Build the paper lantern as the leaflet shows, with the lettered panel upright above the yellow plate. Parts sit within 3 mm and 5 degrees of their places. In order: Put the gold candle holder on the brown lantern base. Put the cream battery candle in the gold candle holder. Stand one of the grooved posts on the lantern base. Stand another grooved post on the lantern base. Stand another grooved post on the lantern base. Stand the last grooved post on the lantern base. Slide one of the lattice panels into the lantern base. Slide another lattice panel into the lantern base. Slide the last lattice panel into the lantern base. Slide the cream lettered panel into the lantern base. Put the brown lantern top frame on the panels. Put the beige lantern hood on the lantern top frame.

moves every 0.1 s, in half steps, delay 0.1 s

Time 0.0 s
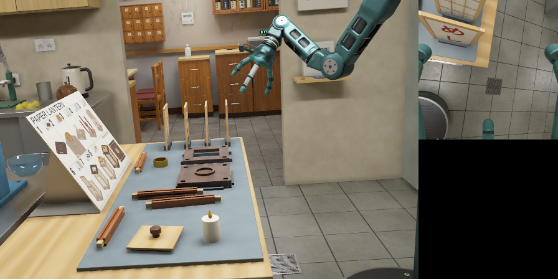C515 R531558662453585522533493594148t500416653i573542653m427542653e604542626

hold
R499500494498500500500t500506500i495497500m505497500
R496502484495502503500t500512500i490494500m510494500
R492506467487504507500t500511500i490494500m510494500
R490510449479508509500t500509500i491495500m509495500
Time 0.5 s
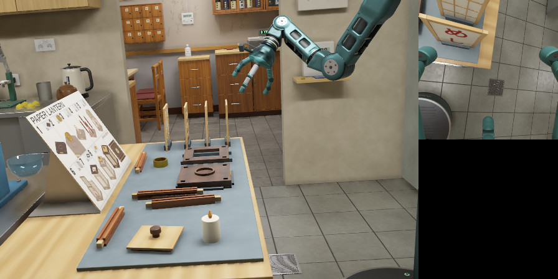C515 R531558661452585521533495594139t500422653i567539653m433539653e604542625

R487512435474510512500t500506500i491495500m509495500
R485514426471510515500t500505500i491495500m509495500
R483514420469510515500t500505500i491495500m509495500
R483516416469510515500t500507500i491495500m509495500
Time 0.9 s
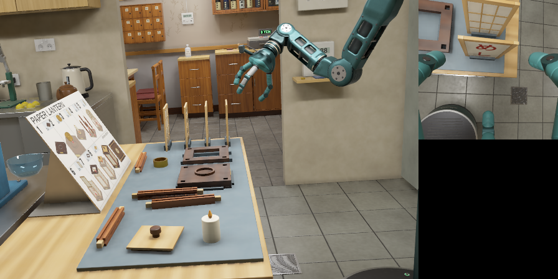C515 R528561646445583508540518590112t500433653i554531653m446531653e608547619

R483516416469510517500t500508500i491495500m509495500
R483516416469512517500t500508500i490494500m510494500
R483514416467512516500t500508500i490494500m510494500
R481516418467510516500t500508500i491495500m509495500
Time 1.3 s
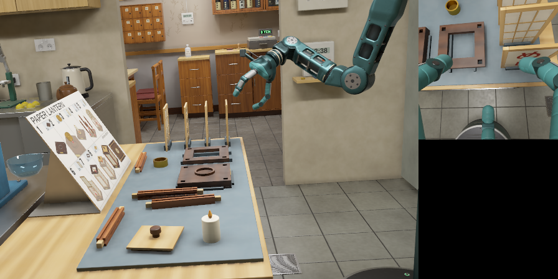C515 R523564627436576494543542579089t500443653i543525653m457525653e616552609

R480516424469510515500t500508500i495497500m505497500
R479516429469510517500t500509500i497498500m503498500
R481516435469508515500t500501499i498499499m502499499
R481518445473508515500t500510498i486492496m514492496
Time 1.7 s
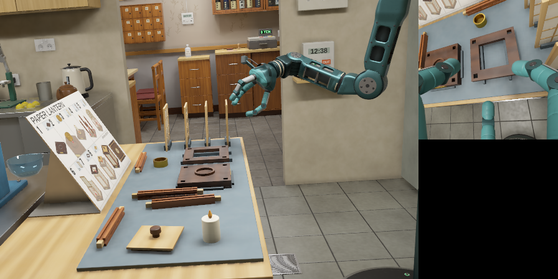C515 R519567611427566482543565563071t500453653i537521653m463521653e623555600

R484514458478508511500t500503500i499500500m501500500
R491512471485506508500t500505501
R494504485493502504500t500501501
R499502494496500501500
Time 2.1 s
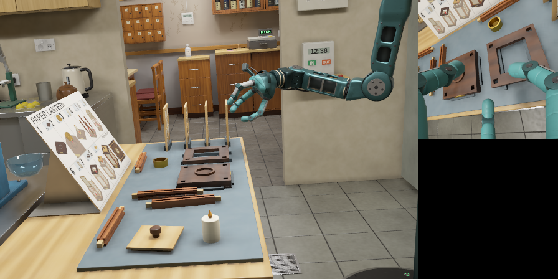C515 R516570603422558477541575551064t500458653i534520652m466520652e627556596

hold
hold
hold
B504500500
B514500500
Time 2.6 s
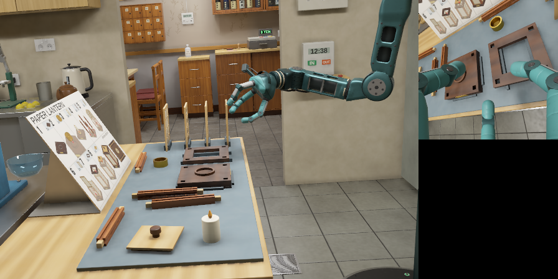C515 R516570602421557477541576551066t500459653i535520653m465520653e628556596

B528500499
B541500499
B552500498
B559500498
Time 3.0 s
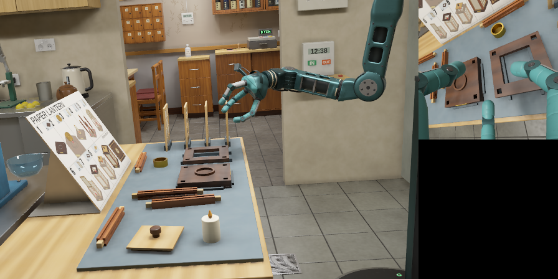C515 R507569603421557477540576551066t500459653i535520653m465520653e617556596

B562500498
B562500498
B558500498
B551500498
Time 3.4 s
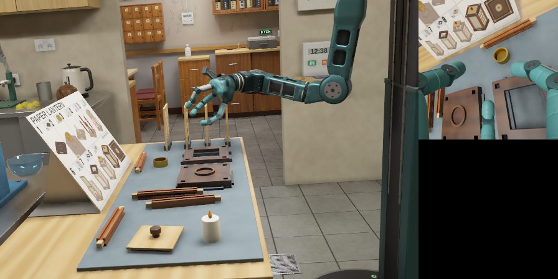C515 R479570604421557477541576550066t500459653i535520653m465520653e591556597

B541500499
B528500499
R506496501 B514500500
hold
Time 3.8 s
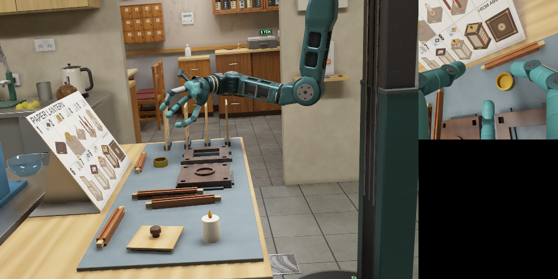C515 R461570604422558477541576550066t500459653i535520653m465520653e573556597

hold
hold
hold
hold
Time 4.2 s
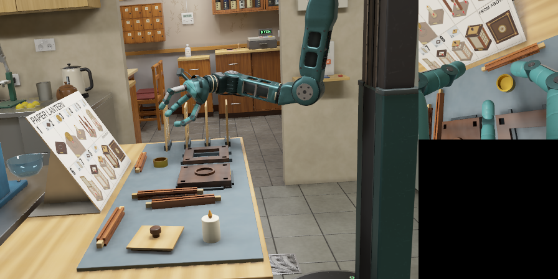C515 R462569605421557477541576550066t500459653i535520653m465520653e572556597

R493512497497502497500
R492522494493506496500
R485540487486512493500
R476558483481516490500
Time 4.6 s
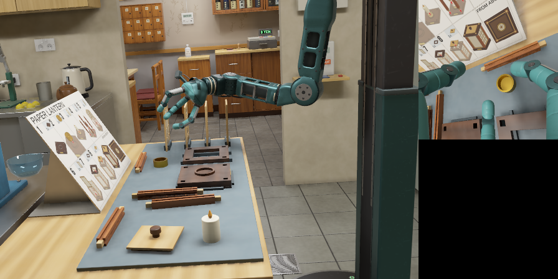C515 R460572604422558477543577548066t500459653i535520653m465520653e572556597

R468572479476518487500
R466576479476520487500
R471570482479518488500
R480560484483514490500
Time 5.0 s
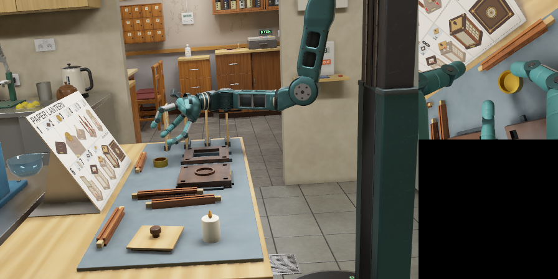C515 R454586600424561478555579529066t500459653i535520653m465520653e569556597

R488540491490508494500
R495524497495504497500
hold
hold
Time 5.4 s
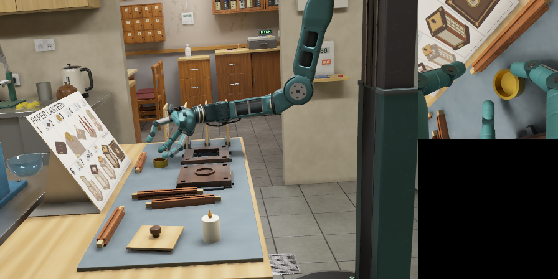C515 R451596598426563478561578518066t500459653i535520653m465520653e565555597

R500500500
hold
hold
R498506499
R495516497
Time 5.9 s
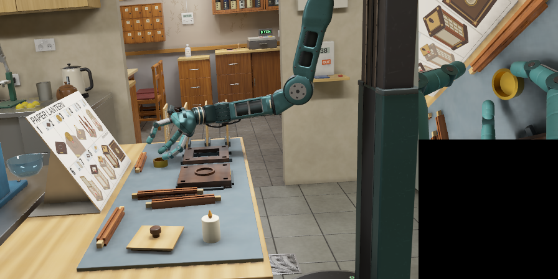C515 R451596598426563478561578518066t500459653i535520653m465520653e565555597

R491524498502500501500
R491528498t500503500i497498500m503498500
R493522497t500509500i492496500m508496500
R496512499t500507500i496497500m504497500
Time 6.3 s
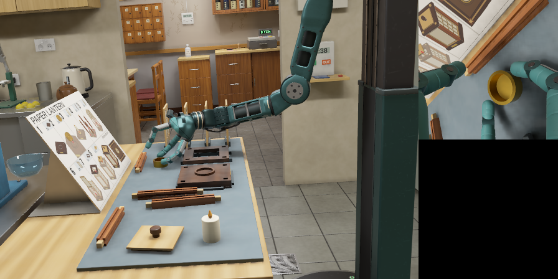C515 R449601597425563478560578518065t500459653i535520653m465520653e563554597

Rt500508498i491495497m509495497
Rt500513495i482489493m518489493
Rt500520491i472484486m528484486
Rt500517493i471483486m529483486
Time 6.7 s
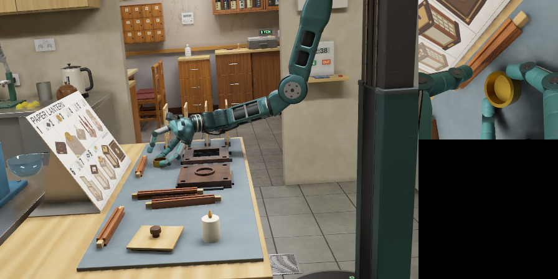C515 R449602597425563478560578518051t500468652i530517652m470517652e561554598

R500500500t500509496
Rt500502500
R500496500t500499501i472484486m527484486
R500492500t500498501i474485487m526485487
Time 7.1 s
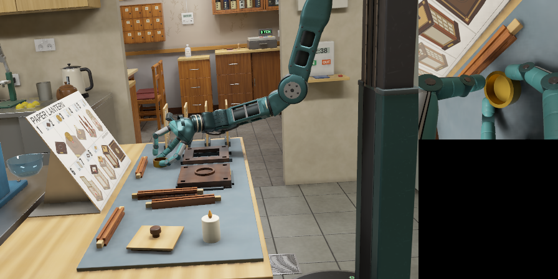C515 R449602597425563478560578518037t500487644i529517652m471517651e561554598

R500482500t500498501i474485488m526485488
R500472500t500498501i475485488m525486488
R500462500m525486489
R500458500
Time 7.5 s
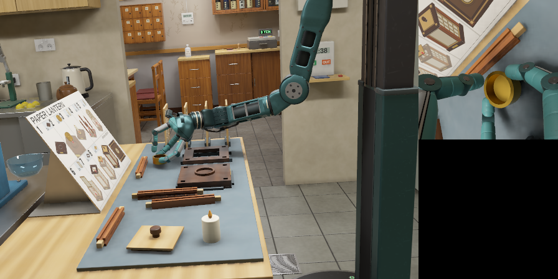C515 R449599597425563478560578518038t500485645i529517652m471517651e563554597

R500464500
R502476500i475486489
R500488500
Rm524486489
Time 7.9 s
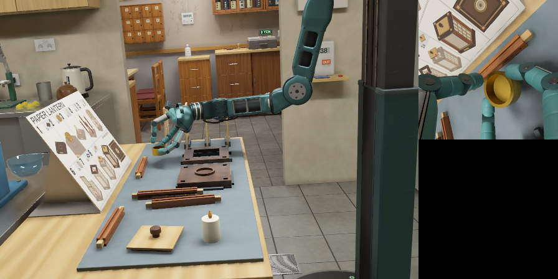C515 R449592597425563478560578518039t500484646i529517652m471517651e565555597

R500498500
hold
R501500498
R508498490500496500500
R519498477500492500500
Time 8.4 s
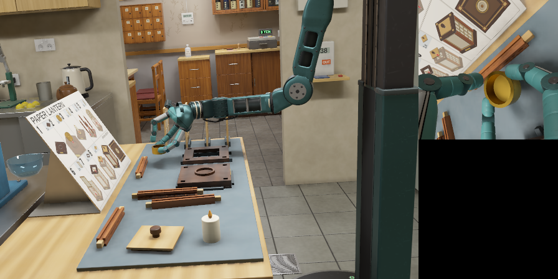C515 R449591597425563478560578518039t500484646i529517652m471517651e565555597

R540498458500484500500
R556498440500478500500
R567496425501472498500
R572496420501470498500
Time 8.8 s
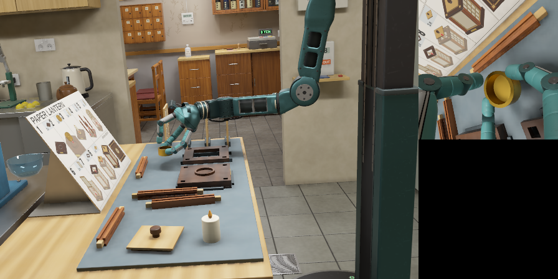C515 R456591588428563471558578525039t500484646i529517652m471517651e571556595

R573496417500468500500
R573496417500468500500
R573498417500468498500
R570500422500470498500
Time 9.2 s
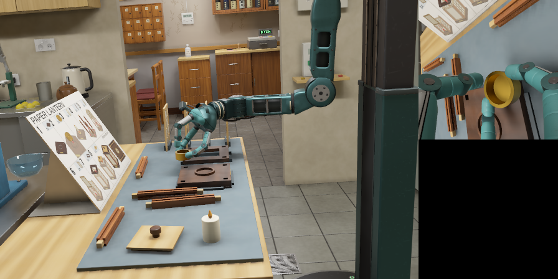C515 R472590570437564456552577538039t500484646i529517652m471517651e582557592

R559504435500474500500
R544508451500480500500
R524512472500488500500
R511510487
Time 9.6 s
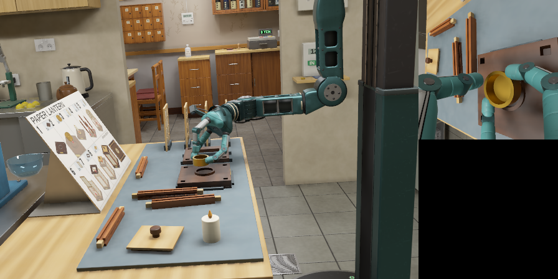C515 R485591556446565446544576547039t500484646i529517652m471517651e589557592

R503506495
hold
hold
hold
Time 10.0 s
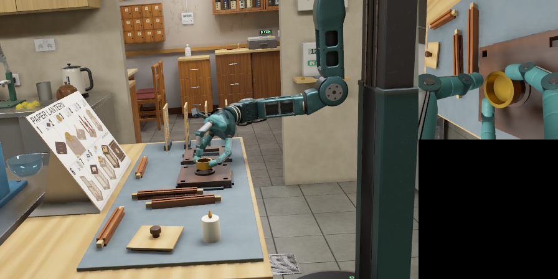C515 R487592554448565445543576548039t500484646i529517652m471517651e589557592

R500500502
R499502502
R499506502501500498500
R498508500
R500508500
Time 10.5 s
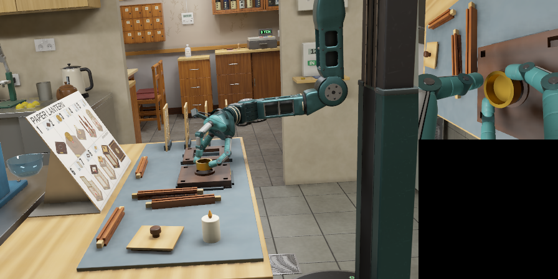C515 R486593555448565445544576549039t500484646i529517652m471517651e589557592

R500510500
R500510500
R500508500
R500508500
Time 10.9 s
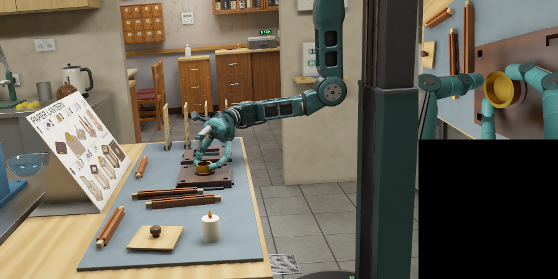C515 R486595554448565445544576549039t500484646i529517652m471517651e588557592

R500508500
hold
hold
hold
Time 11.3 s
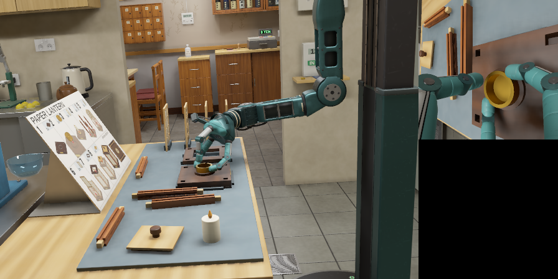C515 R486596554448566445544576549039t500484646i529517652m471517651e588557592

R500502502t500497501i478487490m522487491
Rt500489504i489494496m511494496
R500502500t500479506i502501500m498501500
Rt500479505i507504501m493504501
R500500498i507504501m493504501
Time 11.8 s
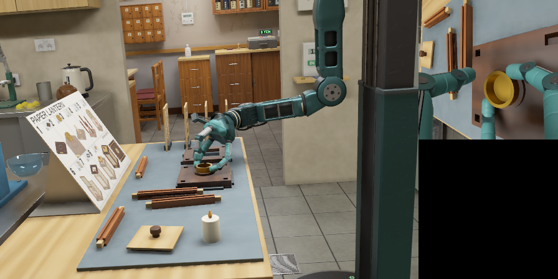C515 R486596555448565445544576549052t500469651i531518652m470518652e588557592

R497498497i506504501m493504501
Rt500498500i502501500m493504501
hold
Rm499500500
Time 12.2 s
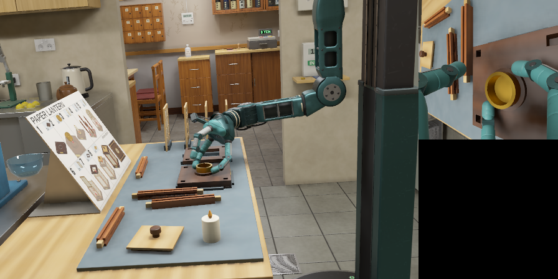C515 R486596554448566445544575549067t500459652i537521653m463521653e588557592

Rm502499500
R500498502
R503492503
R505484503500498502500
R506476501505496505500
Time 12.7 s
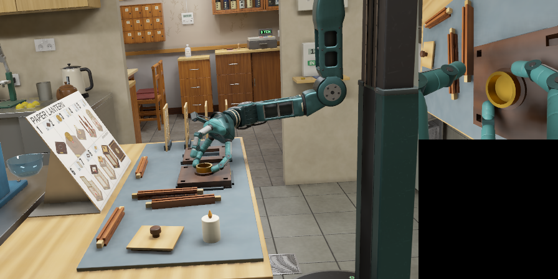C515 R486595554448565445544576549067t500459652i536521653m464521653e588557592

R507472496508492508500t500502500i497498500m503499500
R507476486513488513500t500504500i495497500m505497500
R505486476517482519500t500504500
R503492470520480524500i497498499m503498499
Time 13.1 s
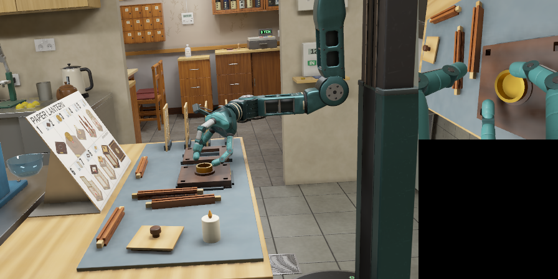C515 R488590553447566446534574557060t500462652i533519653m467519653e590556592

R501496469520480524500t500510498i488493496m512493496
R501496469520480526500t500501500i497498500m503498500
R501498471520478526500t500507499i491495498m509495498
R501498471520480526500t500496501i505503502m495503502
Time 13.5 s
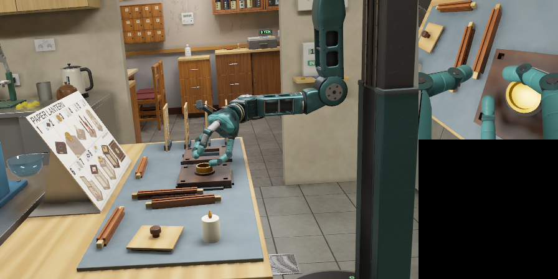C515 R488589546443563448511569572045t500467652i526515651m474515651e589557592

R502498473518480527500t500497501
R504498472518480527500
R502498473518480527500
R502498473518480527500
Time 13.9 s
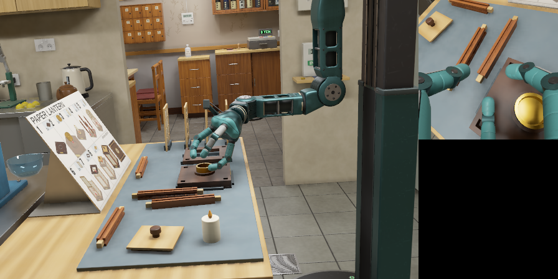C515 R488589541439560448490559580052t500465652i529517652m471517652e587557593

R502498475517480529500
R502498475517482529500
R503498477518482527500
R503498477518480527500
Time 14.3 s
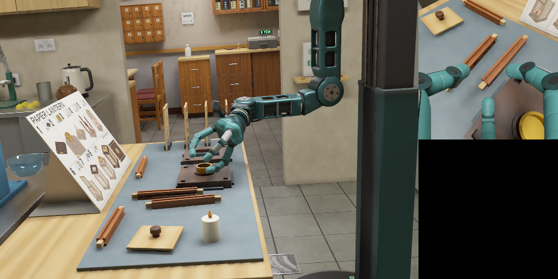C515 R489588535434553447465541584054t500465653i530517652m470517652e585557593

R501498477517480529500
R501500479517480529500
R501500479519482528500
R501500479518482527500
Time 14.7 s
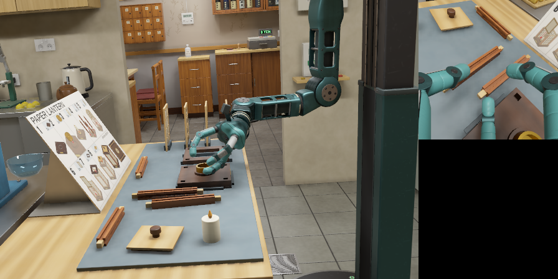C515 R489588530431546444446520582054t500465653i530517652m470517652e583557592

R502498481517482527500
R502498481517480527500
R504500481519480528500
R502500481519480528500
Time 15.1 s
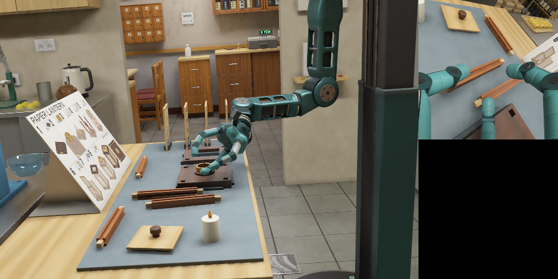C515 R489587525431539440433497575054t500465653i530517652m470517652e581557592

R502500483518482527500
R500500484518482527500
R502500483519480528500
R502500481519480528500
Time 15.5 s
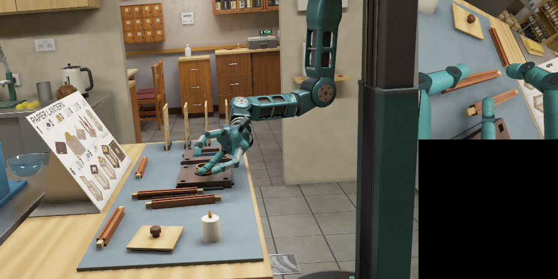C515 R490587522431534436428476565054t500465653i530517652m470517652e579557591

R502500481518480527500
R500500482518480527500
R500500484516482525500
R501500487510490516500
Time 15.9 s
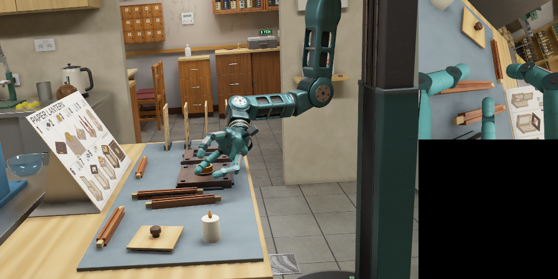C515 R490587517435529429427450547054t500465653i530517652m470517652e576556590

hold
R500498500
hold
hold
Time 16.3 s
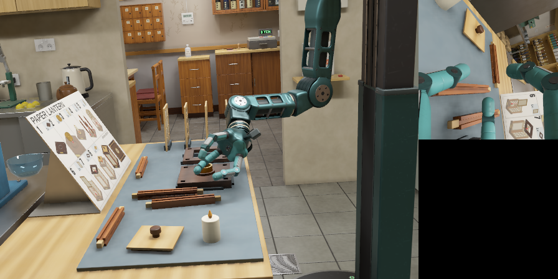C515 R490587516436528428428446543054t500465653i530517652m470517652e576556589

hold
R500500492509492510500
R500500484518484523500
R501500479519480528500
R503500479518480527500
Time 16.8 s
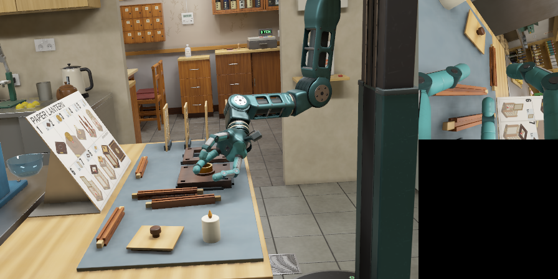C515 R490587515438527426430438536054t500465653i530517652m470517652e575556589

R501498479518480527500
R501498477518480527500
R501500477520480526500
R500500475521480528500
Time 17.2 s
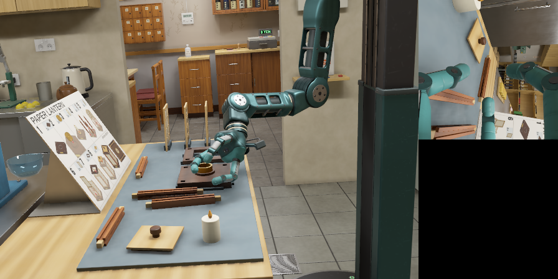C515 R491587511443526422439423519054t500465653i530517652m470517652e572556587

R500498473519480528500
R500498473518480527500
R500498475518480527500
R502498473518480527500
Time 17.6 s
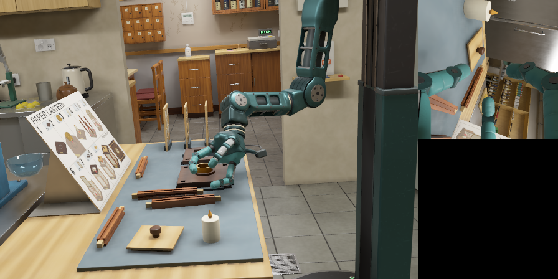C515 R491586504451527417457410496054t500465653i530517652m470517652e569555584

R502498473518480527500
R501498471518480527500
R500498471518480527500
R500498471518480527500
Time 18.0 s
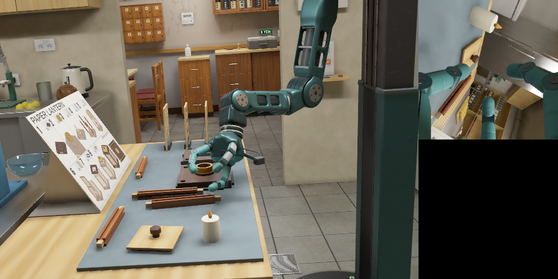C515 R492586498458529414478405479054t500465653i530517652m470517652e567554581

R501496471518480527500
R501498471518480527500
R501498469518480527500
R501496469518480527500
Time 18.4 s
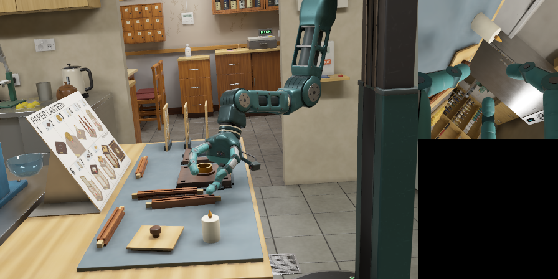C515 R492586492465533412501407464054t500465653i530517652m470517652e564553577

R500498471518480527500
R499496469518480527500
R501498469518480527500
R501496471518480527500
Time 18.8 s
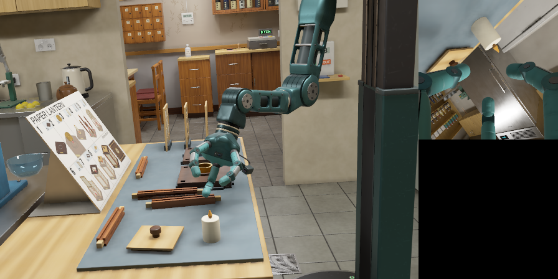C515 R492585485471539413525415454054t500465653i530517652m470517652e562552572

R501496471518478527500
R501496469518478527500
R501498469518480527500
R501498471518482527500
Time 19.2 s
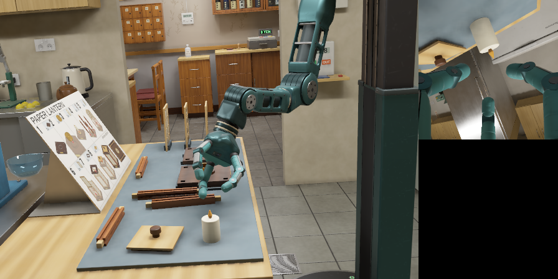C515 R493585479477546414549429449054t500465653i530517652m470517652e560550567

R501496471518482527500
R501496471518482527500
R502502475518484525500
R501506479515488519500
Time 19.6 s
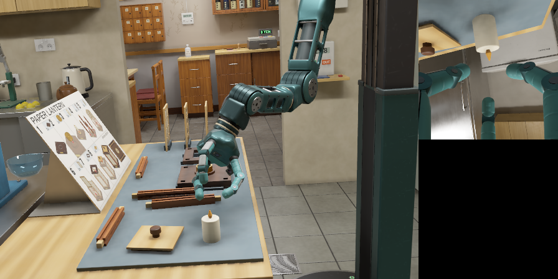C515 R493585473479553418568448449054t500465653i530517652m470517652e559548562

R501510487509492512500
R501510494
R500506498500500502500
hold
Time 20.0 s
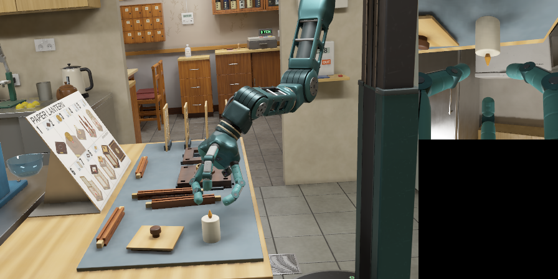C515 R493587470479557421576459450054t500465653i530517652m470517652e558546559

hold
R499510496
R498522490
R496536484
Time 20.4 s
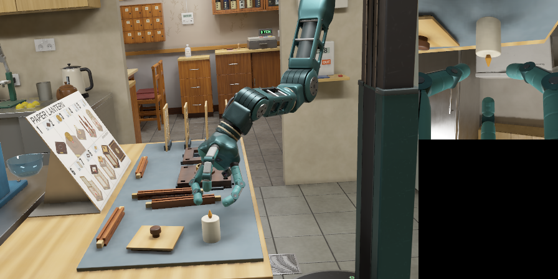C515 R493587470478557421576459450054t500465653i530517652m470517652e558546559

R495546481
R495544481
R496534484t500503500i498499500m502499500
R498522490t500509500i493496500m507496500
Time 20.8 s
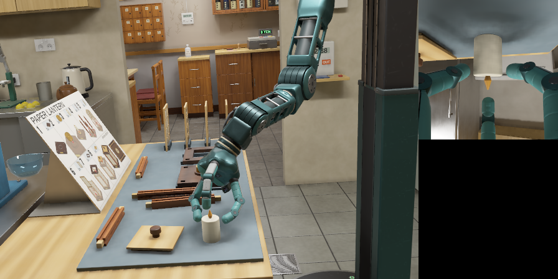C515 R492596465478557421576459450054t500465653i530517652m470517652e556543555

R499512496502500500500t500502499i497498499m503498499
R500504498t500510497i487493496m513493496
Rt500517493i478487489m522487489
Rt500524490i472484485m527484485
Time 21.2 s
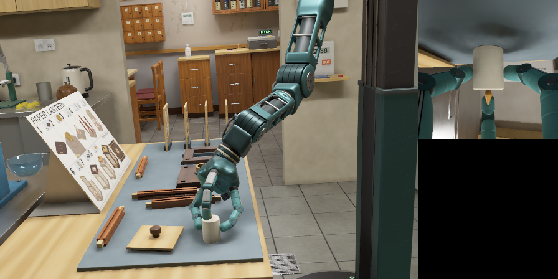C515 R492599464478558421576459449041t500470652i525515652m476514651e554542552

Rm519489489
Rm513492492
Ri474484485
R500498500i474484485
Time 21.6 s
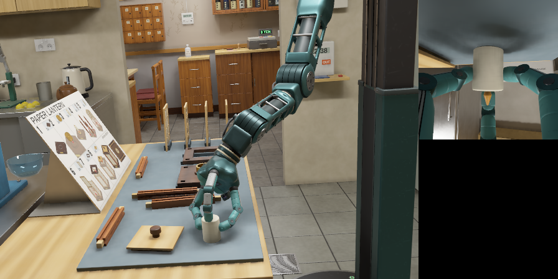C515 R492599464478558421576459449030t500472651i524514651m487507647e554542552

R500494500
R500482500
R500470500i474484485m513492492
R500460500i474483485m513492492
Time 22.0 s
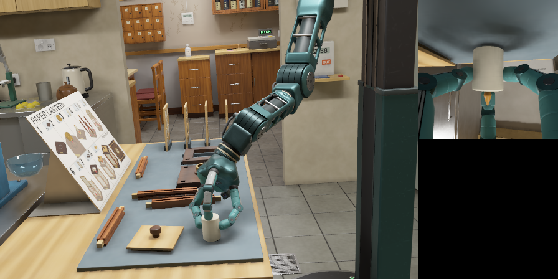C515 R492598464478558421576459449030t500472651i524514651m487507647e555542553

R500456500i474483485m513492492
R500464500i474483485m513492492
R500476500i475483485m513492491
Ri475483485m513491491
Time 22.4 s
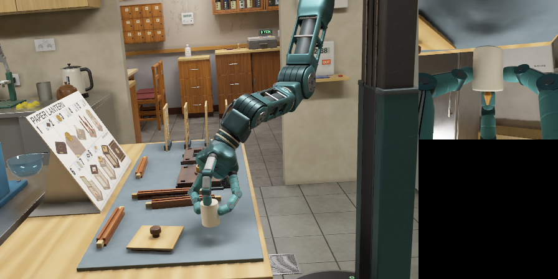C515 R492590464478558421576460449030t500472651i524514651m487507647e556543554

Ri475483485m513491491
Ri475482485m513491491
Ri475482485m513491491
R499498504i475482485m513491491
R499498515i475482485m513491491
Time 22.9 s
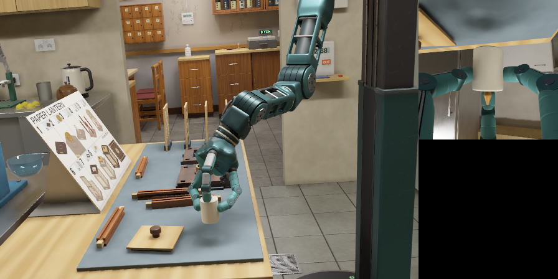C515 R492588464478558421576459449030t500472651i524514651m487507647e556543554

R499498531i475482485m513491491
R497496556i475482485m513491491
R494494581498498500500i476481485m513491491
R496494599i476481485m513491491
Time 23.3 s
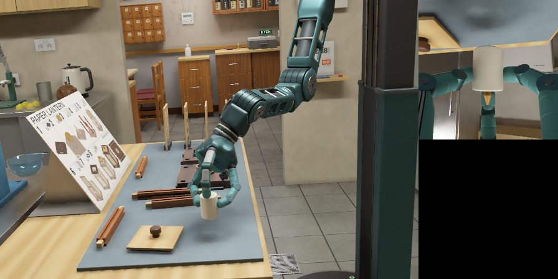C515 R491588470478558421576459449030t500472651i524514651m487507647e557546559

R494494608i476481485m513491491
R495492610i476481485m513491491
R495492610i476481485m513490491
R495494610498500500500i476481485m513490491
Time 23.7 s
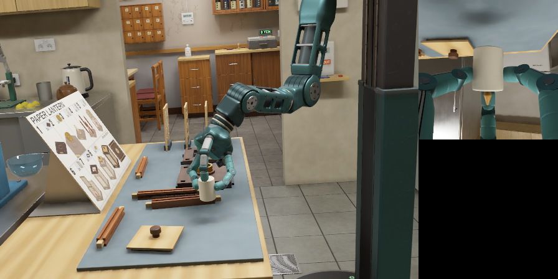C515 R490586493479557421577459450030t500472651i524514651m487507647e564553575

R493494610499498502500i476480485m512490491
R495494610i476480485m512490491
R495494612i476480485m512490491
R495494612i476480485m512490491
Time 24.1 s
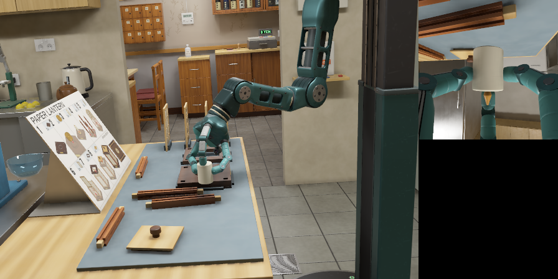C515 R489585516479556420578460451030t500472651i524514651m487507647e572556586

R495494610i477480485m512490491
R494494608498500500500i477480486m512490492
R493496604i477480486m512490492
R495502585i477480485m512490491
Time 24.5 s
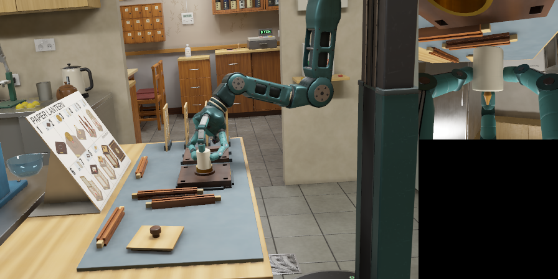C515 R488584537479556420577459451030t500472651i524514651m487507647e577557591

R496510563i477480485m512490491
R498512535t500523489i477479485m512490491
R498510517i477479485m512490491
R499506504i477479485m512490491
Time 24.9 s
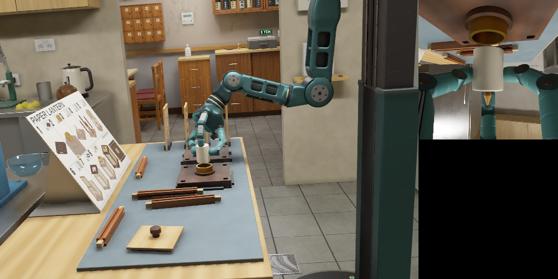C515 R487585554479555419578459452030t500472651i524514651m487507647e578557592

Ri477479485m512490491
Ri477479485m511490491
Ri477479486m511490492
Ri477479486m511490492
R500502500i477479486m511490492
R502504500500498500500i477479485m511490492
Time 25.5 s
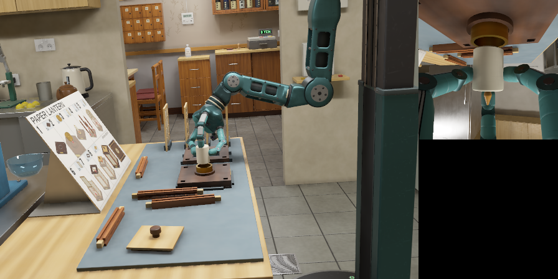C515 R487586555479555419578459452030t500472651i524514651m487507647e578557592

R502508501i477479485m511490492
R500510502i477479485m511490492
R500512500i477478485m511490492
R500510500i477478485m511490492
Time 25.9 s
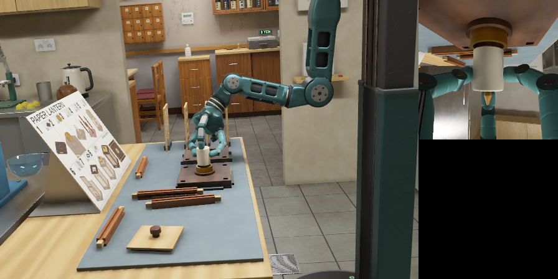C515 R487587555480555419578459452030t500472651i524514651m487507647e578557592

R500510500i477478485m511490492
R500512500i477478485m511490492
R500512500i477478485m511490492
R500510500i477478485m511490492
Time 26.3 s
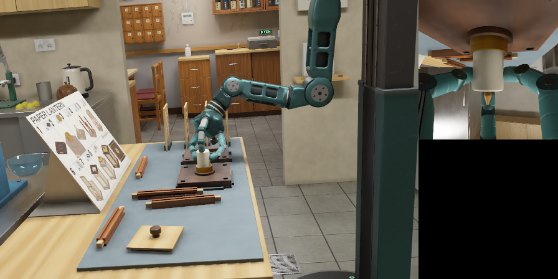C515 R487590555480555419578459452030t500472651i524514651m487507647e578557592

R500510500i477478485m510490492
R502510500i477478485m510490492
R502508500i477478485m510490492
R500506500i478478485m510490492
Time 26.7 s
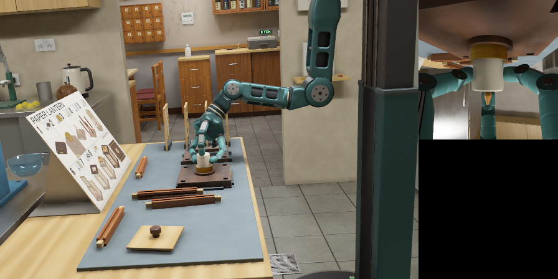C515 R487592555480555419578459452030t500472651i524514651m487507647e579557592

Ri478478485m510490492
R500502500t501522490i478478485m510490492
Ri478477485m510490492
Ri478477485m510490492
Ri478477485m510490492
Ri478477485m510490492
R500502500t500517493i481486490m508493494
Rt500506498i494494497m503497498
R500504500t500499500i501500500m499500500
Rt500499500m499501500
Rt500498500i501501500m498501500
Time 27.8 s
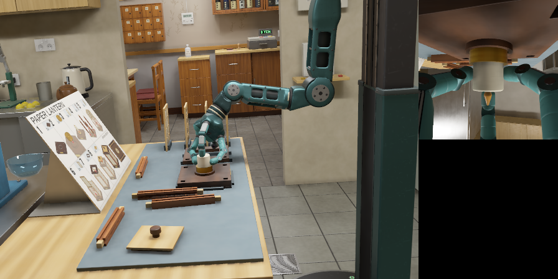C515 R487593555480555419578459452033t500471652i525515652m487508647e579557592

R500500498t500498500i501501500m498501500
R499498496t500495500i504502500m493504502
R499496496t500494500i505503500m485508504
Rt500496501
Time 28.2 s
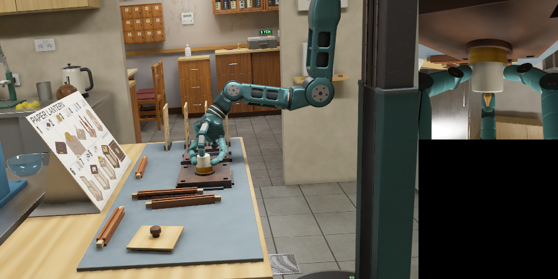C515 R487593555480556419578459452041t500467652i528516652m482510648e579557592

Rt500499501i502501501m491505503
Rm496502502
Rm498501501
R499494502
R501486504
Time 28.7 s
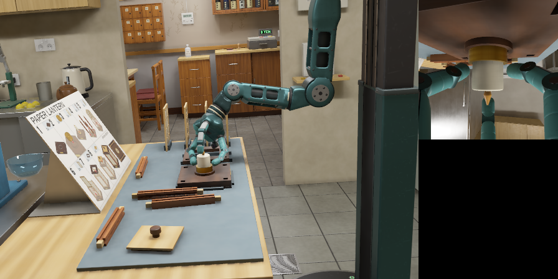C515 R487592555480555419578459452054t500464653i531518653m470517652e579557592

R501468504
R499452502t500503500i497498500m502499500
R484440485502498500500t500505500i495497500m504498500
R471436466503496497500t500505500
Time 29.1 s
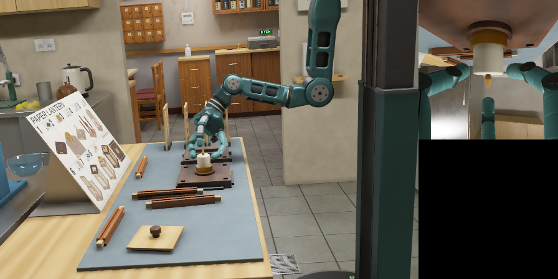C515 R487586555480555419578459452053t500465653i530517653m470517652e578557592

R458440442505494497500t500505500i495497500m504498500
R446448428507492494500t500505500i496498500m504498500
R437454422507492494500t500502499i497498499m502499499
R433460423505492497500t500510497i488493495m512493496
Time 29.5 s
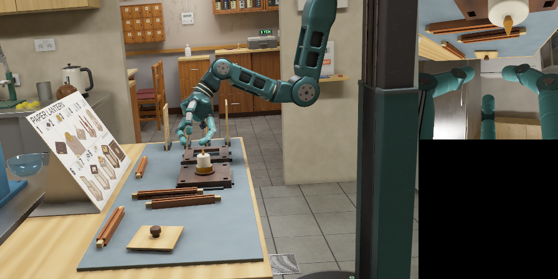C515 R479574544484559421579459454040t500472653i524514653m475514652e564555590

R428468426503490497500t500502499i497498499m502499499
R420476430503490495500t500507498i491495497m508495497
R416482431505492497500t500496502i505503503m496502503
R414484432507492496500i505503502m496502502
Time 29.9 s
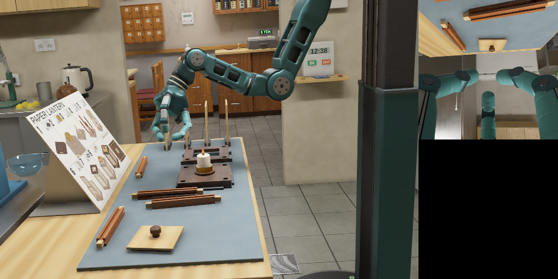C515 R464567529492562422580458458026t500477651i517510650m481511650e543546582

R417480433508492498500
R421472432508494500500
R427468433507498504500
R434466437506500507500
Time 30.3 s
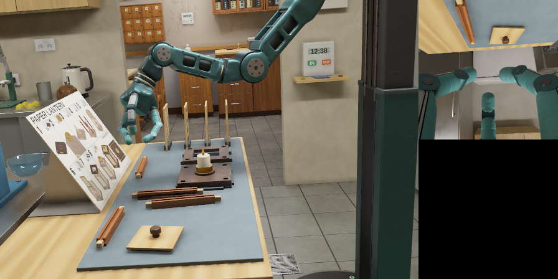C515 R446563514498566425582458461035t500474653i522513652m478513652e523529572

R452474454504500507500
R468482470501500506500
R485494487
hold
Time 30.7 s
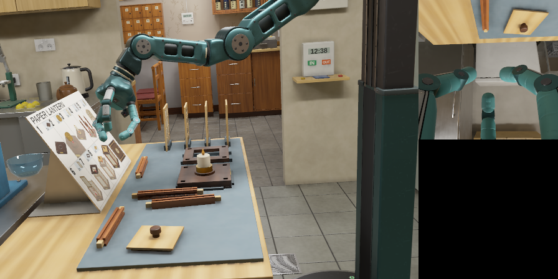C515 R436557503496568427584462461035t500474653i522513652m477513652e514513564

R500500502500502502500
hold
hold
hold
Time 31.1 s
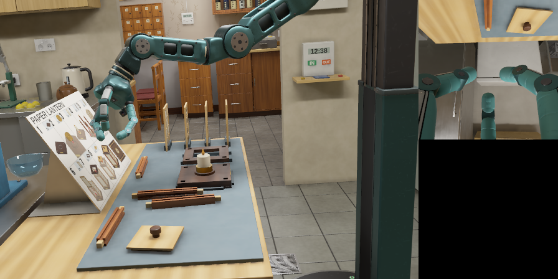C515 R435557503495568427584463460036t500474653i522513652m477513652e514513563

R498506500e500506500
R498518500e498516500
R500530500e500530500
R500540500e500540500
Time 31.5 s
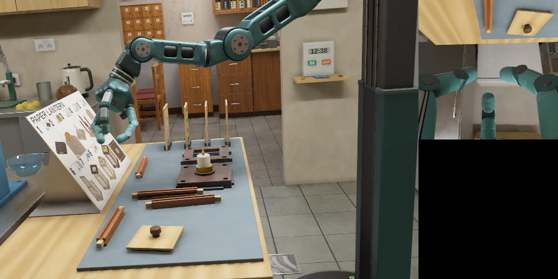C515 R435559503495568427584463460036t500474653i522513652m477513652e514515563

R500550500e500544500
R500556500e500544500
R500550500e500542500
R500540500e500542500
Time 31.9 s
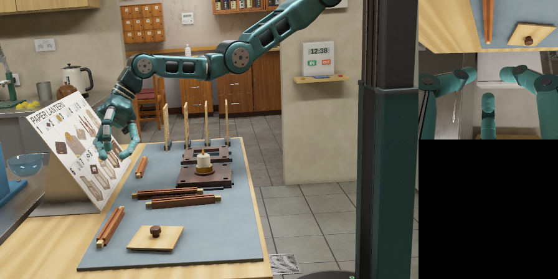C515 R435570503495568427584463460036t500474653i522513652m477513652e514523563

R500538500e500542500
R500540500e500544500
R500544500e500544500
R500544500e500544500
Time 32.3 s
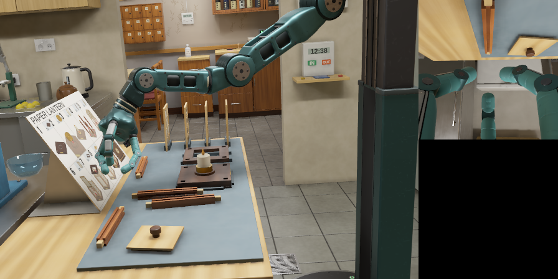C515 R435578503495568427584463460036t500474653i522513652m477513652e514533563

R500542500e500544500
R500542500e500544500
R500544500e500544500
R500544500e500544500
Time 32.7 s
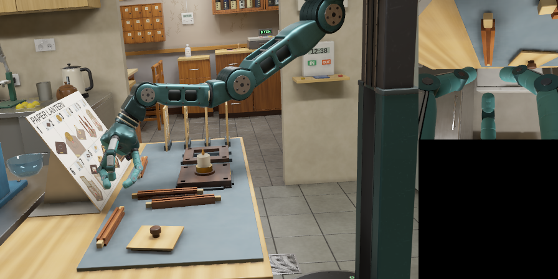C515 R435587503495568427584463460036t500474653i522513652m477513652e514542563

R500542500e500544500
R500536500e500544500
R500526500e500540500
R500514500
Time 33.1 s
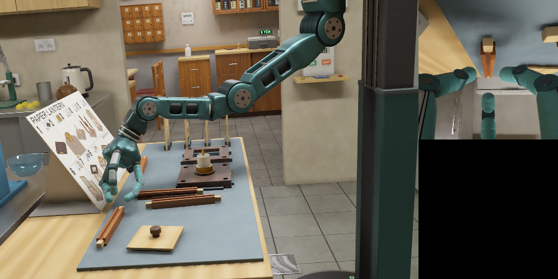C515 R435597503495568427584463460036t500474653i522513652m477513652e514551563

hold
hold
hold
hold
R500510498
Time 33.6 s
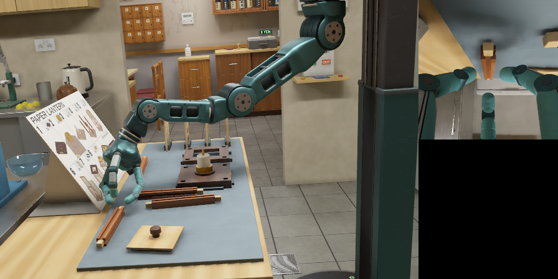C515 R435598503495568427584463460036t500474653i522513652m477513652e514554563

R501518494
R500524490
R500528490t500503500i498499500m502499500
R500524492t500509500i493496500m507496500
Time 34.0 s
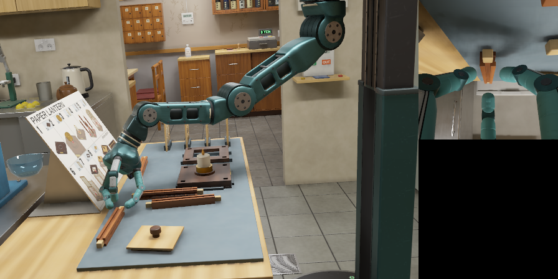C515 R435601502495568427584463460036t500474653i522513652m477513652e513553563

R501516494t500512500i490494500m510494500
Rt500502500i498499500m503499500
Rt500503497i495497497m504497497
Rt500507495i490494494m507496495
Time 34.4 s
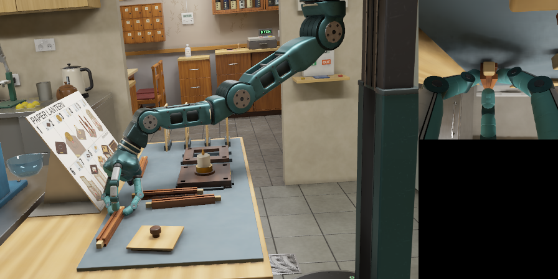C515 R435604500495568427584463460021t500482653i517510653m485509652e513551562

Rt500511495i487492493m511494494
Ri488493494
hold
R500494500
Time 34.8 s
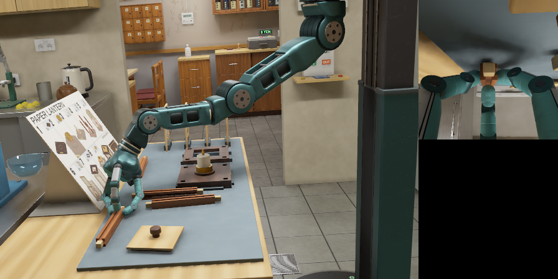C515 R435605500495568427584463460013t500482651i516509652m493504647e513551562

R500486500
R500470500
R500454502
R500440500
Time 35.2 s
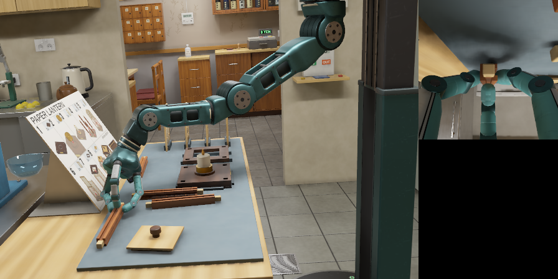C515 R435601500495568427584463460012t500482652i516509652m495503646e513552562

R500436500
R500446500
R500464500500498500500
R500484500
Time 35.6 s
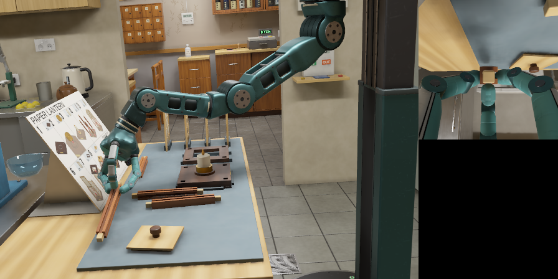C515 R435590500494568427584464460012t500482652i516509652m495503646e513551562

hold
R500500502
hold
R500500500
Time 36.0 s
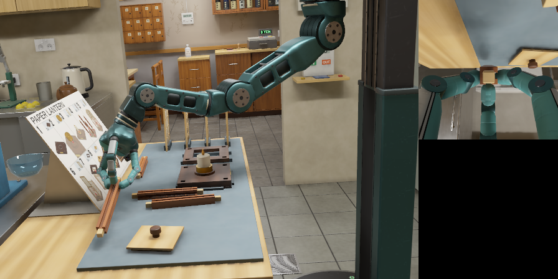C515 R435587500495568427584464460012t500482652i516509652m495503646e512551562

hold
hold
R500498502495504497500
R503498503493508496500
R506498507488512491500
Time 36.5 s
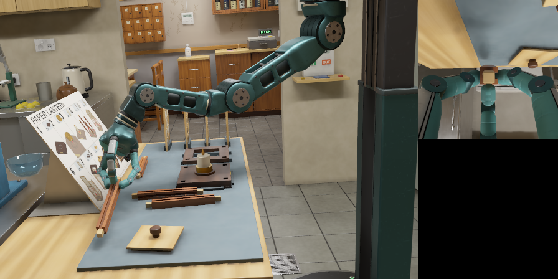C515 R435587500495567426584462460012t500482652i516509652m495503646e512551562

R508496508483518488500
R509496510480524484500
R511496512479526482500
R513496511477524481500
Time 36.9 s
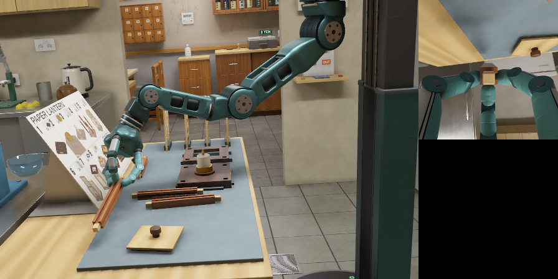C515 R436586502490559420574451455012t500482652i516509652m495503646e515556564

R512496509477524481500
R513494511477526481500
R511494512477526483500
R513494511477526483500
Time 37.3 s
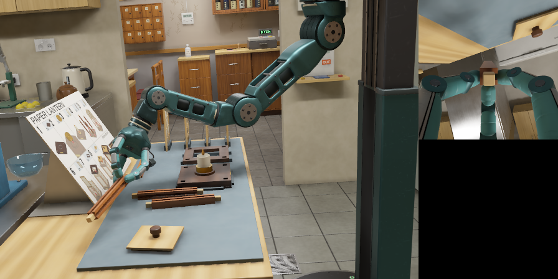C515 R438585504482547414557434452012t500482652i516509652m495503646e518563568

R512494509479526480500
R513494511479526480500
R513494511479526480500
R513494511477526481500
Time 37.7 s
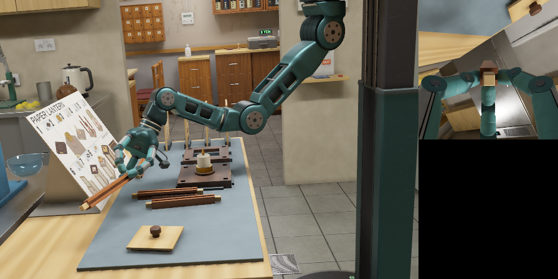C515 R441583506470537412538420454012t500482652i516509652m495503646e523570570

R512494509477526483500
R512492509479526482500
R513492511479526480500
R515492511477526481500
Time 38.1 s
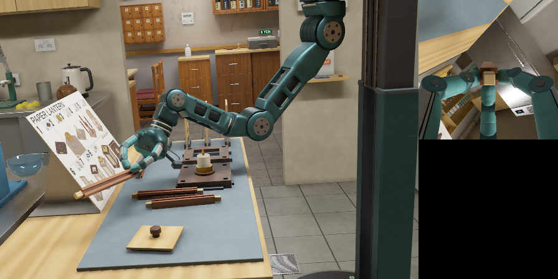C515 R443581509457528414517409462012t500482652i516509652m495503646e528575572

R515492511477526481500
R512492509479526480500
R512492509479526482500
R512494509477526483500
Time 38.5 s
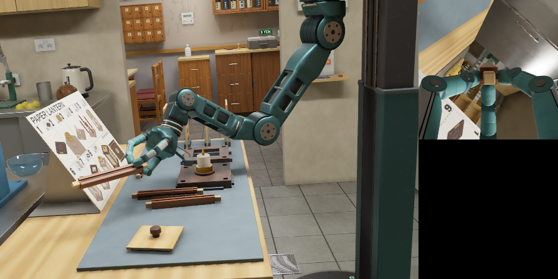C515 R446580511444522420497403476012t500482652i516509652m495503646e533579574

R512494509477526483500
R512492509477526481500
R512490509477524481500
R513492511477526481500
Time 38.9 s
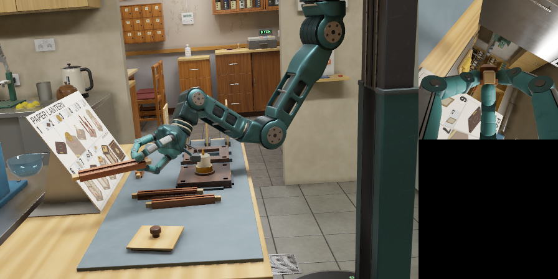C515 R448578513433518428483402491011t500482652i516509652m495503646e537583574

R512492509479526482500
R512492509479526482500
R512492509477526481500
R511492510477526481500
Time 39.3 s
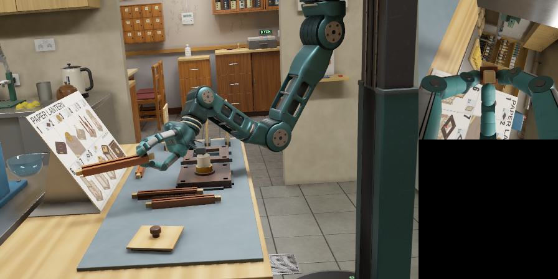C515 R450576516422518440468406514011t500482652i516509652m495503646e541585575

R510492508479524482500
R507494504488514491500
hold
R500500500500502500500
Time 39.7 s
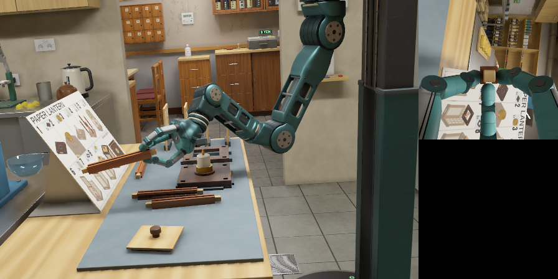C515 R452575518415520451461414533011t500482652i516509652m495503646e543586574

hold
hold
R503496505492510492500
R508492508482522484500t500509496i488492493m499500500
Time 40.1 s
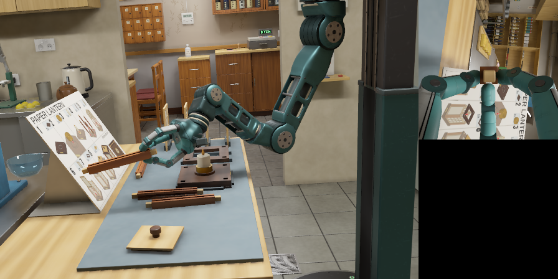C515 R452575518415520452461414533011t500482652i516509652m495503646e544586574

R512490509479526482500
R512490509479526482500
R512492509479526480500
R511492510477526481500
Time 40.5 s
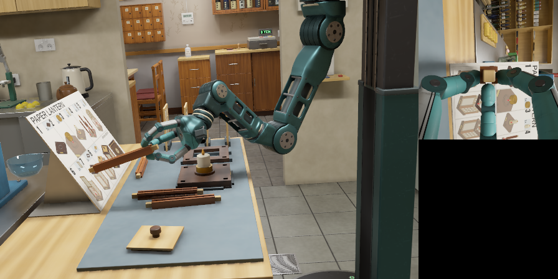C515 R454573520410525464458425551012t500482652i516509651m495503646e545587573

R511492510477528481500
R512490509479528482500
R512490509479526482500
R512490509479526480500
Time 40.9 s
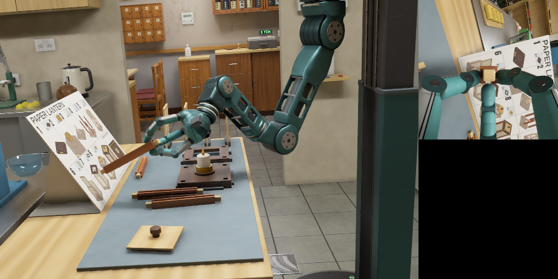C515 R457572523409533477461441570012t500482652i516509651m494503646e545587572

R513490511479526480500
R513488511479526480500
R513490511479526480500
R513488513479528482500i488492494
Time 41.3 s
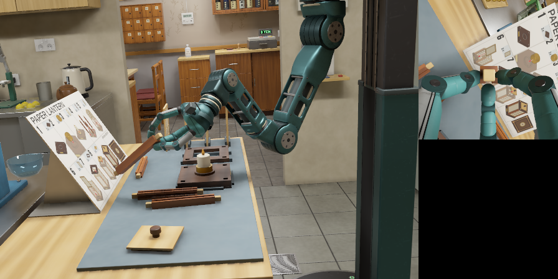C515 R459570525411544489469458585012t500482652i516509651m494503646e544585570

R513488513479528482500
R513488513479526480500
R513488513479526480500
R514488515479526480500
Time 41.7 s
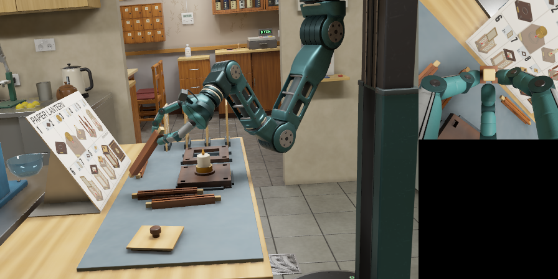C515 R463568528417556498482476595012t500482652i516509652m494503646e542584567

R516488515479526480500
R516486517479526482500i488492493
R516486517479526482500i488492493
R516486517479528480500i488492493
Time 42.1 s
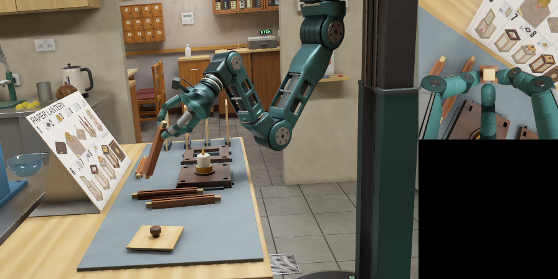C515 R466566532426567504499493600012t500482652i516509652m494503646e539581566

R516484517479528480500i489492493
R516484517479526480500i489492494
R517486519477526483500i489492494
R519486518477526483500i489492494
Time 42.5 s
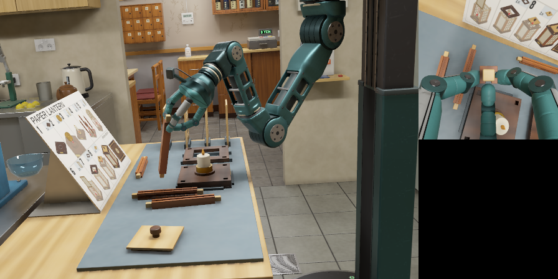C515 R469563535436577506516506599012t500482652i516509651m494503646e535578564

R519486518479526482500i489492494
R517488519479524482500i489492494
R514496515482520486500i489492494
R511502512488516491500i489492494
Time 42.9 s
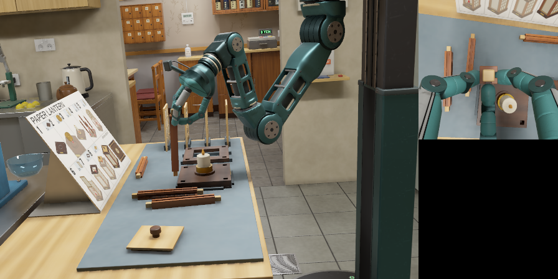C515 R474560539449586503538519590012t500482652i516509651m494503646e532575565

R508506506492510494500i489492494
R503510503i489492494
Ri489492494
R500504500500500500500i489492494
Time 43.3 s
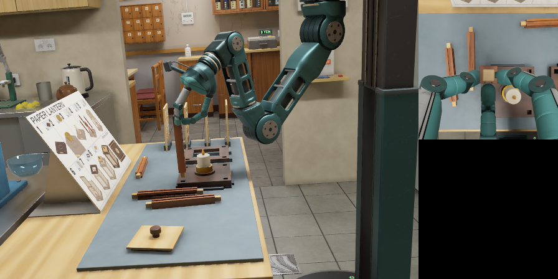C515 R476562541454589501546523586012t500482652i516509651m494503646e532576566

Ri489492494
Ri489492494
Ri489492494
R498500500i489492494
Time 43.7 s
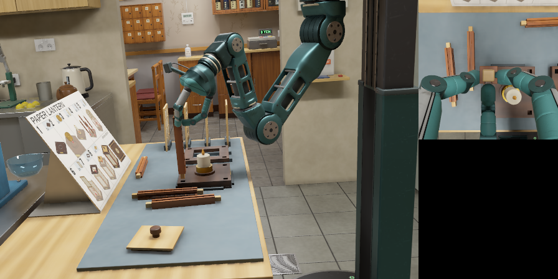C515 R476562541454589501546523586012t500482652i516509651m494503646e532576566

R496502501i489492494
R496504499i489492494
R496508499500498500500i489491494
R498510500i489491494
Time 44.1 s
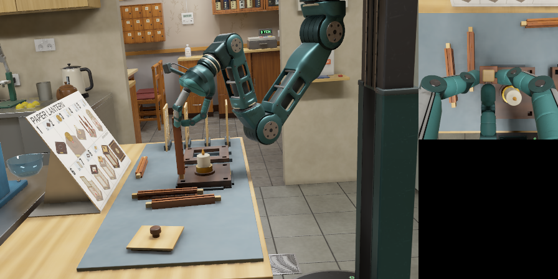C515 R475563541454589501546523586012t500482652i516509651m494503646e532576566

R500510502i489491494
R500510500i489491494
R500510500i489491494
R502514500500500500500i489491494
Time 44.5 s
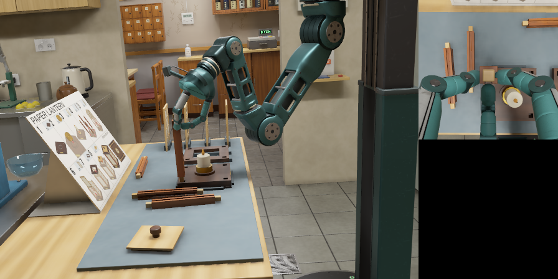C515 R475564541454589501545523586012t500482652i516509651m494503646e533578567

R502518501500500500500i489491494
R502518501500500502500i489491494
R502516501i489491494
R504514501500500502500i489491494
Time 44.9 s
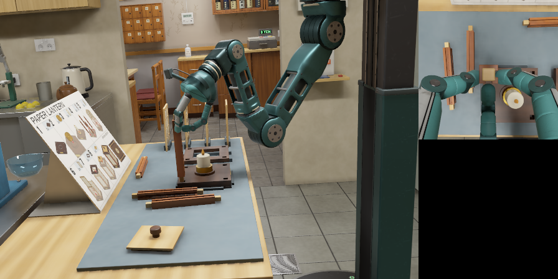C515 R475566541452588501545524586012t500482652i516509651m494503646e536580568

Ri489491494
R502508500i489491494
Ri489491494
R498500500500500500500i489491494
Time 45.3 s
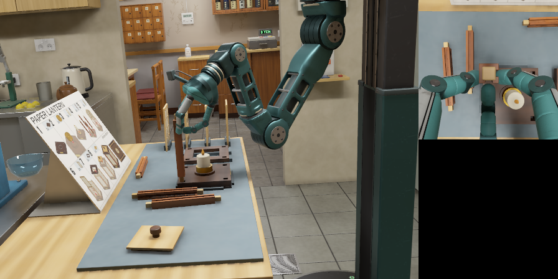C515 R476568541451587501545525586012t500482652i516509651m494503646e537581569

R498500500500500498500i489491494
R498502499i489491494
Ri489491494
R500502500i489491494
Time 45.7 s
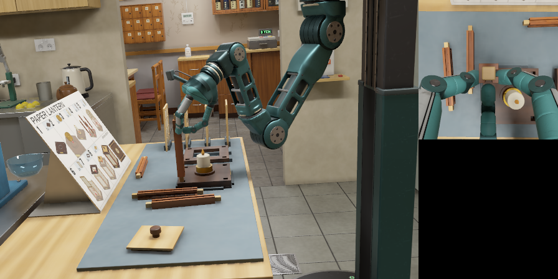C515 R476567541451587500545525586012t500482652i516509651m494503646e537581569

Ri489491494
Ri489491494
R498500500i489491494
R498498500i489491494
R500494500i489491494
R500490500i489491494
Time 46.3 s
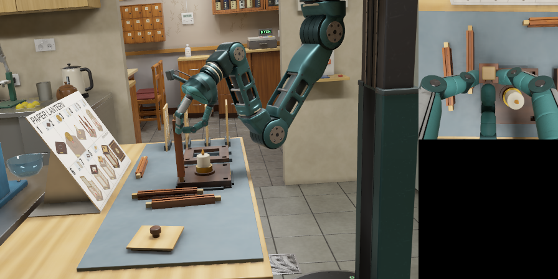C515 R476567541452588500545524586012t500482652i516509651m494503646e537581569

R500488500i489491494
R500490500i489491494
Ri489491494
R500498500i489491494
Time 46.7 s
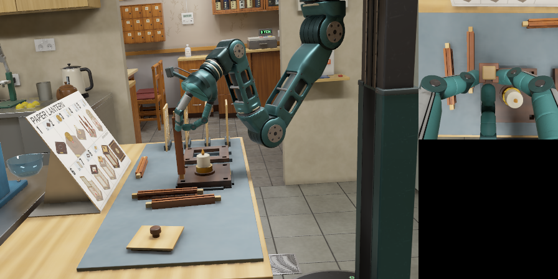C515 R476565541452587500545524586012t500482652i516509651m494503646e535579568

Ri489491494
Ri489491494
Ri489491494
R502500500i489491494
R504502501i489491494
R504504501i489491494
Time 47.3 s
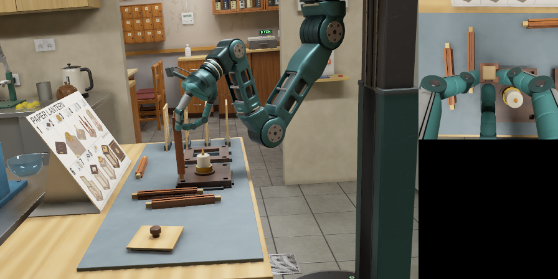C515 R476565541452587500545525586012t500482652i516509651m494503646e535579568

R504506501i489491494
R504508499i489491494
R502510500i489491494
R500510500i489491494
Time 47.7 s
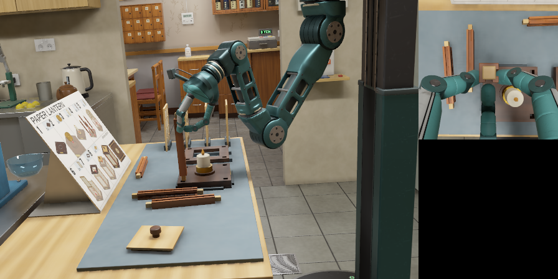C515 R477567541452588500545524586012t500482652i516509651m494503646e537580568

R500510500i489491494
R500512500i489491494
R500500500500500500500i489491494
Ri489491494
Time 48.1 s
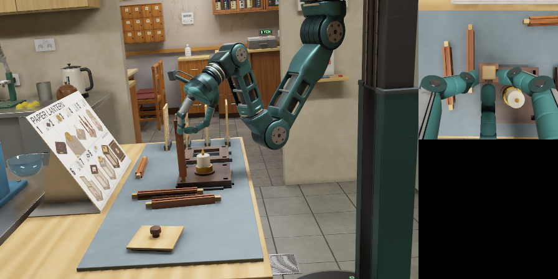C515 R477568541451587500545525586012t500482652i516509651m494503646e538581569

R498500500i489491494
Ri489491494
Ri489491494
Ri489491494
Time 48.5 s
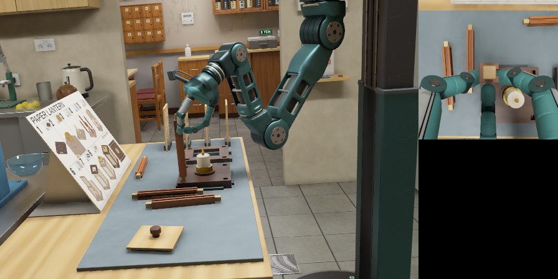C515 R477567541451587500545525586012t500482652i516509651m494503646e538581569

Ri489491494
R500498500501500498500i489491494
R502496500i489491494
R502492500i489491494
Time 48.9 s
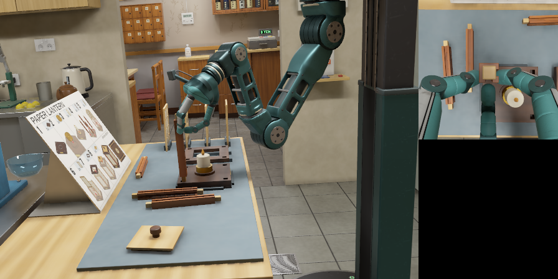C515 R477567541452588501545524586012t500482652i516509651m494503646e537581569

R500490500i489491494
Ri489490494
Ri489490494
Ri489490494
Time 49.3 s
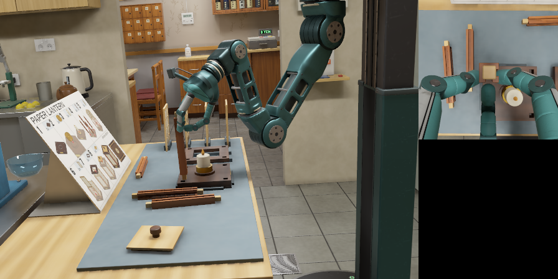C515 R477566541452588501545524586012t500482652i516509651m494503646e536580568

Ri489490493
Ri489490493
R500500502500502500500i489490493
R499502502i490490494
R499504502i490490494
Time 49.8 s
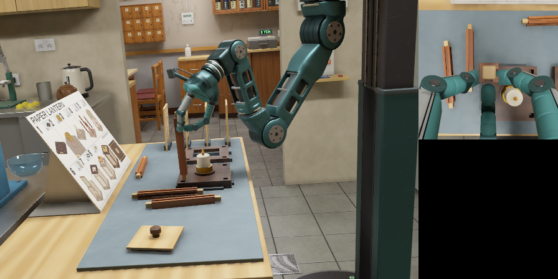C515 R477566541452588501545524586012t500482652i516509651m494503646e536580568

R499508502i490490494
R499510502i490490494
R500510500i490490494
R500512500i490490494
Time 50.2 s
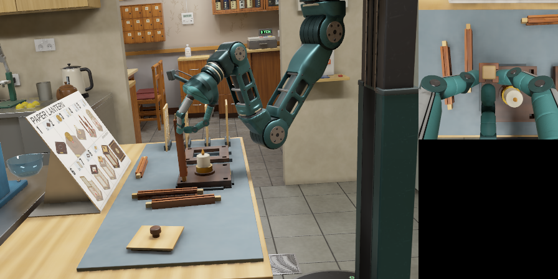C515 R476567542452588501546524586012t500482652i516509651m494503646e537581569

R500516500i490490494
R499500502i490490494
Ri490490494
Ri490490494
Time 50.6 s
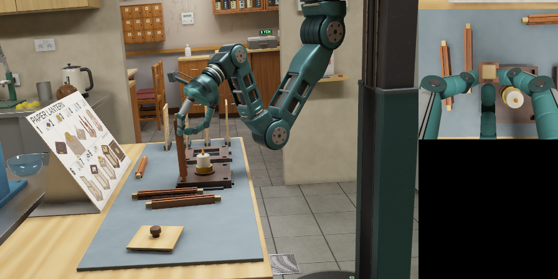C515 R477568542452588501546524586012t500482652i516509651m494503646e538581569

Ri490490494
Rt499509496i490490494
Rt499509496i490490494
R500500502t499509496i490490494
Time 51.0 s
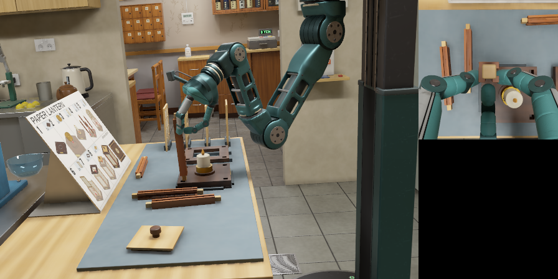C515 R476568542452588501546524586012t500482652i516509651m494503646e537581569

R500496502i490490494
R500494502i490490494
R500492500i490490494
R500494500i490490494
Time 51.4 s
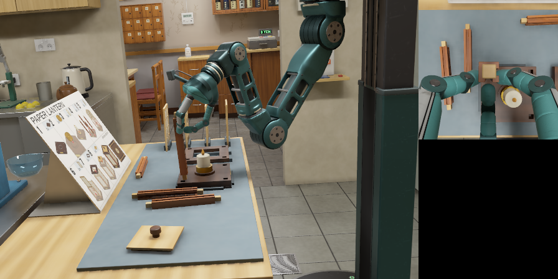C515 R476567542452588501546524586012t500482652i516509651m494503646e537581569

Ri490490494
Ri490490494
Ri490490494
R500498500i490490494
Rt499510496i490490494
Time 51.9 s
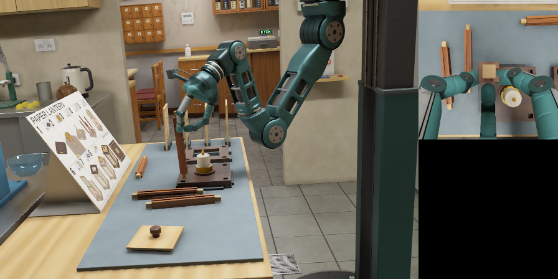C515 R476567542452588501546524586012t500482652i516509651m494503646e536580569

R498500499t499510496i490490494
R494502499i490490494
R491502498i490490494
R491502498t499510495i491490494
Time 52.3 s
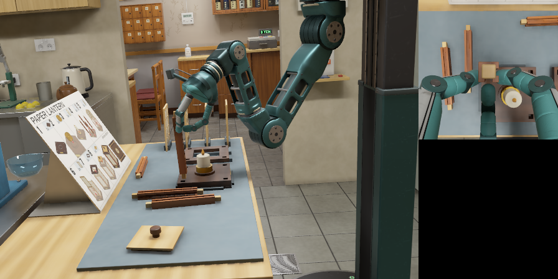C515 R476567542452588501546524586012t500482652i516509651m494503646e536580569

R491504498t499510495i491490494
R494506499t499510495i491490494
R498508499t499509496i490489494
R500508500t499509496i490489494
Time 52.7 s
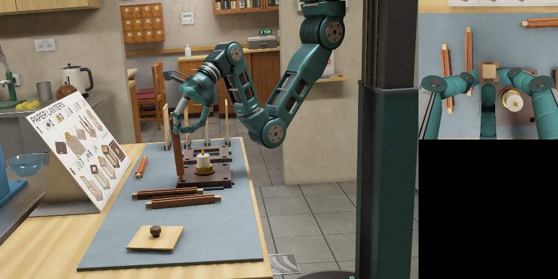C515 R474567541452588501546524586012t500482652i516509651m494503646e536580569

R500508500t499509496i490489494
R500510500t499509496i490489494
R502514500500498502500t499509496i490489494
R498500500500500500500t499509496i490489494
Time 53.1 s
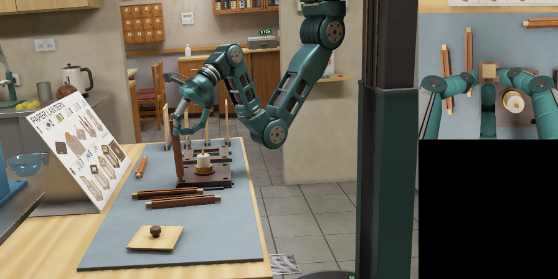C515 R474569541451587501546524586012t500482652i516509651m494503646e537581569

Rt499509496i490489494
Rt499509496i490489494
Rt499509496i490489494
Rt499509496i490489494
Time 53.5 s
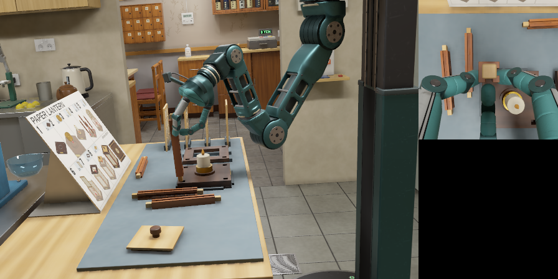C515 R474569541452587501546524586012t500482652i516509651m494503646e537581569

Rt499509496i490489494
Rt499509496i490489494
R500498500t499509496i490489494
R500494500t499509496i490489494
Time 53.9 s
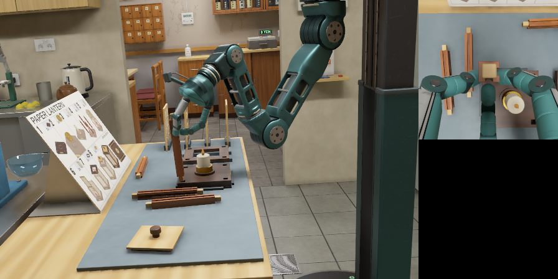C515 R474569541451587501546524586012t500482652i516509651m494503646e537581569

R502492500t499509496i490489494
R502492500t499509496i490489494
Rt499509496i490489494
Rt499509496i490489494
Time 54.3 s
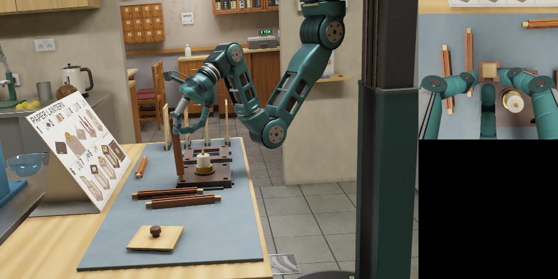C515 R474567541451587501546524586012t500482652i516509651m494503646e536580569

Ri490489494
Ri491489494
Ri491489494
Ri491489494
R502502500i491489494
R504504499500498500500i491489494
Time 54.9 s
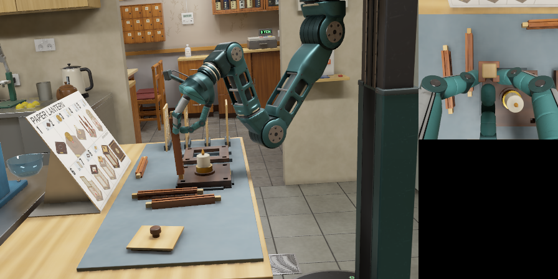C515 R474567541451587501546524586012t500482652i516509651m494503646e536580569

R504506499i491489494
R502508500i491489494
R502512500i491489494
R502512500i491489494
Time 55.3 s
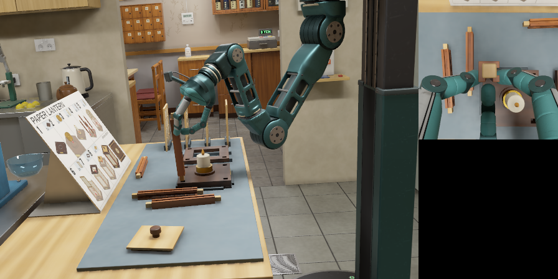C515 R475568541451587500545525586012t500482652i516509651m494503646e537581569

R500510500t499509495i491489494
R502510500500500502500t499509495i491489494
R504510501501500504500i491489494
R506510501501500506500t499509496i491489494
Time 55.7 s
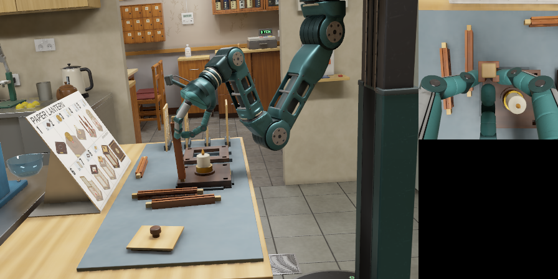C515 R475571541451587501545524586012t500482651i516509651m494503646e539583570

R508508498501500506500t499509496i491489494
R508506498501500504500t499509496i491489494
R504506499501500504500t499509496i491489494
R502504500t499510496i491489494
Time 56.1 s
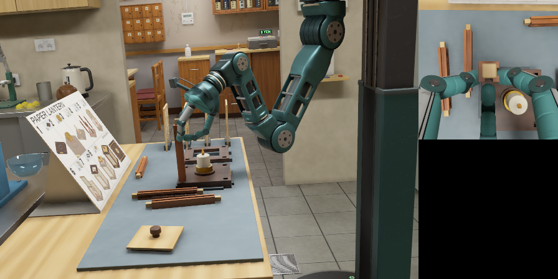C515 R476573541448585502544525586012t500482651i516509651m494503646e543585571

Rt499510496i491489494
Rt499510496i491489494
Ri491489494
Rt499509496i491491495
Rt500504498i496495498
R500502500t500499500i501500500
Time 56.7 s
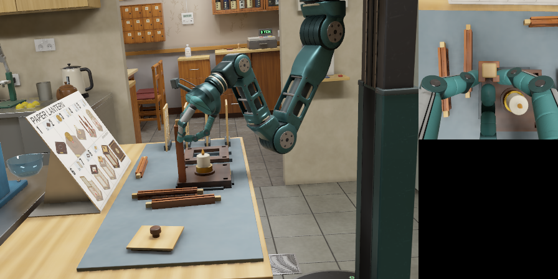C515 R476573541447585502544526586012t500482652i516509651m494503646e544586571

Rt500499500m499501500
Rt500499500i501501500m498501500
R502504500t500498500i501501500m497502501
R504504501t500496500i503502500m496502501
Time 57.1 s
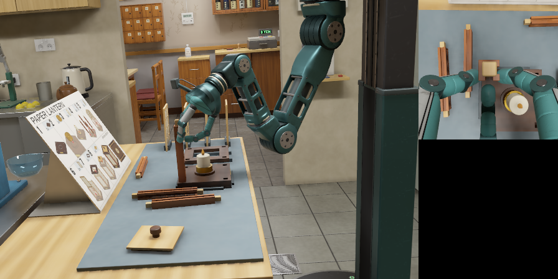C515 R476573541447585502544526586016t500480652i518510652m493504646e544586571

R504502501t500494500i505503500m491505504
Ri504502500m489506504
Rm490506504
R500500500m493504503
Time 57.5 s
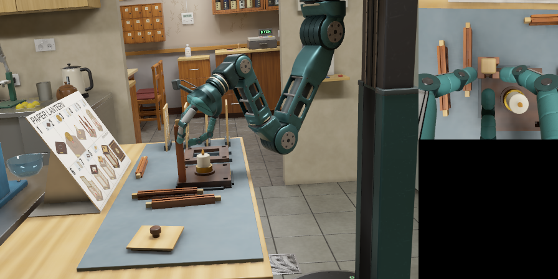C515 R477574541447585502544526586028t500475652i522513652m486508649e545586571

Rm495503502
R502496500
R504490499i500500501
R508476500
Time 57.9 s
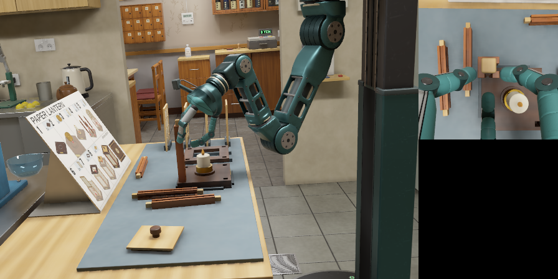C515 R477573541447585502544526586035t500474652i523513652m478513652e545586571

R514458499t500498500i501501500m498501500
R509444488500498500500t500496501i503502500m496502501
R498436474502494501500
R476436456505488503500t500498500
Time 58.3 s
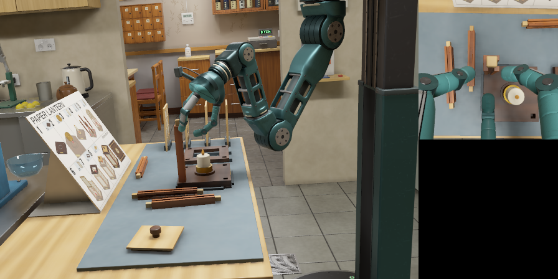C515 R479566540447585501543526587039t500472652i524514652m476514652e540582567

R453444441509484502500m499501500
R438458434510480498500
R430474436509474494500
R427500451508472490500
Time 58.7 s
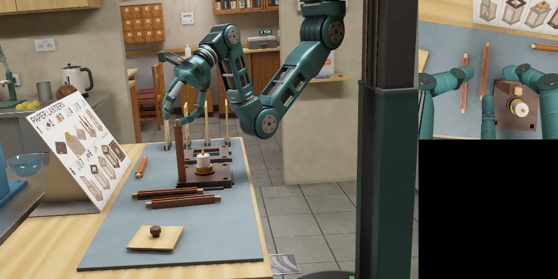C515 R469553527447585500531520593043t500470652i526515653m474515653e529570558

R429530469509472484500
R436556488509474477500
R444574507508476473500
R455590519510480471500
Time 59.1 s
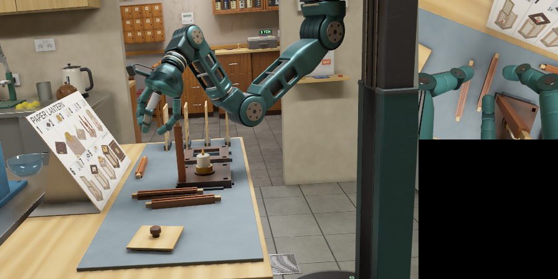C515 R455561521460591497514509599043t500470652i526515653m474515653e520560559

R465600525513484468500
R477602526511488469500
R491604525507490468500
R500600525501492469500
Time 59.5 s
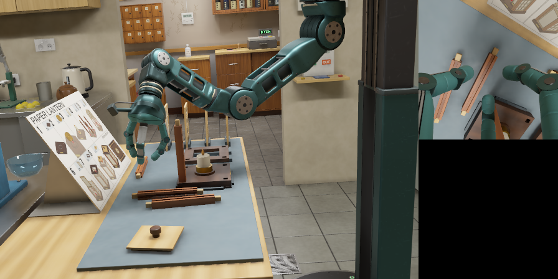C515 R449582526482598502504499600043t500470652i526515653m474515653e515556564

R505590521496496474500
R506568515496498482500
R504542507498498490500
R501518504
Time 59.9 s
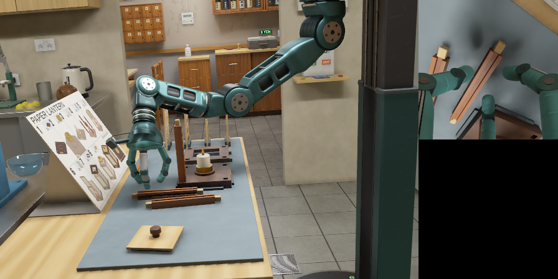C515 R451599530499600500501500600043t500470652i526515653m474515653e513555568

hold
R502500500
hold
hold
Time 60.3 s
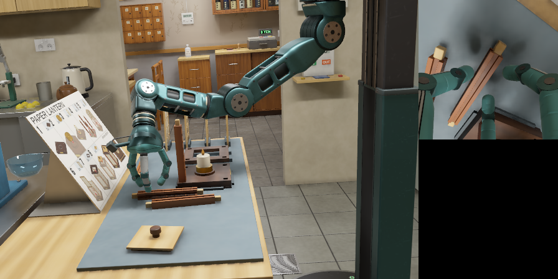C515 R451600530500600500501500600043t500470652i526515653m474515653e512555568

R500506500
R500514500
R500522500
R500528500t500501500i499499500m502499500
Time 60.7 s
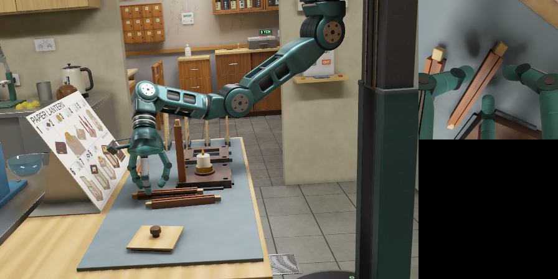C515 R451602530500600500501500600043t500470652i526515653m474515653e513556568

R500524500t500507500i494496500m506496500
R500516500t500511500i490494500m510494500
Rt500505499i493496498m507496498
R500502500t500512495i483490492m517490492
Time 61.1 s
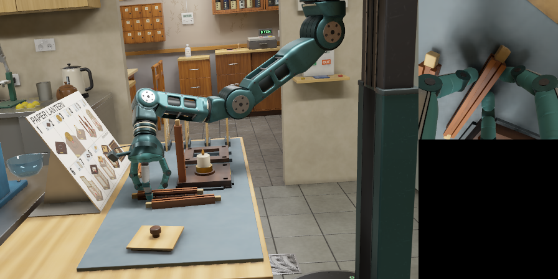C515 R451606530500600500501500600032t500476653i521512653m479512653e513556569

Rt500520490i476486485m524486485
Rt500524487i476486484m524486484
Rt500526486i483489488m518489488
Rt500525487i488492492m512491492
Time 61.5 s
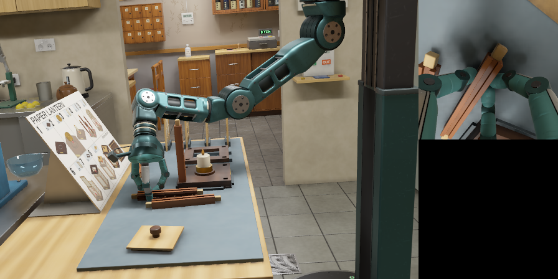C515 R451607530500600500501500600013t500475653i508505647m492505647e513556569

Rt500527487i491493494m509492494
Rt500526487i485491489m515491489
R500496500
R500490500
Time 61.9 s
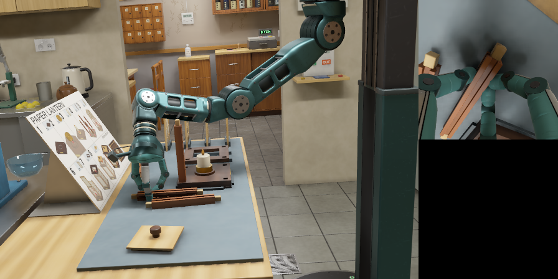C515 R451607530500600500501500600012t500474653i507504647m493504647e513556569

R500474500
R500458500
R500442500
R502434500500500498500
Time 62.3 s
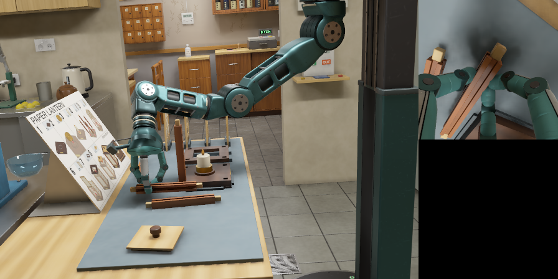C515 R451602530500600500501500600012t500474653i507504647m493504647e513556568

R500442500
R500460500
R500480502
R500492500
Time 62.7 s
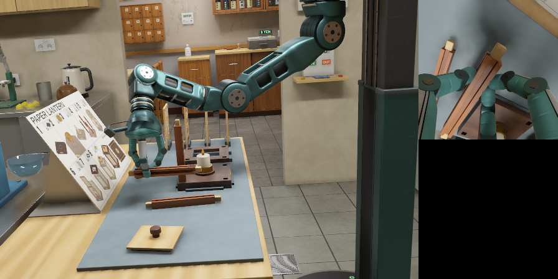C515 R451590530500600500501500600012t500474653i507504647m493504647e511552568

R500498500
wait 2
R496496501501500504500
R492492500500500508500
R484484502499502515500
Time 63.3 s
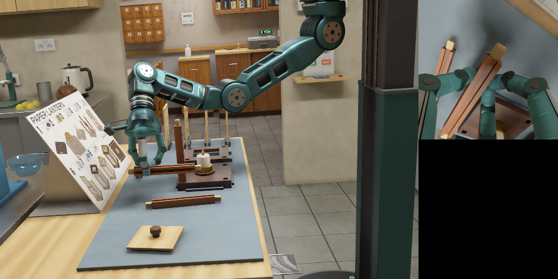C515 R451589530499600500501500600012t500474653i507504647m493504647e511551568

R474474504501502522500
R469470507501502531500
R467468510502500534500
R471472515500502537500
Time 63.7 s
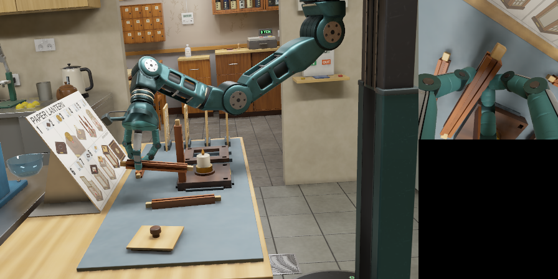C515 R445584531484599500502500600012t500474653i507504647m493504647e512554568

R474474520500502537500
R479478525500500537500
R482480529498500537500
R490484537498500535500
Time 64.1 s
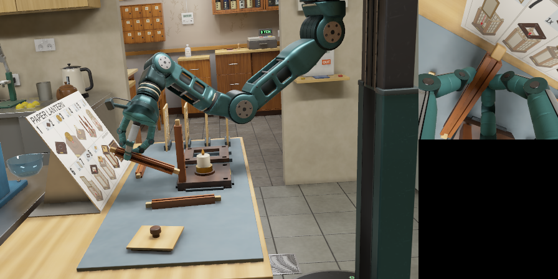C515 R439578535458591501502500600012t500474653i507504647m493504647e516561570

R497484542498500535500
R507482548498500535500
R518478551498498535500
R529474555498498535500
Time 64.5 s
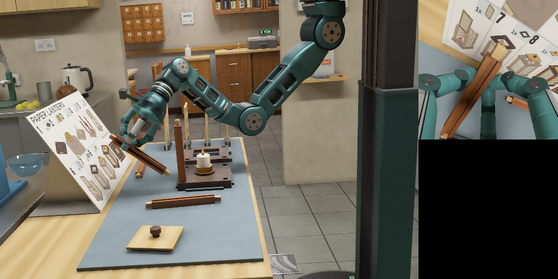C515 R437574543435576499502503600012t500474653i507504647m493504647e524572575

R538472557498498537500
R548472557500498537500
R553474553500498537500
R558480548502498536500
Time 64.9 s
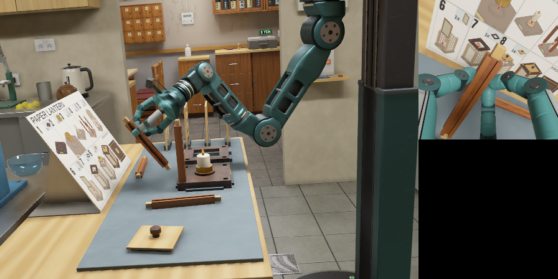C515 R445568555417556497499504600012t500474653i507504647m493504647e537584583

R562486547502500536500
R565492542502500536500
R566498538502502536500
R566504536502502534500
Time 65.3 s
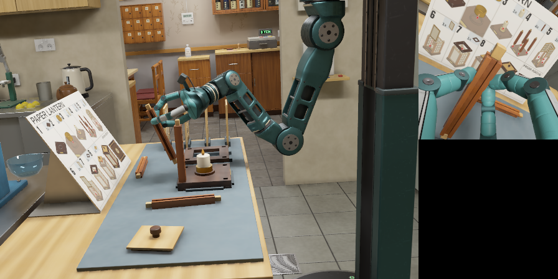C515 R457564565405532497497502600012t500474653i507504647m493504647e556594589

R563508535502504534500
R554512529501504531500
R544516521502504524500
R527516512501502514500
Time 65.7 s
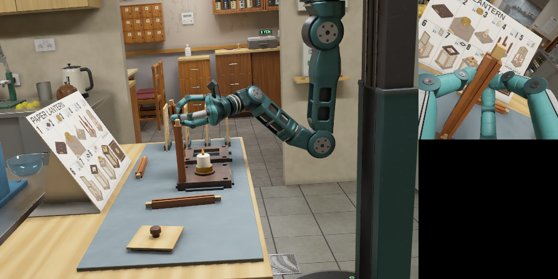C515 R471564572400508499499501600012t500474653i507504647m493504647e582598592

R512514506
R502510501500500502500
hold
hold
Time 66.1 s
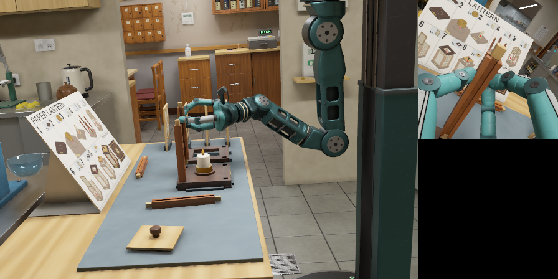C515 R474567574400501500500500600012t500474653i507504647m493504647e590598592

hold
hold
R498502500
R498504500
R498506500
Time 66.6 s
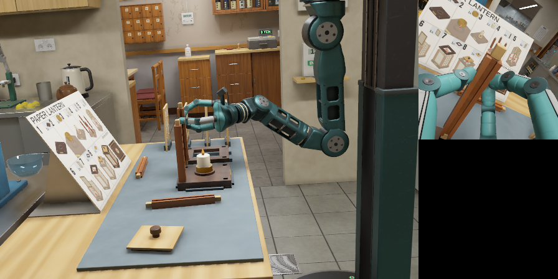C515 R474567574400501500500500600012t500474653i507504647m493504647e590598592

R500510500500498500500
R500510500
R500510500
R500510500
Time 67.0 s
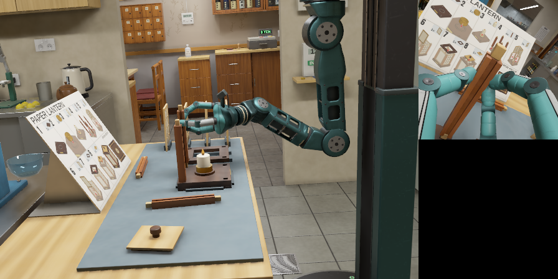C515 R474569574400501499499500600012t500474653i507504647m493504647e591598592

R500510500
R500508500
R500510500
R500510500
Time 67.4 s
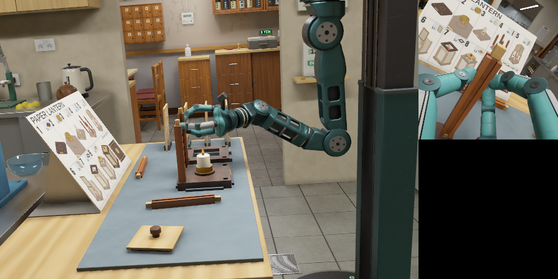C515 R474571574400501499499500600012t500474653i507504647m493504647e592597592

R502508500500500502500
R502508500
hold
hold
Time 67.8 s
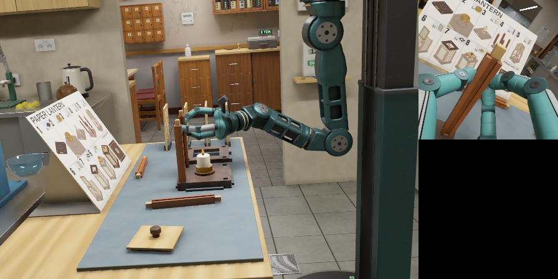C515 R474573574400500499499500600012t500474653i507504647m493504647e593597592

hold
R500502500t500518492i491494493m510494493
Rt500504499i498498499m502498499
Rt500499500i501500500m499500500
R500502500t500499500i501501500m498501500
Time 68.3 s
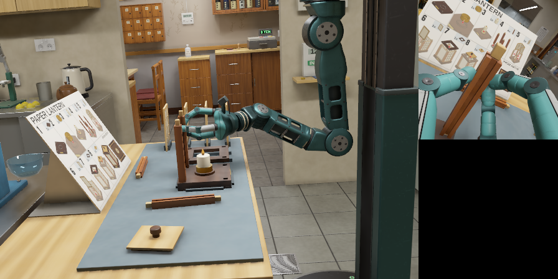C515 R474573574400500499499500600013t500473653i508504647m493504647e593597592

Rt500499499i502501500m498501500
Rt500499499i502501500m497502500
Rt500495499i511506502m489506502
R500500500t500494500i514508504m485509504
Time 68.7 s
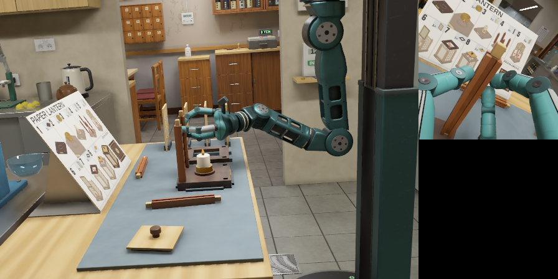C515 R474574574400500499499500600019t500470653i510506647m490506647e593597592

Rt500497500i513507504
Rt500501500i508505503m492505503
Rt500504500i505503502
Rm498501501
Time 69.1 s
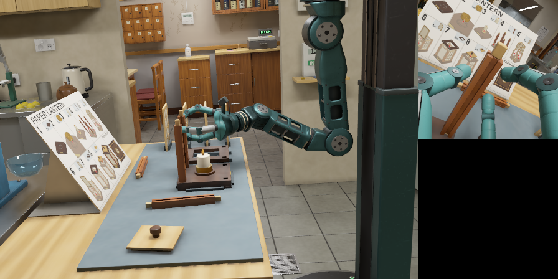C515 R474574574400500499499500600043t500467652i524514652m476514652e594597592

hold
hold
hold
hold
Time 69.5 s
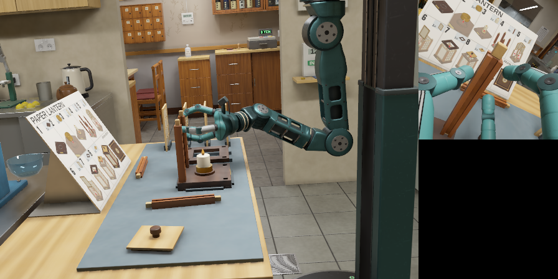C515 R474574574400500499499500600043t500470652i526515652m475515652e594597592

hold
hold
hold
hold
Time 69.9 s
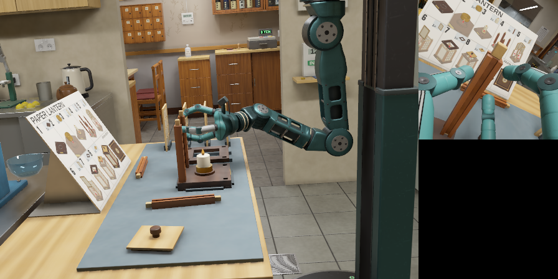C515 R474574574400500499499500600043t500470652i526515652m475515652e593597592

R504496501
R508488500
R518474500
R525460500500500502500
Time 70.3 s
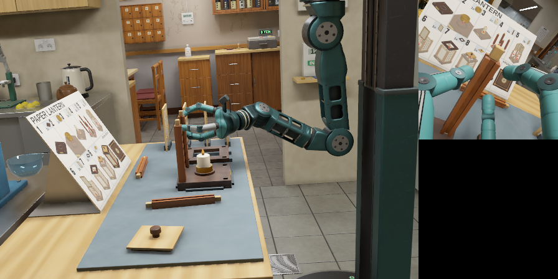C515 R476572574400500499499500600043t500470652i526515652m475515652e594597592

R517444502507498504500
R499434504514498507500
R468428505521496512500
R444428507528494516500
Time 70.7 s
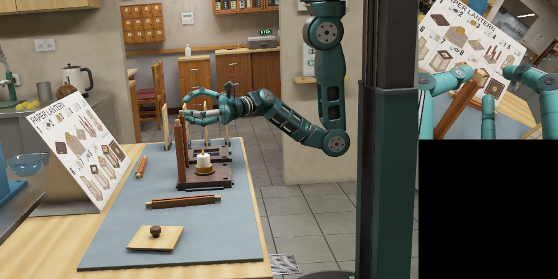C515 R478559574400496498498493600043t500470652i526515652m475515652e591598592

R432428508533492517500
R433430505533490517500
R435432505531490518500
R437436502531492519500
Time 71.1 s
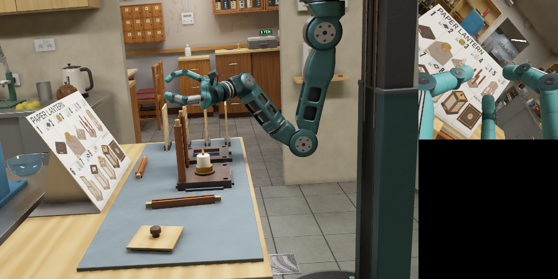C515 R464544575402485489494469595043t500470652i526515652m475515652e567596594

R437440502533492519500
R439446502533490517500
R443452501532488515500
R447458502532488515500
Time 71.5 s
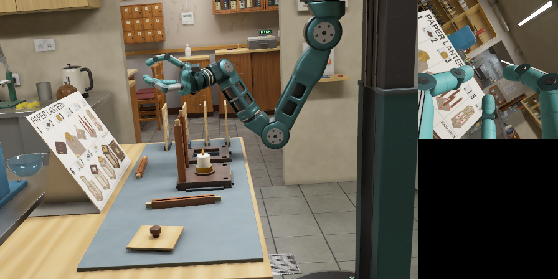C515 R450531575406476477493447584043t500470652i526515652m475515652e546589597

R449466502532488515500
R451474501532488515500
R454482498532488515500
R459488499532486515500
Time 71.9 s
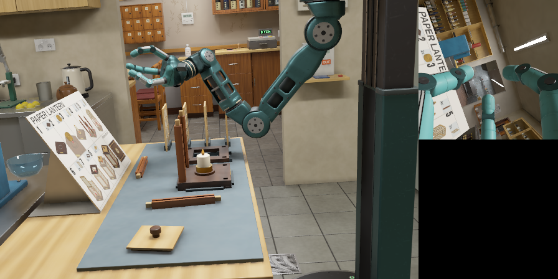C515 R441525575411473465494430571043t500470652i526515652m475515652e531580601

R461496499534486513500
R465504500533486511500
R469512499533486511500
R471516500533486511500
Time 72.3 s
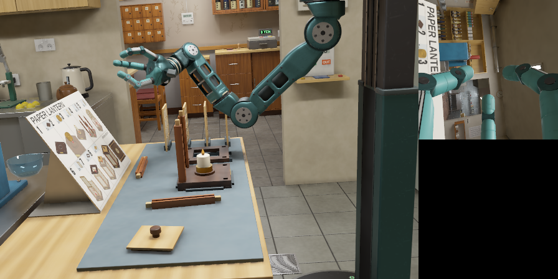C515 R432524575419475447495413548043t500470652i526515652m475515652e523572604

R473520500533484511500
R477524499533484509500
R482530500533486509500
R484532500535484508500
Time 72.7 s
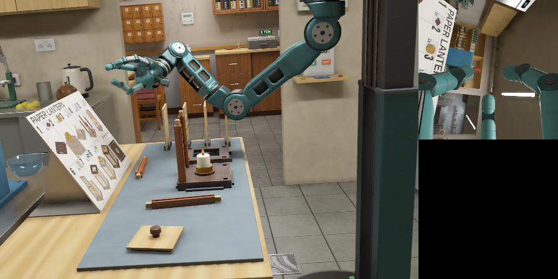C515 R427529574428484433498403525043t500470652i526515652m475515652e517566606

R484532500534484506500
R486530501532486505500
R492520500521492503500
hold
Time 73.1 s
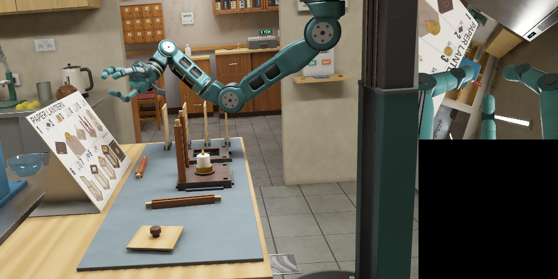C515 R424536574436497423502400502043t500470652i526515652m475515652e513560607

hold
hold
hold
R496512501513494503500
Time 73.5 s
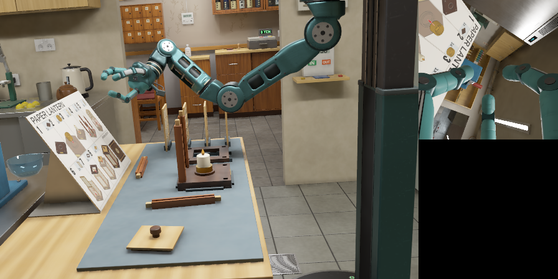C515 R424537574436499423502400500043t500470652i526515652m475515652e513559607

R492526502528486506500
R490528500534484506500
R490528502534486506500
R492526502536486504500
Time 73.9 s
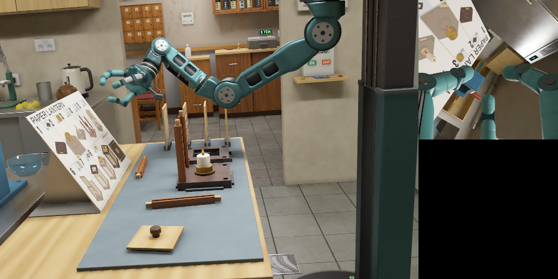C515 R422542574443512418507402482043t500470652i526515652m475515652e510556607

R493526504536486504500
R493522506536486504500
R493522506536486504500
R495520505535486502500
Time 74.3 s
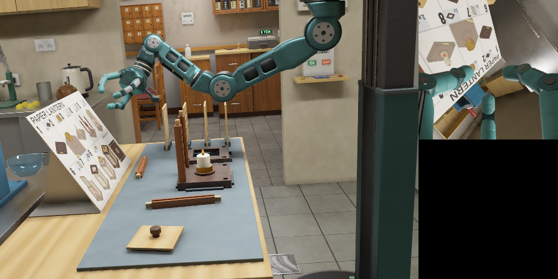C515 R421548575452531418513410458043t500470652i526515652m475515652e507550606

R496520507535486502500
R498520509535486502500
R498522509535486502500
R499524513535488502500
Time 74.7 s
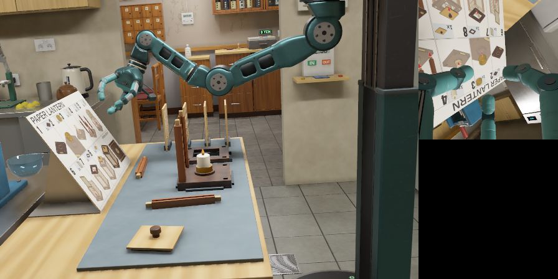C515 R421553577460551424520424438043t500470652i526515652m475515652e504544603

R501526514537488500500
R503528514536486498500
R504530516534486498500
R505534519536486498500
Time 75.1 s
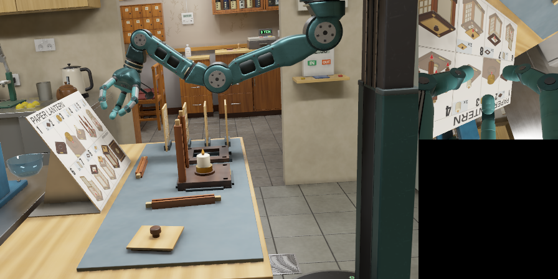C515 R421559580467570437527443423043t500470652i526515652m475515652e502541599

R507540521536486496500
R509544522536486494500
R514550524535486492500
R515554527533486492500
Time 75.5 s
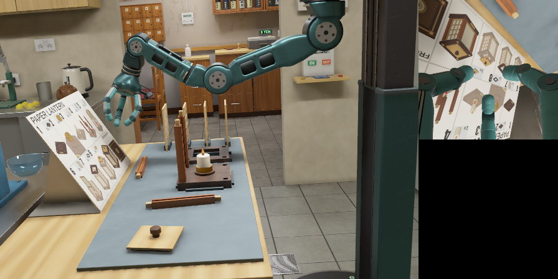C515 R423569585476585454534463414043t500470652i526515652m475515652e502542595

R517558529533484492500
R519562530535484490500
R522564534534486488500
R525566535534486486500
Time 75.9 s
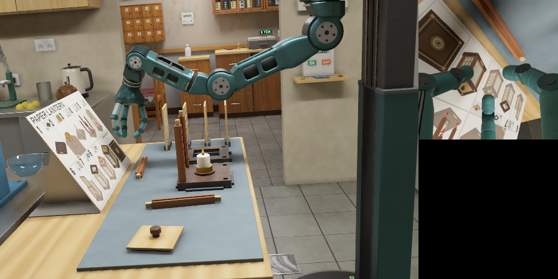C515 R427581592486596474543482411043t500470652i526515652m475515652e504546592

R524566533532486486500
R523564530528488487500
R520558526522490489500
R512542518515494492500
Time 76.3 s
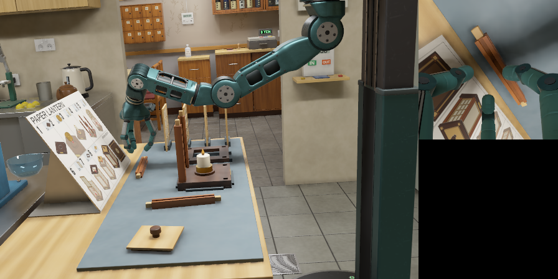C515 R433595600498600495550497414043t500470652i526515652m475515652e507552590

R506526509507498496500
R502510501
hold
hold
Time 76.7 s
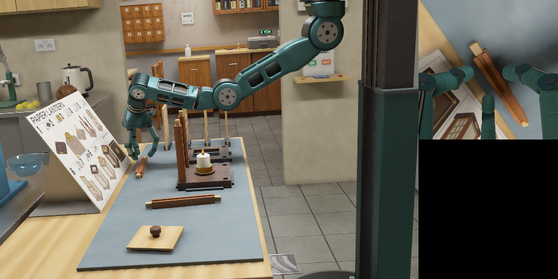C515 R434600602501600500552500414043t500470652i526515652m475515652e508554589

R500500500
hold
R500508500
R500516500
R500524500500500502500
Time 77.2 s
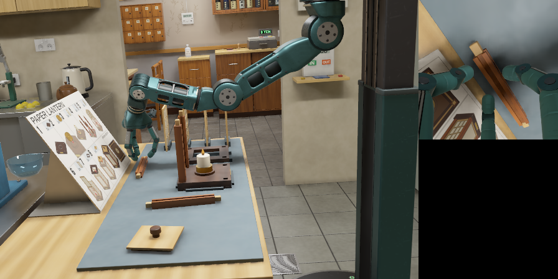C515 R434601602500600500552500414043t500470652i526515652m475515652e508554589

R500528500t500503500i498499500m502499500
R500524500t500508500i493496500m507496500
R500514500t500504500i497498500m502499500
Rt500507498i491495497m509495497
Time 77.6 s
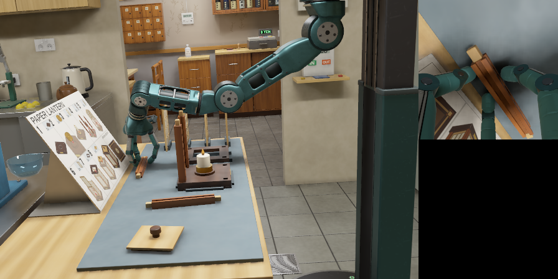C515 R434606602500600500552500414038t500473653i524514653m477514652e509556589

R500502500t500502500i498499500m501499500
Rt500504501i497498501m503498501
Rt500503501i502501501m497502502
Rt500503499i495497498m503498499
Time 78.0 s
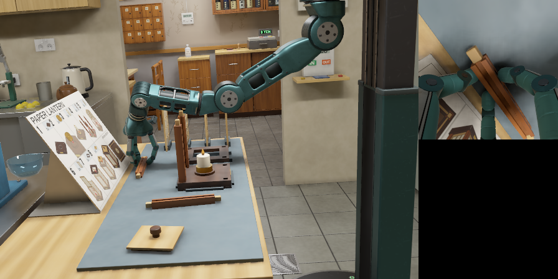C515 R434607602500600500552500414028t500478653i520512653m481511652e509556589

Rt500511494i484491491m514492492
Rt500518490i474485484m524486485
R500498500t500519490i472484482m524486485
R500494500t500515491m521488486
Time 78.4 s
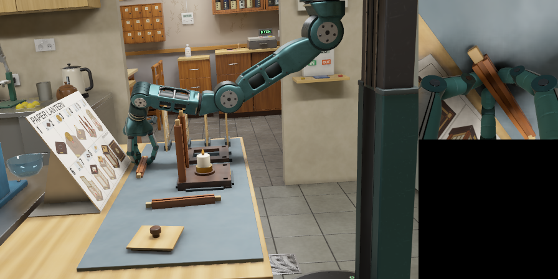C515 R434607602500600500552500414019t500485650i520511652m487508649e509556589

R500486500t500511493i470483481m517490488
R500470500t500508495i470483482m515491489
R500452500t500507496i471483482m514492490
R500438500
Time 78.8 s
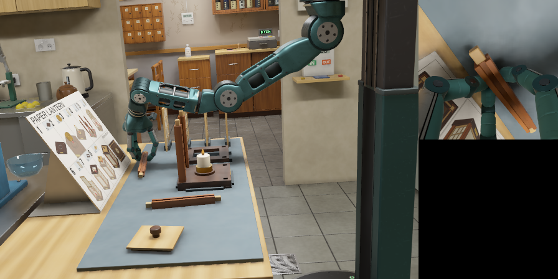C515 R434602602499600500551500414012t500492646i522513653m492505647e509555589

R500436500
R500446500t500506497i471483483m513493491
R502466500
R500484500
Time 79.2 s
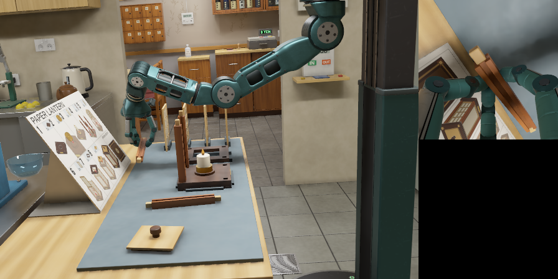C515 R434590602499600500552500414012t500492646i522513653m492505647e507552589

R500494500t500505497i472484484m512493492
hold
Rt500504497i473484484m511494492
R500500498t500504498m511494493
R499498494496500501500i473485485
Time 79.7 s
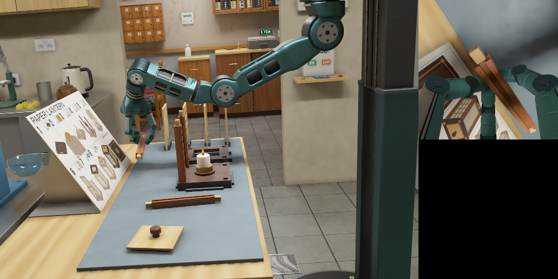C515 R434589602500600500552500414012t500491646i522513653m492505647e506551589

R495494487491504504500
R493490479483508506500
R489484470475512508500
R487480462469516509500
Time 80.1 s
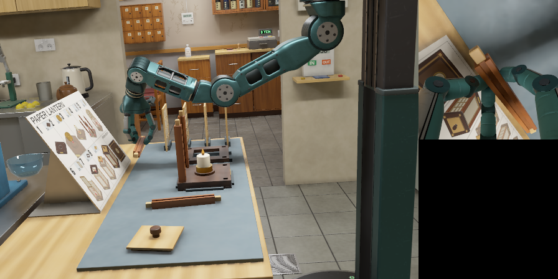C515 R433588599497600494549496413013t500491647i522513653m492505647e506551589

R486478458467518510500t500504498i474485486m510494494
R488478456467518510500
R488476456467518510500
R488474458467520508500t500503498i475486486m509495494
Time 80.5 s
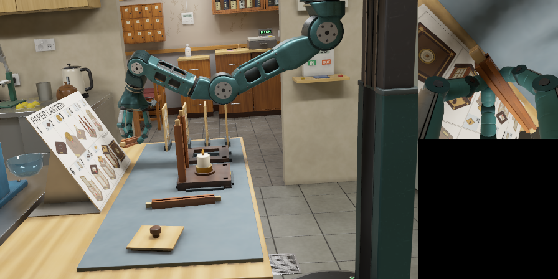C515 R430584589488595472539479410013t500491647i522513653m492505647e505549591

R489472460466520506500t500502499i476486487m508495495
R489472461466520506500m507496495
R489474461466520506500i477487488
R489476463468520503500t500502499
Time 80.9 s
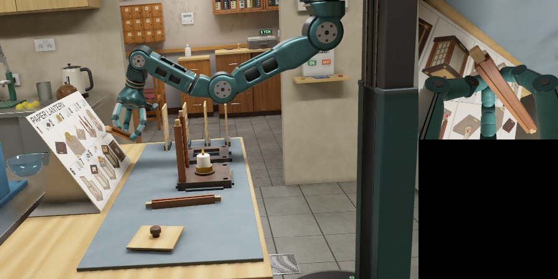C515 R427578581479587455529462412013t500491647i522513653m492505648e505549592

R490474467467520501500
R491474469467522501500
R491476471467522501500
R494478473467522499500
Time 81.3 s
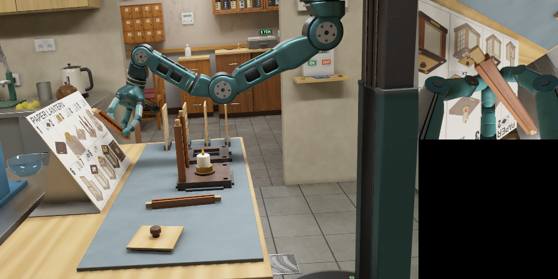C515 R425572572467571438516440422013t500491647i522513653m492505647e505549593

R494478475467522497500
R495480477469522497500
R495482481469520497500
R496482484468520495500
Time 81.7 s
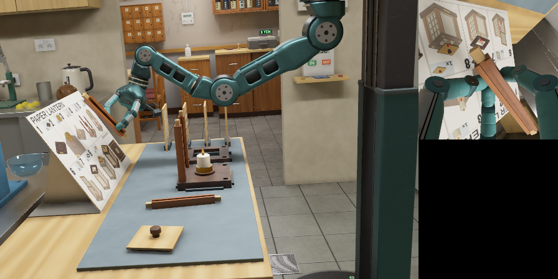C515 R423567566457556429503423437013t500491647i522513653m492505647e507552594

R497482486468522493500
R498484490468522493500
R498484492468520493500
R499486494469520491500i478487488
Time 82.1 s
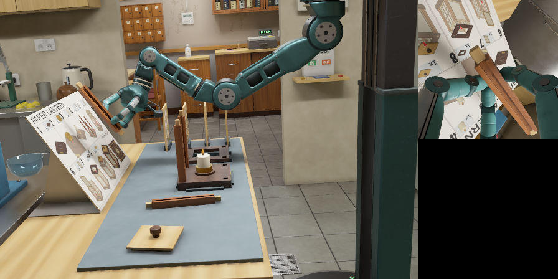C515 R422563563447541426491410457013t500491647i522513653m492505647e509555596

R501486496469520489500m506496496
R504486499469518489500
R505486503468518487500
R505486505468518487500
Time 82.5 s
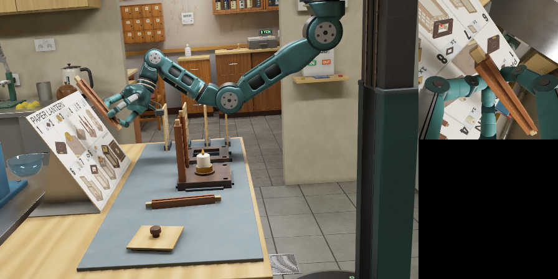C515 R422559562438528426479404481013t500491647i522513653m492505647e511559597

R507486504468516485500
R512486506469516482500
R512484507469514482500
R514484507469514482500
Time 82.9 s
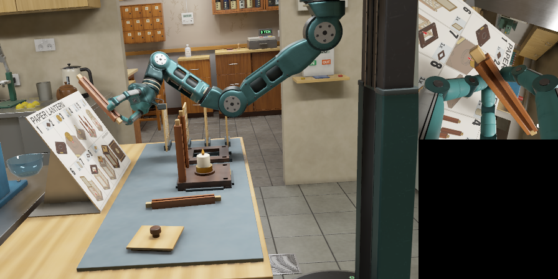C515 R423556563432519430467406507013t500491647i522513653m492505647e513562599

R514482507472512484500
R511488504481506490500
R505496503493502496500
hold
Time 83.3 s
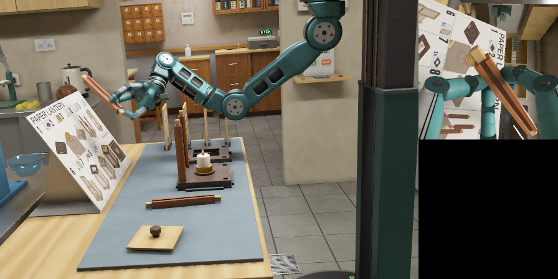C515 R426553565428513432458413528013t500491647i522513653m492505647e516565601

hold
R509492502488504493500
R517482504476508483500
R524478507470510478500
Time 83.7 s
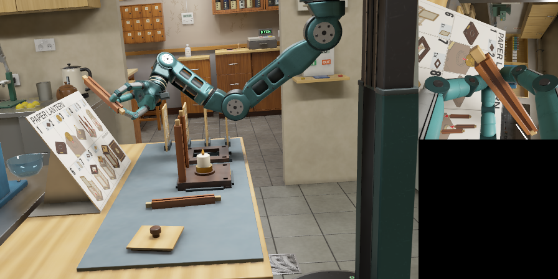C515 R426552565427513433458414529013t500491647i522513653m492505647e516565602

R526476504470508476500
R526476504470506476500
R527476502470506476500
R531476499470504476500
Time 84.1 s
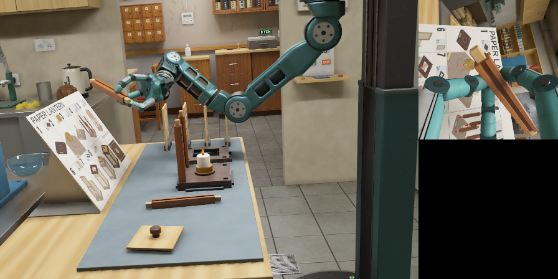C515 R431547566425511435446433551013t500491647i522513653m492505647e518567604

R534476498472502476500
R536478496471502474500
R536480494471500474500
R537482491473498473500
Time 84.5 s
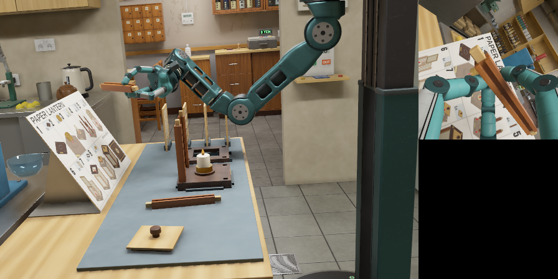C515 R439542566425511435437457565013t500491647i522513653m492505647e521570605

R541484491473498471500
R542484488473496471500
R544488486475494471500
R545492483475494471500
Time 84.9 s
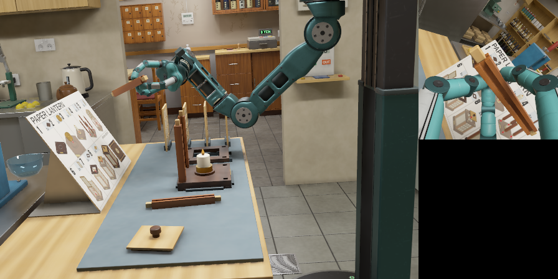C515 R447538564428513432430485570013t500491647i522513653m492505647e524573605

R547496481475494471500
R548502479477492470500
R548506479479490470500
R552510476479488470500
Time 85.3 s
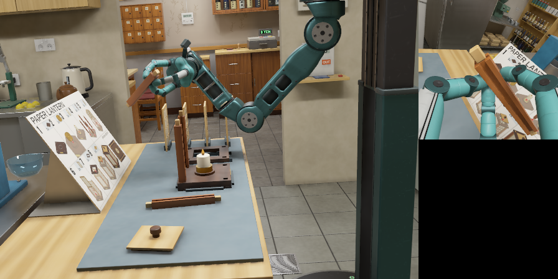C515 R456538560434516427427510568013t500491647i522513653m492505647e528577604

R554514475479488470500
R554520475479488470500
R556524475479486470500
R556528475481486472500
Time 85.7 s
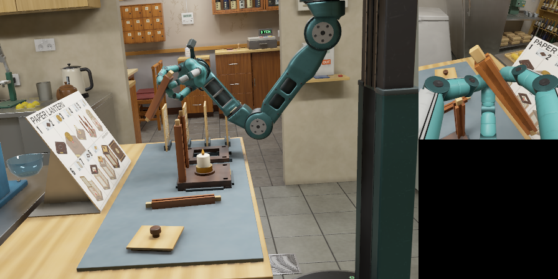C515 R467540555444517419427536558013t500491647i522513653m492505647e535583602

R558532474483484469500
R560536476483482469500
R562540475483482471500
R562544475483482471500
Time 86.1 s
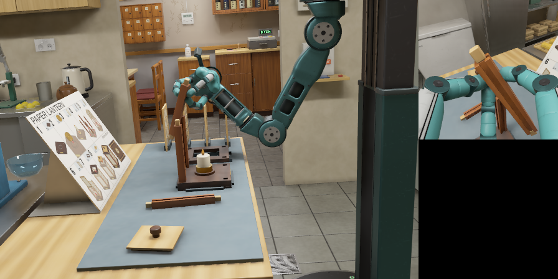C515 R482547549459517410434562542013t500491647i522513653m492505647e545589599

R562546477485480471500
R563548481485478471500
R561548482487480472500
R552546486489482478500
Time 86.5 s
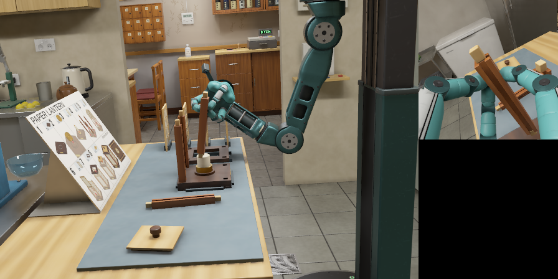C515 R496557544476513404444579525013t500491647i522513653m492505647e558594596

R539540491492486485500
R521530495496492491500
R509520496
R504510499500498498500
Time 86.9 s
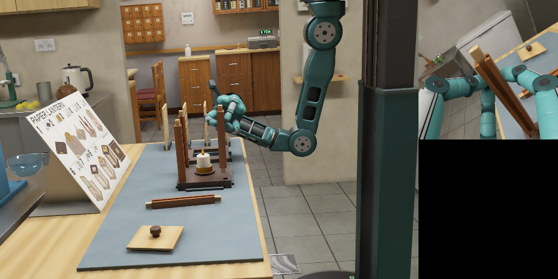C515 R505565542486509401453587514013t500491647i522513653m492505647e566596594

hold
hold
hold
R500500498
R499502496
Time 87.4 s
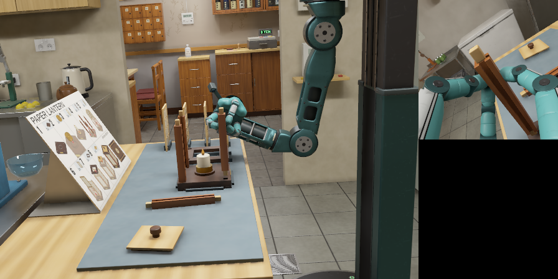C515 R505567541487509401454588514013t500491647i522513653m492505647e567596594

R499504494
R499506494500498500500
R499508496
R500510498
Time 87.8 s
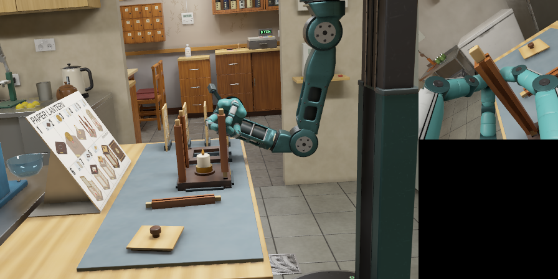C515 R505567540488509401454588513013t500491647i522513653m492505647e567596594

R500512500
R500512500
R500510502
R500510502
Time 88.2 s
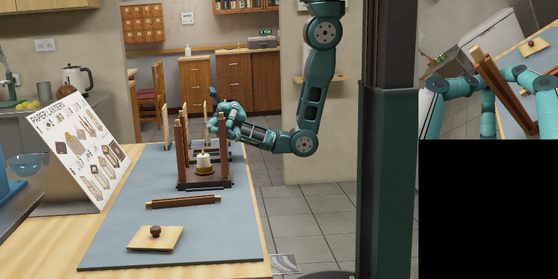C515 R505570540488509401453588513013t500491647i522513653m492505647e567597594

R499510504498500500500
R499510506496500501500
R501510506496500501500
R501508504496500501500
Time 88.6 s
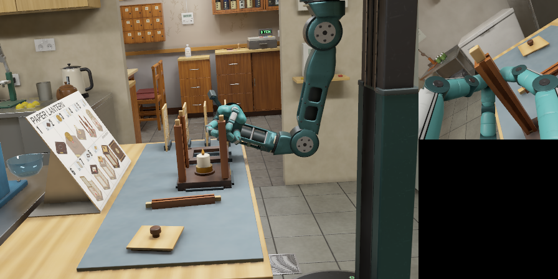C515 R505572541488508401453588512013t500491647i522513653m492505647e568597594

R500504502
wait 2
R500502500t500500499i480488490m504497497
R500504500t500492503i489494495m496502501
Rt500483505i500500498m486508504
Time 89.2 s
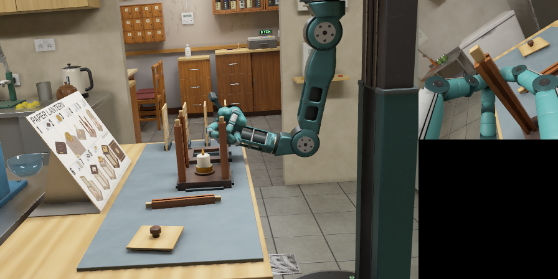C515 R505573541488505401453588510013t500490647i522513653m492505647e568597594

Rt500481505i504502499m483510505
Rt500484503i506503500m484509504
Rt500492501m491505502
Rt500498500i502501500m497502500
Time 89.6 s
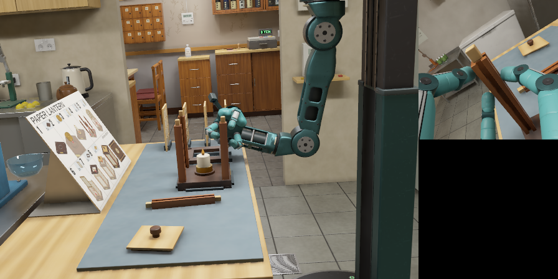C515 R505573541488505401453588510040t500471652i525514652m476514652e568597594

Rt500501500
Rt500502500
Rm501500500
hold
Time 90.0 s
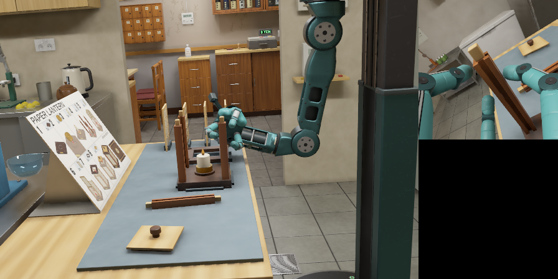C515 R505573541488505401453588510045t500469653i526515652m473515652e568597594

hold
hold
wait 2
R500498500
R500490500e500492500
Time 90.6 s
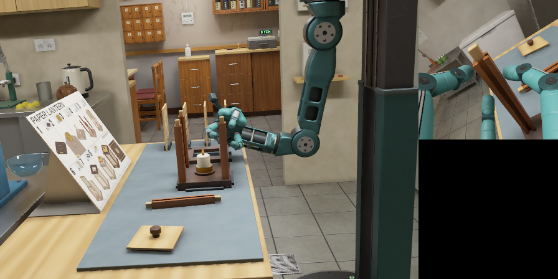C515 R505573541488505401453588510044t500470653i526515652m474515652e568597594

R500480500e500478500
R500468500e502466500
R500458500e500460500
R500448500e500458500
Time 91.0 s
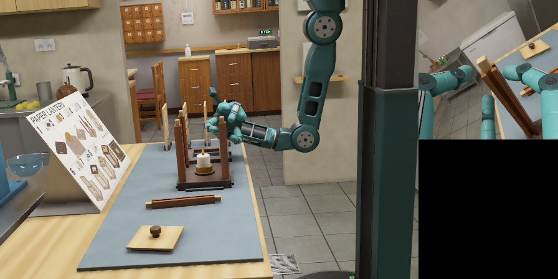C515 R505568541488505401453588510044t500470653i526515652m474515652e568593594

R500450500e500458500
R500456500e500458500
R500456500e500458500
R500458500e502458500
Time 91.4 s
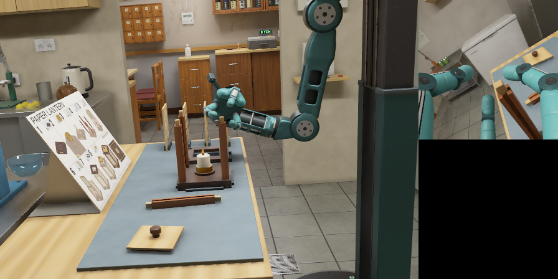C515 R505558541488505401453588510044t500470653i526515652m474515652e568584594

R500458500e502458500
R500458500e502458500
R500458500e502458500
R500458500e502458500
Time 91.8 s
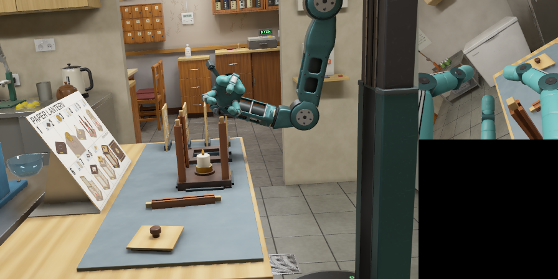C515 R505548541488505401453588510044t500470653i526515652m474515652e568575594

R500458500e502458500
R500460500e502458500
R500458500e502458500
R500460500e502458500
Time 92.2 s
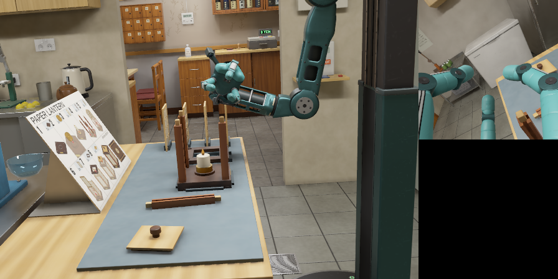C515 R505539541488505401453588510044t500470653i526515652m474515652e568566594

R500458500e502458500
R500458500e502458500
R500464500e502458500
R500476500e504462499
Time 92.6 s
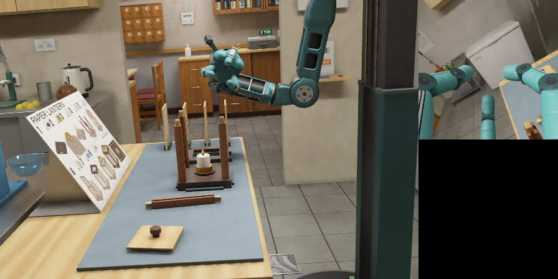C515 R505530541488505401453588510044t500470653i526515652m474515652e568557594

R500488500
hold
hold
hold
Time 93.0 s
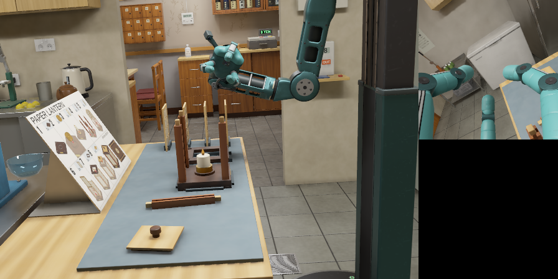C515 R505528541488505401453588510044t500470653i526515652m474515652e568552594

hold
B500500501
B500500508
B500500519
B500500531
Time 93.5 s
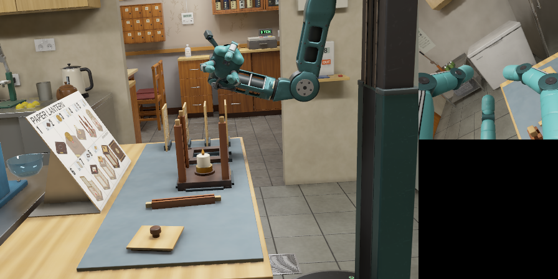C515 R506528540490505401453588510044t500470653i526515652m474515652e568552593

R500500498 B500500542
B500500553
R501500498 B500500561
B500500568
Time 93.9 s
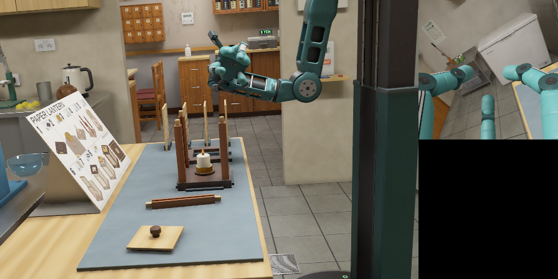C515 R514528528503505400452588503044t500470653i526515652m474515652e568552589

B500500573
B500500578
B500500580
B500500580
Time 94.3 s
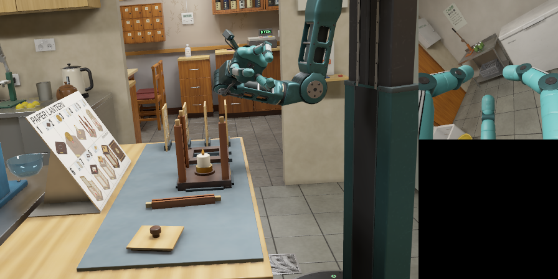C515 R530528510525505403452588493044t500470653i526515652m474515652e570552582

B500500578
B500500574
B500500569
B500500562
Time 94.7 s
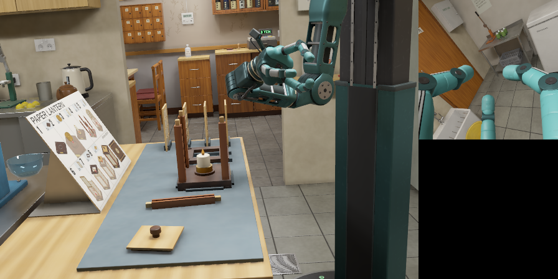C515 R551528495546505411455588482044t500470653i526515652m474515652e573552575

B500500555
B500500545
B500500534
B500500522
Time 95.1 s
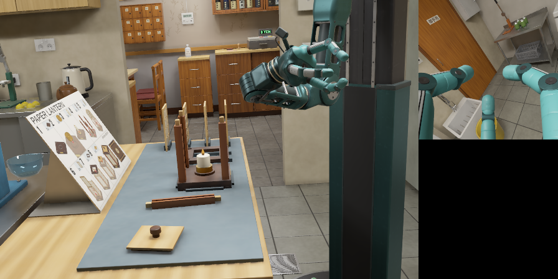C515 R566528488559505419458588476044t500470653i526515652m474515652e576552570

B500500510
R496500501
hold
hold
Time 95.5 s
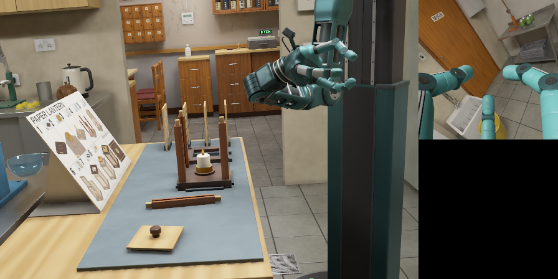C515 R569528487561505421459588474044t500470653i526515652m474515652e577552569

hold
hold
R497506497503502503500t500504500i497498500m503498500
R494516491504502509500
R489528486508504517500t500503499i497498499m503498499
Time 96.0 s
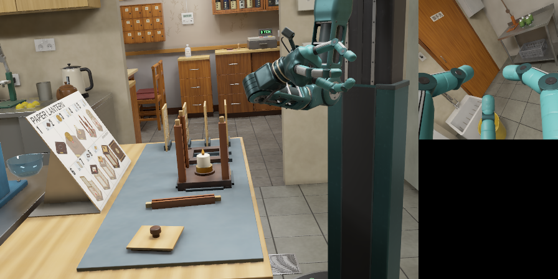C515 R568529487561507421458587475043t500471653i526515652m474515652e577552569

R483540481514506524500t500510496i488493495m512493495
R479550480515506529500t500502500i498499500m502499500
R477556479516506533500t500506499i493496498m507496498
R475558481516506533500t500495502i505503503m495503503
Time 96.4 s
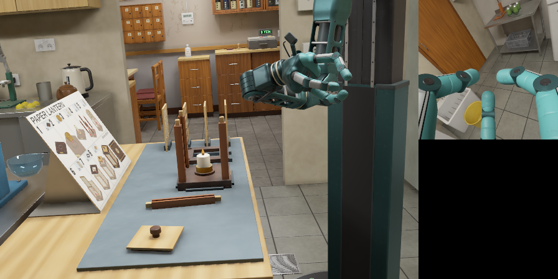C515 R565537483556522420444581484025t500479650i518510650m482510650e574551567

R474560485516506535500
R471560490514506536500
R470560493512504536500
R470562495512504536500
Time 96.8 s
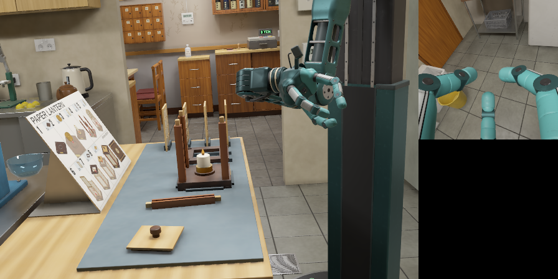C515 R559551480544544421425565495034t500474652i522513652m478513652e571550565

R470562497512502536500
R469560499512502536500
R467560501512502536500
R466560506512502536500
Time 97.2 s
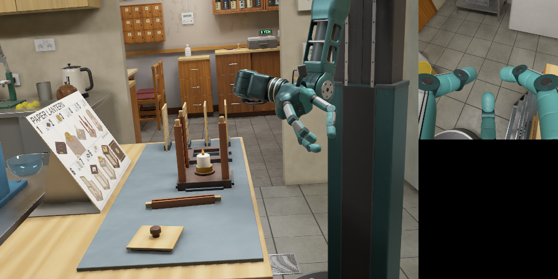C515 R552565479528560425410544501035t500474652i522513653m478513653e570550563

R467558508512500536500
R467554510512498536500
R467550510514498536500
R466546512514498536500
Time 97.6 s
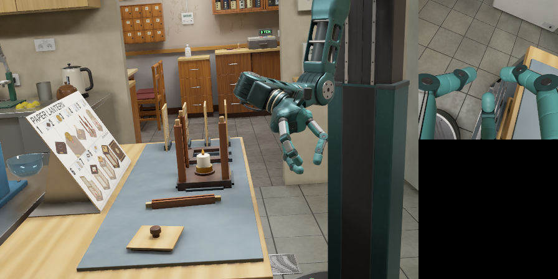C515 R544577481511572431402518503035t500474652i523513653m478513653e571550563

R466542514514498536500
R467538516516496535500
R467534518516494535500
R465530518516494535500
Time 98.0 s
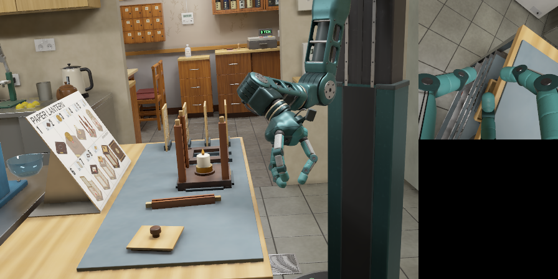C515 R536587484492579439400492502035t500474652i523513653m478513653e572550563

R466526520518494533500
R466520520518494533500
R466518520520492532500
R466514522519492530500
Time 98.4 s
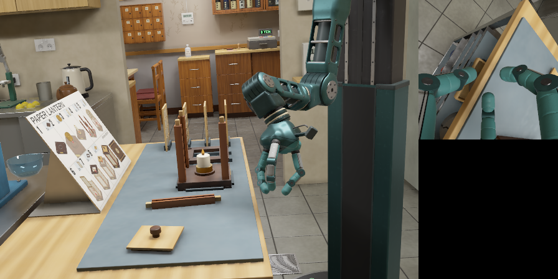C515 R528593489475582448406468494035t500474652i523513653m478513653e573550563

R466510522521490530500
R467508524521490530500
R467506524523490530500
R469504524523490528500
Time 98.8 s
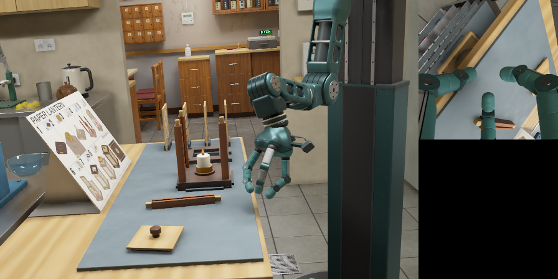C515 R520595494460582458416449481035t500474652i523513653m478513653e573550562

R469502524523488528500
R467502524525488527500
R467500524527488527500
R469498524526488525500
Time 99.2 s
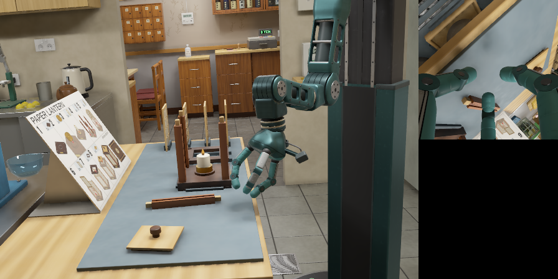C515 R513596499447578468430438465035t500474652i523513653m478513653e574550561

R469498524526488525500
R469500524526488525500
R469500524528488522500
R470500523528488522500
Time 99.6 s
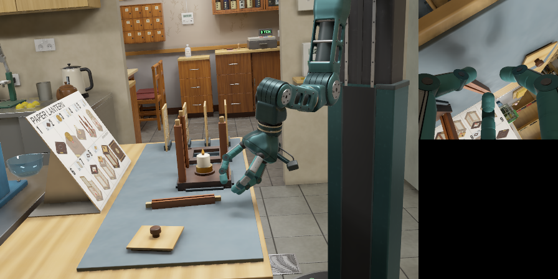C515 R506596505435573477446435446035t500474652i523513653m478513653e574550560

R470500521528488522500
R472502521529488520500
R473500518531488518500
R475500518531488518500
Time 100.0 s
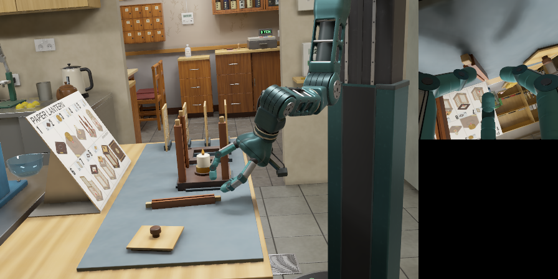C515 R499596510426566485462441429035t500474652i523513653m478513653e574550559

R477502516530488516500
R482506512525490513500
R488510509521494510500
R491512506512496507500
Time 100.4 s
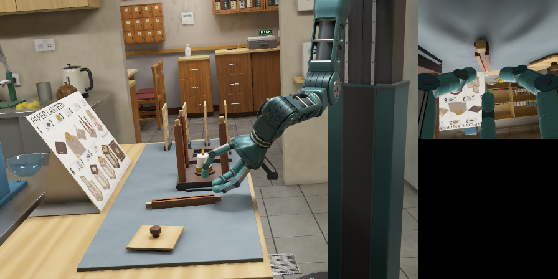C515 R494596513420560492474454415035t500474652i523513653m478513653e573549557

R497510503505498505500
R500506502502500501500
R500502500
hold
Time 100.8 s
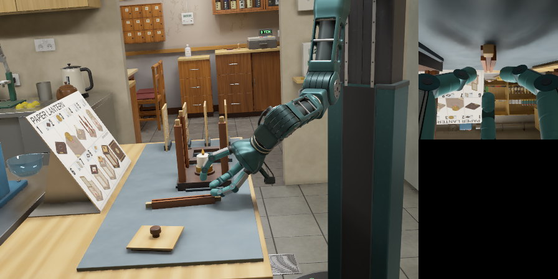C515 R493598514418557494477459412035t500474652i523513653m478513653e573549556

hold
R496508499
R492516500
R488524501
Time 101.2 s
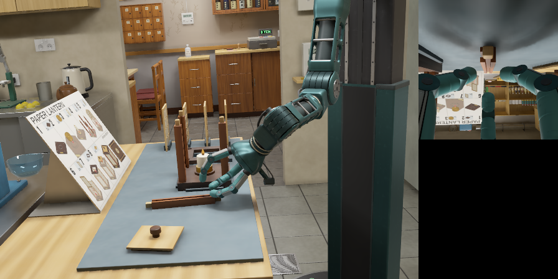C515 R492599514418557495477459412035t500474652i523513653m478513653e573549555

R487528499t500502500i497499500m503499500
R489522498t500508500i493496500m507496500
R494512499t500512500i490494500m510494500
Rt500502500i497498499m504498499
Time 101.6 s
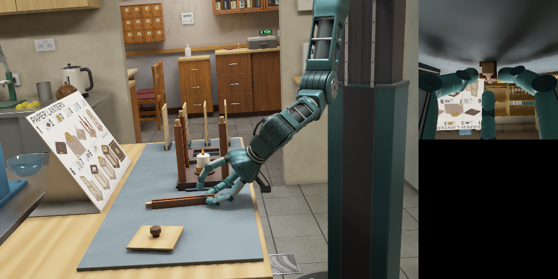C515 R490604514418557495477459412026t500479652i519511653m481511653e571548554

R500500500t500504497i492496496m507496496
Rt500508495i487493493m510494494
Rt500511495i487493493m511494494
hold
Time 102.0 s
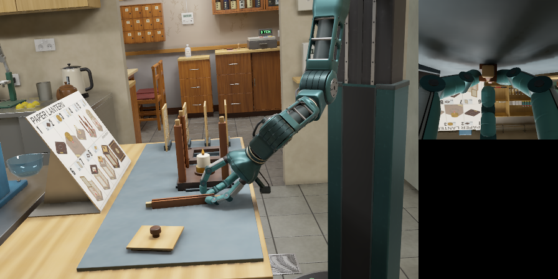C515 R490604514418557495477459412015t500481652i515509652m491505648e570547553

hold
R500494500i488493494
R500486500
R500470500
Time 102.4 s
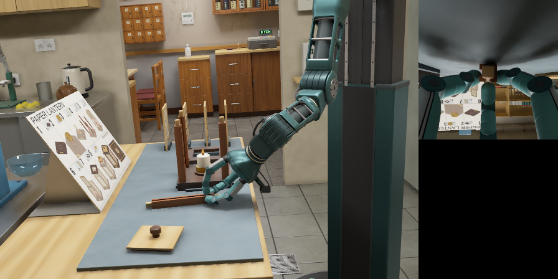C515 R490603514418557495477459412010t500482652i515509652m497502646e571547553

R500454500
R500442500
R500436500
R500448500500500500500
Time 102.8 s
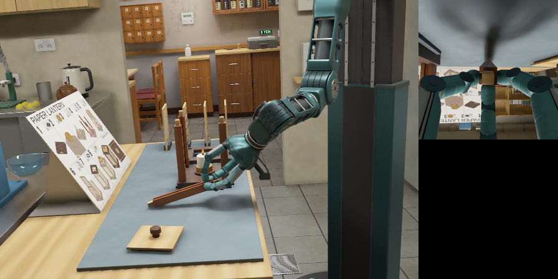C515 R490593514418557494477459412010t500482652i515509652m497502646e571548555

R500466500
R500482500
hold
hold
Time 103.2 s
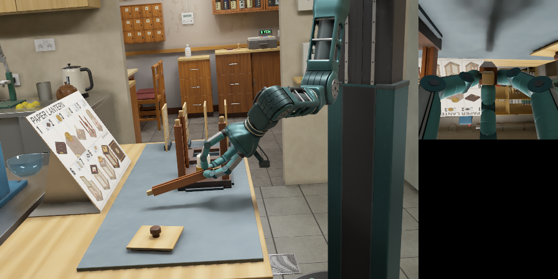C515 R490587514418558494477459412010t500482652i515509652m497502646e572548555

hold
R498498500502494500500
R498494499504490499500
R498490499508482498500
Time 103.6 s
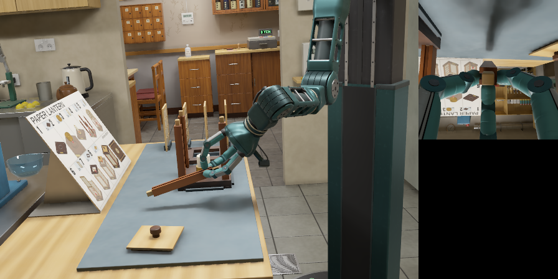C515 R490586514419558493479460411010t500482652i515509652m497502646e572548555

R500486498514476497500
R500484500518470496500
R498482499517468494500i489492494
R498478499519468494500i489492494
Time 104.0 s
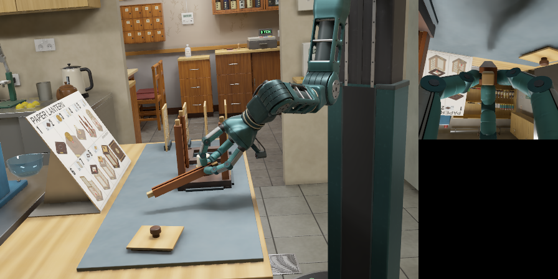C515 R490584513423561484496470405010t500482652i515509652m497502646e573549558

R500476498521468495500i489492494
R501476498523470495500i489492494
R500474500525472494500i489492494
R500470498525472494500i489492494
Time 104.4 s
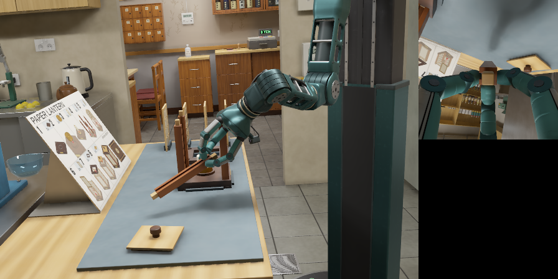C515 R490579513430568477517485403010t500482652i515509652m497502646e573550559

R501468498527472492500i489492494
R501464498529476491500i489492494
R500458500531478491500i489492494
R502454500531478491500i489492494
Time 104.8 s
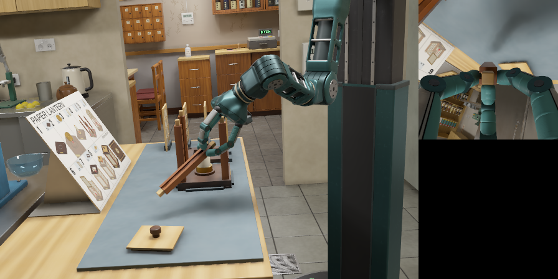C515 R490573512438576479533501406010t500482652i515509652m497502646e571549557

R502450500531478491500i489491494
R500448500532480488500i489491494
R499442502532480488500i489491494
R499436504532480488500i489491494m500500501
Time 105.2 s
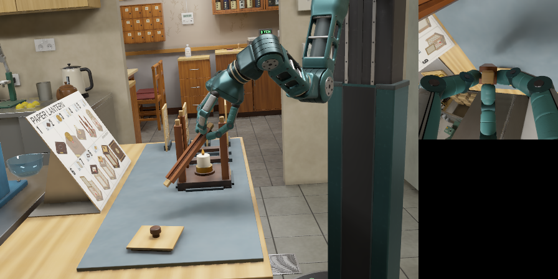C515 R490561513448585490550520416010t500482652i515509652m497502646e567546551

R499432506532480488500i489491494
R498428511532482486500i489491494
R500426516532480486500i489491494
R499426523532480486500i489491494
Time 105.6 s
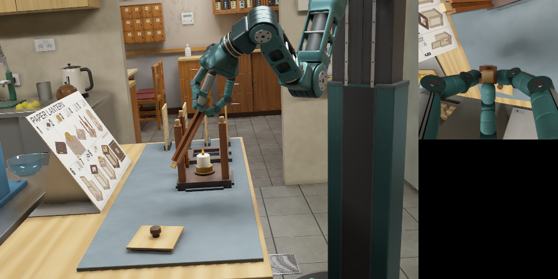C515 R490546515457590503564533430010t500482652i515509652m497502647e561541543

R499430533532480486500i489491494m500500499
R502440545531482485500i489491494
R505454556531484483500i490491494
R510478571530488481500i490491494
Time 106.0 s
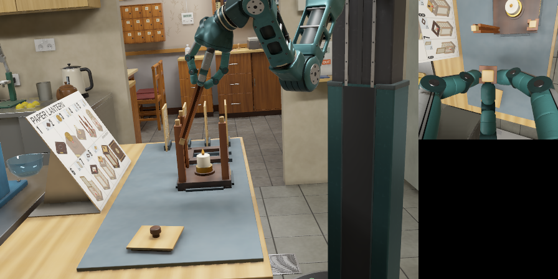C515 R491533523465592519576539449010t500482652i515509652m497502646e554535538

R515504583528492479500i490491494
R518530588524496478500i490491494
R521550590520500479500i490491494
R524564585516504482500i490491494
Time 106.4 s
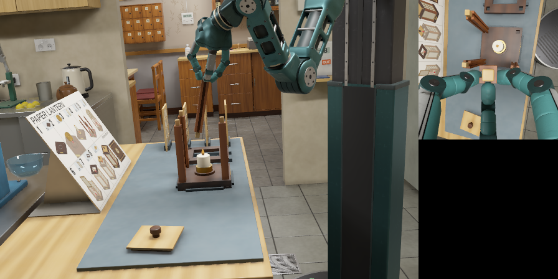C515 R495535541478591534584535460010t500482652i515509652m497502646e553537543

R523572581514508482500i490491494
R524576577512508483500i490491494
R523578571509508484500i490491494
R517570558507508486500i490491494
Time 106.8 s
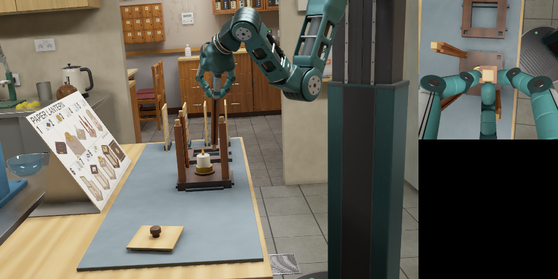C515 R500550559492589544587528459010t500482652i515509652m497502646e559545555

R512558544506506488500i490490494
R508540525503504493500i490490494
R504524509501502498500i490490494
R500510502i490490494
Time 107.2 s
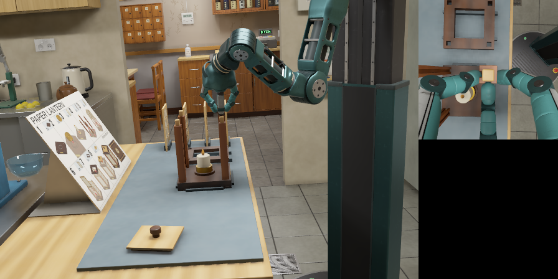C515 R503561567500588547587523456010t500482652i515509652m497502646e565548563

Ri490490494
Ri490490494
Ri490490494
R502500500i490490494
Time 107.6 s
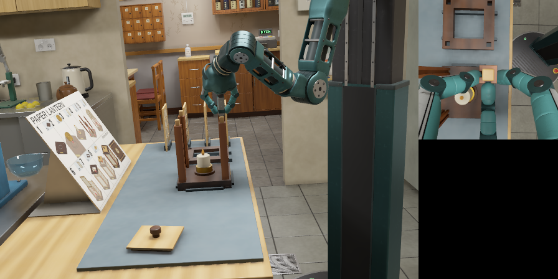C515 R503562567500588547587523456010t500482652i515509652m497502646e566549563

R502502500t499510496i490490494
R502504500t499510496i490490494
R500506502t499510496i490490494
R500508502i490490494
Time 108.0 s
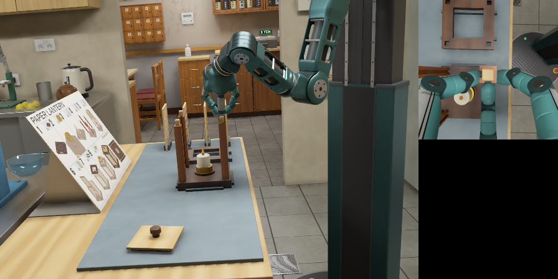C515 R503563567500588547587523456010t500482652i515509652m497502646e566549563

R500510500t499510495i490490494
R500510500t499510495i490490494
R500508500t499510495i490490494
R500508500t499509496i490490494
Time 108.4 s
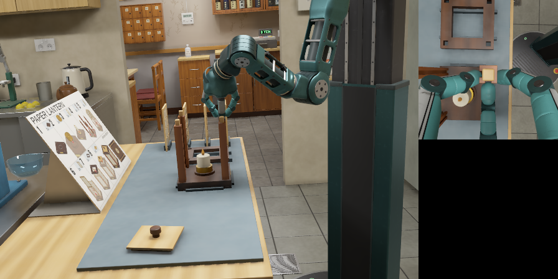C515 R503565567500588547587523456010t500482652i516509652m497502646e567549564

R500510500t499509496i490490494
R500510498t499509496i490490494
R501510498t499510496i490490494
R501510498t499510496i490490494
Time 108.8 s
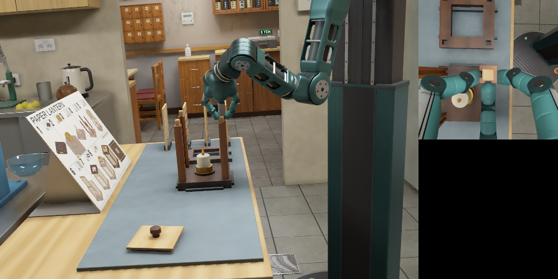C515 R503567567500588547587523456010t500482652i516509652m497502646e567549564

R502508500502500500500i490490494
R500504500t499510495i490489494
R500502500t499510495i490489494
Rt499510495i490489494
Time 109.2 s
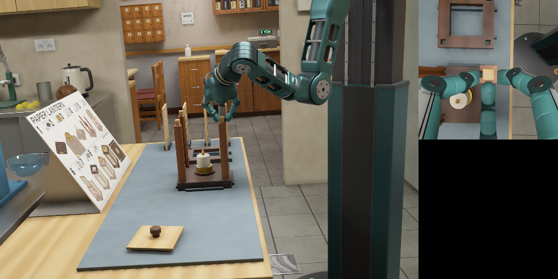C515 R503568567500588548587523456010t500482652i516509652m497502646e568550565

Rt499509496i490489494
Rt499509496i490489494
Rt499507497i493492496
R500502500t500502499i497497499
Rt500499500i501500500
Rt500499500i501501500m499501500
R500502500t500499500i502501500m498501501
R499504496t500498500i502501500m497502501
R501504494t500494500i505503500m491505502
Rt500494500m487507504
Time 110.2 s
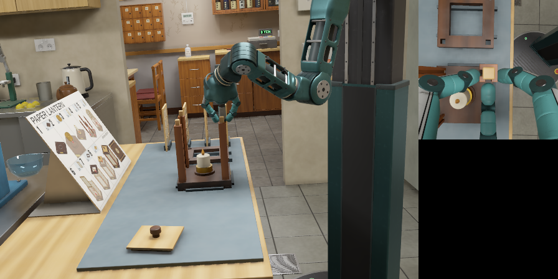C515 R503569566501588548587523456015t500479652i518511652m495503646e568550565

R500500498t500497500m487507505
Rm490506504
hold
Rm496502501
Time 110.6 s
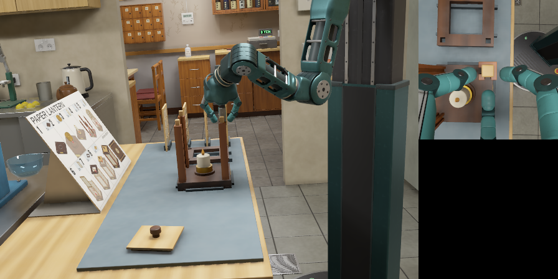C515 R503569566500588548587523456032t500474652i522513652m482511651e568549564

R500496498m498501501
R501488498
R501470494
R498454492t500502500i498499500m502499500
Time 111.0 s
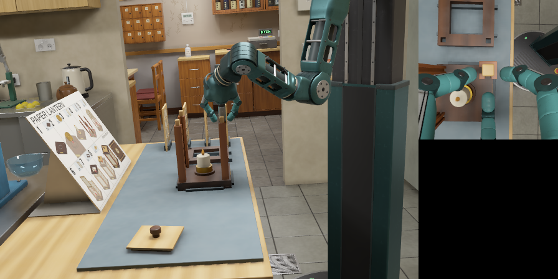C515 R503568566500588548587523456035t500474652i523513652m478513652e568549564

R490442500502504501500t500501500i497498499m502499499
R481440517505508505500t500505498i493496497m507496497
R467452543508514508500t500500501i499500500m500500501
R458472567510518508500t500503499i496498499m504498499
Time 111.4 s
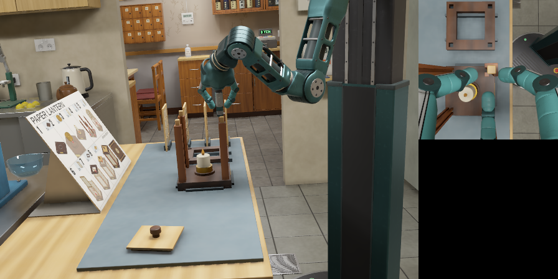C515 R501557566500587549585526454029t500476652i519511651m481511651e562547561

R454492587511518510500t500499501i501501501m499501501
R456506594509518512500t500502500i498499500m502499500
R461516597507518513500t500505498i494497497m506496497
R465516596507518513500t500501500i499500500m501500500
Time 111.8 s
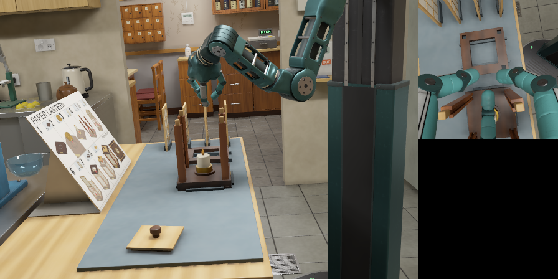C515 R492554583501584555576535445026t500478652i518510651m482510652e557546564

R467516598507516513500t500499501i503502501m497501501
R467514598508516515500
R466510600509514514500
R466506600509514512500
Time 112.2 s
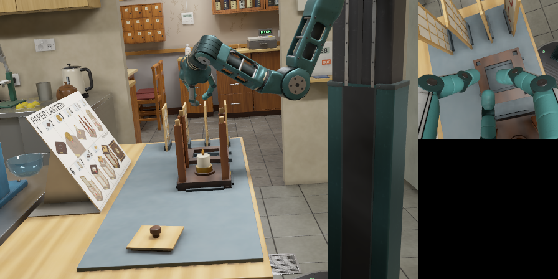C515 R486557601501582558567542439024t500479652i517510651m483510651e554546571

R466504600509512510500i500500501
R466504600507510511500
R465510598506510509500
R464514594504508507500
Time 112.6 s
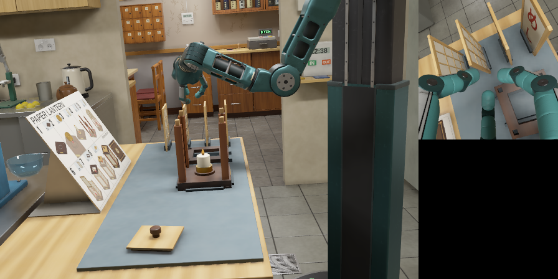C515 R478558623501578562557551435027t500478652i519511652m481511652e549544578

R468520583501506506500
R475522567501504506500
R483520541
R492514518
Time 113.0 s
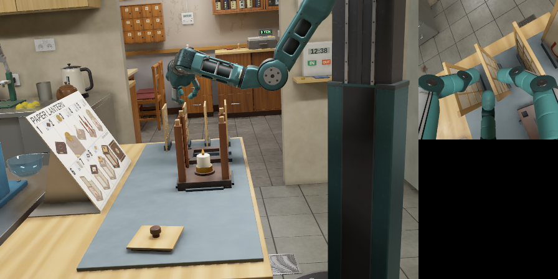C515 R471561642502577564550555433027t500478652i519511653m481511652e543540585

R499508504500500502500
hold
hold
R500500500
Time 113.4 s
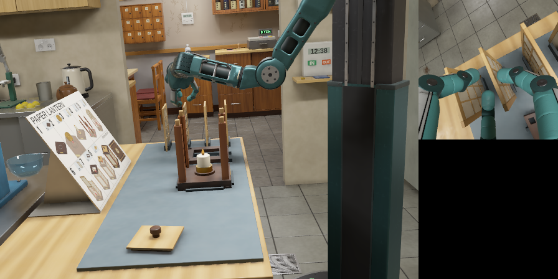C515 R470564646501577564549556433027t500478652i519511653m481511652e542539586

R498502500
R499510502
R499518506
R498530511
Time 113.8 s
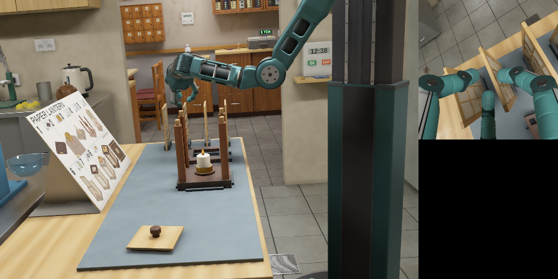C515 R470565647501577564549556433027t500478652i519511653m481511652e542539586

R496536511500500498500t500503500i497498500m501499501
R498528509t500505500i495497500m503498501
R497514505t500505500m504498500
R499506502t500505500i495497500m505497500
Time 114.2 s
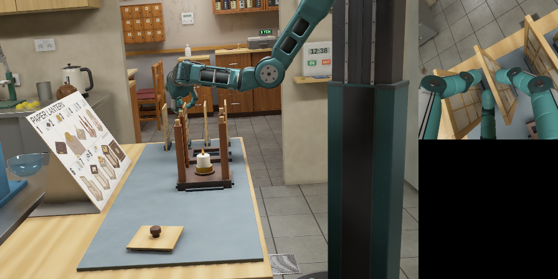C515 R469572649501577564549555433021t500482653i516509653m483510653e542539587

Rt500505500i495497500m505497500
Rt500505500i495497500m505497500
Rt500505500i495497500m505497500
Rt500506499i499500499m505497499
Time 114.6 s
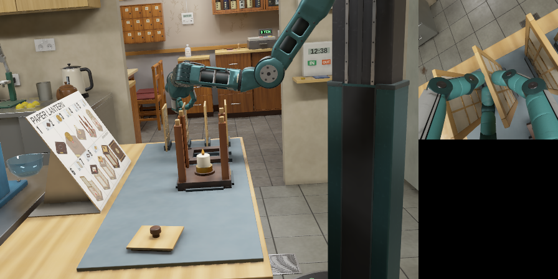C515 R469572649501577564549555433011t500487653i512507654m488507653e542539587

Rt500506499m501499499
hold
R500498500t500505497i487493494m508496496
R502494500t500509494i479488489m516491491
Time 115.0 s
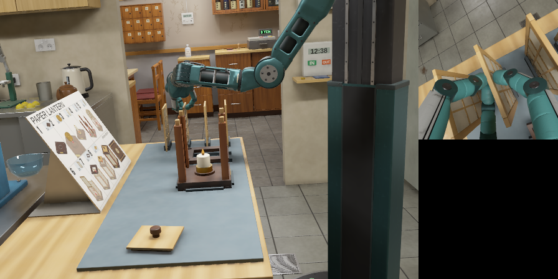C515 R469572649501577564549555433007t500492653i513508653m490506652e542539587

R500486500t500514491i474485483m520488486
R500470500i476486484m518490487
R500456500
R500458500m517490488
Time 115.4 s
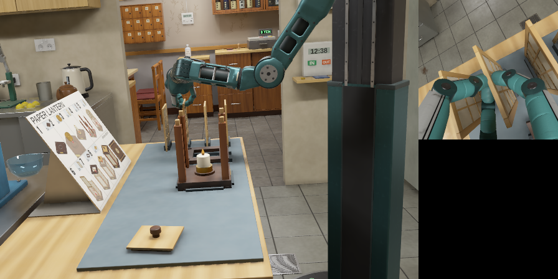C515 R469568649501577564549555433002t500493651i512507653m494503651e542539587

R500468500
R500482500
hold
hold
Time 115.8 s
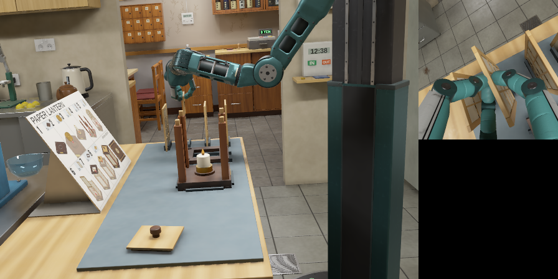C515 R469562649501577564549555433002t500493651i512507653m494503651e541538587

R499494488500502502500
R498484472
R496470448502502501500
R494458430502504501500
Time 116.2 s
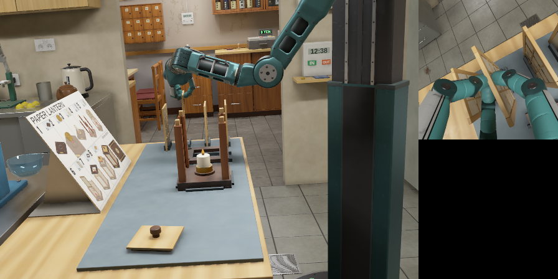C515 R469560645501577564548556432002t500493651i512507653m494503651e541538586

R494452411
R494448403500504500500
R495446399
R495446400500502500500
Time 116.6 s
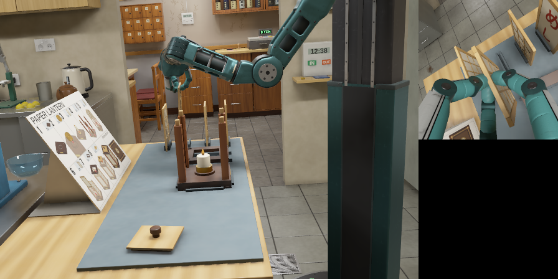C515 R467549626502576565546557432002t500493651i512507653m494503651e538537579

R495450400500502500500
R495448400
R495446400
R495446400
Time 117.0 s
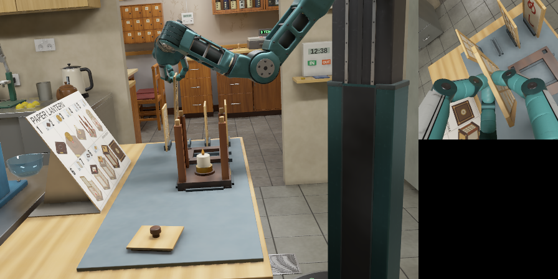C515 R467540607502576565545558432002t500493651i512507653m494503651e533532568

R497448400502502500500
R499448400
R503450399
R507454398498500499500
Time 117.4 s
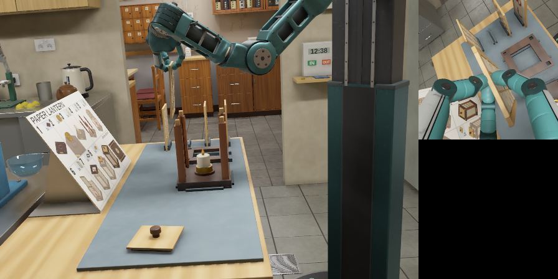C515 R466527583503575566545558432002t500493651i512507653m494503651e528524556

R513460398497502497500
R517468404496502493500
R518482420496502493500
R517494439495502495500
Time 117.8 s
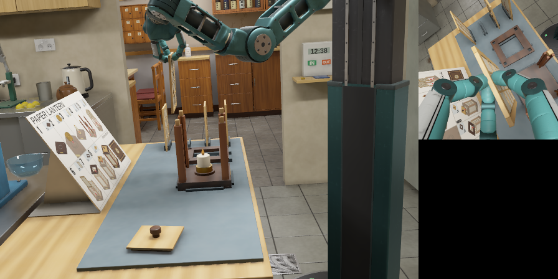C515 R469519562506576565546556431002t500493651i512507653m494503651e526515543

R510502465497502497500
R505506485
R501506498498500499500
hold
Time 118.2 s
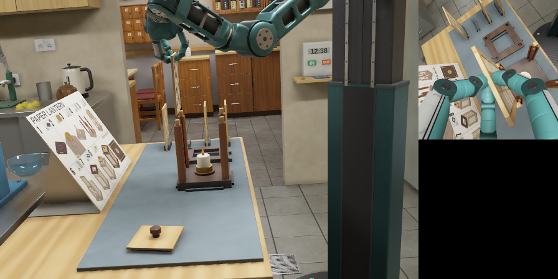C515 R471520555508577564546554429002t500493651i512507653m494503651e526511539

hold
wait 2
R500502500
R500504500
R500508500
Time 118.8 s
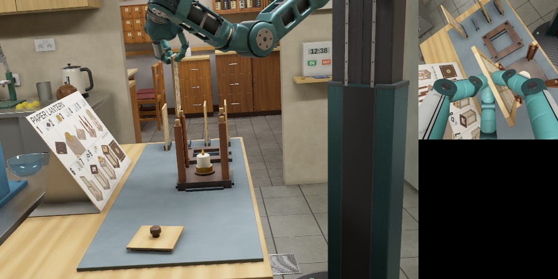C515 R471520555508577563547553429002t500493651i512507653m494503651e526511539

R500510500
R500510500
R500510500
R500512500
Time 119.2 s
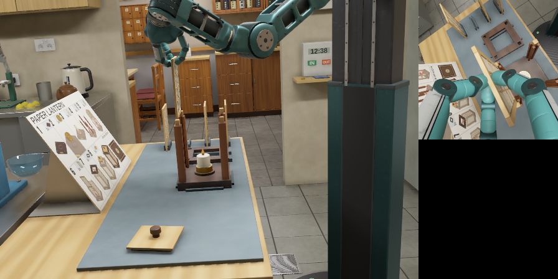C515 R471522555508577563547553429002t500493651i512507653m494503651e526512539

R500512500
R500510500
R500510500
R500512500
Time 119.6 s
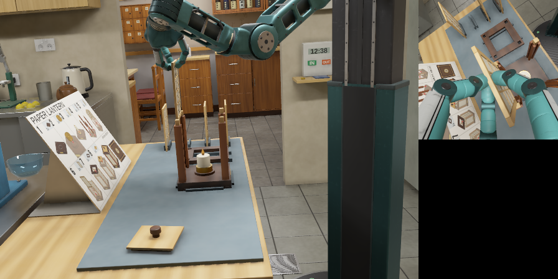C515 R471525555508577563547553429002t500493651i512507653m494503651e527513539

R502512500
R500510500
R500510500
R500508500
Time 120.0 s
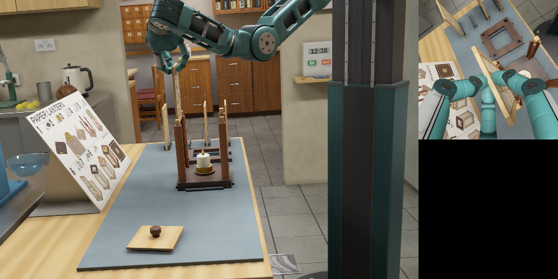C515 R471527555508577563547553429002t500493651i512507653m494503651e527514540

R500506500
hold
hold
hold
R500510502
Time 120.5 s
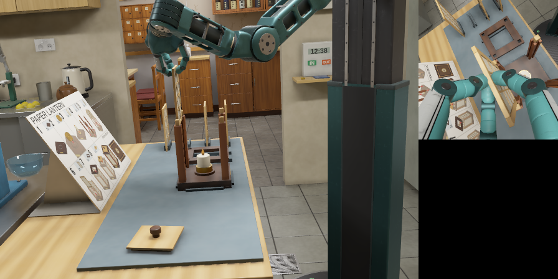C515 R471528555508577563547553429002t500493651i512507653m494503651e528514540

R502526501
R502546501
R500562500
R500572500500498500500
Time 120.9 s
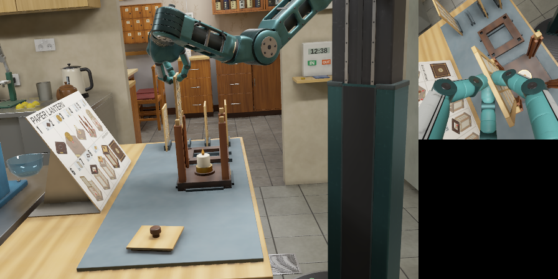C515 R471534556508577563547553429002t500493651i512507653m494503651e529516541

R500576500
R500578500
R500578500
R500574500500500500500
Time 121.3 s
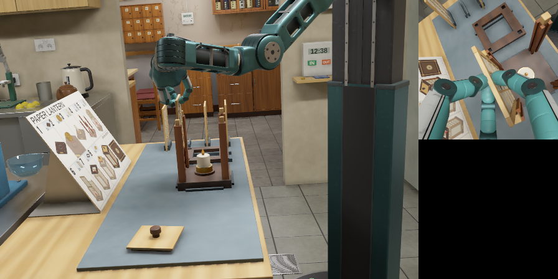C515 R471552556508577563547553429002t500493651i512507653m494503651e531520542

R500566500
R500550500
R500536500
R500520498
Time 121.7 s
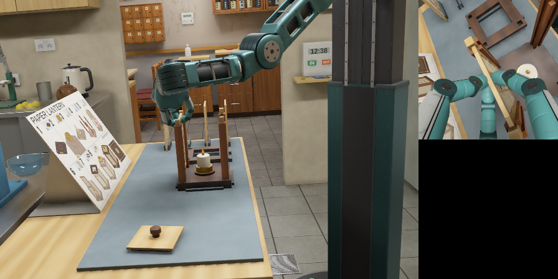C515 R471564556508577563547553430002t500493651i512507653m494503651e531519542

R500510498
hold
hold
R500502500i477487485
R500504500t500507495i484490489m510494493
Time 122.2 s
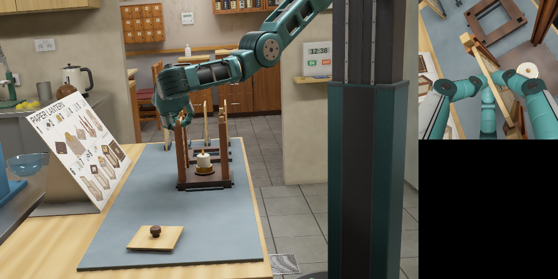C515 R471566556508577563547553430002t500493651i512507653m494503650e530518541

Rt500494499i497498496m497502499
Rt500486501i506504499m488507502
Rt500485502i507504499m486508502
Rt500488502i508504500m487508502
Rt500496501i504502501m494503501
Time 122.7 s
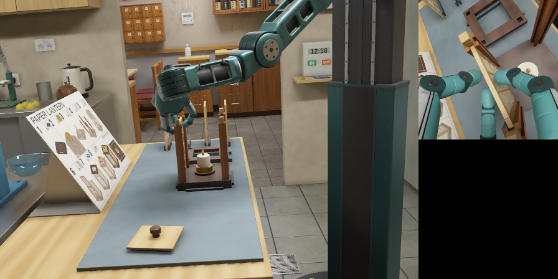C515 R471567556508577563547553429023t500479652i517510652m483510652e530518541

Rt500501500m499501501
Rt500502500
Rt500501500
R500498500
R500494500
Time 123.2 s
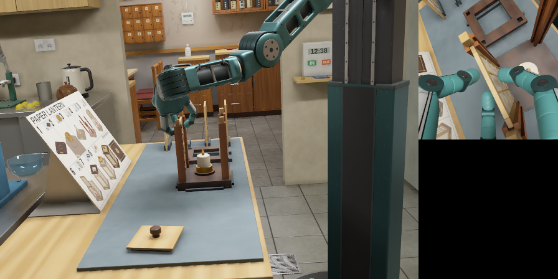C515 R471567556508577563547553429028t500478652i520511653m480511653e530518541

R500486498
R500470498
R496454501501500504500
R491448523504502509500
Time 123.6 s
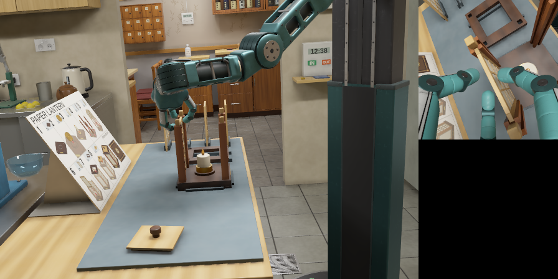C515 R471562555507577563547553429028t500478652i520511653m480511653e530519541

R489452548507502513500
R493466576510506518500
R502480596514510524500
R514492604516516523500
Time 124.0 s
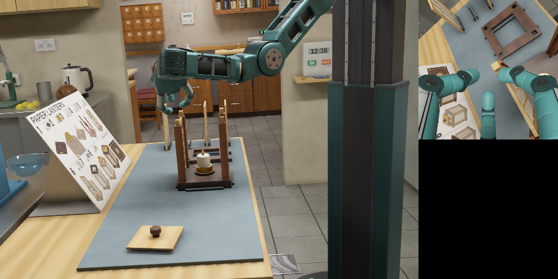C515 R469553567501574567538562431028t500478652i520511653m480511653e533524547

R524500603518522523500
R533504599516524523500
R541506597512526524500
R543506597508526525500
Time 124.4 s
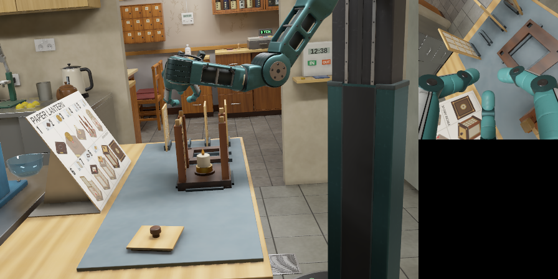C515 R475553589500567575516574434028t500478652i520511653m480511653e538534557

R541504597506526525500
R540502600504526526500
R536504601502524528500
R530508602502524528500
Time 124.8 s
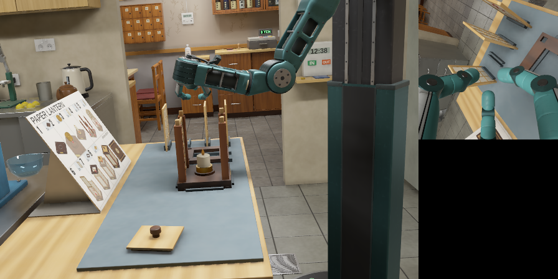C515 R484554610502565576489576436028t500478652i520511653m480511653e544540567

R526514603502522528500
R522520602502522528500
R521528598504522526500
R516532585505520521500
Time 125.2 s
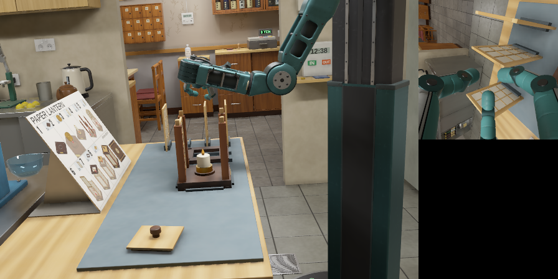C515 R489557632501564577463572441028t500478652i520511653m480511653e547542577

R511534567504516518500
R506528542503510512500
R503520520
hold
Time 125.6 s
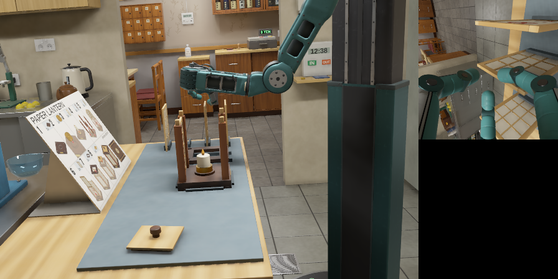C515 R491564645502562579449568447028t500478652i520511653m480511653e547542583

R502502500500500502500
hold
hold
R497510503500500498500
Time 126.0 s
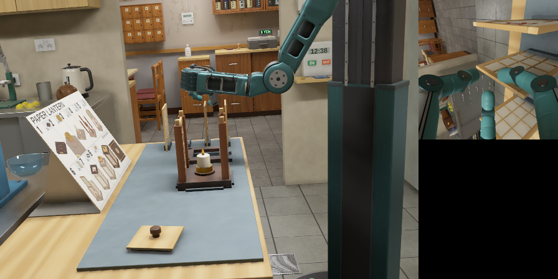C515 R491564645501562579448568448028t500478652i520511653m480511653e547542583

R496520507
R495530513
R497534515t500503500i497498500m503498500
R499528513t500505500i495497500m505497500
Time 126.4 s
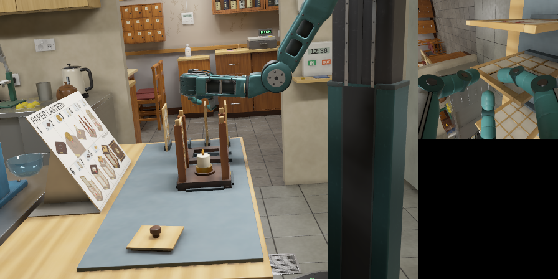C515 R490569647502562579449568448028t500478652i520511653m480511653e546542584

R499516506t500505500m505497500
R500506502t500505500i495497500m505497500
Rt500505500i495497500m505497500
Rt500505500i495497500m505497500
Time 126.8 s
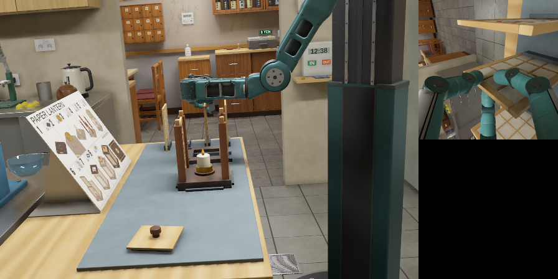C515 R490572648502562579449568448015t500484653i514508653m486508653e545541584

R500500500t500505500i495497499m505497499
Rt500500499i494497499m501499499
Rt500505497i492496496m509495495
Rt500511494i486492491m517490490
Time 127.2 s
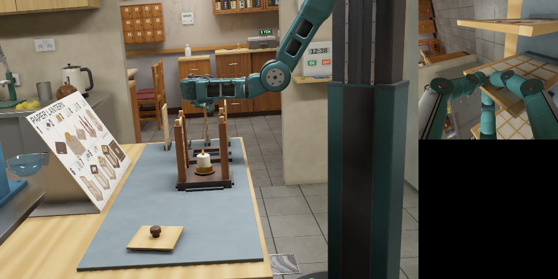C515 R490572648502562579449568447008t500488652i509505653m488507654e545541584

Rt500515492i481489486m523487485
R500494500
R500486500
R500470500
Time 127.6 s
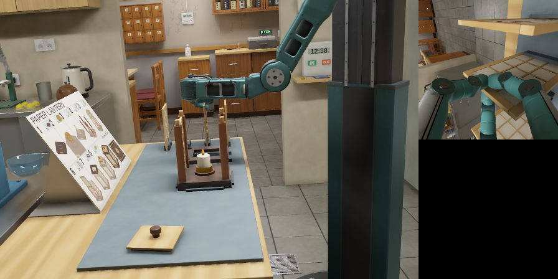C515 R490572649502562579449568447002t500493650i506504651m488507653e545541584

R502458500
R502458500502500500500
R500468500
R500482500
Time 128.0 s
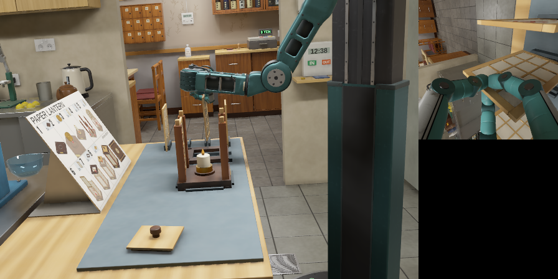C515 R491564649502561579449568448002t500493650i506503651m488507653e546542584

hold
hold
hold
R497492488500496500500
R494480475500490500500
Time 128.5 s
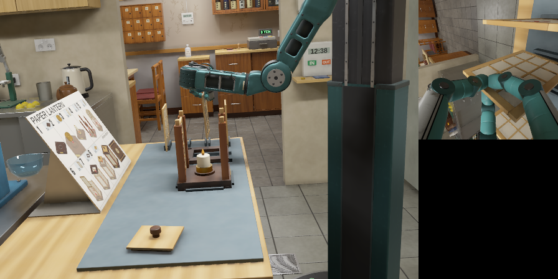C515 R491562649502561579449569448002t500493650i506503651m488507653e546542584

R493466454500480500500
R491454436500472500500
R492444422500466500500
R491440416500464500500
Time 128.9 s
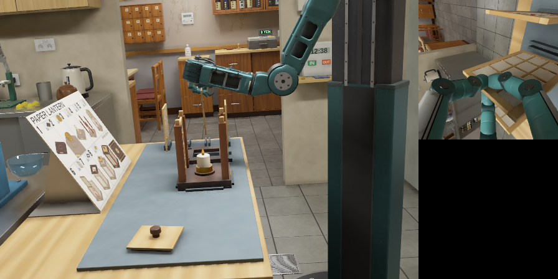C515 R489556640491562578457568441002t500493650i506503651m488507653e551544580

R490438414502462500500
R491440416501462498500
R493442415501462498500
R490442414501462498500
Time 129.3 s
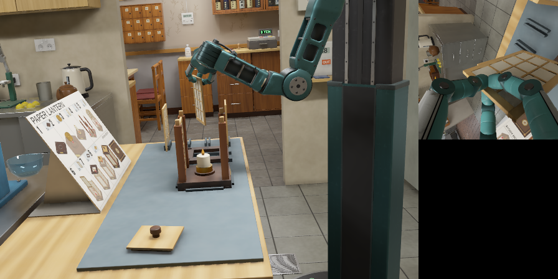C515 R486544623473561574472569433002t500493650i506503651m488507653e558547574

R492446412501462498500
R491448410501462498500
R491450408502462500500
R490452406500462500500
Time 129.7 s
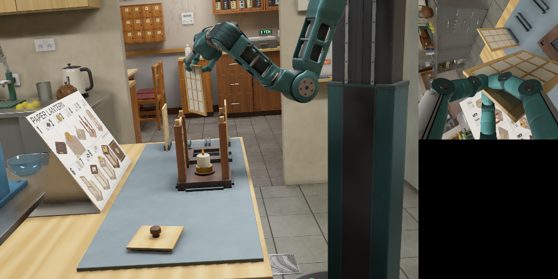C515 R484532605454561564493570429002t500493650i506503651m488507653e561548569

R492458403500462500500
R494462403500462498500
R496468404500462498500
R499472408498462500500
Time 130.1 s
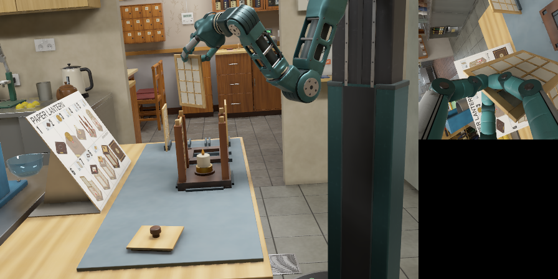C515 R482522581437562547516570431002t500493650i506503651m488507653e560547563

R504480413498462500500
R508486418498462499500
R511492425496462499500
R517496430494462499500
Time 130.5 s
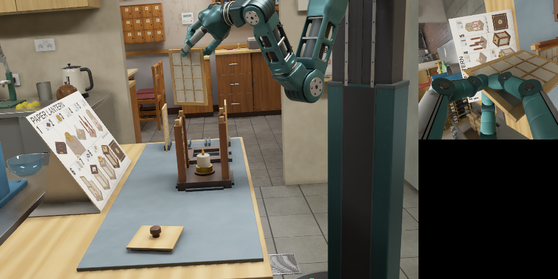C515 R482517564428562531533570436002t500493650i506503651m488507653e562546558

R520500438494462499500
R520504446496464501500
R517510457496470501500
R513516468496478501500
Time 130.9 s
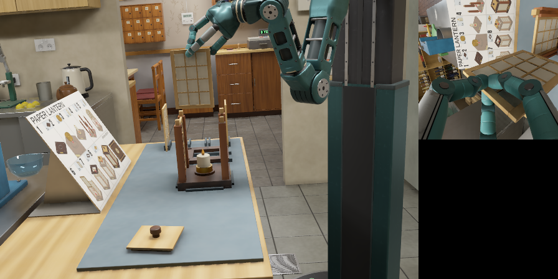C515 R486517547422563505551567447002t500493650i506503650m488507653e566548559

R508514482496486501500
R504512493
hold
R500504500
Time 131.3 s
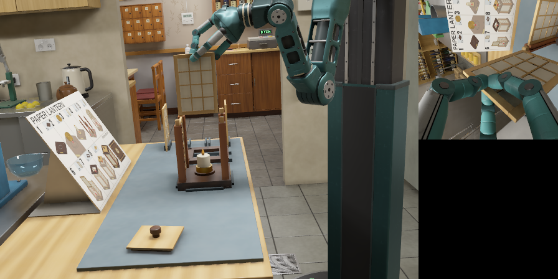C515 R488519542422562495557567451002t500493650i506503650m488507653e571550562

hold
R500500500
hold
R500500500500498500500
R500504500
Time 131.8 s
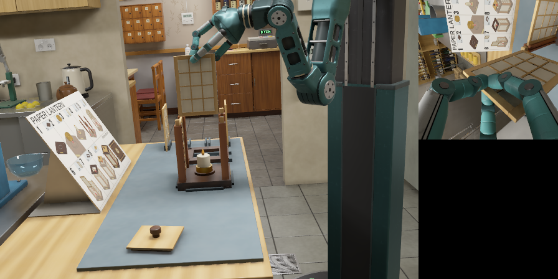C515 R488520542422563495557567451002t500493650i506503650m488507653e571550562

R502508500
R502510500
R500510500
R500510500
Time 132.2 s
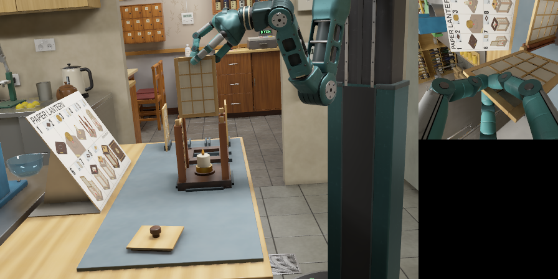C515 R488522542422563494557566452002t500493650i506503650m488507653e572550563

R500512500
R500512500
R500510500
R500510500
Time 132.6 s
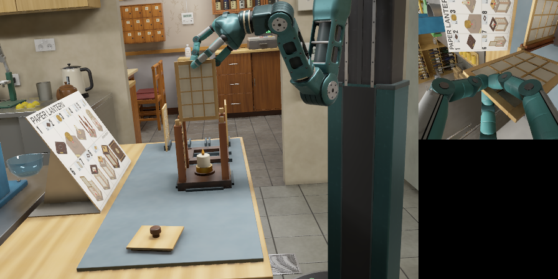C515 R488524542422563494557567452002t500493650i506503650m488507653e574551565

R500510500
R500510500
R500510500
R500512500
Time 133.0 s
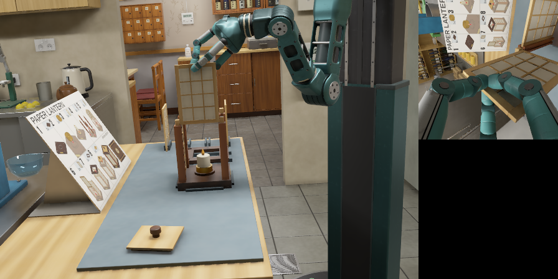C515 R488526542422563494557567452002t500493650i506503650m488507653e575551566

R500510500
R500506500
R500502500
hold
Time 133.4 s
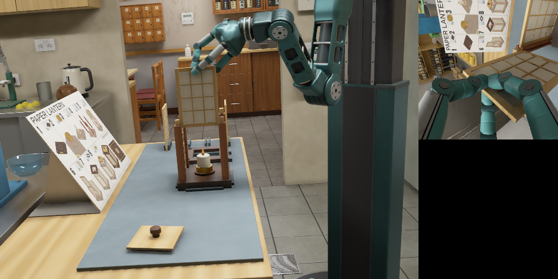C515 R488528542422563494557567452002t500493650i506503650m488507653e577552567

hold
R500512500
R500526500
R502544501498500500500
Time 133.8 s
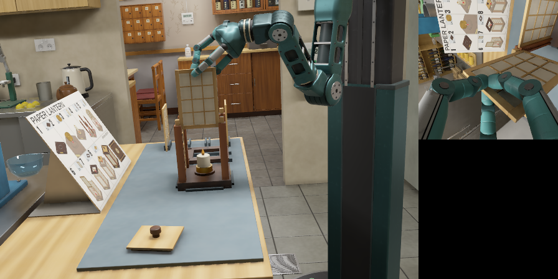C515 R488530542422563494557567452002t500493650i506503650m488507653e577552568

R502562501
R500572502
R500576500
R500578500
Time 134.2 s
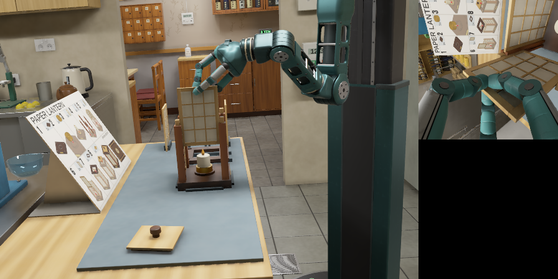C515 R488543542422562494557566451002t500493650i506503650m488507653e584553574

R500578500
R500574500
R500568500
R502554500
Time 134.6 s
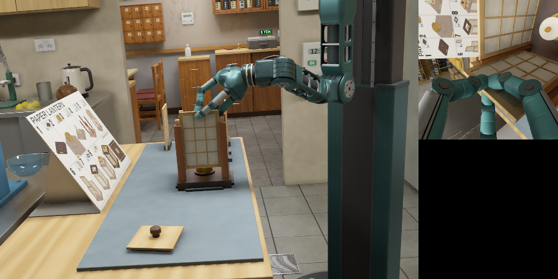C515 R488559542422562494557566451002t500493650i506503650m488507653e590553579

R500536500
R500520500
R500510500
hold
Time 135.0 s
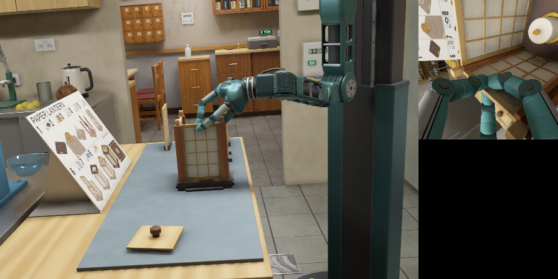C515 R488566542422562494557566451002t500493650i506503650m488507653e591553581

hold
R500502500i485491489m522487486
Rt500505497i491495493m515491490
Rt500494500i503502499m503498496
Rt500486502i512507502m494504499
R500502500t500485503i513508503m493504500
Rt500489503i513508503m492505501
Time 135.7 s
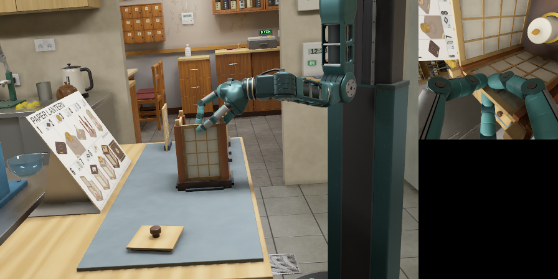C515 R488567542422562494557566451010t500487650i509505650m487508652e591553581

Rt500497501i505503501m496502501
hold
Ri499499500
hold
hold
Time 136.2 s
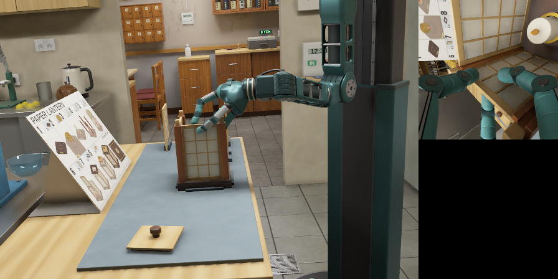C515 R488567542422562494557566451029t500478653i520511653m480511653e592553581

R500494500m501500500
R500484500
R500466502498502500500
R499452506496502501500
R496448517488504503500
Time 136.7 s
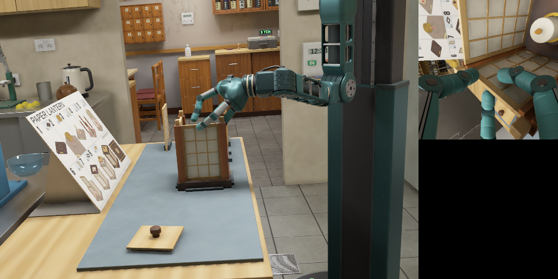C515 R488563542422562494557566451028t500478653i519511653m481511653e591553581

R492454528479508507500
R491464539472512511500
R490472545468512512500
R491478549466512512500
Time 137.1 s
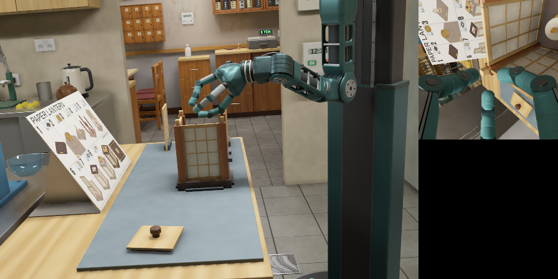C515 R487554548419558490551561439028t500478653i519511653m481511653e592553581

R491480549466514514500
R490480547466514514500
R490482545466512514500
R490484545467512516500
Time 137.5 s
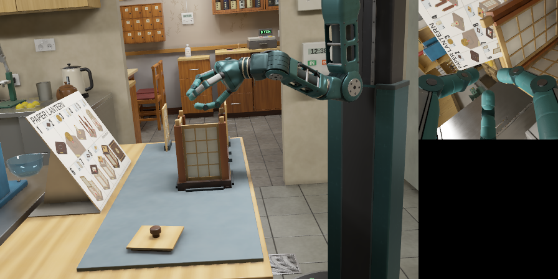C515 R484549558413546484539547421028t500478653i519511653m481511653e597552582

R490486545467514516500
R490488543467512516500
R490490543467512516500
R490494543467512516500
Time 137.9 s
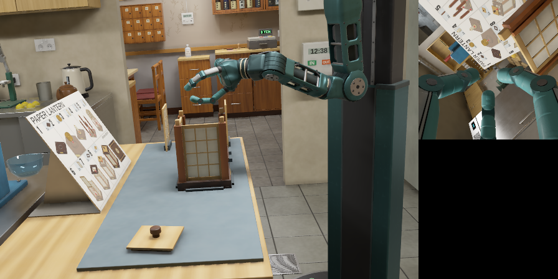C515 R482545567407531482527529408028t500478653i519511653m481511653e600552582

R489494542467512516500
R489496542467512516500
R489496540467510518500
R489498540465510518500
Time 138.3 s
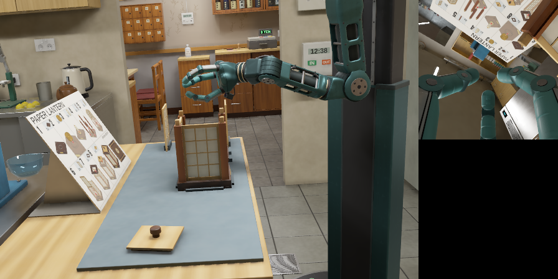C515 R480543575403518484518511402028t500478653i519511653m481511653e602552581

R490500537465512516500
R490500535467512516500
R490502535467512518500
R492502535467510518500
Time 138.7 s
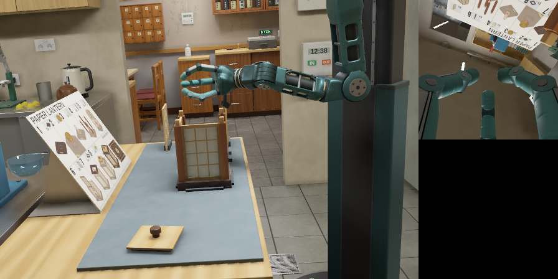C515 R477543585401500490510485402028t500478653i519511653m481511653e601552579

R491502533467510516500
R491502531467512516500
R492502528467512518500
R492504528467512518500
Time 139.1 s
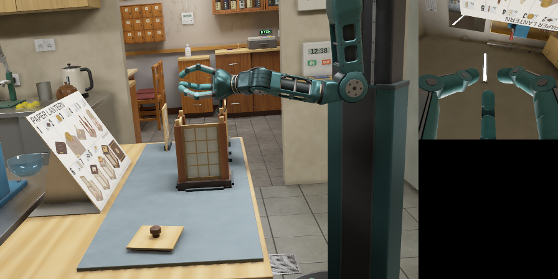C515 R476543591401487498506465407028t500478653i519511653m481511653e599552578

R494504528467512518500
R494502526467512518500
R493500524467512518500
R493500522467512518500
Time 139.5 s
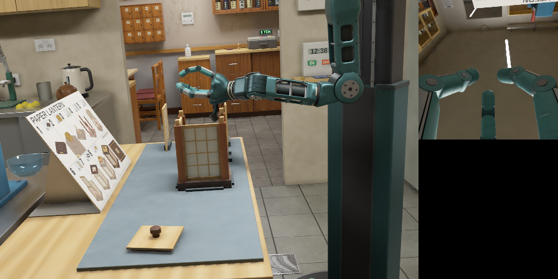C515 R474543599404474513505442419028t500478653i519511653m481511653e596553578

R495500522467512518500
R494500520467512518500
R494500520469512517500
R494500520469512517500
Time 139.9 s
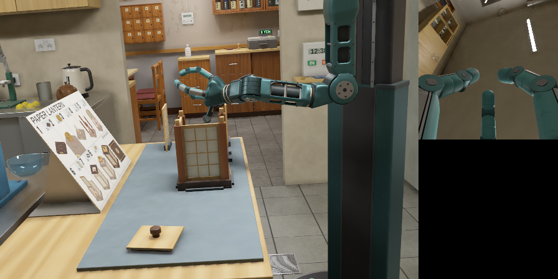C515 R473543604411466529507424435028t500478653i519511653m481511653e592553578

R496500517471512517500
R498500509482508510500
R499498502493504504500
hold
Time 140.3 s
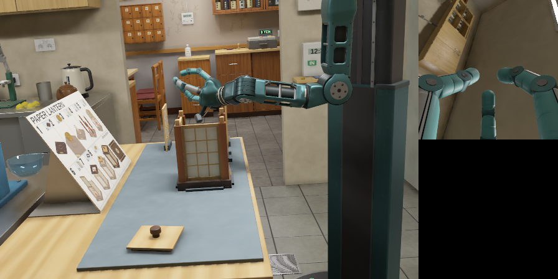C515 R472543608417463543512414450028t500478653i519511653m481511653e588553578

hold
R500500508488504509500
R497498515475510516500
R495498515470514519500
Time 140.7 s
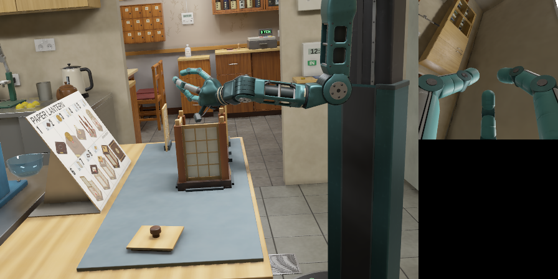C515 R472542608419463546514413453028t500478653i519511653m481511653e587553578

R495496513470514519500
R495498515470516519500
R495496515470516519500
R495496515470514519500
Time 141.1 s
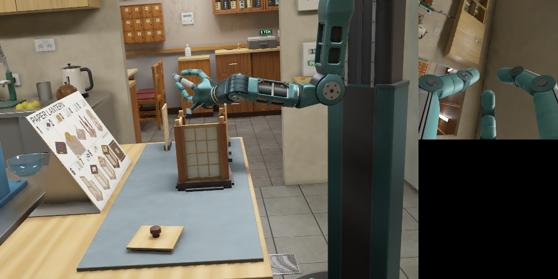C515 R472542612430464562523407471028t500478653i519511653m481511653e581553577

R495496513470514519500
R495496513470516519500
R495498513472516519500
R493498516472516519500
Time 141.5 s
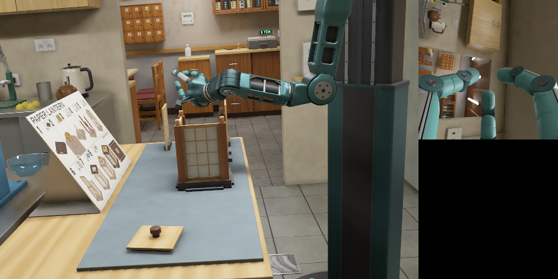C515 R471541616443470577534407489028t500478653i519511653m481511653e575552577

R493498516470516521500
R493498516470516521500
R493500516472516521500
R491502516472516521500
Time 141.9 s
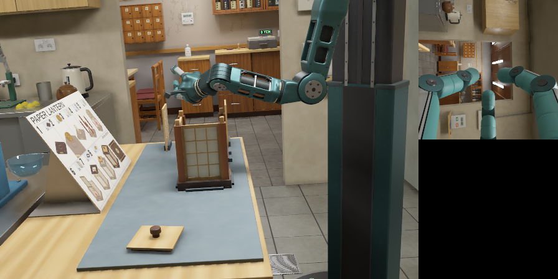C515 R470541619457481588548412504028t500478653i519511653m481511653e568550576

R490502517472516519500
R490502517472516519500
R490504519470516521500
R490506519472518521500
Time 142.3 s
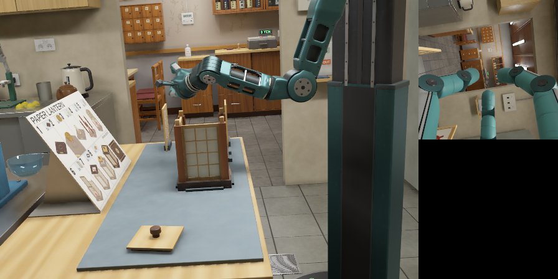C515 R468542623470494595562423515028t500478653i519511653m481511653e560548576

R490506519472518521500
R488508519472516521500
R487510522472516521500
R487512522472518521500
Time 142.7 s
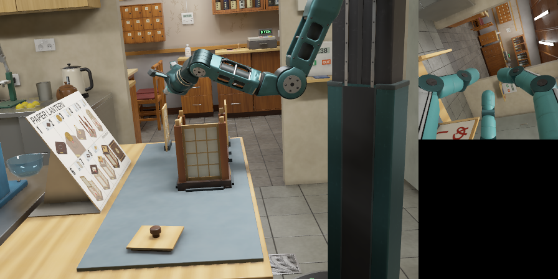C515 R467544627482511598575437521028t500478653i519511653m481511653e553546577

R487512522472518521500
R485514522472518521500
R485516522472516521500
R483516524472516521500
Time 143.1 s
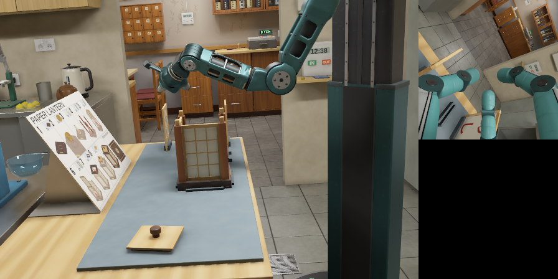C515 R464547631491527596585452521028t500478653i519511653m481511653e547542579

R484518526472518519500
R484518526472518519500
R484520526472518521500
R481520525472518521500
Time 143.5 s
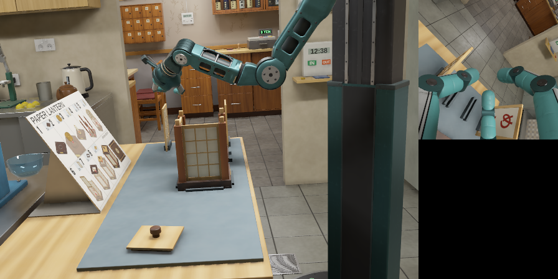C515 R460552637499548588594472517028t500478653i519511653m481511653e541538583

R482522527472518519500
R482522527472518519500
R482524527472518519500
R485526524475516518500
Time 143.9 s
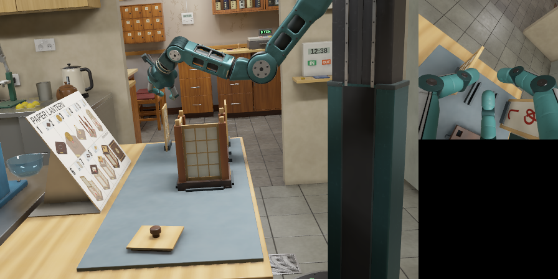C515 R457557643502565576599489507028t500478653i519511653m481511653e536534588

R488526521481512515500
R493522512488508509500
R497516505493504506500
R498508500
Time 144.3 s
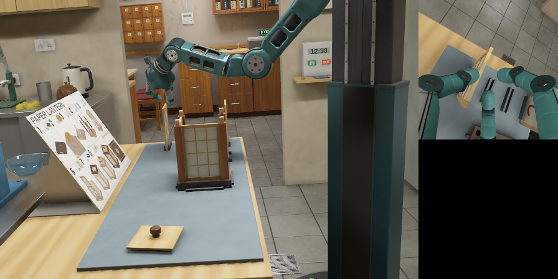C515 R454563647502576565600499498028t500478653i519511653m481511653e533532592

hold
hold
hold
R500510502
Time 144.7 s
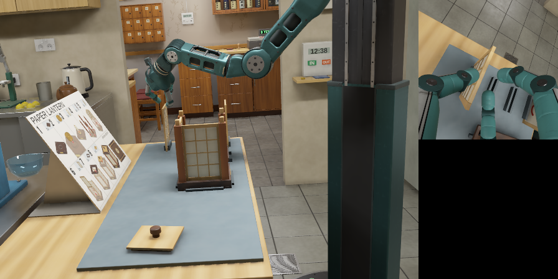C515 R454564647501576564600500498028t500478653i519511653m481511653e533532592

R499520506
R498532511500500498500
R497534513t500503500i497498500m503498500
R498528511t500506500i495497500m505497500
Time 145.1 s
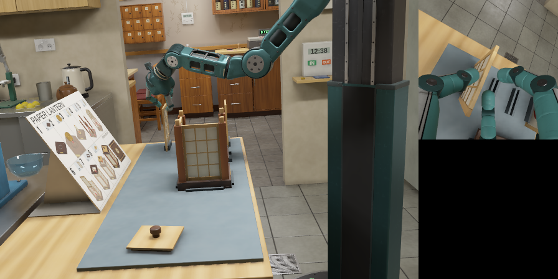C515 R453569648502577564600500498028t500478653i519511653m481511653e533531593

R501516506
R500506502t500506500i495497500m505497500
Rt500505500i495497500m505497500
R500500498t500505500i495497500m505497500
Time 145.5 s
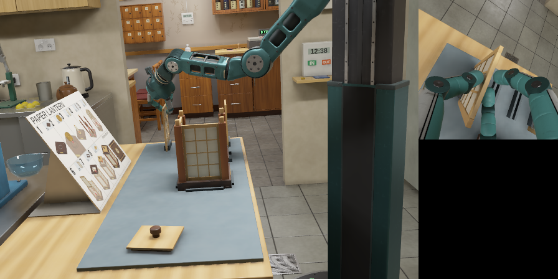C515 R453572650502577564600500498014t500485653i514508653m486508653e533531594

Rt500506500i495497500m505497500
Rt500504498i496497497m504497497
Rt500510494i488493492m511493492
Rt500516490i482490487m518490487
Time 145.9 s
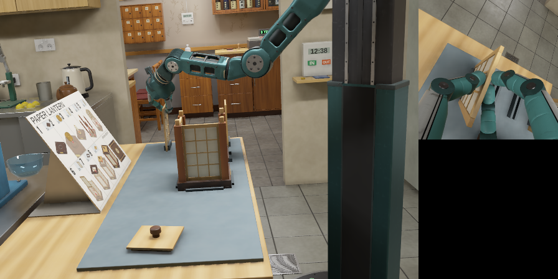C515 R453572649502577564600500498008t500487654i510506653m490506653e533531594

Rt500518489i483490488m517490488
R500494500i486491491m514491491
R502484500t500517490i487492491m513492491
R502468500i487491492m512492492
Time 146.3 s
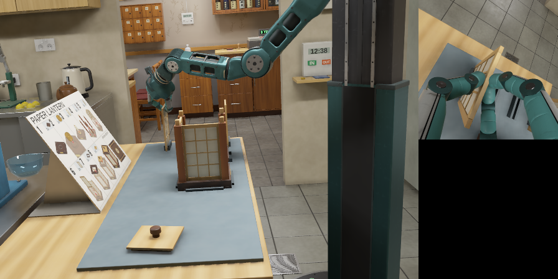C515 R453571649501577564600500498002t500487652i507504650m494504650e533531594

R500458500i487491492m512491492
R500458500i488491492m512491492
R500468500t500518490i488491491m512491492
R500482500i488490491m511491492
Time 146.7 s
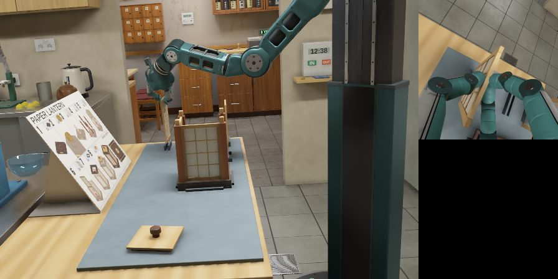C515 R453563649501577564600500498002t500487652i506504651m494504650e533531594

Ri488490491m511490492
Ri489490491m511490492
Ri489490491m511490492
Ri489489491m510489492
Ri490489492m510489492 B493500500
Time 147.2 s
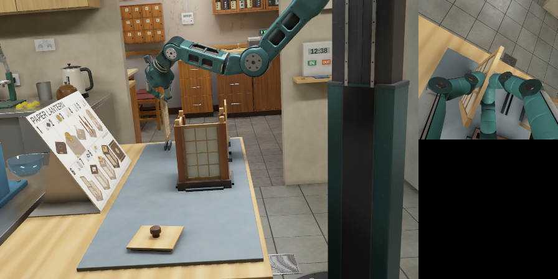C515 R453562649502577564600500498002t500487652i506504650m494504650e532530594

Ri490489492m510489492 B481500501
Rt500519490i490489492m510489492 B468500501
Ri490488492m509488493 B457500501
Ri490488492m509488493 B447500501
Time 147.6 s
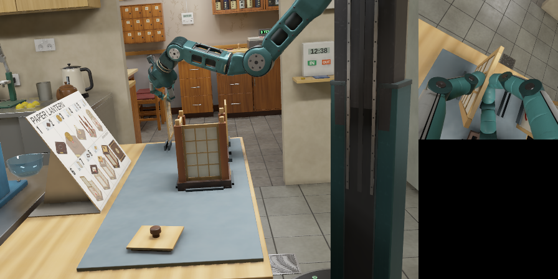C515 R457562653502576565600499498002t500487652i506504650m494504650e537530599

Rt500519489i491488492m509488492 B440500501
Ri491488492m509488492 B436500501
Ri491488492m509488492 B436500501
Ri491488492m508488493 B439500501
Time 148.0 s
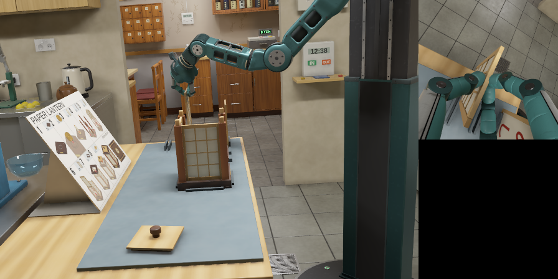C515 R476562671501577564600500498002t500487653i506504650m494504650e555530616

Ri491488492m508488493 B444500501
Ri492488492m508488493 B452500501
Rt500520489i492488493m508488493 B463500501
Ri492488492m507488493 B475500500
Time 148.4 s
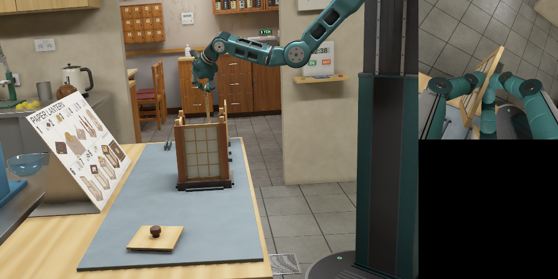C515 R492562686501577564600500499002t500487652i506504650m494504650e573530632

Ri492487493m507488493 B488500500
Rt500520488i493487493m507488493
Ri493487493m507488493
Ri493487493m506487494
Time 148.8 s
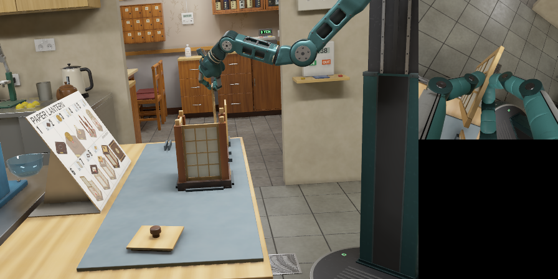C515 R498562692501577564600500499002t500487652i507504650m494504650e577530637

Ri493487493m506487494
Ri494487493m506487494
Ri494487493m506487494
Ri494487494m505487494
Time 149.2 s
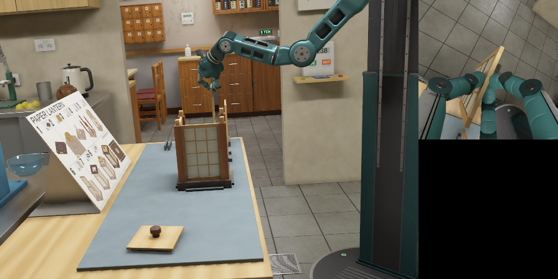C515 R498562691501577564600500499002t500487652i507504650m494504650e577530637

Ri494487494m505487494
Ri494487494m505487494
Ri494487494m505487494
R501498496500498500500i494487493m505487494
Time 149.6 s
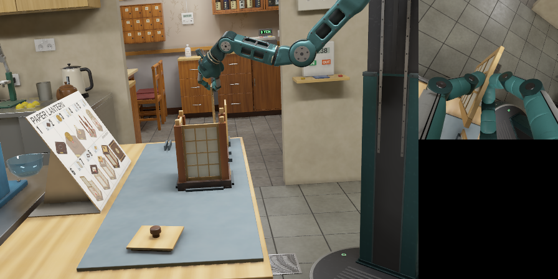C515 R498562691501577564600500499002t500487652i507504650m493504650e577530637

R501494485500494500500t500521487i494487493m505487494
R499488467500488500500i494487493m505487494
R498478445500480500500i494487494m505487495
R497472425500472500500i494487494m505487494
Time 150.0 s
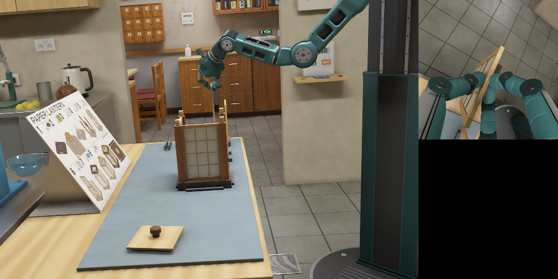C515 R497561688498577564600500503002t500487652i507504650m493504650e578532635

R496466413500466500500i494487494m505487494
R497464408498464500500i494487494m505487494
R495464407498464500500i494487494m505487494
R494464405500464500500i494487494m505487494
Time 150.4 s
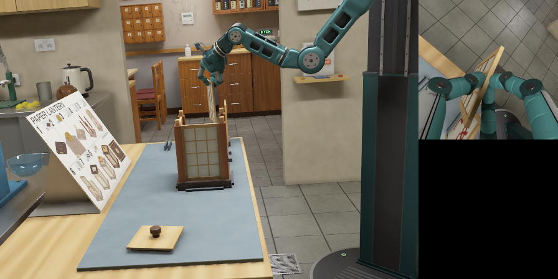C515 R496554670483577562596500527002t500487652i507504650m493504650e583536629

R494464405500464500500i494487494m505487494
R494464405498464500500i494487494m505487494
R494464405498462500500i494487494m505487494
R495464407500462500500i494487494m505487494
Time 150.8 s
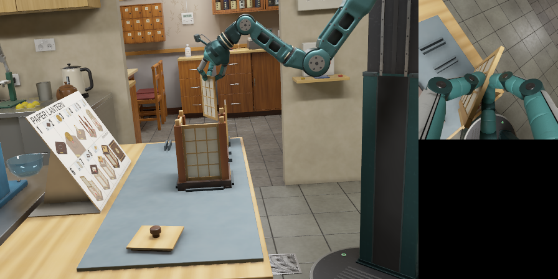C515 R495547652468577556588501548002t500487652i507504650m493504650e585538624

R495464407500464500500i494487494m505487494
R493464407498464500500i494487494m505487494
R493462407498464500500i494487494m505487494
R492462405498462500500i494487494m505487494
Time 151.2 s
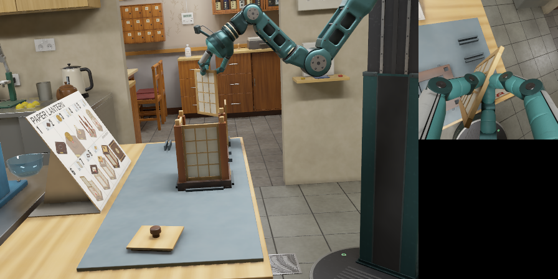C515 R493539629453577544569501573002t500487652i507504650m493504650e583537619

R494464405500462500500i494487494m505487494
R495464407500464500500i494487494m505487494
R495464407498464499500i494487494m505487494
R493464407498462499500i494487494m505487494
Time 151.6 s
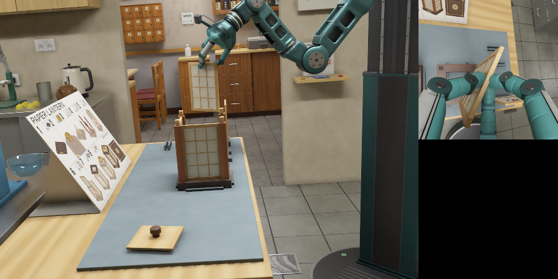C515 R491531609442576529546501589002t500487652i507504650m493504650e579533614

R493464409498464500500i494487494m505487494
R493464407498464500500i494487494m505487494
R493466409500464500500i494487494m505487494
R493472417500466500500i494487494m505487494
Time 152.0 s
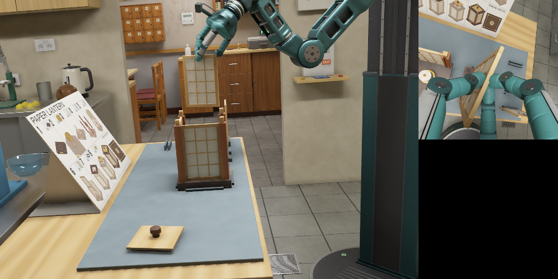C515 R490523588437577512521502598002t500487652i507504650m493504650e574527608

R495482433498474500500i494487494m505487494
R498494455498482500500i494487494m505487494
R498502476498490500500i494487494m505487494
R500504492500496500500i494487494m505487494
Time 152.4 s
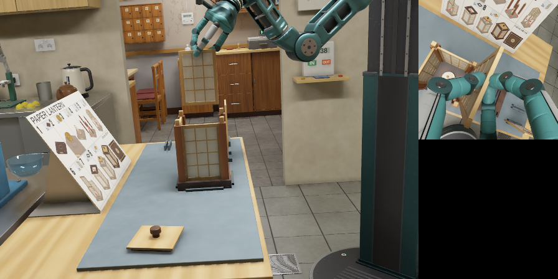C515 R489519573436577499501502600002t500487652i507504650m493504650e570523604

R500504498500498500500i494487494m505487494
R500502500i494487494m505487494
Ri494487494m505487494
Ri494487494m505487494
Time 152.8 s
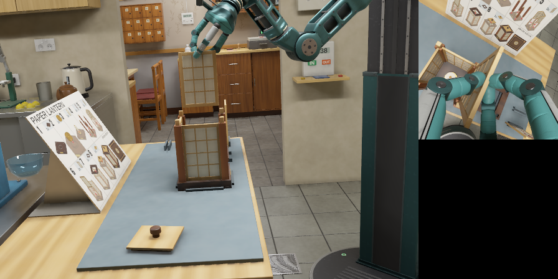C515 R489520572436577498499502600002t500487652i507504650m493504650e570523603

Ri494487494m505487494
R500502502i494487494m505487494
R500506502i494487494m505487494
R500508500500502500500i494487494m505487494
R500510500i494487494m505487494
R500512500i494487494m505487494
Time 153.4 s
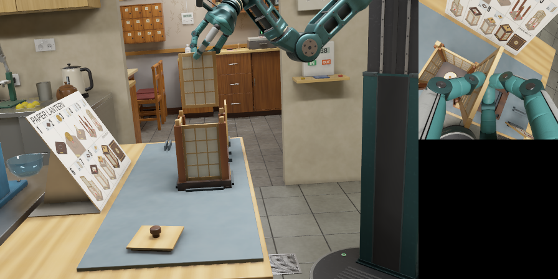C515 R489520572436577498499502600002t500487652i507504650m493504650e571523604

R500512500i494487494m505487494
R500510500i494487494m505487494
R500510500i494487494m505487494
R500510500i494487494m505487494
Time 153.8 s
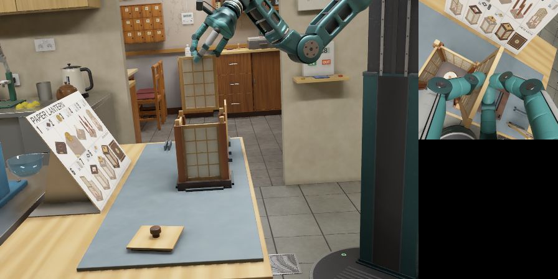C515 R488523572436577498500502600002t500487652i507504650m493504650e572524604

R500510500i494487494m505487494
R502512500i494487494m505487494
R502512500i494487494m505487494
R500510500i494487494m505487494
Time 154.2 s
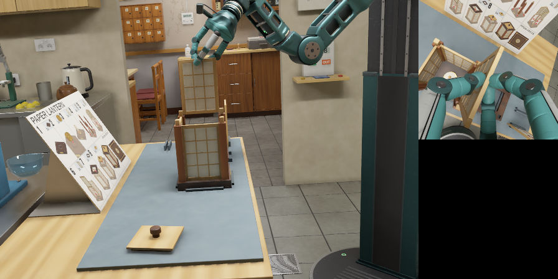C515 R488525572436577498500502600002t500487652i507504650m493504650e573526604

R500510500i494487494m505487494
R500508500i494487494m505487494
R500504500i494487494m505487494
Ri494487494m505487494
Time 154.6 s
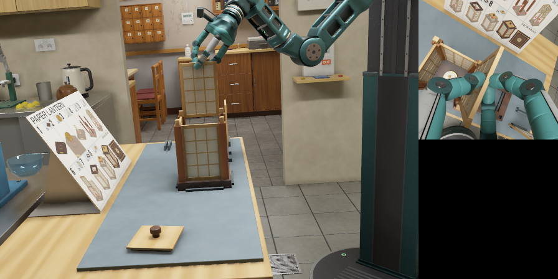C515 R489528572436577498500502600002t500487652i507504650m493504650e574527604

Ri494487494m505487494
Ri494487494m505487494
Ri494487494m505487494
R500504500i494487494m505487494
R500514500i494487494m505487494
R500530500i494487494m505487494
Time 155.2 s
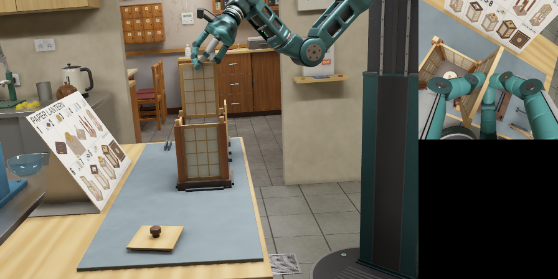C515 R488528572436577498500502600002t500487652i507504650m493504650e574527604

R500550498i494487494m505487494
R500566498502500500500i494487494m505487494
R500576498i494487494m505487494
R500578500i494487494m505487494
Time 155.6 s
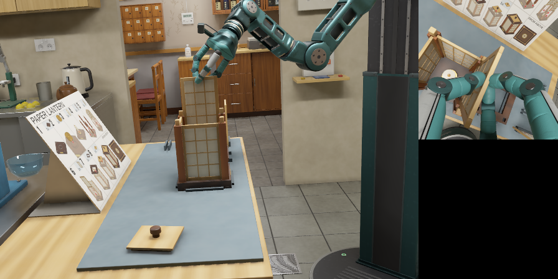C515 R488540572436577499500501600002t500487652i507504650m493504650e578531605

R500578500i494487494m505487494
R500576502i494487494m505487494
R500572500i494487494m505487494
R502564500i494487494m505487494
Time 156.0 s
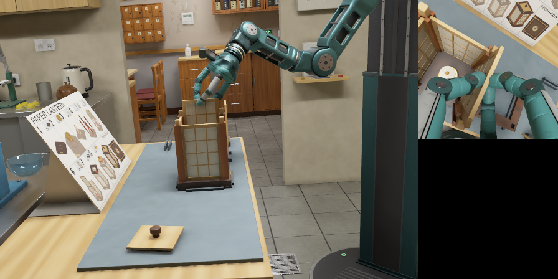C515 R488556572436577499500501600002t500487652i507504650m493504650e584536607

R502548500i494487494m505487494
R500530500i494487494m505487494
R500516500i494487494m505487494
R500508500i494487494m505487494
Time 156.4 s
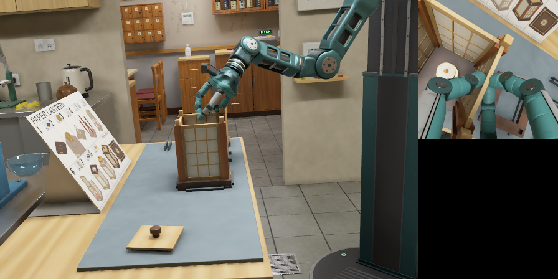C515 R488565572436577499500501600002t500487652i507504650m493504650e587538608

Ri494487494m505487494
R500500500i494487494m505487495
Ri494487494m505487495
Ri494487494m505487494
Rt500513493i495494497m504494497
Rt500502499i499499499m501499499
R500502500t500499500i501500500m499500500
Rt500499500i501501500m499501500
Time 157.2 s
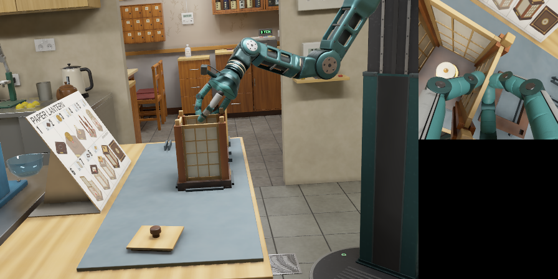C515 R488566572436577499500501600004t500485653i507504651m493504650e587538608

Rt500499499i502501500m498501500
Rt500499499i502501500m497501500
Rt500493500i509505501m491505501
Rt500492500i509505501m490506501
Rt500496500m492505501
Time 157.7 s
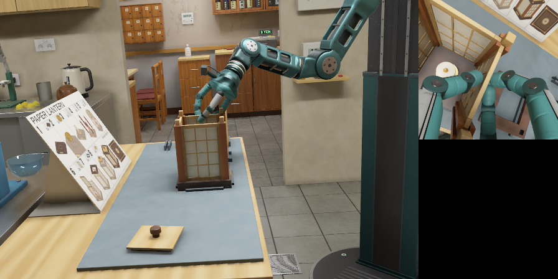C515 R488567572436577499500501600012t500482652i511506651m489506651e587538608

Ri504502501m496502501
Ri502501501
hold
R500498500
R502492500
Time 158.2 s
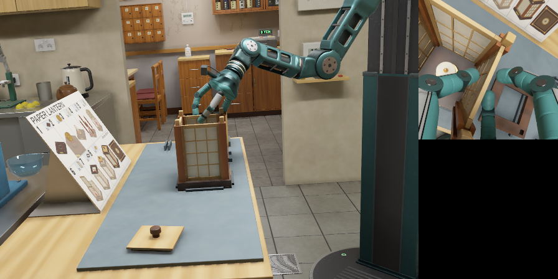C515 R488566572436577499500501600027t500478652i518510652m481511652e587538608

R505480503
R510464508498500499500
R513456522497504495500
R517462547493508487500
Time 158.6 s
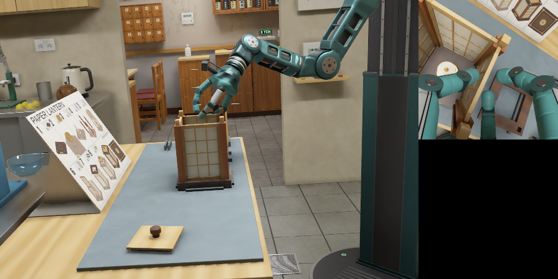C515 R489562573436577498500502600027t500478652i518511652m481511652e587538608

R519476574489512480500
R520492596485514473500
R519500609483516469500
R520504614483518469500
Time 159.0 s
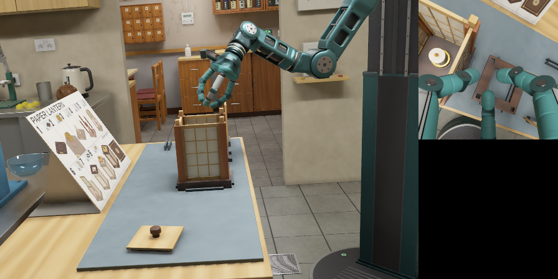C515 R494557587447585497508509599027t500478652i518511652m481511652e585538614

R522506614485518469500
R522506612485518469500
R520504612483518469500
R520504614483518469500
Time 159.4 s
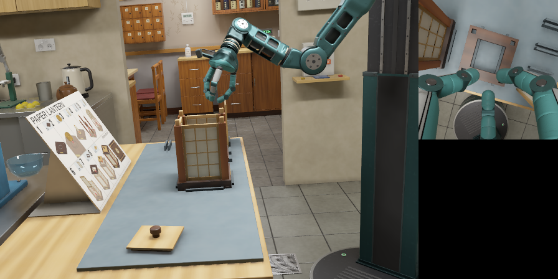C515 R499558611467594491524518595027t500478652i518511652m481511652e582536626

R522506612485518471500
R522506612485518471500
R521508606485516471500
R517510592486514475500
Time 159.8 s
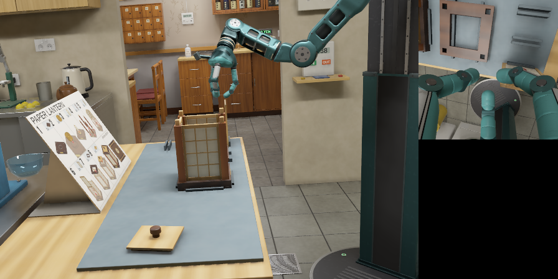C515 R504560635486597482541522588027t500478652i518511652m481511652e578530640

R512514571489512480500
R508514541495506489500
R504510518499502494500
R501506504
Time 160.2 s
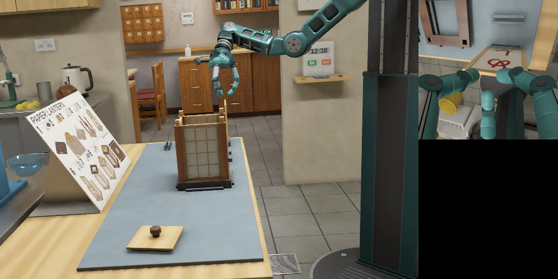C515 R507562650499597474551523583027t500478652i518511652m481511652e575523650

hold
hold
R500508498
R500520498
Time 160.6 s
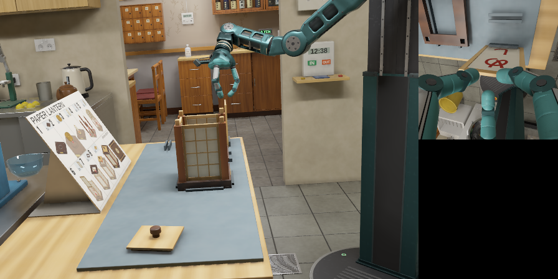C515 R507563651500597474552522583027t500478652i518511652m481511652e575522651

R499532496
R497536495500500502500t500502500i498499500m502499500
R497528495t500505500i496498500m504498500
R499516496
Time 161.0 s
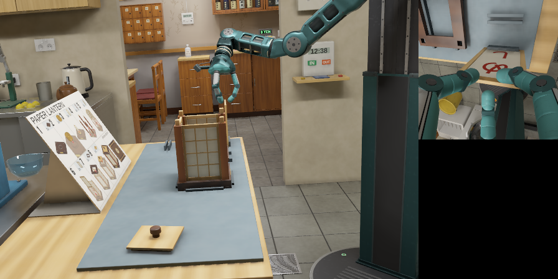C515 R507569650499597474551523583026t500478652i518510652m482511652e575523650

Rt500505500i496497500m504498500
Rt500505500i496497500m504498500
R500500500t500505500i496497500m504498500
Rt500505500i495497500m504498500
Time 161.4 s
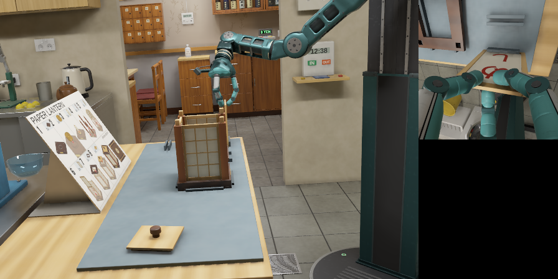C515 R507571650499597474551523583015t500485652i513508653m486508652e576524650

Rt500505500i495497500m502499500
Rt500505500i499500500m499500500
Rt500505500
hold
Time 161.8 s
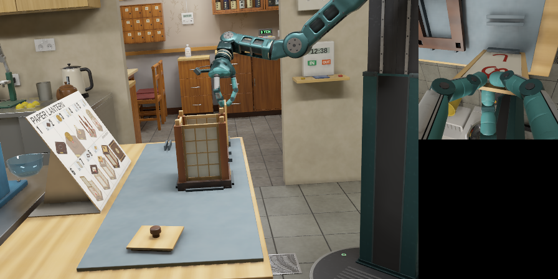C515 R507571650499597474551523583008t500490653i509505653m487508653e576524650

R500494500t500505497i491495495m510494495
R500486500t500510493i483490490m518490489
R500470500t500514490i479488486m523487485
R502458500m522488486
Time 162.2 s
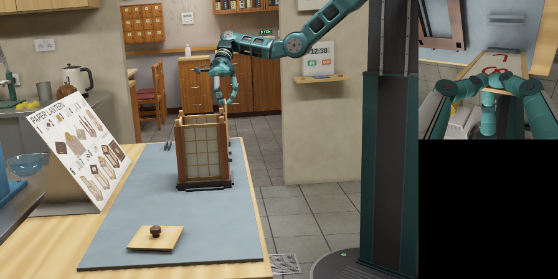C515 R507570650499597474551523583003t500493652i507504651m488507652e575524650

R500458500m521488487
R500468500
R500482500
hold
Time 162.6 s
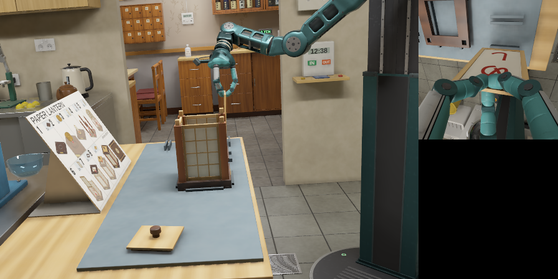C515 R507562650499597474551523583002t500493651i506503651m488507652e575523650

hold
hold
R497492488
R497482476500502500500
R494470456502502500500
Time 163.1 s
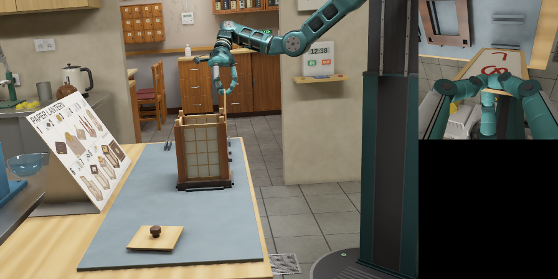C515 R507560649499597474551523583002t500493651i506503651m488507652e574522650

R492458438502502500500
R488448423
R489444416500502500500
R488444412
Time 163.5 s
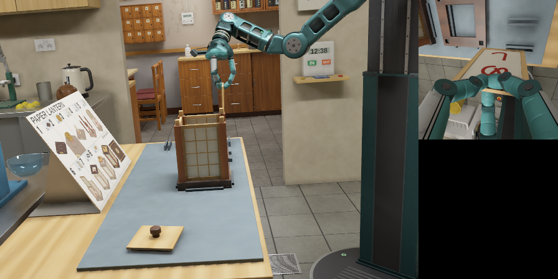C515 R505552637499597475552522582002t500493651i506503651m488507652e573523644

R488444412500502500500
R486444413
R486444413
R488448412500500502500
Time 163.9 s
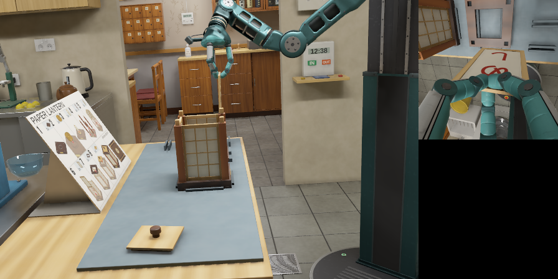C515 R502540618498597476553521582002t500493651i506503651m488507652e568521635

R487448411
R489448410500502502500
R489448410
R493452407500502502500
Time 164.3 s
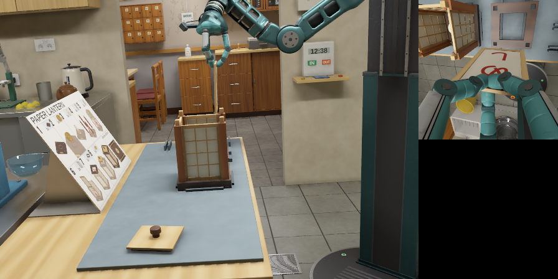C515 R499529599497597476554521582002t500493651i506503651m488507652e563516625

R497458406
R500464403500500500500
R504472403500498498500
R508478402499496496500
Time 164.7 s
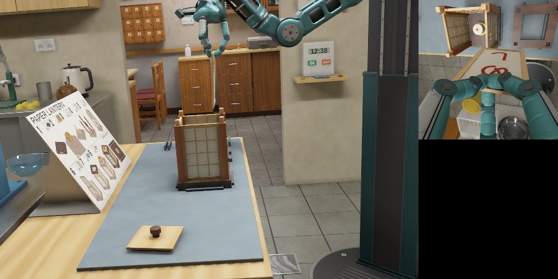C515 R498520579497597477554521581002t500493651i506503651m488507652e560510613

R509486407501496494500
R509498424499496494500
R509506442499496494500
R507510468
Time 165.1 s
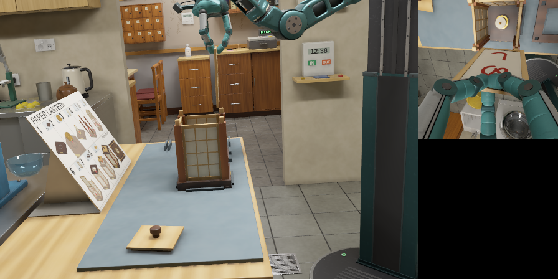C515 R500517560501597477553519583002t500493651i506503651m488507652e559505601

R503508487
hold
R500502500
hold
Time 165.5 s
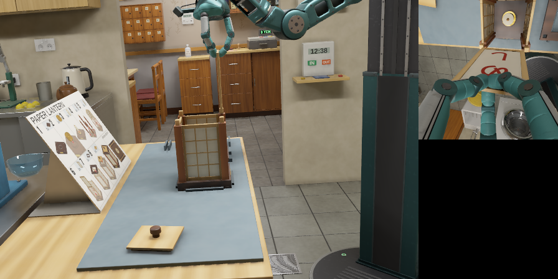C515 R501519556503597477552518583002t500493651i506503651m488507652e560505599

hold
hold
R500502502
R500504502
R500508502500498500500
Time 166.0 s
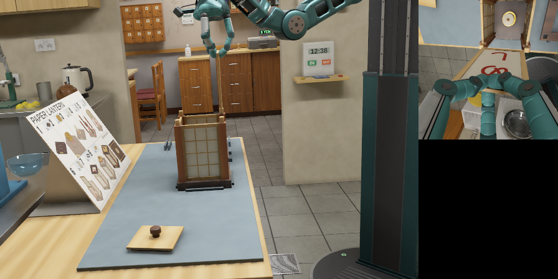C515 R501519556503597477552518583002t500493651i506503651m488507652e560505599

R500510500
R500512500
R500512500
R500510500
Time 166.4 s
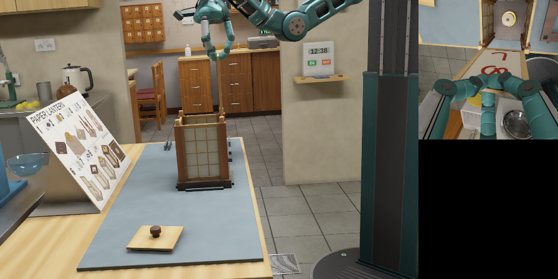C515 R501521556503597477552518584002t500493651i506503651m488507652e560506599

R500510500
R500510500
R500512500
R500512500
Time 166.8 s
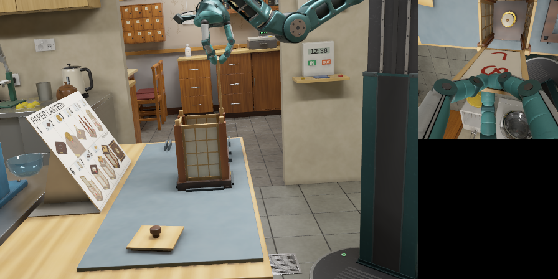C515 R501524556503597477552519584002t500493651i506503651m488507652e561508600

R502512500
R500510500
R500510500
R500508500
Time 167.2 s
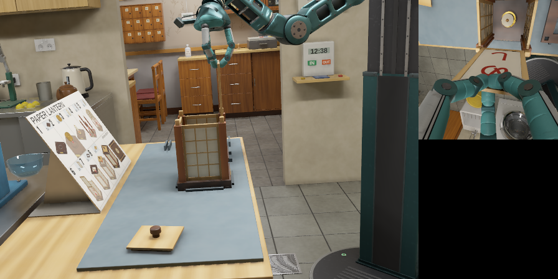C515 R501526556503597477552518584002t500493651i506503651m488507652e562509600

R500506500
hold
hold
hold
R502512501
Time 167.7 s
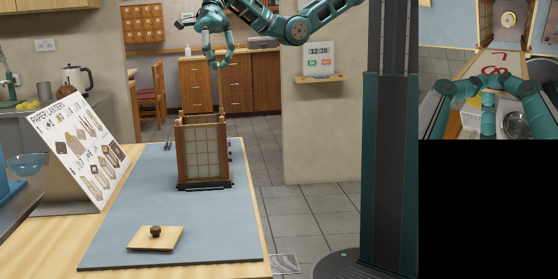C515 R501527556503597477552519584002t500493651i506503651m488507652e562510600

R502526501
R500546502
R500560500
R500572500
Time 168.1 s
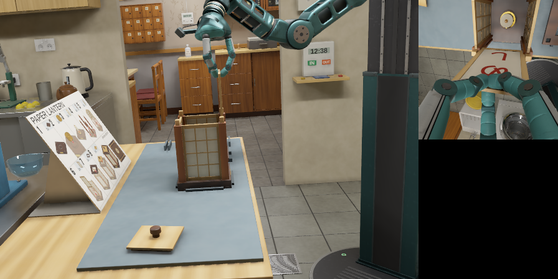C515 R501534556503597477551518584002t500493651i506503651m488507652e564513600

R500576500
R500578500
R500578500
R500574500
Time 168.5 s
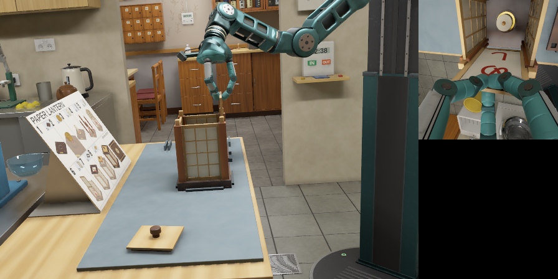C515 R501551556503597477552518584002t500493651i506503651m488507652e568519602

R502568500
R500550500
R500536500
R500520500
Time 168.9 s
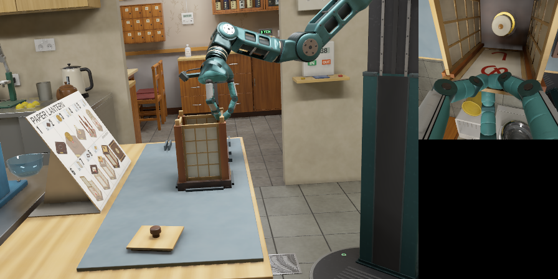C515 R501563556503597477551518584002t500493651i506503651m488507652e571523603

R500510500
R500504500
hold
hold
Rt500507496i491495494m511494494
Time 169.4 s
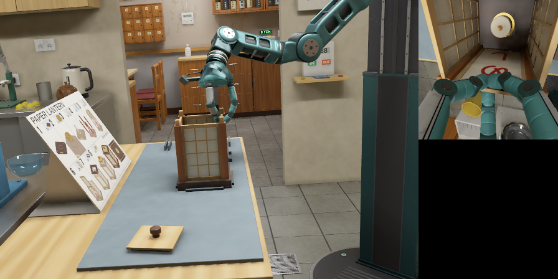C515 R501565556503597477552519584002t500493651i506503651m488507652e571523603

R500504500t500500501i499500500m501500500
Rt500499500i501500500m499500500
Rt500499500i501501500m499501500
Rt500498499i502501499m499501499
Rt500498499m499501499
Rt500490500i509505500m493504499
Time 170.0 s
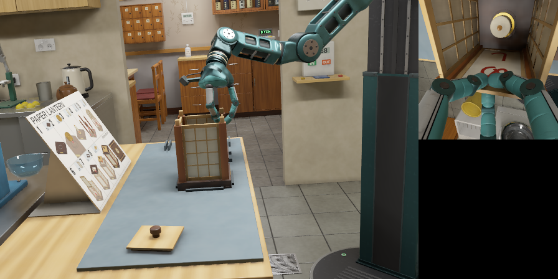C515 R501566556503597477552518584007t500490651i508505651m485509652e571523603

Rt500489501i510506501m492504500
Rt500491501i509505502m495503501
Rm499500501
R500498500m502499501
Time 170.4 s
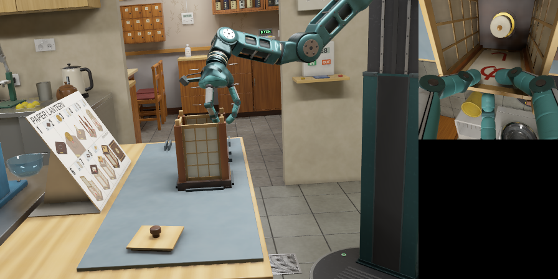C515 R501566556503597477552518584027t500480652i517510652m479512652e571523603

R500492500t500499500m502499500
R500484502
R500468508500498502500
R498456517503494503500t500497500i503502500m498501500
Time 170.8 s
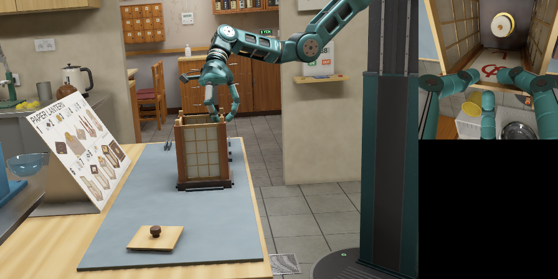C515 R501564556503597477551519584027t500478652i518511652m480511653e571523603

R494452528508488508500t500491500i508504500m493504500
R491458541511484514500m493504500
R489470550515480519500i506503500
R490480554517476521500
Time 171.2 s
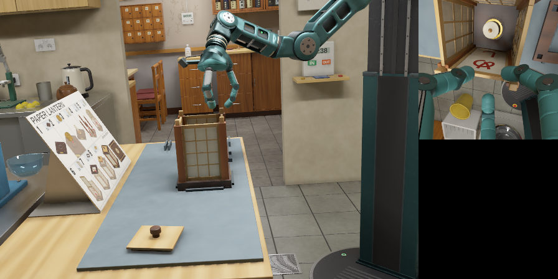C515 R500554563497598483542517589042t500470652i525514652m475515653e569522604

R493492557518476523500
R493504557516478523500
R495518557516478523500
R495528557516478525500
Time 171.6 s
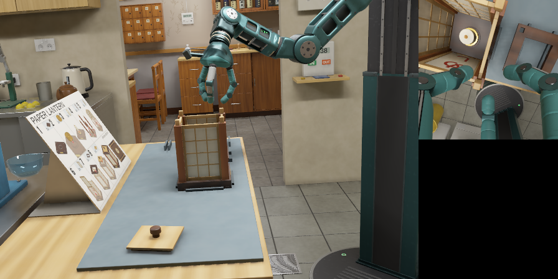C515 R497554576482598493524511597045t500469652i527516652m473515653e571525608

R494538555516478525500
R494544555516480525500
R492544555516480525500
R490546556518478525500
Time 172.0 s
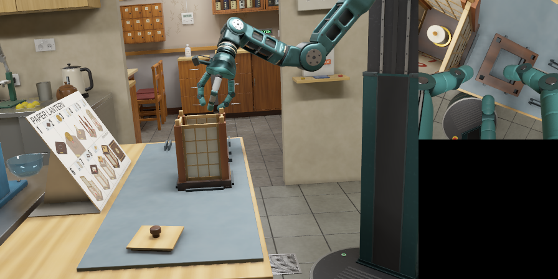C515 R496562588465594500507503600045t500469652i527516652m473515653e577532613

R490546554518478523500
R489548552518478523500
R489548552518478523500
R492550553518476523500
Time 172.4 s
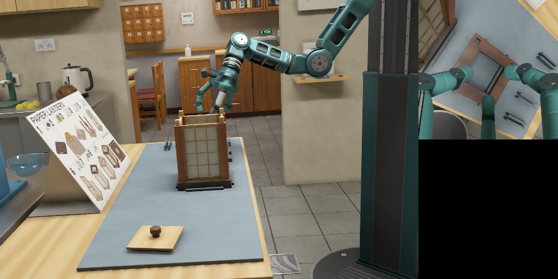C515 R493571599449586504491490599045t500469652i527516652m473515653e584537618

R494552555516476525500
R496556554516478525500
R498558552516478525500
R500560551518478525500
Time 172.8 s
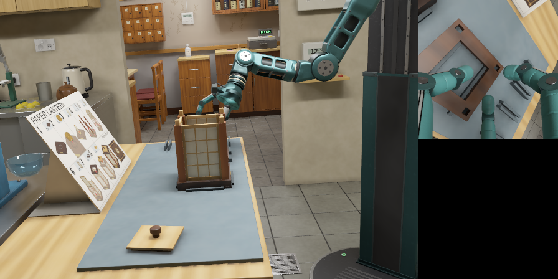C515 R491583611434575504478475594045t500469652i527516652m473515653e590542622

R500558545515480521500
R498552537512484518500
R499538523507492511500
R500524510503496505500
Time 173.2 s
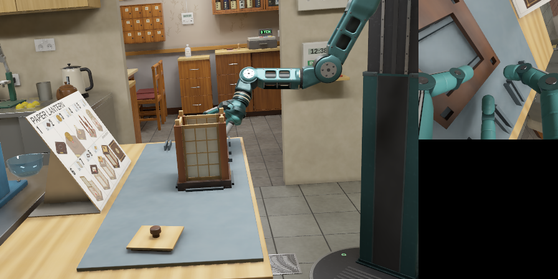C515 R491594620423564501470462588045t500469652i527516652m473515653e595544626

hold
R500502500
hold
hold
R496508501
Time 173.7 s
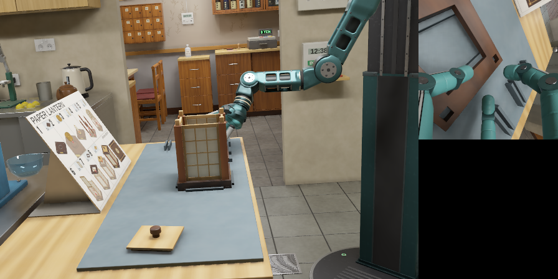C515 R491596621422563501470461587045t500469652i527516652m473515653e595544626

R492516500
R488524501
R487530499t500502500i498499500m503498500
R490524500t500508500i493496500m508496500
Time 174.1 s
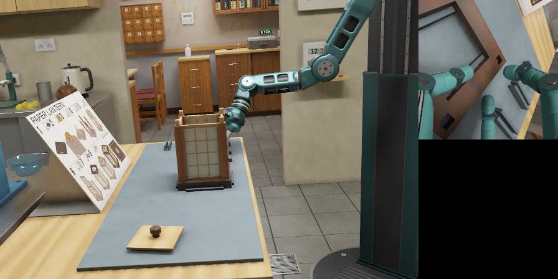C515 R489600621422563501470461587045t500470652i527516652m473515653e593543627

R494512501t500509500i492495500
R498504500t500505498i492496497m508496497
Rt500512494i485491492m516491491
Rt500520489i478487485m526485483
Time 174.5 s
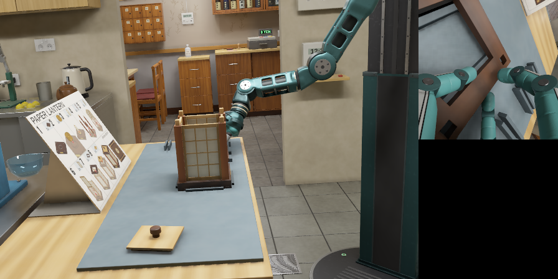C515 R488602620422563501470461587031t500474652i518511651m479512652e590541627

Rt500522489i480489487
Ri489494493
Ri498499500
R501494504i502501503
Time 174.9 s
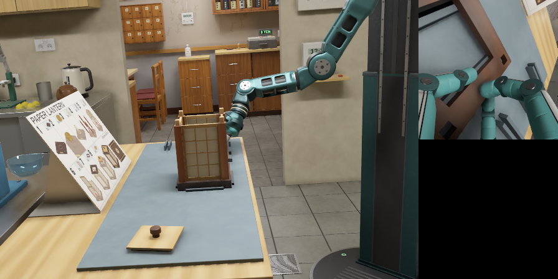C515 R488603620422563501470462587017t500475651i498499638m481511651e590541627

R499488504
R499474504
R500460502i500500499m523486486
R502462501
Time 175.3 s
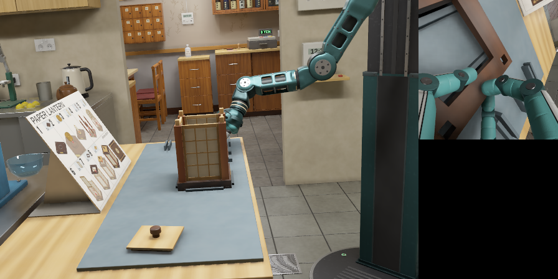C515 R488599621422563501470461587015t500475651i500500641m481511651e591542627

R502470500
R502484500
hold
R500500500
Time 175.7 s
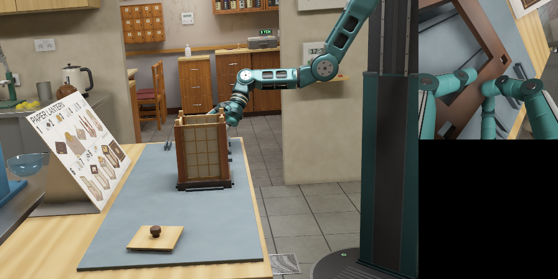C515 R488594621422563501470461587016t500475651i499500640m481511651e592542627

hold
R500496498i500500501m522486487
R499486496m522486487
R501472494m522486487
R502450489498500500500m522486487
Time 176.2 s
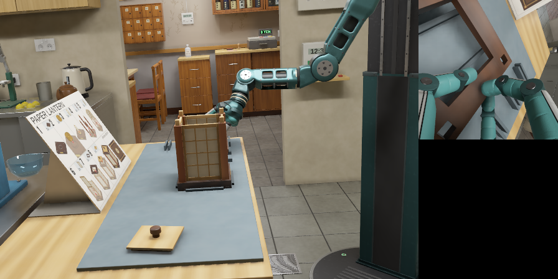C515 R488593620422563501470461587015t500475651i500500640m481511651e592542626

R500428484m522485487
R499410478497498503500m522485487
R500402475497498503500m522485487
R502402473495496503500m522485487
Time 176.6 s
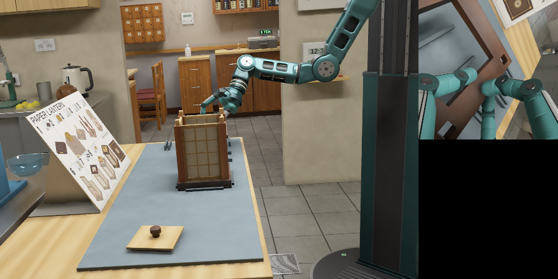C515 R488579617422562500470462587016t500475651i499500641m481511651e593543625

R499404469492496502500m522485487
R500418457490498500500m522485487
R501432444488500501500m522485487
R502448428490500500500m522485487
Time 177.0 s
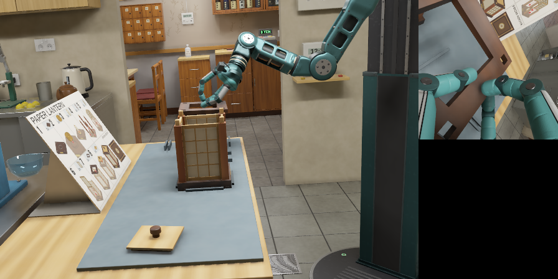C515 R488559610421561495468466589016t500475651i499500641m481511651e589541624

R501458416496502501500m522485487
R497464408502504500500m522485487
R496468404506504499500m521485487
R495484407508502498500m521485487
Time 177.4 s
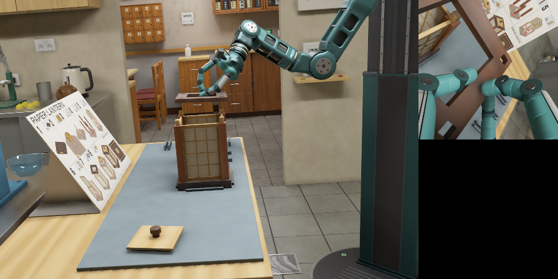C515 R488549593421561495470469590016t500475651i499500641m481511651e586539617

R496502413506502499500m521485487
R498518429503500497500m521485487
R498528449m521484487
R500526471m521484487
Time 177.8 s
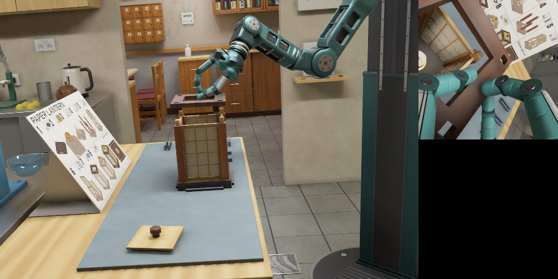C515 R487548576422563499471465589016t500475651i499500641m481511651e584536607

R501518487498500499500m521484487
Rm521484487
Rm521484487
Rm521484487
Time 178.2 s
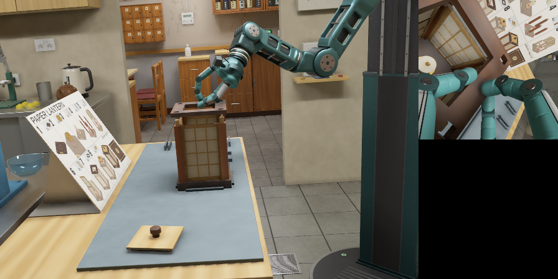C515 R487553571423564499470466589016t500475651i499500641m481511651e584536606

Rm521484487
Rm521484487
R500502502m521484487
R500504502m521484487
R500506502500498500500m521484487
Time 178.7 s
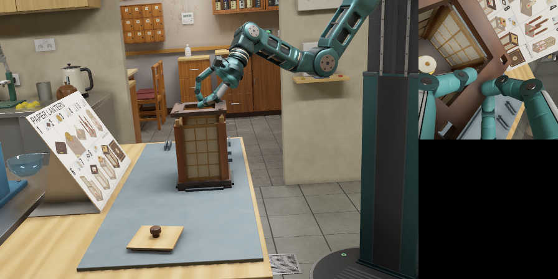C515 R487554571423564499470466589016t500475651i499500641m481511651e584536606

R500508502m520484487
R500510502t501522489m520484487
R500510500m520484487
R502510500m520484487
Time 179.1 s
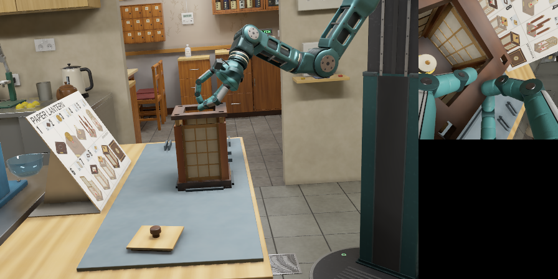C515 R487555571423564498469466589016t500475651i499500641m481511651e585536606

R502510500m520483487
R502508500m520483487
R500508500m520483487
R500510500m520483487
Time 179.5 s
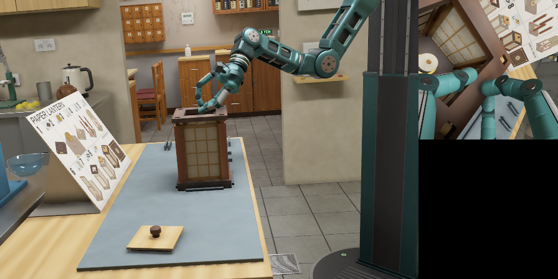C515 R487558571423564498469466589016t500475651i499500641m481511651e586537606

R500510500m520483487
R500506500m520483487
R500504500m520483487
Rm520483487
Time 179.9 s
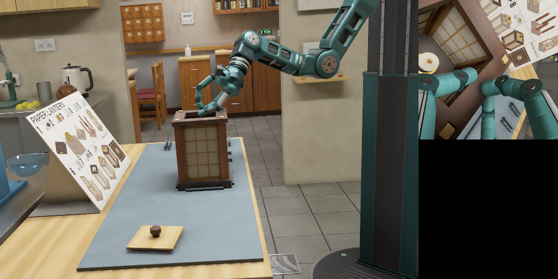C515 R487559571423564498469466589016t500475651i499500641m481511651e586537606

Rt501522489m520483487
Rt501522489m520483487
Rt501522489m520483487
Rt500517492m516487491
R500502500t500506498m505495498
Rt500499500m499500500
R500504500t500499500i501501500
Rt500499500i502501501m499501500
R498500499t500498500i503502501m499501500
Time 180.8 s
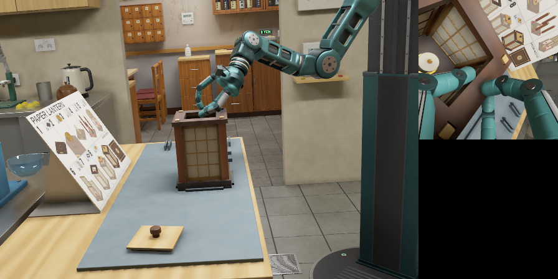C515 R487560571423564498469466589018t500472652i500500641m479512651e586537607

R496496499t500497500i504502501m497502500
Rt500497499
Rt500499500i503502501
Ri514508506m498501500
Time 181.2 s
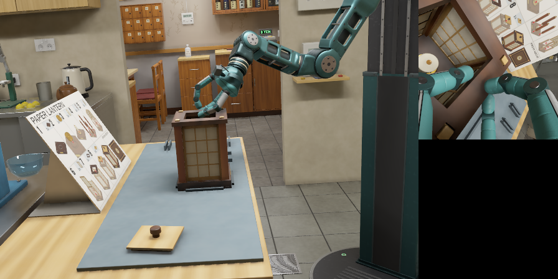C515 R486560571423564498469466589025t500469651i504502642m476514651e586537606

Rt500501501i518510509m498501501
R500498500t500500501i517510508m498501501
R500496500i512507505
R500490500
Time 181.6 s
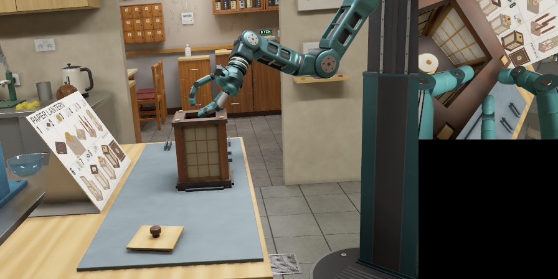C515 R486559571423564498469466589040t500470652i521512650m474515652e586537606

R500480500i504502501
R500468500500500502500t500503500i499500501m502499500
R499456502500498502500t500503499i498499500m503498499
R495452505500496502500t500510496i488493495m513493495
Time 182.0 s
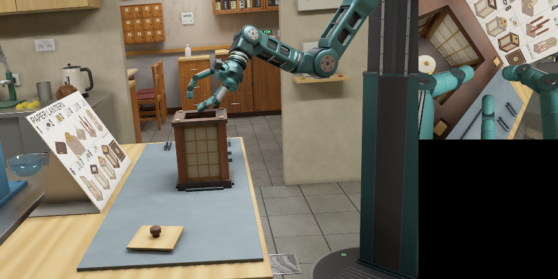C515 R486554571422563498469465589042t500471652i525514652m475515652e585536606

R494460508500496502500t500501500i499500500m501500500
R496474507500496502500t500507498i491495497m508495497
R497488505t500497502i504502503m496502503
Rt500502499i496498499m504498499
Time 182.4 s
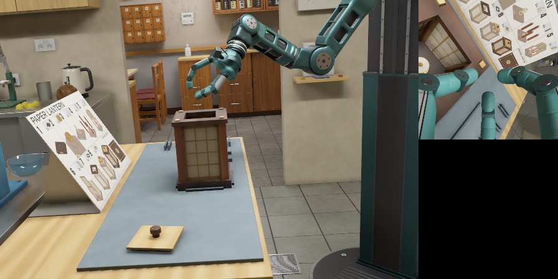C515 R485547573422562496467465588026t500477650i518510650m482510650e582534606

Rt500496502i505503502m495503502
hold
B500500501
Rm498501501 B500500510
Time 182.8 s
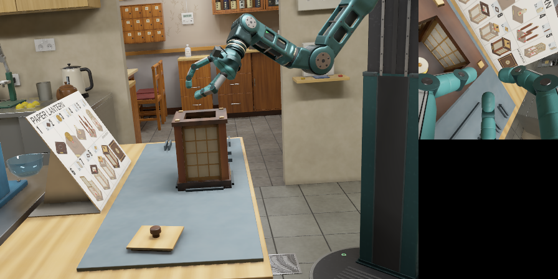C515 R485547573422562496467465588034t500474652i521512652m478512652e581534607

B500500527
R501500498 B500500546
R503500495502498501500 B500500559
R503498493 B500500563
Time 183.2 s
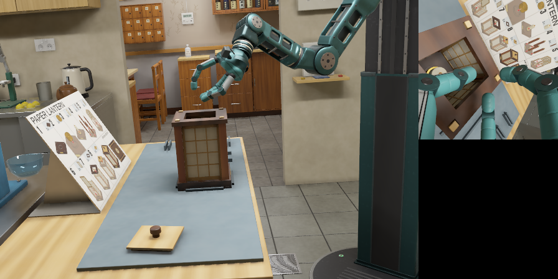C515 R492547558423562488459465584036t500474652i522513652m477513652e584534602

R503498497500500500500 B500500560
B500500549
R499500504 B500500533
B501500514
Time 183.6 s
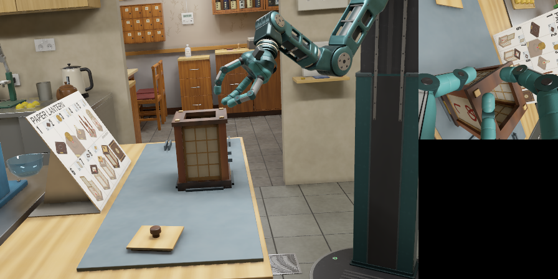C515 R506546534425562477447464577036t500474652i522513652m477513652e591534591

R495500505 B506500502
B515500498
R497502497 B526500498
B537500499
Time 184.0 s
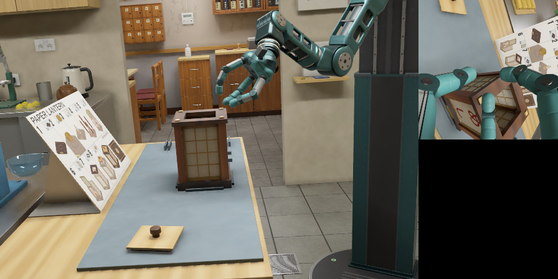C515 R506546529426562475445465576036t500474652i522513652m477513652e590534588

B546500500
B554500500
B561500500
B565500500
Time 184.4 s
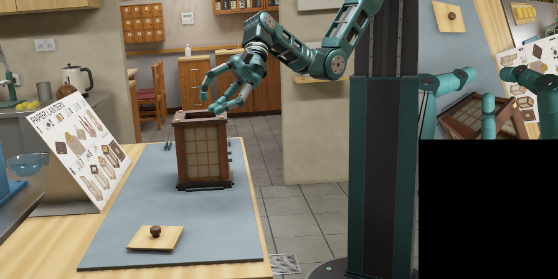C515 R495546511426562475445464575036t500474652i522513652m477513652e581534572

B568500500
B569500500
B567500500
B564500500
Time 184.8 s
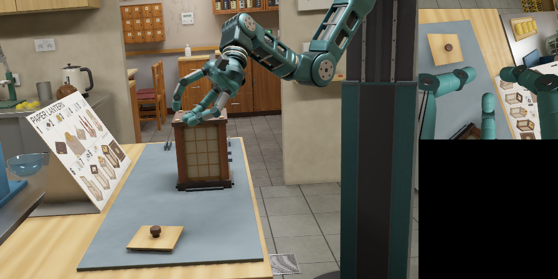C515 R480547486426562475445464575036t500474652i522513652m477513652e566534547

B560500499
B553500499
B544500500
B536500500
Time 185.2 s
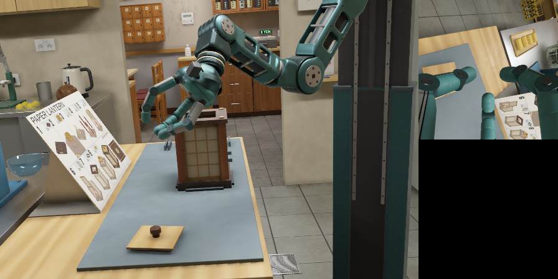C515 R468547464426562475445464575036t500474652i522513652m477513652e553534525

B525500500
B514500500
hold
R504496507
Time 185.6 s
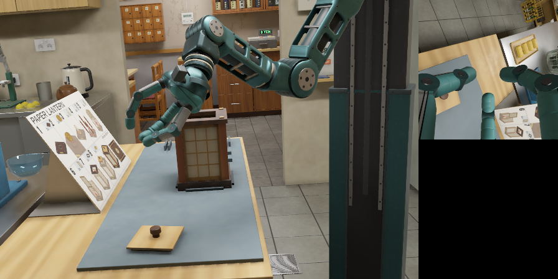C515 R463547456426562475445464575036t500474652i522513652m477513652e547534515

hold
hold
hold
hold
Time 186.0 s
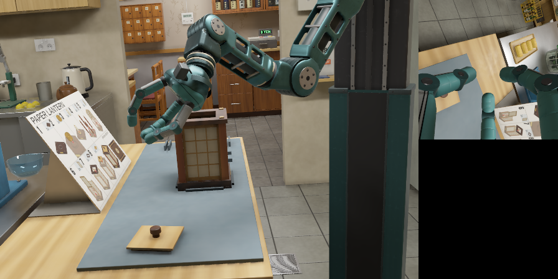C515 R463546457426562475445464576036t500474652i522513652m477513652e547534515

hold
hold
hold
hold
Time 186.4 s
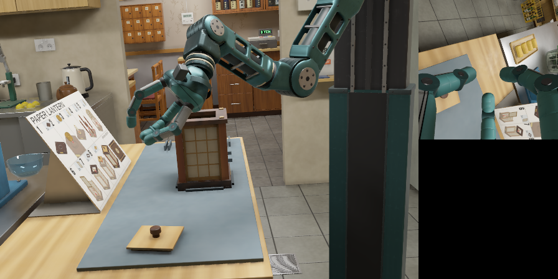C515 R463547457426562475445464575036t500474652i522513652m477513652e547534515

R500512502
R501526504
R500548510500498502500
R502566516501498504500
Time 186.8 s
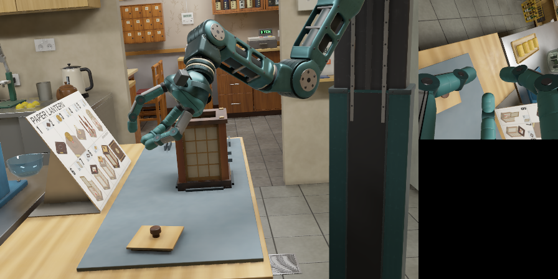C515 R463550458426562475445464575036t500474652i522513652m477513652e548535516

R505580519501498504500
R505588521501498504500
R503592522501498504500
R503590520501498504500
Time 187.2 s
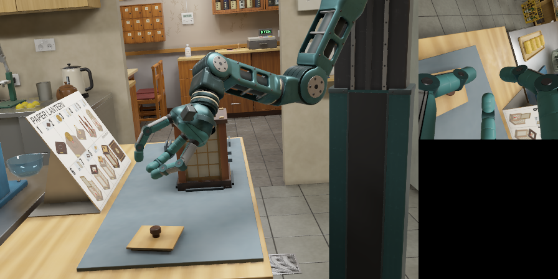C515 R464568462424560474445462574036t500474652i522513652m477513652e553540521

R503590520501496504500
R505588519501496504500
R504578518
R503562514500500502500
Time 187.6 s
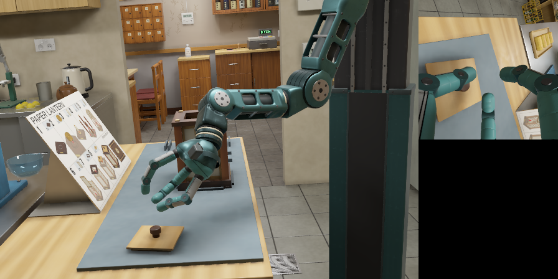C515 R464587466423558473444460573036t500474652i522513652m477513652e557543524

R502540508
R501524504
R500510500
hold
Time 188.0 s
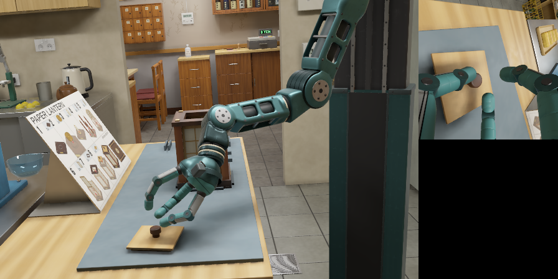C515 R465595468423558473445459573036t500474652i522513652m477513652e558543525

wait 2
R496508499
R491516498502498501500
R489526496
R487530497t500503500i498499500m502499500
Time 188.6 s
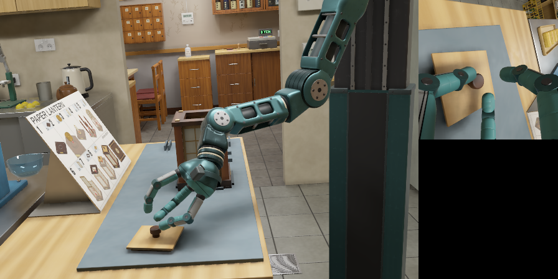C515 R464596467423557473444459572036t500474652i522513652m477513652e556542524

R491524498t500508500i494496500m507496500
R493512497t500507500i495497500m505497500
R498506499t500506498i492495497m509495497
Rt500513493i483490491m518490490
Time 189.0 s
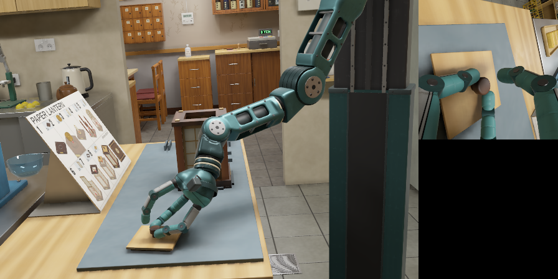C515 R462601467423557473444458572026t500479653i518511652m481511653e553540523

Rt500521489i476486484m527484482
Rt500521489i480488486m527484482
Rt500522489i488493492m528484482
Ri491495494
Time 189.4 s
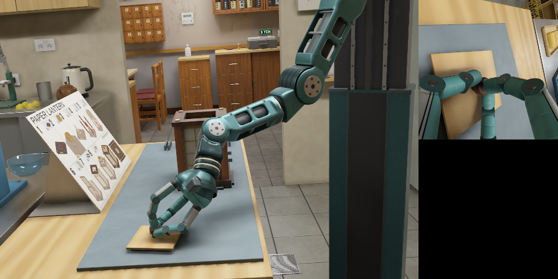C515 R461601467423557473444458572010t500481651i502501643m483510652e552540523

R500494500t500516492i497498499m521488487
R500486500t500515493i498499500m520488489
R500470500
R500458500i498499499m520488488
R500458500
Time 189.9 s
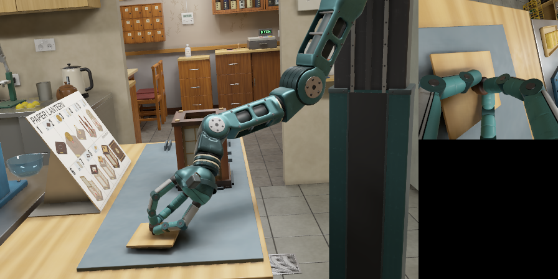C515 R461598467423557473444458572011t500481652i502501644m483510652e554541523

R500468502t500517492i497498498m521487487
R500482500t500519490i494496495m524485484
R500494500t500521489i492495494m526484482
Rt500522488i491494493m527483481
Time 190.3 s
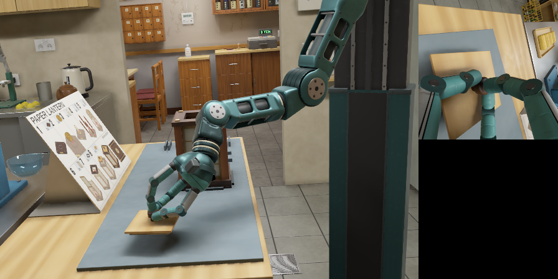C515 R462591467423557473444458572010t500481652i502501644m483510652e555542524

Rm527483481
R500498502m527483481
R504492507500504500500
R506484517500510502500m527483481
R512472532499520502500m527483481
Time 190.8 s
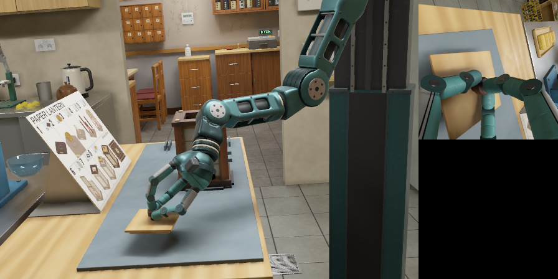C515 R462591467422557474445458572010t500482652i502501644m483510652e556542524

R515458548499530502500m527483481
R520446559500536502500m527482481
R522438567500538502500m527482481
R523434571499540502500m527482481
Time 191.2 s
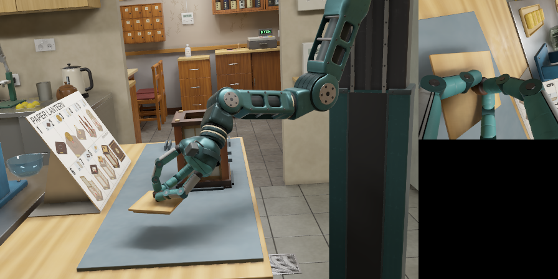C515 R465582477418556489460458582010t500482652i502501644m483510652e564546528

R523432571500540502500m527482481
R525430572500540502500m527482481
R525428574502540501500m527482481
R524430577502540501500m527482481
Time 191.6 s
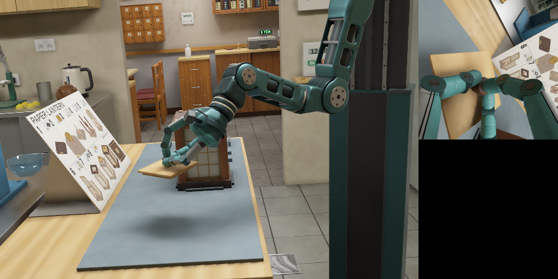C515 R470568493418555513485458590010t500482652i501501644m483510652e570549531

R524434579502540501500m527482481
R525440580502542501500m526482481
R524448585504542501500m526482481
R522458587502540501500m526482481
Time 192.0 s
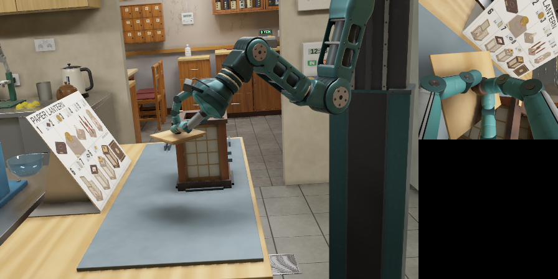C515 R476554510424554536512457590010t500482652i501501644m483510652e571549531

R521470592502540501500i491495493m526481481
R522480595502540501500m526481481
R523486599500540502500m526481481
R523492599500540500500m526481481
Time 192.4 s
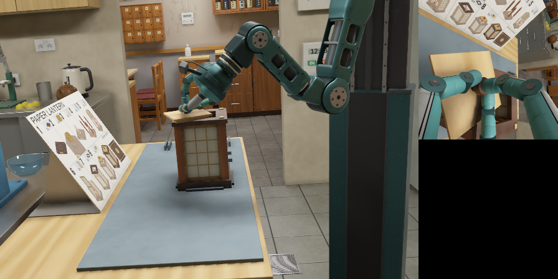C515 R481547530438553557538456582010t500482652i501501644m483510652e571549533

R525498597500538500500m526481481
R519506580500532500500m526481481
R514512562500524500500m526481481
R509512537500514500500m526481481
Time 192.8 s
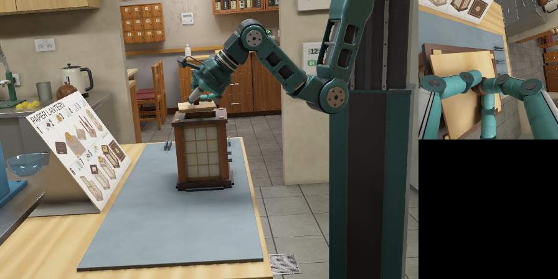C515 R486546551455553571558457569010t500482652i501501644m483510652e571550536

R506512515500506500500t499516492i497498497m520484487
Rt499515493i498498498m518485488
R500502500t499515493m518485488
Rt499515493m518484488
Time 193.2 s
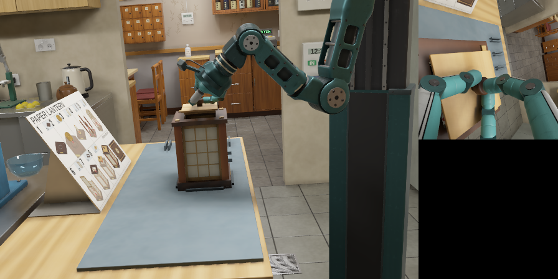C515 R488549556460554574563457565010t500481652i502501644m483510652e573550538

Rt499515493m518484488
Rt499515493m518484488
R500502500t499515493i498499499m518484488
R500504498498502500500t499515492m518484488
R500506498t499515493m518484488
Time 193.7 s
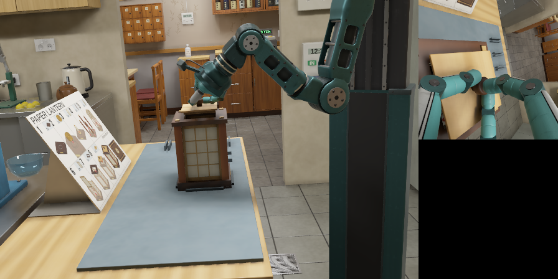C515 R487549556460554574563457565010t500481652i501501643m483510652e573550538

R500506498t499515493m518484488
R502508500t499515493m518484488
R502510500t499516492i499499499m518484487
R500510500t499516492m518484487
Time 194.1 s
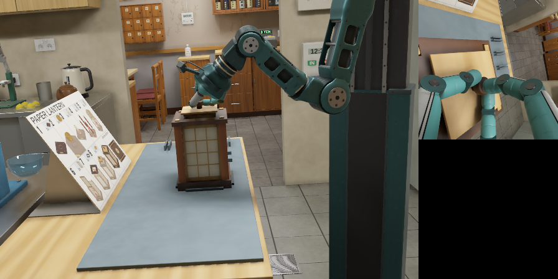C515 R487550556460554574563458565010t500481652i501501643m483510652e573551538

R500510500t499516492m518484487
R500510500i499499500m518484488
R500508500t499516492i499499500m518483488
R500506500t499516492m518483488
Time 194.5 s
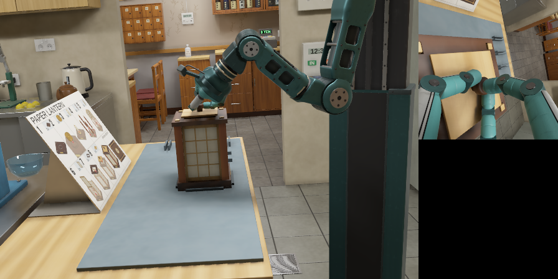C515 R487552556460554574563458565010t500481652i501501643m483510652e575551538

R500506500t499516492m518483487
Rt499516492m518483487
Rt499516492i500499500m518483487
Rt499516492i500499500m518483487
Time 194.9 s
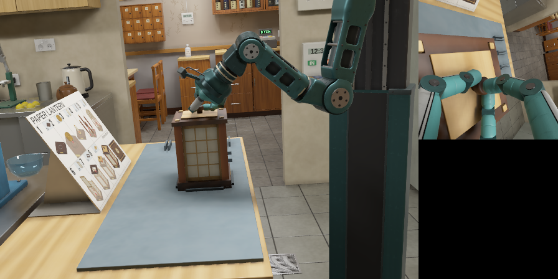C515 R487554556460554574564458565010t500481652i501501644m483510652e575551538

Rt499516492i500499500m518483487
Rt499512494m514488491
R500502500t500504498m505495497
Rt500499500i501500500m499500500
Rt500499500i501501500
Rt500498500i502501501m499501500
R500500502t500498500i503502501m498501500
R499496504t500495500i508505503m496502500
Rt500495500i514508506m495503500
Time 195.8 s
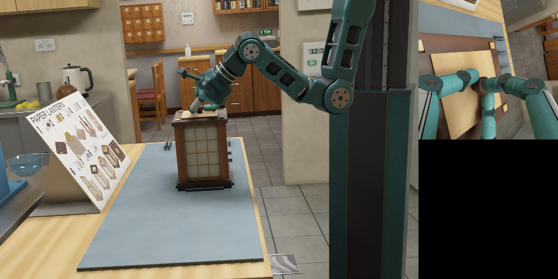C515 R488554556460554574563458565017t500477652i504502644m480511652e575551538

Ri514508506m497501500
Rt500499500i511507505
Ri507504503
Rt500501500i505503502
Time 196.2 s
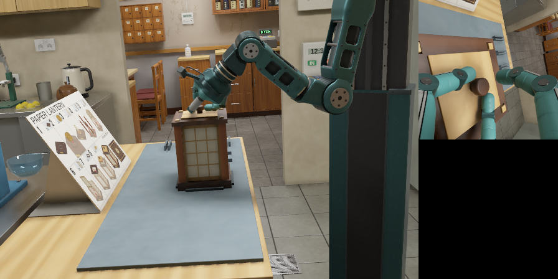C515 R487553556460554574563458565033t500473652i518510650m477513652e575551538

R500496500
R500488500
R500474500
R500462498t500497500i503502500m498501500
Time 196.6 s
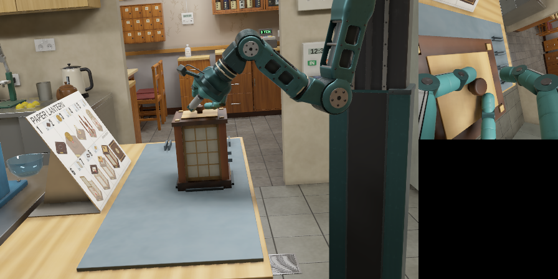C515 R487552556460554574563458565036t500474652i522513652m477513652e574551538

R499446494t500491500i508505500m493504500
R499434488t500490500i508505500m492505500
R500432471
R500438455
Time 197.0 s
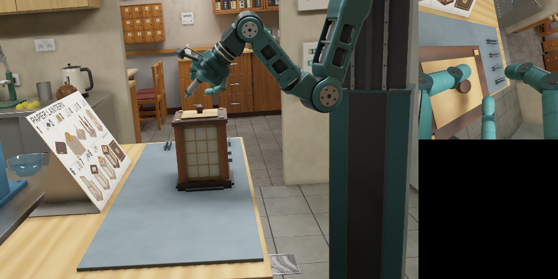C515 R487542555460554574563458565049t500466652i528516652m472516653e567549536

R501452440
R499466434
R499478445
R500486463
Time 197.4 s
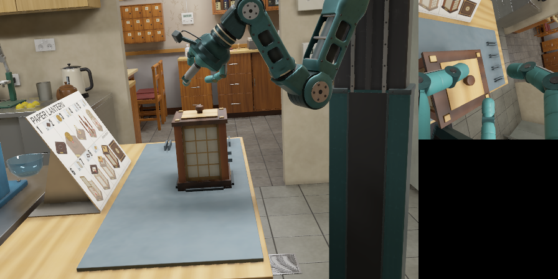C515 R487530542460554574563458565056t500463652i531518652m469518653e559544528

R500494484
hold
hold
hold
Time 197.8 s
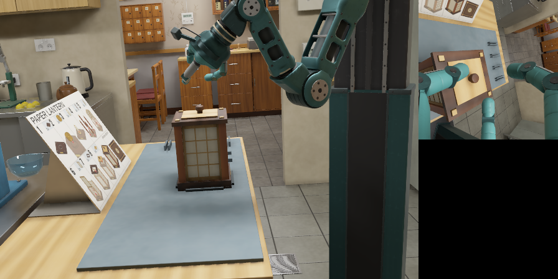C515 R487529539460554574563458565056t500463652i531518652m469518653e557543525

hold
hold
hold
hold
hold
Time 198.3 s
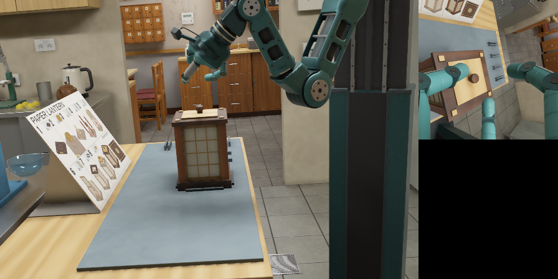C515 R487529539460554574563458565056t500463652i531518652m469518653e557543525

hold
hold
hold
hold
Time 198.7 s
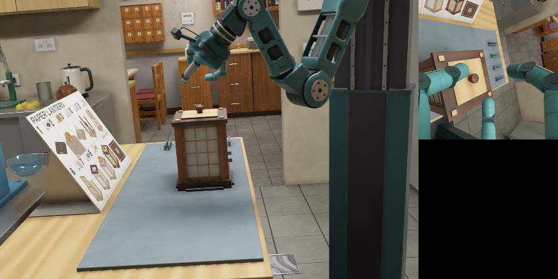C515 R487529539460554574563458565056t500463652i531518652m469518653e557543525

hold
hold
hold
hold
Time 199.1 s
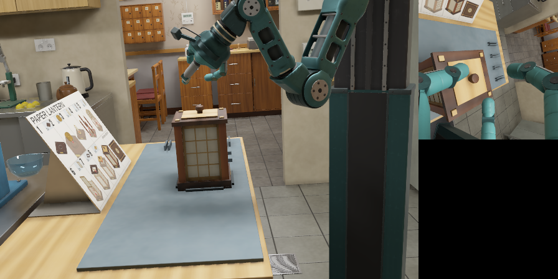C515 R487529539460554574563458565056t500463652i531518652m469518653e557543525

done
